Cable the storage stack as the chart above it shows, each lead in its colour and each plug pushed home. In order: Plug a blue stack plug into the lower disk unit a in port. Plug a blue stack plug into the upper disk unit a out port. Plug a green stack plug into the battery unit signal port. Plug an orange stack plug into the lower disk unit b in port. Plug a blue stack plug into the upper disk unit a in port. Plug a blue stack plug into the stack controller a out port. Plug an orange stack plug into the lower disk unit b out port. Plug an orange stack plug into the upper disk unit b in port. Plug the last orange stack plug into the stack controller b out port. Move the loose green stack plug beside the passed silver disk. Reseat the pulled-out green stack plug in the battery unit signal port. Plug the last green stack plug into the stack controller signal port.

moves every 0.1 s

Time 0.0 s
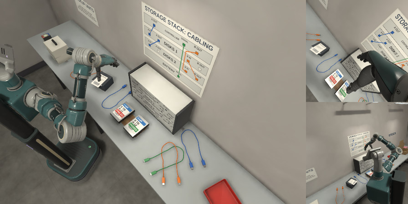C557 R445683416500600500544500590096t515488623i521606624m504606625r487607622l472604602e417688335

R499499500
B499500502
B495499509
R498500501 B490498518
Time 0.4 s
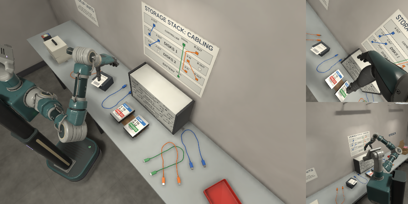C557 R444683418500600500542500591096t515488623i521606624m504606625r487607622l472604602e417688335

B485496528
B481495536
B476494545
B472493552
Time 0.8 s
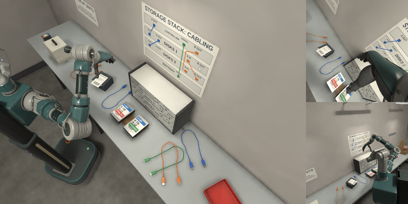C557 R439683424500600500531500595096t515488623i521606624m504606625r487607622l472604602e422688338

B469491559
B466490564
B463489569
B461489574
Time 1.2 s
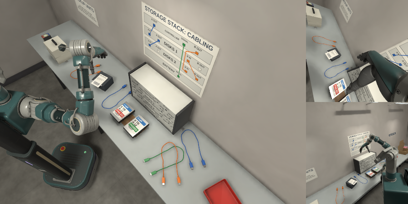C557 R429683432500600500512500599096t515488623i521606624m504606625r487607622l472604602e428688344

B459488578
B458487580
B457487581
B457487582
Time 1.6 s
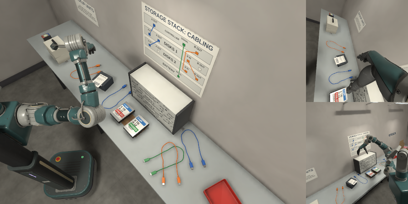C557 R414683439500600500488500599096t515488623i521606624m504606625r487607622l472604602e435688354

B458487581
B459487580
B460488577
B461489573
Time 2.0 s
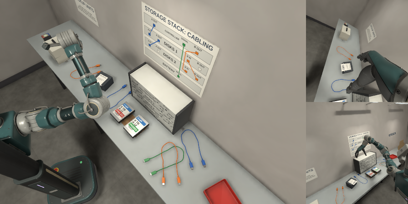C557 R399683442500600500464500593096t515488623i521606624m504606625r487607622l472604602e439688365

B464490568
B467491563
B470492557
B473493550
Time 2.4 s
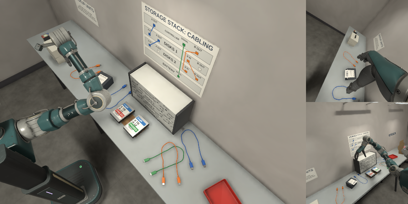C557 R386683442500600500448500585096t515488623i521606624m504606625r487607622l472604602e440688374

B478494542
B482495534
B487497525
B491498516
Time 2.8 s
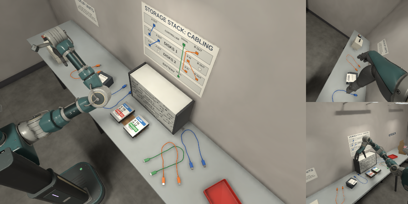C557 R380683441500600500440500580096t515488623i521606624m504606625r487607622l472604602e440688380

B496499507
hold
hold
hold
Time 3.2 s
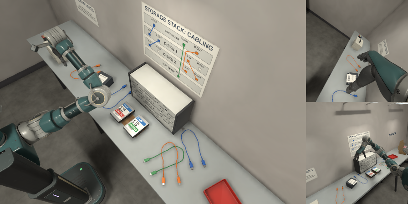C557 R380683441500600500439500579096t515488623i521606624m504606625r487607622l472604602e440688380

hold
hold
R499498499
R499492499e500495501
R499484499e500487501
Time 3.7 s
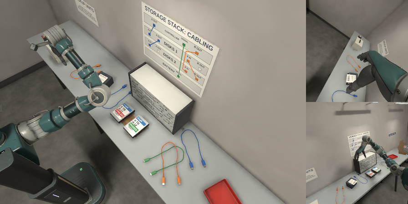C557 R380681441500600500439500579096t515488623i521606624m504606625r487607622l472604602e440687380

R499477499e500480500
R499475499e500478500
R499476499e500479501
R499479499e501482501
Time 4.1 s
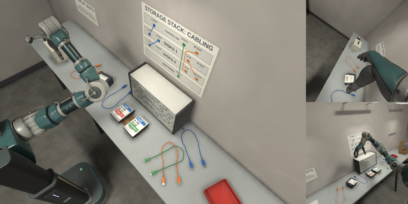C557 R380670441500600500439500579096t515488623i521606624m504606625r487607622l472604602e440676380

R499484499e502486502
R499492499e502494502
hold
hold
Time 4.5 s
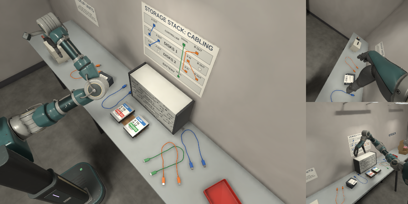C557 R380668441500600500439500579096t515488623i521606624m504606625r487607622l472604602e440672380

hold
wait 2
Ri499500500m500495500r500499500
Ri497500500m500471496r500482501l500495503
Ri495500500m501447477r501452490l503467506
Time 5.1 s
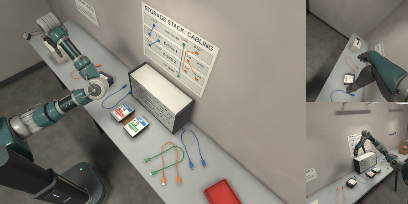C557 R380667441500600500439500579096t515488623i520606624m504596625r487601622l472603603e440672380

Rm502448460r502438461l507440489
Ri497500500m502470456r502458450l507444460
Rr501484463l502472455
Rm500499489r501498481l501495473
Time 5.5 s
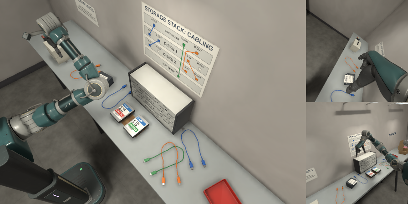C557 R380667441500600500439500579072t515488623i515605624m506544578r490541575l479538571e440672380

Rm500499497l501500492
R498499501t500502501i500494502r500500495l501500495
R496495516503502504500t500507501i500488501l500501496
R495490534507504509500t500512501i500486500
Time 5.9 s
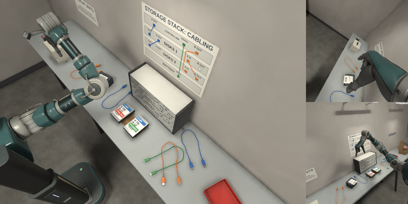C557 R379666444497600502440497580066t515490624i515598626m506543575r490540566l479539560e440672381

R495489545509505511500t500514501i500489496
R495489548509506512500i500490488
R497490549510506512500i501488484
R499490549511506511500t500501497i501490487
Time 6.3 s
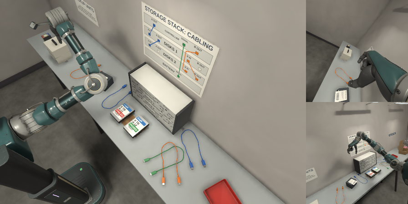C557 R377662466481597516449477583043t515504625i516581614m506543575r490540566l478539559e437674389

R502492550512506511500t500505493i501490494e495508515
R504493550512506511500t501510485i501492499
R507496550512507511500t500510484
R510498550513507510500t500509489
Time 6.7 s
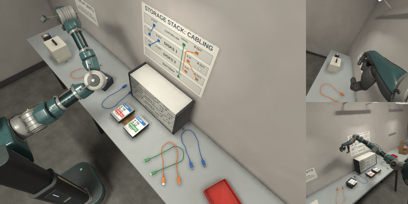C557 R379659489468589533463456582027t516514611i517570608m506543575r490540566l478539559e435677395

R512501549514507510500t501509495
R515504547514507510500t500505499i500498499
R517508546514508509500t500507498i501490496m500500498r500500498l501500498
R520512544514508509500t500501500i500500499m500501500r501500500l501500500
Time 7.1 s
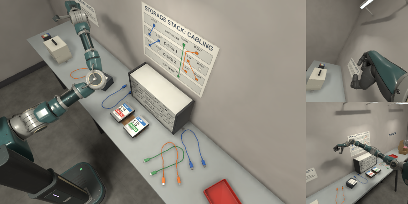C557 R386661511461575553479436574017t516523607i517566607m506543574r490540565l479539559e433685402

R522517541515508509500t501502499i500501500
R523521539515509509500t501500501i499505502m500500501r500500501l500500501
R521526535515509509500t500501500
R520531530514510508500
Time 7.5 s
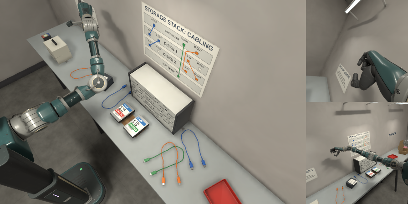C557 R396670529460556573497420560016t517525607i517568608m506543574r490540566l479539559e427706411

R520536524513511508500
R519536518514511509500
R515537512513511509500
R512536509511512509500
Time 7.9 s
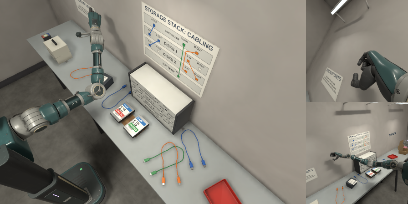C557 R405686539467536587516411543016t517525606i517569608m506543574r490540566l479539560e419727414

R507532504511512510500
R503528500510512511500
R501523496509513511500
R500520494508514511500
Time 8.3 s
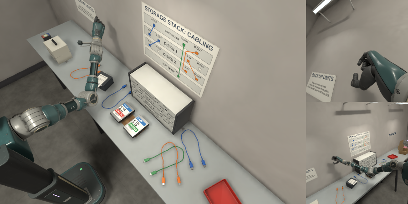C557 R409699541481519596536410525016t517525606i517569608m506543574r490540566l479539560e400747415

R500517492507514512500
R501514491506514512500
R503511489504514512500
R504511487503514512500
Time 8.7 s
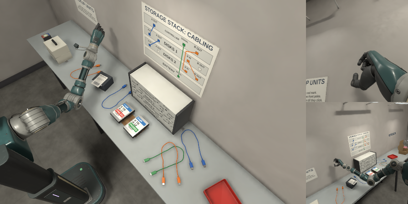C557 R410707538499509600555417508016t517525606i517569608m506543574r490540566l479539560e372756418

R505510485502514513500
R507511485501514513500
R509511484499514513500
R510513483498514513500
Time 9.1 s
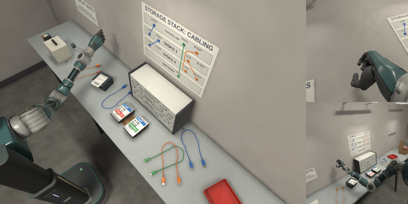C557 R413712532518510598570428495016t517525606i517569608m506543574r490540566l479539560e348751420

R511515482497513513500
R513517481496513513500
R515519480496513513500
R515521480495513513500
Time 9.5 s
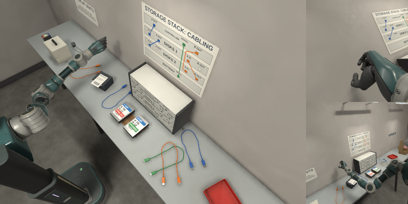C557 R419721524533520592580442483016t517525606i517569608m506543574r490540566l479539560e332740421

R516523479494513513500
R516525478494513513500
R516527478494513513500
R517528477494513513500e499480507
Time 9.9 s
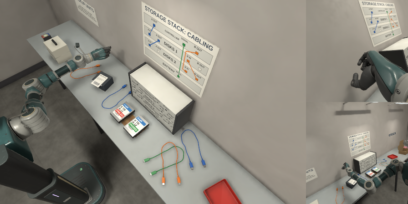C557 R426732515545535582586457472016t517525606i517569608m506543574r490540566l479539560e325727424

R518529476494513513500e502481507
R518530475494512513500
R517531475494512513500
R517532474494513513500
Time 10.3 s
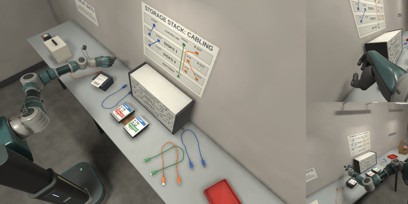C557 R433747505551551570586470459016t517525606i517569608m506543574r490540566l479539560e326719427

R516532473494513512500
R516531473495513512500
R515532472495513513500
R514532472496514513500
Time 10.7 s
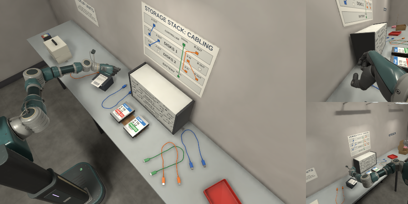C557 R440761493552565555581482444016t517525606i517569608m506543574r490540566l479539560e331713430

R514531471496514512500
R513530471496514512500
R512530471496514512500
R511530471496514512500
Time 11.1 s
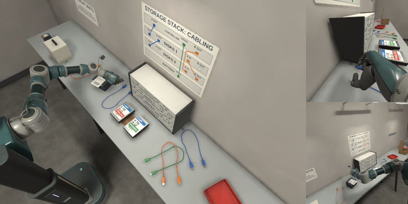C557 R446776480550577540570492429016t517525606i517569608m506543574r490540566l479539560e340711434

R510529472497514511500
R509528472497514511500
R508526473498514510500
R507524476498513509500
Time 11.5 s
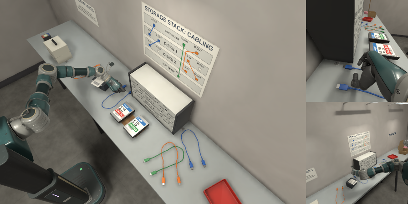C557 R450788468544586526554499416016t517525606i517569608m506543574r490540566l479539560e351711437

R504515484499508506500
hold
hold
hold
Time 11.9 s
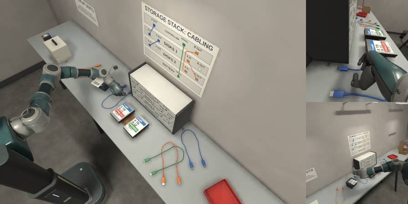C557 R450792464541588523548500412016t517525606i517569608m506543574r490540566l479539560e355711437

hold
hold
R501499498
R501499497
hold
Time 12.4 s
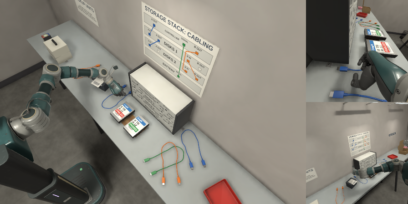C557 R451792464541588523548500412016t517525606i517569608m506543574r490540566l479539560e355711437

hold
hold
R503503499t500501500i500499500
R508508499t501503499i501497499m500500499r500500499l500500499
R511513499t500502500i500498500m500501500r500500501l501500500
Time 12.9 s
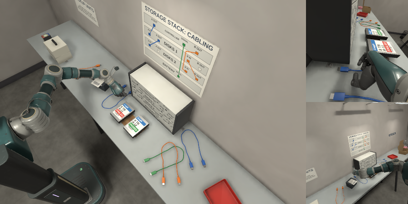C557 R453795464541588522548500412014t517527606i518567607m506543574r490540565l479539559e357713437

R512516500500500500500i500498499m500501500r500501500l501500500
R511517501t500504499i500496499m500500498r500501498l500500498
R508515500t500499500i500499500m500499500r499500500l499500500
R505512500t500502499i500497499m500500499r500500499l500500499
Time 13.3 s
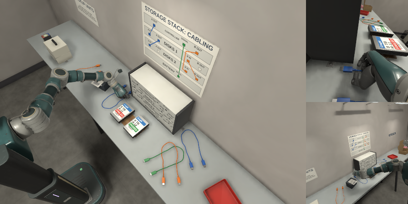C557 R457802465541588522548500412011t517528606i518565607m506543573r490540565l478539559e363720436

R503508500t500499501i499502501m500500502r500500501l500500501
R501504499i500502501
R499502498500500500500m500500501
Rt500501501i500498501
Rt500504501i500496501
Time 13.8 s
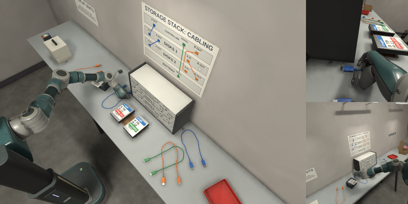C557 R458803465541588522548500412010t518529606i518565607m506543574r490541566l478539559e364722436

hold
Rt499504500i500496500
Ri500496500
Rt499502500i500496500
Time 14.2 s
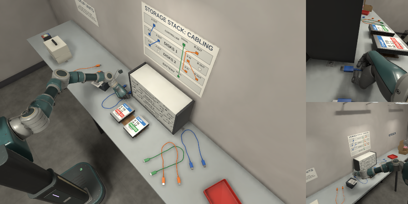C557 R458803465541588522548500412003t518533606i518560607m506543574r490541566l478539559e365722436

Rt499502501i500496501
Rt499503501i500496501
Ri500496501
Rt499503500i500496500
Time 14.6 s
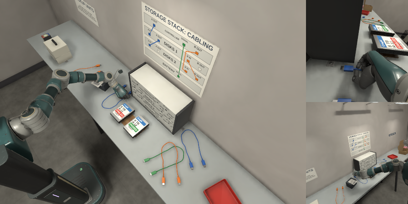C557 R458803465541588522548500412000t518536606i519555608m506543574r490541566l478539559e365722436

Rt499499500i500499500
Rt500503498i501496498m500500499r500500499l501500499
Rt500506497i501493497m500500497r500500497l501500497
Rt500508496i501493496m500500497
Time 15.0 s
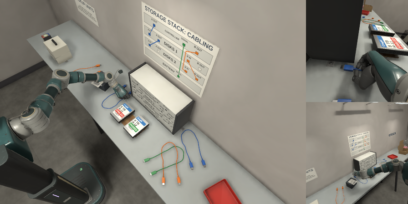C557 R458803465541588522548500412000t518536606i519554607m506543573r490541564l479539558e365722436

Rm500500497r500500497l501500497
Rm500500497r500500497
R499502498500499500500i501494497m500500497l500500498
R494502495500496500500m500500497r500500497l500500498
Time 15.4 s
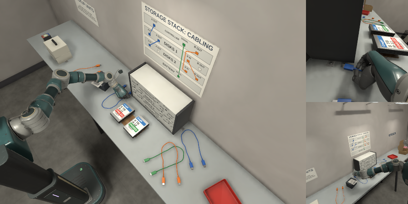C557 R458804465541588522548500412000t519536605i519553607m507543569r490540561l479539555e364722436

R489501491500491500500
R483501488500487500500m500500497r500501497l500501498
R481501486500485500500
R482500487500487500500m500500497l500501498
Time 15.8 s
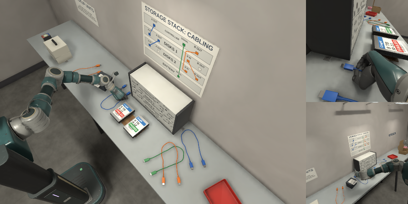C557 R452804461536588529562500422000t519536605i519553607m507543565r490541558l479540552e355717436

R486500489500489500500t500507497r500501499
R492500493t499503499i500499499m500500501r500500501l500500501
Rt499495501i499508501m500500507l501499505
Rt499490502i498515501m500499506r500499506l500499504
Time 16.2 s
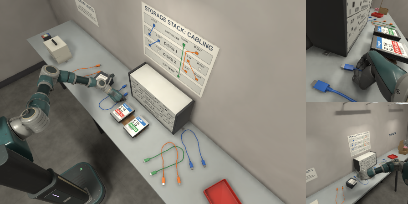C557 R448804459533588532570500428000t518536606i519555607m507543566r490541558l479540553e351714436

Rt499488501i498515501m500500507
Rt498489501i498512501m500501505l500500502
Rt498491500i499508500r500500502
Rt498494501r500500502l500500502
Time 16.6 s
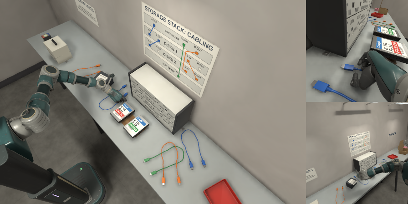C557 R448803458534588532570500428018t518524606i517570607m507544574r490540563l478540557e351714436

Rt499497500i500502500r500500503l501500503
R500498500t500504500i501496500m500500499r500500501l501500501
R501494501t500507499i501492499m500500497r500500497l500500498
R502490501t500509498i501491498r500500497l500500497
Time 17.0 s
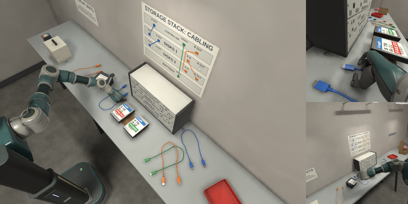C557 R449803459533589532570500428015t517526606i518568607m507544573r490540565l479540558e351713436

R503489500m500500497r500500497
R502493500t500496502i499504502m500500503r500500502l500499502
Rt500494502m500500502
Rm500500503l500500502
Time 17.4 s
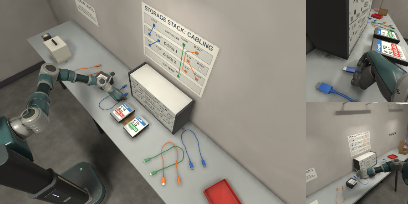C557 R450800460533589532570500428014t517527606i517567607m507544573r491540564l478539558e351711437

Rr499500502l500500502
hold
Rr500500501
R499499499
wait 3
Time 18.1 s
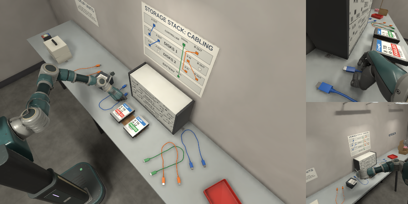C557 R449800460533589532570500428016t517525606i517569608m507544574r490540566l478539560e351711437

R501500500500497500500
R502501501500494500500
R502502501501492500500
R502503501501491500500
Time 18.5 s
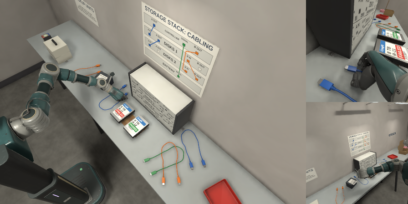C557 R450801461530588536576500435016t517525606i517569608m507544574r490540566l478539560e352710437

R503503501500492499500
R503503502500493499500
R501506501500495500500
R501508500
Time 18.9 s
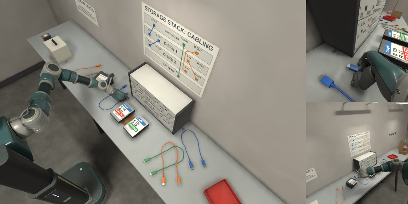C557 R451803462527588538582500442016t517525606i517569607m507544574r490540566l478539560e355710437

R501505500500499500500
hold
Rt500504501i501496501
hold
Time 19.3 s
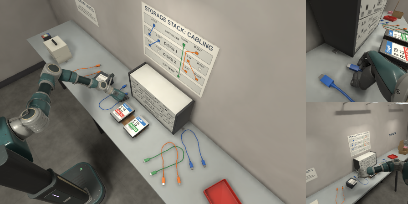C557 R451803462527588538582500443014t518527606i518567607m507544574r490540566l478539560e355710437

Ri500496501
Rt499503500i500495500
hold
Rt499502500i500496500
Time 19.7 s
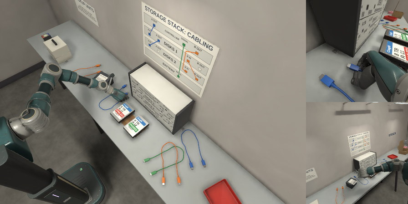C557 R451803462527588538582500443008t518530606i518562607m507544574r490540566l478539560e355710437

Rt499503501i500496501
Ri500496501
Rt499501500i500499500
Rt500507496i501494496m500500498r500500498l501501498
Rt500513493i502489493m500500497r500500497
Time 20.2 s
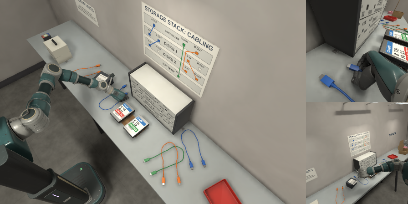C557 R451804462527588538582500443005t519532605i518560607m507544573r490540565l479539559e355710437

Rt501514494i503487493m500500497l501501497
Rt501514494i503486493m500500497r500500497
Ri502485493m500500497r500500497l500500498
R500500498i497485491m500500497r500500497l500500498
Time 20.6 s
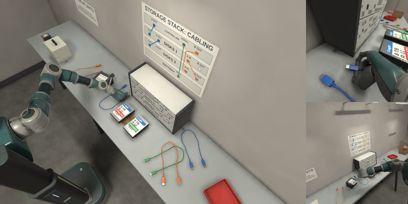C557 R451804462527588539582500443004t519533606i521560608m507544569r490540561l479540556e355710437

R500498498t501515493i497485491m500500497r500500497l500500498
R500493498
R500487497t501513493i500486492m500500497r500501497l500501498
R499482497t501508496i500490495m500500497l500501498
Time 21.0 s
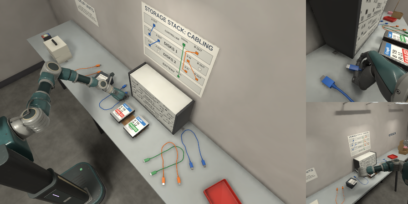C557 R451800462527588538582500443004t518533606i522560608m507544566r490541558l479540553e355708438

R499481498t500506497i498492496m500500497l500501498
R500483499i498492496m500501498r499501498l500501498
R500486499
R500491498r499501499
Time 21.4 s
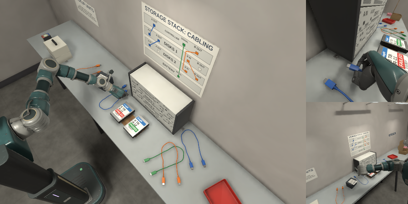C557 R451793462527588538582500443005t518533606i518560608m507545563r490542556l478542551e355701438

hold
R500498498
R500499499
hold
R497494495500500499500
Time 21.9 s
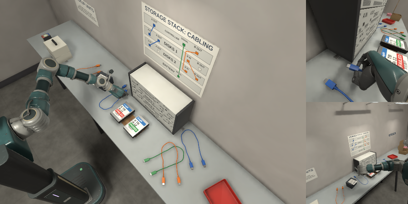C557 R451793462527588538582499443005t518533606i519560608m507545563r490542556l478542551e354700438

R493484489499499497500
R491473481499497494500
R493467472498496492500
R501467464498495492500
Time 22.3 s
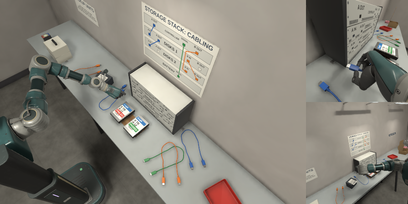C557 R448781453534586538584490447005t518533606i519560608m507545563r490542556l478542551e346694436

R511472459498492495500
R522480456499490497500r500501500
R529489456499488499500t500506497
R533496458499486500500e569478498
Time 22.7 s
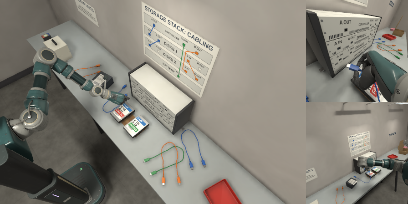C557 R458773435530586541591486462005t518533606i519560608m507545563r490543556l478542551e360681436

R535500460500486500500e575488493
R529505473501492501500t499507496i501491495
R518509494501503502500t499506497i501492496
R506509511500511502500t500508496i502490495
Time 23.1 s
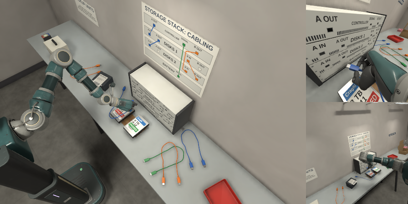C557 R470776428526586543593489466005t517533606i518560608m507545563r490543556l478542551e382679434

R496506517500516502500t500507497i502491495
R491504519500518502500t500506497
R489504518501518503500i501492495
R490504517501518503500t501508496i502490494
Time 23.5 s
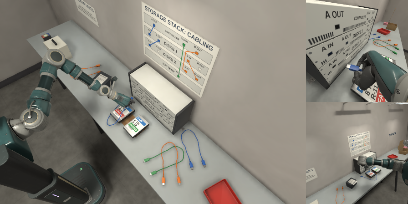C557 R466779436533587536582492443005t517533606i518560608m507545563r490543556l478542551e370683437

R490503517501517503500t501509495i502489493
R491503515501515503500t501511495i502487493
R493502511501512502500t501509496i501489494
R496501506501507501500t501511495i502487493
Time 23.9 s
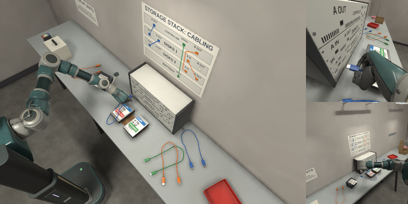C557 R463780442537588530569496427005t516533606i518560608m507545563r490543556l478542551e361691438

Rt501506497i502491495m500500499r500501499
R499499499
hold
hold
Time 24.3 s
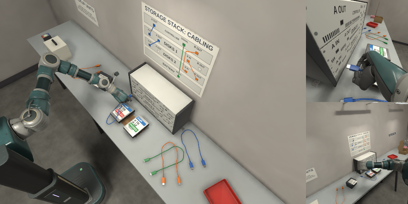C557 R462780442537588530568496427005t517533606i518560608m507545562r490543555l478542551e360691438

R502499501501502501500
R504498504501503502500
R506498506501504502500
R506499507502504501500
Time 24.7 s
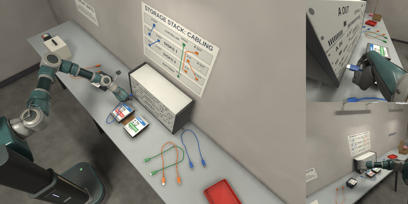C557 R464780444536589529564499424005t517533606i518560608m507545562r490543555l478542551e362691438

R506499506
R506498505
R506499504
R505499503
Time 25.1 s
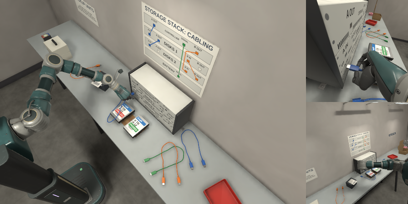C557 R467780447537588529563499423005t516533606i518560608m507545562r490543555l478542551e364692438

R504499502
R504499503
R504500505t502508496i502489494
R504500507t502509496i502488493
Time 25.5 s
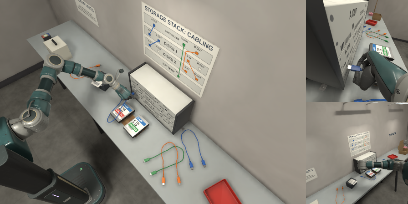C557 R468780448537588529563499423004t515533606i518560608m507545562r490543555l478542551e366693438

R503499505t503511495i503487492
Rt503512494i503485492
Rt504514493i502484490
Rt505515493i500484491
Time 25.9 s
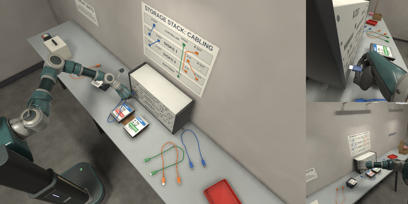C557 R468780449537588529563499423004t514534605i518560608m507545562r490543555l478542551e366694438

hold
hold
R499500500
R498500500
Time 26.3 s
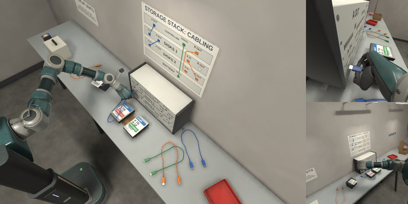C557 R468780449537588529564499423004t514534606i518560608m507545562r490543555l478542551e366694438

R499500501
R501500502
R501499503502500502500
R500499504504500503500
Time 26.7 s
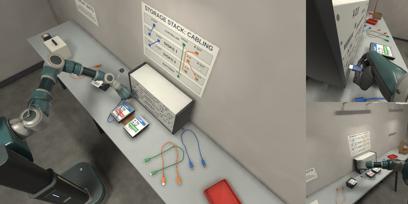C557 R468780449535588531563502422004t514534606i518560608m507545562r490543555l478542551e366693438

R501500504504500503500
R501499504502499501500
R502498503497499497500
R503498502492499493500e483530502
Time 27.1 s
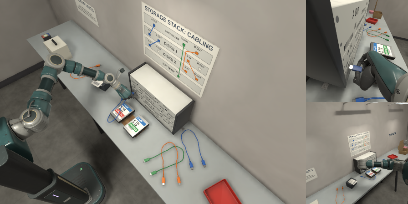C557 R468780449536588529563500422004t514534606i518560608m507545562r490543555l478542551e367692438

R503499502493499494500
hold
R503499503502500501500
R502500504504500503500
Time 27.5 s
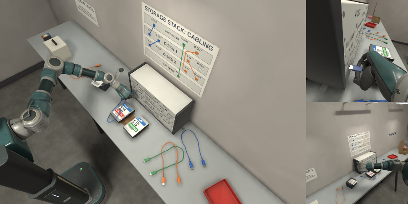C557 R468780449539588527563496422003t513534606i518560608m507545562r490543555l478542551e364698438

hold
R501500504502499501500
hold
R502499504
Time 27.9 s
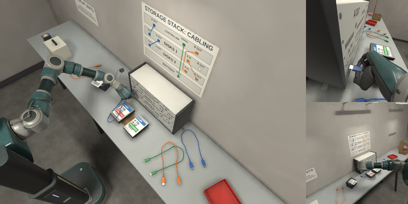C557 R468781449537588529563499422003t514534606i518560608m507545562r490543555l478542551e365696438

hold
R498499501
R494499496
R491499493
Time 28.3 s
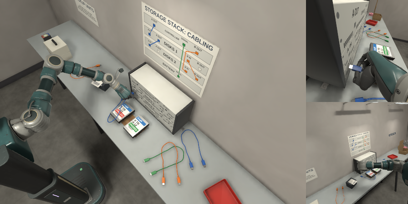C557 R467781449537588529563499423004t515534606i518560608m507545562r490543555l478542551e364695438

R490499490t503514493i503485491
R492498492t502509496i502489494
Rt502506497i501492496
hold
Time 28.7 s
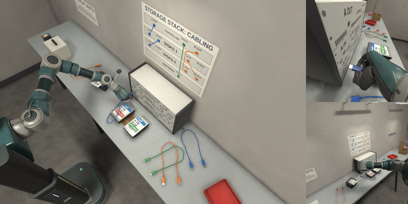C557 R464780447537588529563499423004t516533606i518560609m507545562r490543555l478542551e362693438

hold
R500500498
hold
R500500497
hold
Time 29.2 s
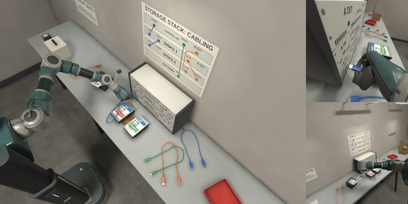C557 R465780446537588529563499423004t516533606i518560609m507545562r490543555l478542551e362693438

hold
hold
R502499499500498500500
R506500499500496500500
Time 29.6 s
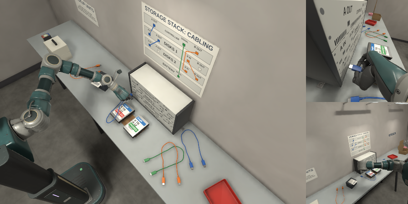C557 R465781446537588529564499423004t516533606i518560609m507545562r490543555l478542551e362693438

R508500500501497501500
R508499502501498501500
R506499503
R504499503
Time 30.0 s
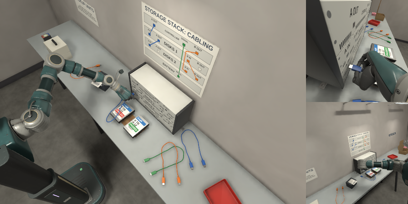C557 R468781448535588531567500426004t516533606i518560609m507545562r490543555l478542551e367692438

R503499503
R504499503t500506497i502491495
R504499503
R503499504t501507497i502490494
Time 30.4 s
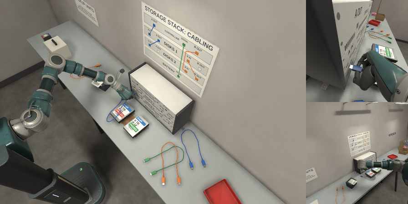C557 R469781449535588531567500425004t514534606i518560608m507545562r490543555l478542551e368693438

R502499504t502509496i502488493
Rt503510495i503487492
Rt503512495i503485492
Rt504513494i503484490
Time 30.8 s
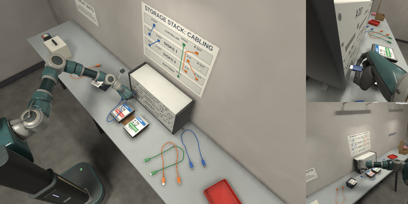C557 R470781449535589531566500425004t514534605i521560609m507545562r490543555l478542551e368693438

hold
Rt504513494i502483490
R500499501i504483490
R498499499
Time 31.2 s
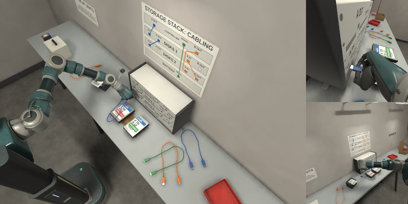C557 R470781449535588531567500425004t513534605i518560608m507545562r490543555l478542551e368693438

hold
R499499501
R500499503501499501500
R499500504503499503500
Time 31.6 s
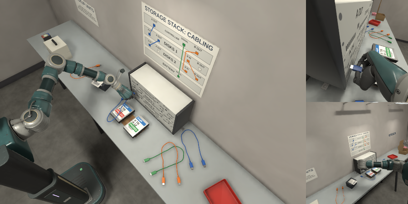C557 R470781449534589531567500426004t514534605i518560608m507545562r490543555l478542551e368692438

R499500504504499503500
R500499504
R501498503498500497500
R503498502493500493500
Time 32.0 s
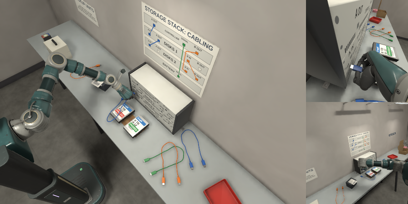C557 R470781449533588533566503425004t514534605i518560608m507545562r490543555l478542551e369691438

R503498502493499493500
hold
R502499503501499500500
R501499504503499502500
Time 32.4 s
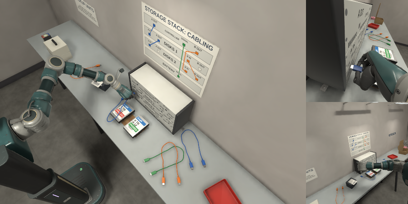C557 R470781449538588528567495426004t513534605i518560609m507545562r490543555l478542551e366697438

R501499504503499503500
hold
R501499504
hold
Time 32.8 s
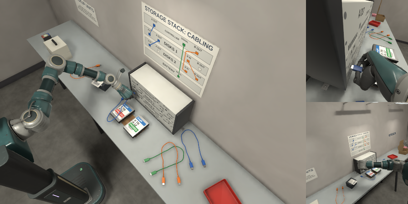C557 R470781449535589530567499426004t513534605i518560609m507545562r490543555l478542551e368694438

hold
R499499502t502508497i502489494
R497499500t500501499i500498499
R494499496t500499500i500501500
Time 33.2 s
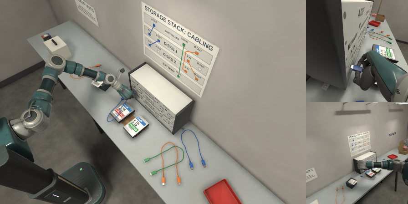C557 R470781449535588530567499426004t514534605i518561609m507545562r490543555l478542551e367694438

R491500491t500498500i500501500
R489500486t499497500i500501499
R489499487i500501499
R493499492
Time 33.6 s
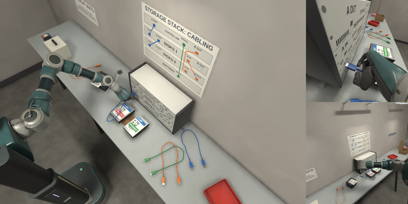C557 R466781446535588530567499426008t513531606i518563608m507545562r490543555l478542551e364692438

Rt502500500i500502500m500499505r500498504l500498504
Rt503500501i500501500m500498507l500499503
Rt503500501m500498508r500498507l501498505
R500499498t502500500m499500506r500500504l501500503
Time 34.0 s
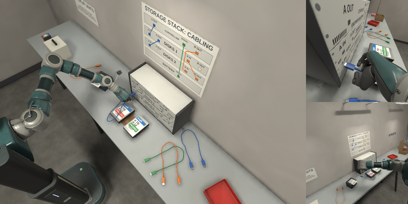C557 R465781445535588530567499426008t516531606i518564608m507543569r490541560l478540555e364692438

Rm499501505r500500504l500500503
Rt501500500l500500502
Rr500500502
Rr500500502l501500501
Rl501500501
Rr500499501
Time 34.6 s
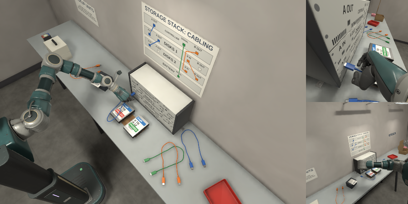C557 R465781445535588530567499426009t517530606i518564608m506544574r490540566l479539559e364692438

Rl500499501
hold
R500499499
Rt500505500i500494500
hold
Ri501494499
Ri501494499
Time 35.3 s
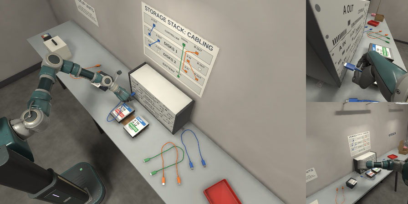C557 R465781445535588530567498426002t517535606i518559608m506544574r490540566l478539560e364692438

Ri501494500
Rt500501500i500495500
Rt500502500i500500499
Rt500500499i500498498
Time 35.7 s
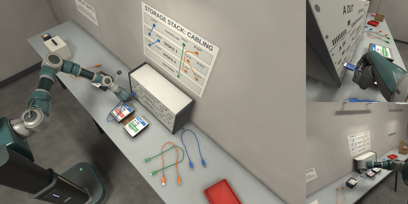C557 R465781445535588530567498426000t517536607i519555608m506544574r490540566l478539560e364692438

Rt501503497i501494497m500500499r500500498l501501498
Rt501506496i501491496m500500497r500500497
R501498500t501507496r500500497l501500497
R504497503i502492496m500500497r500500497l501500497
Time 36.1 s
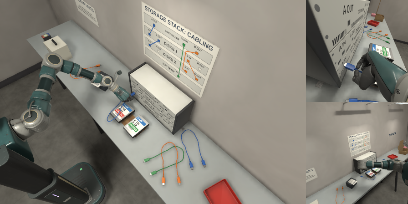C557 R466781445535589530567498426000t517536606i519553608m506544571r490540563l479539557e364692438

R506497505m500500497r500500497
R506498507m500500497r500500497l500500498
R506498510t502507497m500500497r500500497l500500498
R506498513m500500497l500500498
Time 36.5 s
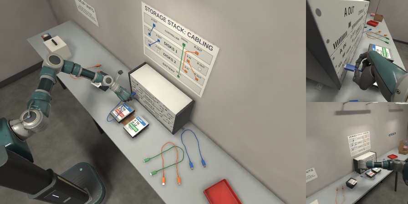C557 R467780445535589529566498425000t517536605i522554608m506544567r490540560l479539554e366692438

R507498515m500500497r500501497l500501498
R508499516
R508498515m500501498l500501499
hold
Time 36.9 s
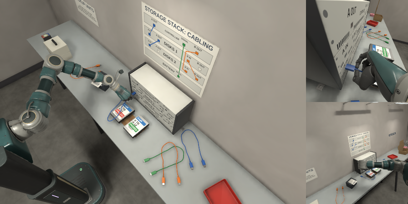C557 R467780446535589529565498424000t517536605i522554608m506544564r490541557l479540552e367694438

Rm500501498r499501499l500501499
hold
R507498516
R506498513t502506498i499493497r500502499
R503498508t501505498i498494497
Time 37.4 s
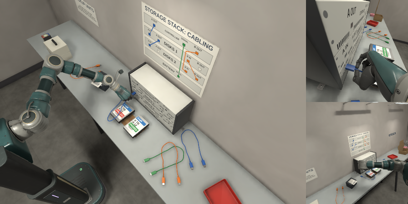C557 R467780446536589530566499425000t517536606i520554608m506545562r490543556l478542551e366693438

R500499503t501504499i499495498
R497499499t501503499m500500501
R496499498t502502500i501497499m500500502r500500501l500500501
R496499498t501497501i499504500m500499505r500498503l500500503
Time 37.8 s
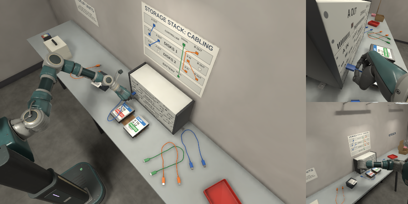C557 R467780446536588530567499426000t517536606i519554608m506545564r490543556l478542552e365692438

Rt500491501i498512500m500500506r500497506l501498507
Rt500489502i498514500m500498508r500499505l501499505
Ri499511499m500499506r500499503
Rt500496499m500500505r500500502l500500502
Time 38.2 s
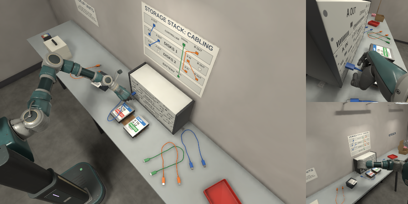C557 R466780446535588530567499426015t517525608i517568607m506543573r490541562l478540557e365691438

Ri500502500r500500502
Rr500500502
R500498498r500500502
R499497498r500500502l501499501
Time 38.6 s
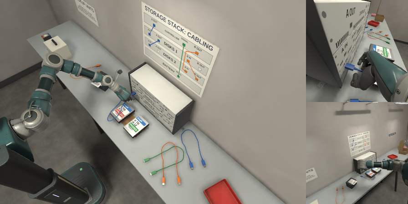C557 R466780446535588530567499426017t517525606i517570608m506544575r490540565l478540559e365691438

R497495496
R495491494
R488489495
R478490498501498500500
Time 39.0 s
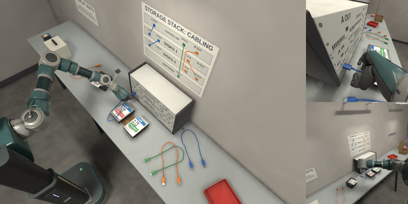C557 R463777445535588531568499426017t517525606i517570608m506544575r490540566l479539560e362688437

R470499505501496500500
R466514514500494500500
R469530518500494500500
R477540515500494500500
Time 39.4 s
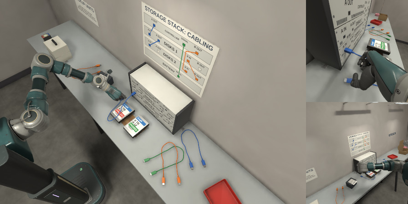C557 R449785451533588534574499432017t517525606i517570608m506544575r490540566l479539560e351691437

R487540508500495501500
R494532502501496501500
R498520499
hold
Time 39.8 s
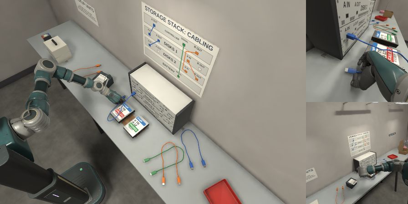C557 R446797453530588536577500436017t517525606i517569608m506544575r490540566l479539560e350702437

R500501499
hold
hold
Ri499500500
hold
R500499499
Ri500499500
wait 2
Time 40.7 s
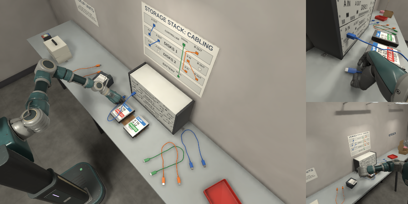C557 R447797453530588536577500436017t517525606i517569608m506544575r490540566l479539560e350702437

R501505502i500501500
R503512504
R503514503
R502511500
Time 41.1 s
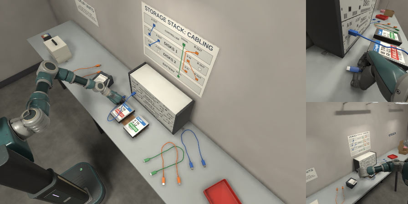C557 R447802454530588536577500436017t517525606i517570608m506544575r490540566l479539560e351707437

R500505499i500499500
hold
R499500499t500502500i500497500
Rt500504500i500495500
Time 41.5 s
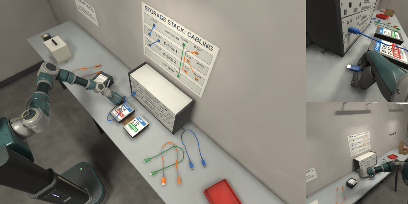C557 R448803454530588536577500436016t517525606i517568608m506544574r490540566l479539560e352708437

hold
Rt500503500i501495500
Rt500502500i501495500
Rt500502500i501495500
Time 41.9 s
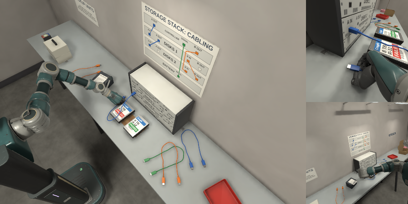C557 R448803454530588536577500436009t517529606i518562608m506544574r490540566l479539560e352708437

Rt500503500i500498500
Rt500503501i499501500
Rt500501500i500497499
Rt501506497i502491496m500500498r500500498l500500498
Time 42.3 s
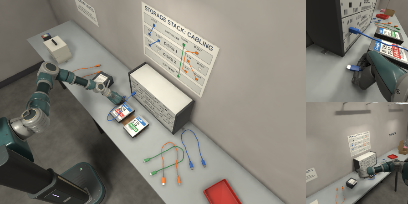C557 R447803454530588536577500436006t518532607i518562608m506544574r490540566l479539560e352708437

Rt501511494i503486493m500500497r500500497l500500497
Rt501512494m500500497l501500497
Rt500507497i500492496m500500497r500500497l501501497
Rt500505498i500494497m500500497r500500497
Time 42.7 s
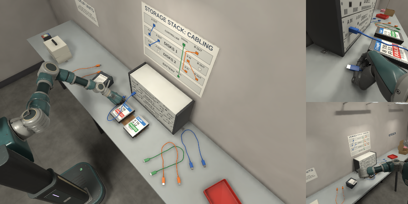C557 R447803454530588536577500436005t518532606i519559608m506544571r490540562l479539556e352708437

Ri500494497m500500497l500500498
R500497499m500500497r500500497l500500498
R500493499t500504497m500500497l500500498
R500488498
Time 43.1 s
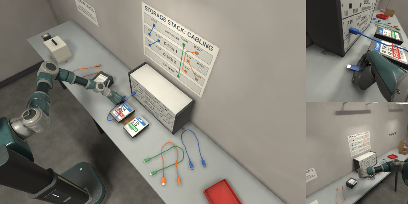C557 R448802454530588536577500436005t518532606i518560608m506544567r490540559l479540553e352707437

R500485498m500500497r500501498l500501498
R500482499
R500482499
R499484498m500501498r499501499l500501499
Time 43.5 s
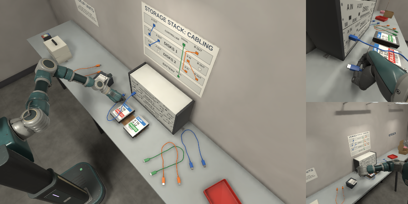C557 R448795454530588536577500436004t518533606i518560608m506544564r490541557l478541552e351701437

R500488498
R500494498
R500498499t499504497r500502499
hold
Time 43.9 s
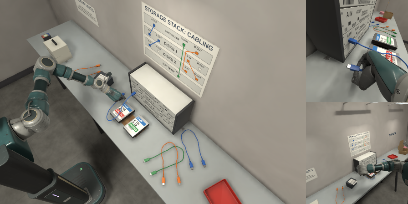C557 R448792454530588536577500436005t518533606i518560608m506545562r490542556l478542551e351698437

hold
R501487496500501500500
R504474491500502500500
R507464486500504500500e502476498
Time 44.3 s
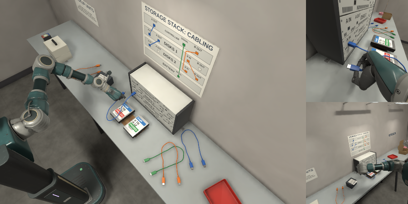C557 R448787453531588535576500435005t518533606i518560608m506545562r490543556l478542551e351693437

R510459481500506500500
R512458477500506500500
R516462471500506500500
R522472465500506500500
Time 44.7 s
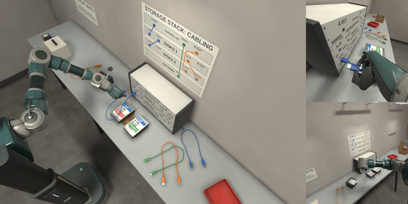C557 R454769444534588533570500429005t518533606i518560608m506545562r490543556l478542551e354679435

R527482463500506500500
R534492468500506499500
R538498478500505499500
R533501489500503500500
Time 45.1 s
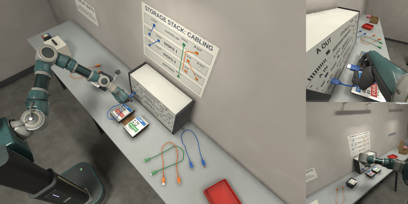C557 R469765431536588530564499423005t518533606i518560608m506545562r490543556l478542551e368674434

R524502496500502500500
R512501499
R504499499
hold
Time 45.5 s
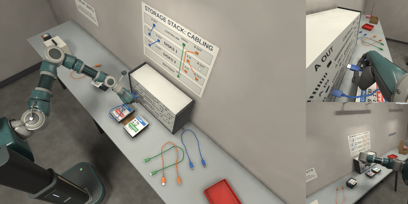C557 R475766430537588529562499422005t518533606i518560608m506545562r490543556l478542551e374676434

R499499498
R500499499
R503499503
R506498506
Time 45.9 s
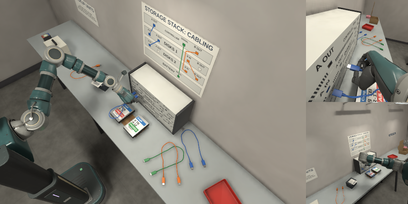C557 R476765431537588529562499422005t518533606i518560608m506545562r490543556l478542551e374676434

R507498506
R506498505
R504498503
R501499500
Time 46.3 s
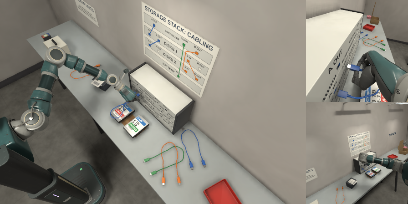C557 R478765434537588529562499422005t518533606i518560608m506545562r490543556l478542551e375677434

hold
hold
R501500500501501500500
R502501501
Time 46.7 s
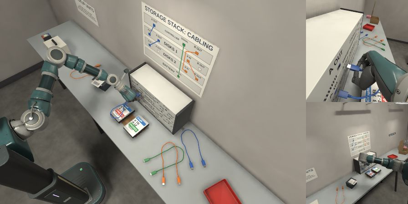C557 R479765434537588529562500421005t518533606i518560608m506545562r490543556l478542551e375677434

R503501502
R504499502
R503497501
R502496502
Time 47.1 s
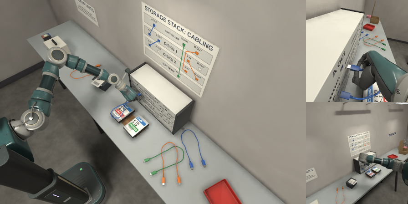C557 R480765435537588529561500421005t517533606i518560608m506545562r490543556l478542551e376678434

R503497503t499505497i502491495
R503498503t499506496i502490494
R503499504t500508496i502488494
R503499504t502509495i503487492
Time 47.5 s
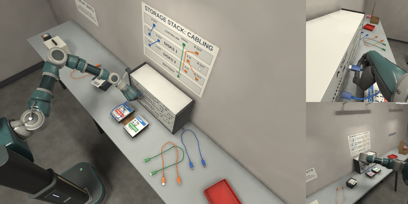C557 R481764436537588529561500421004t515534605i518560608m506545562r490543556l478542551e377679434

Rt502510495i503485491
R502499503t503511495
hold
hold
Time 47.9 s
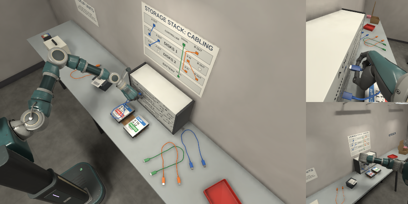C557 R481765436537588529561500421004t516534605i522560608m506545562r490543556l478542551e377679434

hold
R499499500
R499500499
R500500501
R501500502
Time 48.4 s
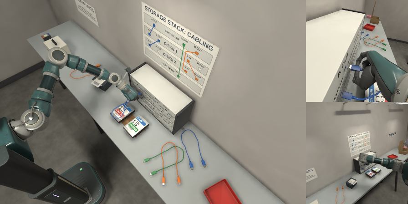C557 R481765436537588529561500421004t516534605i522560608m506545562r490543556l478542551e377679434

R500500503502500502500t504511494
R500500504504499503500
R500500504503499503500
R501499504501499500500
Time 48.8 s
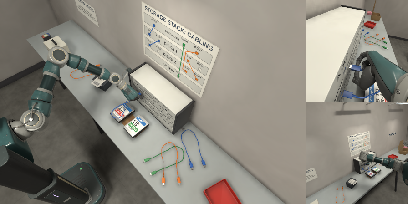C557 R481765436534588532561505421004t516534605i522560608m506545562r490543556l478542551e380676433

R502499503496499496500
R503498502492499493500
R503499502493499495500
R503499503
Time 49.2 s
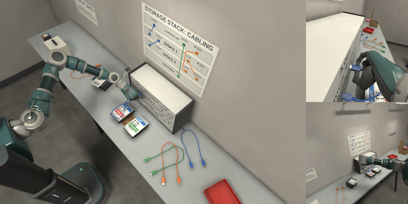C557 R481765436540588524561494421004t516534605i522561608m506545562r490543556l478542551e375683436

R502499504502500501500
R502499505505500503500t505511495i499484490
hold
hold
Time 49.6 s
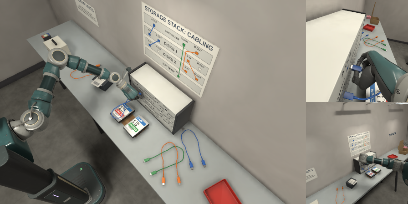C557 R482765437538588528561499421004t518533606i519560608m506545562r490543556l478542551e377680435

hold
R500499501
Rt503509496i502488493
R500499500t501503498i500496498
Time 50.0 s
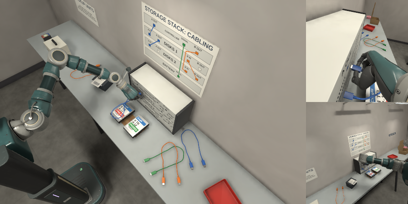C557 R481765437538588528561499421005t519533606i520560608m506545562r490543556l478542551e377680435

R499499499t499500500i499500500
R496499496t499499500i499501500
R493499491t500497500i500502500
R491500488
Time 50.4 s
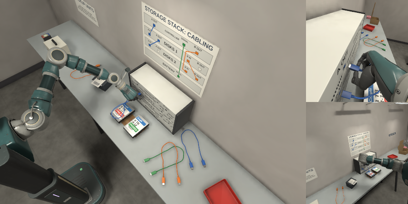C557 R480765435538588528561499421008t518531606i519562608m506545562r490543556l478542551e376679435

R491499488
Ri500501500
Rm500499503r500499502l500499501
R500500498i499501500m500498507r500496504l501497503
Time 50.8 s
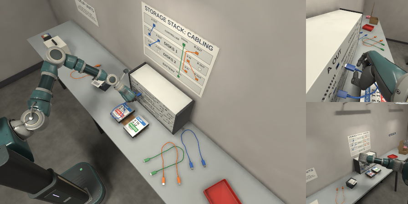C557 R478765433538588528561499421009t518530606i519563608m506545563r490543556l478541551e375678435

Rm500498507r500499505l501498505
Rt499500501m500500506r500499503
R498499500m500501505r500501504l500500502
R497499500t499502501i500497500m500501504r500499505l500500504
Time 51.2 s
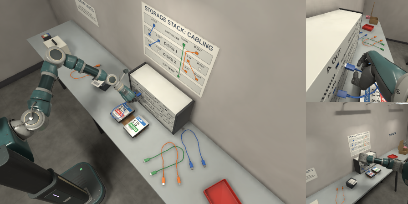C557 R477765433538588528561499421009t517530607i518564608m506543572r490541562l478539556e374678435

Rt500505500i500495500
Ri500495500
Ri501494500m500500501r500500501
Ri501494500
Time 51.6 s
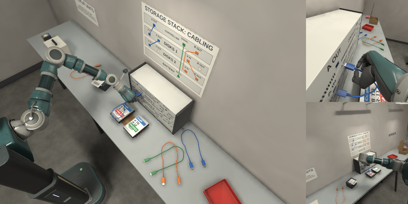C557 R477765433538588528561499421000t518535607i518557608m506543574r490540566l478539559e374678435

Rt500501500i501494500
Rt500502500i501495499
Rt500499499i500499499
Rt500503498i500495497m500500499r500500499
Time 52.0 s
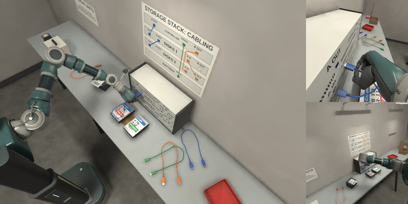C557 R477765433538588528561499421000t518535607i519554608m506544574r490540566l478539559e374678435

Rt501506497i501493496m500500497r500500497l501500497
R500500499t501508496i502491495
R503499500m500500497r500500497
R507497502m500500497r500500497l501500498
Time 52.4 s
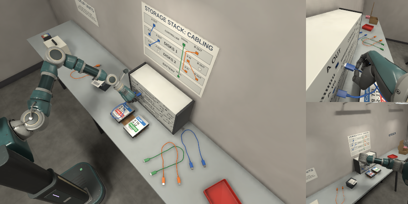C557 R478765433538588528561499421000t517536606i520553608m506544571r490540562l479539556e374678435

R508497505m500500497l501501498
R508498508m500500497r500500497l500500498
R507499511m500500497l500500498
R508499514m500500497r500501497l500500498
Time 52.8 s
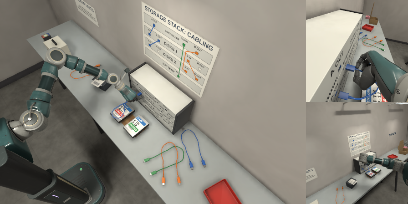C557 R479765434538589527560499420000t516536605i520553608m506544567r490540559l479540554e376679435

R508500513
R508498515m500500497r500501498l500501498
hold
R508499515m500501498r499501499l500501499
hold
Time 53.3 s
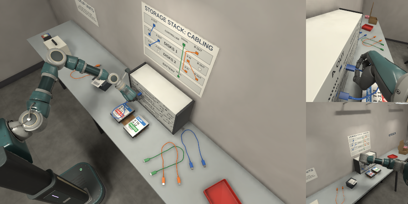C557 R479765434538589527560499420000t516536605i520554607m506544563r490542557l478541551e377680435

hold
R506499509t502505498i500492497r500501499l500501499
R503499504t502504499i500494498
R500499501t502503499r500501499
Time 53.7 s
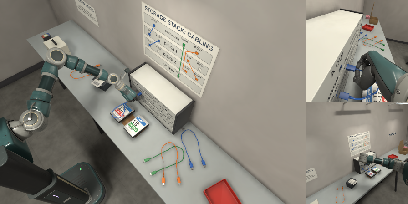C557 R480765434538588528561499421000t516536605i520553607m506545563r490542556l478542551e376679435

R497499499i500495499r500501500l500500501
R497499499t502500500i500500499m500500503r500499502
Rt501494502i498509500m500498507r500498506l501499503
Rt501490501i498515500m500500507r500498508l501498507
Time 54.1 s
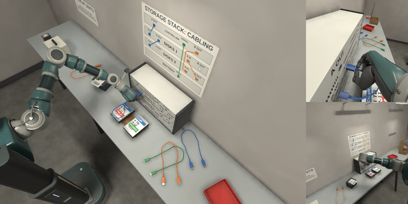C557 R479765434538588528561499421003t517533606i518559607m506543568r490541560l478541553e376678435

Rt500490501i498514500m500500506r500499507l500498504
Ri499507500m500500505
Rr500500502l500500502
Rm500500502
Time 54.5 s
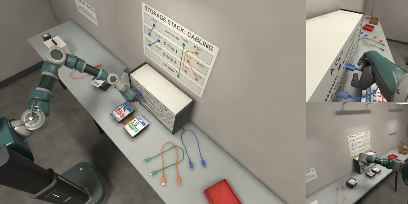C557 R479765434538588528561499421016t517525607i517569608m506543574r490540565l478540557e375678434

hold
R499498498l501500501
R498496497
R496492495
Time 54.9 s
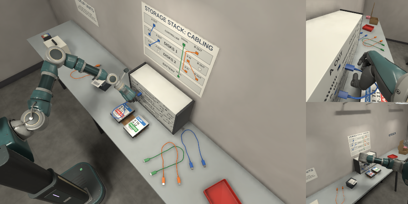C557 R478764434538588528561499421016t517525607i517569608m506544574r490540566l479540559e375677434

R495490491500499500500l500499501
R497490482500497500500
R501492474499493499500
R505497472498488498500
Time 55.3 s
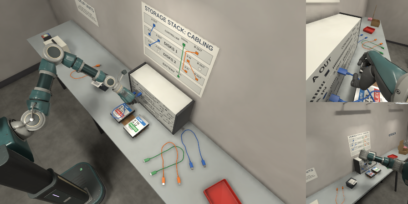C557 R478760426536588530567497426016t517525607i517569608m506544574r490540566l479539560e376670432

R508502475498484498500
R509505478498482498500
R509506479497482497500e536489484
R508506480498482496500
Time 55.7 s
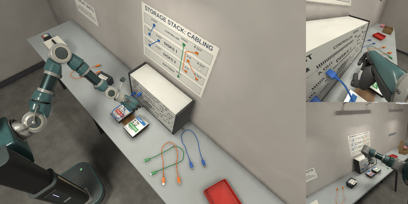C557 R482762417531588536584492447016t517525607i517569608m506544574r490540566l479539560e390663425

R509507481498482496500
R509507482499482497500
R510508482499482497500
R510508482499482497500
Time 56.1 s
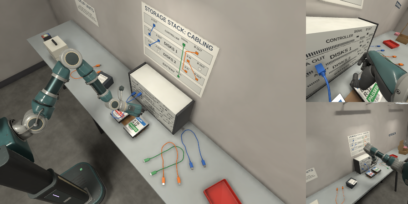C557 R486765410524588541595487472016t517525607i517569608m506544574r490540566l479539560e405663418

R510508483500482497500e532515487
R510508484501482498500
R510509483500481499500e526528494
R509509483500481500500e522535498
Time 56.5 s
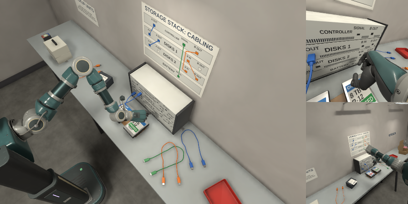C557 R490769403514587546599485499016t517525607i517569608m506544574r490540566l479539560e417671413

R509510484500482501500
R509511485501482501500
R509511485500482502500
R508512486499482503500
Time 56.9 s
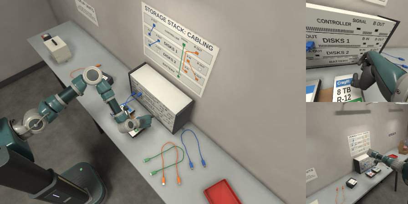C557 R494774396498588548596488526016t517525607i517569608m506544574r490540566l479539560e426686410

R508513487499482503500
R507514488499482503500
R506515489499482503500
R505517490499482503500
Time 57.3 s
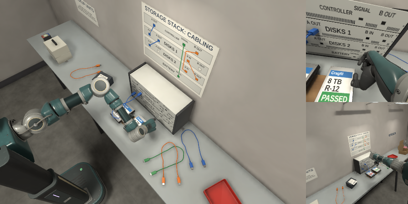C557 R497781391480588543585494552016t517525607i517569608m506544574r490540566l479539560e434701403

R504518491498483503500
R502521493498483503500
R501524494498484503500
R499525496498490502500
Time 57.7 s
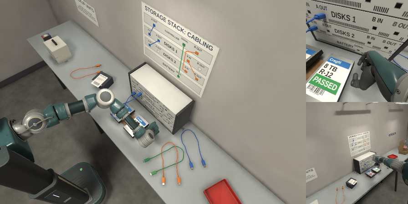C557 R498791387466588534570500571016t517525607i517569608m506544574r490540566l479539560e439714394

R498523498499496501500
R497514500
R498504501500500499500
hold
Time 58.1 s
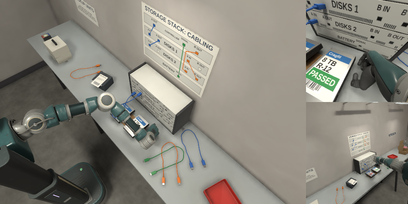C557 R497796387466588533569500572016t517525607i517569608m506544574r490540566l479539560e439718391

hold
hold
hold
R498499500
hold
R498499501
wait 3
R495499503500497500500
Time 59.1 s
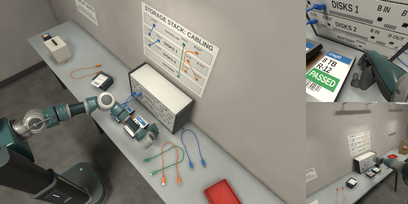C557 R497796387466588533569500572016t517525607i517569608m506544574r490540566l479539560e439717391

R491498506500493500500
R490497509500491500500
R489497509500492500500
R489498509500494500500
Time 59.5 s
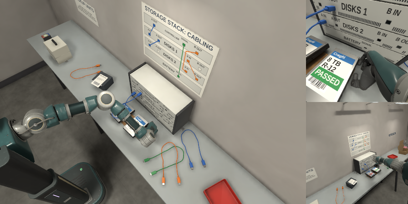C557 R494795390462588529561500579017t517525607i517569608m506544574r490540566l479539560e439716393

R489499508500496500500
R489499507
R489499507
R492499505
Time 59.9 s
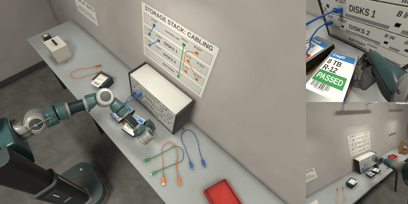C557 R490795393462588527558500581016t516525606i517569608m506544574r490540566l479539560e438713395

hold
hold
hold
R504491494501500499500t502499500
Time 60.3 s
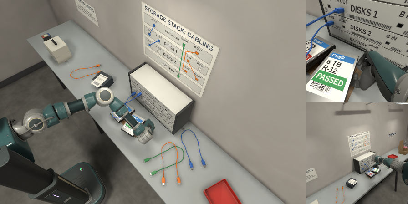C557 R489795394461588528558500582016t517525606i517569608m506544574r490540566l479539560e438713396

R509483489502501498500
R508477488504508496500t500499500
R504475490506516494500t499500500
R499477494506522494500
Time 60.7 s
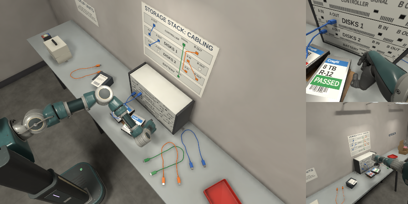C557 R493785389473588539570491571017t517524606i517569608m506544574r490540566l479539560e437710397

R495482496504525495500
R493485497503526496500
R492487497502526496500
R491487497501527496500
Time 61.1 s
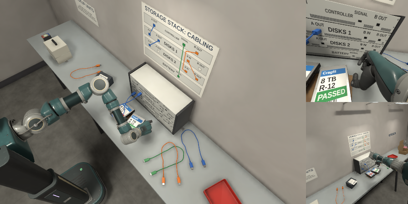C557 R491779388496587549591483538017t517525606i517569608m506544574r490540566l479539560e433699404

R489488498501527497500
R489488498501526498500
R489488498500526499500
R488488497500527500500e481463509
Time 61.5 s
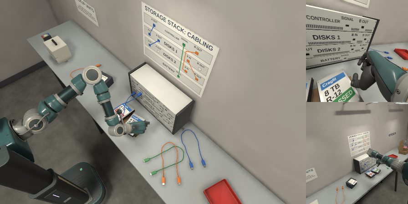C557 R488774388518586547598480499017t517525606i517569608m506544574r490540566l479539560e426685410

R488488498500527501500e480463506
R488489498500526503500
R488489498500526503500
R489489498501526504500
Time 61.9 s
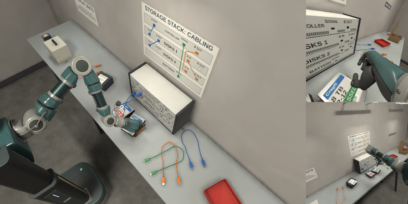C557 R483769386532587538590484460017t517525606i517569608m506544574r490540566l479539560e416670413

R489489499502526504500
R488489499502526504500
R488489498503526504500
R488489498504527504500
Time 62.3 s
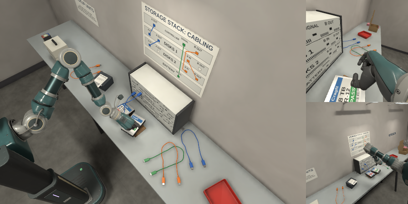C557 R479765386540588527569492428017t517525606i517569608m506544574r490540566l479539560e404662418

R489489499504527504500
R489489499503526503500
R489490499503526502500
R489490499503526501500
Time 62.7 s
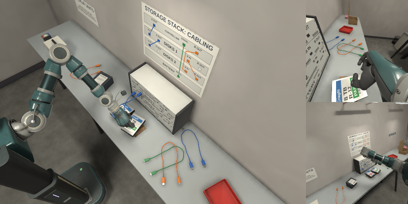C557 R474760385545588515535498406017t517525606i517569608m506544574r490540566l479539560e387666427

R488490499503526501500e468537522
R490491499502522501500
R493494499501517501500
R496496497500509501500
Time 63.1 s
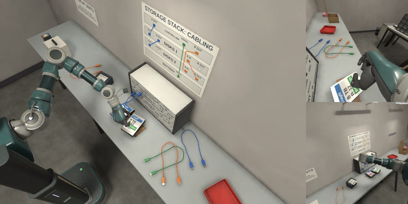C557 R471758385547588503506500400017t517525606i517569608m506544574r490540566l479539560e376679434

hold
R500499498500500500500
hold
hold
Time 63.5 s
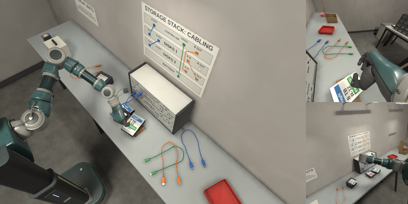C557 R470757385547588503506500400017t517525606i517569608m506544574r490540566l479539560e376679435

B496499499
B488497499
B478495498
B468493498
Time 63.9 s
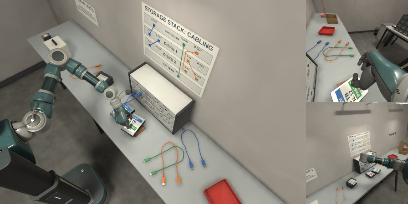C557 R476757380547588502505500400017t517525606i517569608m506544574r490540566l479539560e380679431

B460491497
R500500498 B454490496
B448489496
B444488496
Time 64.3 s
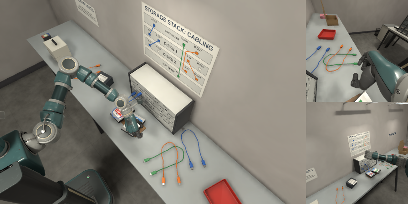C557 R493757365547588502504500400017t517525606i517569608m506544574r490540566l479539560e397679418

B440487496
B437486494
B436486495
B436486495
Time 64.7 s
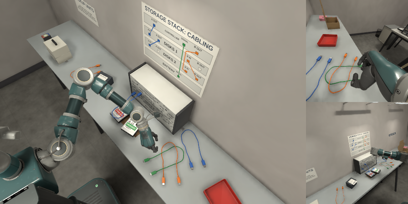C557 R515757344547588501503500400017t517525606i517569608m506544574r490540566l479539560e419679399

B438487495
B441487495
B445488496
B449489496
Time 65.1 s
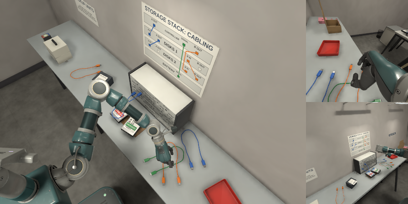C557 R535757324547588501501500400017t517525606i517569608m506544574r490540566l479539560e440679381

B455490497
B463491497
B471493498
B480496498
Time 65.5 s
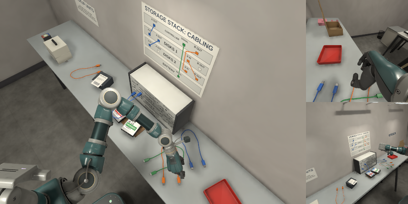C557 R547758312547588500501500400017t517525606i517569608m506544574r490540566l479539560e454679368

B489498499
hold
hold
hold
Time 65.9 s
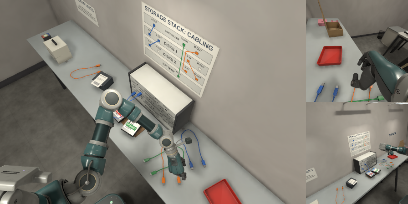C557 R548757312547588500500500400017t517525606i517569608m506544574r490540566l479539560e456679366

hold
hold
R496503499500506500500
R490506502500513500500
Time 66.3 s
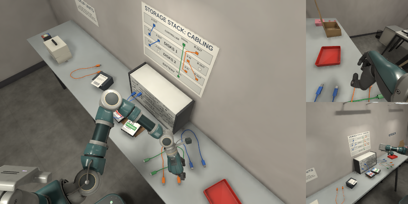C557 R547758312547588497494500400017t517525606i517569608m506544574r490540566l479539560e456681367

R488508504500520500500
R487509504500524500500
R488509503500526500500
R488509503500526501500
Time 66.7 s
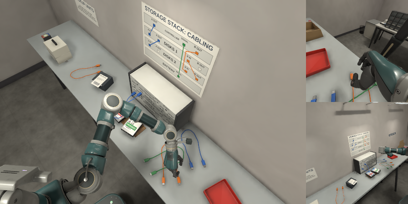C557 R541762313543588480459499409017t517525606i517569608m506544574r490540566l479539560e455691369

R488509502500526501500
R488509502500526501500
R488509503500526501500
R488510503500526501500
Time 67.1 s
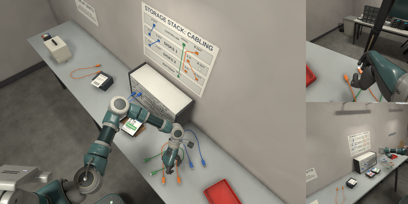C557 R536766314531588465427498431017t517525606i517569608m506544574r490540566l479539560e463696368

R488510502500526501500
R488510502500526501500
R488510502500526501500
R489510502500526500500
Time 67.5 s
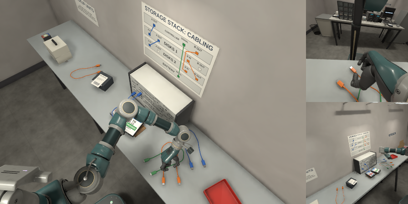C557 R530771315514588454406497465017t517525606i517569608m506544574r490540566l479539560e472698365

R489510502501526500500
R489511502501526501500
R489511502501526501500
R489510501500526501500
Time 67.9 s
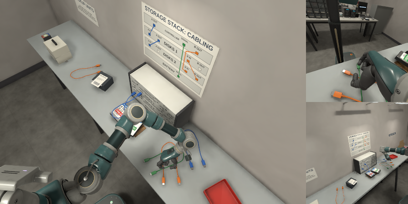C557 R525776317495588453400497503017t517525606i517569608m506544574r490540566l479539560e482699360

R489510501500526501500
R489511501501526500500
R490512502501526500500
R490512501501526501500
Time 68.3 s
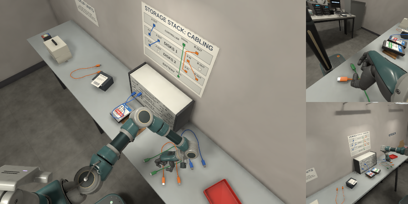C557 R520781318477588459409496542017t517525606i517569608m506544574r490540566l479539560e490699355

R490512501501527501500
R490512501501527500500
R491512500500526500500
R491513501500525500500
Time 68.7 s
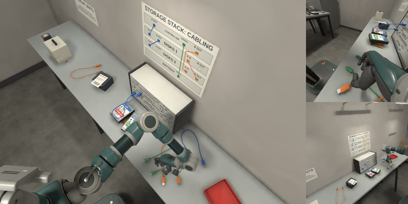C557 R515786319462588471433495574017t517525606i517569608m506544574r490540566l479539560e496700350

R491516501501525500500
R491519500501523500500
R493521500501515500500
R495521500500506500500
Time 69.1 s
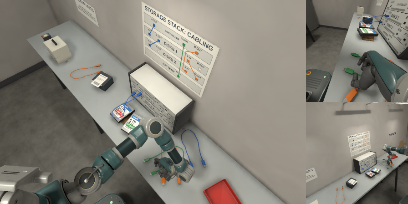C557 R512795320455588484456494590017t517525606i517569608m506544574r490540566l479539560e502701345

R497513501
R499504500500500499500
hold
hold
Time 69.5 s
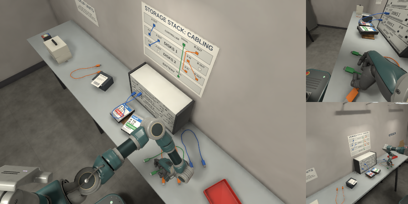C557 R512797320455588484456494590017t517525606i517569608m506544574r490540566l479539560e504701343

R495503497500501500500
R492507494
R491511493500501500500
R492513494500501500500
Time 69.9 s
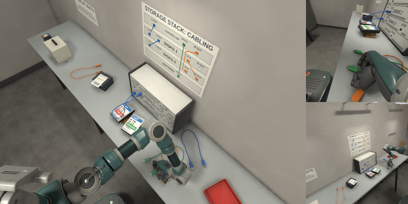C557 R509801318455588485458494590017t517525606i517569608m506544574r490540566l479539560e505702341

R495512496
R498510498
Rt500503502i501495500
Ri500496501
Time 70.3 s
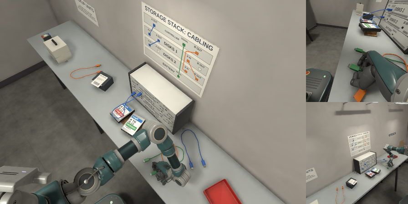C557 R509802317456588484458495590013t519527604i518566607m506544574r490540566l479539560e507702340

R497507500i500496501
Rt498502502i500496501
hold
Rt498502502i500496501
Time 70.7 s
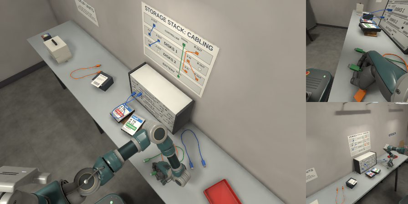C557 R509802317456588485458495590009t520530604i518563607m506543574r490540566l479539560e507702340

Rt498503502i500496501
hold
Rt497503502i500496501
Rt498501501i500498500
Rt498507498i501493497m500500498r500500498l500501498
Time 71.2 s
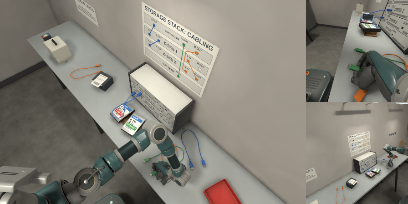C557 R509802317456588485458494591005t520532605i518561607m506543574r490540566l479539560e507702340

Rt499513496i502487494m500500497r500500497l501500497
R498507500t499514495i502486494m500500497r500500497l501501497
Rm500500497r500500497l501501497
R498505500m500500497r500500497
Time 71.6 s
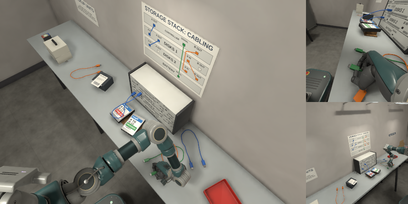C557 R509803317455588485458494590004t520533604i518561607m507544570r490540562l479540556e507702340

R498501500i503486493m500500497r500500497l500500498
R498496500
R498490500t499514493i503485492m500500497r500501497l500500498
R498484500t500512494i501487493m500500497l500501498
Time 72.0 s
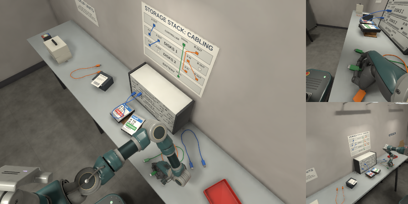C557 R509801318455588485458494591004t518533606i520561608m507544567r490541559l479540554e505702341

R498481500t500508497i500491496m500500497r500501497l500501498
R499482499t500506498i500493497m500501497l500501498
R500486499r500501498
R499491500m500501499l500501499
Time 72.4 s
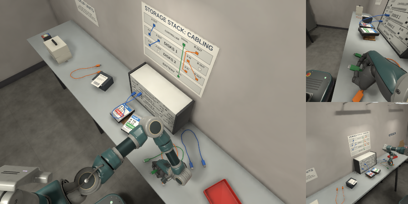C557 R509793317455588485458495591004t517533606i518560608m507545563r490542556l478541551e502700345

R499496500i501493496r499502499
hold
hold
hold
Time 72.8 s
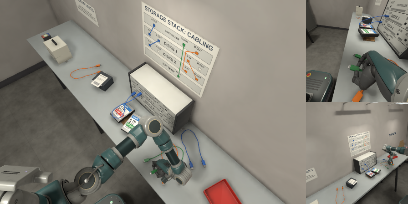C557 R509793318455588485458494591005t517533606i518560608m507545563r490543555l478542551e501700346

hold
R499500500
R498501500
hold
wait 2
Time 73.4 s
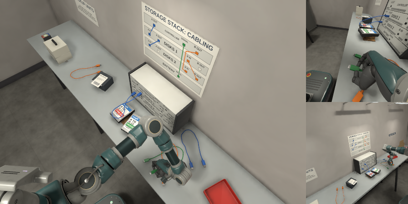C557 R508793318455588485458494591005t517533606i518560608m507545563r490543555l478542551e501700346

R500494497500495500500e498503503
R501489494500490500500e494503506
R501484493500486501500
R502481492499483501500
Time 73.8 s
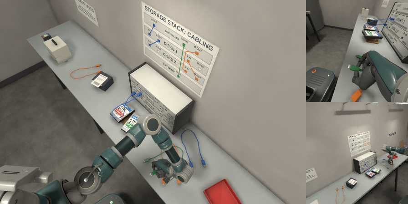C557 R509790316457588480449494586005t517533606i518560608m507545563r490543555l478542551e499701348

R503480491499482501500
R503480490499482502500
R504479490499481502500
R504479491498481501500
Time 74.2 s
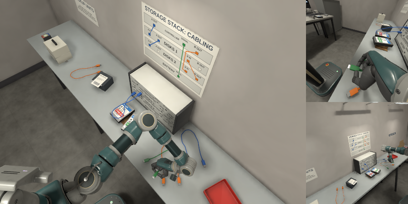C557 R511780311463586466426494567005t517533606i518560608m507545563r490543555l478542551e494700352

R505479491498482501500t500507496i501491495
R506478491498482501500t500509495i502490494
R507477490498482502500t501511495i503489494e492494505
R508475490497482502500t501512494i503487493e492492505
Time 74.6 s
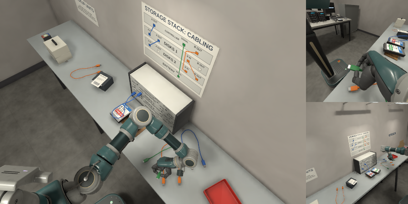C557 R514770307472585455410494544004t517533606i519560608m507545563r490543555l478542551e489699356

R511473489496482501500t501508496i501491495e492495505
R512471489496482501500t501506497i499493496
R513471489496482501500
R514470489495482501500
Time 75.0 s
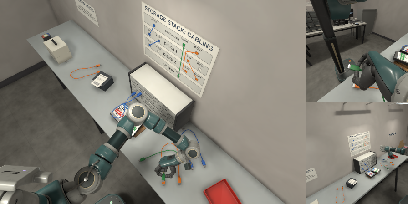C557 R520758302485582444402494519004t517533606i518560608m507545563r490543555l478542551e484697359

R516470489495482501500
R516470490495482500500
R516470491495482499500
R514469492495482499500
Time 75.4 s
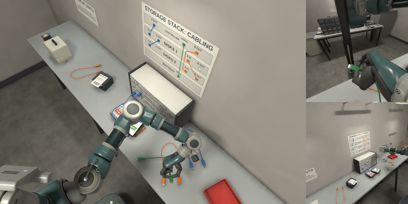C557 R528745298501577437400494492004t517533606i518560608m507545563r490543555l478542551e479697362

R513468494495482499500
R512467495494482499500
R511464496494482498500t500508496i502491495
R510461498494483497500t500506497i502492496
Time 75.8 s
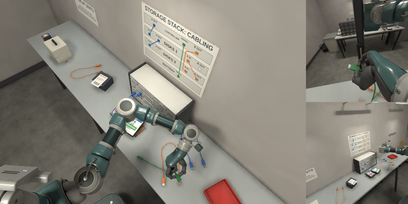C557 R535730296520572433406494466004t517533606i518560608m507545563r490543555l478542551e472696365

R509457500492484496500i501493496
R508453501490486495500t500507497i501491496
R506450504489487494500t500509496i501490495
R504449506489487493500t501507497i502491496
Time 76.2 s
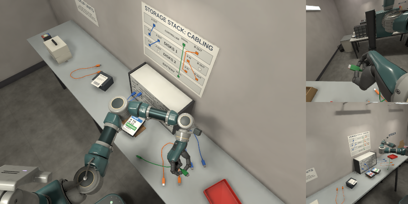C557 R539710297540561431416494447004t517533606i518560608m507545563r490543555l478542551e464696367

R501449508489487493500t501509496i502490495
R498449510490488492500t501510495i502488493
R495451513491488491500t501512494i502487492
R492453516491488491500t501513493i503486491
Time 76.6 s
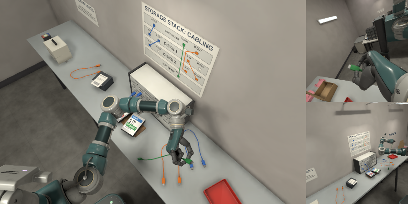C557 R540687303559545433427495432004t517533606i518560608m507545563r490543555l478542551e455696370

R488458520492486492500t501514493i503485491
R486464522494484494500
R486472520496483496500t502514493
R487479516498482497500t502510495i499490494
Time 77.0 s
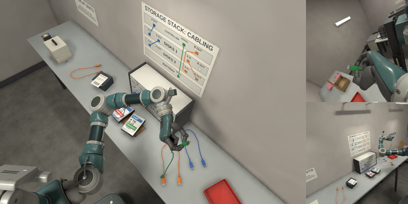C557 R535671313577533445444494418004t516534606i522560608m507545563r490543555l478542551e441696371

R488485514500482499500t502508496i498491495
R488488514501482500500t502506497i498494496
R488490513501482501500e466493494
R487491513500482501500i501493496e468493492
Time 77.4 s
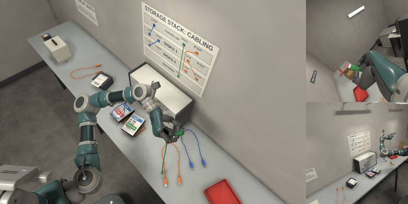C557 R530665321589533468468494405004t517533606i518560608m507545563r490543555l478542551e424693369

R488492514500482501500e467490490
R487493514500481501500e464488487
R487494514501481502500e465486485
R487494513501482502500e467484483
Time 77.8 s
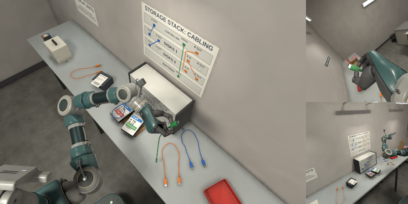C557 R525662329593535494496494400004t517533606i518560608m507545563r490543555l478542551e409687363

R487495513500482501500
R488497513500483501500
R489498511500486501500e478491484
R492498508500489501500e487498491
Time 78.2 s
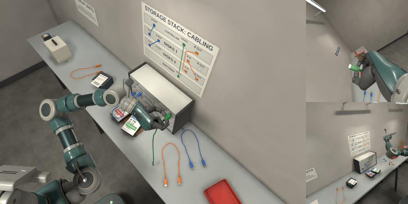C557 R519661336591537517521494402004t517533606i518560608m507545563r490543555l478542551e396681355

R496498504500494501500e496500497
R499499500
hold
hold
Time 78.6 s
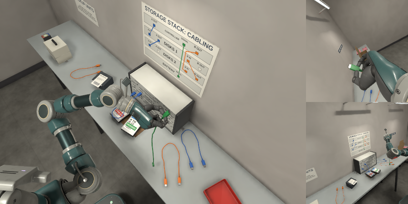C557 R518661338590538522526494404004t517533606i518560608m507545563r490543555l478542551e394681354

hold
hold
R500499497
hold
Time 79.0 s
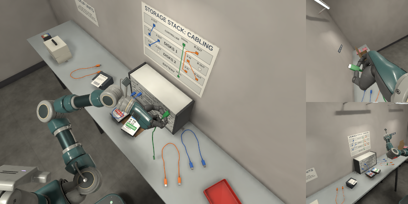C557 R518661338590538522526494404004t517533606i518560608m507545563r490543555l478542551e394681354

hold
hold
hold
Rt500505497
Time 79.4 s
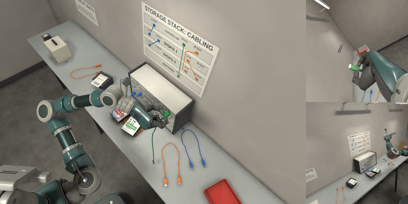C557 R518660338590538522526494404004t517533606i518560608m507545563r490543555l478542551e394681354

hold
hold
hold
hold
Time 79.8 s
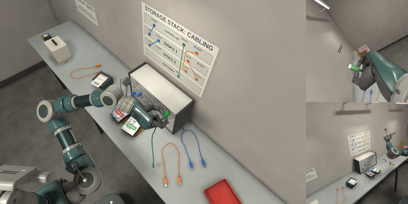C557 R518660338590538522526494404004t517533606i518560608m507545563r490543555l478542551e394681354

hold
hold
hold
hold
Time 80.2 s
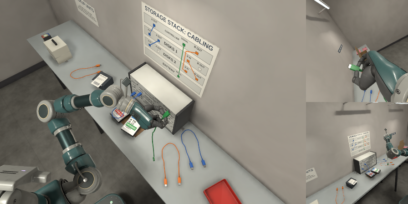C557 R518660338590538522526494404004t517533606i518560608m507545563r490543555l478542551e394681354

hold
hold
hold
hold
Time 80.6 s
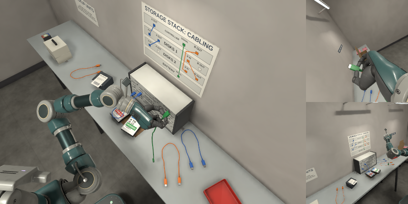C557 R518660338590538522526494404004t517533606i518560608m507545563r490543555l478542551e394681354

hold
hold
hold
hold
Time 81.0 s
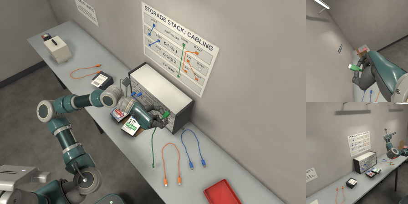C557 R518660338590538522526494404004t517533606i518560608m507545563r490543555l478542551e394681354

hold
hold
hold
hold
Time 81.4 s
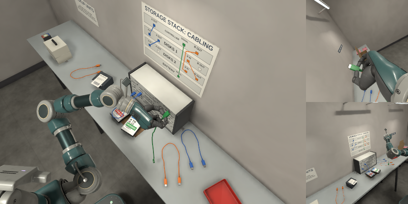C557 R518660338590538522526494404004t517533606i518560608m507545563r490543555l478542551e394681354

hold
hold
hold
hold
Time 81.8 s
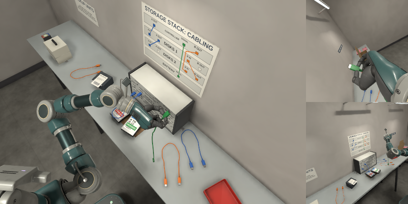C557 R518660338590538522526494404004t517533606i518560608m507545563r490543555l478542551e394681354

Rt499505498
hold
hold
hold
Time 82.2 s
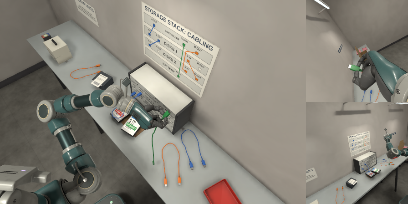C557 R518660338590538522526494404004t516533606i518560608m507545563r490543555l478542551e394681354

hold
hold
hold
hold
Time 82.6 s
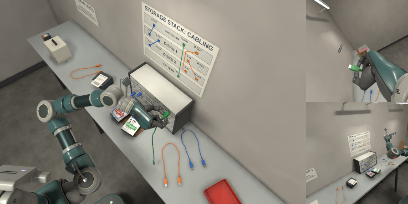C557 R518660338590538522526494404004t516533606i518560608m507545563r490543555l478542551e394681354

hold
hold
R500500494500501500500
R500501491500503500500e506509507
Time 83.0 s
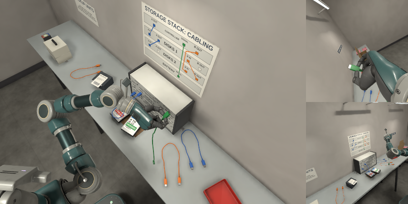C557 R518661336590538521525494403004t516533606i518560608m507545563r490543555l478542551e395681354

R500502489500504500500e509514510
R500503488500505500500e510514510
R500504485500506500500
R499504483500507500500
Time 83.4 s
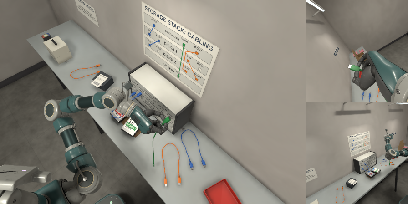C557 R519662331592538513517494402004t516533606i518560608m507545563r490543555l478542551e398686358

R499506481500509500500
R500508480500510500500
R500511478500511500500
R499515477500511501500
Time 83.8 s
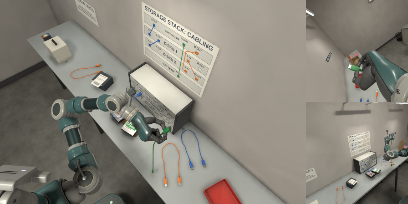C557 R519667322593538499502494400004t516533606i518560608m507545563r490543555l478542551e403691361

R498522476500511502500
R498528477501510502500
R497535483501507504500
R496541489501503506500
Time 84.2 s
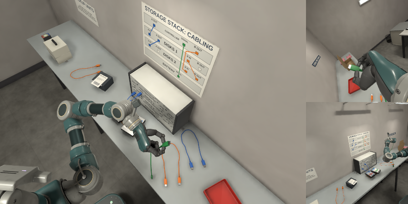C557 R518680314590542488490494401004t516533606i518560608m507545563r490543555l478542551e406698363

R494545497501501508500t501506497i502492496
R493547504501500508500t501508496i502490495
R493548510501499509500t501509496i502489494
R494548514501499509500t501511495i502488493e489517493
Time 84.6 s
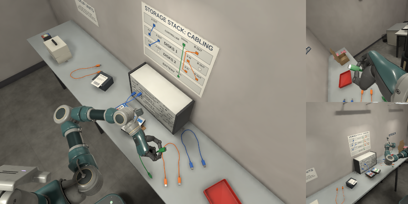C557 R515702317584553489490494401004t516533606i518560608m507545563r490543555l478542551e400705361

R494548518501499509500t501512494i502486492e490516493
R495548521501497510500t501514493i503485491e490513493
R496546523501495510500e490506494
R496544525501493509500e491497494
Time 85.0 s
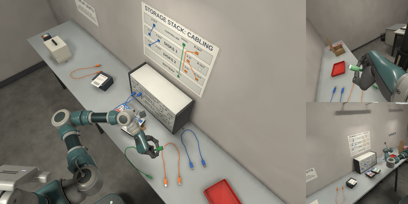C557 R513723326577563493496494400004t516534606i518560608m507545563r490543555l478542551e396711357

R496543528501491509500
R496542529500490509500
R497541530500490509500
R498540531499490509500e501486502
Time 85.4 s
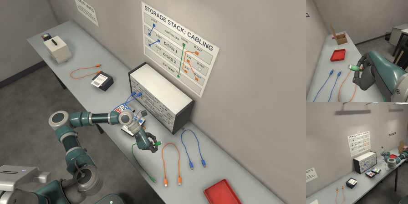C557 R511742340569573503511494401004t516534606i518560608m507545563r490543555l478542551e392712355

R498539532499490509500e505471506
R498539534499490509500e509474508
R498538535499489509500e510492507
R497537536498489509500e512505507
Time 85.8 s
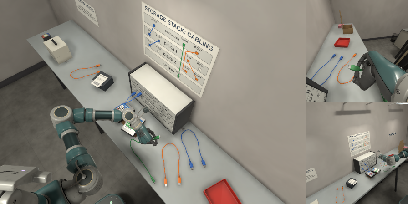C557 R510760356557581511527494404004t516534606i518560608m507545563r490543555l478542551e395704358

R496536537498489508500
R497535537498489508500
R496535538499489506500
R496533539500489504500
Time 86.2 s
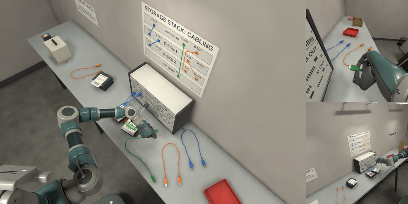C557 R508777373546587517542495410004t516534606i518560608m507545563r490543555l478542551e400708360

R495532540501488503500
R495531541502487503500
R495528540502488502500
R495524538502489502500
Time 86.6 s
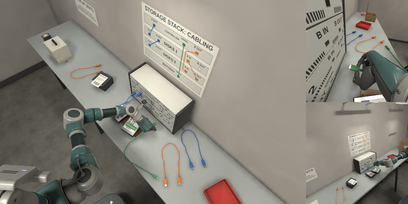C557 R505790392539588526558498418004t516534606i518560608m507545563r490543555l478542551e404715361

R496519530502491502500
R497513521501493501500
R498506510t502512494i502487492
Rt502507496i502491495
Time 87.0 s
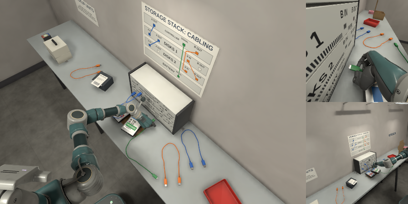C557 R504795400536589530564500423004t516534606i518560608m507545563r490543555l478542551e407719362

Rt502505497i502493496
hold
Ri501493496
hold
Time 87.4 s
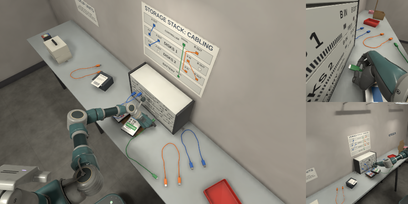C557 R504795400536589530564500423004t517534605i518560608m507545563r490543555l478542551e407719362

R500499499
R500499500
hold
hold
hold
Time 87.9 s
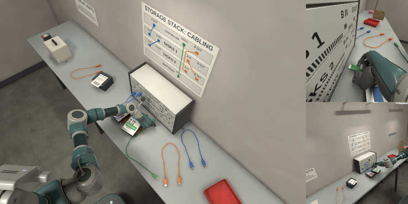C557 R504795400536588530564500423004t517534605i518560608m507545563r490543555l478542551e407720362

R501501500502500500500
R501503503504500499500
R502505505505501497500
R502505505505501497500
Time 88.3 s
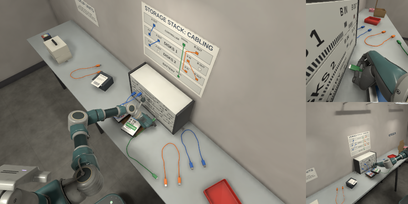C557 R505797402538586534563502423004t517534605i518560608m507545563r490543555l478542551e407722361

R502505504504501498500
R502503503503501498500
R501501501
hold
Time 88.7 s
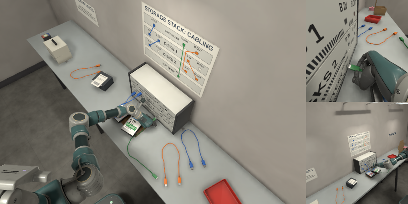C557 R506799404541584537563504422004t517534605i518560608m507545563r490543555l478542551e408725361

hold
hold
R501499500501500501500
R503500502502500501500t500505498
R504500503
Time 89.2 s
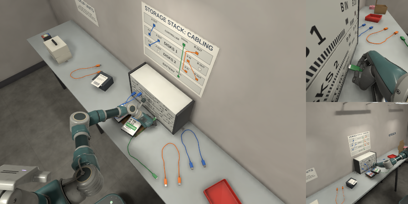C557 R506799405540584538563505422004t517533606i518560608m507545563r490543555l478542551e409724361

R504499502
R504497501
R503495501t501507497i502491495
R502494501t501508496i502489494
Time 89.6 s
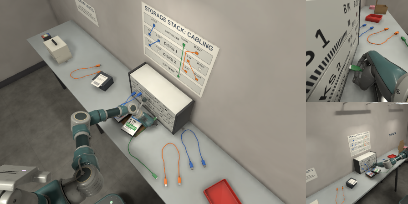C557 R507798405540584538562505422004t516534605i518561608m507545563r490543555l478542551e410724362

R502494501t501510495i502488493
R503496501t502511495i503487493
R503497502501500500500t502512494i503485491
Rt503513494
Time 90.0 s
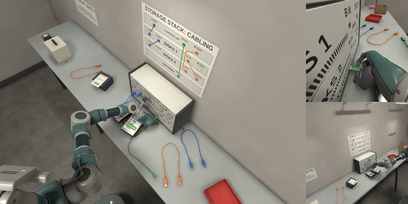C557 R508797405540584538562506422004t514534605i522561608m507545563r490543555l478542551e410723362

Rt505514494i501484491
R501498501500500500500
hold
hold
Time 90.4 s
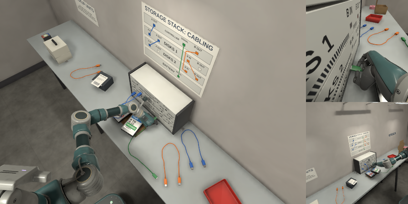C557 R508797406540584538562506422004t514534605i518560609m507545563r490543555l478542551e411723362

hold
R500499499t505514493
R499499498t504512494i503487492m500500501r500499501l500499501
R496500495t503505498i501494496m500499506r500498504l501498504
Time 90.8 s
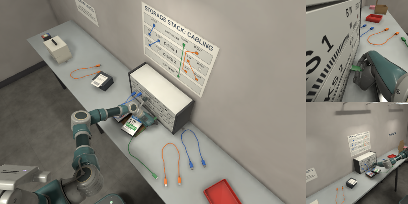C557 R508797406540584538562506422004t515534605i519560609m507545563r490543556l478541551e410723362

R493500492t503498501i500501499m500499509r500499506l501499505
R491501490t502496501i499503499m500501507r500499506l501498507
R491501490i499503499m500500506r500499503
R494500494t500498500r500500502
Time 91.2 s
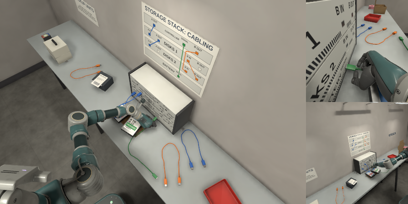C557 R505798403540584538562506422009t518530606i518564608m507544573r490541563l479539558e407723361

Ri500501500m500500502r500500502
R500500499m500500501r500500502l500500501
Rr500500502
R500499498r500500501
R499499497r500499501
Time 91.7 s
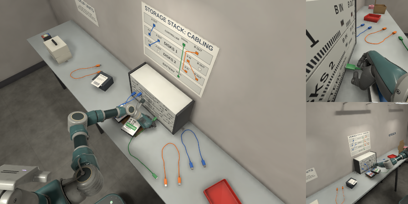C557 R505798403540584538562506422009t518530606i518564608m507544574r490541565l478539560e406723361

R499500496
hold
hold
Rt500503500i500497500
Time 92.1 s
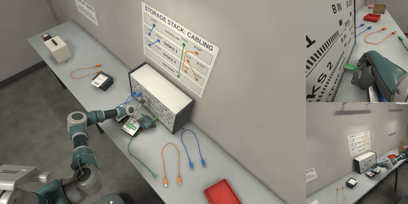C557 R505798402540584538562506422009t518530606i518564608m507544575r490540566l478539560e406723361

Rt500505500i501495500
hold
Ri501495500
Ri500495500
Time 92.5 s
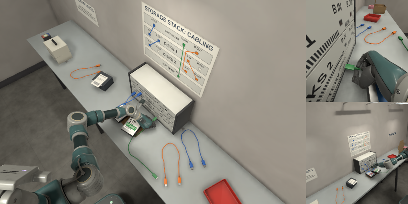C557 R505798402540584538562506422001t518535606i519558608m507544575r490540566l478539560e406723361

Rt500501500i500495500
Rt499502500i500495500
Rt500503500i500499500
Rt500501499i500498499
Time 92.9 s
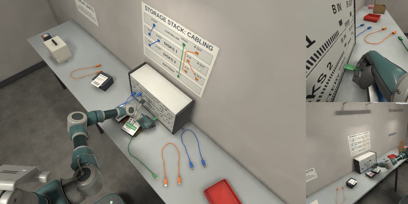C557 R505798402540584538562506422000t517536607i519555609m507544575r490540566l478539560e406723361

Rt500504497i501495497m500500498r500500498l501500498
Rt501507496i502492496m500500497r500500497
Rt501508496i502492495m500500497r500500497l501501497
R500499499i501492496m500500497r500500497
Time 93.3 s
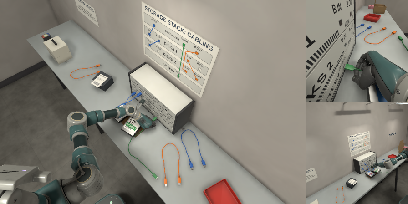C557 R505798402540584538562506422000t518537606i520553608m507544571r490540563l479539557e406723361

R502497502m500500497r500500497l501501497
R505496506m500500497r500500497
R507496507m500500497r500500497l500500498
R508498507m500500497r500501497l500500498
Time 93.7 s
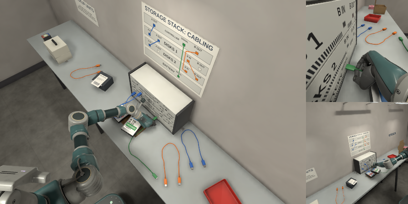C557 R506797403540584538562506422000t516537606i519553608m507544568r490540559l479540554e408723361

R508499507
R508499507m500500497r500501498l500501498
R509498509
R511499511
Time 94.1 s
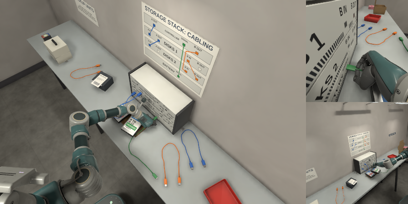C557 R506797404540584537562506421000t515537605i519554607m507544564r490541557l478541552e409723362

Rm500501498r500501499l500501499
hold
hold
R506499507t503506498r499501499
R502499503t503504499i501493499
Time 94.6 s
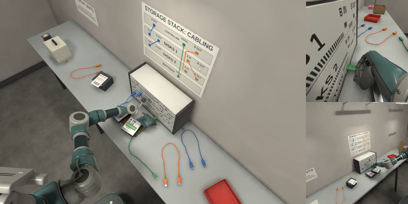C557 R506797404540584537562506421000t516537605i519554607m507545563r490542556l478542551e409724362

R500499500i501494498
R498499498t502503499i501495498r500501500
Rt502500500i500500499m500499503r500499502l500499501
R499499499t502494502i499509500m499499506r500499504l501499503
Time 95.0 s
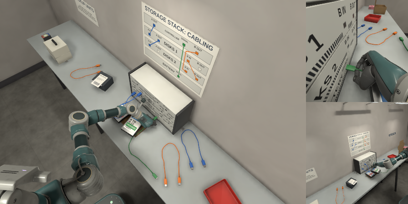C557 R506797403540584538562506422000t516536605i519554607m507545563r490543556l478542551e408723361

R499499499t501490501i498514501m499498508r500498508l501497506
Rt500489501i498513501m500500506r500499505l501498507
Rt500492500m500500503
Rt500497500m500500504r500500502
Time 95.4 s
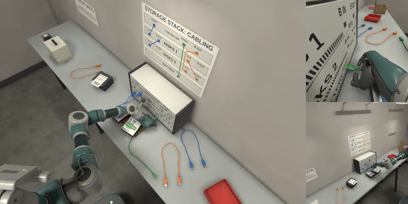C557 R506797404540584538562506422016t517525607i517568608m506544571r490541563l479539558e407723361

Rm500500503
Rr500500502
R499498498r500500502
R498496497
R496492495
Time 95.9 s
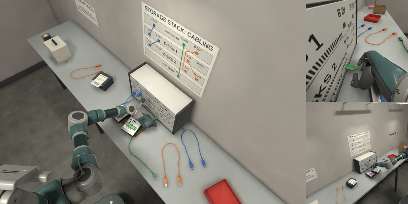C557 R505796403540584538562506422017t517524606i517569608m506543574r490540566l479539559e407722361

R495489491
R493486484500502500500
R492484478500506500500
R492483470499512501500
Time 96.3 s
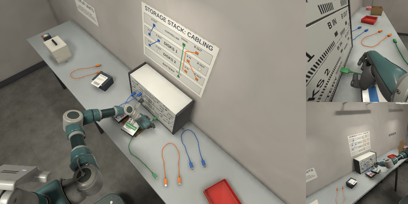C557 R502791397541584536559506420017t517524606i517569608m506543574r490541566l479539559e402717360

R493485463498519502500
R494487460497522502500
R495488460497522502500
R495488459497523502500
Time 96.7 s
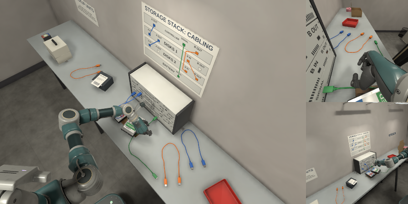C557 R500785381547586520533504406017t517524606i517569608m506543574r490541566l479539559e399713359

R496489459498523502500
R496490460498522502500
R496491462498521503500
R497492468499518503500
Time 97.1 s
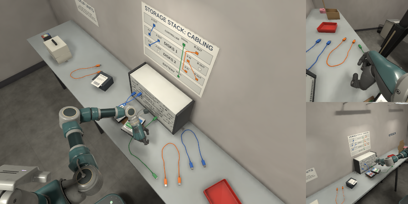C557 R498780363548588501500501400017t517524606i517569608m506543574r490541566l479539559e401709361

R498494475499513502500
R499497486499507501500
hold
R500499499
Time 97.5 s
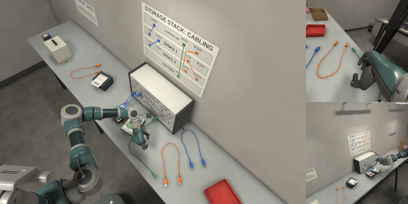C557 R498779356546588494488500401017t517524606i517569608m506543574r490541566l479539559e404708362

hold
hold
B493497501
B480493503
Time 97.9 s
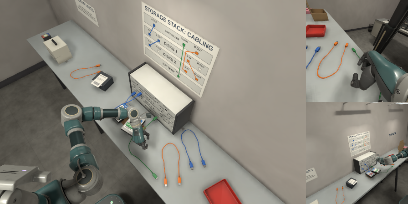C557 R498779356547588494488500401017t517524606i517569608m506543574r490541566l479539559e404708362

B465487504
B453483505
B446481506
B445481507
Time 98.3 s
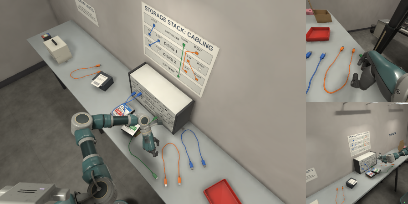C557 R516779344546589495490500401017t517524606i517569608m506543574r490541566l479539559e419708350

B448481506
B456484505
B468488504
B482494503
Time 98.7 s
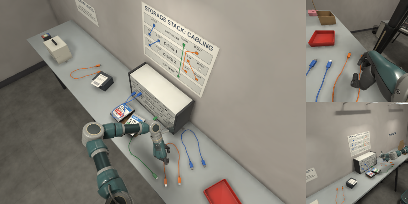C557 R529779334546589496491500400017t517524606i517569608m506543574r490541566l479539559e434708338

hold
hold
hold
hold
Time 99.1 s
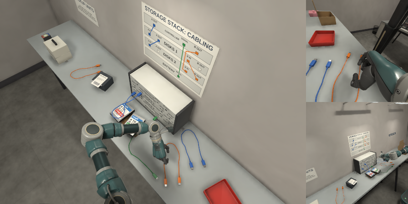C557 R528779335547588496492500400017t517524606i517569608m506543574r490541566l479539559e434708337

hold
hold
hold
hold
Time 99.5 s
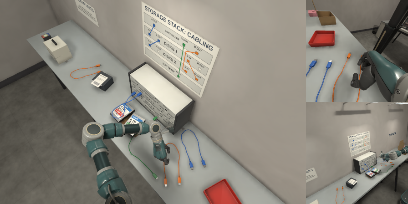C557 R529779335547588496491500400017t517524606i517569608m506543574r490541566l479539559e435708337

hold
R504502493500506500500
R508504487500512500500
R511505485500518500500
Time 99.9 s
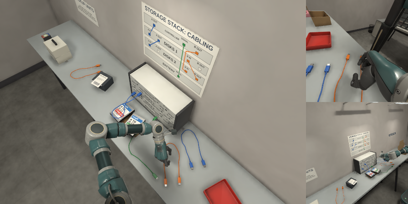C557 R531780331546588490480500402017t517524606i517569608m506543574r490541566l479539559e438709339

R511505485500522500500
R510506485500525500500
R510506486501526500500
R510507486501525500500
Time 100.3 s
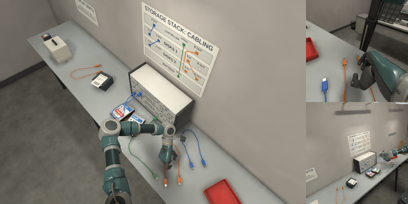C557 R535783325540588474445500416017t517524606i517569608m506543574r490541566l479539559e453711344

R510507485500525501500
R510508486500525501500
R510508486500525500500
R509509486500525500500
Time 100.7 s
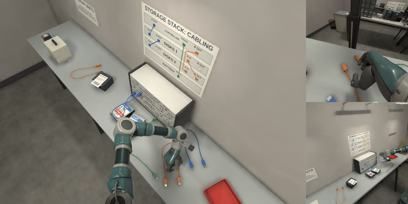C557 R539786319527588461418500443017t517524606i517569608m506543574r490541566l479539559e470713346

R509510487501525500500
R509511488501525500500
R508512488500525500500
R508513488500525500500
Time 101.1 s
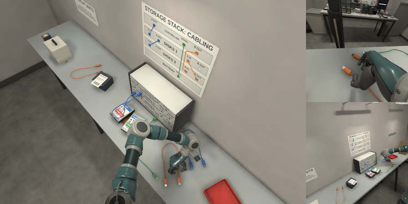C557 R543792314511588454403500477017t517524606i517569608m506543574r490541566l479539559e487715345

R507513490501523500500
R506515491501517500500
R504516492500509500500
R502510495500504500500
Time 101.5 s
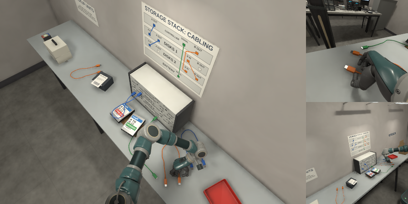C557 R545798311500588452400500499017t517524606i517569608m506543574r490541566l479539559e499717342

hold
hold
R500503495501501500500
R500507491501503500500
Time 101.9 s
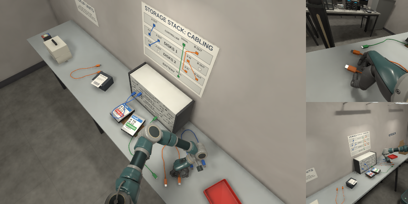C557 R545799309500588453400500501017t517524606i517569608m506543574r490541566l479539559e501717341

R501510489500504500500
R500511491500503500500
R500510494
R499508497
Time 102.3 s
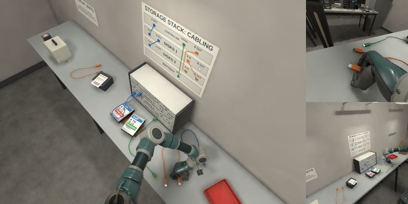C557 R545803307498588453400500505017t518525606i517569607m506543573r490541566l479539559e504719340

Rt500505501i500496501
R500507498
hold
Ri500497501
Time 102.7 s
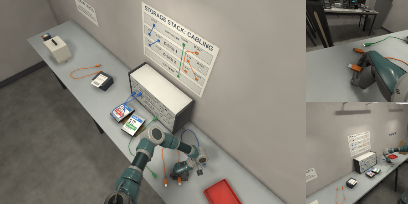C557 R545803307498588453400500505012t519528606i518566606m506543573r490541566l479539559e504719340

Ri500497501
Rt498502500i500497501
Rt498503501i500497502
Rt498504501i500497502
Ri500497502
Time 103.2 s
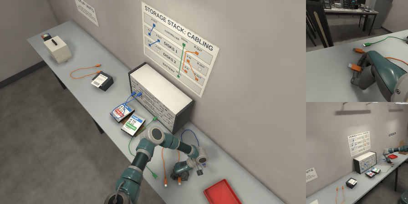C557 R545803307498588453400500505008t519530606i518562606m506544573r490541566l479539559e504719340

Rt498503500i500497501
Rt498503500i499501501
Rt499503498i500497499m499500500r500500499
Rt499509496i501492497m500500497r500500497l500500498
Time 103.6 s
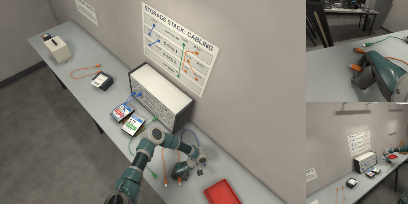C557 R545803307498588453400500505005t519532605i518561605m506544572r490541565l479539559e504719340

Rt500513494i502487495l501500497
Rm500500497r500500497
Rt500513495m500500497r500500497l501501497
R500504499i502488496m500500497
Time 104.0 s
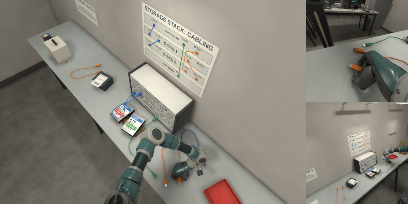C557 R545803306497588453400500505004t519534604i518560605m506544568r490540561l479540555e504720339

R500501499m500500497r500500497l500500498
R500497499m500500497l500500498
R500491498m500500497r500501497l500500498
R499484498t501511494i502489494l500501498
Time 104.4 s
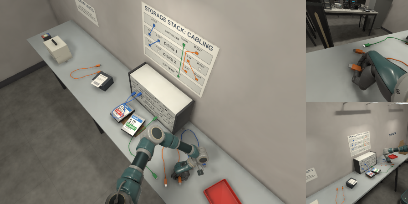C557 R545801307498588453400500505003t518534605i518560607m506544564r490541558l479540553e504719340

R498481498t500506497i501493497m500501498r500501498l500501498
R498482499t500504498i501495498r500501498
R499486499l500501499
R500491499r499501499
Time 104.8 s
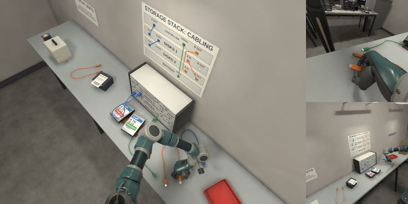C557 R545794307498588453400500504004t518533606i518561607m506545563r490542556l478541551e501715342

Ri501494497r499501499
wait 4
R500500498
hold
hold
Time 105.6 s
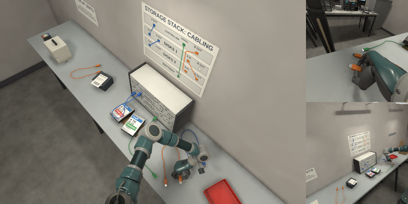C557 R545794306498588453400500504004t518533606i518560607m506545563r489543556l478542551e501715342

hold
R498499501500495500500
R497499504500490500500
R495499508500486500500
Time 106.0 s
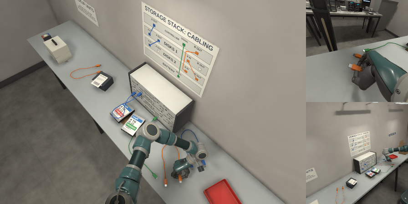C557 R544793308502588453400500495004t518533606i518560607m506545563r489543556l478542551e498715342

R495499509500483500500
R495498509500481500500
R495498509501481500500
R495498509501482500500
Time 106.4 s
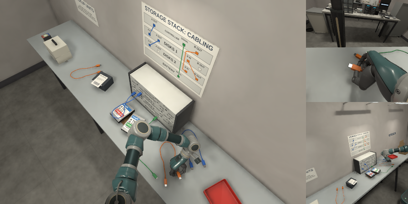C557 R543793313515589456405500467004t518533606i518560607m506545563r489543556l478542551e488716345

R495498509500482499500
R496498509500481499500
R496497509500481500500
R496496508500482500500
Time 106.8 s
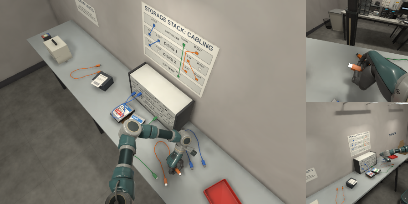C557 R541792317527588462418500442004t518533606i518560607m506545563r489543556l478542551e477716346

R496497508500482500500
R496497509500481500500
R496496509500481500500
R496495509500482499500
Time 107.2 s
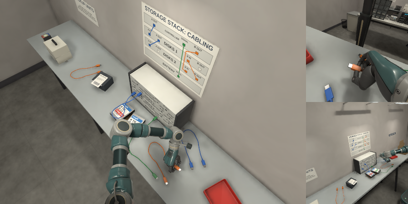C557 R540791322536588471438500422004t518533606i518560607m506545563r489543556l478542551e465716345

R496495510500482499500
R496495513500481499500
R496493515499481499500
R496489521499482499500
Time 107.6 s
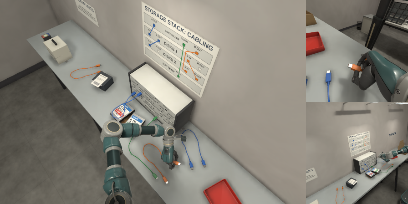C557 R539788329544588482462500408004t518533606i518560607m506545563r489543556l478542551e454715343

R496486526500482498500
R496483530500482498500
R496480531499481497500t501504498i501494496
R497479531500481497500
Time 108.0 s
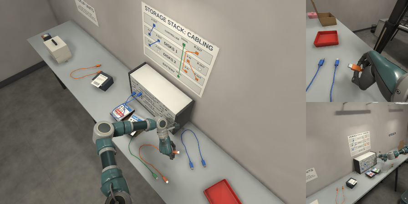C557 R538781343550586494489500401005t519533606i518560607m506545563r489543556l478542551e445713341

R497479531500482497500
R495481532500482498500
R492484533500482498500
R486490534500481499500
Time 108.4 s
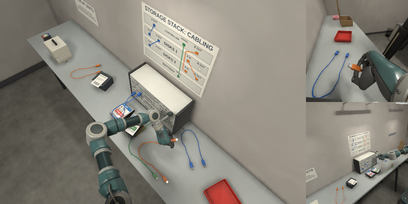C557 R535774358552585508516500401005t519533605i518560607m506545563r489543556l478542551e438710338

R480496533500481501500
R475503531500482503500
R473509528499482503500
R472512527499482502500
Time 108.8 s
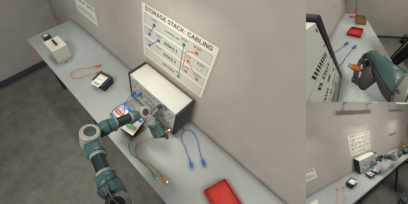C557 R524776373545587521543499410005t519533605i518560607m506545563r489543556l478542551e431709335

R472514528499482502500
R472514532500483500500
R473514534502485499500
R478511529502489498500
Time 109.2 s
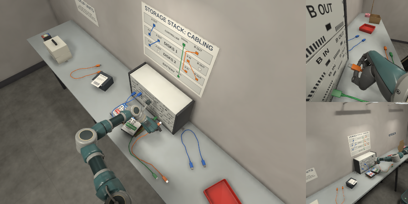C557 R512783387539587531563500422005t519533605i518560607m506545563r489543556l478542551e427713332

R486506521502492498500t500504499
R493503510
R498500502
hold
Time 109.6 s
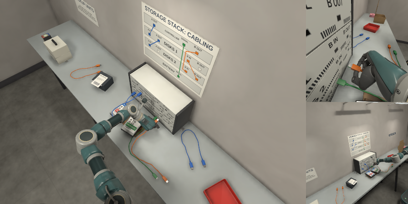C557 R509784392538586534567500425005t519533606i518560606m506545563r489543556l478542551e427716331

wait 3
R500498498
hold
R500498499
hold
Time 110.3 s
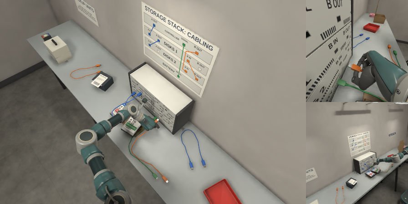C557 R509784392538586534566500425005t519533606i518560606m506545563r489543556l478542551e427715331

hold
R504499503501499501500
R507499507502498502500
R508499508502498502500
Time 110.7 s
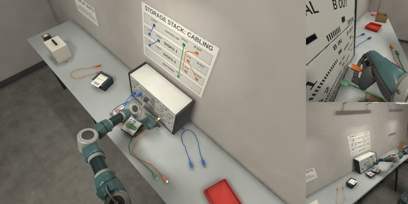C557 R511784394536586536568502426005t519533606i518560606m506545563r489543556l478542551e428715332

R506499507502498501500
R503499503
hold
R500499498
hold
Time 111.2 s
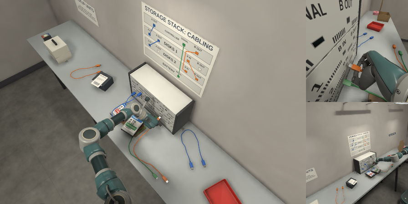C557 R512784396535586538569504428005t519533606i518560606m506545563r489543556l478542551e430715333

R500499499
R502499500
R503499501501501501500
R504499502
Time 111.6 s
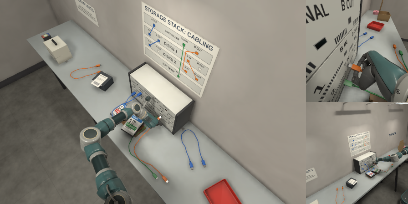C557 R513784397535586538568505427005t519533606i518560606m506545563r489543556l478542551e431715334

R504499502500500500500
R503497501
R502495500
R502494500t501507497i501493497
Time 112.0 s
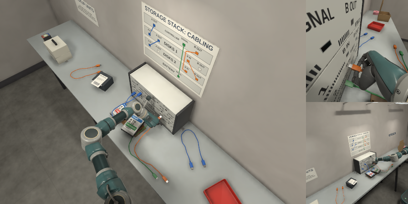C557 R514783397535586537568504427005t518533606i518560606m506545563r489543556l478542551e432714335

R503495500t502508497i502492496
R504496502t502510496i502490495
R506497503t502511495i502489494
Rt503512495i502487493
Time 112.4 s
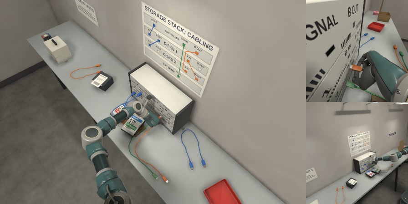C557 R515782398535586538568504427004t517534605i518561607m506545563r489543556l478542551e433714335

Rt504513494i503487492
Rt504514494i503485492
hold
hold
R501499500t503509496i501490494
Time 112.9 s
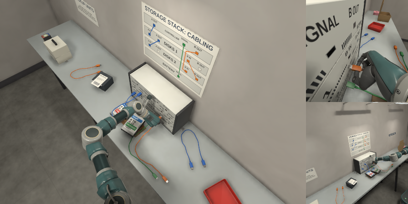C557 R515782398535586538568504427004t517534606i519560607m506545563r489543556l478542551e433714335

R499499498t501502499i500497499
R496499495t500499500i500501500
R492499492t500498500i500502500
R489499489
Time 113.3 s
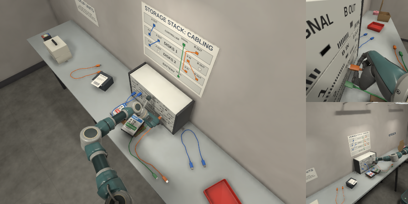C557 R514782396535586538568504427007t518532606i519562608m506545563r489543556l478542551e431714334

R489499489
R493499493
Ri500501500m500499504r500500503l500499503
Rt500499500i499501500m500498507r500499504
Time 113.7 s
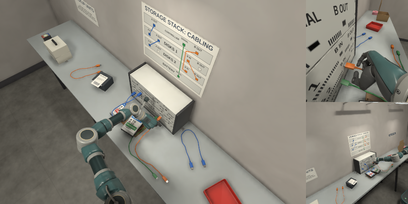C557 R511782394535586538568504427007t518531606i519563607m506544565r490542557l478541552e428713332

Rm500498507r500498507l501498506
Ri499500500m500500506
R501498497m500501504r500500503l500500503
R501498496t500502501i500498501m500501503r500500504l501500503
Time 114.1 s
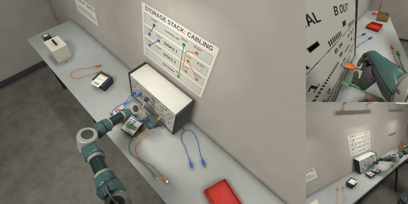C557 R511782394535586538568504427008t518530606i518563608m506543573r490541563l478540557e428713332

Rt500504501i500495501
R500499498i500495500m500500501
Rt500503500i500494500
Rt500502500i501494500
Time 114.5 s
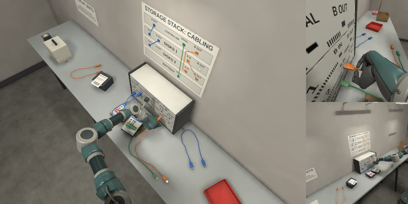C557 R511782394535586538568504427001t518535607i518557608m506543574r490541566l479539560e428713332

Rt500502500i501495500
Rt500502500i500499499
Rt500499499i500498498
Rt501503498i501494497m500500499r500500498l500500499
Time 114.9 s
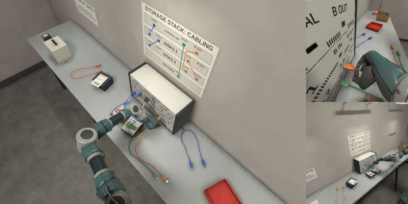C557 R511782394535586538568504427000t518535606i519555608m506543574r490541566l479539560e428713332

Rt501506496i502491496m500500497r500500497l500500497
R500499499t501507496i502492496m500500497
R502498503i501492496m500500497r500500497l501500497
R504497507t500507497m500500497r500500497
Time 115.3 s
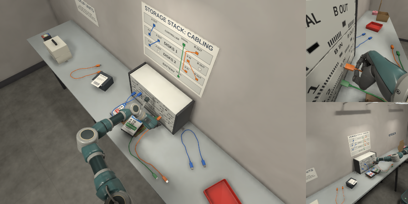C557 R511782394535586537568504427000t517536605i519553608m506543570r490540562l479539556e428713332

R506497509m500500497l501501498
R508499508t502507497m500500497r500500497l500501498
R510499507
R512498508m500500497r500501497l500500498
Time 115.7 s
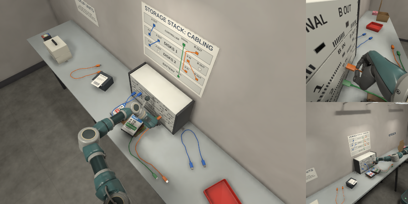C557 R512781396535586537568504427000t516536605i519553608m506544567r490540559l479540554e430714334

R513498509
R511500509m500500497r500501498l500501498
R512500509
hold
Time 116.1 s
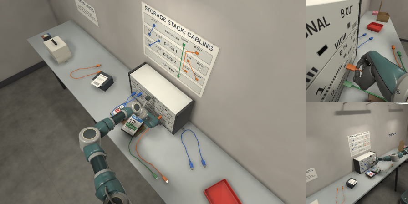C557 R513781396535586537568504427000t516536605i519553607m507544563r490542557l478541552e432714335

Rm500501499r500501499l500501499
hold
R511499509t502506498i501492497r500501499
R507499506t502505499i501494498m500501500
R502499503t502504499
R500499501t502503500i501495499
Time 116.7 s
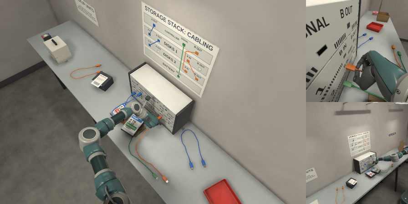C557 R513781396535586537568504427000t516536605i519553607m507545563r490543556l478542551e431714334

R498500498i501496499m500500501
R499500498t502500500i500500499m500499503r500499502l501499502
Rt501494502i499509500m500498507r500498506l500499503
Rt501490500i498515500m500500507r500498508l501498507
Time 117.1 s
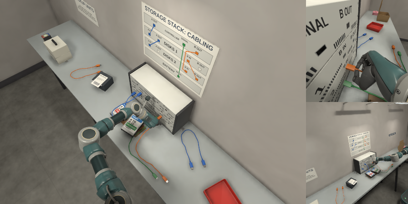C557 R513781396535586538568504427000t517534606i519556607m507544566r490541559l478541553e430713333

R499499498t500490501i498514501m500500507l500499504
Ri499508500m500500505r500500504
Rl500500502
hold
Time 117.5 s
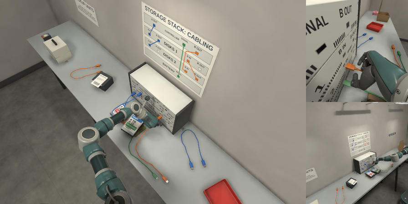C557 R512781396535586538568504427017t517524607i517569608m507544574r490540565l478540557e429713333

Rr500500501
R500498498
R499496497l500499501
R496492495
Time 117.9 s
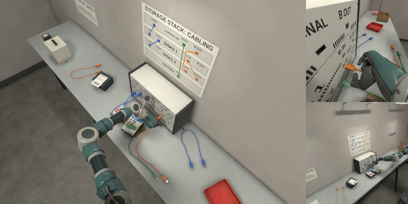C557 R512781395535586538568504427017t517524607i517569608m507544574r490540566l478539559e429713333

R494489491l501499501
R490486483500503500500e489482494
R487485474499507500500e488473493
R484487464498513499500e489473494
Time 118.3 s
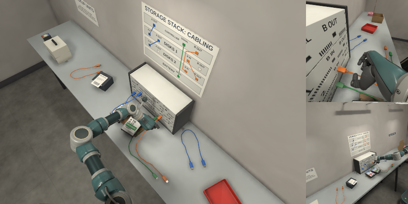C557 R507775387538586534563503423017t517524607i517569608m507544574r490540566l479539560e424705330

R484493457496520498500
R485497455494524497500
R487499456493525497500
R491501456492525498500
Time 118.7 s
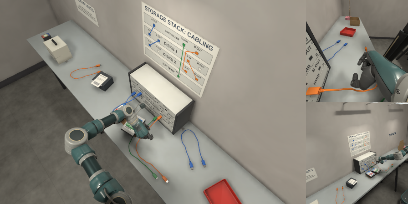C557 R501773367550586512533494406017t517524607i517569608m507544574r490540566l479539560e419702327

R495503456492524499500
R502505456492524500500
R508506457492525500500
R514507458493525501500
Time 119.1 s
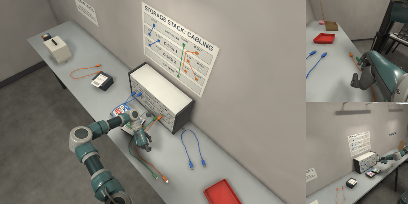C557 R503775348549585483498482402017t517524607i517569608m507544574r490540566l479539560e423704330

R519509460495525501500
R524510462496525502500
R527510464498525502500
R530510467500525501500
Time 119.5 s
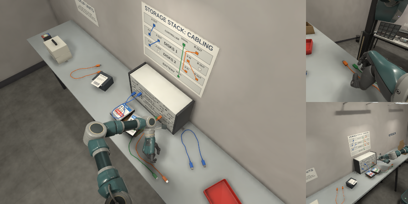C557 R513780332537585463462478410017t517524607i517569608m507544574r490540566l479539560e437708338

R533510469501525500500
R537510473502525499500
R539509479504525498500
R542507486505524497500e591460514
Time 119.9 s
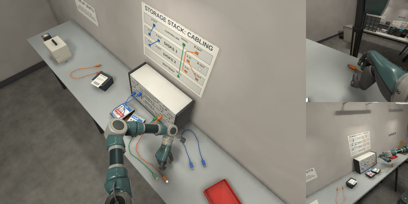C557 R529784321524586454431482430017t517524607i517569608m507544574r490540566l479539560e460712345

R543506493505524496500e592459507
R543505502505524495500
R543502509504524494500
R542502515504524494500
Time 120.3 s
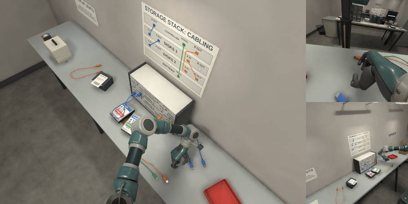C557 R548786324513587453409492459017t517524607i517569608m507544574r490540566l479539560e493704345

R542506517503523494500
R540515517503517495500
R535523515502510496500
R522523510502505497500
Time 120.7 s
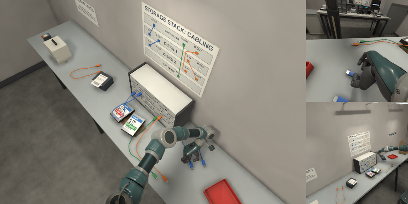C557 R564793331508588453402499480017t517524607i517569608m507544574r490540566l479539560e517712335

R509520505e517528483
R500513501e505522491
R498505499e502513495
hold
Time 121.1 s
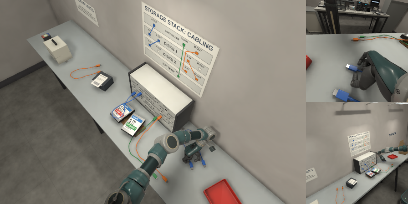C557 R565798332509588454402500481017t517524607i517569608m507544574r490540566l479539560e521720331

hold
hold
hold
R497499497
R496499497
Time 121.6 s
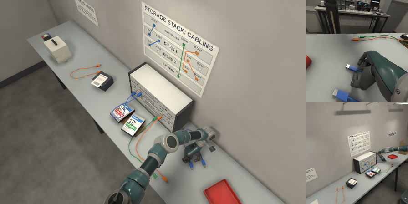C557 R565798332509588454402500481017t517524607i517569608m507544574r490540566l479539560e521720331

hold
hold
hold
R497503494
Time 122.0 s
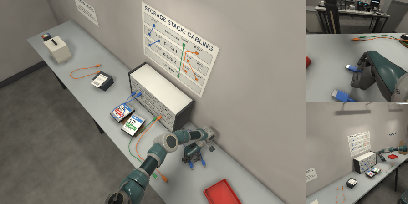C557 R565799332509588454402500481017t517524607i517569608m507544574r490540566l479539560e520720331

R496507491500499499500e495512501
R496509492e495515499
R497508495e500514496
R498504497
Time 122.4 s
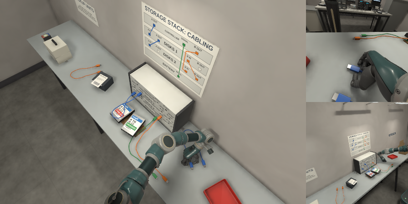C557 R564803329510588454402500480017t517524607i517569607m507544574r490540566l479539560e518724332

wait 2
Rt500503500i500498501
Rt500505500i500496501
Ri500495500
Rt500503500i500495500
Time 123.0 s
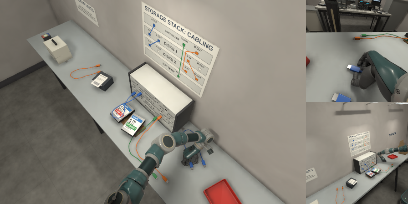C557 R564803329510588454402500480012t517528607i517566608m507544574r490540566l479539560e517724332

Rt500502500i501495500
Ri501495500
Rt500502500i501495500
Rt500503500i500495500
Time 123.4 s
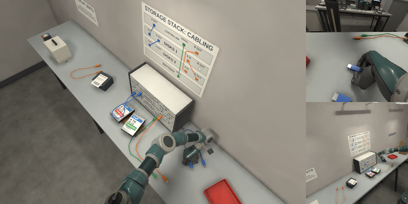C557 R564803329510588454402500480007t518530606i519560608m507544574r490540566l479539560e517724332

Rt500501499i500498499
Rt500507496i501493496m500500498r500500497l500500498
Rt501513493i502489493m500500497
Rt501510496i502491495m500500497r500500497l501500497
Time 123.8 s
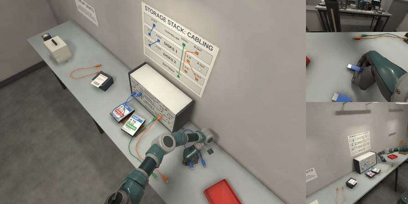C557 R564803329510588454402500480005t518532606i518559607m507544572r490540564l479539558e517724332

Rt501510495i502489494m500500497r500500497l501501497
Rt501512494i503488493m500500497r500500497
Rt501513493i503487492m500500497r500500497l500500498
R499497498t500511494i502488493m500500497r500500497l500500498
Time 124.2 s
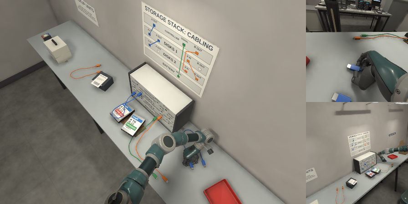C557 R564803329510588454402500480004t519532606i523559608m507544568r490540561l479539555e517724332

R499493498t499506497i497492496m500500497l500500498
R498488498t500504497i495494496m500500497r500501497l500501498
R498484498m500500497l500501498
R498482498
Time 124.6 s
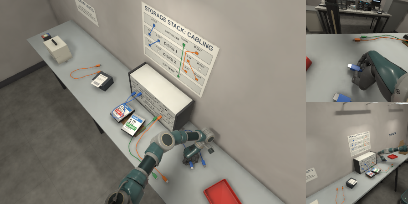C557 R564798329510588454402501480004t518533606i518560608m507544565r491541558l479540552e516721333

R499481498m500501498r499501499l500501499
R499484498
R499488498
R499493498t500503498r500501499l500501499
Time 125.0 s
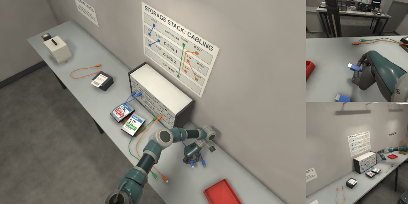C557 R564792329510588454402501480005t518533606i518560608m507545563r490542557l478541551e514717336

hold
hold
R499499498
R498498497
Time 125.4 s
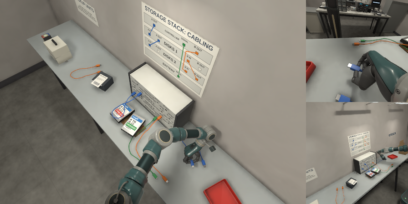C557 R564791329510588454402501480005t518533606i518560608m507545563r490542556l478542551e514717336

R496493491500495500500
R494487485500490500500
R491480479500486500500t500504498i502492496r500501500
R490475475499483500500
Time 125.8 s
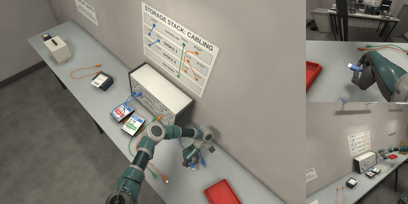C557 R562785323517588456407500464005t518533606i518560608m507545563r490543556l478542551e505714340

R490473474499481500500
R491472475499481500500t500506497i501491495
R491470476499481500500t500508496i501490494
R491469476499481499500t500509495i502488493
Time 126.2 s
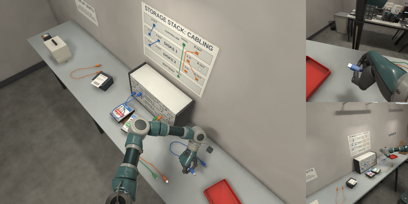C557 R558773313529588462421500439005t518533606i518560607m507545563r490543556l478542551e487710346

R490467476498481498500t500511494i502487492
R489463476497482497500t500512493i503486491
R489458476495486495500i503486492
R490454476493490493500
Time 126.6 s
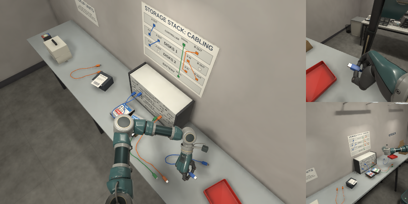C557 R554756303543584467437501422005t518533606i519560607m507545563r490543556l478542551e470706347

R490451479492493491500
R490450481492494489500
R491449484492494489500
R491449486492494489500
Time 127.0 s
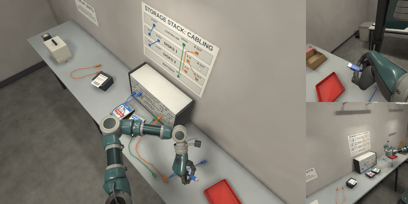C557 R551733296558572463446500416005t518533606i519560607m507545563r490543556l478542551e456705345

R492449487492495489500
R492448488493495488500
R493448489493494488500
R493449489494494488500
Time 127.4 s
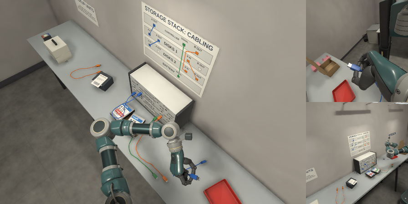C557 R548710292573557462454500411005t518533606i519560607m507545563r490543556l478542551e447706342

R492449488494495488500
R492449487494495488500
R492449485494494488500
R491450483495495488500
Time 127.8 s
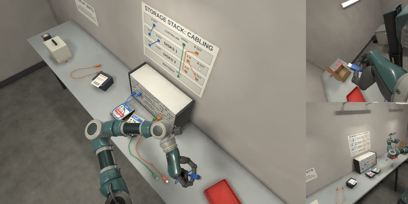C557 R545687286584541465462500408005t518533606i519560607m507545563r490543556l478542551e442705340

R489451481496500489500
R488453479496505491500
R488457476497511495500
R487462474498515497500
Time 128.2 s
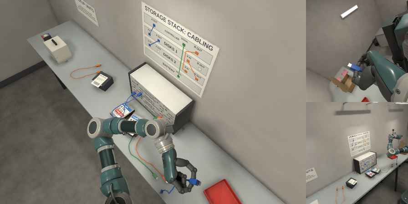C557 R539667277584531455453500412005t518533606i519560607m507545563r490543556l478542551e445701342

R488472476499514499500
R490483480499511499500
R493492488
R497497495500502499500
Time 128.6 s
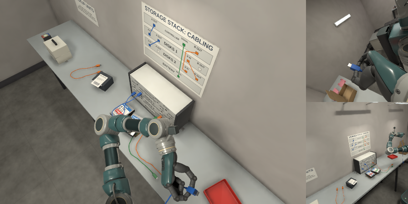C557 R536661270578529444442500419005t518533606i519560608m507545563r490543556l478542551e453697344

Rt500507496i502489494
Rt499503498i501493496
hold
hold
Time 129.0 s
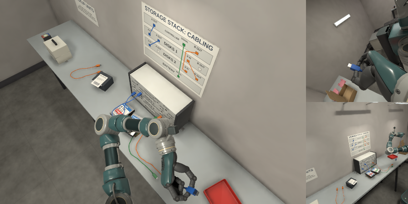C557 R536660270578529444442500419005t518533606i519560608m507545563r490543556l478542551e453697344

R501500498
R502501498
hold
hold
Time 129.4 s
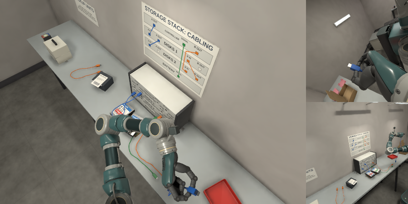C557 R536661270578529444442500419005t518533606i519560608m507545563r490543556l478542551e454697344

hold
hold
B501500500
B504501501
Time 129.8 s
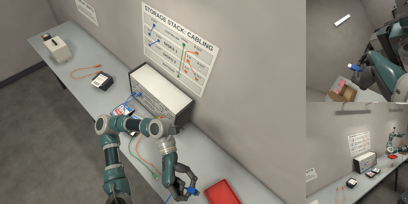C557 R536661270578529444442500419005t518533606i519560608m507545563r490543556l478542551e454697344

B510501502
B516502504
B522502506
B527503507
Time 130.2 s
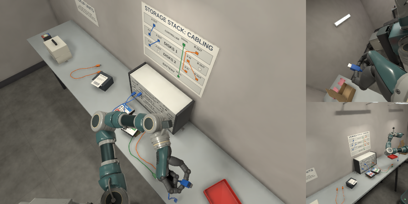C557 R530661277579529445443500418005t518533606i519560608m507545563r490543556l478542551e448697349

B532504508
B537505509
B541505511
B544505512
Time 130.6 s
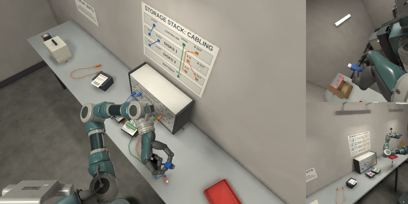C557 R519661289580529447445500417005t518533606i519560608m507545563r490543556l478542551e434697360

B548505512
B551506513
B554507514
B556507514
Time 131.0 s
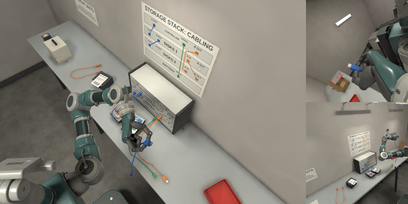C557 R499661311582529451449500414005t518533606i519560608m507545563r490543556l478542551e413697376

B557507514
B558507515
B558507516
B558507515
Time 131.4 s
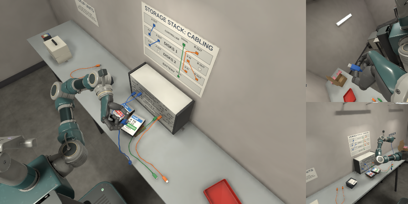C557 R477661332584529455453500412005t518533606i519560608m507545563r490543556l478542551e389697392

B557507515
B556507514
B554507514
B552506513
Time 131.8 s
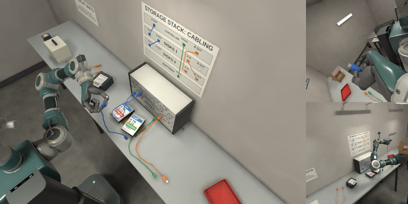C557 R456661350586529458456500410005t518533606i519560608m507545563r490543556l478542551e365697407

B549506512
B545505511
B541505511
B537504510
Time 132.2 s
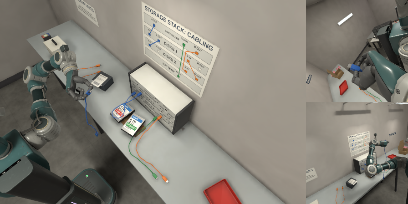C557 R438661365588529461460500409005t518533606i519560608m507545563r490543556l478542551e345697419

B532504508
B527503507
B522503506
B517502504
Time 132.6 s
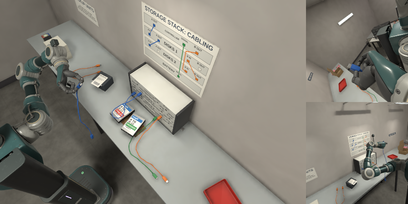C557 R428661373588529463461500408005t518533606i519560608m507545563r490543556l478542551e332697426

B511501502
hold
hold
hold
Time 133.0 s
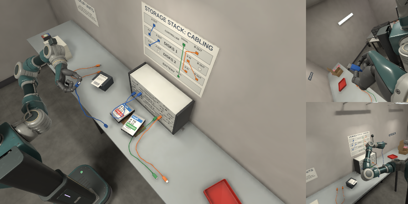C557 R427661374588529463462500408005t518533606i519560608m507545563r490543556l478542551e329697427

hold
hold
hold
hold
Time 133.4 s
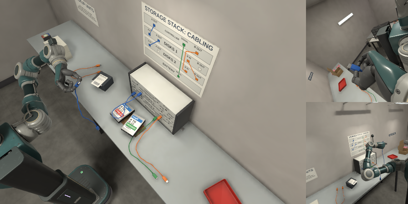C557 R426661374588529463462500408005t518533606i519560608m507545563r490543556l478542551e329697427

hold
hold
hold
hold
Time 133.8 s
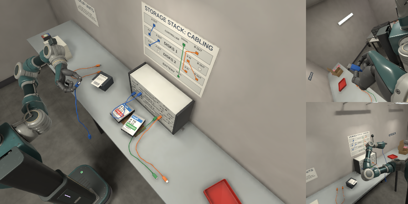C557 R426661374588529463462500408005t518533606i519560608m507545563r490543556l478542551e329697427

hold
hold
Rt501503499
hold
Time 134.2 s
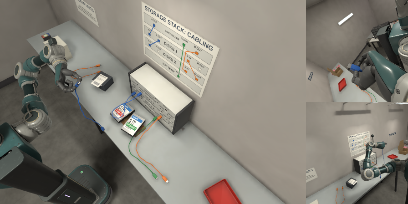C557 R426661374588529463462500408005t518532606i519560607m507545563r490543556l478542551e329697427

hold
hold
hold
hold
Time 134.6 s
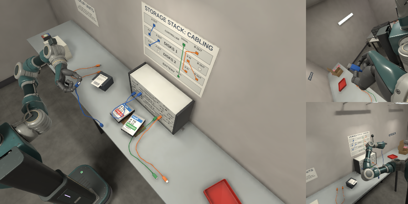C557 R426661374588529463462500408005t519532606i519560607m507545563r490543556l478542551e329697427

hold
hold
hold
hold
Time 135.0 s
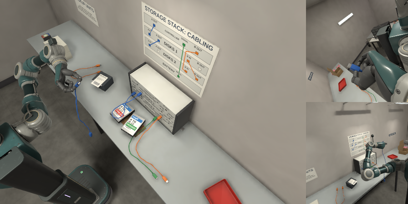C557 R426661374588529463462500408005t519532606i519560607m507545563r490543556l478542551e329697427

hold
hold
hold
hold
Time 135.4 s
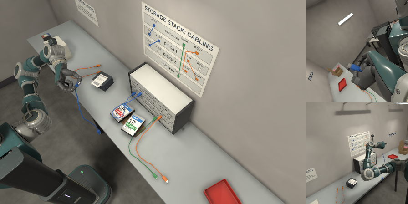C557 R426661374588529463462500408005t519532606i519560607m507545563r490543556l478542551e329697427

hold
hold
hold
hold
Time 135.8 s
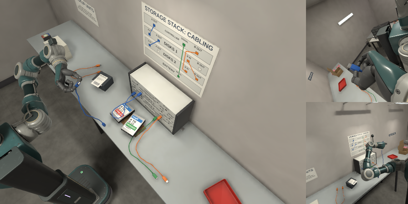C557 R426661374588529463462500408005t519532606i519560607m507545563r490543556l478542551e329697427

hold
hold
hold
hold
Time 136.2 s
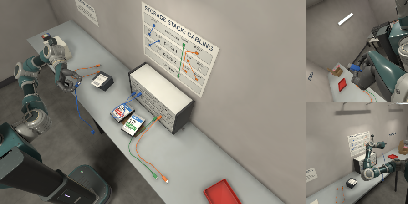C557 R426661374588529463462500408005t519532606i519560607m507545563r490543556l478542551e329697427

hold
Rt499503498
hold
hold
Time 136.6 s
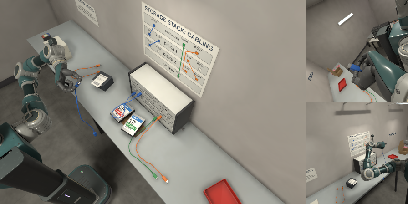C557 R426661374588529463462500408005t518532606i519560607m507545563r490543556l478542551e329697427

hold
hold
hold
hold
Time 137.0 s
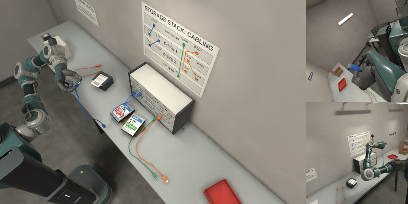C557 R426661374588529463462500408005t518532606i519560607m507545563r490543556l478542551e329697427

hold
hold
hold
hold
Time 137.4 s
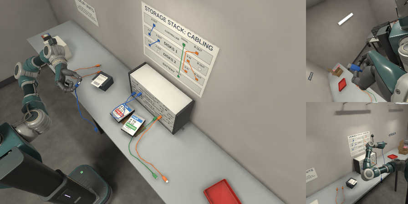C557 R426661374588529463462500408005t518532606i519560607m507545563r490543556l478542551e329697427

hold
hold
hold
hold
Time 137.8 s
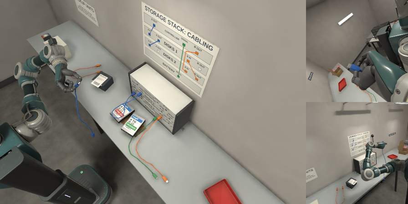C557 R426661374588529463462500408005t518532606i519560607m507545563r490543556l478542551e329697427

hold
hold
hold
hold
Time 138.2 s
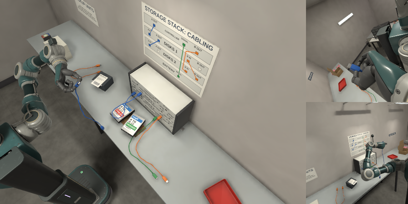C557 R426661374588529463462500408005t518532606i519560607m507545563r490543556l478542551e329697427

hold
hold
hold
hold
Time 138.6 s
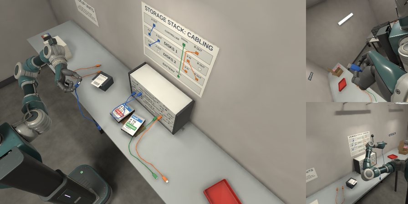C557 R426661374588529463462500408005t518532606i519560607m507545563r490543556l478542551e329697427

hold
hold
hold
hold
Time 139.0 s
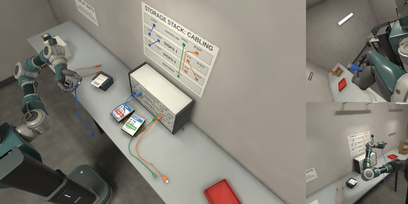C557 R426661374588529463462500408005t518532606i519560607m507545563r490543556l478542551e329697427

hold
hold
hold
hold
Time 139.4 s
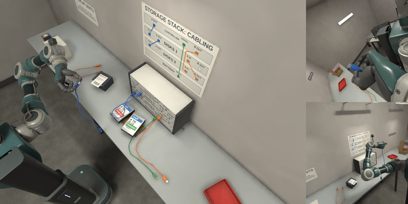C557 R426661374588529463462500408005t518532606i519560607m507545563r490543556l478542551e329697427

hold
hold
hold
hold
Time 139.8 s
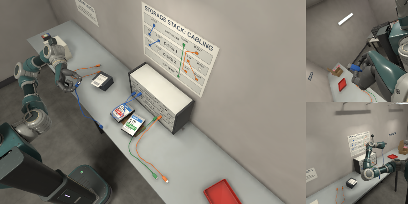C557 R426661374588529463462500408005t518532606i519560607m507545563r490543556l478542551e329697427

hold
hold
hold
hold
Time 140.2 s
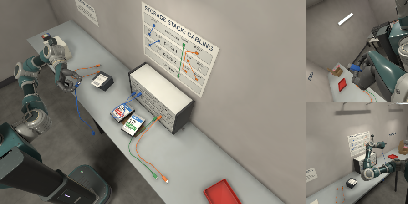C557 R426661374588529463462500408005t518532606i519560607m507545563r490543556l478542551e329697427

hold
hold
hold
hold
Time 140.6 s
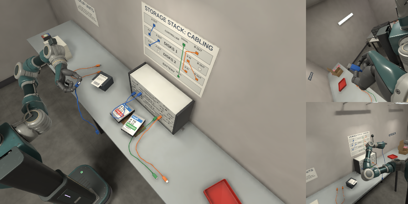C557 R426661374588529463462500408005t518532606i519560607m507545563r490543556l478542551e329697427

hold
hold
hold
hold
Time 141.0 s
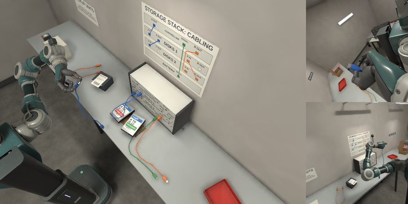C557 R426661374588529463462500408005t518532606i519560607m507545563r490543556l478542551e329697427

hold
hold
hold
hold
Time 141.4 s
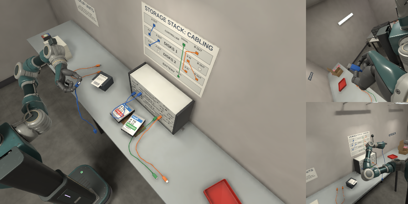C557 R426661374588529463462500408005t518532606i519560607m507545563r490543556l478542551e329697427

hold
hold
hold
hold
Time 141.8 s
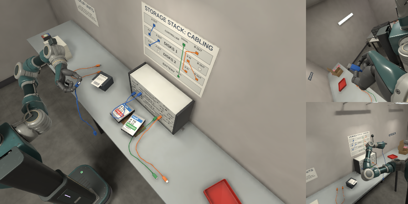C557 R426661374588529463462500408005t518532606i519560607m507545563r490543556l478542551e329697427

hold
hold
hold
hold
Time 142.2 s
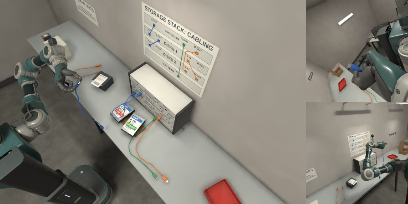C557 R426661374588529463462500408005t518532606i519560607m507545563r490543556l478542551e329697427

hold
hold
hold
hold
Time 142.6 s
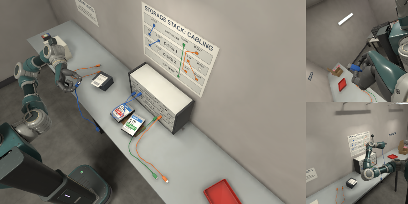C557 R426661374588529463462500408005t518532606i519560607m507545563r490543556l478542551e329697427

hold
hold
hold
hold
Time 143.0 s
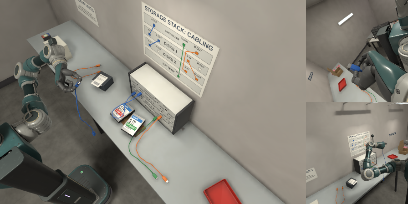C557 R426661374588529463462500408005t518532606i519560607m507545563r490543556l478542551e329697427

hold
hold
hold
hold
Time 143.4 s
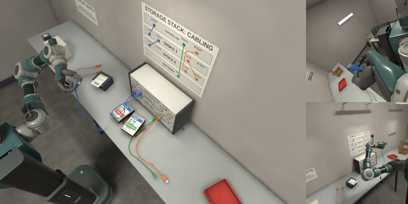C557 R426661374588529463462500408005t518532606i519560607m507545563r490543556l478542551e329697427

hold
hold
hold
hold
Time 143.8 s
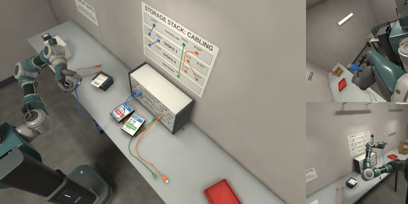C557 R426661374588529463462500408005t518532606i519560607m507545563r490543556l478542551e329697427

hold
hold
hold
hold
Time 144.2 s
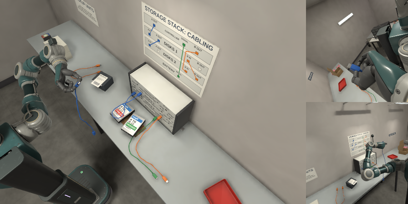C557 R426661374588529463462500408005t518532606i519560607m507545563r490543556l478542551e329697427

hold
hold
hold
hold
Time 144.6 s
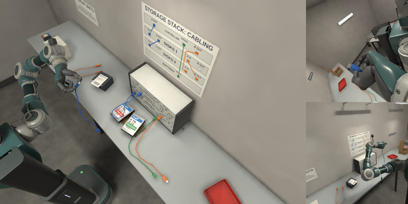C557 R426661374588529463462500408005t518532606i519560607m507545563r490543556l478542551e329697427

hold
hold
hold
hold
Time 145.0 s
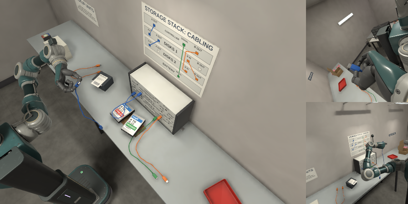C557 R426661374588529463462500408005t518532606i519560607m507545563r490543556l478542551e329697427

hold
hold
hold
hold
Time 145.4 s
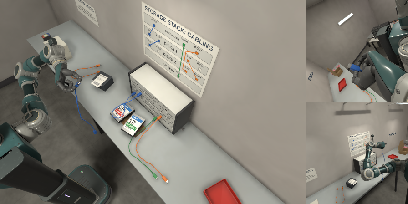C557 R426661374588529463462500408005t518532606i519560607m507545563r490543556l478542551e329697427

hold
hold
hold
hold
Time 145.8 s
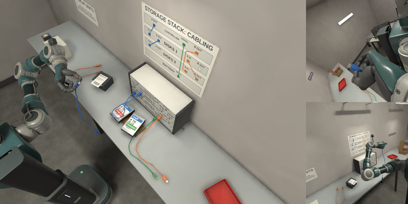C557 R426661374588529463462500408005t518532606i519560607m507545563r490543556l478542551e329697427

hold
hold
hold
hold
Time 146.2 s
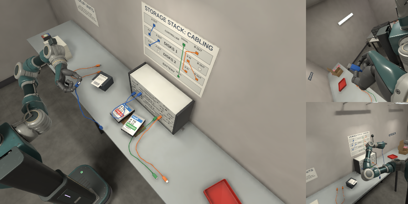C557 R426661374588529463462500408005t518532606i519560607m507545563r490543556l478542551e329697427

hold
hold
hold
hold
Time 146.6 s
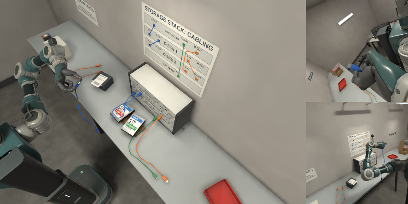C557 R426661374588529463462500408005t518532606i519560607m507545563r490543556l478542551e329697427

hold
hold
hold
hold
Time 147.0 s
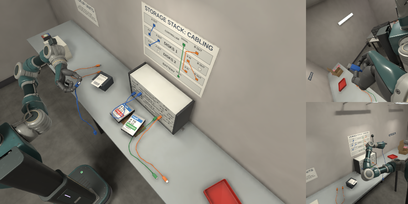C557 R426661374588529463462500408005t518532606i519560607m507545563r490543556l478542551e329697427

hold
hold
hold
hold
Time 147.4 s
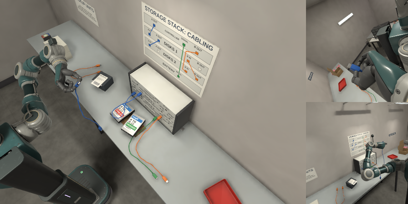C557 R426661374588529463462500408005t518532606i519560607m507545563r490543556l478542551e329697427

hold
hold
hold
hold
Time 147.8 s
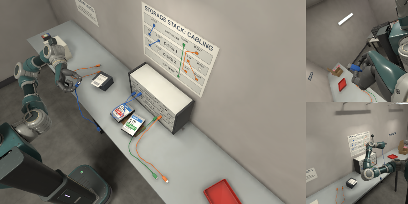C557 R426661374588529463462500408005t518532606i519560607m507545563r490543556l478542551e329697427

hold
hold
hold
hold
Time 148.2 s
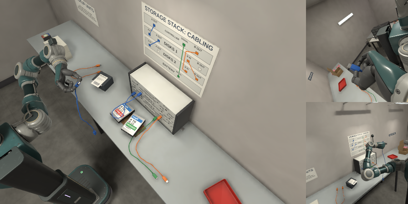C557 R426661374588529463462500408005t518532606i519560607m507545563r490543556l478542551e329697427

hold
hold
hold
hold
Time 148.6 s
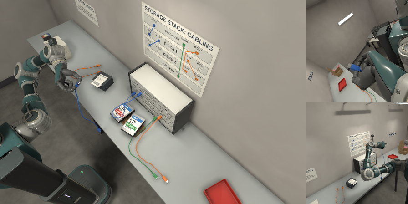C557 R426661374588529463462500408005t518532606i519560607m507545563r490543556l478542551e329697427

hold
hold
hold
hold
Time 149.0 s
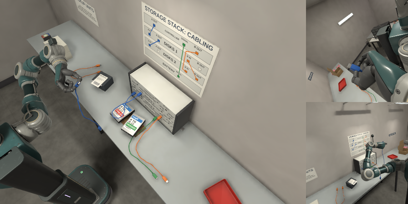C557 R426661374588529463462500408005t518532606i519560607m507545563r490543556l478542551e329697427

hold
hold
hold
hold
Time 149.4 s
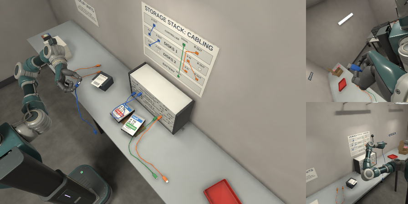C557 R426661374588529463462500408005t518532606i519560607m507545563r490543556l478542551e329697427

hold
hold
hold
hold
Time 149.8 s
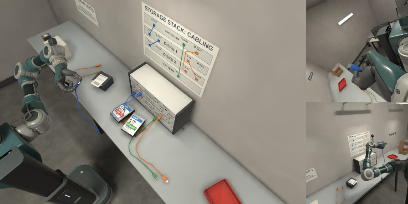C557 R426661374588529463462500408005t518532606i519560607m507545563r490543556l478542551e329697427

hold
R500500499
R499500502500499500500
R499499506500498500500
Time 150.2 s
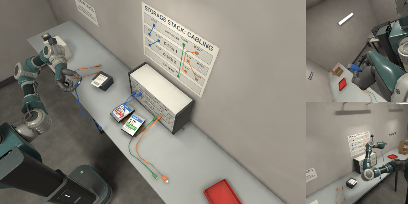C557 R426661375589529464463500407005t518532606i519560607m507545563r490543556l478542551e329698427

R499499510500498500500
R499499512500498500500
R499499515500497500500
R499499518501496500500
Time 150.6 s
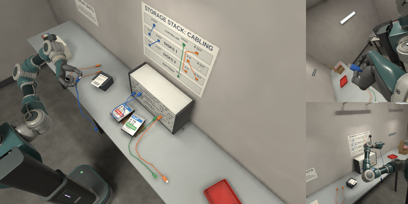C557 R426661382590528468466500406005t518532606i519560607m507545563r490543556l478542551e327699426

R499499520501495500500
R499499522500495500500
R500499525500495500500
R501499529500494500500
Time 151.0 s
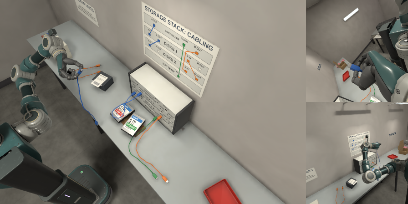C557 R425660394592528474473500404005t518532606i519560607m507545563r490543556l478542551e325700425

R502498532500493501500
R503498534500493501500
R505498535501492500500
R508498538501491500500
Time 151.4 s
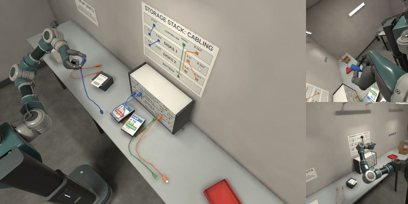C557 R427660410595529485484500401005t518532606i519560607m507545563r490543556l478542551e324699424

R511499540500491500500t499504498i501492496
R514499542500490500500
R519499543500489500500t499503498i501493496
R523501542500489500500t499504498i501492496
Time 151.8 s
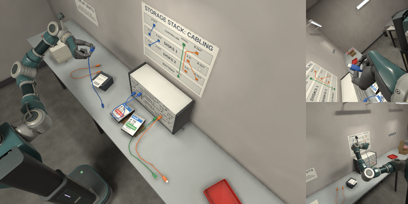C557 R434660430596529499499500400005t518532606i519560608m507545563r490543556l478542551e327695426

R524511539500489501500t499506497i501491495
R522521533500490502500t499507496i502489494
R514534517500492504500t500509496i503488493
R505544500500493506500t500510495i503487492
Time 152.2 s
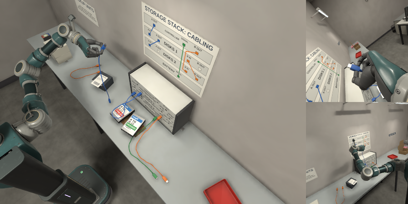C557 R442672442594534511512500401005t518532606i520560608m507545563r490543556l478542551e331696428

R498548487499494508500t500512494i502485491
R495548481499495509500i500486491
R496548481499496510500t501514493i500484490
R498549483498496510500
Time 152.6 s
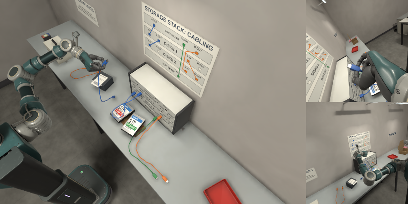C557 R440694436587546517519500402005t517532607i519560608m507545563r490543556l478542551e322700423

R501550485497494511500
R503550488497492511500
R506549490497490511500
R509549493496489511500
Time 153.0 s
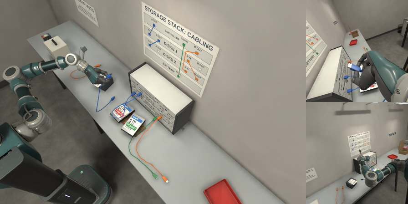C557 R442717432576560525532499405005t517532607i519559608m507545563r490543556l478542551e318699420

R513550497495489512500e510490507
R516550500495489511500e517487511
R517548503494489511500e524485514
R518547505493489511500
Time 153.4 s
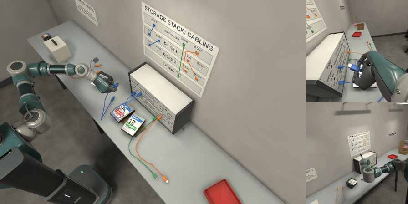C557 R448739433560574530547498412005t517532607i519559608m507545563r490543556l478542551e324694424

R521546508493488510500
R522545510493487509500
R522542512492488508500
R521538512492489508500
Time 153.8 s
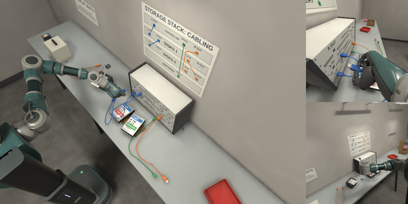C557 R457759438544584530563495422005t517532607i519559608m507545563r490543556l478542551e341690431

R517529510494491506500
R512520507496493504500
R506509502
R502502499t501510495i502487493
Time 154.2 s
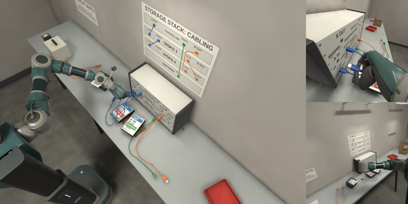C557 R461767441537588529569495428005t517532607i519559608m507545563r490543556l478542551e351690434

R500499499500500500500t501506497i501491495
hold
R501499499
R504498501
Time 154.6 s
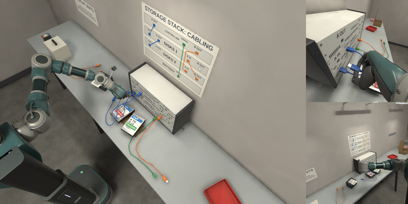C557 R461767441537588529569495428005t518532607i518559608m507545563r490543556l478542551e351690434

R507498504
R510499507
R511499508
R509498506
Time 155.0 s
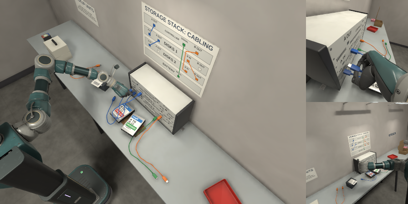C557 R465767445537588529569495428005t518532607i518559608m507545563r490543556l478542551e354692435

R507498504
R504498502
hold
hold
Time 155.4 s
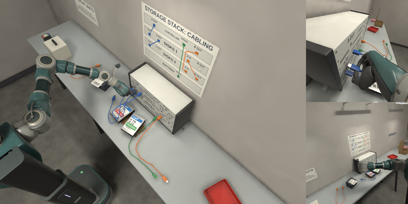C557 R467766446537588529569495428005t518532607i518559608m507545563r490543556l478542551e356693435

hold
hold
R500499499500499500500
R501499499500497500500
R501499499
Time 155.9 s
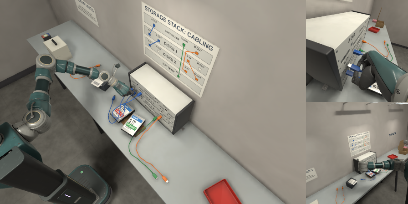C557 R467766446536588530571494430005t518532607i518559608m507545563r490543556l478542551e356692435

R502498500500498500500
R503498501
R504499502
R504498502
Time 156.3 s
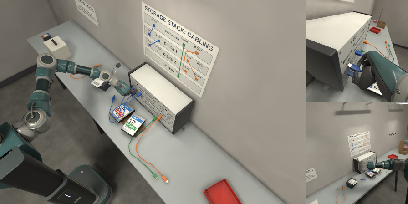C557 R468766448536588530572494431005t518532607i518559608m507545563r490543556l478542551e358691435

R503496501
R502496502t500507497i502490494
R503499502t500508496i502489493
R503500503t500510496i503487493
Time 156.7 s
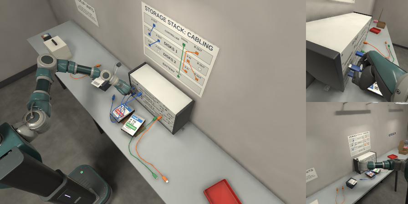C557 R469765448536588530572494430005t518532607i518559608m507545563r490543556l478542551e358692436

R503499503t501511495i503486492
R502499502t501513494i503485491
Rt502514493i501483489
hold
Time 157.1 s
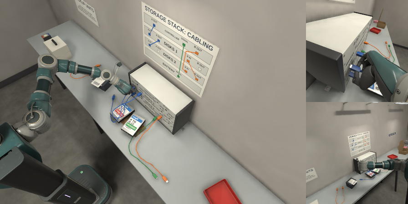C557 R469765449536588530572494430005t516532607i518559608m507545563r490543556l478542551e359692436

hold
R500499500t502511495i503487493
R498499499t501504499i501495498
R496500497t499499500i499500500
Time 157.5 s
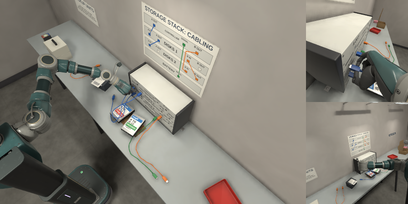C557 R469765448536588530572494430005t517532607i520560609m507545563r490543556l478542551e359692436

R493501494t499498500i497501500
R491502491t499498500i499502500e492502499
R491501490t500498499i500502499
R495500493t500499500
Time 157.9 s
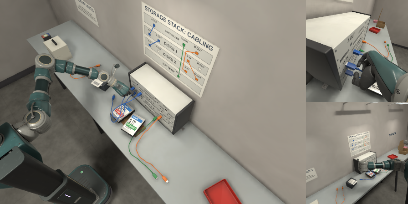C557 R466766446536588530572494431009t516530606i518562608m507545563r490543556l478542551e356691435

Ri500502500m500499503r500498502l500499502
Rt501501500i500501500m500499506r500497504l500499503
Rm500500507r500498507l501498506
Rm500500506l500499504
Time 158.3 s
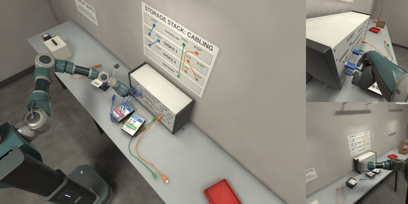C557 R466766446536588530572494431009t517530607i518563608m507544569r490540562l478540555e355691435

Rm500500505r500500503l500500503
R499499497t500503500i500497500m499500504r500500504l501499504
Rt500505500i500495500l501499503
Ri500495500
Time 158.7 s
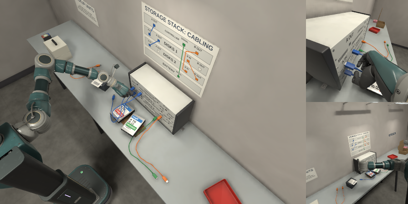C557 R466766445536588530572494431004t517534607i518560608m506544574r490540566l479539559e355691435

Ri501495500m500500501
Ri501495500
Rt501502500i501494500
Rt500502500i500494499
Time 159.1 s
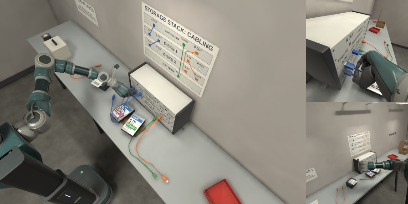C557 R466766445536588530572494431000t517536607i519555609m506544574r490540566l479539559e355691435

Rt500500499i500498498
Rt501504498i501495497m500500498r500500498l500500499
Rt501507496i502492495m500500497r500500497l500500497
R501499499t501508496i502491495m500500497l501500497
R503498502m500500497r500500497
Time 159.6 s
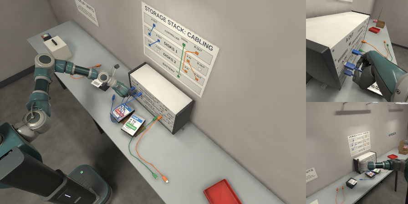C557 R466766445536588530572494430000t518536606i520554608m506544571r490540563l479539557e355691435

R505497505m500500497r500500497l501501498
R506497507m500500497r500500497l500500498
R507498509m500500497r500500497l500500498
R507499510m500500497r500500497l500500498
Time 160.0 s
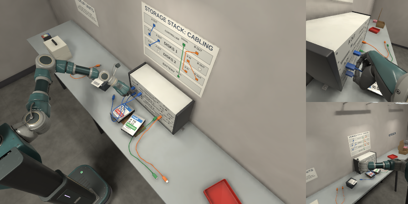C557 R467765446536589530571494430000t516536605i521554608m506544567r490540560l479539554e357692435

R507500510
R507498512i500492496m500500497r500501498l500501498
R509498514
hold
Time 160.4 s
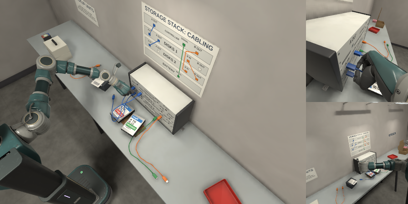C557 R468766447536589529571495429000t515536605i519554607m506544564r491541558l479540552e358694436

Rm500501498r499501499l500501499
hold
hold
R505498507t503505498i501494498r500501499
R502498503t503504499i501495499
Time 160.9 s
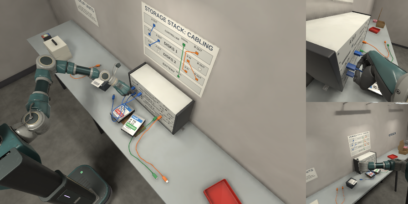C557 R468765447536588530571495430000t515536605i519554607m506545562r490542556l478541551e358693436

R499499500r500501499
R497499498t503503499i501496499m500500501
R497499498t502500500i500500499m500500503r500500502l500500501
R498498498t501494502i499509500m500499506r500499503l500499503
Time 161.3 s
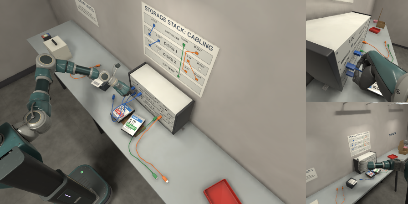C557 R467765446536588530572494430000t517535606i519555608m506545564r490542557l478541552e357691435

Rt500490501i498514500m500499510r500498508l500499505
Rt500490501i498513500m500499508r500499505l500499504
Rm500500505
Rt500498500r500500502l500500502
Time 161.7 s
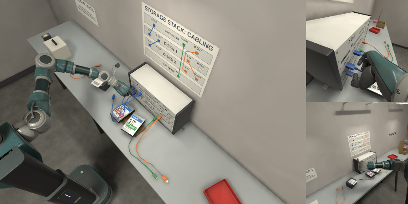C557 R467765446536588530572494431017t517525607i517569608m506543574r490541563l478540556e356691435

hold
Rr500500502l501500502
R499498498r500500502
R498496497
R496493495l500499501
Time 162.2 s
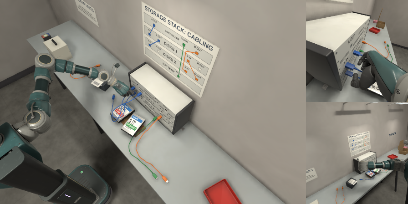C557 R466764446536588530572494431017t517525607i517570608m506544574r490541566l479540559e356690435

R493491494
R485491494498497498500
R478494496497492496500
R472503500494488492500
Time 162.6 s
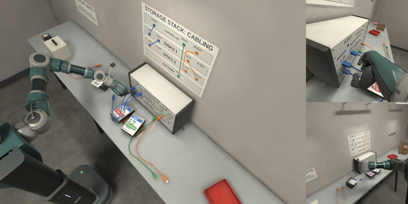C557 R460761444537588530575491435017t517525607i517570608m506544574r490541566l478539559e349687433

R471512504492485489500
R471518507492483488500
R472522508494482489500
R472527508497480493500
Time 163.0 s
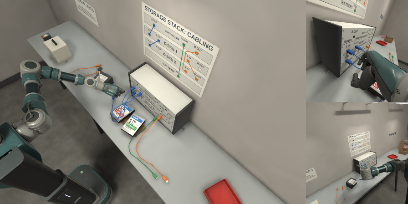C557 R448769447544585530586471457017t517525607i517570608m506544574r490541566l478539559e332700429

R473531507499479498500
R477533505501480504500
R481534504502481510500e547466516
R484535504502482513500e560470517
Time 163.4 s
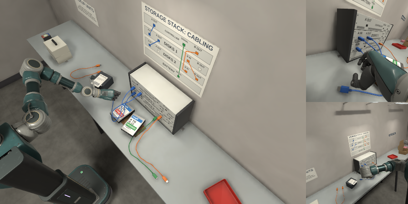C557 R437783451529586542596475484017t517525607i517570608m506544574r490541566l478539559e340693431

R487535504501484512500e555487513
R490529503501490508500e535502508
R493521501501496504500
R496510500
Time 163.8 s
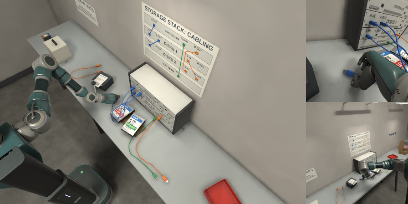C557 R432796453512588547599487499017t517525607i517570608m506544574r490541566l478539559e355692435

R499502499500500501500
hold
hold
hold
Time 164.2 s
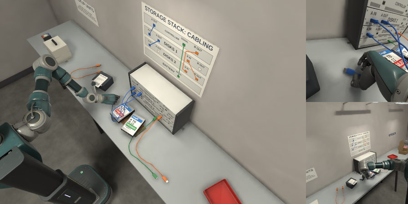C557 R431797453511588547599488499017t517525607i517570608m506544574r490541566l478539559e355692435

hold
hold
R500499499
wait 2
R499503502
R499506504
R499509505
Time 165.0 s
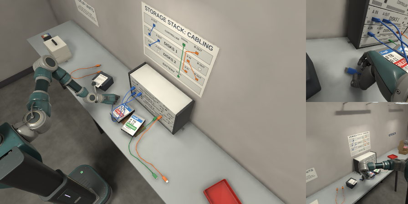C557 R431799454511588547599488499017t517525607i517570608m506544574r490541566l478539559e355693435

R499510504500499500500
R499509501
R500506499
R500503499
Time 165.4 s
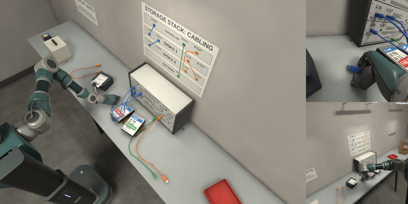C557 R430802455510588547599488500017t517525606i517570608m506544574r490541566l478539559e355697435

hold
hold
Rt499502500i500497500
Rt500505500i501495500
hold
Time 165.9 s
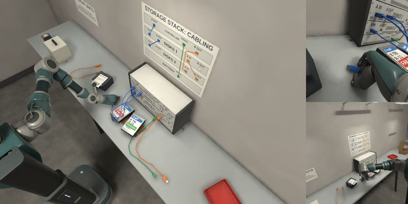C557 R430802455510588547599488500015t517526606i517568608m506544574r490541566l478539559e355697436

Ri501495500
Ri500495500
Rt499502500i500495500
Rt499497500i500495500
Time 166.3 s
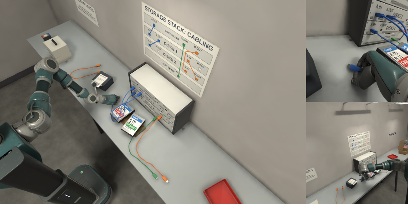C557 R430802456510588547599488500008t518530606i518562608m506543574r490541566l478539559e355697436

Rt500501499i501497498
Rt500508497i501493496m500500498r500500497l501500498
Rt501515494i502489493m500500497
Rt501513495m500500497r500500497l501501497
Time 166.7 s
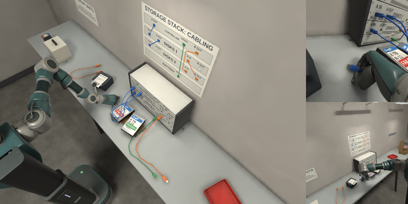C557 R431802455510588547599488500006t518531606i518560607m506544572r490541564l479539558e355698436

Rt500506497i501494497m500500497r500500497
Rt501504498i501496498m500500497r500500497l501500498
R500497499m500500497r500500497l500500498
R500493499t500503498m500500497r500500497l500500498
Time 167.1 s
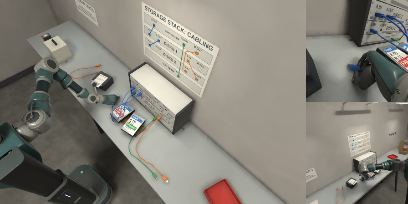C557 R431802456510588547599488500005t518532606i518561607m506544568r490541561l479540555e355697435

R500488498i501494497m500500497l500500498e502489500
R500485498m500500497r500501497l500501498e501488499
R500483498e501487498
R500482499m500501498l500501498e501485498
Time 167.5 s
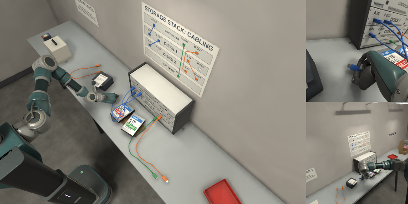C557 R431796455510588547599488500005t518532606i518561607m506544565r490541557l479541552e354692435

R500484499r499501499e501485499
R500488498
R501494498
Rr500501499l500501500
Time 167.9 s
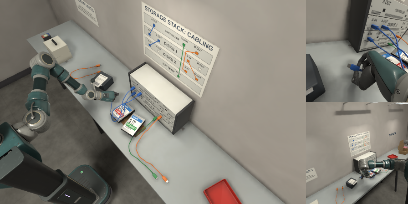C557 R431791455510588547599488500006t518532606i518561607m506545563r490542557l478541551e354687434

R500499499
hold
hold
hold
R498496497501505498500
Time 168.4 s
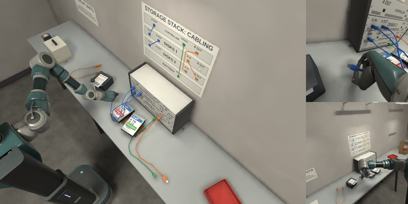C557 R431791455511588547599488499006t518532606i518561607m506545563r490543556l478542551e354687434

R496493495501510496500
R493489493501513495500
R494486492501516494500
R496484492501518494500
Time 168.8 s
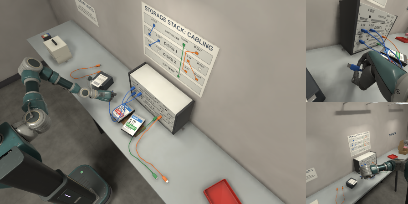C557 R429786452528586543595480478006t518532606i518561607m506545563r490543556l478542551e336693430

R496483492500518495500t500504498i501492497
R498481492500518497500t500506497i501491496
R501478491500518501500t501507496i502490495
R506474489501516506500t501509495i502488494e498496499
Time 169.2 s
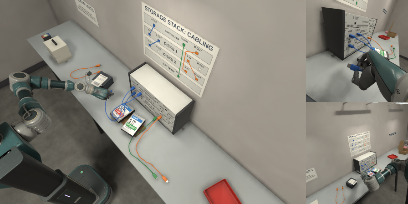C557 R429778449540585534586478454006t518532606i518561607m506545563r490543556l478542551e317710419

R510472488503514511500t501507496i502490495m500501499e514467513
R513472488504514513500t500503498i501494497r500501499l500500499e523456516
R515472489505513513500i501495498
R517473490505513513500
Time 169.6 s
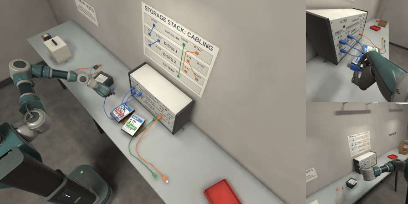C557 R434765445530589533577497437006t518532606i518561607m506546562r490543555l478542550e325692425

R520475490506513513500l501500500
R523478490507512512500
R526480491508511511500
R530482491511507511500
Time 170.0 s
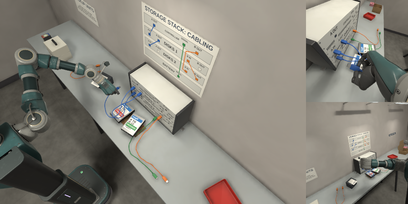C557 R444756442520590539564518425006t518532606i518561608m506546562r490544555l478542550e341675428

R532485490514502510500
R533489489516499510500t500504497i501492496
R533492490516498509500t500506497i502491495e572456478
R532495492516497509500t500502498i501494497e570467474
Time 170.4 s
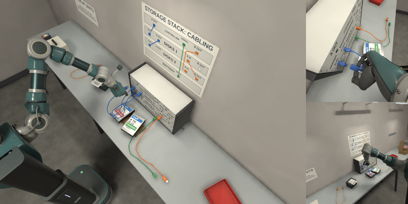C557 R459751439506580559560544433006t518532606i518561607m506546562r490544555l478542550e370653422

R530497494515497509500
R525499494512498507500e548493483
R518499496508499505500e528504495
R508498498504499502500e512506501
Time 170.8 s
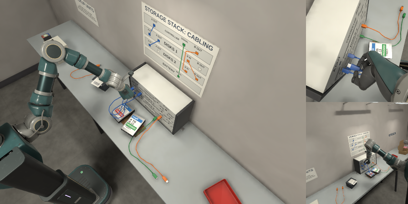C557 R469749438497570571556560443006t519532606i518561607m506546562r490544555l478542550e391648413

hold
hold
hold
hold
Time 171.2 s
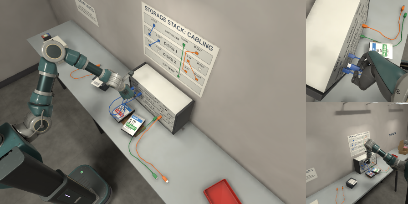C557 R468749438497570571557560444006t519532606i518561607m506546562r490544555l478542550e391648413

hold
R502498503501500500500e501507506
R504497507501500501500e500511509
R505498508501500501500e500512510
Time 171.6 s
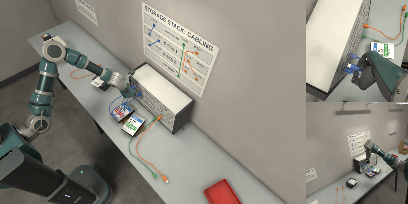C557 R470749440496569572556561444006t519532606i518561607m506546562r490544555l478542550e391650415

R504498506e500511509
R502498503e500508506
hold
hold
hold
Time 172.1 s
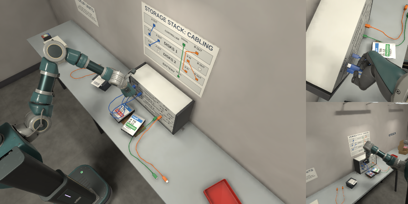C557 R471748442496569572556561444006t519532606i518561607m506546562r490544555l478542550e390652417

hold
hold
R499500499
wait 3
R500500500501500500500
R502500500502499501500
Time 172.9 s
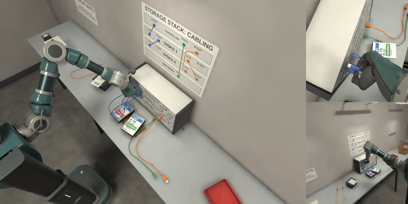C557 R471749442496568573556562445006t519532606i518561607m506546562r490544555l478542550e390652417

R504500501
R504499502
R504498503
R503498502
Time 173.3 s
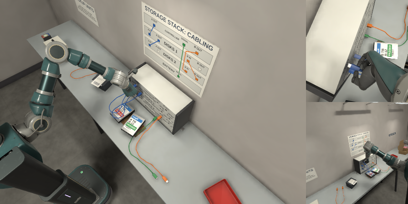C557 R473748443495568573556563446006t518532605i518561607m506546562r490544555l478542550e392653417

R504498502
R504499504t499504498i501492497
Rt500505497i502491495
Rt500507497i502489495
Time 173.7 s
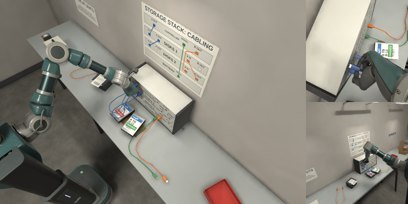C557 R474748444495568573556563446006t517533605i518561607m506546562r490544555l478542550e393654418

Rt501508496i502488494
Rt501510495i502487493
Ri503486493
hold
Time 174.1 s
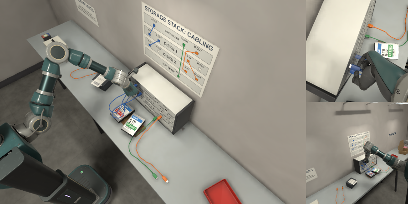C557 R474748444495568573556563446005t517533605i519561607m506546562r490544555l478542550e393654418

hold
R500498501t501507498i500490496
R499498500t500502500i499497499
R496499497t500499500i499500500
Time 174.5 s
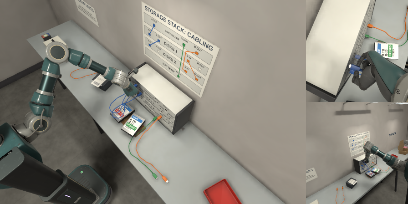C557 R473748444495568574556563446006t518533606i519562608m506546562r490544555l478542550e393654417

R493500493t500498499i500501499
R492500491t499499499i499500499
R492500491
R495499494
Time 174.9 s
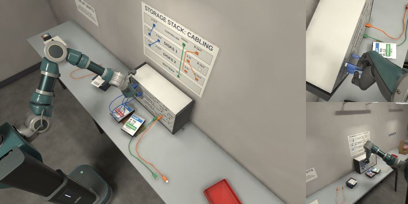C557 R471749441495568573556563446008t517531605i518563607m506546562r490544555l478542550e391652416

R498500497m500499505r500499502l500500503
Rt500499501i499501500m500498507r500498506l500499503
Rm500498507r500496505l501498506
Rm500500506r500498506l501497504
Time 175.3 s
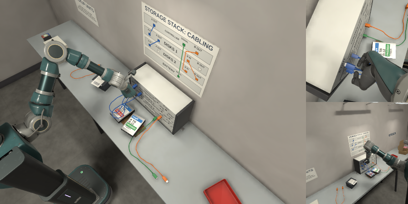C557 R471749441495568573556563446008t517530606i518564607m506543570r490540561l479540555e391651416

R498500498i500500501m500500505r500500504l501498505
Rt500502501i500498501r500500505l500499504
R498500498t500505500i500495500r500500503
hold
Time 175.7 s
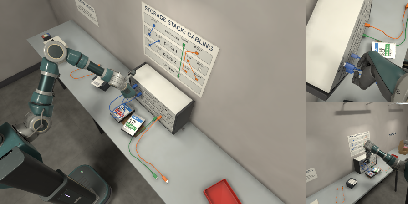C557 R470749441495568573556563446004t517533606i518561608m506543574r490540566l479539560e391651416

Ri501495500
Ri500495500
Rt500501500i500495500
Rt501502501i501495500
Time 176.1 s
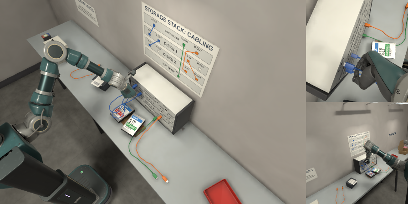C557 R470749441495568573556563446000t517535606i519555608m506543574r490540566l478539560e391651416

Rt500499500
Rt501502499i501497498r500500499l500500499
Rt501506497i501494496m500500497r500500497l501500497
R500499500t501508496i501493495
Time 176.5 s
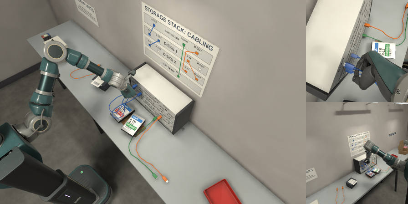C557 R470749441495568573556563446000t518536606i519554608m506544572r490540564l479539558e391651416

R503497502i501493496m500500497r500500497l501501497
R507496504m500500497r500500497l501501497
R508496506t501507497m500500497r500500497
R508498508m500500497r500500497l500500498
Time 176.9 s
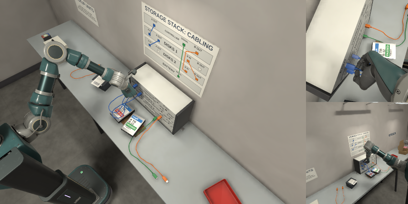C557 R472748441495568573556563446000t516537605i519554608m507544568r490540561l479540555e392652417

R508499510m500500497r500500497l500500498
R508499510i502492496m500500497l500500498
R508498509
R510497511m500500497r500501498l500501499
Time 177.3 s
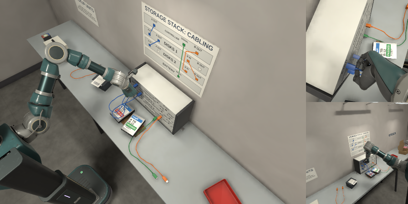C557 R472749442495568573555563445000t516537605i521554607m507544565r490540558l479540552e393654417

hold
hold
Rm500501499r499501499l500501499
hold
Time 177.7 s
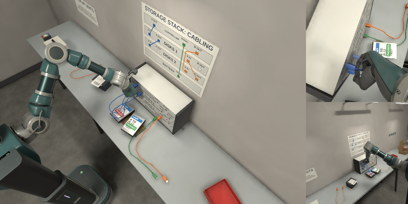C557 R472749442495568573555563445000t516536605i521554607m507544563r490541556l478541551e393655418

hold
Rr500502499
hold
hold
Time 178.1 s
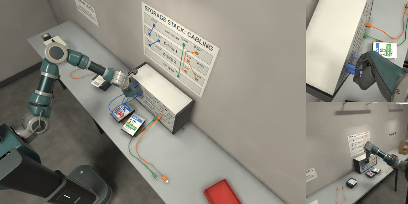C557 R472749442495568573555563445000t516536605i521554607m507545563r490543556l478542551e393655418

R507495507
R504495503t502505498i499494498
R501496500t502504499i499495498
R499497498
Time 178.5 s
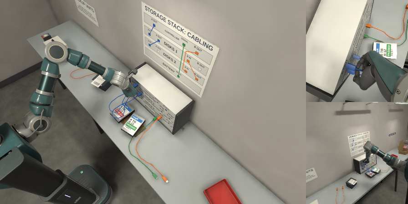C557 R472748442495568573556563446000t516536605i519554607m507545563r490543556l478542551e392653417

R498497497t502500500i500500499m500500502r500499502l500499501
Rt501494502i499509500m500499507r500498506l500499503
Rt500490500i498514500r500499506l501497506
Rt500490500i498513500m500499508r500498508l501498507
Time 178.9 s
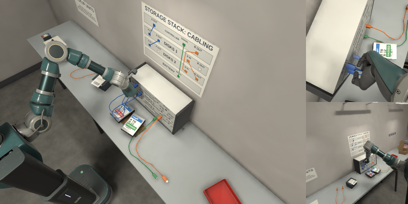C557 R472748442495568573556563446011t517528606i518565608m507543569r490541561l479539556e392652417

Rt500494500i499507500m500500506r500499505
Rr500499503
Rr500500501
hold
R499498497
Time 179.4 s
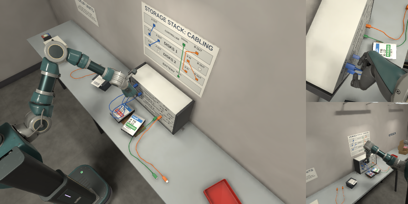C557 R472748442495568573556563446017t517525607i517569608m507544574r490540566l479539559e392652416

R499497496
R498494493
R496492490500500499500
R488489489498501497500
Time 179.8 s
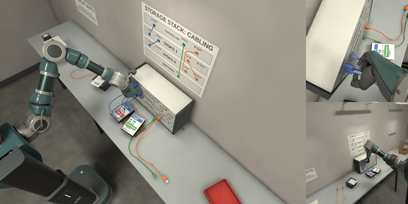C557 R471746439495568573556562446017t517525607i517569608m507544574r490540566l479539559e390650415

R479488491494502494500
R470491498489503490500
R464495506485504487500
R462497510483505485500
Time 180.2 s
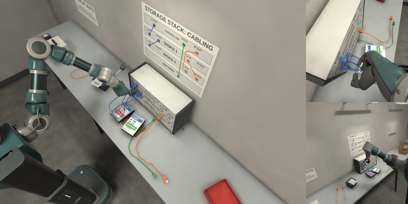C557 R460743438508578562561545435017t517525607i517569608m507544574r490540566l479539559e369651420

R463499511483505485500
R464500511483505487500
R466500510483506488500
R472501508485505489500
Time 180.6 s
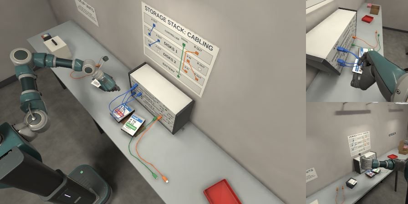C557 R445743442530587539562513423017t517525607i517569608m507544574r490540566l479539559e335678426

R480501505489504492500
R490500502495502496500
hold
hold
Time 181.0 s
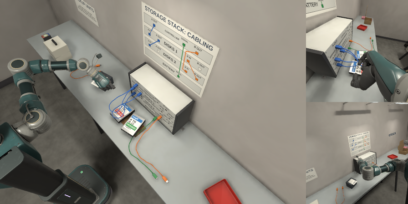C557 R439744443538588528560500420017t517525607i517569608m507544574r490540566l479539559e327690425

hold
R500499499500500500500
B502500500
B507498500
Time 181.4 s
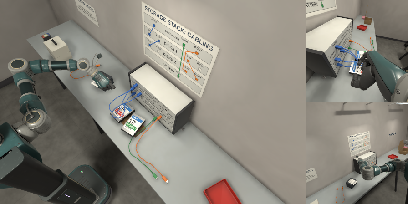C557 R439744443538588528560500420017t517525607i517569608m507544574r490540566l479539559e327690425

B515496500
B523494500
B531492500
B538490501
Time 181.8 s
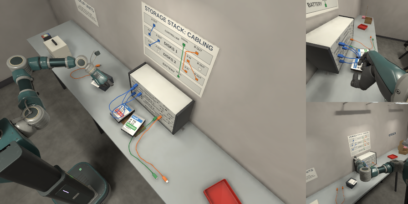C557 R434744451538588528560500420017t517525607i517569608m507544574r490540566l479539559e322690433

B543488501
B547487500
B551487500
B553486500
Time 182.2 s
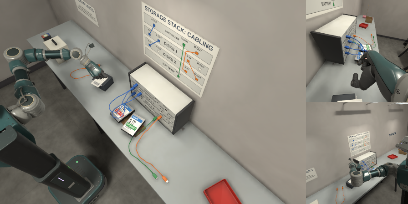C557 R424744466538588528560500420017t517525607i517569608m507544574r490540566l479539559e310690450

B555486500
B555486500
B554486500
B551486500
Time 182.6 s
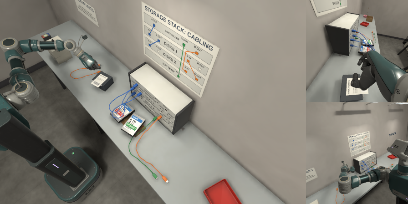C557 R408744489538588528560500420017t517525607i517569608m507544574r490540566l479539559e295690471

B547487500
B543489500
B538490500
B532492500
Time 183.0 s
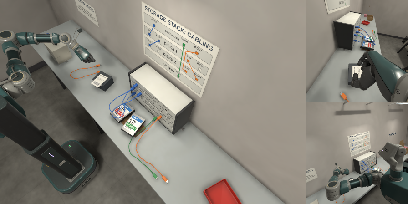C557 R397744505538588528560500420017t517525607i517569608m507544574r490540566l479539559e284690487

B525494500
B517496500
B509497500
hold
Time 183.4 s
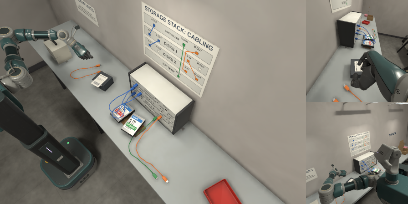C557 R392744512538588528560500420017t517525607i517569608m507544574r490540566l479539559e280690494

hold
hold
hold
hold
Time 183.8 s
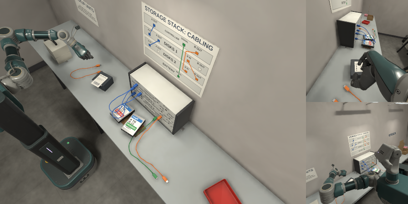C557 R392744512538588528560500420017t517525607i517569608m507544574r490540566l479539559e280690494

R498509505500502500500
R496518510500504500500
R493528517500507500500
R491534521500509500500
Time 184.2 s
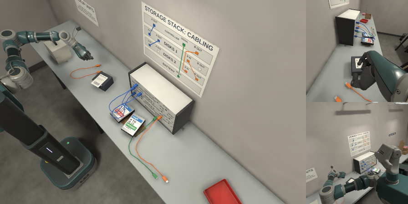C557 R390752517540588526555500416017t517525607i517569608m507544574r490540566l479539559e280697495

R490538523500510500500
R490538523500511501500
R490539523501511501500
R491539523501510500500
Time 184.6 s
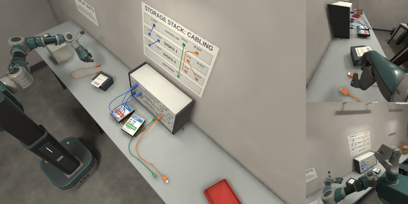C557 R386769527543588519540500408017t517525607i517569608m507544574r490540566l479539559e285711497

R491539522500507500500
R491539521500504501500
R491539519
R493536517
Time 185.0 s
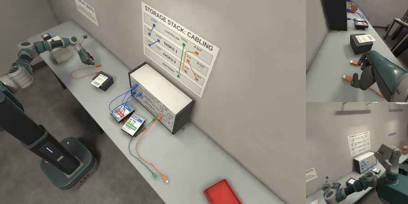C557 R382787536545588515533499406017t517525607i517569608m507544574r490540566l479539559e293722498

R494529512
R496521507
R498510503
hold
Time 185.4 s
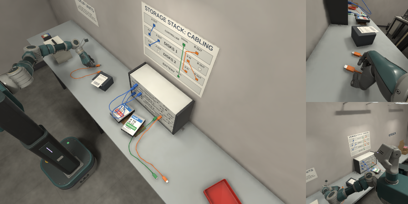C557 R381796541544588515533500406017t517525607i517569608m507544574r490540566l479539559e298727498

hold
R500499499
hold
R503501498500501500500
R507505498
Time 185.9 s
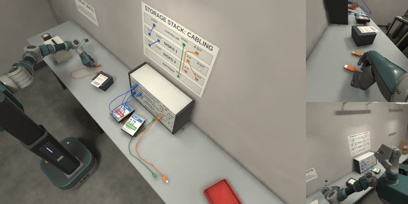C557 R381797541544588515533500406017t517525607i517569608m507544574r490540566l479539559e299728498

R509509499500501500500
R509512499500501500500
R506513499501501500500
R503511499
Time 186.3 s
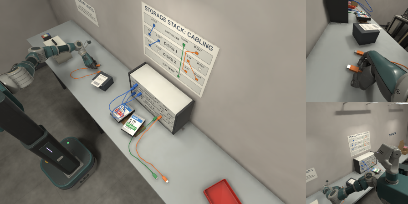C557 R385802541545588515531500405017t517525607i517569608m507544574r490540566l479539559e304731499

R501506498
R500502498500500500500
hold
Rm499500500
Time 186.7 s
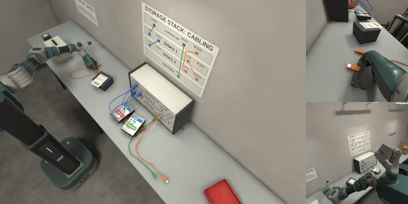C557 R385803541545588515531500405017t517525607i517569607m507544574r490540566l479539559e305732498

Rt500505500i500496501
hold
Ri501495500
Rt500502500i501495500
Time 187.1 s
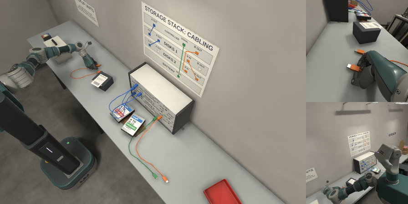C557 R385803541545588515531500405010t518529606i518565608m506543574r490540566l479539559e305732498

Ri501495500
Rt500502500i500495500
Rt500503500i500495500
Rt500504500i500495500
Rt500502499i500498499
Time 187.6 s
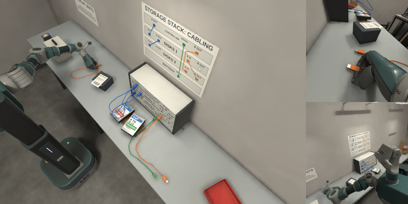C557 R385803541545588515531500405006t518531607i518560608m506543574r490540566l479539559e305732498

Rt500507496i501493496m501500498r500500498l500501498
Rt501513493i502488492m501500497r500500497l501500497
Rt501514493i503486492m500500497r500500497l501500497
Rt501515493i503485492m500500497r500500497l501501497
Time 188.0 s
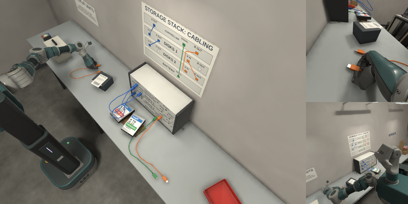C557 R385803541545588515531500405004t518532606i518560607m507543571r490540563l479539557e305732498

Rm500500497r500500497l501500498
R499499499m500500497r500500497l500500498
R500496499m500500497r500500497l500500498
R500491499t501513493i502486492m500500497l500500498
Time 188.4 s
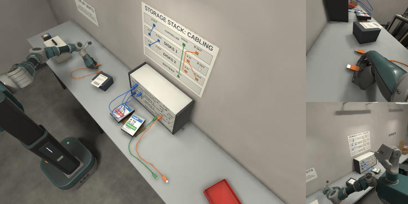C557 R385803541545588515531500405004t518533606i519560608m506543568r490540560l479539554e305732498

R499486498t501508496i501490495m500500497r500501497l500501498
R499483497t501506497i501492496m500500497
R500481498m500501498
R501483498m500501498r499501499l500501499
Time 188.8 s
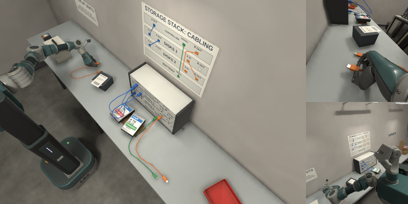C557 R385796541545588515531500405004t518532606i519560608m506544564r490541557l479540552e302728499

R500486498t500506497m500501499
R500490498
Rr500502499l500501500
hold
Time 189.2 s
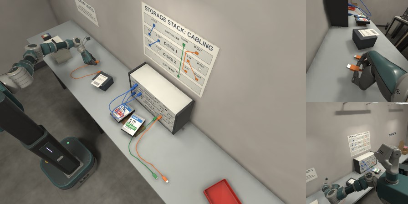C557 R385792541545588515531500405005t518532606i519560608m506545563r490542556l478541551e301726500

hold
hold
hold
R500499498
R501499498
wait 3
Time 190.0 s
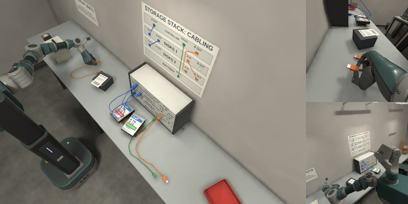C557 R385792541545588515531500405005t518532606i519560608m506545563r490543556l478542551e301726500

R496488493500501499500
R491476487501503498500
R487466481501504498500
R486460478501504498500
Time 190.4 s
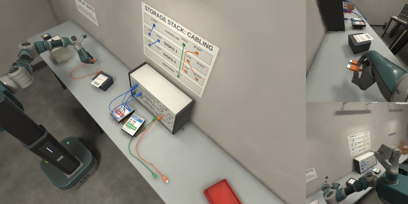C557 R381781535547587514527500404005t518532606i519560608m506545563r490543556l478542551e293721499

R486456477501504497500i501491495
R486455477500504496500t501508496i501490494
R486454478500505496500t501510495i502488493
R486454478501505495500t501511494i503487492
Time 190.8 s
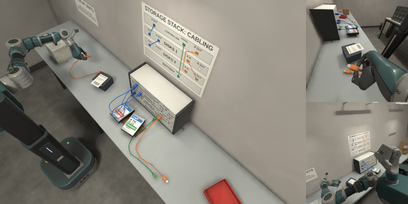C557 R375762526553584512521500402005t518532606i519560608m506545563r490543556l478542551e280712495

R487455478502505493500t501513493i503486491
R488455479502505490500t501514493i501484490
R488454479501504489500
R488454479501504489500
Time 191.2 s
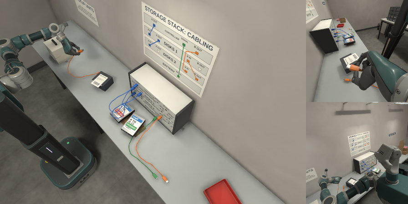C557 R370741517565575510516500401005t518533606i521559608m506545563r490543556l478542551e270707488

R489454479502505489500
R490455480501505488500
R491455480501504488500
R491454480501504488500
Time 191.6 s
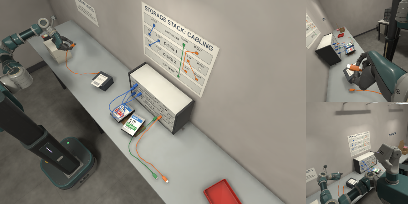C557 R366721509578563508510500400005t518533607i521559608m506545563r490543556l478542551e262706482

R491454480501505489500
R491455480501505489500
R493455478500504488500
R494455477500504488500
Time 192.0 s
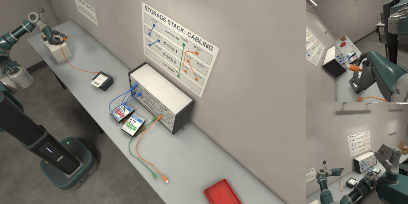C557 R363700501588548503503500400005t518533607i521559608m506545563r490543556l478542551e258705478

R497456474500505489500t502514492
R499458472500505489500e505512504
R503460469500506490500e506514506
R506462467500507491500
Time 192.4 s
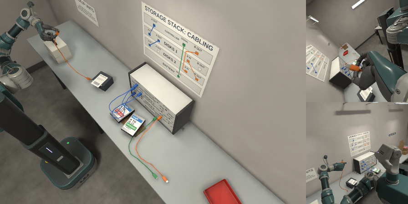C557 R363682489594535496495500400005t519533606i521559608m506545563r490543556l478542551e259708478

R509464465499509494500
R512467463499511497500
R515470461500512498500
R518473460500513498500e530497526
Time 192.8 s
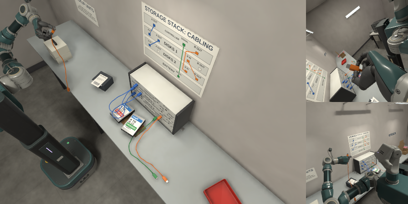C557 R368667473593530481480500402005t519533606i521559608m506545563r490543556l478542551e264702484

R519477460500513499500t502513494i500485491e538504530
R519480463499512499500t502514493i500484489e535497525
R516484469499509499500i501484489
R511489476500507499500
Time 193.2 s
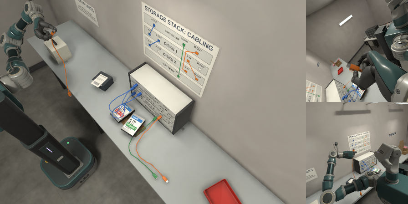C557 R376659458589529466464500407005t519532607i519559608m506545563r490543556l478542551e278700494

R505494487
R502498495500501499500t501510495i502489493
Rt500506498i501493496
hold
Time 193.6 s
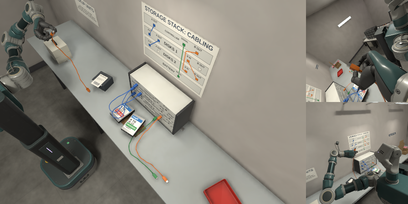C557 R377659456589528464463500407005t520532607i518559608m506545563r490543556l478542551e281698495

hold
Rt500506497
B497500500
B492500499
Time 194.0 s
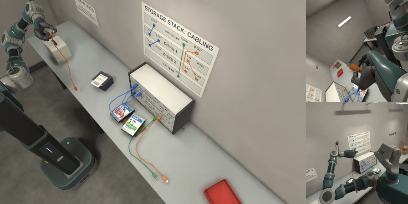C557 R377659456589528464463500407005t520532607i518559608m506545563r490543556l478542551e281698495

B487501498
B482501498
B476501498
B470501497
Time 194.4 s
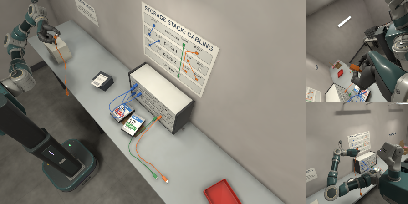C557 R384659449589528464462500408005t520532607i518559608m506545563r490543556l478542551e287698490

B466502496
B461502496
B457502496
B452502495
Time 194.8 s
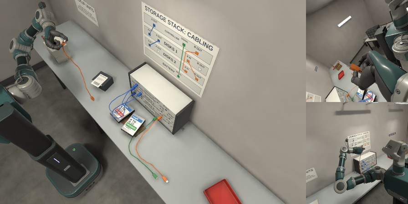C557 R398659436588528462461500408005t520532607i518559608m506545563r490543556l478542551e300698479

B449502495
B445502494
B441503494
B438503494
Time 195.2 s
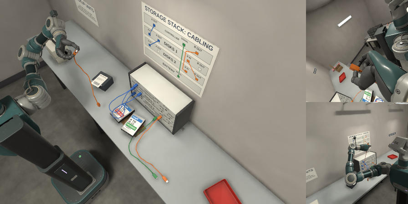C557 R417659418588528461459500409005t520532607i518559608m506545563r490543556l478542551e319698463

B436503494
B434503493
B432503493
B430503493
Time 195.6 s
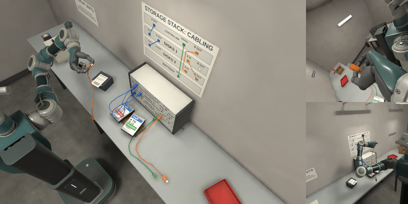C557 R438659395587528459457500410005t520532607i518559608m506545563r490543556l478542551e342698443

B429504493
Rt499506497i502492495 B428504492
B428504492
B429503493
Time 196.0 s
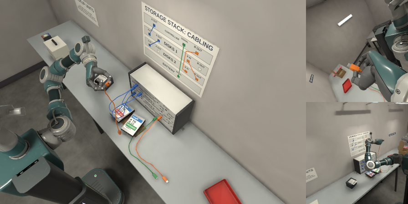C557 R462659370586528457455500411005t519532607i519559608m506545563r490543556l478542551e366698420

B430503493
B431503493
B432503493
B434503494
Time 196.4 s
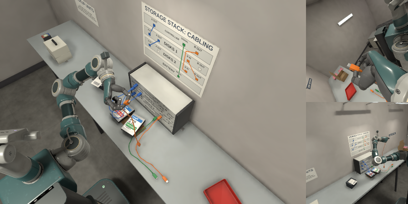C557 R483659346585528455453500412005t519532607i519559608m506545563r490543556l478542551e389699398

B436503494
B439503494
B442503494
B446503494
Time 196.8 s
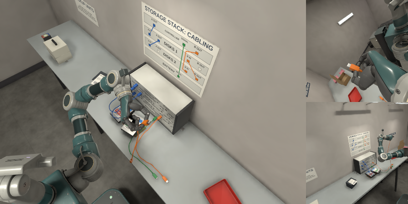C557 R501659325584528454452500412005t519532607i519559608m506545563r490543556l478542551e408699378

B449502495
B453502495
B458502496
B463502496
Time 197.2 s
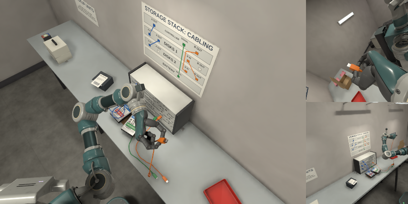C557 R515659308583528453451500413005t519532607i519559608m506545563r490543556l478542551e423699362

B468501497
B472501497
B478501498
B483501498
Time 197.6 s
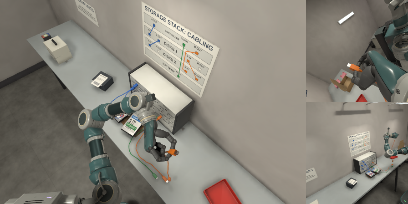C557 R523659299583528452450500413005t519532607i519559608m506545563r490543556l478542551e432699352

B488501499
hold
hold
hold
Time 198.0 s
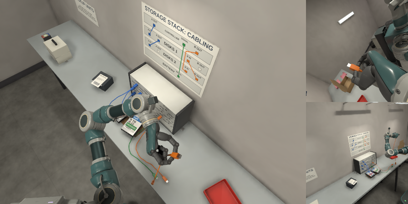C557 R524659297583528452450500414005t519532607i519559608m506545563r490543556l478542551e434699350

hold
hold
hold
hold
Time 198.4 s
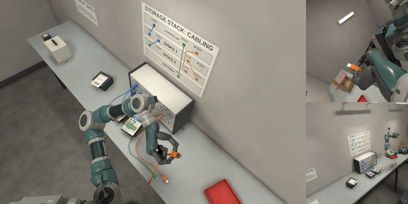C557 R524659297583528452450500414005t519532607i519559608m506545563r490543556l478542551e434698350

hold
hold
hold
Rt498506497
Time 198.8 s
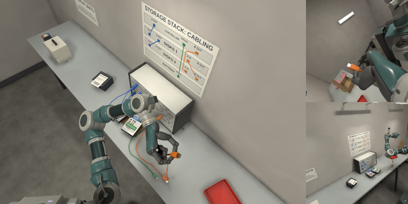C557 R524659297583528452450500414005t519532607i519559608m506545563r490543556l478542551e434698350

hold
hold
hold
hold
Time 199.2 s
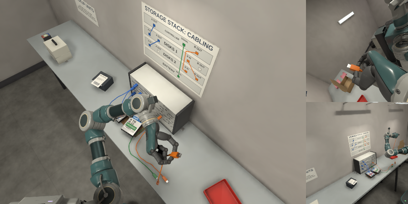C557 R524659297583528452450500414005t517532607i519560608m506545563r490543556l478542551e434698350

hold
hold
Rt501505498
hold
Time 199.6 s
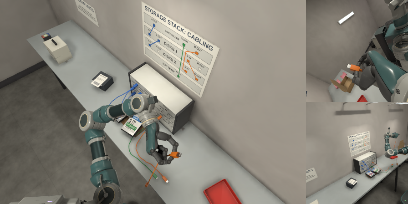C557 R524659297583528452450500414005t517533606i519560608m506545563r490543556l478542551e434698350

hold
hold
hold
hold
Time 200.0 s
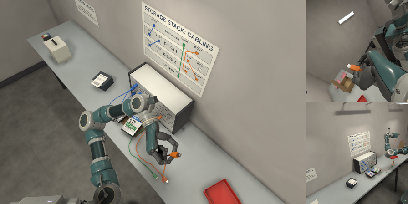C557 R524659297583528452450500414005t517532606i519560608m506545563r490543556l478542551e434698350

hold
hold
hold
hold
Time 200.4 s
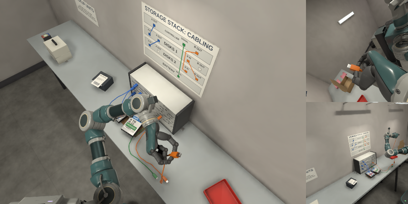C557 R524659297583528452450500414005t517532606i519560608m506545563r490543556l478542551e434698350

hold
hold
hold
hold
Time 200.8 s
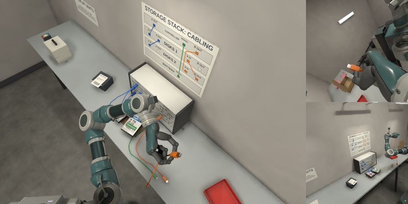C557 R524659297583528452450500414005t517532606i519560608m506545563r490543556l478542551e434698350

hold
hold
hold
hold
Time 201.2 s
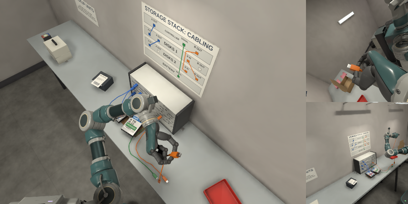C557 R524659297583528452450500414005t517532606i519560608m506545563r490543556l478542551e434698350

hold
hold
hold
hold
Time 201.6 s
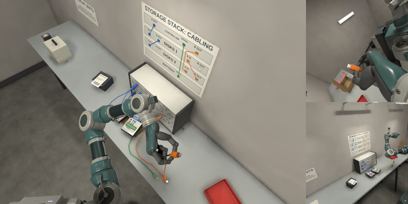C557 R524659297583528452450500414005t517532606i519560608m506545563r490543556l478542551e434698350

Rt502505498
hold
hold
hold
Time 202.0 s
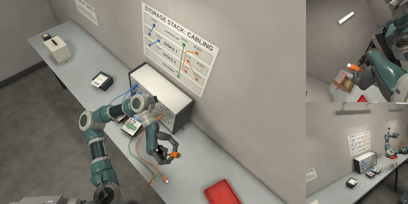C557 R524659297583528452450500414005t519532607i519559608m506545563r490543556l478542551e434698350

hold
hold
hold
hold
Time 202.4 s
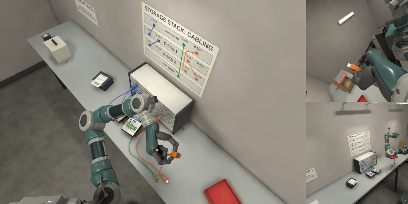C557 R524659297583528452450500414005t519532607i519559608m506545563r490543556l478542551e434698350

hold
hold
hold
hold
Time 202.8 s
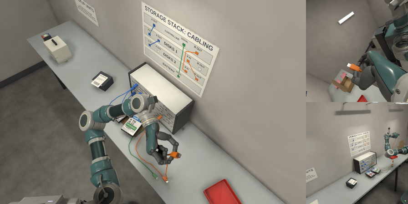C557 R524659297583528452450500414005t519532607i519559608m506545563r490543556l478542551e434698350

hold
hold
hold
hold
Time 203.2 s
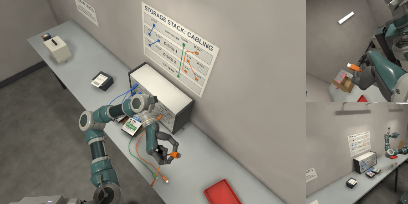C557 R524659297583528452450500414005t519532607i519559608m506545563r490543556l478542551e434698350

hold
hold
hold
hold
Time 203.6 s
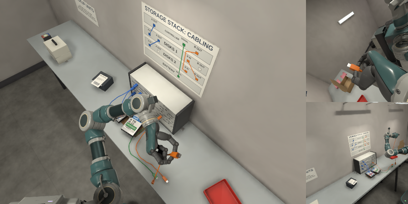C557 R524659297583528452450500414005t519532607i519559608m506545563r490543556l478542551e434698350

hold
hold
hold
hold
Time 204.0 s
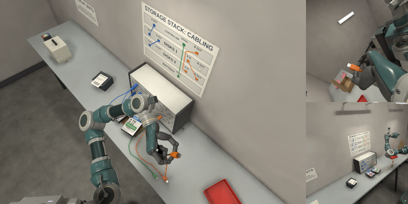C557 R524659297583528452450500414005t519532607i519559608m506545563r490543556l478542551e434698350

hold
hold
hold
hold
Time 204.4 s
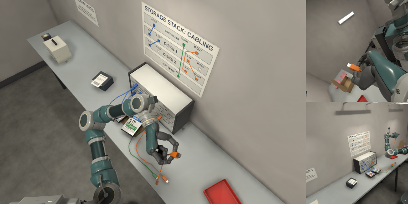C557 R524659297583528452450500414005t519532607i519559608m506545563r490543556l478542551e434698350

hold
hold
hold
hold
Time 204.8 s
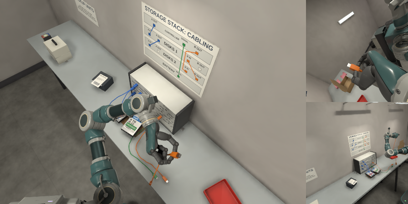C557 R524659297583528452450500414005t519532607i519559608m506545563r490543556l478542551e434698350

hold
hold
hold
hold
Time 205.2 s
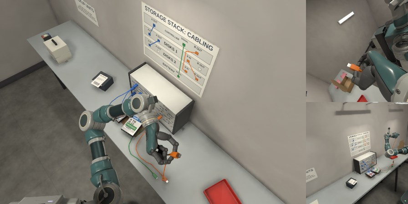C557 R524659297583528452450500414005t519532607i519559608m506545563r490543556l478542551e434698350

hold
hold
hold
hold
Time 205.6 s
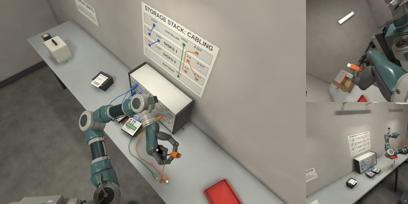C557 R524659297583528452450500414005t519532607i519559608m506545563r490543556l478542551e434698350

hold
hold
hold
hold
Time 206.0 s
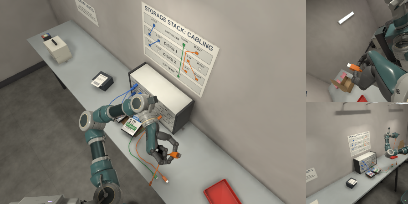C557 R524659297583528452450500414005t519532607i519559608m506545563r490543556l478542551e434698350

hold
hold
hold
Rt499505498
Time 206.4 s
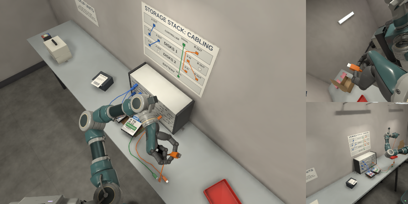C557 R524659297583528452450500414005t519532607i519559608m506545563r490543556l478542551e434698350

hold
hold
hold
hold
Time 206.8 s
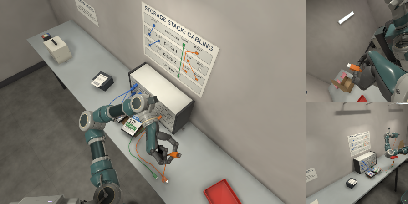C557 R524659297583528452450500414005t518532607i519559608m506545563r490543556l478542551e434698350

hold
hold
hold
hold
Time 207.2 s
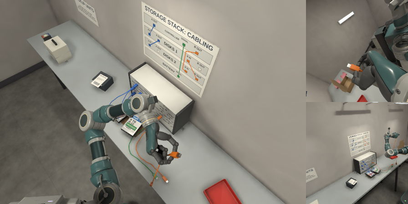C557 R524659297583528452450500414005t518532607i519560608m506545563r490543556l478542551e434698350

hold
hold
hold
hold
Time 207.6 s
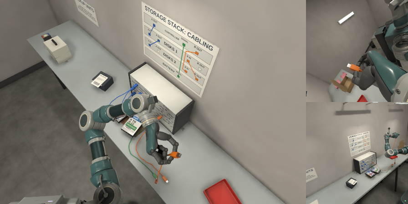C557 R524659297583528452450500414005t518532607i519560608m506545563r490543556l478542551e434698350

hold
hold
R503500500500499500500
R507500503500497500500
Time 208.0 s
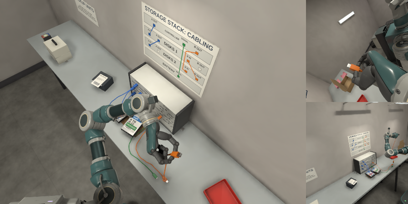C557 R525659298584528453451500413005t518532607i519560608m506545563r490543556l478542551e434698350

R510500505500496500500
R512499507500495500500
R514499508500494500500
R516500510501493500500
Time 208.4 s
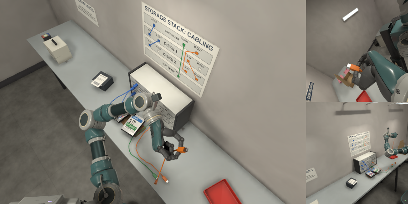C557 R531659302587528460458500409005t518532607i519560608m506545563r490543556l478542551e435697350

R518500512501493500500
R521499513500492500500
R523500515500490500500
R525500517500489500500
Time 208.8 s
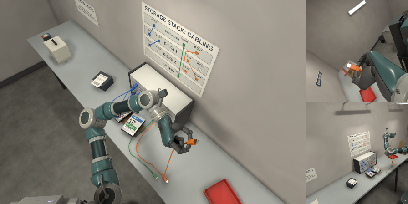C557 R541659310592528471470500405005t518532607i519560608m506545563r490543556l478542551e436693350

R527499518500489500500
R530499520500488500500
R532500521500487500500t500506497i501491495
R534500523500486500500
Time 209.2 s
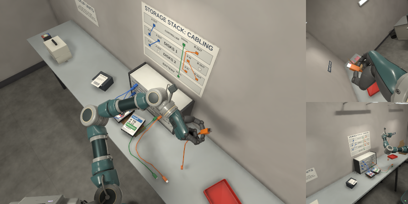C557 R554659320595529488488500401005t518532607i518559608m506545563r490543556l478542551e440688350

R537499525500484499500t501508496i502490494
R539500526500484499500t501510496i503488493
R541502527500483500500t501511495i503487492
R542504529500482500500t500513494i501486491
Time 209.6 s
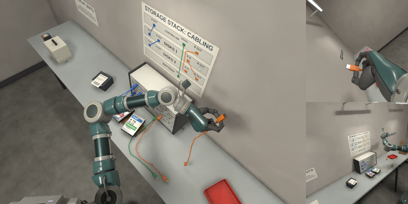C557 R572660334595529512512500401005t518532607i526558608m506545563r490543556l478542551e446680350

R541509529500483500500t501515493i498485490
R537516528500483502500t503515492
R528528523499484504500
R516539515498485505500
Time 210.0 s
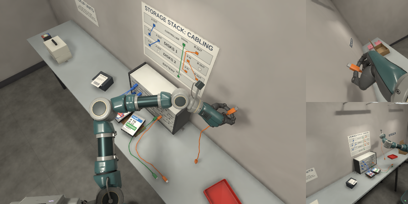C557 R586670347588533534535500407005t519532607i519559608m506545563r490543556l478542551e453671349

R500546505497485506500
R487549497496486507500
R479549494496487508500
R478548495495487508500
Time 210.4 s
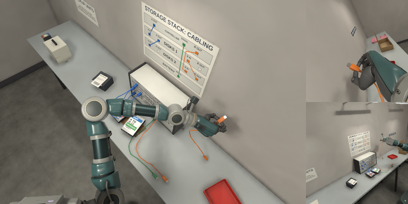C557 R580691347576544549554500416005t519532607i518559608m506545563r490543556l478542551e449660343

R477547499495489508500
R476547502495492508500
R475546505494494507500
R474544507494496506500t500510495i502489493
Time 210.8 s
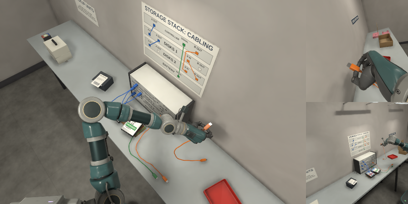C557 R569712349565555553564499423005t519532607i518559608m506545563r490543556l478542551e446655339

R473544509494498506500t500509495i502490494
R473543511494498507500t500506497i502493496
R473542513494498507500t500507497i502492496
R473541514495498506500t500508496i502490494
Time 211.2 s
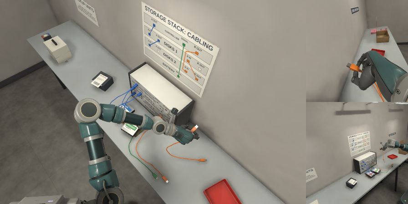C557 R557732355558565549566498425005t519532607i519559608m506545563r490543556l478542551e439665343

R472541516495499506500t500507497i501491495e481533507
R472540518494499506500t499506497i500492495e480536506
R472539519494498506500t500508497i501491495e481536504
R471539520495498506500t500509496i502490494e482534501
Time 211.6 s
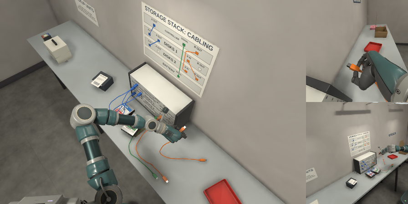C557 R544750363551574544567497426005t519532607i519559608m506545563r490543556l478542551e429680345

R471539521495499505500t500508496e483533499
R471537522494499505500t500506497i501492496e484534498
R471536523494499505500e488532498
R471537524495498505500e490530497
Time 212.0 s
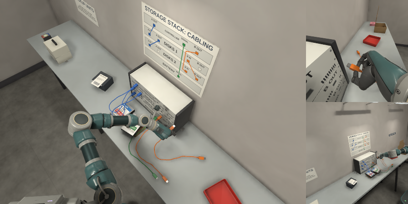C557 R531768373545581538568496427005t519532607i519559608m506545563r490543556l478542551e422695344

R472535524495498504500e494528498
R474532522495499504500e497525498
R479524517496499503500
R485517512498499503500
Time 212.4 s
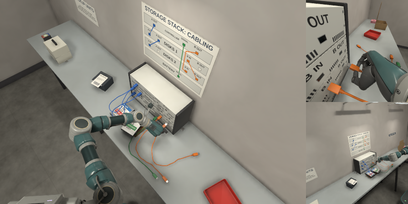C557 R520781381541585533570494429005t519532607i519559608m506545563r490543556l478542551e419705343

R492509505
R498502501
hold
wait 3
R500498500
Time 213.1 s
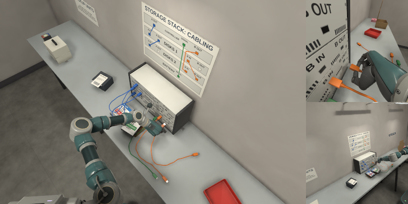C557 R519782382540586533570495429005t519532607i519559608m506545563r490543556l478542551e420707343

hold
hold
hold
R504500498499500499500
R509501498499499499500
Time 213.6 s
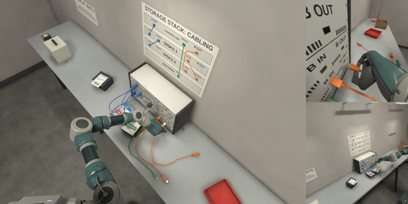C557 R520782383540586532570494429005t519532607i519559608m506545563r490543556l478542551e420707343

R511501499499498499500
R510501498
hold
R501499498
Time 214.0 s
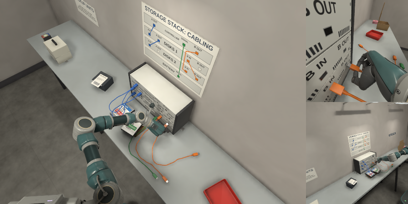C557 R524783383540586532571493430005t519532607i519559608m506545563r490543556l478542551e423708344

hold
R500499499
hold
R502500499
R503500499
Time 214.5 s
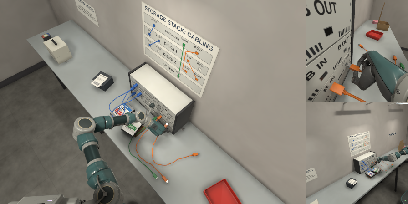C557 R524783383540586532571493430005t519532607i519559608m506545563r490543556l478542551e423708344

R504500501
R504499502500501500500
R503497502
R501495501
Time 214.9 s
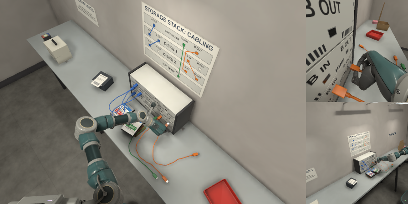C557 R525783384541586531570492429005t518532607i519559608m506545563r490543556l478542551e424709345

R501494501t500508496i501491495
R502495501t501509496i502489494
R503497502t501511495i503488493
R505498503t502512494i503486492
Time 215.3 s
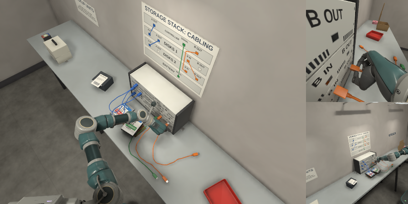C557 R526781384541586531570492429005t517532607i520560608m506545563r490543556l478542551e425708345

R504498503t502514493i502485491
R501499503500499500500i501484490
Ri502484490
Rt503515492
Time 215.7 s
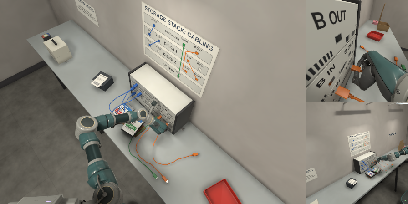C557 R526781385541586531571492430005t517532607i518559608m506545563r490543556l478542551e425708346

hold
R500499500
R498498501
R499498502
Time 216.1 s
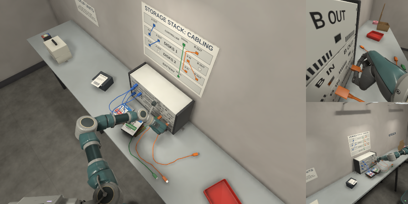C557 R526781385541586531571492430005t518532607i519559608m506545563r490543556l478542551e425708346

R501499503
R501499504502500502500
R501499505504499503500
hold
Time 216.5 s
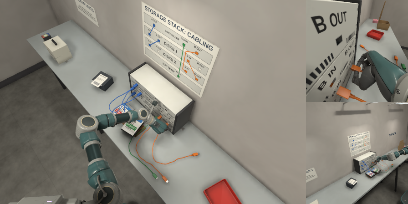C557 R527781385539586533570495429005t517532607i519560608m506545563r490543556l478542551e426706346

hold
R501499502496499496500
R502499501493499493500
R502499501495500494500
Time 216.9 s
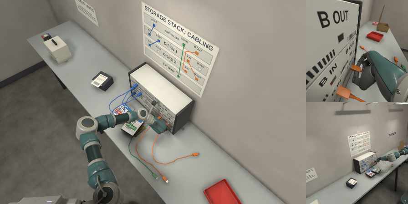C557 R527781385543586529570489430005t517532607i519560608m506545563r490543556l478542551e425710345

hold
R501498502502499502500
R501499503503499504500
hold
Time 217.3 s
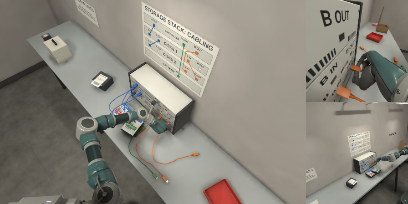C557 R527781385542586530570490430005t517533607i519560608m506545563r490543556l478542551e426709346

hold
R499498502501499500500t502511494i501488493
R498499500t501504498i501496498
R496500495t500499500i501500500
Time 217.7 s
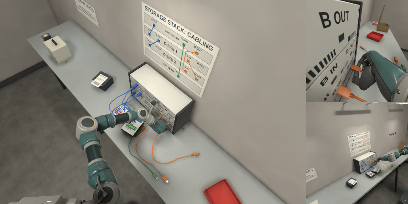C557 R527781386542586531571491430005t518532607i518560608m506545563r490543556l478542551e425709346

R493500492t500498500i501501500
R491501490t499498500i500502500
R491501489t499498500i500502500
R495500492
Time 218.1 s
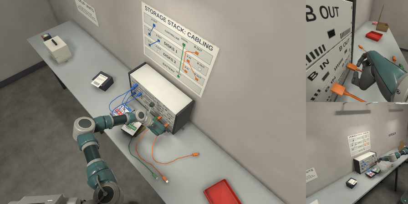C557 R524782382541586531571491430009t517530607i519562608m506545563r490543556l478542551e422708344

Rt500500499i499502500m500499504r500498504l501498502
Rt500501500m500498507l500499503
Rt500501500m500498507r500498507l501498505
Rm500500506l500499504
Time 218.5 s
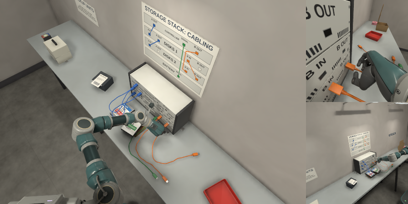C557 R523782382541586531571491430008t517530607i518564608m506543569r490541560l478540554e422708344

R498499499m500501505r500500504
R497499499t500503500i500497500r500500504l500499504
Rt500505500i500494500
Rl501500502
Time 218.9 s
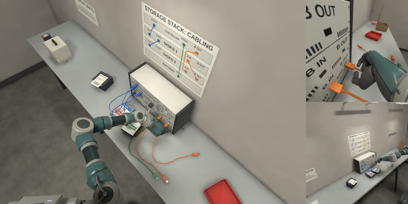C557 R522782382541586531571491430005t517533607i518561608m506543574r490540566l478539559e421708343

Ri501494500
Ri501494500
Rt500501500i501494500
Rt500502499i500499499
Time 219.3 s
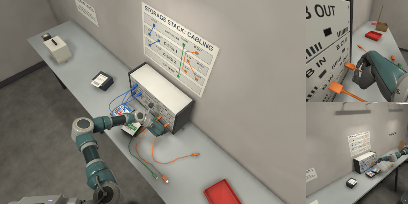C557 R523782382541586531571491430000t517535607i519555609m506544574r490541566l479539560e421708343

Rt500500499i500498498r500500499
Rt501504497i501493496m500500498r500500497l500500498
Rt501507496i502490495m500500497
R500499499m500500497r500500497l501500497
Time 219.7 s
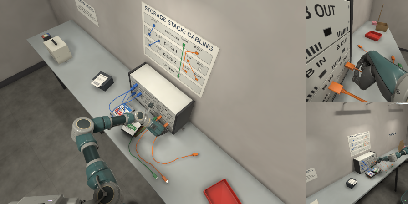C557 R523782382541586531571491430000t518536606i519553608m507544572r490541564l479539558e421708343

R503498501m500500497r500500497
R507497503t501508497m500500497r500500497l501501498
R508497505m500500497r500500497l500500498
R508498507m500500497r500500497l500500498
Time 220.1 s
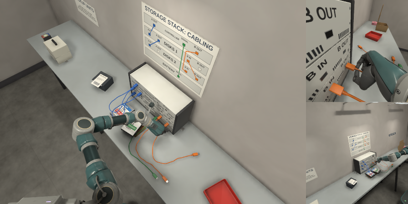C557 R524781382541586530571491430000t516536606i520553608m507544569r490540561l479540556e422708344

R509499508
R510499510m500500497r500501497l500501498
R509500509
R509499511
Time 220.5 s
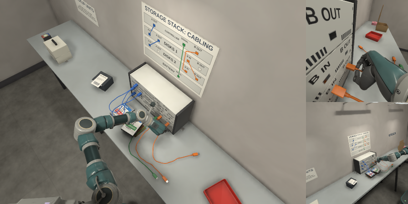C557 R525781383542586530570491429000t516536605i519553607m507544565r490541558l479540553e425709345

R510499511m500501498r499501498l500501498
hold
hold
R505499507t503505498i501493497r500502499
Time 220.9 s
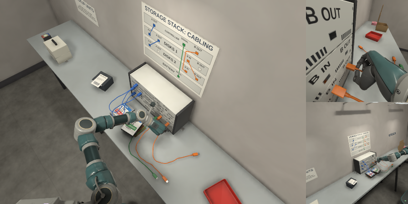C557 R525781383542586530570491429000t516536605i519553607m507545563r490542556l478541551e425709345

R501498503t502504499i500494498
R499499500t502503499i500495498r500501500
R497499498
R498499498t502500500i500500499m500500502r500499502l500499501
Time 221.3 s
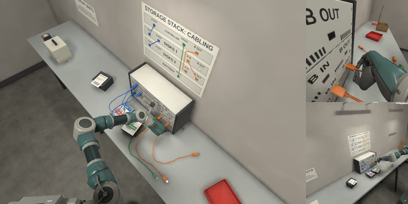C557 R525781383542585531571491430000t516535606i519554608m507545563r490543556l478541551e423708344

Rt501494502i499509500m500500504r500498506l501499503
Rt500490500i498515500m500498508r500499506l501498507
R499499498t500490501i498514501m500499508r500499504l500499505
Rt500495500i499507500m500500507r500500502
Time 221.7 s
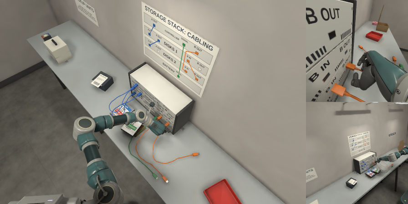C557 R524781383541586531571491430016t517525606i517568608m507543572r490541562l478539557e423708344

Rr500500502l500500502
Rr500500502
Rr500500502l501500502
R499498498
R498496497r500499501
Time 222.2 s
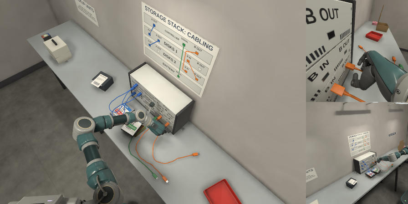C557 R524781383541586531571491430016t517525607i517569607m507544574r490541565l479539559e422708344

R496492495r500499501
R495488493
R496480489r500500501
R501474483
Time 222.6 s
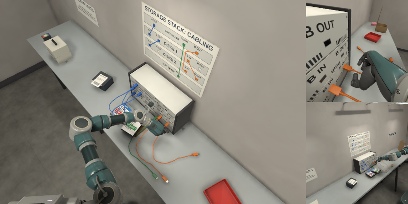C557 R522776380541586531571491430016t517525607i517569607m507544574r490540566l479539559e419703343

R515472477
R529474473500501500500
R538481471500502501500
R542487471500504501500
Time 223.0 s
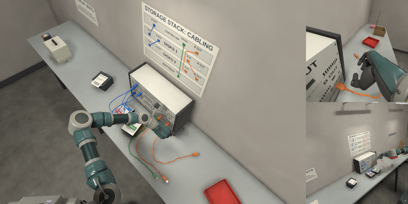C557 R533765370541586531570491429016t517525607i517569607m507544574r490540566l479539559e425692345

R543493470500507501500
R542497469501510501500
R541502470501512502500
R541507471501512502500
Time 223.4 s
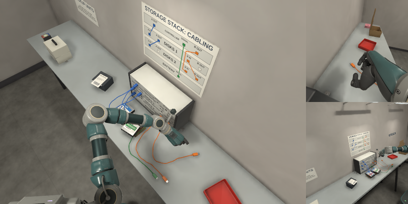C557 R551764358543587526560494420016t517525607i517569607m507544574r490540566l479539559e442687351

R539516473501512502500
R535525476502512502500
R526536481502512502500
R518543486502511502500
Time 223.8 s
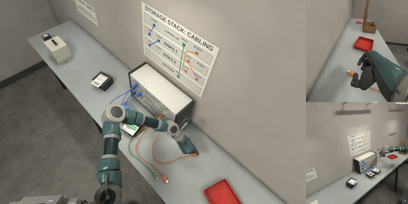C557 R567775347544588519545497411016t517525607i517569607m507544574r490540566l479539559e460695355

R512546491501510502500
R507545494501509501500e518543498
R503537497501505501500
R501526498
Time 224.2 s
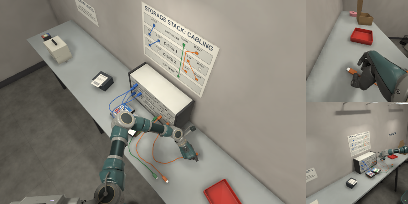C557 R570794345545588515533499406016t517525607i517569607m507544574r490540566l479539559e468711354

R500513498
hold
R499500499
hold
hold
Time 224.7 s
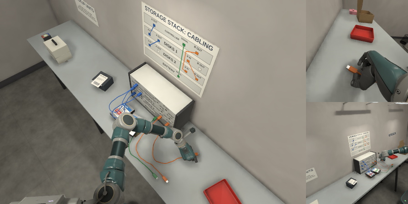C557 R570798345544588515534500406016t517525607i517569607m507544574r490540566l479539559e469713354

R500499499
R501502499500501500500
R503508500
R503512500501501500500
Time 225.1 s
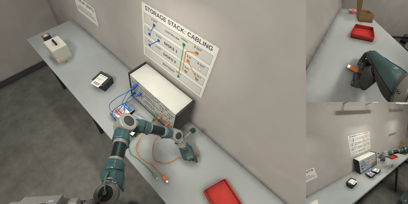C557 R571800345544588515533500406016t517525607i517569607m507544574r490540566l479539559e470715354

R502512500
R500508499
hold
hold
Rt500503500i500498500
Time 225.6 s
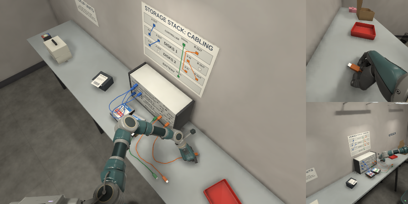C557 R572803345544588515532500405016t517525606i517569607m507544574r490540566l479539559e471717353

Rt500505500i500496500
hold
Ri501496501
Ri500496501
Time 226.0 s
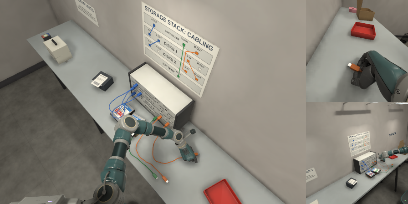C557 R572803345544588515532500405009t518530606i518564607m507544574r490540566l479539559e471717353

Rt499502500i500496500
R500501499i500495500
R499501499500500500500t500503500i501495500
Rt500501499i500499499
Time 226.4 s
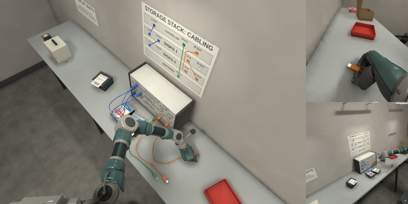C557 R572803345545588515532500405006t518531606i518560608m507544574r490540566l479539559e471718353

Rt501507497i501494497m500500497r500500498l500500498
Rt501513494i502489494r500500497
Rt501514494i502487493m500500497r500500497l501500497
Rt501514493i503486492m500500497r500500497
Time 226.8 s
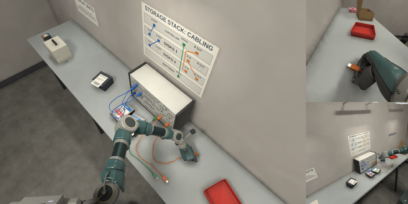C557 R572803345545588515532500405005t518533606i518560607m507544571r490540563l479539557e471718353

R499501499t501515493i503485492m500500497r500500497l501501498
Rm500500497r500500497l500500498
R499498499m500500497r500500497l500500498
R500494499
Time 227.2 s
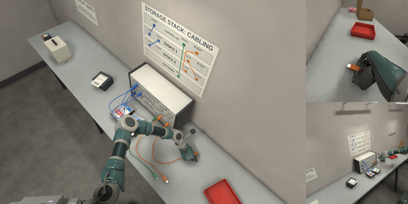C557 R571803345544588515532500405004t517533606i520560608m507544567r490540560l479540554e471717353

R500489499t501513493i501487492m500500497r500501497l500501498
R500484498t501508496i500491495m500500497l500501498
R499482498t501506497i501493496m500500497l500501498
R499482498m500501498r500501498
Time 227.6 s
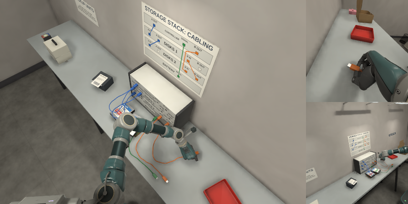C557 R571796345544588515532500405005t518533606i518560608m507544564r490541557l479541552e470713354

R500485499l500501499
R500488498r499501499
R500493498
hold
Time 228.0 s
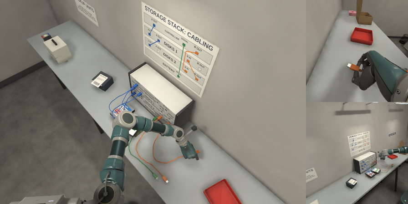C557 R572792345544588515532500405005t518533606i519560608m507545563r490542556l478542551e469709354

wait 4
R499500499
hold
hold
hold
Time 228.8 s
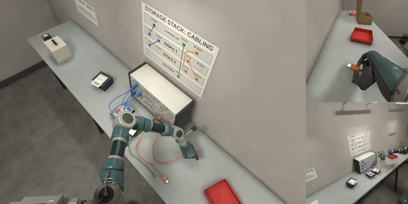C557 R571792345544588515532500405005t518533606i519560608m507545563r490542556l478542551e469709354

R490491499500498500500
R479481500500494500500
R467472503500491500500
R461467506500490500500
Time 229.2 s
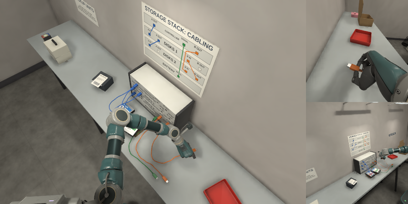C557 R563785346543588518540500408005t518533606i519560608m507545563r490542556l478542551e460701355

R459467509500490500500
R459468512500490500500t501507497i501491495r500501500
R459470516500490500500t501509496i502490494
R458472519500492500500t501511495i502488493
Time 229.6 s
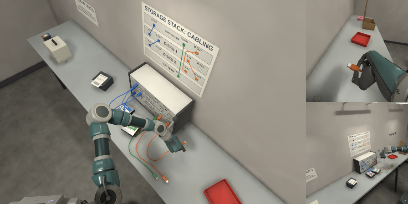C557 R545771352540588525553500415005t518533606i518560608m507545563r490543556l478542551e441687351

R458475522500493500500t501512494i502487492
R459477526500493500500t501511495i502488493
R461480530500493500500t501510495i502489494
R462483532500493500500t500506497i501493496
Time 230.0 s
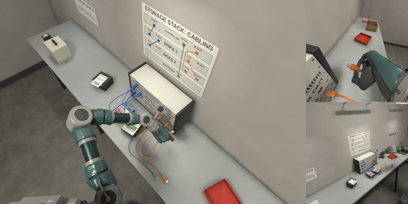C557 R527761364537588529562500422005t518533606i518560608m507545563r490543556l478542551e424682343

R463489536500493500500
R465495539500493500500
R471504541499495499500
R478512541499496499500
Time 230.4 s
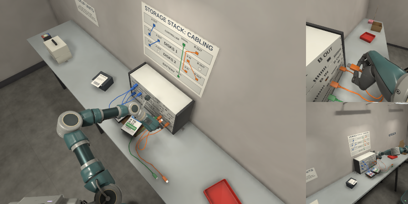C557 R512760381535588531569498428005t518533606i518560608m507545563r490543556l478542551e415686338

R487516533499497499500i502492495
R494515522499498499500i501492496
R498508510
hold
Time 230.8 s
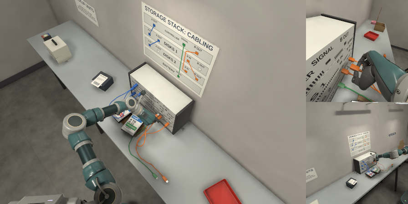C557 R508766392536588531571496430005t518533606i518560608m507545563r490543556l478542551e417694341

Rt500506498
hold
R500500499
R501500500500499500500
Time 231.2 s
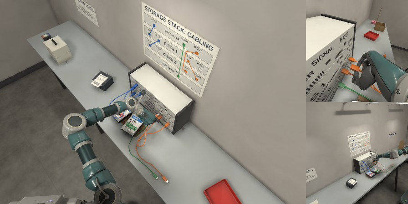C557 R508766392535588531571496430005t518532606i518560608m507545563r490543556l478542551e417694341

R504499502
R507498505499499499500
R508499506499498499500
R506499504499498499500
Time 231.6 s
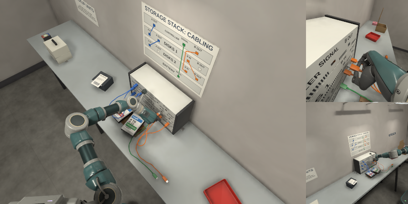C557 R511766395535588531573495432005t518532606i518560608m507545563r490543556l478542551e419695342

R503499501
hold
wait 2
R500499499
hold
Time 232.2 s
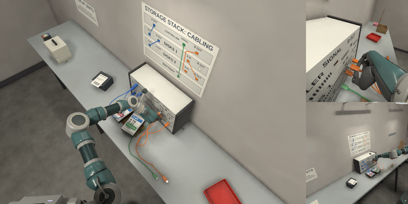C557 R511766395536588530573494432005t518532606i518560608m507545563r490543556l478542551e420695343

R501499499
R502500500501501501500
R503500502
R504499503501501501500
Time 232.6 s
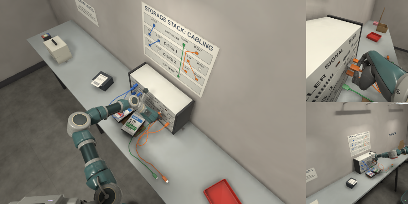C557 R512766397535588531573495431005t518532606i518560608m507545563r490543556l478542551e421695343

R504499502
R504498502
R504498502
R504498503t501508497i502491495
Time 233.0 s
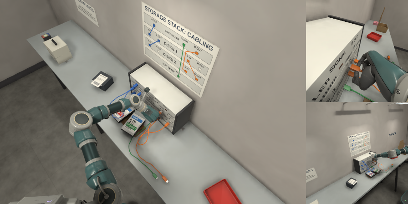C557 R514766398535588531572496431005t517533606i518560608m507545563r490543556l478542551e423695345

R504499503t502509496i502489494
Rt502511495i502488493
Rt502512494i503487492
Rt502514493i503485491
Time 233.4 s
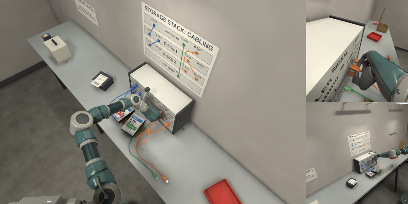C557 R514766398535588531572495431005t517533606i519560608m507545563r490543556l478542551e424695345

hold
Ri501484490
Rt503514494
Rt502508496i500489494
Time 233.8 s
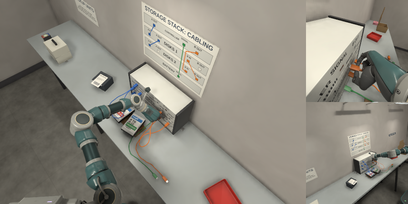C557 R515766398535588531572496431005t517533606i521560608m507545563r490543556l478542551e424695345

R500499501t500501499i500498499
R498499499t500499500i500501500
R495500496t500498500i500501500
R493501493t500497501i500502500
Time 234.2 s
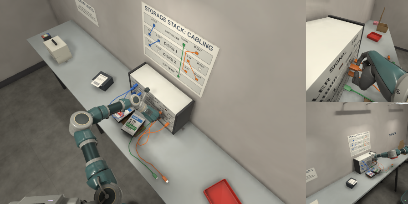C557 R513766397535588531572496431007t517532606i520562609m507545563r490543556l478542551e423695344

R492501491t500498500
R492500492
R496499494t500501500
Rt500501500i499500499m500499505r500498503l500499501
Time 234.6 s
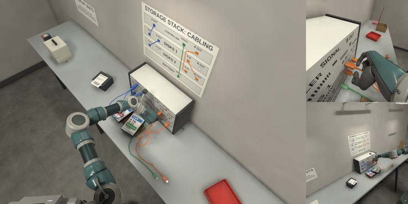C557 R511766395535588531572496431009t517531606i520563608m507545563r490543556l478542551e420695343

Ri498500499m500498507r500498506l501498505
R500500499t500499500m500498507r500500505l500499504
R500499498t500499500m499500506r500500503l500499503
Ri499500500r500500502l501498503
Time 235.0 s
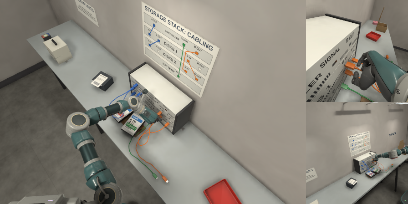C557 R511766395535588531572496431008t517530606i519563607m506543572r490541562l478540556e420695343

R500498497t501504500i500496500m500501503r500499505l501499504
Rr500499504
Rt500504500i500495500
Ri500495500
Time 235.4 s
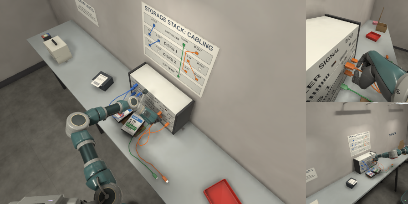C557 R511766395535588531572496431002t518534606i518559608m506544574r490540566l479539559e420694343

Rt500502500i500495500
Rt500502500i501495500
Rt500502500i500501500
Rt500499500i500499500
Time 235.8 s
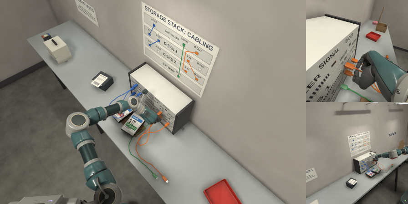C557 R511766394535588531572496431000t517536606i519556608m507544574r490540566l479539559e420694343

Rt501502498i501495498m500500499r500500499l500500499
Rt501505497i502492496m500500497r500500497l501500497
R501499500t501507496i502492495
R503498503t501507497i501492496m500500497r500500497l501501497
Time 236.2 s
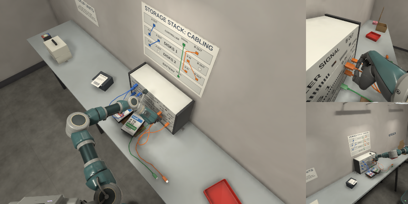C557 R511766395535588531572496431000t518536605i520554607m507544571r490540563l479539557e420694343

R505498505m500500497r500500497
R507498506t501507497m500500497l500500498
R509499507m500500497r500500497l500500498
R509499507m500500497l500500498
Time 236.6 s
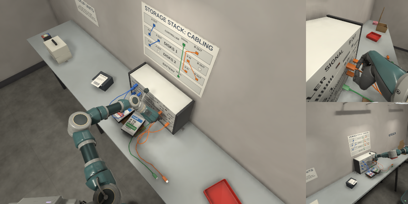C557 R513766396535589530572495431000t516536605i519554607m507544567r490540560l479540554e422695344

R508499507m500500497r500501497l500501498
R510499509
R511499510m500500497r500501498l500501498
hold
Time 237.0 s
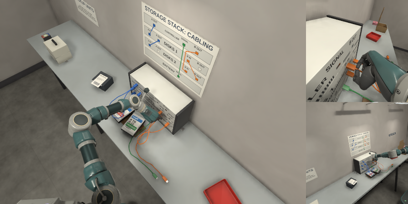C557 R513766396535589530572495431000t516537605i519554607m507544564r490541557l478541552e423696345

hold
Rm500501499r500501499l500501500
hold
R510500509t502506498i501493497r499501499l500501500
R506500506t502505499i501494498r499501499
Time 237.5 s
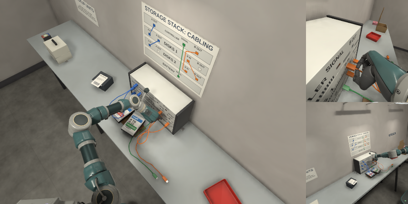C557 R513766396535588531572495431000t516537605i519554607m507545562r490542556l478542551e423696345

R502500502t502504499i501495498
R499500499t502503500i501496499r500501500
R498500497t502502500m500500501
Rt501497501i500503500m500499504r500499502l500499501
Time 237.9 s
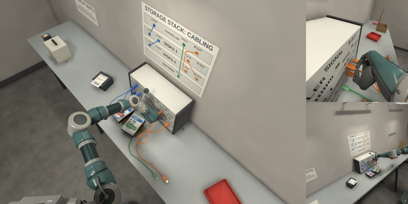C557 R513766396535588531572496431000t517536605i519554608m507545563r490543556l478542551e421695344

R499499498t499489502i498514501m500499506r500498506l501497504
Rt498486501i497521500m500498508r500497506l501496506
Rt499487502m500499508r500499507l501498506
Rt500492500m500500506
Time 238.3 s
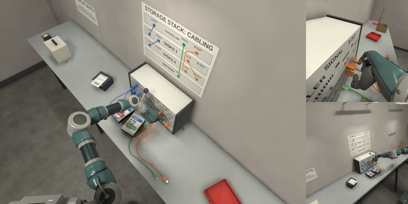C557 R512766396535588531572496431023t516521607i517574608m507543573r490540564l479538558e421695343

Rr500500502l500501503
R500499498r500500501
Rr500500501
R499498498
R498496497
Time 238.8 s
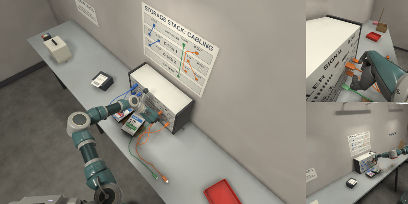C557 R512766396535588531572496431026t516519607i516575608m507543575r490540566l478539560e421694343

R496492495
R495489491500501500500
R494490481500505500500
R496494472501510500500
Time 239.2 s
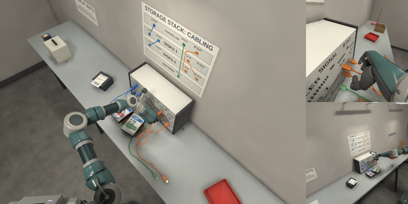C557 R510762392536588530570495429026t516519607i516575608m507543575r490540566l478539560e418692341

R499501467501517500500
R503507465500522500500
R505511466500524501500
R505511466501525501500
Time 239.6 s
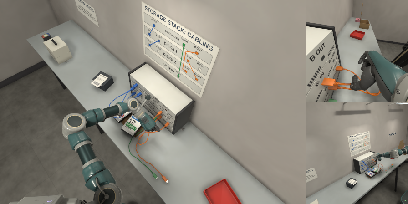C557 R511764377543588519546496411026t516519607i516575608m507543575r490540566l478539560e417694341

R506511466501525501500
R506512467500525500500
R506513468500525500500
R506513468501525501500
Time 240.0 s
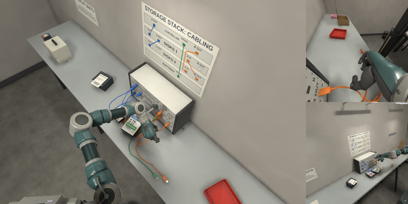C557 R514770363547588502510497401026t516519607i516575608m507543575r490540566l478539560e423697345

R507513467501524501500
R507513467500524500500
R507514468500525500500
R507514468501525500500
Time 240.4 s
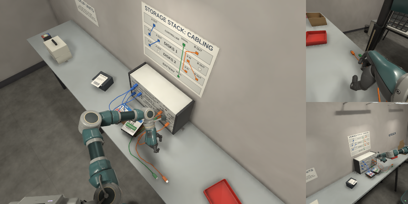C557 R516776348545588486473498404026t516519607i516575608m507543575r490540566l478539560e433701349

R507514468501524500500
R507515468501524500500
R507515469501525500500
R507516469500525500500
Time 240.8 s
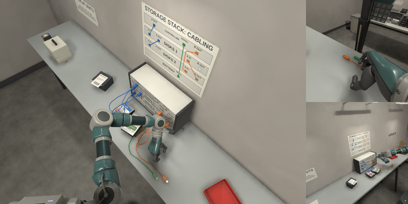C557 R519782334538588471440500420026t516519607i516575608m507543575r490540566l478539560e445704353

R507517469500524500500
R507518469501523500500
R507521468501521500500
R507523468501517500500
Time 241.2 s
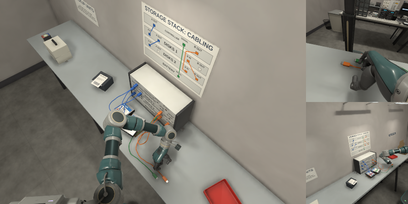C557 R522791321526588460416500446026t516519607i516575608m507543575r490540566l478539560e460708355

R506521473500510500500
R504516480
R501508490
hold
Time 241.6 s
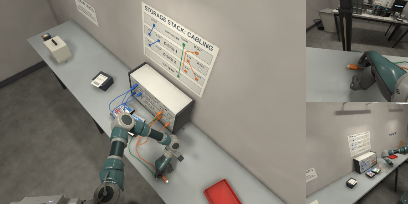C557 R524798312522588458412500453026t516519607i516575608m507543575r490540566l478539560e467713354

hold
hold
R500505494501499500500
R499511490501498500500
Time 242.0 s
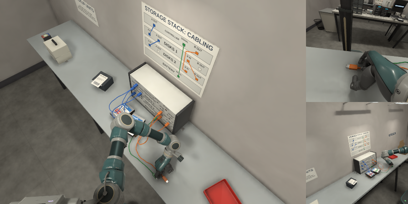C557 R524799312522588459412500453026t516519607i516575608m507543575r490540566l478539560e467713354

R499513491
R500511496
R500506498
R500503499
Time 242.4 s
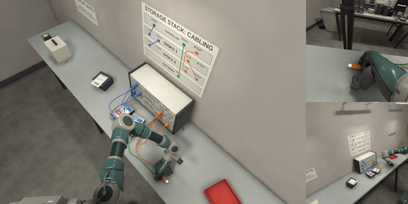C557 R523803310523588459412500452026t516519606i517575607m507543574r490540566l478539560e468715354

Rt500505500i500496501
hold
Ri500496501
Ri500496501
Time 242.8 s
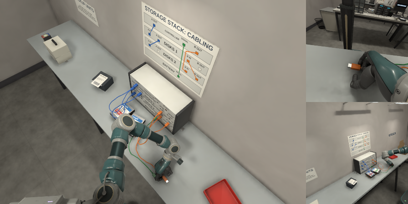C557 R523803310523588459412500452020t517522606i517571607m507543574r490540566l478539560e468715354

Ri500496501
Rt500502500i501495500
Rt500503500i501495500
Rt500504500i500501500
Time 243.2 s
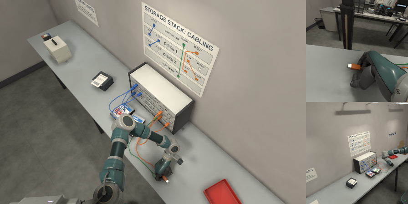C557 R523803310523588459412500452016t518524606i518567607m507543574r490540566l478539560e468715354

Rt500504500
hold
Rt499503501i499501501
Rt499503500
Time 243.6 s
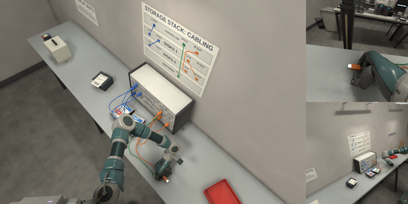C557 R524803310523588459412500452013t518528606i517568607m507543574r490540566l478539560e468715354

hold
Rt500503500
hold
Rt500502500
hold
Rt500502500
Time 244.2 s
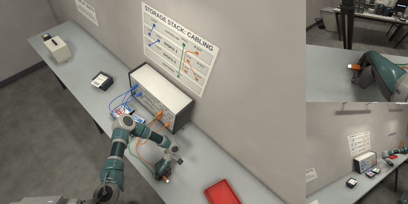C557 R524803310522588459412500452008t518532606i517567607m507543574r490540566l478539560e468715354

hold
Rt500502499i501495499m500500499r500500499l501500499
Rt501507496i502490496m500500497r500500497l501500497
Rt501512494i503486494m500500497
Rt501512494i502488495m500500497r500500497l501500497
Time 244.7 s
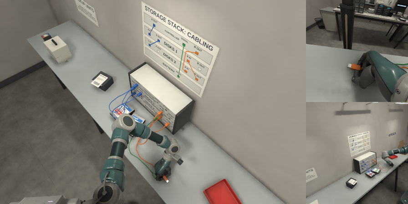C557 R523803310522589459413500452003t519535605i519563606m507543571r490540563l479539557e468716354

Ri502488495m500500497r500500497l500500497
R500499499t501512494m500500497
R500497499t501512494i502487495m500500497r500500497l500500498
R500492498t500511494i501488495m500500497r500501497l500501498
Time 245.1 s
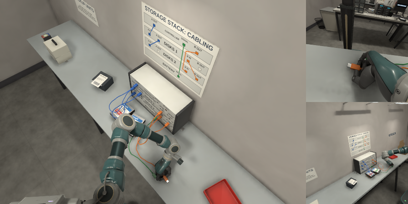C557 R524803310523588459412500452003t519536605i519563607m507543567r490540560l479539555e468715354

R499486498t499506497i500492497m500500497l500501498
R499483499t499504498i500495498m500500497r500501497l500501498
R499482499m500501498l500501498
R500484498r500501498
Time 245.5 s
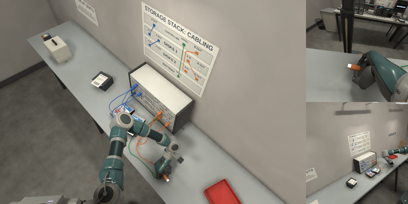C557 R523796310523588459413500452003t518535606i518563607m507544564r490541557l478541552e466712354

R500486498t500506497i501494498m500501499l500501499
R500491499
R500496499r499502500
hold
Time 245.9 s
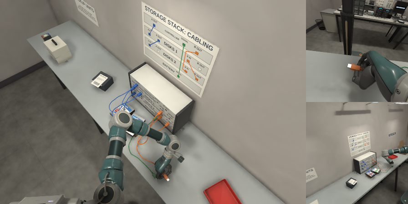C557 R524792310523588459413500452004t518535606i518562607m507545563r490543556l478542551e465709355

hold
R501496502500496500500
R502491507500490500500
R503487511500486500500
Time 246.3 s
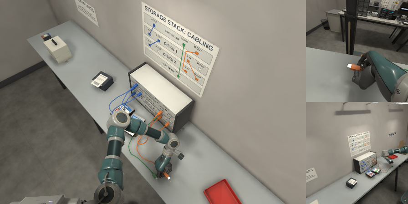C557 R524790312527588461418500443004t518535606i518562607m507545563r489543556l478542551e462709355

R503485513500483500500
R503484514500482500500
R503483514500481500500
R503483515500481500500
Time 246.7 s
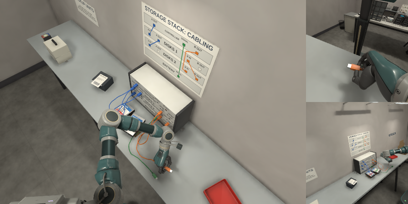C557 R526783319536588470436500423004t518535606i518562607m507545563r489543556l478542551e452706354

R503483515500482500500
R502484515500482499500
R501484515500481499500
R500483515500481500500
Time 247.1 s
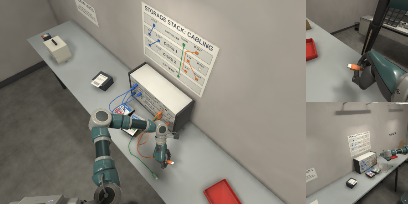C557 R527776327543588481460500408004t518535606i518562607m507545563r489543556l478542551e442702352

R499482516500482500500
R499480520500482500500
R498478522500482500500
R496476523501481499500
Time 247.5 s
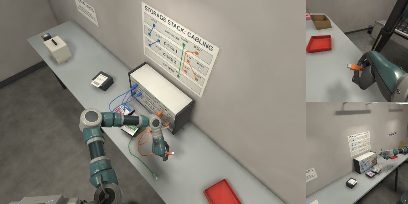C557 R527767337546589494487500401004t518535606i518562607m507545563r489543556l478542551e433697349

R495476523501481499500
R493477524501482500500
R492477524500482500500
R491478525500482500500
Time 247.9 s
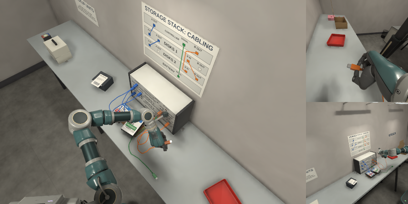C557 R524757349546588507515501401004t518535606i518562607m507545563r489543556l478542551e423691344

R490479525501482500500
R491481527501481500500
R491483529501481499500
R490487534501482500500
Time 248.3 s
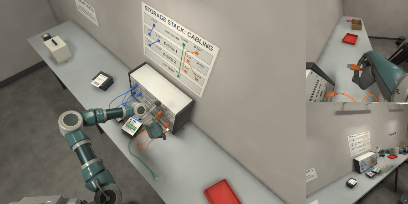C557 R519749362542588521542502409004t518535606i518562607m507545563r489543556l478542551e417685339

R489491538501484500500
R489497543500487500500
R490504544500491500500
R493508536501494501500
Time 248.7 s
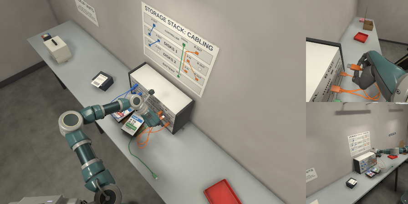C557 R514749382537589528557502418004t518535606i518562607m507545563r489543556l478542551e417685339

R496509524501495501500
R499505510t501506497i501494497
hold
R499499499501500500500
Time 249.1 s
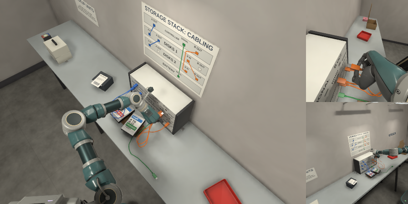C557 R514752386536589529559503419004t518535606i518562607m507545563r489543556l478542551e419687341

R499499499
hold
R501499499
R504499502500499500500
R507499505499499499500
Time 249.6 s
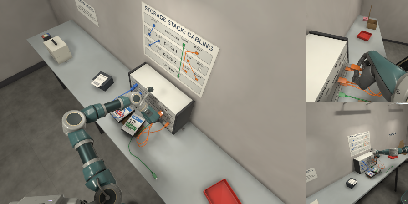C557 R514752387536589530560503420004t518535606i518562607m507545563r489543556l478542551e419687341

R508499506499499498500
R507499505499499499500
R504499502
hold
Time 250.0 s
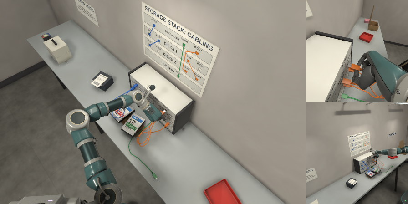C557 R517752390537589529561501421004t518535606i518562607m507545563r489543556l478542551e422689343

hold
hold
R501500499501499500500
R502500500502499501500
R503500500
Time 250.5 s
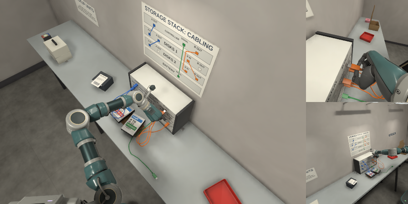C557 R518752390536588530562502421004t518535606i518562607m507545563r489543556l478542551e422688343

R503499501
R503499502
R504499502
R504497501
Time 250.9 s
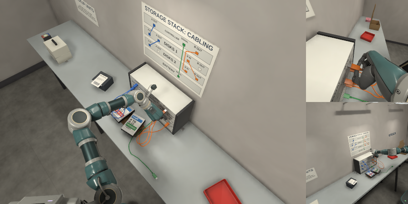C557 R519752391535588531561503421004t518535606i518562607m507545563r489543556l478542551e424688344

R503494501i501493497
R504495502t501508496i501492496
R506498503t502510496i502490496
R505499503t502511495i502489495
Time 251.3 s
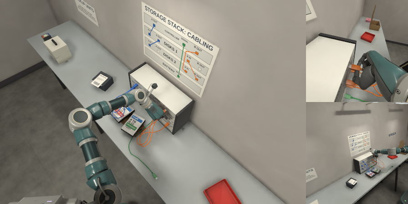C557 R520751392535588531561503421004t517535605i518562607m507545563r489543556l478542551e425688345

Rt503513494i502488494
Rt504514493i503486492
hold
hold
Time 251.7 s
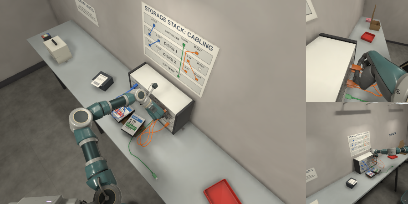C557 R520751392535588531561503421003t516535605i518562607m507545563r489543556l478542551e426688345

R500499499
R499498499
R500498500
R502498501501500500500
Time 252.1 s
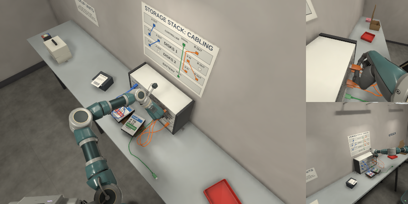C557 R520750392535588530561503421003t517535605i519562607m507545563r489543556l478542551e425688345

R502498502503500502500
R501498503504500503500
R501498503503500502500
R502499502501499500500
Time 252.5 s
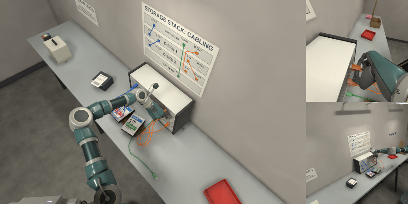C557 R520750393533588534561508421003t517536605i519563607m507545563r489543556l478542551e426686345

R503499500496499496500
R504498499492499493500
R504498499493500495500
R504499500
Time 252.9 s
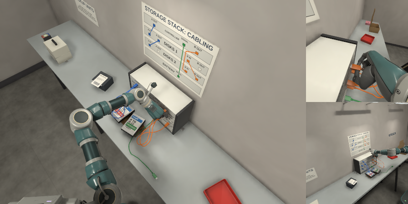C557 R520750393538588527561497421003t517536605i519563607m507545563r489543556l478542551e425691345

R504499501502500501500
R503499501504500503500
R503499502503500502500
Rt505513494
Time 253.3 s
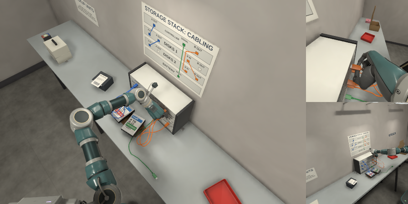C557 R521750393536588530561502421003t516536605i519563607m507545563r489543556l478542551e426689345

hold
hold
R502499500t503507497i501492496
R500499498t499500500i500499500
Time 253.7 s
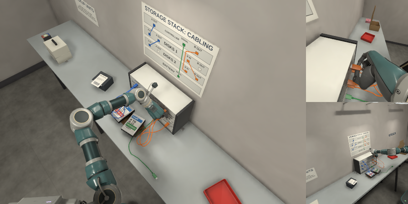C557 R521750393536588530561502421003t516536605i519563607m507545563r489543556l478542551e426689345

R497499494t500499500i500501500
R494500491t500499500
R491501488
R491500488
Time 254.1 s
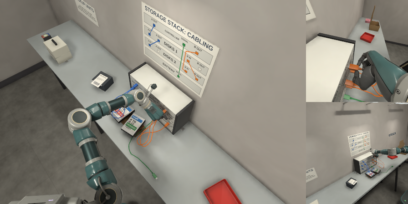C557 R519751391536588530561501421006t516534606i519564608m507545563r489543556l478542551e423688344

R495500492
Rt500498500m500499504r500499502l500499501
Rt501497500m500499506r500498506l501498505
R500499499t501497501i499500500m500500507r500499503l500499504
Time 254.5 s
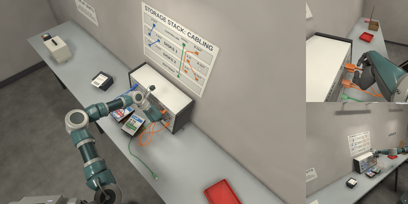C557 R517751389536588530561501421006t516533605i519564607m507544566r490542559l478541553e421688343

Rm500500506r501497504l501498504
Rm499500505r501498504l501498503
Rl501499503
R499498498t500499500m500500502r500500502
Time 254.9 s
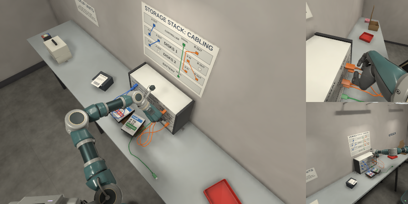C557 R517751389536588530561501421008t517531606i518564607m506543573r491540564l479538558e421688343

Rr500500502l500500501
Rl500500501
Rr500501501
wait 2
R500499498
R501498497t500503500i500498500
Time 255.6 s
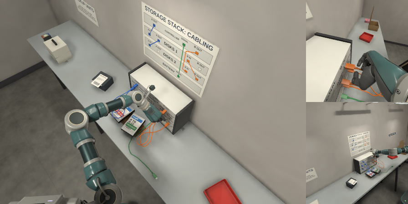C557 R517751389536588530561501421009t517530606i518564607m506543574r491540566l479539559e421688343

Rt500505500i500495500
hold
Ri500495500
Ri500495500
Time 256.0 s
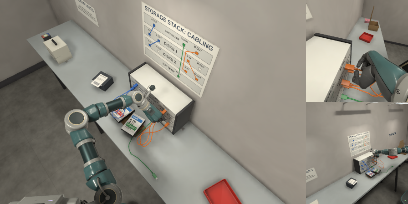C557 R517750388536588530561501421001t517535606i518559608m507543574r491540566l479539559e421687343

Rt500501500i500495500
Rt500502500i500495500
Rt500503500i500500499
Rt500500499i500498499
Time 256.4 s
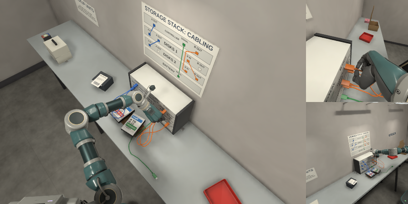C557 R517750388536588530561501421000t517536607i519555608m507543574r491540566l479539559e421687342

Rt501503498i501495498m500500499r499500499l500501499
Rt501506496i502492496m500500497r499500497l501500497
Rt501507496i502492495l501501497
R500499499i501492496m500500497r500500497
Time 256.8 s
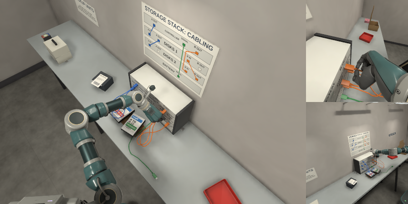C557 R517750388536588530561501421000t518536606i520554607m507544571r490540563l479539557e421688343

R502498502m500500497r500500497l501501498
R504498505t501507497m500500497l500500498
R506498506m500500497r500500497l500500498
R508499506m500500497l500500498
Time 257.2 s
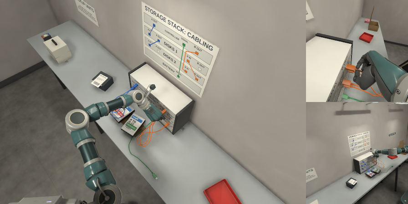C557 R518750390536588529561501421000t516536606i519553608m507544568r490540560l479540554e423688343

R508499507501499500500t503508497m500500497r500501497l500501498
R509500508
R509499509m500501497r500501498l500501498
R510500510
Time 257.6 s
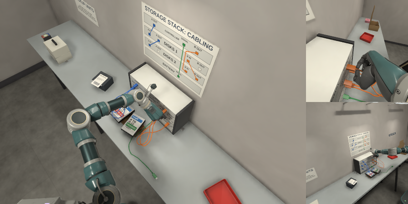C557 R519750390536588530561502421000t515537606i519554607m507544564r490541557l478541552e424688344

R511501510
Rr500501499l500501500
hold
hold
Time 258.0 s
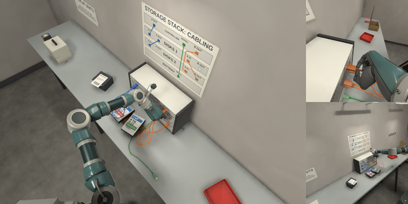C557 R519750390536588530561502421000t515538605i519555607m507545563r490542556l478542551e425688345

R506500506t503505498i502492498r500501499
R502500502t502504498i501493498
R500500500t503503498i501494498
R499500498t502503498i500495498r499500500
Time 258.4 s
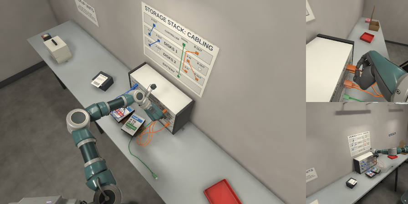C557 R519750390536588530561502421000t516537606i519554607m507545563r490543556l478542551e423688344

R498500497t502500500i500500499m500500503r500499502l501499502
Rt502494502i499509501m500498507r500499504
Rt501490501i498515501m500497507r500498508l501498507
Rt500489501i498513501m499500507r500499505l500499504
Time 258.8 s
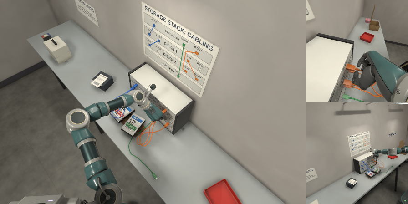C557 R518750390536588530562502421009t517529607i518565608m507542570r490541562l479540556e422688343

Rt500491500m499501505
Rt500497500r500500502l500500502
hold
Rr500500502
R500498498r500500502
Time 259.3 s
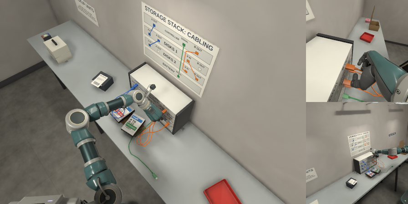C557 R518750390536588530562502421017t517524607i517569608m506543574r490541565l478540559e422687343

R498496497l500499501
R496492495
R494490491500501500500
R492492481500504500500l501500500
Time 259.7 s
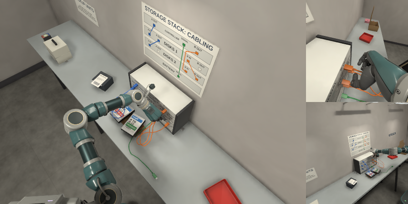C557 R516747388536588530561502421017t517524607i517569608m506543574r490541566l478539560e420686342

R490497472500509500500
R491506464499516500500
R493515460499522500500
R494520461499525500500
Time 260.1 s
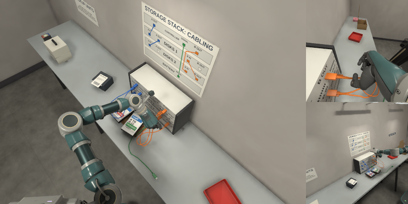C557 R513748376541588523547501411017t517524607i517569608m506543574r490541566l479539559e416688339

R495521461499525500500
R495522461498525500500
R495523461498526500500
R496523462499526500500
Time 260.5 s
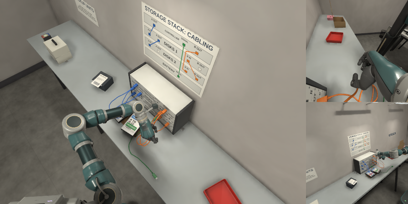C557 R511759357547588501505499400017t517524607i517569608m506543574r490541566l479539559e417695341

R497524463499525501500
R497525463499525501500
R497526464498525501500
R497527465499525501500
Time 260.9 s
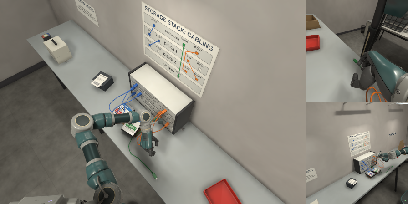C557 R509770340544588482468497405017t517524607i517569608m506543574r490541566l479539559e424701345

R497528466499526501500
R497529466499526501500
R497531468499525501500
R498534469499521501500
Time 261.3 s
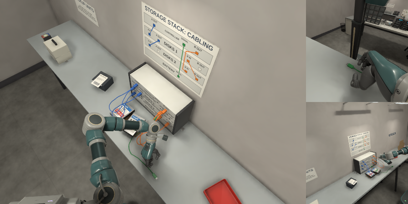C557 R508783325533588465434495425017t517524607i517569608m506543574r490541566l479539559e435708350

R498535472500517501500
R498530478500510501500
R498522485
R499512491
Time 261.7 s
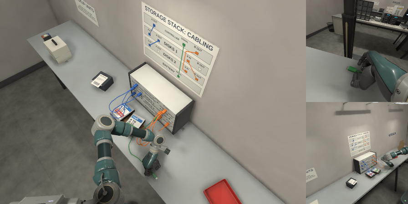C557 R507797316526588460423494437017t517524607i517569608m506543574r490541566l479539559e443715351

R499503496501500500500
hold
hold
hold
hold
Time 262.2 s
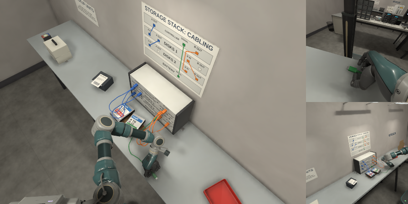C557 R506797315526588460423494437017t517524607i517569608m506543574r490541566l479539559e443716351

R501500500
R501501500
hold
hold
hold
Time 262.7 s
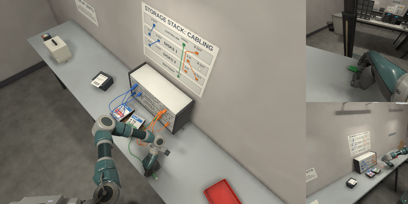C557 R507798315526588460423494436017t517524607i517569608m506543574r490541566l479539559e443716351

R501506494500499500500
R501512491
R501514492
R500512496
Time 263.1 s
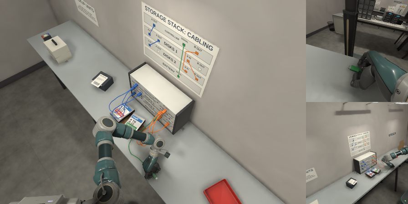C557 R507802313526588460424494436017t517524607i517569608m506543574r490541566l479539559e444719351

R500507498
Rt499502501i500497500
Rt499504501i501495500
hold
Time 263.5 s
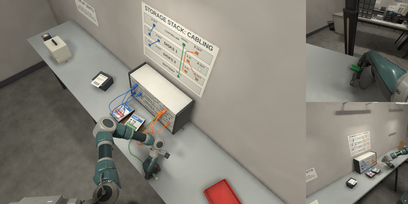C557 R507803313527588461424495436014t519526605i517567608m506543574r490541566l479539559e444720351

Ri501495500
Ri500495500
Rt498502501i500495500
Rt498503501i500495500
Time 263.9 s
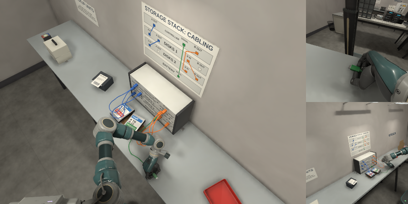C557 R507803313527588461423495436009t519529605i518561607m506543574r490541566l479539559e444720351

Rt498504501i500495500
Rt498502501i500500501
Rt499504499i501496497m500500499r500500499l500500499
Rt499510496i502490494m500500497r500500497l500500497
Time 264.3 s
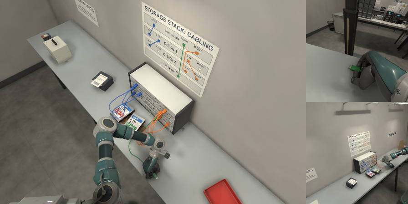C557 R507803313526588461423494436005t520532605i518560608m506543574r490541566l479539559e444720351

Rt500513494i503486492
Rm500500497r500500497l501500497
Rt499513494i503485492m500500497r500500497
Rm500500497l501501498
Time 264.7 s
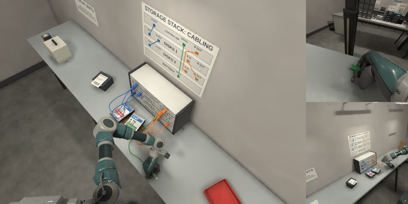C557 R507803313526588461423494436004t520532605i518560607m506543569r490540562l479539556e444720351

R499500498m501500497r500500497l500500498
R499495498
R499489498i503484491m500500497r500501497l500500498
R499485499t501511494i503486492m500500497l500501498
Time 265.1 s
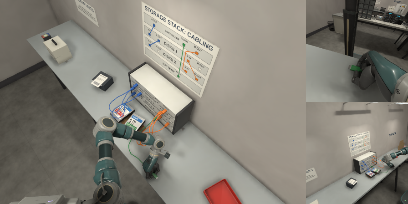C557 R507801313526588461424494436004t518533606i518559608m507543566r490541559l479540553e444718351

R500483499t501507497i502490495m500500497r500501497
R500482499t501504498i500492496m500501498l500501499
R500484498t501505497r499501498l500501499
R500488498m500501499
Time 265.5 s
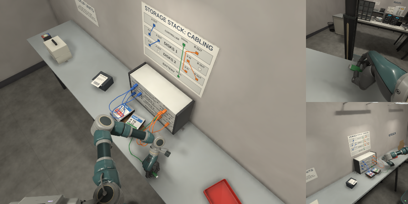C557 R507794313526588461424494436004t518533606i519560608m507544563r490542556l478541551e442714351

R499494499r499502499l500501499
hold
hold
hold
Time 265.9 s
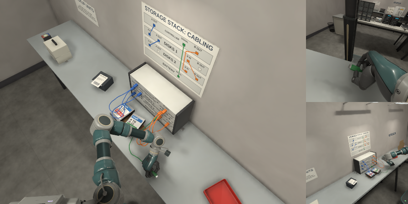C557 R507792313526588460424494436005t518533606i518560608m507545562r489543555l478542551e442713351

R505496502500495500500
R510493506500490500500
R514490509500487500500
R516487511500484500500
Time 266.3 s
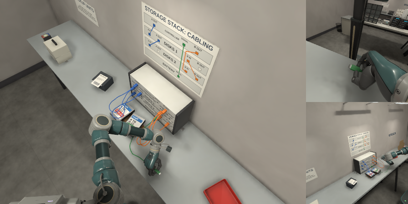C557 R512789316532588465434494425005t518533606i518560608m507545562r489543555l478542551e440713351

R516485514501482499500
R514485515501482499500
R513484515500482500500
R512483515500482500500
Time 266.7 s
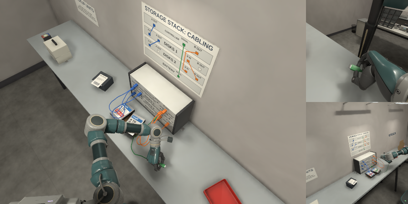C557 R519782324540588475457494410005t518533606i518560608m507545562r489543555l478542551e435710350

R511482516500482499500
R508481518500482499500
R506477521500482500500
R504474524500482500500
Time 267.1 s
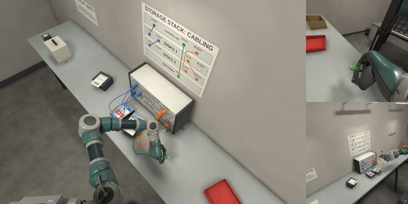C557 R522773333545588487483494402005t518533606i518560608m507545562r489543555l478542551e429707347

R501470527501482499500
R497468530501482499500
R493467530500483500500
R490467530500483500500
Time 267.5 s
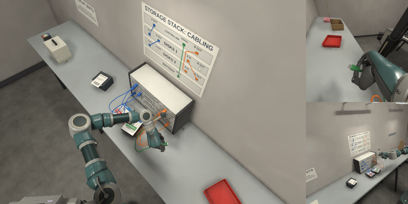C557 R520760348547588500509495401005t518533606i518560608m507545562r489543555l478542551e421699344

R487468531500482500500
R485469532500482500500
R485472533500482499500
R485476535500482499500
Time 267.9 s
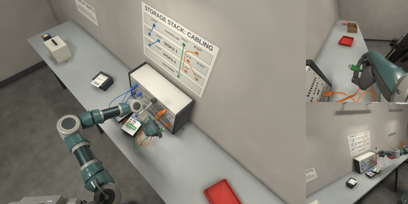C557 R514747363546588512536494407005t518533606i518560608m507545562r489543555l478542551e413692338

R484481539501482500500
R485486542501483500500
R485494545501486501500
R486503546502489501500
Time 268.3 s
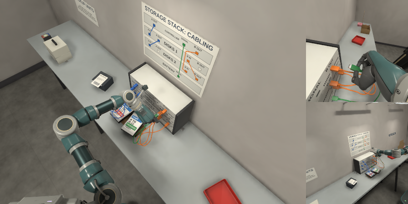C557 R507743383541588523556496418005t518533606i518560608m507545562r489543555l478542551e411689336

R488511544503490501500t501506497
R491516540503491502500t502507496i502490495
R494515530502492502500t502509495i502489494
R496512520501494501500t501511494i502488493
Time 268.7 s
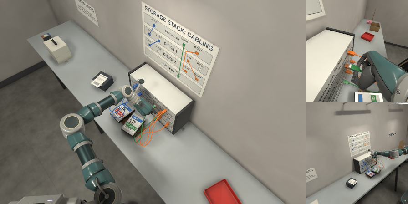C557 R503750399535589530566499425005t519533606i518559608m507545562r489543555l478542551e416693340

R497506509t501510495i502489494
Rt500505497i501493496
R500500498501500500500t501505497
hold
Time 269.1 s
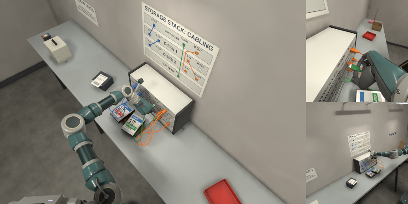C557 R503751401535588531567500426005t520533606i518560608m507545562r489543555l478542551e416694341

R500499498
hold
R501499499
R504500502501499501500
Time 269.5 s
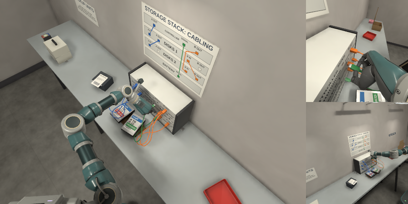C557 R503751401535588532567500426005t520533606i518560608m507545562r489543555l478542551e416694341

R506501505
R507501505501499501500e510498506
R505500503
R503499501
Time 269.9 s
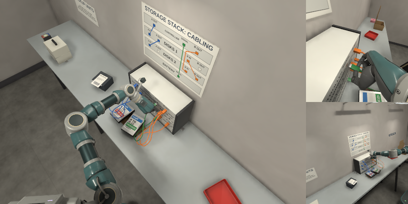C557 R506751404533588533568502427005t520533606i518560608m507545562r489543555l478542551e419693342

hold
hold
R500499499500499499500
R501499500500498499500
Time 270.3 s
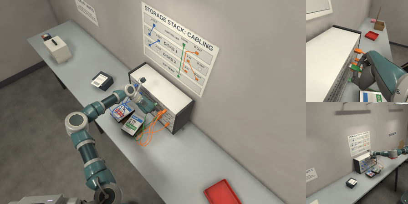C557 R506751404533588533569501428005t520533606i518560608m507545562r489543555l478542551e420693343

R502499501
R502499501
R503499502
R504498503
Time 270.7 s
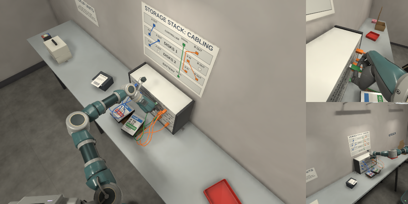C557 R507751405533588533570501428005t520533606i518560608m507545562r489543555l478542551e421694343

R504497502500499499500
R503496501t500506497i502491496
R503495501500500500500t501508496i502489495
R503495502t501509495i502488493
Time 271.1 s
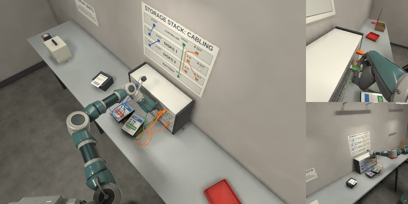C557 R508750406534588533570500428004t518533606i518560608m507545562r489543555l478542551e422694344

R503496502t502511494i503486492
R503497502t502512494i503485491
R503498502i503484491
Rt503512494
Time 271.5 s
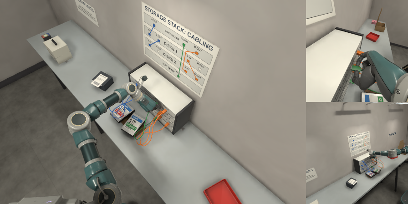C557 R508750406534588533569500428004t517534605i521560609m507545562r489543555l478542551e422693344

Ri500483490
hold
hold
R496499495
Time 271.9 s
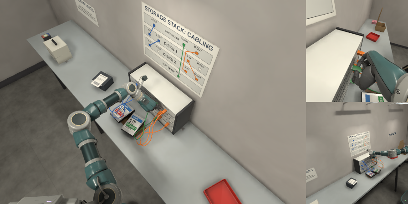C557 R508750406534588533570500428004t518533606i518560609m507545562r489543555l478542551e423693344

R491499491
R491499491
Rt501509495i502488493
Rt501505498i501493496
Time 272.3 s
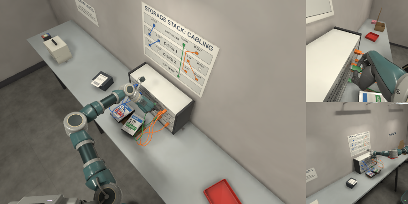C557 R506750404534588533570500429004t519533606i518560609m507545562r489543555l478542551e419693342

hold
hold
hold
R501499499500501500500
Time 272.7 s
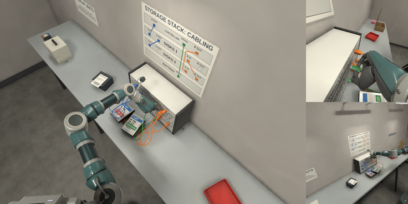C557 R506750404534588533570500428005t520533606i518560609m507545562r489543555l478542551e419693342

R503500500500502501500
R504501501
R504501501
R503500501
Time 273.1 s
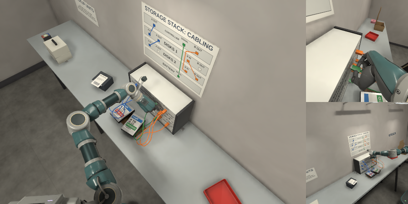C557 R508750405533588533569501427005t520533606i518560609m507545562r489543555l478542551e421693343

R504499502
R505498503
R506498503t501507496i502491495
Rt501508495i502489494
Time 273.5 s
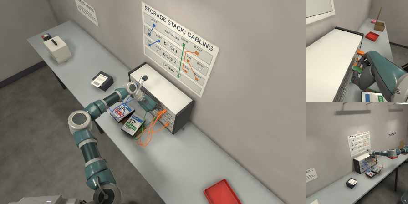C557 R509750406533589532568501427005t520532606i518560608m507545562r489543555l478542551e423693345

Rt501510494i503488493
Rt501512493i503487492
Rt501513492i503485491
Rt501514492i501484490
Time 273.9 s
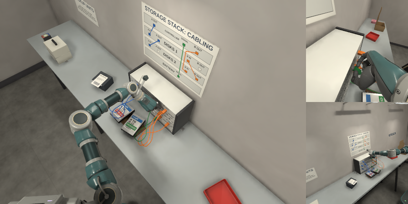C557 R509750407533588533569501427005t520532606i518560608m507545562r489543555l478542551e424693345

Ri502485491
Rt500510494i502488493
Rt500509495i502490495
Rt499505497i501493497
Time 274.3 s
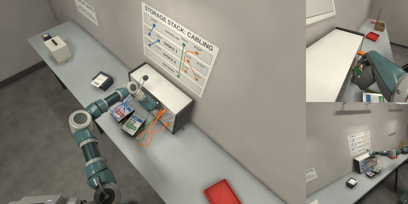C557 R509750407533588533569501427005t520532607i518560608m507545562r489543555l478542551e424693345

hold
R496498495i501493496
R492498490
R487496483
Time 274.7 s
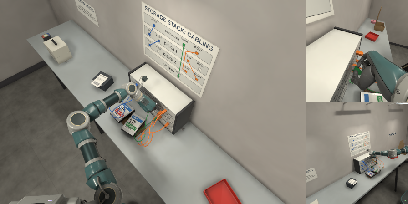C557 R507750404533588533569501427005t520532607i518560608m507545562r489543555l478542551e422693344

R484494477500501500500
R484490470500504500500
R486487463500507500500
R489486458500509500500e482485483
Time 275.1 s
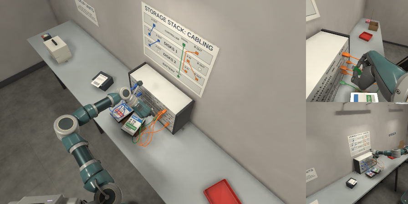C557 R501745391536588530563501423005t520532607i518560608m507545562r489543555l478542551e412689337

R492485456500511500500t500506496e489472484
R497490454499513500500t500508495i502491495e497468488
R502497453499514500500t500510494i502489494e503468491
R504505455499515500500t500511493i503488493e508474496
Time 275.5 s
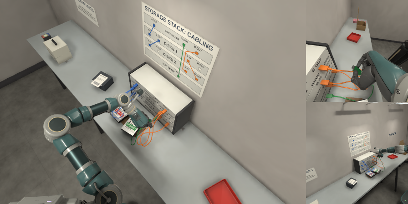C557 R500742371541588523548501412005t520532607i518560608m507545562r489543555l478542551e408676330

R505510458498517500500e511482502
R507513462498518500500e509499508
R507515465499519500500t499507496i499490495e506509510
R508517467499519500500t499505497i498492496e509512513
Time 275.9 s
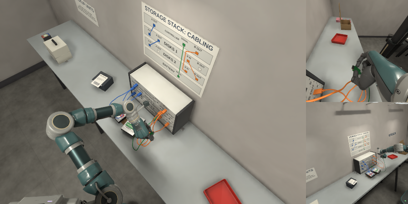C557 R503748355546588509522499403005t520533606i519560609m507545562r489543555l478542551e412673331

R508517468499518500500t500505497e512511514
R509518469499518500500
R509519469499518500500
R509521470499518500500
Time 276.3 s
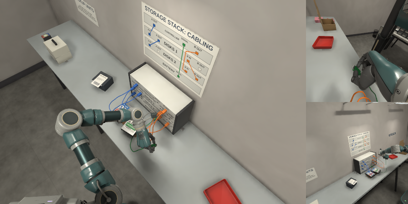C557 R507757341547588495495497400005t520533606i518560609m507545562r489543555l478542551e417678337

R509521471499518501500
R509523470500518501500
R510525470500518500500
R511529471500518500500
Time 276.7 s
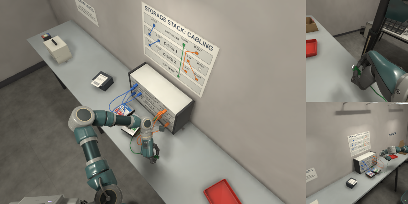C557 R511767328544588482468496405005t520533606i518560609m507545562r489543555l478542551e427684345

R511533473501518500500
R511538476502517499500
R510541480502517499500t500507495i502490494
R508541484502515500500t500509495i502489494
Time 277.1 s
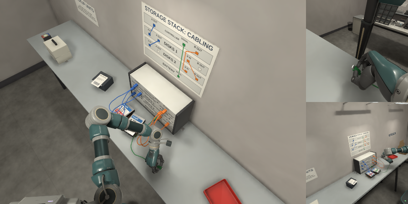C557 R516785319539588473445499417005t520533606i518560609m507545562r489543555l478542551e441695352

R507539488501511500500t500511494i503487492
R504535492501507500500t500512493i503486491
R502529495t500514492i503484490
R501522497501501500500t500510495i501490495
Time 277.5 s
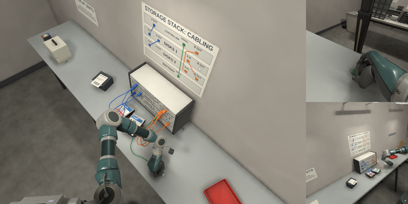C557 R518799316536588470437499422000t519539603i520551603m507545562r489543555l478542551e451705354

R500516498t500509496i501492497
R500508499t498498503i499501504m500499512r501497511l501497509
R499505499t498500503i499500504
Rt498501503r500498508
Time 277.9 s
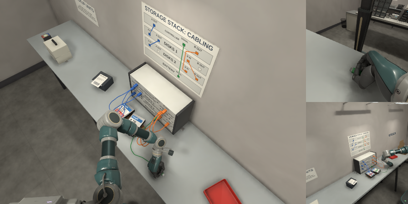C557 R517801315537588471437500422000t520539604i520551606m507543573r490540565l479539559e452707354

hold
R501500499500500500500t498502502
hold
Rt498503501
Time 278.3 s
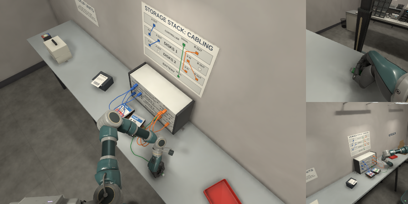C557 R518801315537588471437501422000t519540605i519551607m507544574r490540566l479539559e452707354

R500502499
Rt499502499i501497499
R500502499499501501500t499500499i500499499
R499500500499502502500t498494500i499506500
R499498502498503502500t498488503i498515501
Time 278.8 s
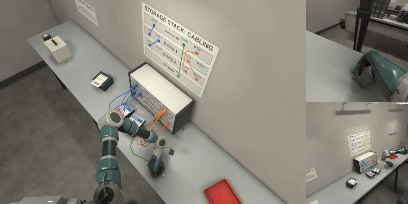C557 R517801316535588469435499424000t518538605i519555607m507544574r490540566l479539559e453707354

R498496503498504502500t499486503i498516501
R498495502498504502500t499486502
R499495502498503502500t499491500
R499497501498502502500t500498499
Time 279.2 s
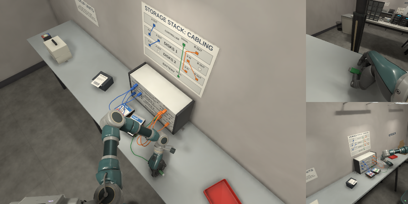C557 R517799317531588464431494427019t517523607i517569608m507544574r490540566l479539559e455707354

hold
R500499499500501500500t500502499
hold
hold
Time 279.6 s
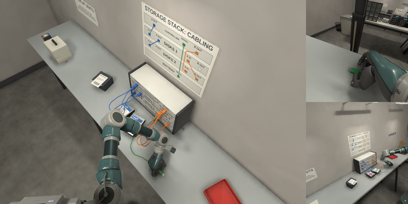C557 R517799317530588463431493428017t517524606i517569608m507544574r490540566l479539559e456707354

R500506499501501500500
R500511500
R500512500500501500500
R500510499
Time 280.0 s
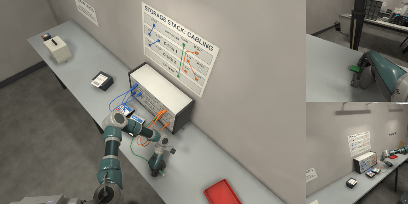C557 R517803318529588463430494429016t518525605i517569608m507544574r490540566l479539559e457710354

R500506499
Rt499503502i500495500
R500504498
Ri501495500
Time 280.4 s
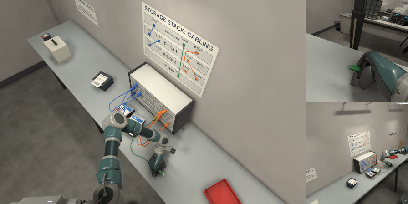C557 R517803318530588463430494429012t519527605i518564608m507544574r490540566l479539559e458710354

Rt499503501i501495500
Ri501495500
Rt498502502i500495501
Rt498503502i500496501
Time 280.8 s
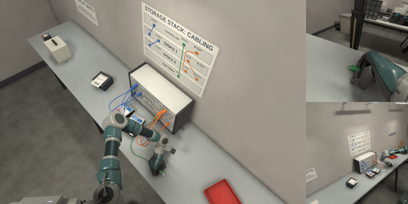C557 R517803318530588463429494429007t519530605i518559608m507544574r490540566l479539559e458710354

Rt498499501i499500500
Rt499505499i501495497m500500498r500500499l500500499
Rt499510496i502490494m500500497r500500497l500500497
Rt500514495i503487492m500500497l501500497
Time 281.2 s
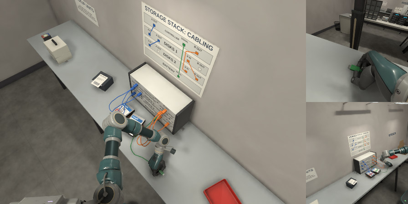C557 R517803318530588463429494429005t520532605i518559607m507544572r490540564l478539557e458710354

Rm500500497r500500497
Rm500500497r500500497l501501498
Rm500500497l501501498
R499501498m500500497r500500497l500500498
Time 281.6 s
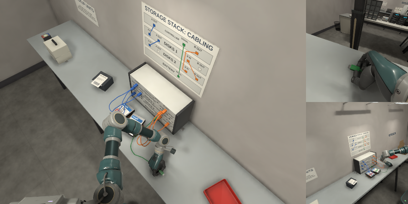C557 R517803318529588463430494429005t520532605i518560608m507544568r490540561l479540555e458710354

R499498497m500500497l500500498
R499493497i503485491m500500497r500501497l500500498
R499487498t500510495i503487493m500500497l500501498
R499483499t500505497i502491495m500500497r500501498l500501498
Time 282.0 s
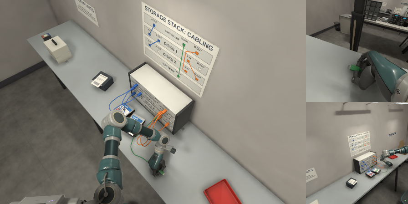C557 R517799318529588463430494429004t519533606i521560608m507544564r490541558l479540552e457708355

R499481499t500503498i500493496m500501498r500501498
R500483498l500501499
R500487498r500501499
R500491498r499502499
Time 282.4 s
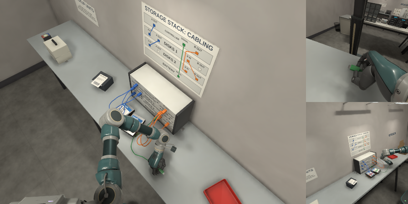C557 R517793318529588463430494429005t519533606i519560608m507545563r490542556l478541551e455703355

hold
R500499499
hold
hold
R503496502500496500500
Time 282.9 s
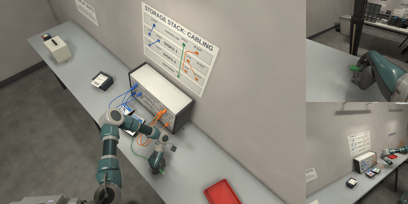C557 R517792318529588463430494429005t519533606i519560608m507545563r490543556l478542551e455703355

R507491506500490500500
R509487510501486499500
R511484511501483499500
R510482513500482500500
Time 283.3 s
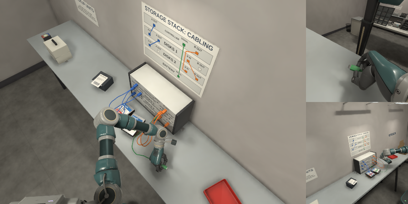C557 R522786323537588471447494415005t519533606i519560608m507545563r490543556l478542551e449701354

R508481514500482500500
R506481515500482499500
R504480515500482499500
R502477518500481500500
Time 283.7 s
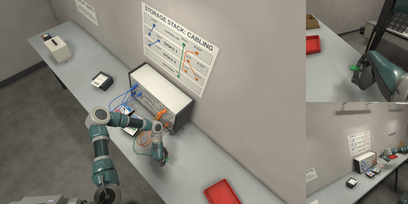C557 R524778331544588482472494404005t519533606i519560608m507545563r490543556l478542551e441696352

R500475521500481500500
R497471525501482500500
R494467528501482500500
R491466530500482499500
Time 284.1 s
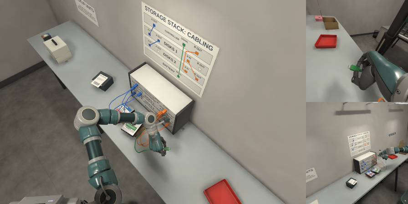C557 R522765343546588496500495400005t519533606i519560608m507545563r490543556l478542551e431688347

R488466530500482499500
R486467531500482500500
R485469531500481500500
R485472533500481500500
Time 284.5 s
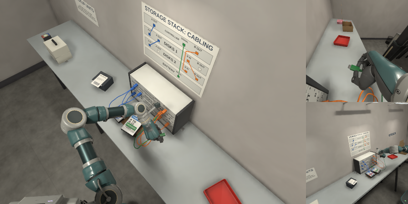C557 R516751358546588509528495404005t519533606i519560608m507545563r490543556l478542551e421680340

R484474535500482500500
R484478539500482500500e492489491
R485484542501483500500t500504497i501493497e496491494
R485492545502485500500
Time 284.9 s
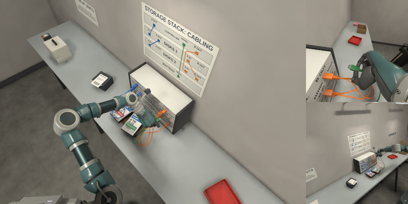C557 R509743377542588520552495414005t519533606i519560608m507545563r490543556l478542551e416675336

R486500546503487501500
R488509545503489502500
R490515542503490502500t500506496i501491495
R493516532503491502500t500504497i501493496
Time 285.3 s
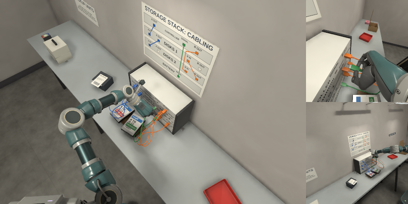C557 R504748397536588530565500424005t519533606i518560608m507545563r490543556l478542551e419679339

R495512521502494501500t500506496i501491495
R497506509501497501500t500507496i502490495
Rt500503497i501494497
hold
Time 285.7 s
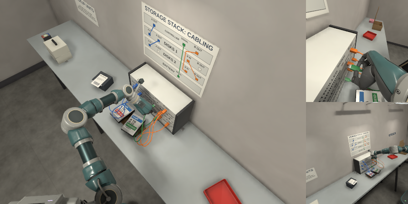C557 R503750401533589532568501427005t519533606i518560608m507545563r490543556l478542551e421681341

hold
R500499499i501493497
hold
R502499500500500499500
R504499503499501498500
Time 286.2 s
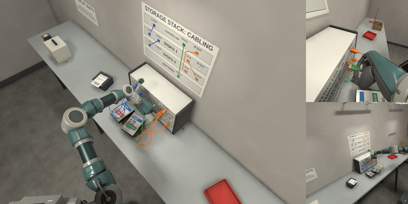C557 R503750401533589532568501427005t519533605i518560608m507545563r490543556l478542551e421681341

R505499505498501498500
R506500506498501498500
R504500503
R501499500
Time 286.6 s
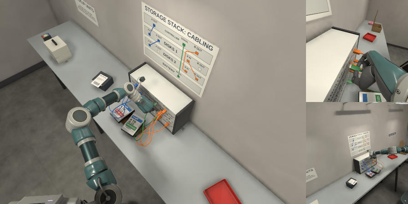C557 R506751404537588529567497426005t519533605i518560608m507545563r490543556l478542551e424684343

hold
hold
hold
R501500500
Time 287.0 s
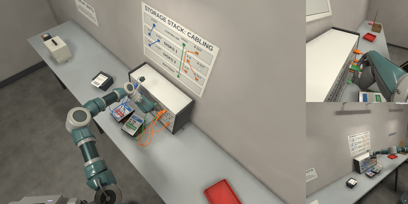C557 R505750404536588530567497426005t519533605i518560608m507545563r490543556l478542551e424684343

R502501501
R504500501
R504499501
R504497501
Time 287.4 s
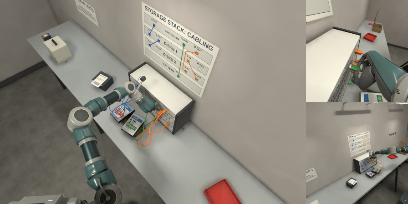C557 R507751405536588529567497426005t519533605i518560608m507545563r490543556l478542551e425685344

R503495501
R503496502t500504497i501492496
R503498502t501506496i502490495
Rt501507496i502488494
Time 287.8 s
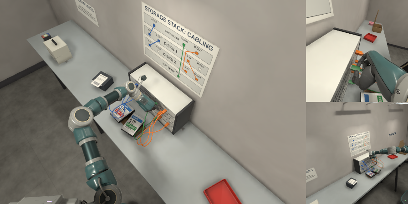C557 R507750406536588529567497426004t518533605i518561608m507545563r490543556l478542551e426685345

Rt502509495i503487493
Rt502510494i503486492
Rt502511494i503485492
R502498501501499500500
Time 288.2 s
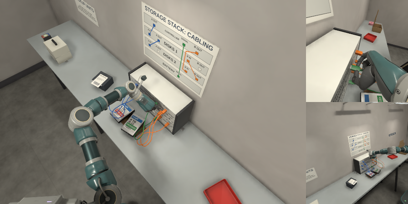C557 R507750406536588529567497425004t518534605i519561608m507545563r490543556l478542551e426685345

Ri502485491
R500498500
R499499499
hold
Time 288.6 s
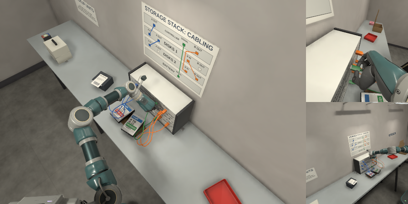C557 R507750406536588530567498426004t518534605i518561608m507545563r490543556l478542551e426684344

R501498500
R502498502502500502500
R501498503504500503500
R501498503503500503500
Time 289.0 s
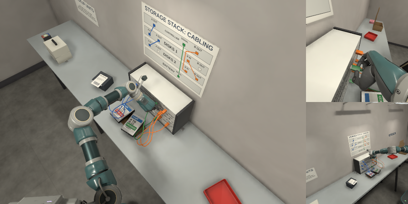C557 R507750406534588532567501426004t517534605i518561608m507545563r490543556l478542551e427683345

hold
R503499502497499497500
R504498500493499493500
R504498500494499493500
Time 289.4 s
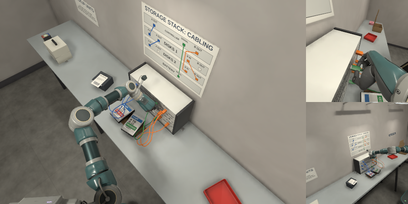C557 R508750406537589528567496426004t517534605i518561608m507545563r490543556l478542551e427686345

hold
R503498501501500501500
R503497502503500503500
R503497503503500502500
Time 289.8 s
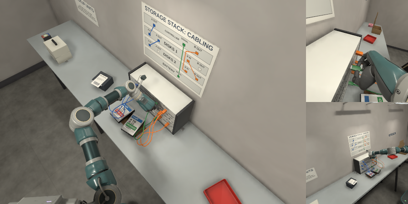C557 R508750406537589528567495426004t517534605i518561608m507545563r490543556l478542551e427686345

hold
R503498502501499500500
hold
hold
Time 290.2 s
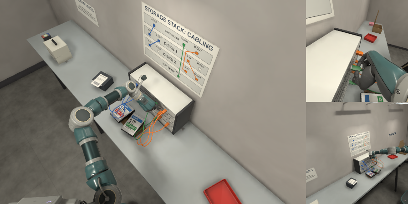C557 R508750406537588529567497426004t517534605i518561608m507545563r490543556l478542551e427685345

R500498501t504510495
R499498500
hold
R502498502
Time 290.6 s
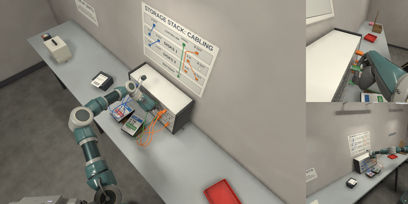C557 R508750406537588529567497426004t518534605i518561608m507545563r490543556l478542551e426685345

R502498503502500502500
R502498504504500503500
R502499504504500503500
R502499503501499500500
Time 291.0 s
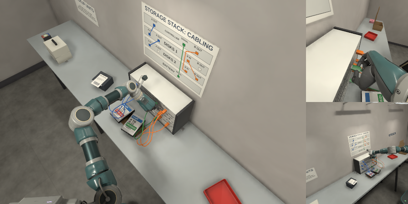C557 R508750406534588532566502425004t519534605i518561608m507545563r490543556l478542551e427684345

R503498501496499496500
R504498500493499493500
R505498500494499494500
R504498501498500498500
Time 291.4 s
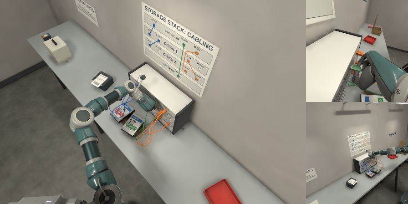C557 R508750406539588526567492426004t519534605i518561608m507545563r490543556l478542551e427688346

R504498502502500501500
R503498503504500503500
hold
hold
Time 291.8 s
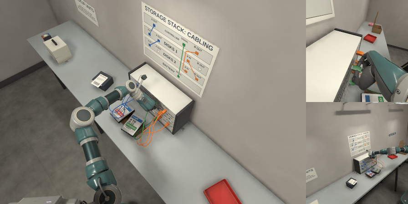C557 R508750406537588528566496425004t518534605i518561608m507545563r490543556l478542551e427686346

hold
hold
R498498498
R495498494
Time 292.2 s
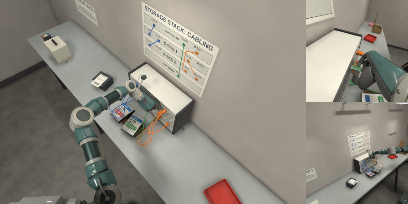C557 R508750406537588528567496426004t520534605i518560608m507545563r490543556l478542551e427686345

R492498491
R491497490t502509495i503487493
R494497493t501504498i502492496m500500499
R498499496t500502498i500493496
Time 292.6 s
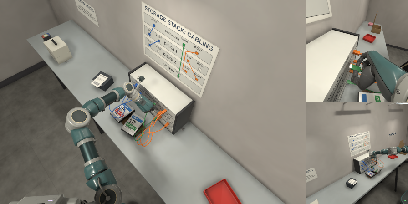C557 R505749404537588529567496426004t521533606i520560608m507545562r490543556l478542551e423685343

hold
hold
Ri501494497
hold
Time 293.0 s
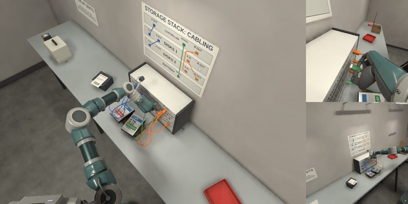C557 R505750404537588528567496426005t521533605i518560608m507545562r490543556l478542551e423685343

hold
hold
R500499499502499501500
R501500499503497502500
R502501499503496503500
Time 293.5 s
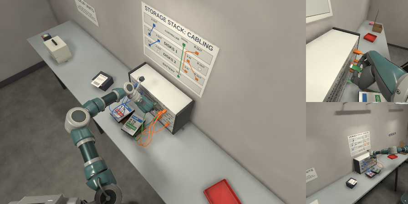C557 R505750404535588531568498427005t521533605i518560608m507545562r490543556l478542551e423684343

R503501499504496503500
R503501500504497503500
R502501500504497503500
R502501499503497503500
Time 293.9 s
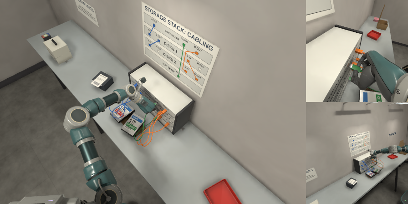C557 R506751405530588538572505431005t521533605i518560608m507545562r490543556l478542551e423680342

R501500499502497503500
hold
R500499498501500500500
Rt498503498m500500501
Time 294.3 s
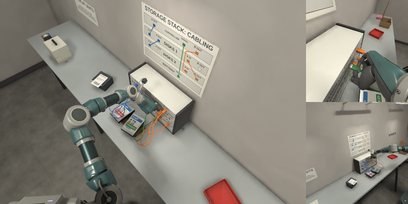C557 R506751405526588540574509433005t521533605i518560608m507545562r490543556l478542551e424678342

hold
R500499499
hold
hold
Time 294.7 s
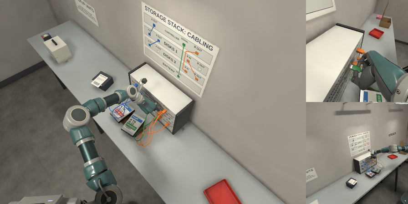C557 R506751405527588540573509433004t520533605i518560608m507545563r490543556l478542551e424679342

hold
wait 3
R500499499500504501500
R500498499500507502500
R501499500500505501500
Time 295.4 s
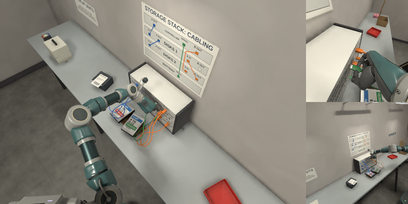C557 R506751405528588539569510428004t520533605i518560608m507545563r490543556l478542551e425679343

R502499500500502500500
R502499500500501500500
R502498501500501500500
R502498500500501500500
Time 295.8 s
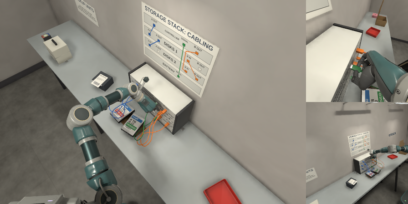C557 R507751406529588538568509427004t519533605i518560608m507545563r490543556l478542551e426680344

R502497499500501500500
R501497499500501500500i502492496
R501497500501501500500t500505497i502491496
R502498500502501501500t500506496i502489494
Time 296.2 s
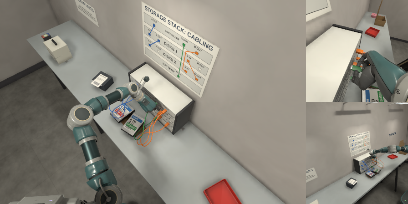C557 R507750406529588538566510426004t519533605i519560608m507545563r490543556l478542551e427680344

R502498500502500502500t501508495i502488493
R501498500499500500500t501509494i502487492e506500503
R501498500497500497500t502511494i503485492e504506504
R502499500499500499500
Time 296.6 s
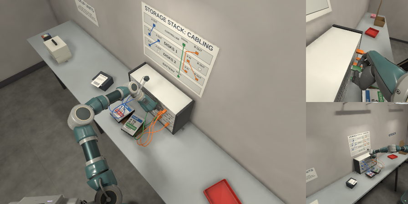C557 R508750406530588536566508425004t518533605i518560608m507545563r490543556l478542551e428680344

R502499500502500501500
Ri503485491
hold
hold
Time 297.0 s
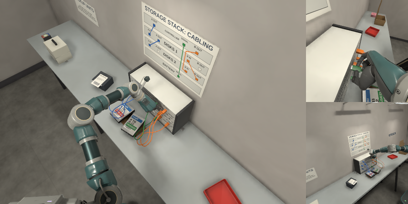C557 R508750406529588538566510425004t518533605i520560609m507545563r490543556l478542551e428679344

hold
hold
hold
R501498500501500501500
R500497500502501502500
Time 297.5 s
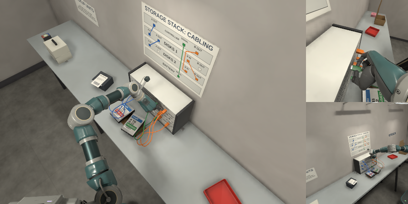C557 R508750406529588538566511425004t518533605i520560609m507545563r490543556l478542551e428679344

R500496500503501502500
R500497501503501502500
R500497501502501502500
R501497501502500501500
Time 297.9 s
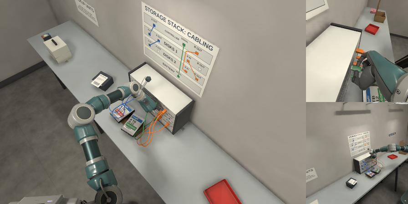C557 R508749407527588540564515424004t518533605i520560609m507545563r490543556l478542551e429677344

R502498501501500500500
R502498502500500499500
hold
hold
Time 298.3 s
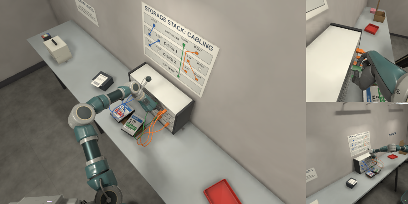C557 R508749407527588540563515424004t518534605i520560609m507545563r490543556l478542551e429678344

hold
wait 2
R501498500
R500499498t504511494i501485491
hold
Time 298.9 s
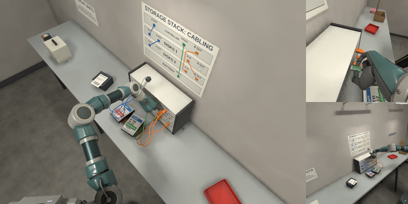C557 R508750406527588540563515424004t519533605i522561609m507545563r490543556l478542551e429677344

R499499498
R500499499i499484489
hold
hold
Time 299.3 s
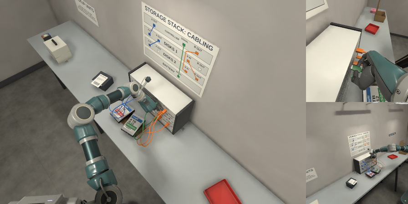C557 R507750407527588540564515424004t520533606i518560608m507545563r490543556l478542551e429677344

Ri503486492
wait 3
R501499499
R501499499499499501500
R502499499497499503500
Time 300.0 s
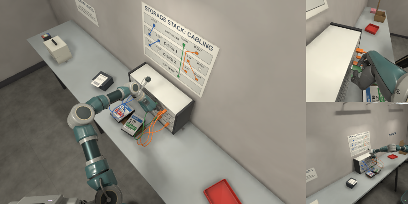C557 R507750406526588540564515425004t520533606i518560608m507545563r490543556l478542551e429677344

R502499500496499505500
R502499500496499505500
R502499499496499505500
R502499499496499505500
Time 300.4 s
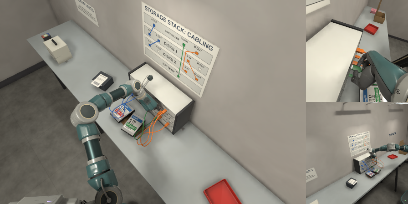C557 R507750406520592535564515425004t520533605i518560608m507545563r490543556l478542551e433675345

R502499500
R502499500499500502500
R503499500
hold
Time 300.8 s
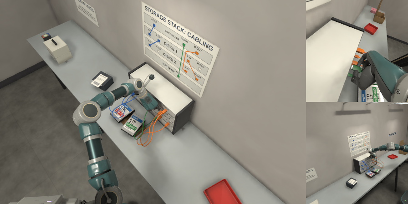C557 R507749407517593532564515424004t520533605i518559608m507545563r490543556l478542551e436674346

R503499500
hold
hold
R502500500502499497500
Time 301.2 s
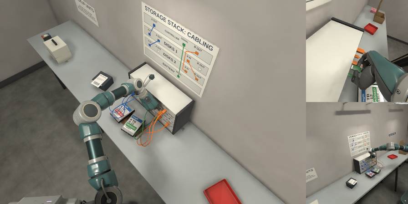C557 R507749407517593532564515424004t519533605i518560608m507545563r490543556l478542551e436674346

R502501499503499495500
R502501499504499494500
R502502499504500495500
R502501498504500495500
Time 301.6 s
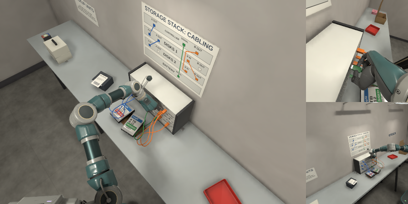C557 R508750407523590537566514426004t520533605i518560608m507545563r490543556l478542551e431677345

R501501498503499496500
R502501499
hold
R502500499
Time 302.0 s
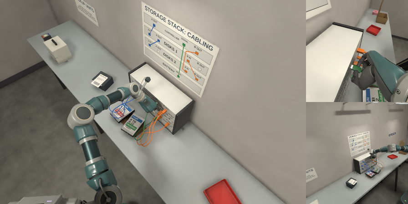C557 R508751407526588540567513427004t520533605i518559608m507545563r490543556l478542551e429678344

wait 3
R501499499t501509495i502489494
Rt501503498i501496498
Rt500499500i500501500
Rt500498500i500501500
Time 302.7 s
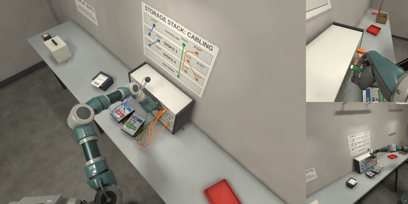C557 R508751407526588540567513427005t520533605i518561609m507545563r490543556l478542551e429678344

Rt500497500i500501499
Rt500497500i500502499
Ri499504500m500499504r500499502l500499501
Rt499499501m500499506r500498506l501498505
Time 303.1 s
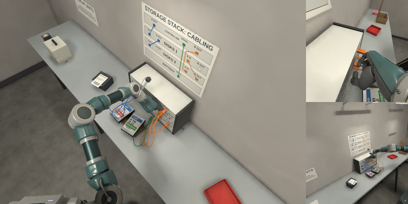C557 R508751407526588540567513427009t520530605i518563608m507544564r490543556l478541551e429678344

R499500498500500499500t498499501m500500506r500499504l500499504
R496500495497500496500m500500506r501497504l500499503
R491501491494499494500m499500505r501498504l500500502
R489501490493499493500
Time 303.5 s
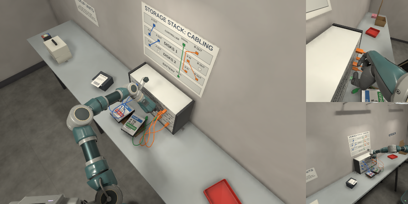C557 R506751405530588536568507427011t518529606i517565608m506544572r490539562l478540556e426681343

R490501490493499493500m500500502r500500502l501500502
R494501493495499496500r499501502l501499503
hold
hold
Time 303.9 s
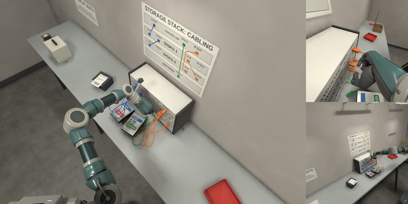C557 R504752403535589530569497428011t518529606i517565608m506544574r490540565l479539559e422684342

R501499498
hold
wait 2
R500499497
hold
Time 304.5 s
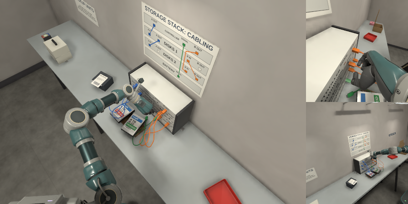C557 R504752402535589530569497427011t518529606i517565608m506544574r490540566l479539559e422684342

hold
hold
R492496491500504502500t500497500i500503500
R484493482499508505500
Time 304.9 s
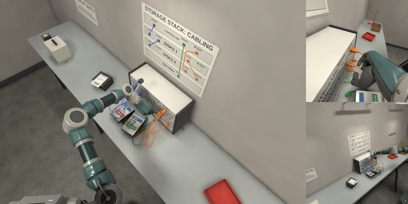C557 R502751400535589528566498425013t518527606i517567608m506544574r490540566l479539559e421683341

R478492473499511508500
R475495466499513510500
R474500463499514511500
R476505461499514512500e498479490
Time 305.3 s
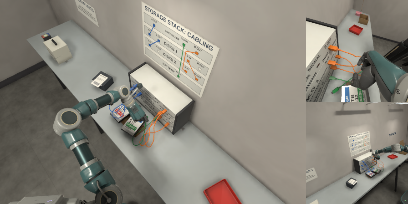C557 R491750386526594521550506414016t518526606i517568608m506544574r490540566l479539559e417675336

R479511459500514512500
R482516459501515512500
R484522461501515512500
R487528464502514512500
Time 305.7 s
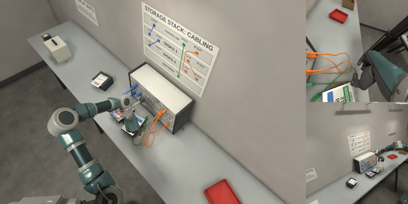C557 R483758369514597519528514405016t518526606i517568608m506544574r490540566l479539559e417668333

R491535469503514512500
R494540474503513511500
R498545481502509507500
R500546487501505504500
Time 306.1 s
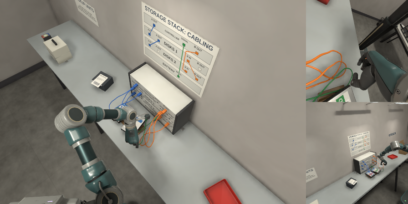C557 R480777359504598521510521403016t518526606i517568608m506544574r490540566l479539559e422669337

R501538492
R501527496
R501514497
hold
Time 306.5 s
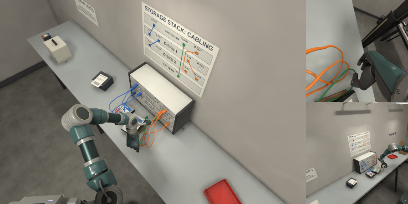C557 R481787358503598521509521403016t518526606i517568608m506544574r490540566l479539559e425676342

R500499498
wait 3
R500500499
hold
hold
R500499499
hold
hold
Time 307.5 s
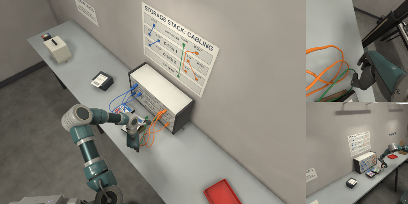C557 R481787358503598521509521403016t518526606i517568608m506544574r490540566l479539559e425676342

R499507499
R499515499
R499522499
R499524499
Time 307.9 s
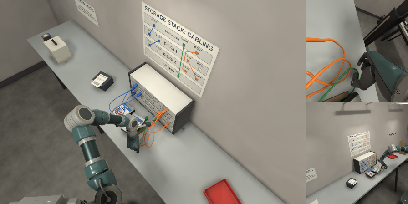C557 R480794358503598521509521403016t518526606i517568608m506544574r490540566l479539559e426681344

R499521498
R500515499
R499508499
hold
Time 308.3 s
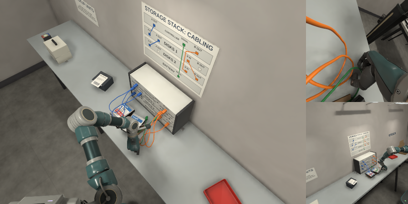C557 R480800358503598521509521403016t518526606i517568608m506544574r490540566l479539559e427686345

hold
Rt500503500i500497500
Rt500505500i501494500
hold
Ri501494500
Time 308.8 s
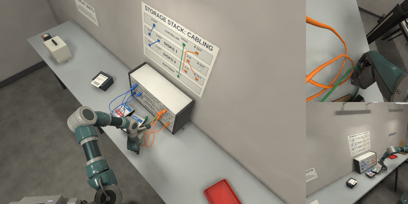C557 R480800358503598521509521403009t518530607i518563608m506544574r490540566l479539559e427686345

Rt500502500i500494500
Ri500494500
Rt500503500i501494500
Rt500503500i501494500
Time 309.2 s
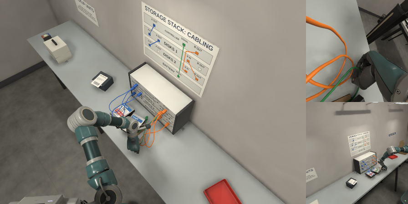C557 R480800358503598521509521403003t518532607i519556608m507544574r490540566l479539559e427686345

Rt500504500i501495499
Rt500504500
Rt500504500
Rt500504500
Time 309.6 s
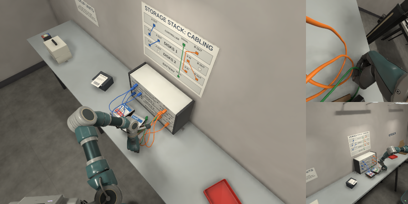C557 R480800358503598521509521403000t518537607i520552608m507544574r490540566l479539559e427686345

R500499497t500504500
R500495493500501499500t500505499
R499491488500503499500t500501498i500498499
R498488484499504499500t500502498i500497499m500500498r500500499l500501499
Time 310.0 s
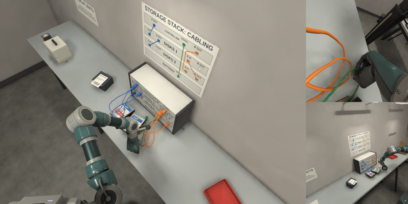C557 R480798356504598521507521402000t518540607i519552608m507544574r490540566l479539559e426684345

R498487482499504500500t501504497i501494497m500500497r500500497l500501498
R498487481499505500500t501508496i501493496m500500497l501500497
R498488480499505499500i501493496m500500497r500500497l501501497
R498489481498504499500t501508496m500500497r500500497
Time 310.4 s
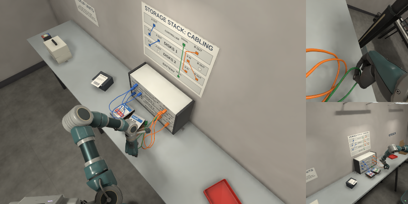C557 R479793348506598519501519402000t518540606i520550607m507544570r490540563l479540556e424679342

R498491484499504500500i501493496m500500497r500500497l500500498
R499495490t501508496m500500497r500500497l500500498
Rm500500497r500501497l500500498
Rm500500497r500501497l500501498
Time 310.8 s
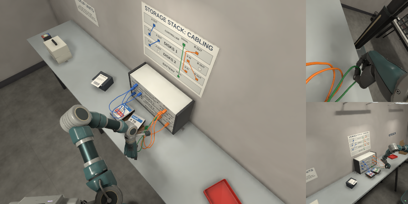C557 R479791344507598518497518402000t517540606i520550607m507544566r490540559l478540553e424676341

Rm500500497l500501498
R499497499m500501498r500501498l500501498
R499489503499501500500m500501498
R499480508498503500500r500502499
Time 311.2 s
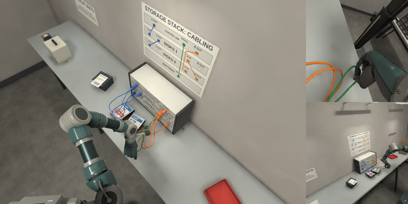C557 R479789345507598517496517402000t517540606i520550607m507545563r490541556l478541551e424676341

R499475511498504500500
R499473511498504500500
R498472512498504500500
R498472512498505500500e502488496
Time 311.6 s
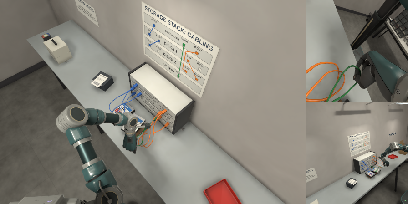C557 R478777350508599513491514401000t517540606i520550607m507545563r490543556l478542551e423671338

R498472512498505500500e504488497
R499472511498504500500
R498471510498504500500
R497471510498504501500
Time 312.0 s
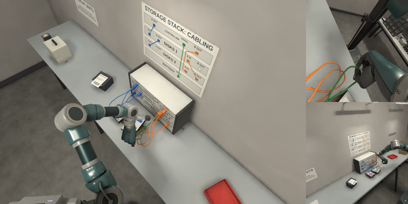C557 R477765355509599509484510402000t517540606i520550607m507545563r490543556l478542551e424665336

R498471510498506501500
R498471510498508501500
R498471509498510501500
R497470508498511501500
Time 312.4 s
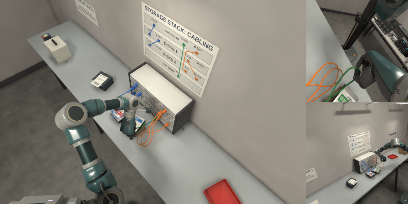C557 R477753361509600505473507404000t518540607i520550607m507545563r490543556l478542551e426661335

R496470507498512501500t501509495i501493495
R496469506498513501500
R496468506498513501500e516487500
R496469505498512501500e524480498
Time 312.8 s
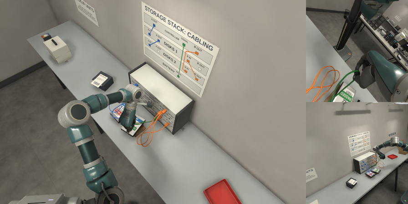C557 R476740365508600499455503411000t518539607i520550607m507545563r490543556l478542551e431657335

R497471504498511502500e527478496
R496474502498510502500e524482496
R496483500e514490498
R498494500
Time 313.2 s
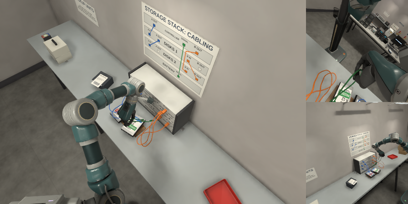C557 R474730366506600495444499417000t518540606i519550607m507545563r490543556l478542551e439649332

hold
R501501500
hold
hold
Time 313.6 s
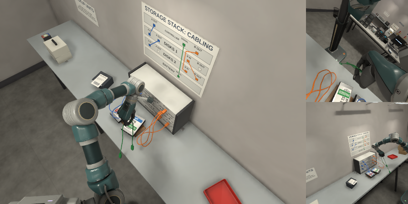C557 R474731367506600495444499417000t517540606i519550607m507545563r490543556l478542551e439649333

hold
R500499498
hold
hold
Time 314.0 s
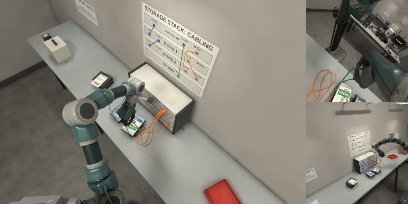C557 R474730367506600496444500417000t517540606i519550607m507545563r490543556l478542551e439649333

R500500498
hold
hold
R500499498
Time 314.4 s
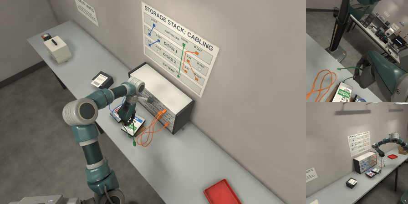C557 R474731367506600496444500417000t517540606i519550607m507545563r490543556l478542551e439649333

hold
hold
hold
hold
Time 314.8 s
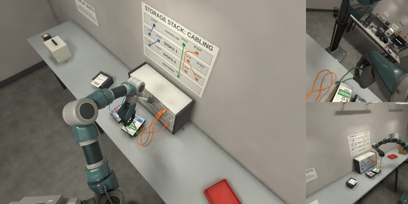C557 R475731366506600496444500417000t517540606i519550607m507545563r490543556l478542551e439649333

hold
hold
hold
hold
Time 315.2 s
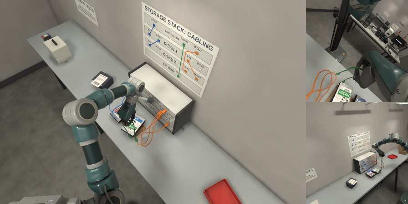C557 R474731366506600496444500417000t517540606i519550607m507545563r490543556l478542551e439649333

hold
hold
hold
hold
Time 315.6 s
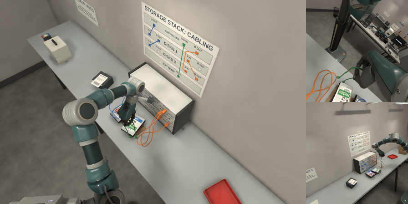C557 R474731366506600496444500417000t517540606i519550607m507545563r490543556l478542551e439649333

hold
hold
hold
hold
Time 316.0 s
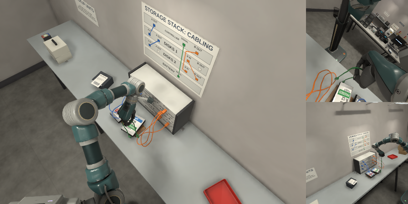C557 R474731366506600496444500417000t517540606i519550607m507545563r490543556l478542551e439649333

hold
hold
hold
hold
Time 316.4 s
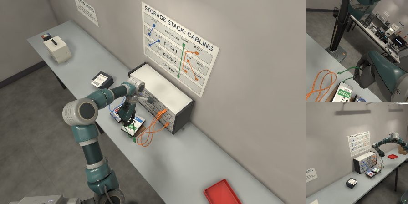C557 R474731366506600496444500417000t517540606i519550607m507545563r490543556l478542551e439649333

hold
hold
hold
hold
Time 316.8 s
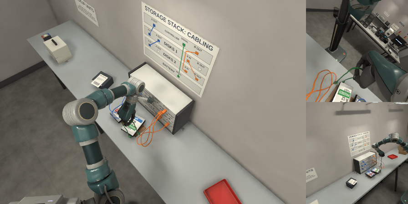C557 R474731366506600496444500417000t517540606i519550607m507545563r490543556l478542551e439649333

hold
hold
hold
hold
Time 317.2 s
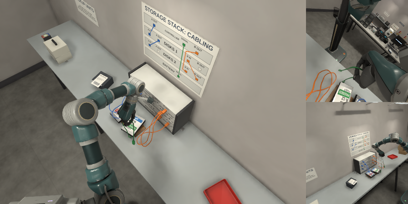C557 R474731366506600496444500417000t517540606i519550607m507545563r490543556l478542551e439649333

hold
hold
hold
hold
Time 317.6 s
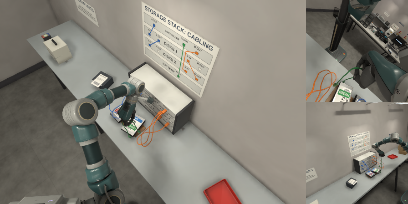C557 R474731366506600496444500417000t517540606i519550607m507545563r490543556l478542551e439649333

hold
hold
hold
hold
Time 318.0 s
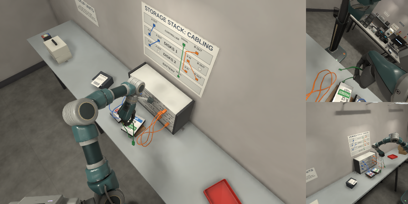C557 R474731366506600496444500417000t517540606i519550607m507545563r490543556l478542551e439649333

hold
hold
hold
hold
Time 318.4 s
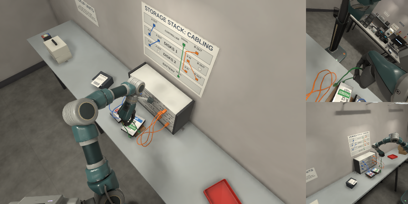C557 R474731366506600496444500417000t517540606i519550607m507545563r490543556l478542551e439649333

hold
hold
hold
hold
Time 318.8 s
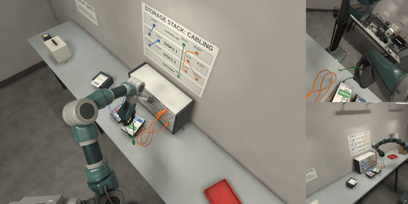C557 R474731366506600496444500417000t517540606i519550607m507545563r490543556l478542551e439649333

hold
hold
hold
hold
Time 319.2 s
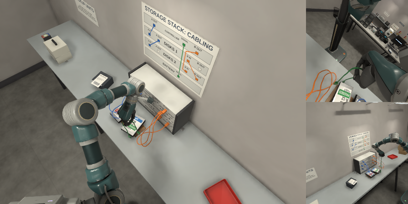C557 R474731366506600496444500417000t517540606i519550607m507545563r490543556l478542551e439649333

hold
hold
hold
hold
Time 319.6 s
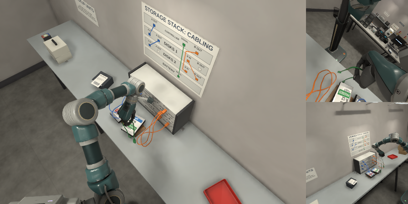C557 R474731366506600496444500417000t517540606i519550607m507545563r490543556l478542551e439649333

hold
hold
hold
hold
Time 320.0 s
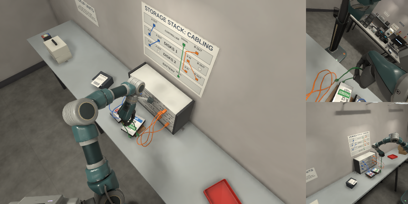C557 R474731366506600496444500417000t517540606i519550607m507545563r490543556l478542551e439649333

hold
hold
hold
hold
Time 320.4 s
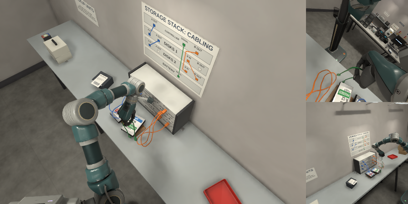C557 R474731366506600496444500417000t517540606i519550607m507545563r490543556l478542551e439649333

hold
hold
hold
hold
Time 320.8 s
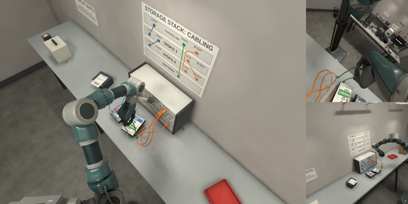C557 R474731366506600496444500417000t517540606i519550607m507545563r490543556l478542551e439649333

hold
hold
hold
hold
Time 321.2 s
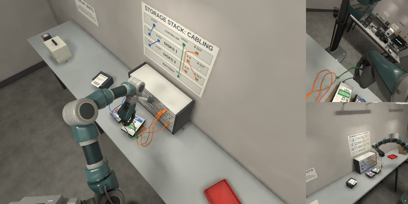C557 R474731366506600496444500417000t517540606i519550607m507545563r490543556l478542551e439649333

hold
hold
hold
hold
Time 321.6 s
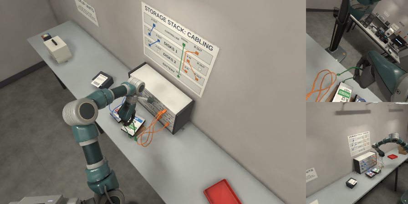C557 R474731366506600496444500417000t517540606i519550607m507545563r490543556l478542551e439649333

hold
hold
hold
hold
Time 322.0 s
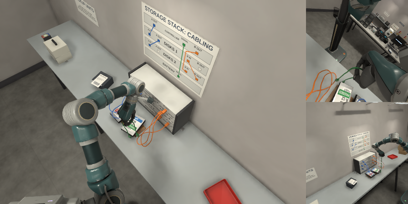C557 R474731366506600496444500417000t517540606i519550607m507545563r490543556l478542551e439649333

hold
hold
hold
hold
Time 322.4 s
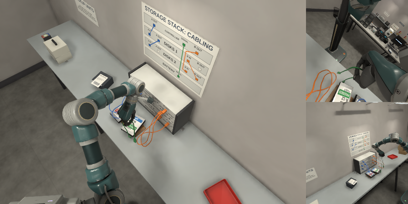C557 R474731366506600496444500417000t517540606i519550607m507545563r490543556l478542551e439649333

hold
hold
hold
hold
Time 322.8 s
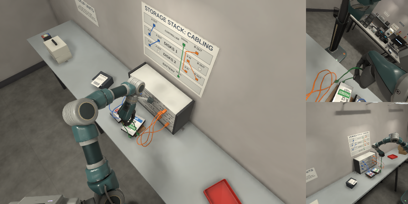C557 R474731366506600496444500417000t517540606i519550607m507545563r490543556l478542551e439649333

hold
hold
hold
hold
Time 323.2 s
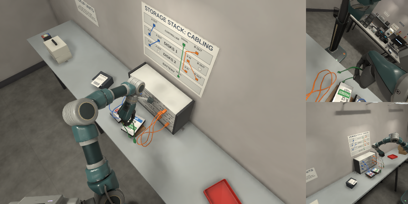C557 R474731366506600496444500417000t517540606i519550607m507545563r490543556l478542551e439649333

hold
hold
hold
hold
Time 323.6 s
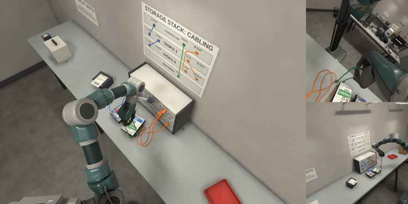C557 R474731366506600496444500417000t517540606i519550607m507545563r490543556l478542551e439649333

hold
hold
hold
hold
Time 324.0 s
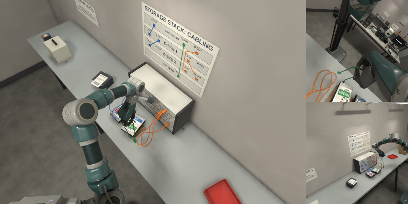C557 R474731366506600496444500417000t517540606i519550607m507545563r490543556l478542551e439649333

hold
hold
hold
hold
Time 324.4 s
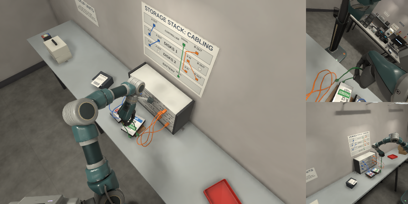C557 R474731366506600496444500417000t517540606i519550607m507545563r490543556l478542551e439649333

hold
hold
hold
hold
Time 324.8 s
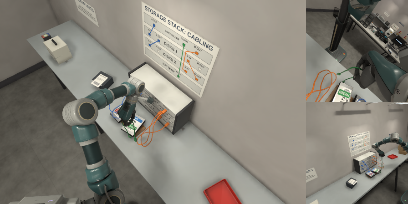C557 R474731366506600496444500417000t517540606i519550607m507545563r490543556l478542551e439649333

hold
hold
hold
hold
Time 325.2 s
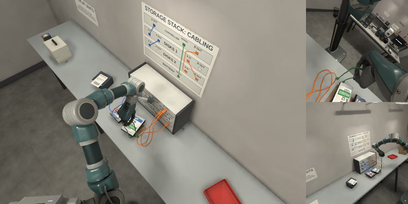C557 R474731366506600496444500417000t517540606i519550607m507545563r490543556l478542551e439649333

hold
hold
hold
hold
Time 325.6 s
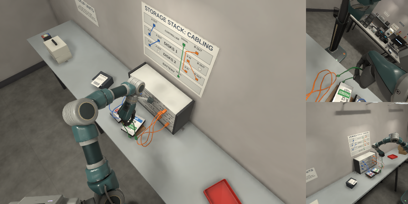C557 R474731366506600496444500417000t517540606i519550607m507545563r490543556l478542551e439649333

hold
hold
R499496496501501500500
R497491493
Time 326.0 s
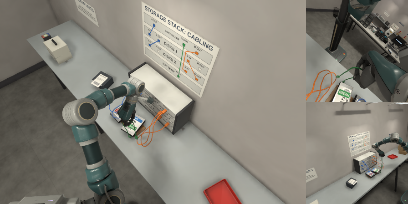C557 R474730366506600496443500418000t517540606i519550607m507545563r490543556l478542551e439648332

R497488490e505488491
R497487487501500501500e513481487
R499485483501501502500e515478484
R500484480e514478482
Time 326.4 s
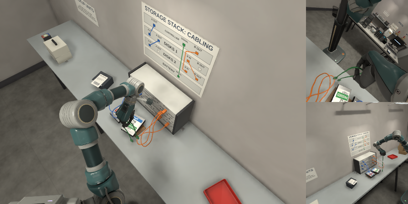C557 R473725361504600497443500418000t517540606i519550607m507545563r490543556l478542551e442640326

R502483477501501501500e510481481
R505483473501501502500e506484480
R511485469501502502500e506485481
R516488468501502502500e508486483
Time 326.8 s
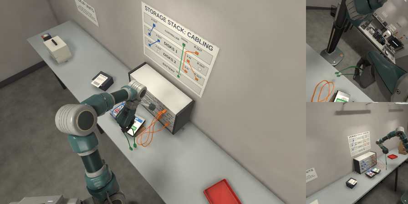C557 R476718351502600499441500419000t517540606i519550607m507545563r490543556l478542551e445632316

R521491468501502502500e511488486
R525494468500502501500e508493491
R527497469500502500500e509496495
R528499471500503500500
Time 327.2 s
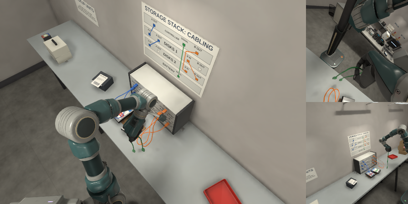C557 R486715338500600500438500421000t517540606i519550607m507545563r490543556l478542551e449628310

R530500473500503500500
R532501475499503500500
R534502479499502499500e516504512
R537502484500502499500e512511521
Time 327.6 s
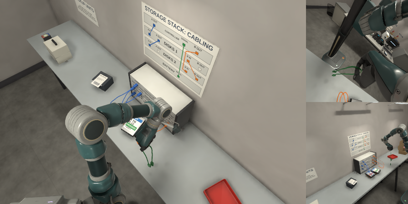C557 R500715327500600500435500424000t517540606i519550607m507545563r490543556l478542551e456627311

R538502491499502499500e519512522
R538503497e528511519
R539504503499501498500e525516524
R538504508e524520526
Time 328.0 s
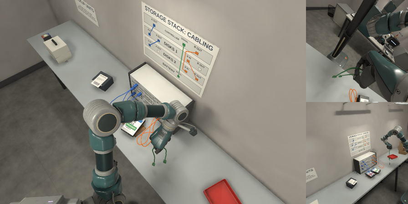C557 R518717326501600499433500426000t517540606i519550607m507545563r490543556l478542551e465632320

R536504513499500498500
R535504516499500498500
R535504517499500498500
R534505518499501498500
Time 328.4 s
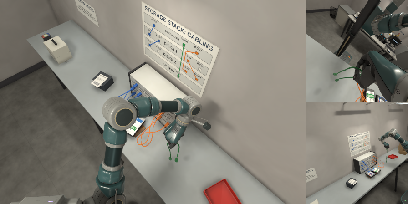C557 R533719333503600497433499426000t517540606i519550607m507545563r490543556l478542551e478640327

R534506517
R535507515499500498500
R536509511e537524506
R535513505500501499500e537524503
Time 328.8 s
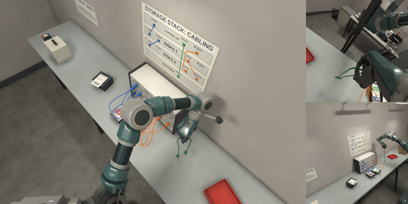C557 R549722340505600495432499426000t517540606i519550607m507545563r490543556l478542551e492650331

R531518495e533523501
R525523486500501499500e526520500
R517525477500501499500e517516502
R511524471500502499500e509516506
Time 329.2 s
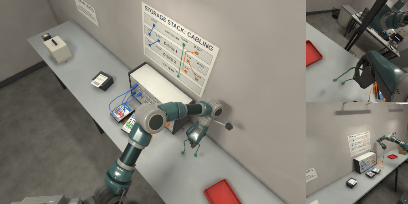C557 R561732335505600495431500428000t517540606i519550607m507545563r490543556l478542551e502657332

R505524469e506514506
R502525468500501500500
R499525468500502500500
R496525468
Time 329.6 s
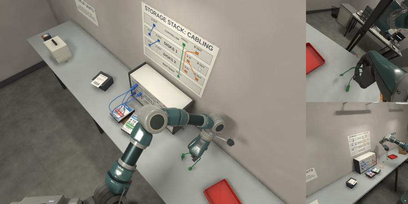C557 R562743322505600495429500430000t517540606i519550607m507545563r490543556l478542551e504660333

R491526471500501499500
R486527474500501499500
R483528477500501500500
R482529480500501500500
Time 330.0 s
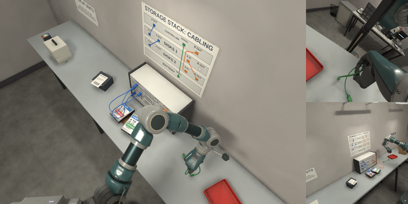C557 R558755311505600495428500431000t517540606i519550607m507545563r490543556l478542551e504661333

R480530482
R478531484
R478531486
R478530487
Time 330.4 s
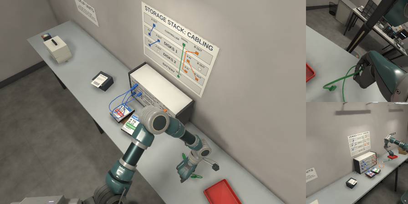C557 R549769304505600495427500431000t517540606i519550607m507545562r490543556l478542551e505664334

R477530487
R477531487
R477531488
R477531488
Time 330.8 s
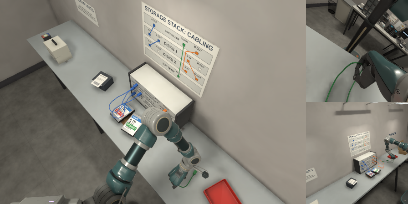C557 R539783299505600495427500431000t517540606i519550607m507545563r490543556l478542551e508668334

R478530487
R478529487
R479527489
R482524491
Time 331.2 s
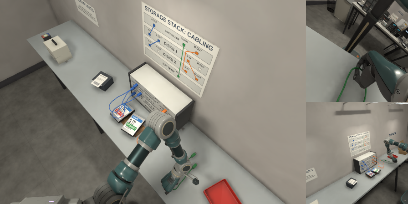C557 R530796294505600495427500431000t517540606i519550607m507545563r490543556l478542551e513675334

R486519492
R489513494
R494507496
hold
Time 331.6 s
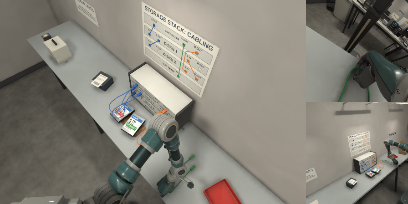C557 R526802291505600495427501431000t517540606i519550607m507545563r490543556l478542551e515679334

hold
hold
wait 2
R498500500
R498500501
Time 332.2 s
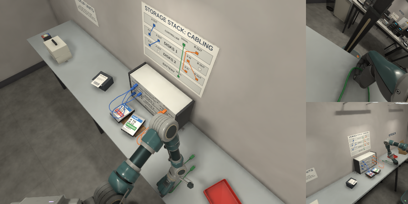C557 R525802292505600495427500431000t517540606i519550607m507545563r490543556l478542551e516679334

R499499500
hold
hold
R499501499
R499503499t501506497i501496497m500500502r500499502l500499501
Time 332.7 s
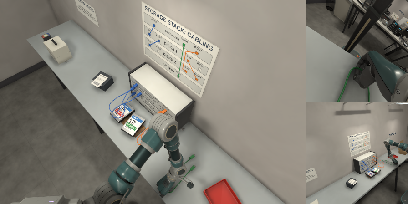C557 R525802292505600495427500431000t517540606i520550607m507545563r490543556l478541551e515679334

Rt501499499i500504499m500499507r500499504l501499503
Rt500489501i498515500m500500508r500498508l501498507
Rt500485500i498518501m500500506l501499504
Rt499485501i497517501m500500505
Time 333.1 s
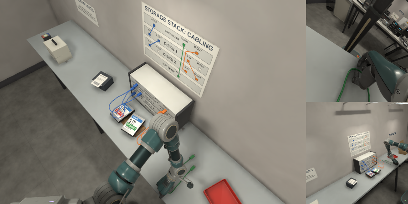C557 R525803292505600495427500431010t517530605i518565607m507544571r490540564l479539557e516680334

Rt500488502i498511501m500499504r500500502l500500502
Rt500491502i498508501r500500502l500499502
R500501500l500500502
Rt500501500i500499500
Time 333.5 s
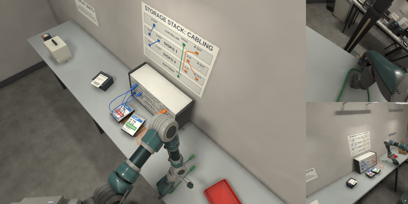C557 R525802292505600495427501431022t517522606i517573607m507543574r490540566l479539559e516680334

Rt500506499i501493499m500500497r500500498l500501499
Rt500509498i501490498r500500497l501500497
Rm500500497l501500497
R499500499t501505499m500500497r500500497l501501498
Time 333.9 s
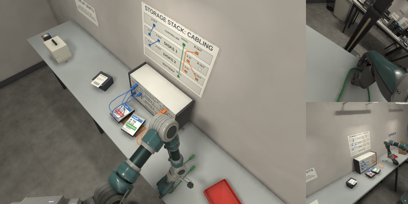C557 R526803292505600495427501431009t517530604i518564605m507543571r490540563l479540556e516680334

R499496499t500494501i499505502m500500503r500500502l500500502
R499490499t500492503r500500502l500499503
R499484499t499494502i499505502
R499480500r500500502l500500502
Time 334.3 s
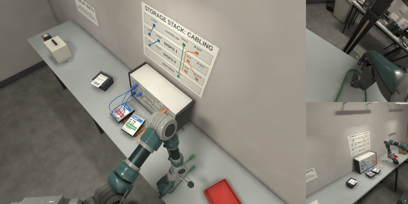C557 R525798292505600495427501431018t517524606i517569608m507543574r490540565l479539559e514677334

R501476501
R503474502
R502483502
hold
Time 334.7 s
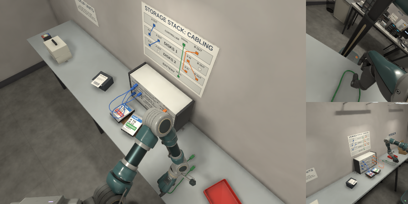C557 R526789293505600495427501431018t517524606i517569608m507543574r490540566l479539560e509669334

hold
R500500499
R501499500i500499500
R506499507499497499500t500501500e500501500
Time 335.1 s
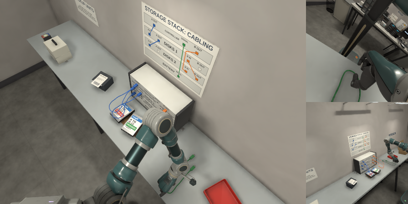C557 R527789293505600495428500431018t517524606i517569608m507543574r490540566l479539560e509669334

R512498514498492499500
R515498520497486498500
R517497521496480496500
R517497522496477495500
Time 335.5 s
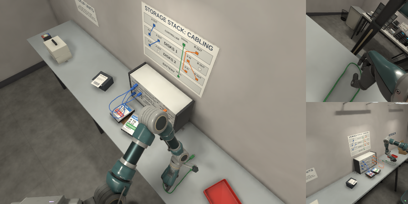C557 R534788302511599492446499416017t517525606i517568608m507543574r490540566l479539560e504669337

R518497522496476494500i500501500
R518497522497476494500
R518497522497476494500
R519498522498476493500
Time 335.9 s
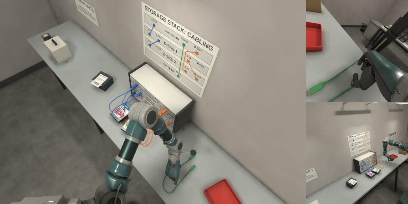C557 R543787312523597493480497402017t517525606i517569608m507543574r490540566l479539560e495671343

R519498521499476493500
R518498521499476493500
R518499521499476493500
R519501521500476493500
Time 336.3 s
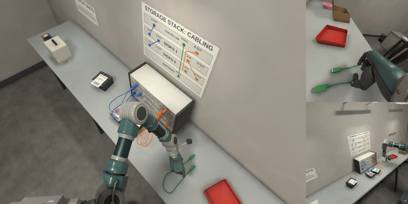C557 R551787322533594501515496401017t517525606i517569608m507543574r490540566l479539560e484675348

R520502521501476493500
R519504521502476493500
R518507520502476493500
R518511520503477493500
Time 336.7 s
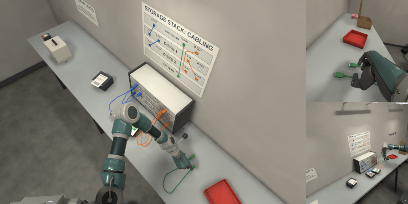C557 R559790332539590516549494413017t517525606i517569608m507543574r490540566l479539560e474686353

R518514520503479494500
R515517516502487496500
R511516512501495498500
R506509506
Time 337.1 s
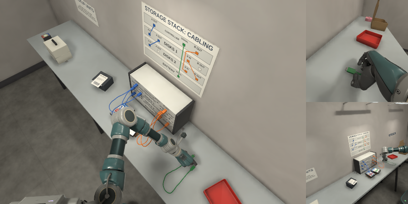C557 R565797339540588525562494422017t517525606i517569608m507543574r490540566l479539560e470700355

hold
R499500498
hold
R500500499
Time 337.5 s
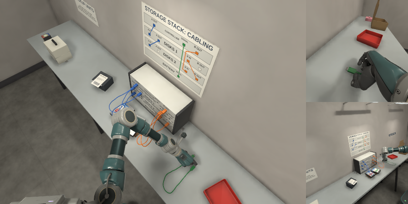C557 R565798339540588525562494422017t517525606i517569608m507543574r490540566l479539560e470701355

R503506501
R505512503
R505514502
R502513500
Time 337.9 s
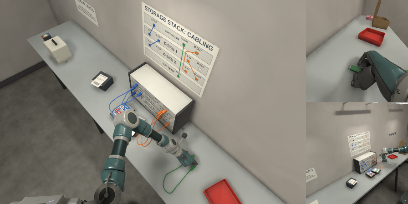C557 R567803341541588525562493422016t517525606i517569608m507543574r490540566l479539560e472705354

R500507499
R500505499500500501500t500504501i501495500
hold
Ri500495500
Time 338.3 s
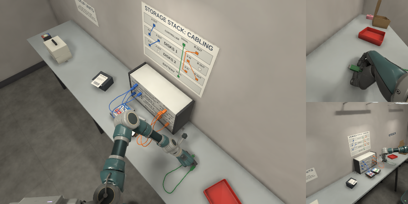C557 R567803341540588525562494422011t520528605i518565608m507543574r490540566l479539560e473706354

Ri500495500
Rt498502502
Rt498502502i501496501
Rt498503502i501496501
Rt498503501i501495500
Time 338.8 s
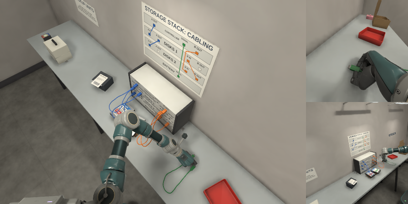C557 R567803340540588525562494422006t520531605i519560608m507543574r490540566l479539560e473706354

Rt498502500i500498498r500500499
Rt498508497i501492495m500500497r500500497l500500498
Rt499513494i502487492
Rt499515494i503485492m500500497r500500497l501500497
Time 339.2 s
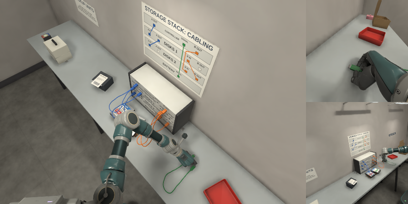C557 R567803341540588525562494422005t520532605i518560607m507544572r490540564l479539558e473706354

Rm500500497r500500497
Rm500500497l501501498
R500502499m500500497r500500497l500500498
R500498499
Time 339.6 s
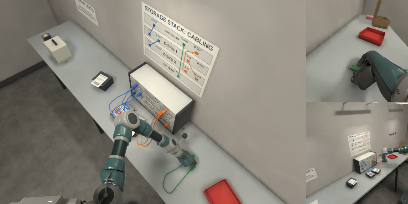C557 R567803341540588525562494422004t520533606i518560608m507544568r491540561l479540555e473705354

R500493499m500500497r499500497l500500498
R499487498
R498482498t501510495i502488494m500500497r500501498l500501498
R499481498t501505497i501493496m500500497r500501498l500501498
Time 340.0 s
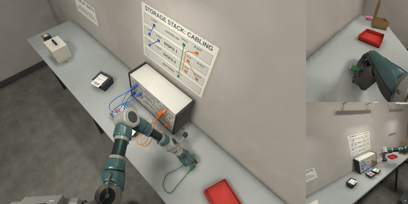C557 R567798341540588525562494422004t518533606i518559608m507544565r490540558l479540553e473701354

R500483499m500501498
R500487499r500501499
R500491499m500501499r500502499l500501499
hold
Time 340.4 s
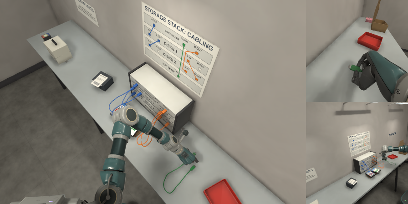C557 R567793341540588525562494422004t518533606i518560608m507545563r490542556l478541552e472696354

hold
hold
hold
hold
R488494496501497500500
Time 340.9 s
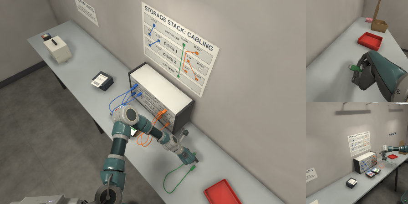C557 R567792341540588525562494422005t518533606i518560608m507545562r490543556l478542551e472696354

R474488494501493500500
R462482493500489500500
R455480493500487500500
R452480494500486500500
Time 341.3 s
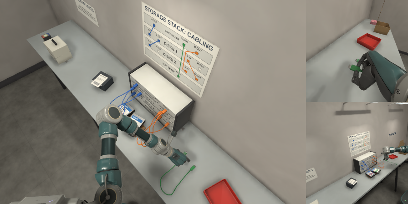C557 R549785339535588532575494434005t518533606i518560608m507545562r490543556l478542551e454694354

R452481495501486500500
R451483496501487500500t501505497
R450485498500489500500t502507497i502491496
R449487502500490501500t502509496i502489495
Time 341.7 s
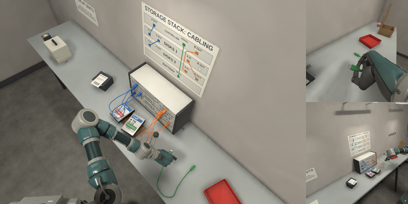C557 R527778338528588538586494449005t519533606i518560608m507545562r490543556l478542551e428693347

R449488504500490501500t501510495i502488494
R449491508500489500500t501512494i502487492
R450493512500490500500t501508496i502491495e460481464
R452494517500490500500t501506497i502493496e471475467
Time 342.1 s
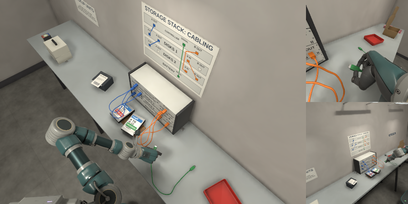C557 R505774343522588542593495462005t519533606i518560608m507545562r490543556l478542551e407687332

R455495522500491501500
R458498530500492501500i501493496
R462500536500493500500
R469501541500493500500
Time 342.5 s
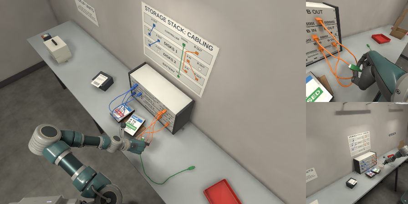C557 R487773357517588544596494474005t519533606i518560608m507545562r490543556l478542551e398679320

R476502545500494501500
R486504548500500501500
R495506549501506500500e522499525
R504506543501511500500e526502529
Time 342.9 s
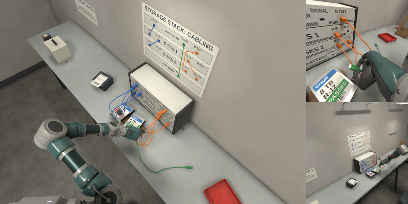C557 R482776378518588544596495471005t519533606i518560608m507545562r490543556l478542551e403677325

R511506536501516501500e528506530
R515507530501518501500e530509530
R518508527502518500500e532514530
R521511526502518500500e533521529
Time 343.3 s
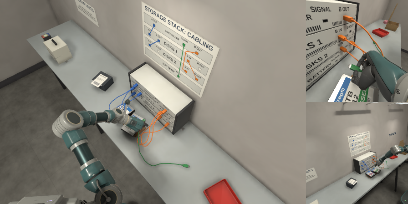C557 R489779392529588539584496446005t519533606i518560608m507545562r490543556l478542551e416680337

R523517525502518500500e535527528
R525525522502517500500i502492496e532540525
R525530519503515500500t501508496i502490495e527551520
R520528512503510500500t499507497
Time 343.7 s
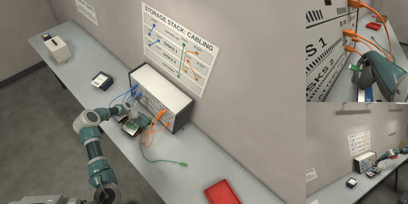C557 R501791401538586533569498427005t519533606i518560608m507545562r490543556l478542551e429696347

R514522506503506500500t499509496i502489494
R507512501t499508496i501490495e505524502
R503504499501501500500t500507497i501491496
hold
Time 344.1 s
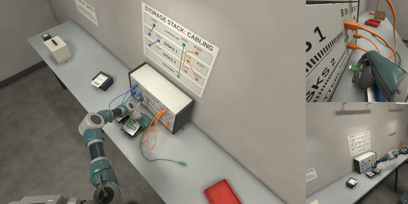C557 R503796402540586533565499424004t518533606i518560609m507545562r490543556l478542551e431706349

hold
hold
hold
hold
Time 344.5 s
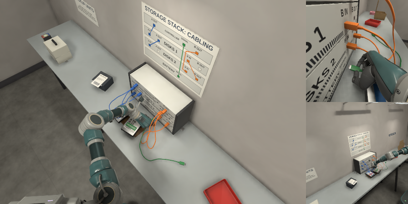C557 R503796402539586533565499424004t518533606i518560609m507545562r490543556l478542551e431706349

R501500499502501500500
R502502500503501500500
R503503501504502500500
R504503502504502500500
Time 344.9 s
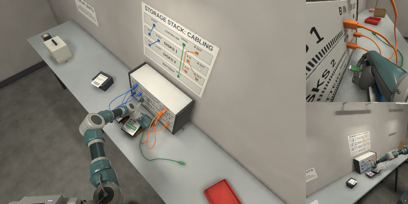C557 R504797403540584536564502423004t518533606i518560609m507545562r490543556l478542551e432707349

R506502502503501500500
R506500503
R505499504
R505499503
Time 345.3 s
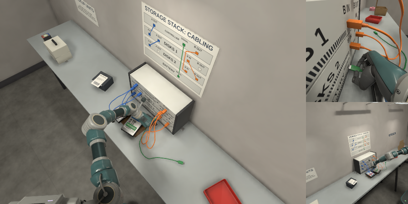C557 R507797405540584537563504423004t518533606i518560609m507545562r490543556l478542551e434708350

R504497502
R503494501
R503495501t501508496i502489494
R503497501t502510495i503488493
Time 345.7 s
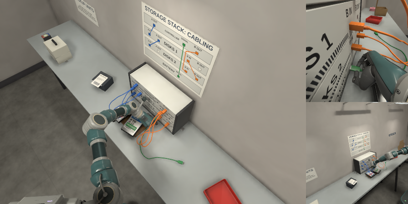C557 R508796405540584537563504423004t517533606i518560609m507545562r490543556l478542551e435708350

Rt502511494i503486492
Rt502513494i503485491
Rt502514493i501483490
Rt503515492
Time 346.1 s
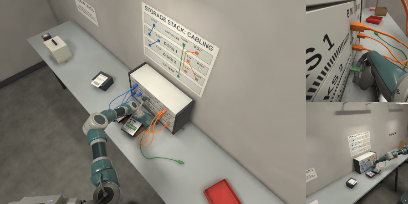C557 R508796406540584537563504423004t516533606i519560609m507545562r490543556l478542551e435708350

Ri503483489
Ri501482489
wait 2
R502499500
R503499500
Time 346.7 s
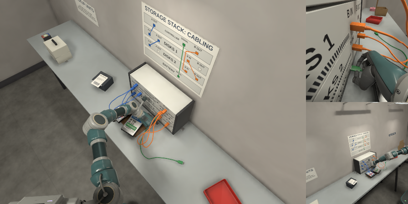C557 R508796406541584537563504423004t516534606i519560609m507545562r490543556l478542551e436708350

R504499501
hold
hold
R503499501
hold
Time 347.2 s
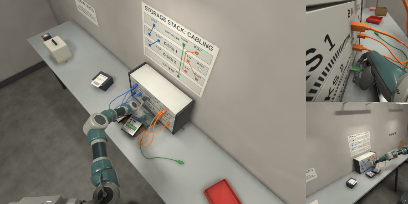C557 R508796406541584537563504423004t516534606i519560609m507545562r490543556l478542551e436708350

hold
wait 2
R501498499t503514493i502483489m500500501
R499499498t503509496i501488493m500499504r500499502l500499501
R496500495t502502499i500498497m499500507r500498507l501498505
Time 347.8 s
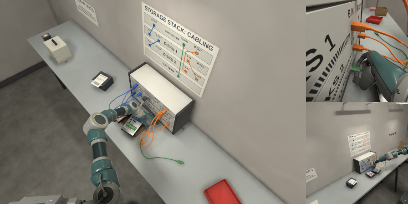C557 R508796406541583537563504423004t516533606i519560609m507544564r490542556l478542551e436708350

R493501492t501497501i499503499m499499510r500498506l501498506
R491501490i499504499
R490501490t500497500i499503499r500500502
R493500494i499502499m500500502r500500502l500500502
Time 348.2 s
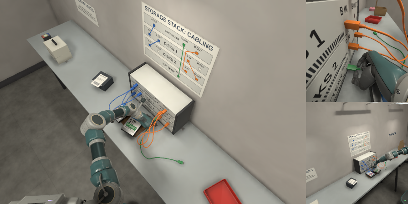C557 R505797403540584537563504423008t517530607i518564608m506543573r490540563l479539557e432707349

R498500497
Rt500501500i500499500r500500502l500500502
Ri500499500r500500503
hold
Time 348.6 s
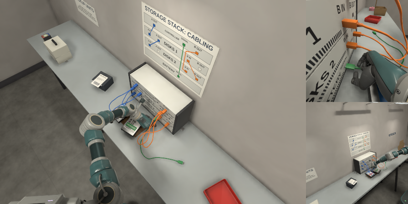C557 R505797403540584537563504423008t518530606i518564608m506543574r490540566l479539559e432708349

hold
Rr499500500
R500499498
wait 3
R501499497
R501499496t500502500i500497500
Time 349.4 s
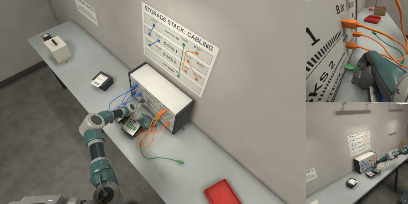C557 R505797402540584537563504423008t518531606i518564608m506543574r490540566l479539559e432707349

R501499497t500504500i501495500
Rt500504500
Ri501495500
R500499498t500502500i500495500
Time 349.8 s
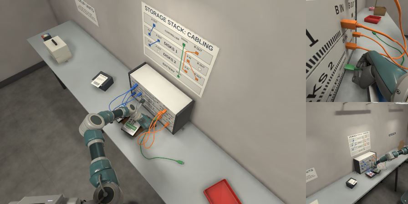C557 R505797402540584537563504423001t518535606i519558608m506543574r490540566l479539559e431707349

Ri500495500
Rt500502500i501495500
Rt500502500i500500499
Rt500500499i500498499
Rt500504497i500495497m500500498r500500498l500500499
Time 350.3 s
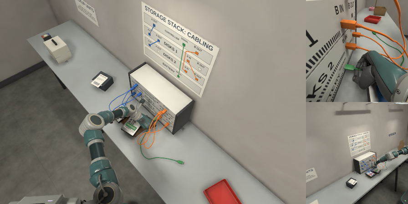C557 R505797402540584537563504423000t518536606i519556608m506543574r490540566l479539559e431707349

Rt501506496i502491496m500500497r501500497l501500497
Rt501507496m500500497
R500499499m500500497r500500497l501501497
R501497502i500493496m500500497r500500497
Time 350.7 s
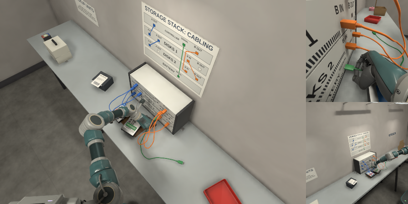C557 R505797402540584537563504423000t518537606i520554608m506543570r490540562l479540556e431707349

R503496505t500507496m500500497r500500497l500500498
R505497506m500500497r500500497l500500498
R507498505
R509499505m500500497r500501497l500501498
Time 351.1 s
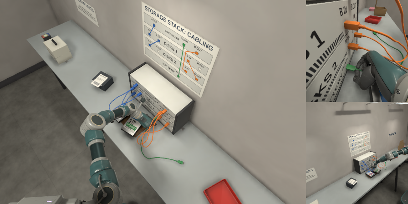C557 R506797404540584537563504423000t515537605i519554607m506543567r490540559l479540554e433708349

R509499506
R510498507m500500497l500501498
R512498508m500501498r499501499
hold
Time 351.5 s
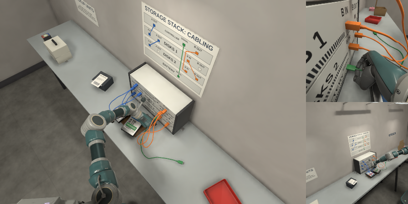C557 R506797404540584537563504422000t515537604i519554606m506544564r490541557l478542552e434708350

hold
R510499507t503507498m500501499r500501499
R506499505t503505499i501493498
R502499502t503504500i501494499r500501499
R499499499t503503500i501495499r500501499
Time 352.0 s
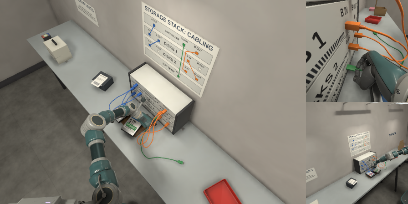C557 R506796404541583537563504422000t515537605i519554607m506545563r490542556l478542551e434708349

R498499497i501496499m500500501r500501500
R499499497t502501499i500499499m500499503r500499502l500500501
Rt502497501i499505500m500498507r500498506l500499503
Rt501495501i498509500m500500508r500498508l501497506
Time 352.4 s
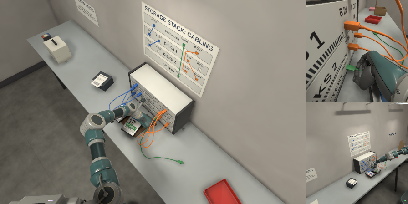C557 R506797403540584537563504423000t517535606i519555607m506544566r490541559l478541552e433707349

Rt501494502i499509501m500500507l501498506
Rt500496500i499507500m500500505r500500504
R499499498t500499500i499505500r500500502l500500502
R499499498l500500502
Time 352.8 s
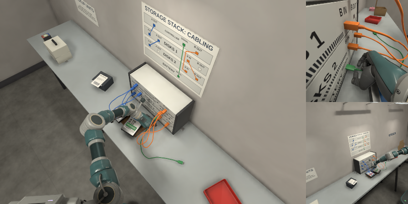C557 R505796403540584537563504423009t518530607i518565608m506544574r490540565l479539558e432707349

hold
R499497498
R498495499i500499500
R497491499i500498500
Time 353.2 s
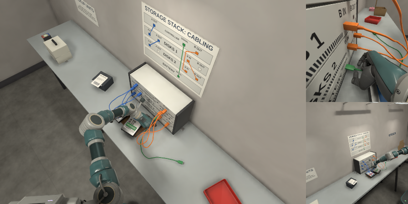C557 R505796403540584537563504423010t518530607i517566608m506543574r490540566l479539560e432707349

R495485499
R490476499499499500500i500498500
R486468497497498501500
R481461491496498501500e489467494
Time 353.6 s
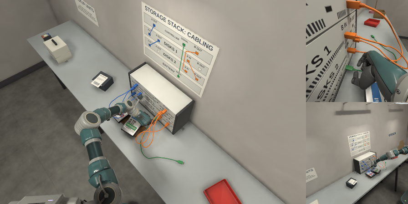C557 R501787403539585536565503424008t518531607i518564608m506543574r490540566l479539560e428699347

R477457484496500501500i500499500
R475458478497501502500
R476461472497502502500t500496500i500503500
R480467465498503502500t499494500i499506500
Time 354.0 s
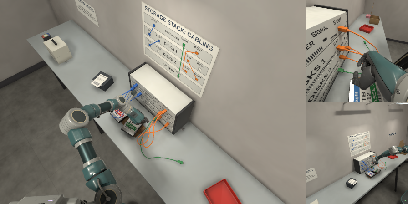C557 R491769395537587532564500423009t517530607i518564608m506543574r490540566l479539560e419681340

R486473458498504501500
R494481452499507501500t500497500
R501488449499510500500e496477486
R507494449498511500500e504478492
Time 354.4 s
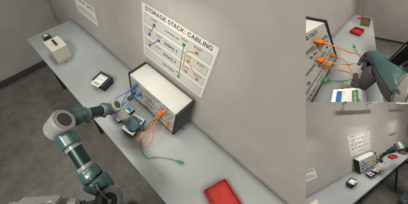C557 R487760375539588527557500418017t517525607i517569608m506543574r490540566l479539560e413668330

R511499449498512500500e504485495
R515503449499513499500e504493499
R518505451499513499500
R523508454499513500500
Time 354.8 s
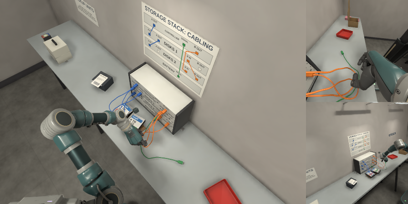C557 R494761353544588518541498409017t517525607i517569608m506544574r490540566l479539560e415664329

R528511457498513500500
R533514461498513500500
R536516466499514500500
R539518471499515499500
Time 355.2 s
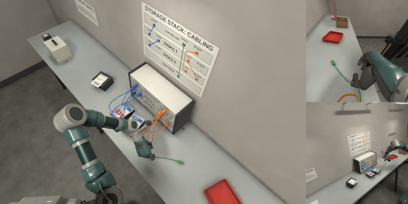C557 R508767336546589507522496402017t517525607i517569608m506544574r490540566l479539560e425667338

R541519475499515499500
R543522480500515500500
R543524484500515500500
R541529491499514500500
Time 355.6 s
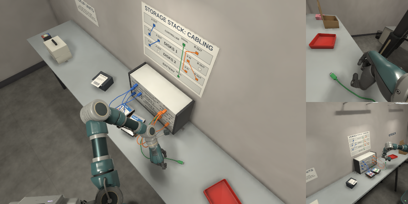C557 R527776327547588495499495400017t517525607i517569608m506544574r490540566l479539560e446677350

R538533499499513500500
R532536509500512500500
R525536516500510500500
R515529518500508500500
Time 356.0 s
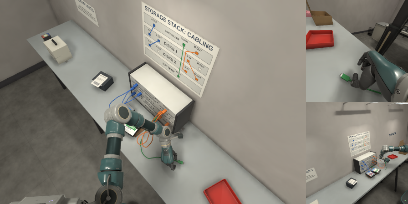C557 R541792330545588485480494402017t517525607i517569608m506544574r490540566l479539560e465694355

R508520515500506500500
R502510508
R500503502
hold
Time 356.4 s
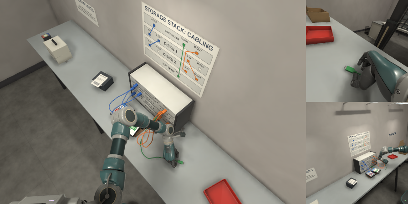C557 R543798335544588483475493403017t517525607i517569608m506544574r490540566l479539560e470700355

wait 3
R500500499
hold
R500500499
hold
hold
R500506498
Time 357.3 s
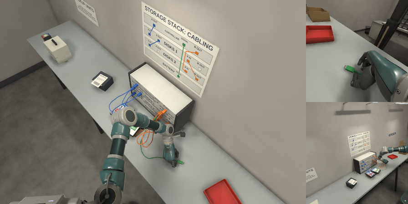C557 R543798335544588483475494403017t517525607i517569608m506544574r490540566l479539560e470700355

R501513497
R502514497
R501511498501500500500
R500506498
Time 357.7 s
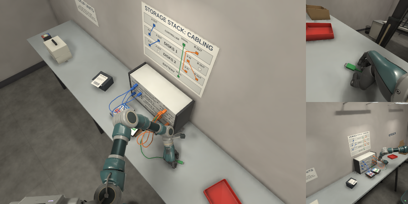C557 R543803335544588484475494403016t518525605i517569608m506544574r490540566l479539560e472704355

Rt499504501i501495500
hold
Ri501495500
Ri500495500
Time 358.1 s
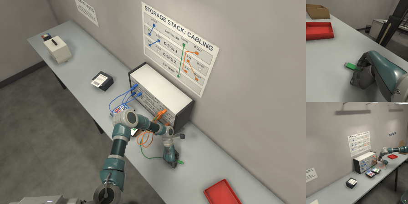C557 R543803335545588484475495403011t519528605i518565607m506544574r490540566l479539560e472704355

hold
Rt498502502i500496501
Rt498503502i500496501
Ri500495500
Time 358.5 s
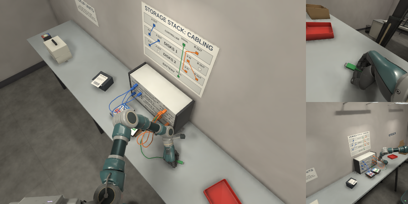C557 R544803334544588484475495403007t519530605i518560608m506543574r490540566l479539560e472704355

Rt498504501i500495500
Rt498504501i500495500
Ri500495500
Rt498499501i500499500
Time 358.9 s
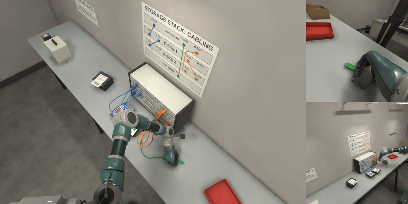C557 R544803334544588484475495403000t519534605i519555608m506543574r490540566l479539560e472704355

Rt499502499i501497498m500500499r500500499l500500499
Rt499505498i501495497m500500497r500500497l501500497
Rt499506498i501494497
Rt499506499m500500497r500500497l501501497
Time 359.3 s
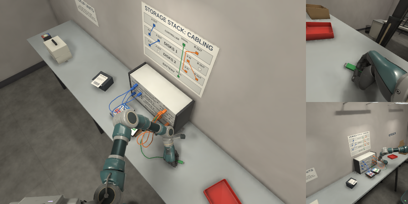C557 R544803334544588484475495403000t520535604i519554607m506544571r490540563l479539557e472704355

R499501498t499506498i501493497m500500497r500500497l501500497
R499497498m500500497l500500498
R499492498t499507498m500500497r500500497l500500498
R499486498t499506498i501494497m500500497l500500498
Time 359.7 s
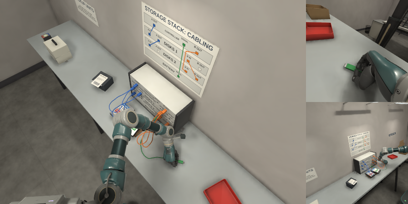C557 R544802334544588484475494403000t519535605i519553607m506544568r490540560l479539555e472703355

R499482498t500504499i501496498m500500497r500501497l500501498
R499481499t500503499i501496499m500500497
R500483499m500501498l500501499
R500487498m500501500r499502500
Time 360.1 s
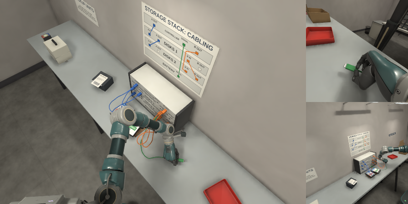C557 R543794334544588484475494403000t518535606i519553608m507544564r490541558l479541552e470697355

R500491498
hold
hold
hold
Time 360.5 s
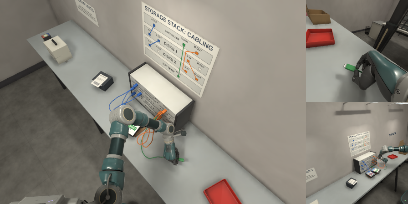C557 R543792334544588484475494403000t518535606i519553608m507545565r490543558l478541552e469695355

R491491495500498500500
R481481491500495500500
R472473490501493499500
R468469493501492499500
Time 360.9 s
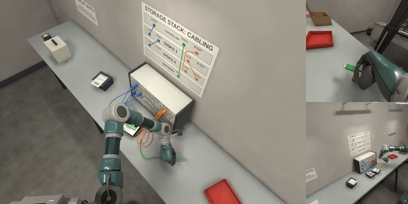C557 R536785332545588487482495402000t518535606i519553608m507545565r490543558l478541552e459688354

R467467499500490500500
R469467504500488500500
R470468509500486500500
R470468513500485500500
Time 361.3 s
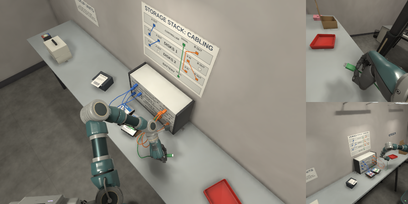C557 R523771334547588496500495400000t518535606i519553608m507545565r490543558l478541552e440674347

R471469517500485500500t500505498
R473471520501485500500
R475472524501485500500
R476473526500485500500
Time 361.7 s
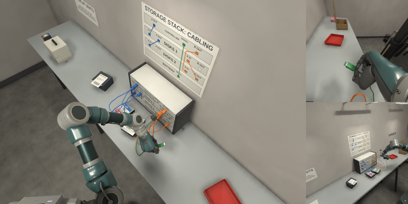C557 R510758344547588508523496403000t518536606i519553608m507545565r490543558l478541552e425665336

R477475528500485500500
R478477531501486501500
R481479534501487501500
R484482537502487500500e497493492
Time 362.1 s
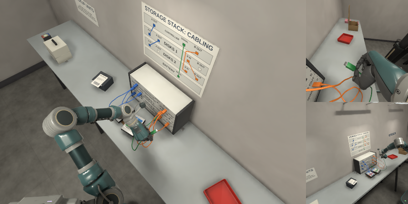C557 R501748358543588518543497410000t518536606i519553608m507545565r490543558l478541552e417659328

R487486540502487500500
R490490541502487501500
R495496542501488501500
R500501543501489501500
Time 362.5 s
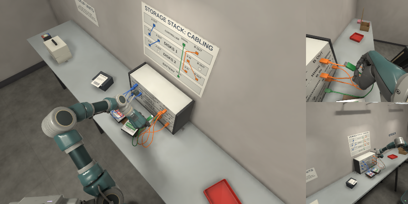C557 R496744377538588527559499419000t518536606i519553608m507545565r490543558l478541552e419659329

R505507543501492500500
R509511539501494500500i500495497
R509512531500495500500t500505498r500500499
R508510521500496500500
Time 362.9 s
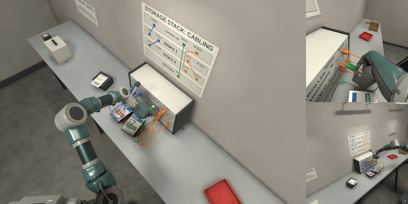C557 R499749395535589531567499426000t518536606i519552608m507545565r490543558l478541552e425666337

R505506509t500504498
R502501501
hold
Rr500500501
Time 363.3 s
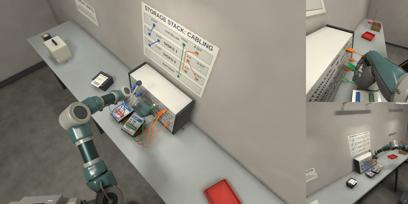C557 R500750397534589531568500427000t518536606i519552608m507545565r490542557l478541552e427668339

hold
hold
R501499500498500501500
R501498501496499503500
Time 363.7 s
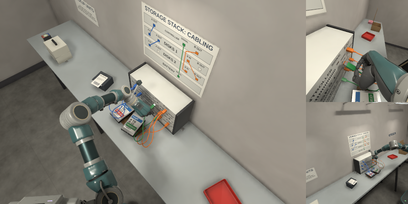C557 R500750398533590530568499427000t518536606i519552608m507545565r490542558l478541552e427668339

R502498502493499505500
R503498502491500505500
R504498503490500506500
R504497503490499506500
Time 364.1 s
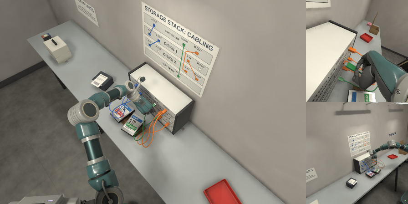C557 R502750399525595517569495428000t518536606i519552608m507545565r490542558l478541552e435668343

R503497503490499506500
R502498502492500505500
R502499501494500504500
R502498500495500503500
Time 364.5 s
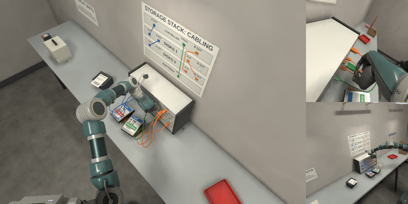C557 R502749400519598507570491429000t518536606i519552608m507545565r490542558l478541552e442669346

hold
R500499499
hold
hold
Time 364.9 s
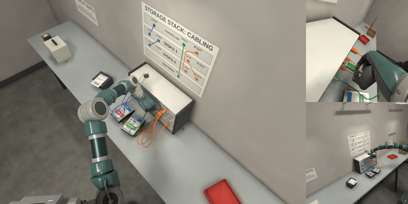C557 R503749400518598505570491429000t518536606i519552608m507545565r490542558l478541552e443670346

hold
hold
hold
R501499499
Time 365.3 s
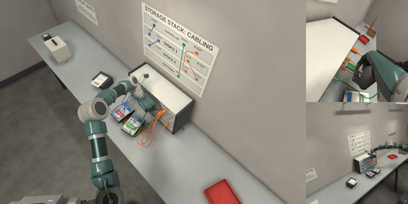C557 R503749401518598505570491429000t518536606i519552608m507545565r490542558l478541552e443670346

R502499500500501500500
R502499500
R503500501
R503500501
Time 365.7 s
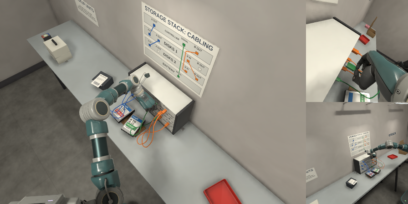C557 R504749402518598504569490428000t518536606i519552608m507545565r490542558l478541552e444671347

R502499500
R501499500t500505498
Ri501495497r500500499
Rt501506497i501494496m500500499l500501499
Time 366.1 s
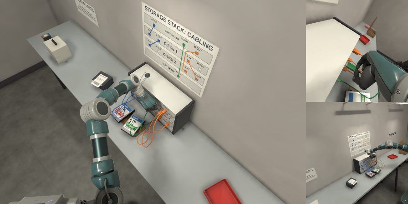C557 R504749402518598504569490428000t517536606i519553608m507545565r490542558l478541552e445671347

R501499499t501507497i501493496r500501498
Rt501508496i502492495m500500498
Rt501509496
hold
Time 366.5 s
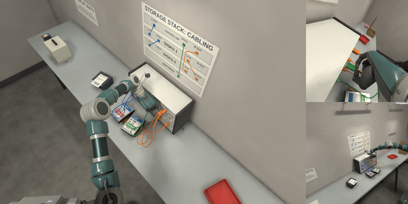C557 R504749401518598504569490428000t518537607i522553609m507545563r490543556l478542551e445671347

R502498501i499491494
R502498503
R503498504501499499500
R504498505502498499500
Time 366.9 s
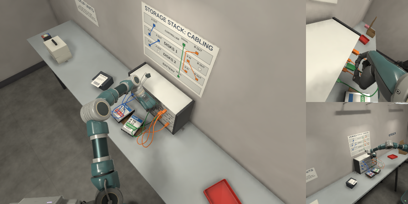C557 R505749401518598504569490428000t518537607i523553609m507545563r490543556l478542551e446672348

R504498505502498499500
R503498505
hold
hold
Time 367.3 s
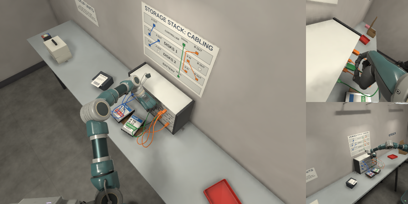C557 R505749401519598505569491428000t517537607i523553609m507545563r490543556l478542551e446672348

hold
R502497506
R501497507
R502497508501498499500
R503497509
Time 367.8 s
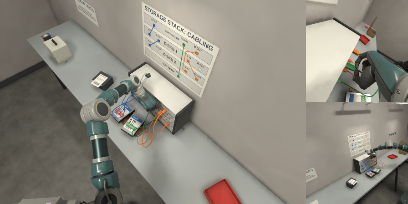C557 R505749401519598505569490428000t517537607i523554609m507545563r490543556l478542551e446672348

R504497509
R505497510
hold
hold
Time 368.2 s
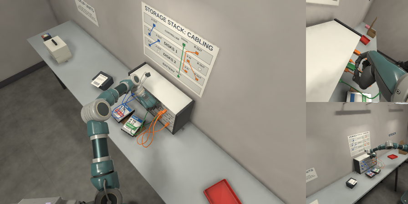C557 R505749403519598505569490428000t518537607i523554609m507545563r490543556l478542551e446673348

hold
R506499508501498499500
R507498509
R507498509502498499500
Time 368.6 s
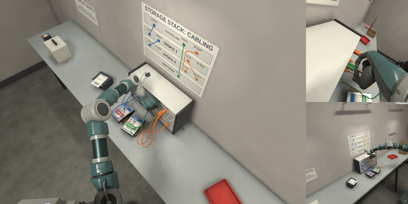C557 R505749403520598505569490428000t518537606i523554609m507545563r490543556l478542551e446673349

hold
hold
R505499506500498500500i498491494e506499501
R503500503t500506497i498492495
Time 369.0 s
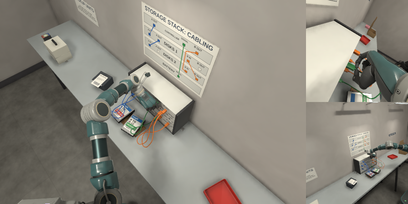C557 R505749403520598506569490428000t517537606i521554609m507545563r490543556l478542551e447673348

R501500499500500501500t501505498i499493496
R499500495t502504498
R498500495t502503498i501494497m500500501
R497499495499500500500i500495497r500499501l500500501
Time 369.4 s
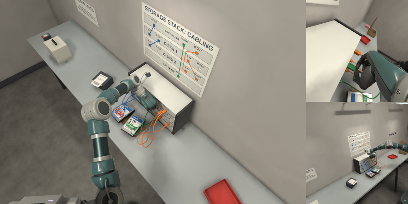C557 R505749403519598506569491428000t517536606i520553609m507545563r490543556l478542551e446671348

Rt501500499i500501498m500499504r500498502l501499502
R498499496t500494501i499510499m500500506r500499504l501498503
Rt499490500i498516500m500499508r500498507l500499505
Rt499490501i498514501m500500506l500499503
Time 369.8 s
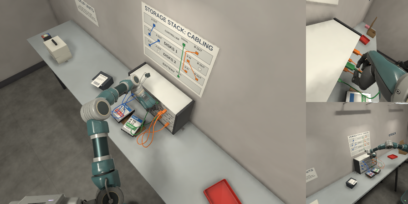C557 R504749402519598505569490428007t518531607i518561607m507544569r490541561l478540555e445671347

Rt499494500m500500505r500500503
Rr500500502l500500502
Rr500500502
hold
R499498498l501500501
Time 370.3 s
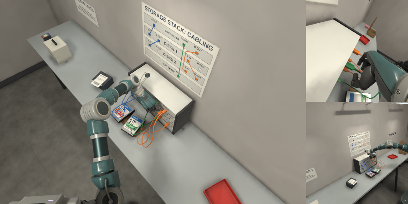C557 R504749402519598505569490428017t517525607i517569608m507544574r490540566l478540558e445671347

R499497497
R498497496
R497496495l500499501
R495494494500500501500
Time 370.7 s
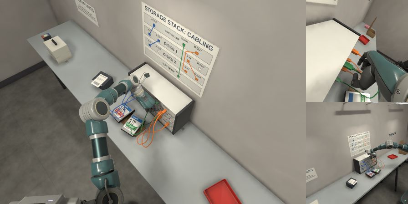C557 R504748401519598505569490428017t517525607i517569608m507544574r490540566l479540559e444670347

R494492493
R496494494
hold
hold
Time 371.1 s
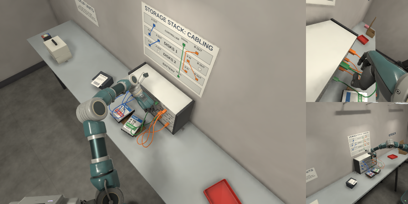C557 R502746400518598505569491428017t517525607i517569608m507544574r490540566l478539559e443667345

hold
R496490494
R491478490
R485465484
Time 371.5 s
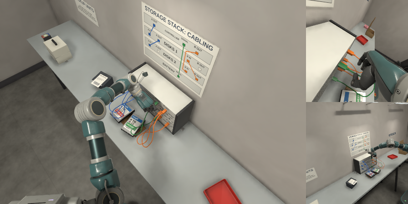C557 R500742398518598505569491428017t517525607i517569608m507544574r490540566l478539559e441664343

R482457481
R481454480e489471478
R482456481e492474478
R485465484
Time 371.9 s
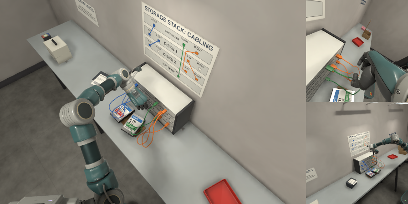C557 R492723391519598505569491428017t517525607i517569608m507544574r490540566l478539559e435651332

R489474488
R494486493
hold
hold
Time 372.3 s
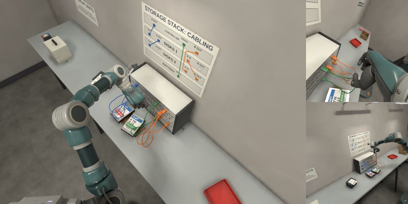C557 R489716388519598505569490428017t517525607i517569608m507544574r490540566l478539559e433647328

hold
R500499498
hold
hold
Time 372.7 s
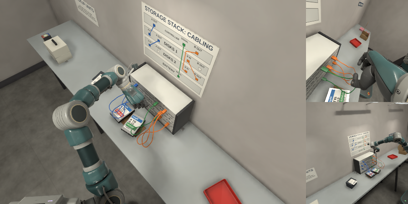C557 R489716388519598505569490428017t517525607i517569608m507544574r490540566l478539559e433647328

hold
hold
hold
hold
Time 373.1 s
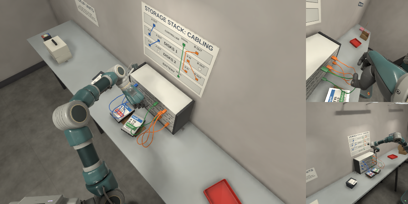C557 R489716388519598505569490428017t517525607i517569608m507544574r490540566l478539559e433647328

done
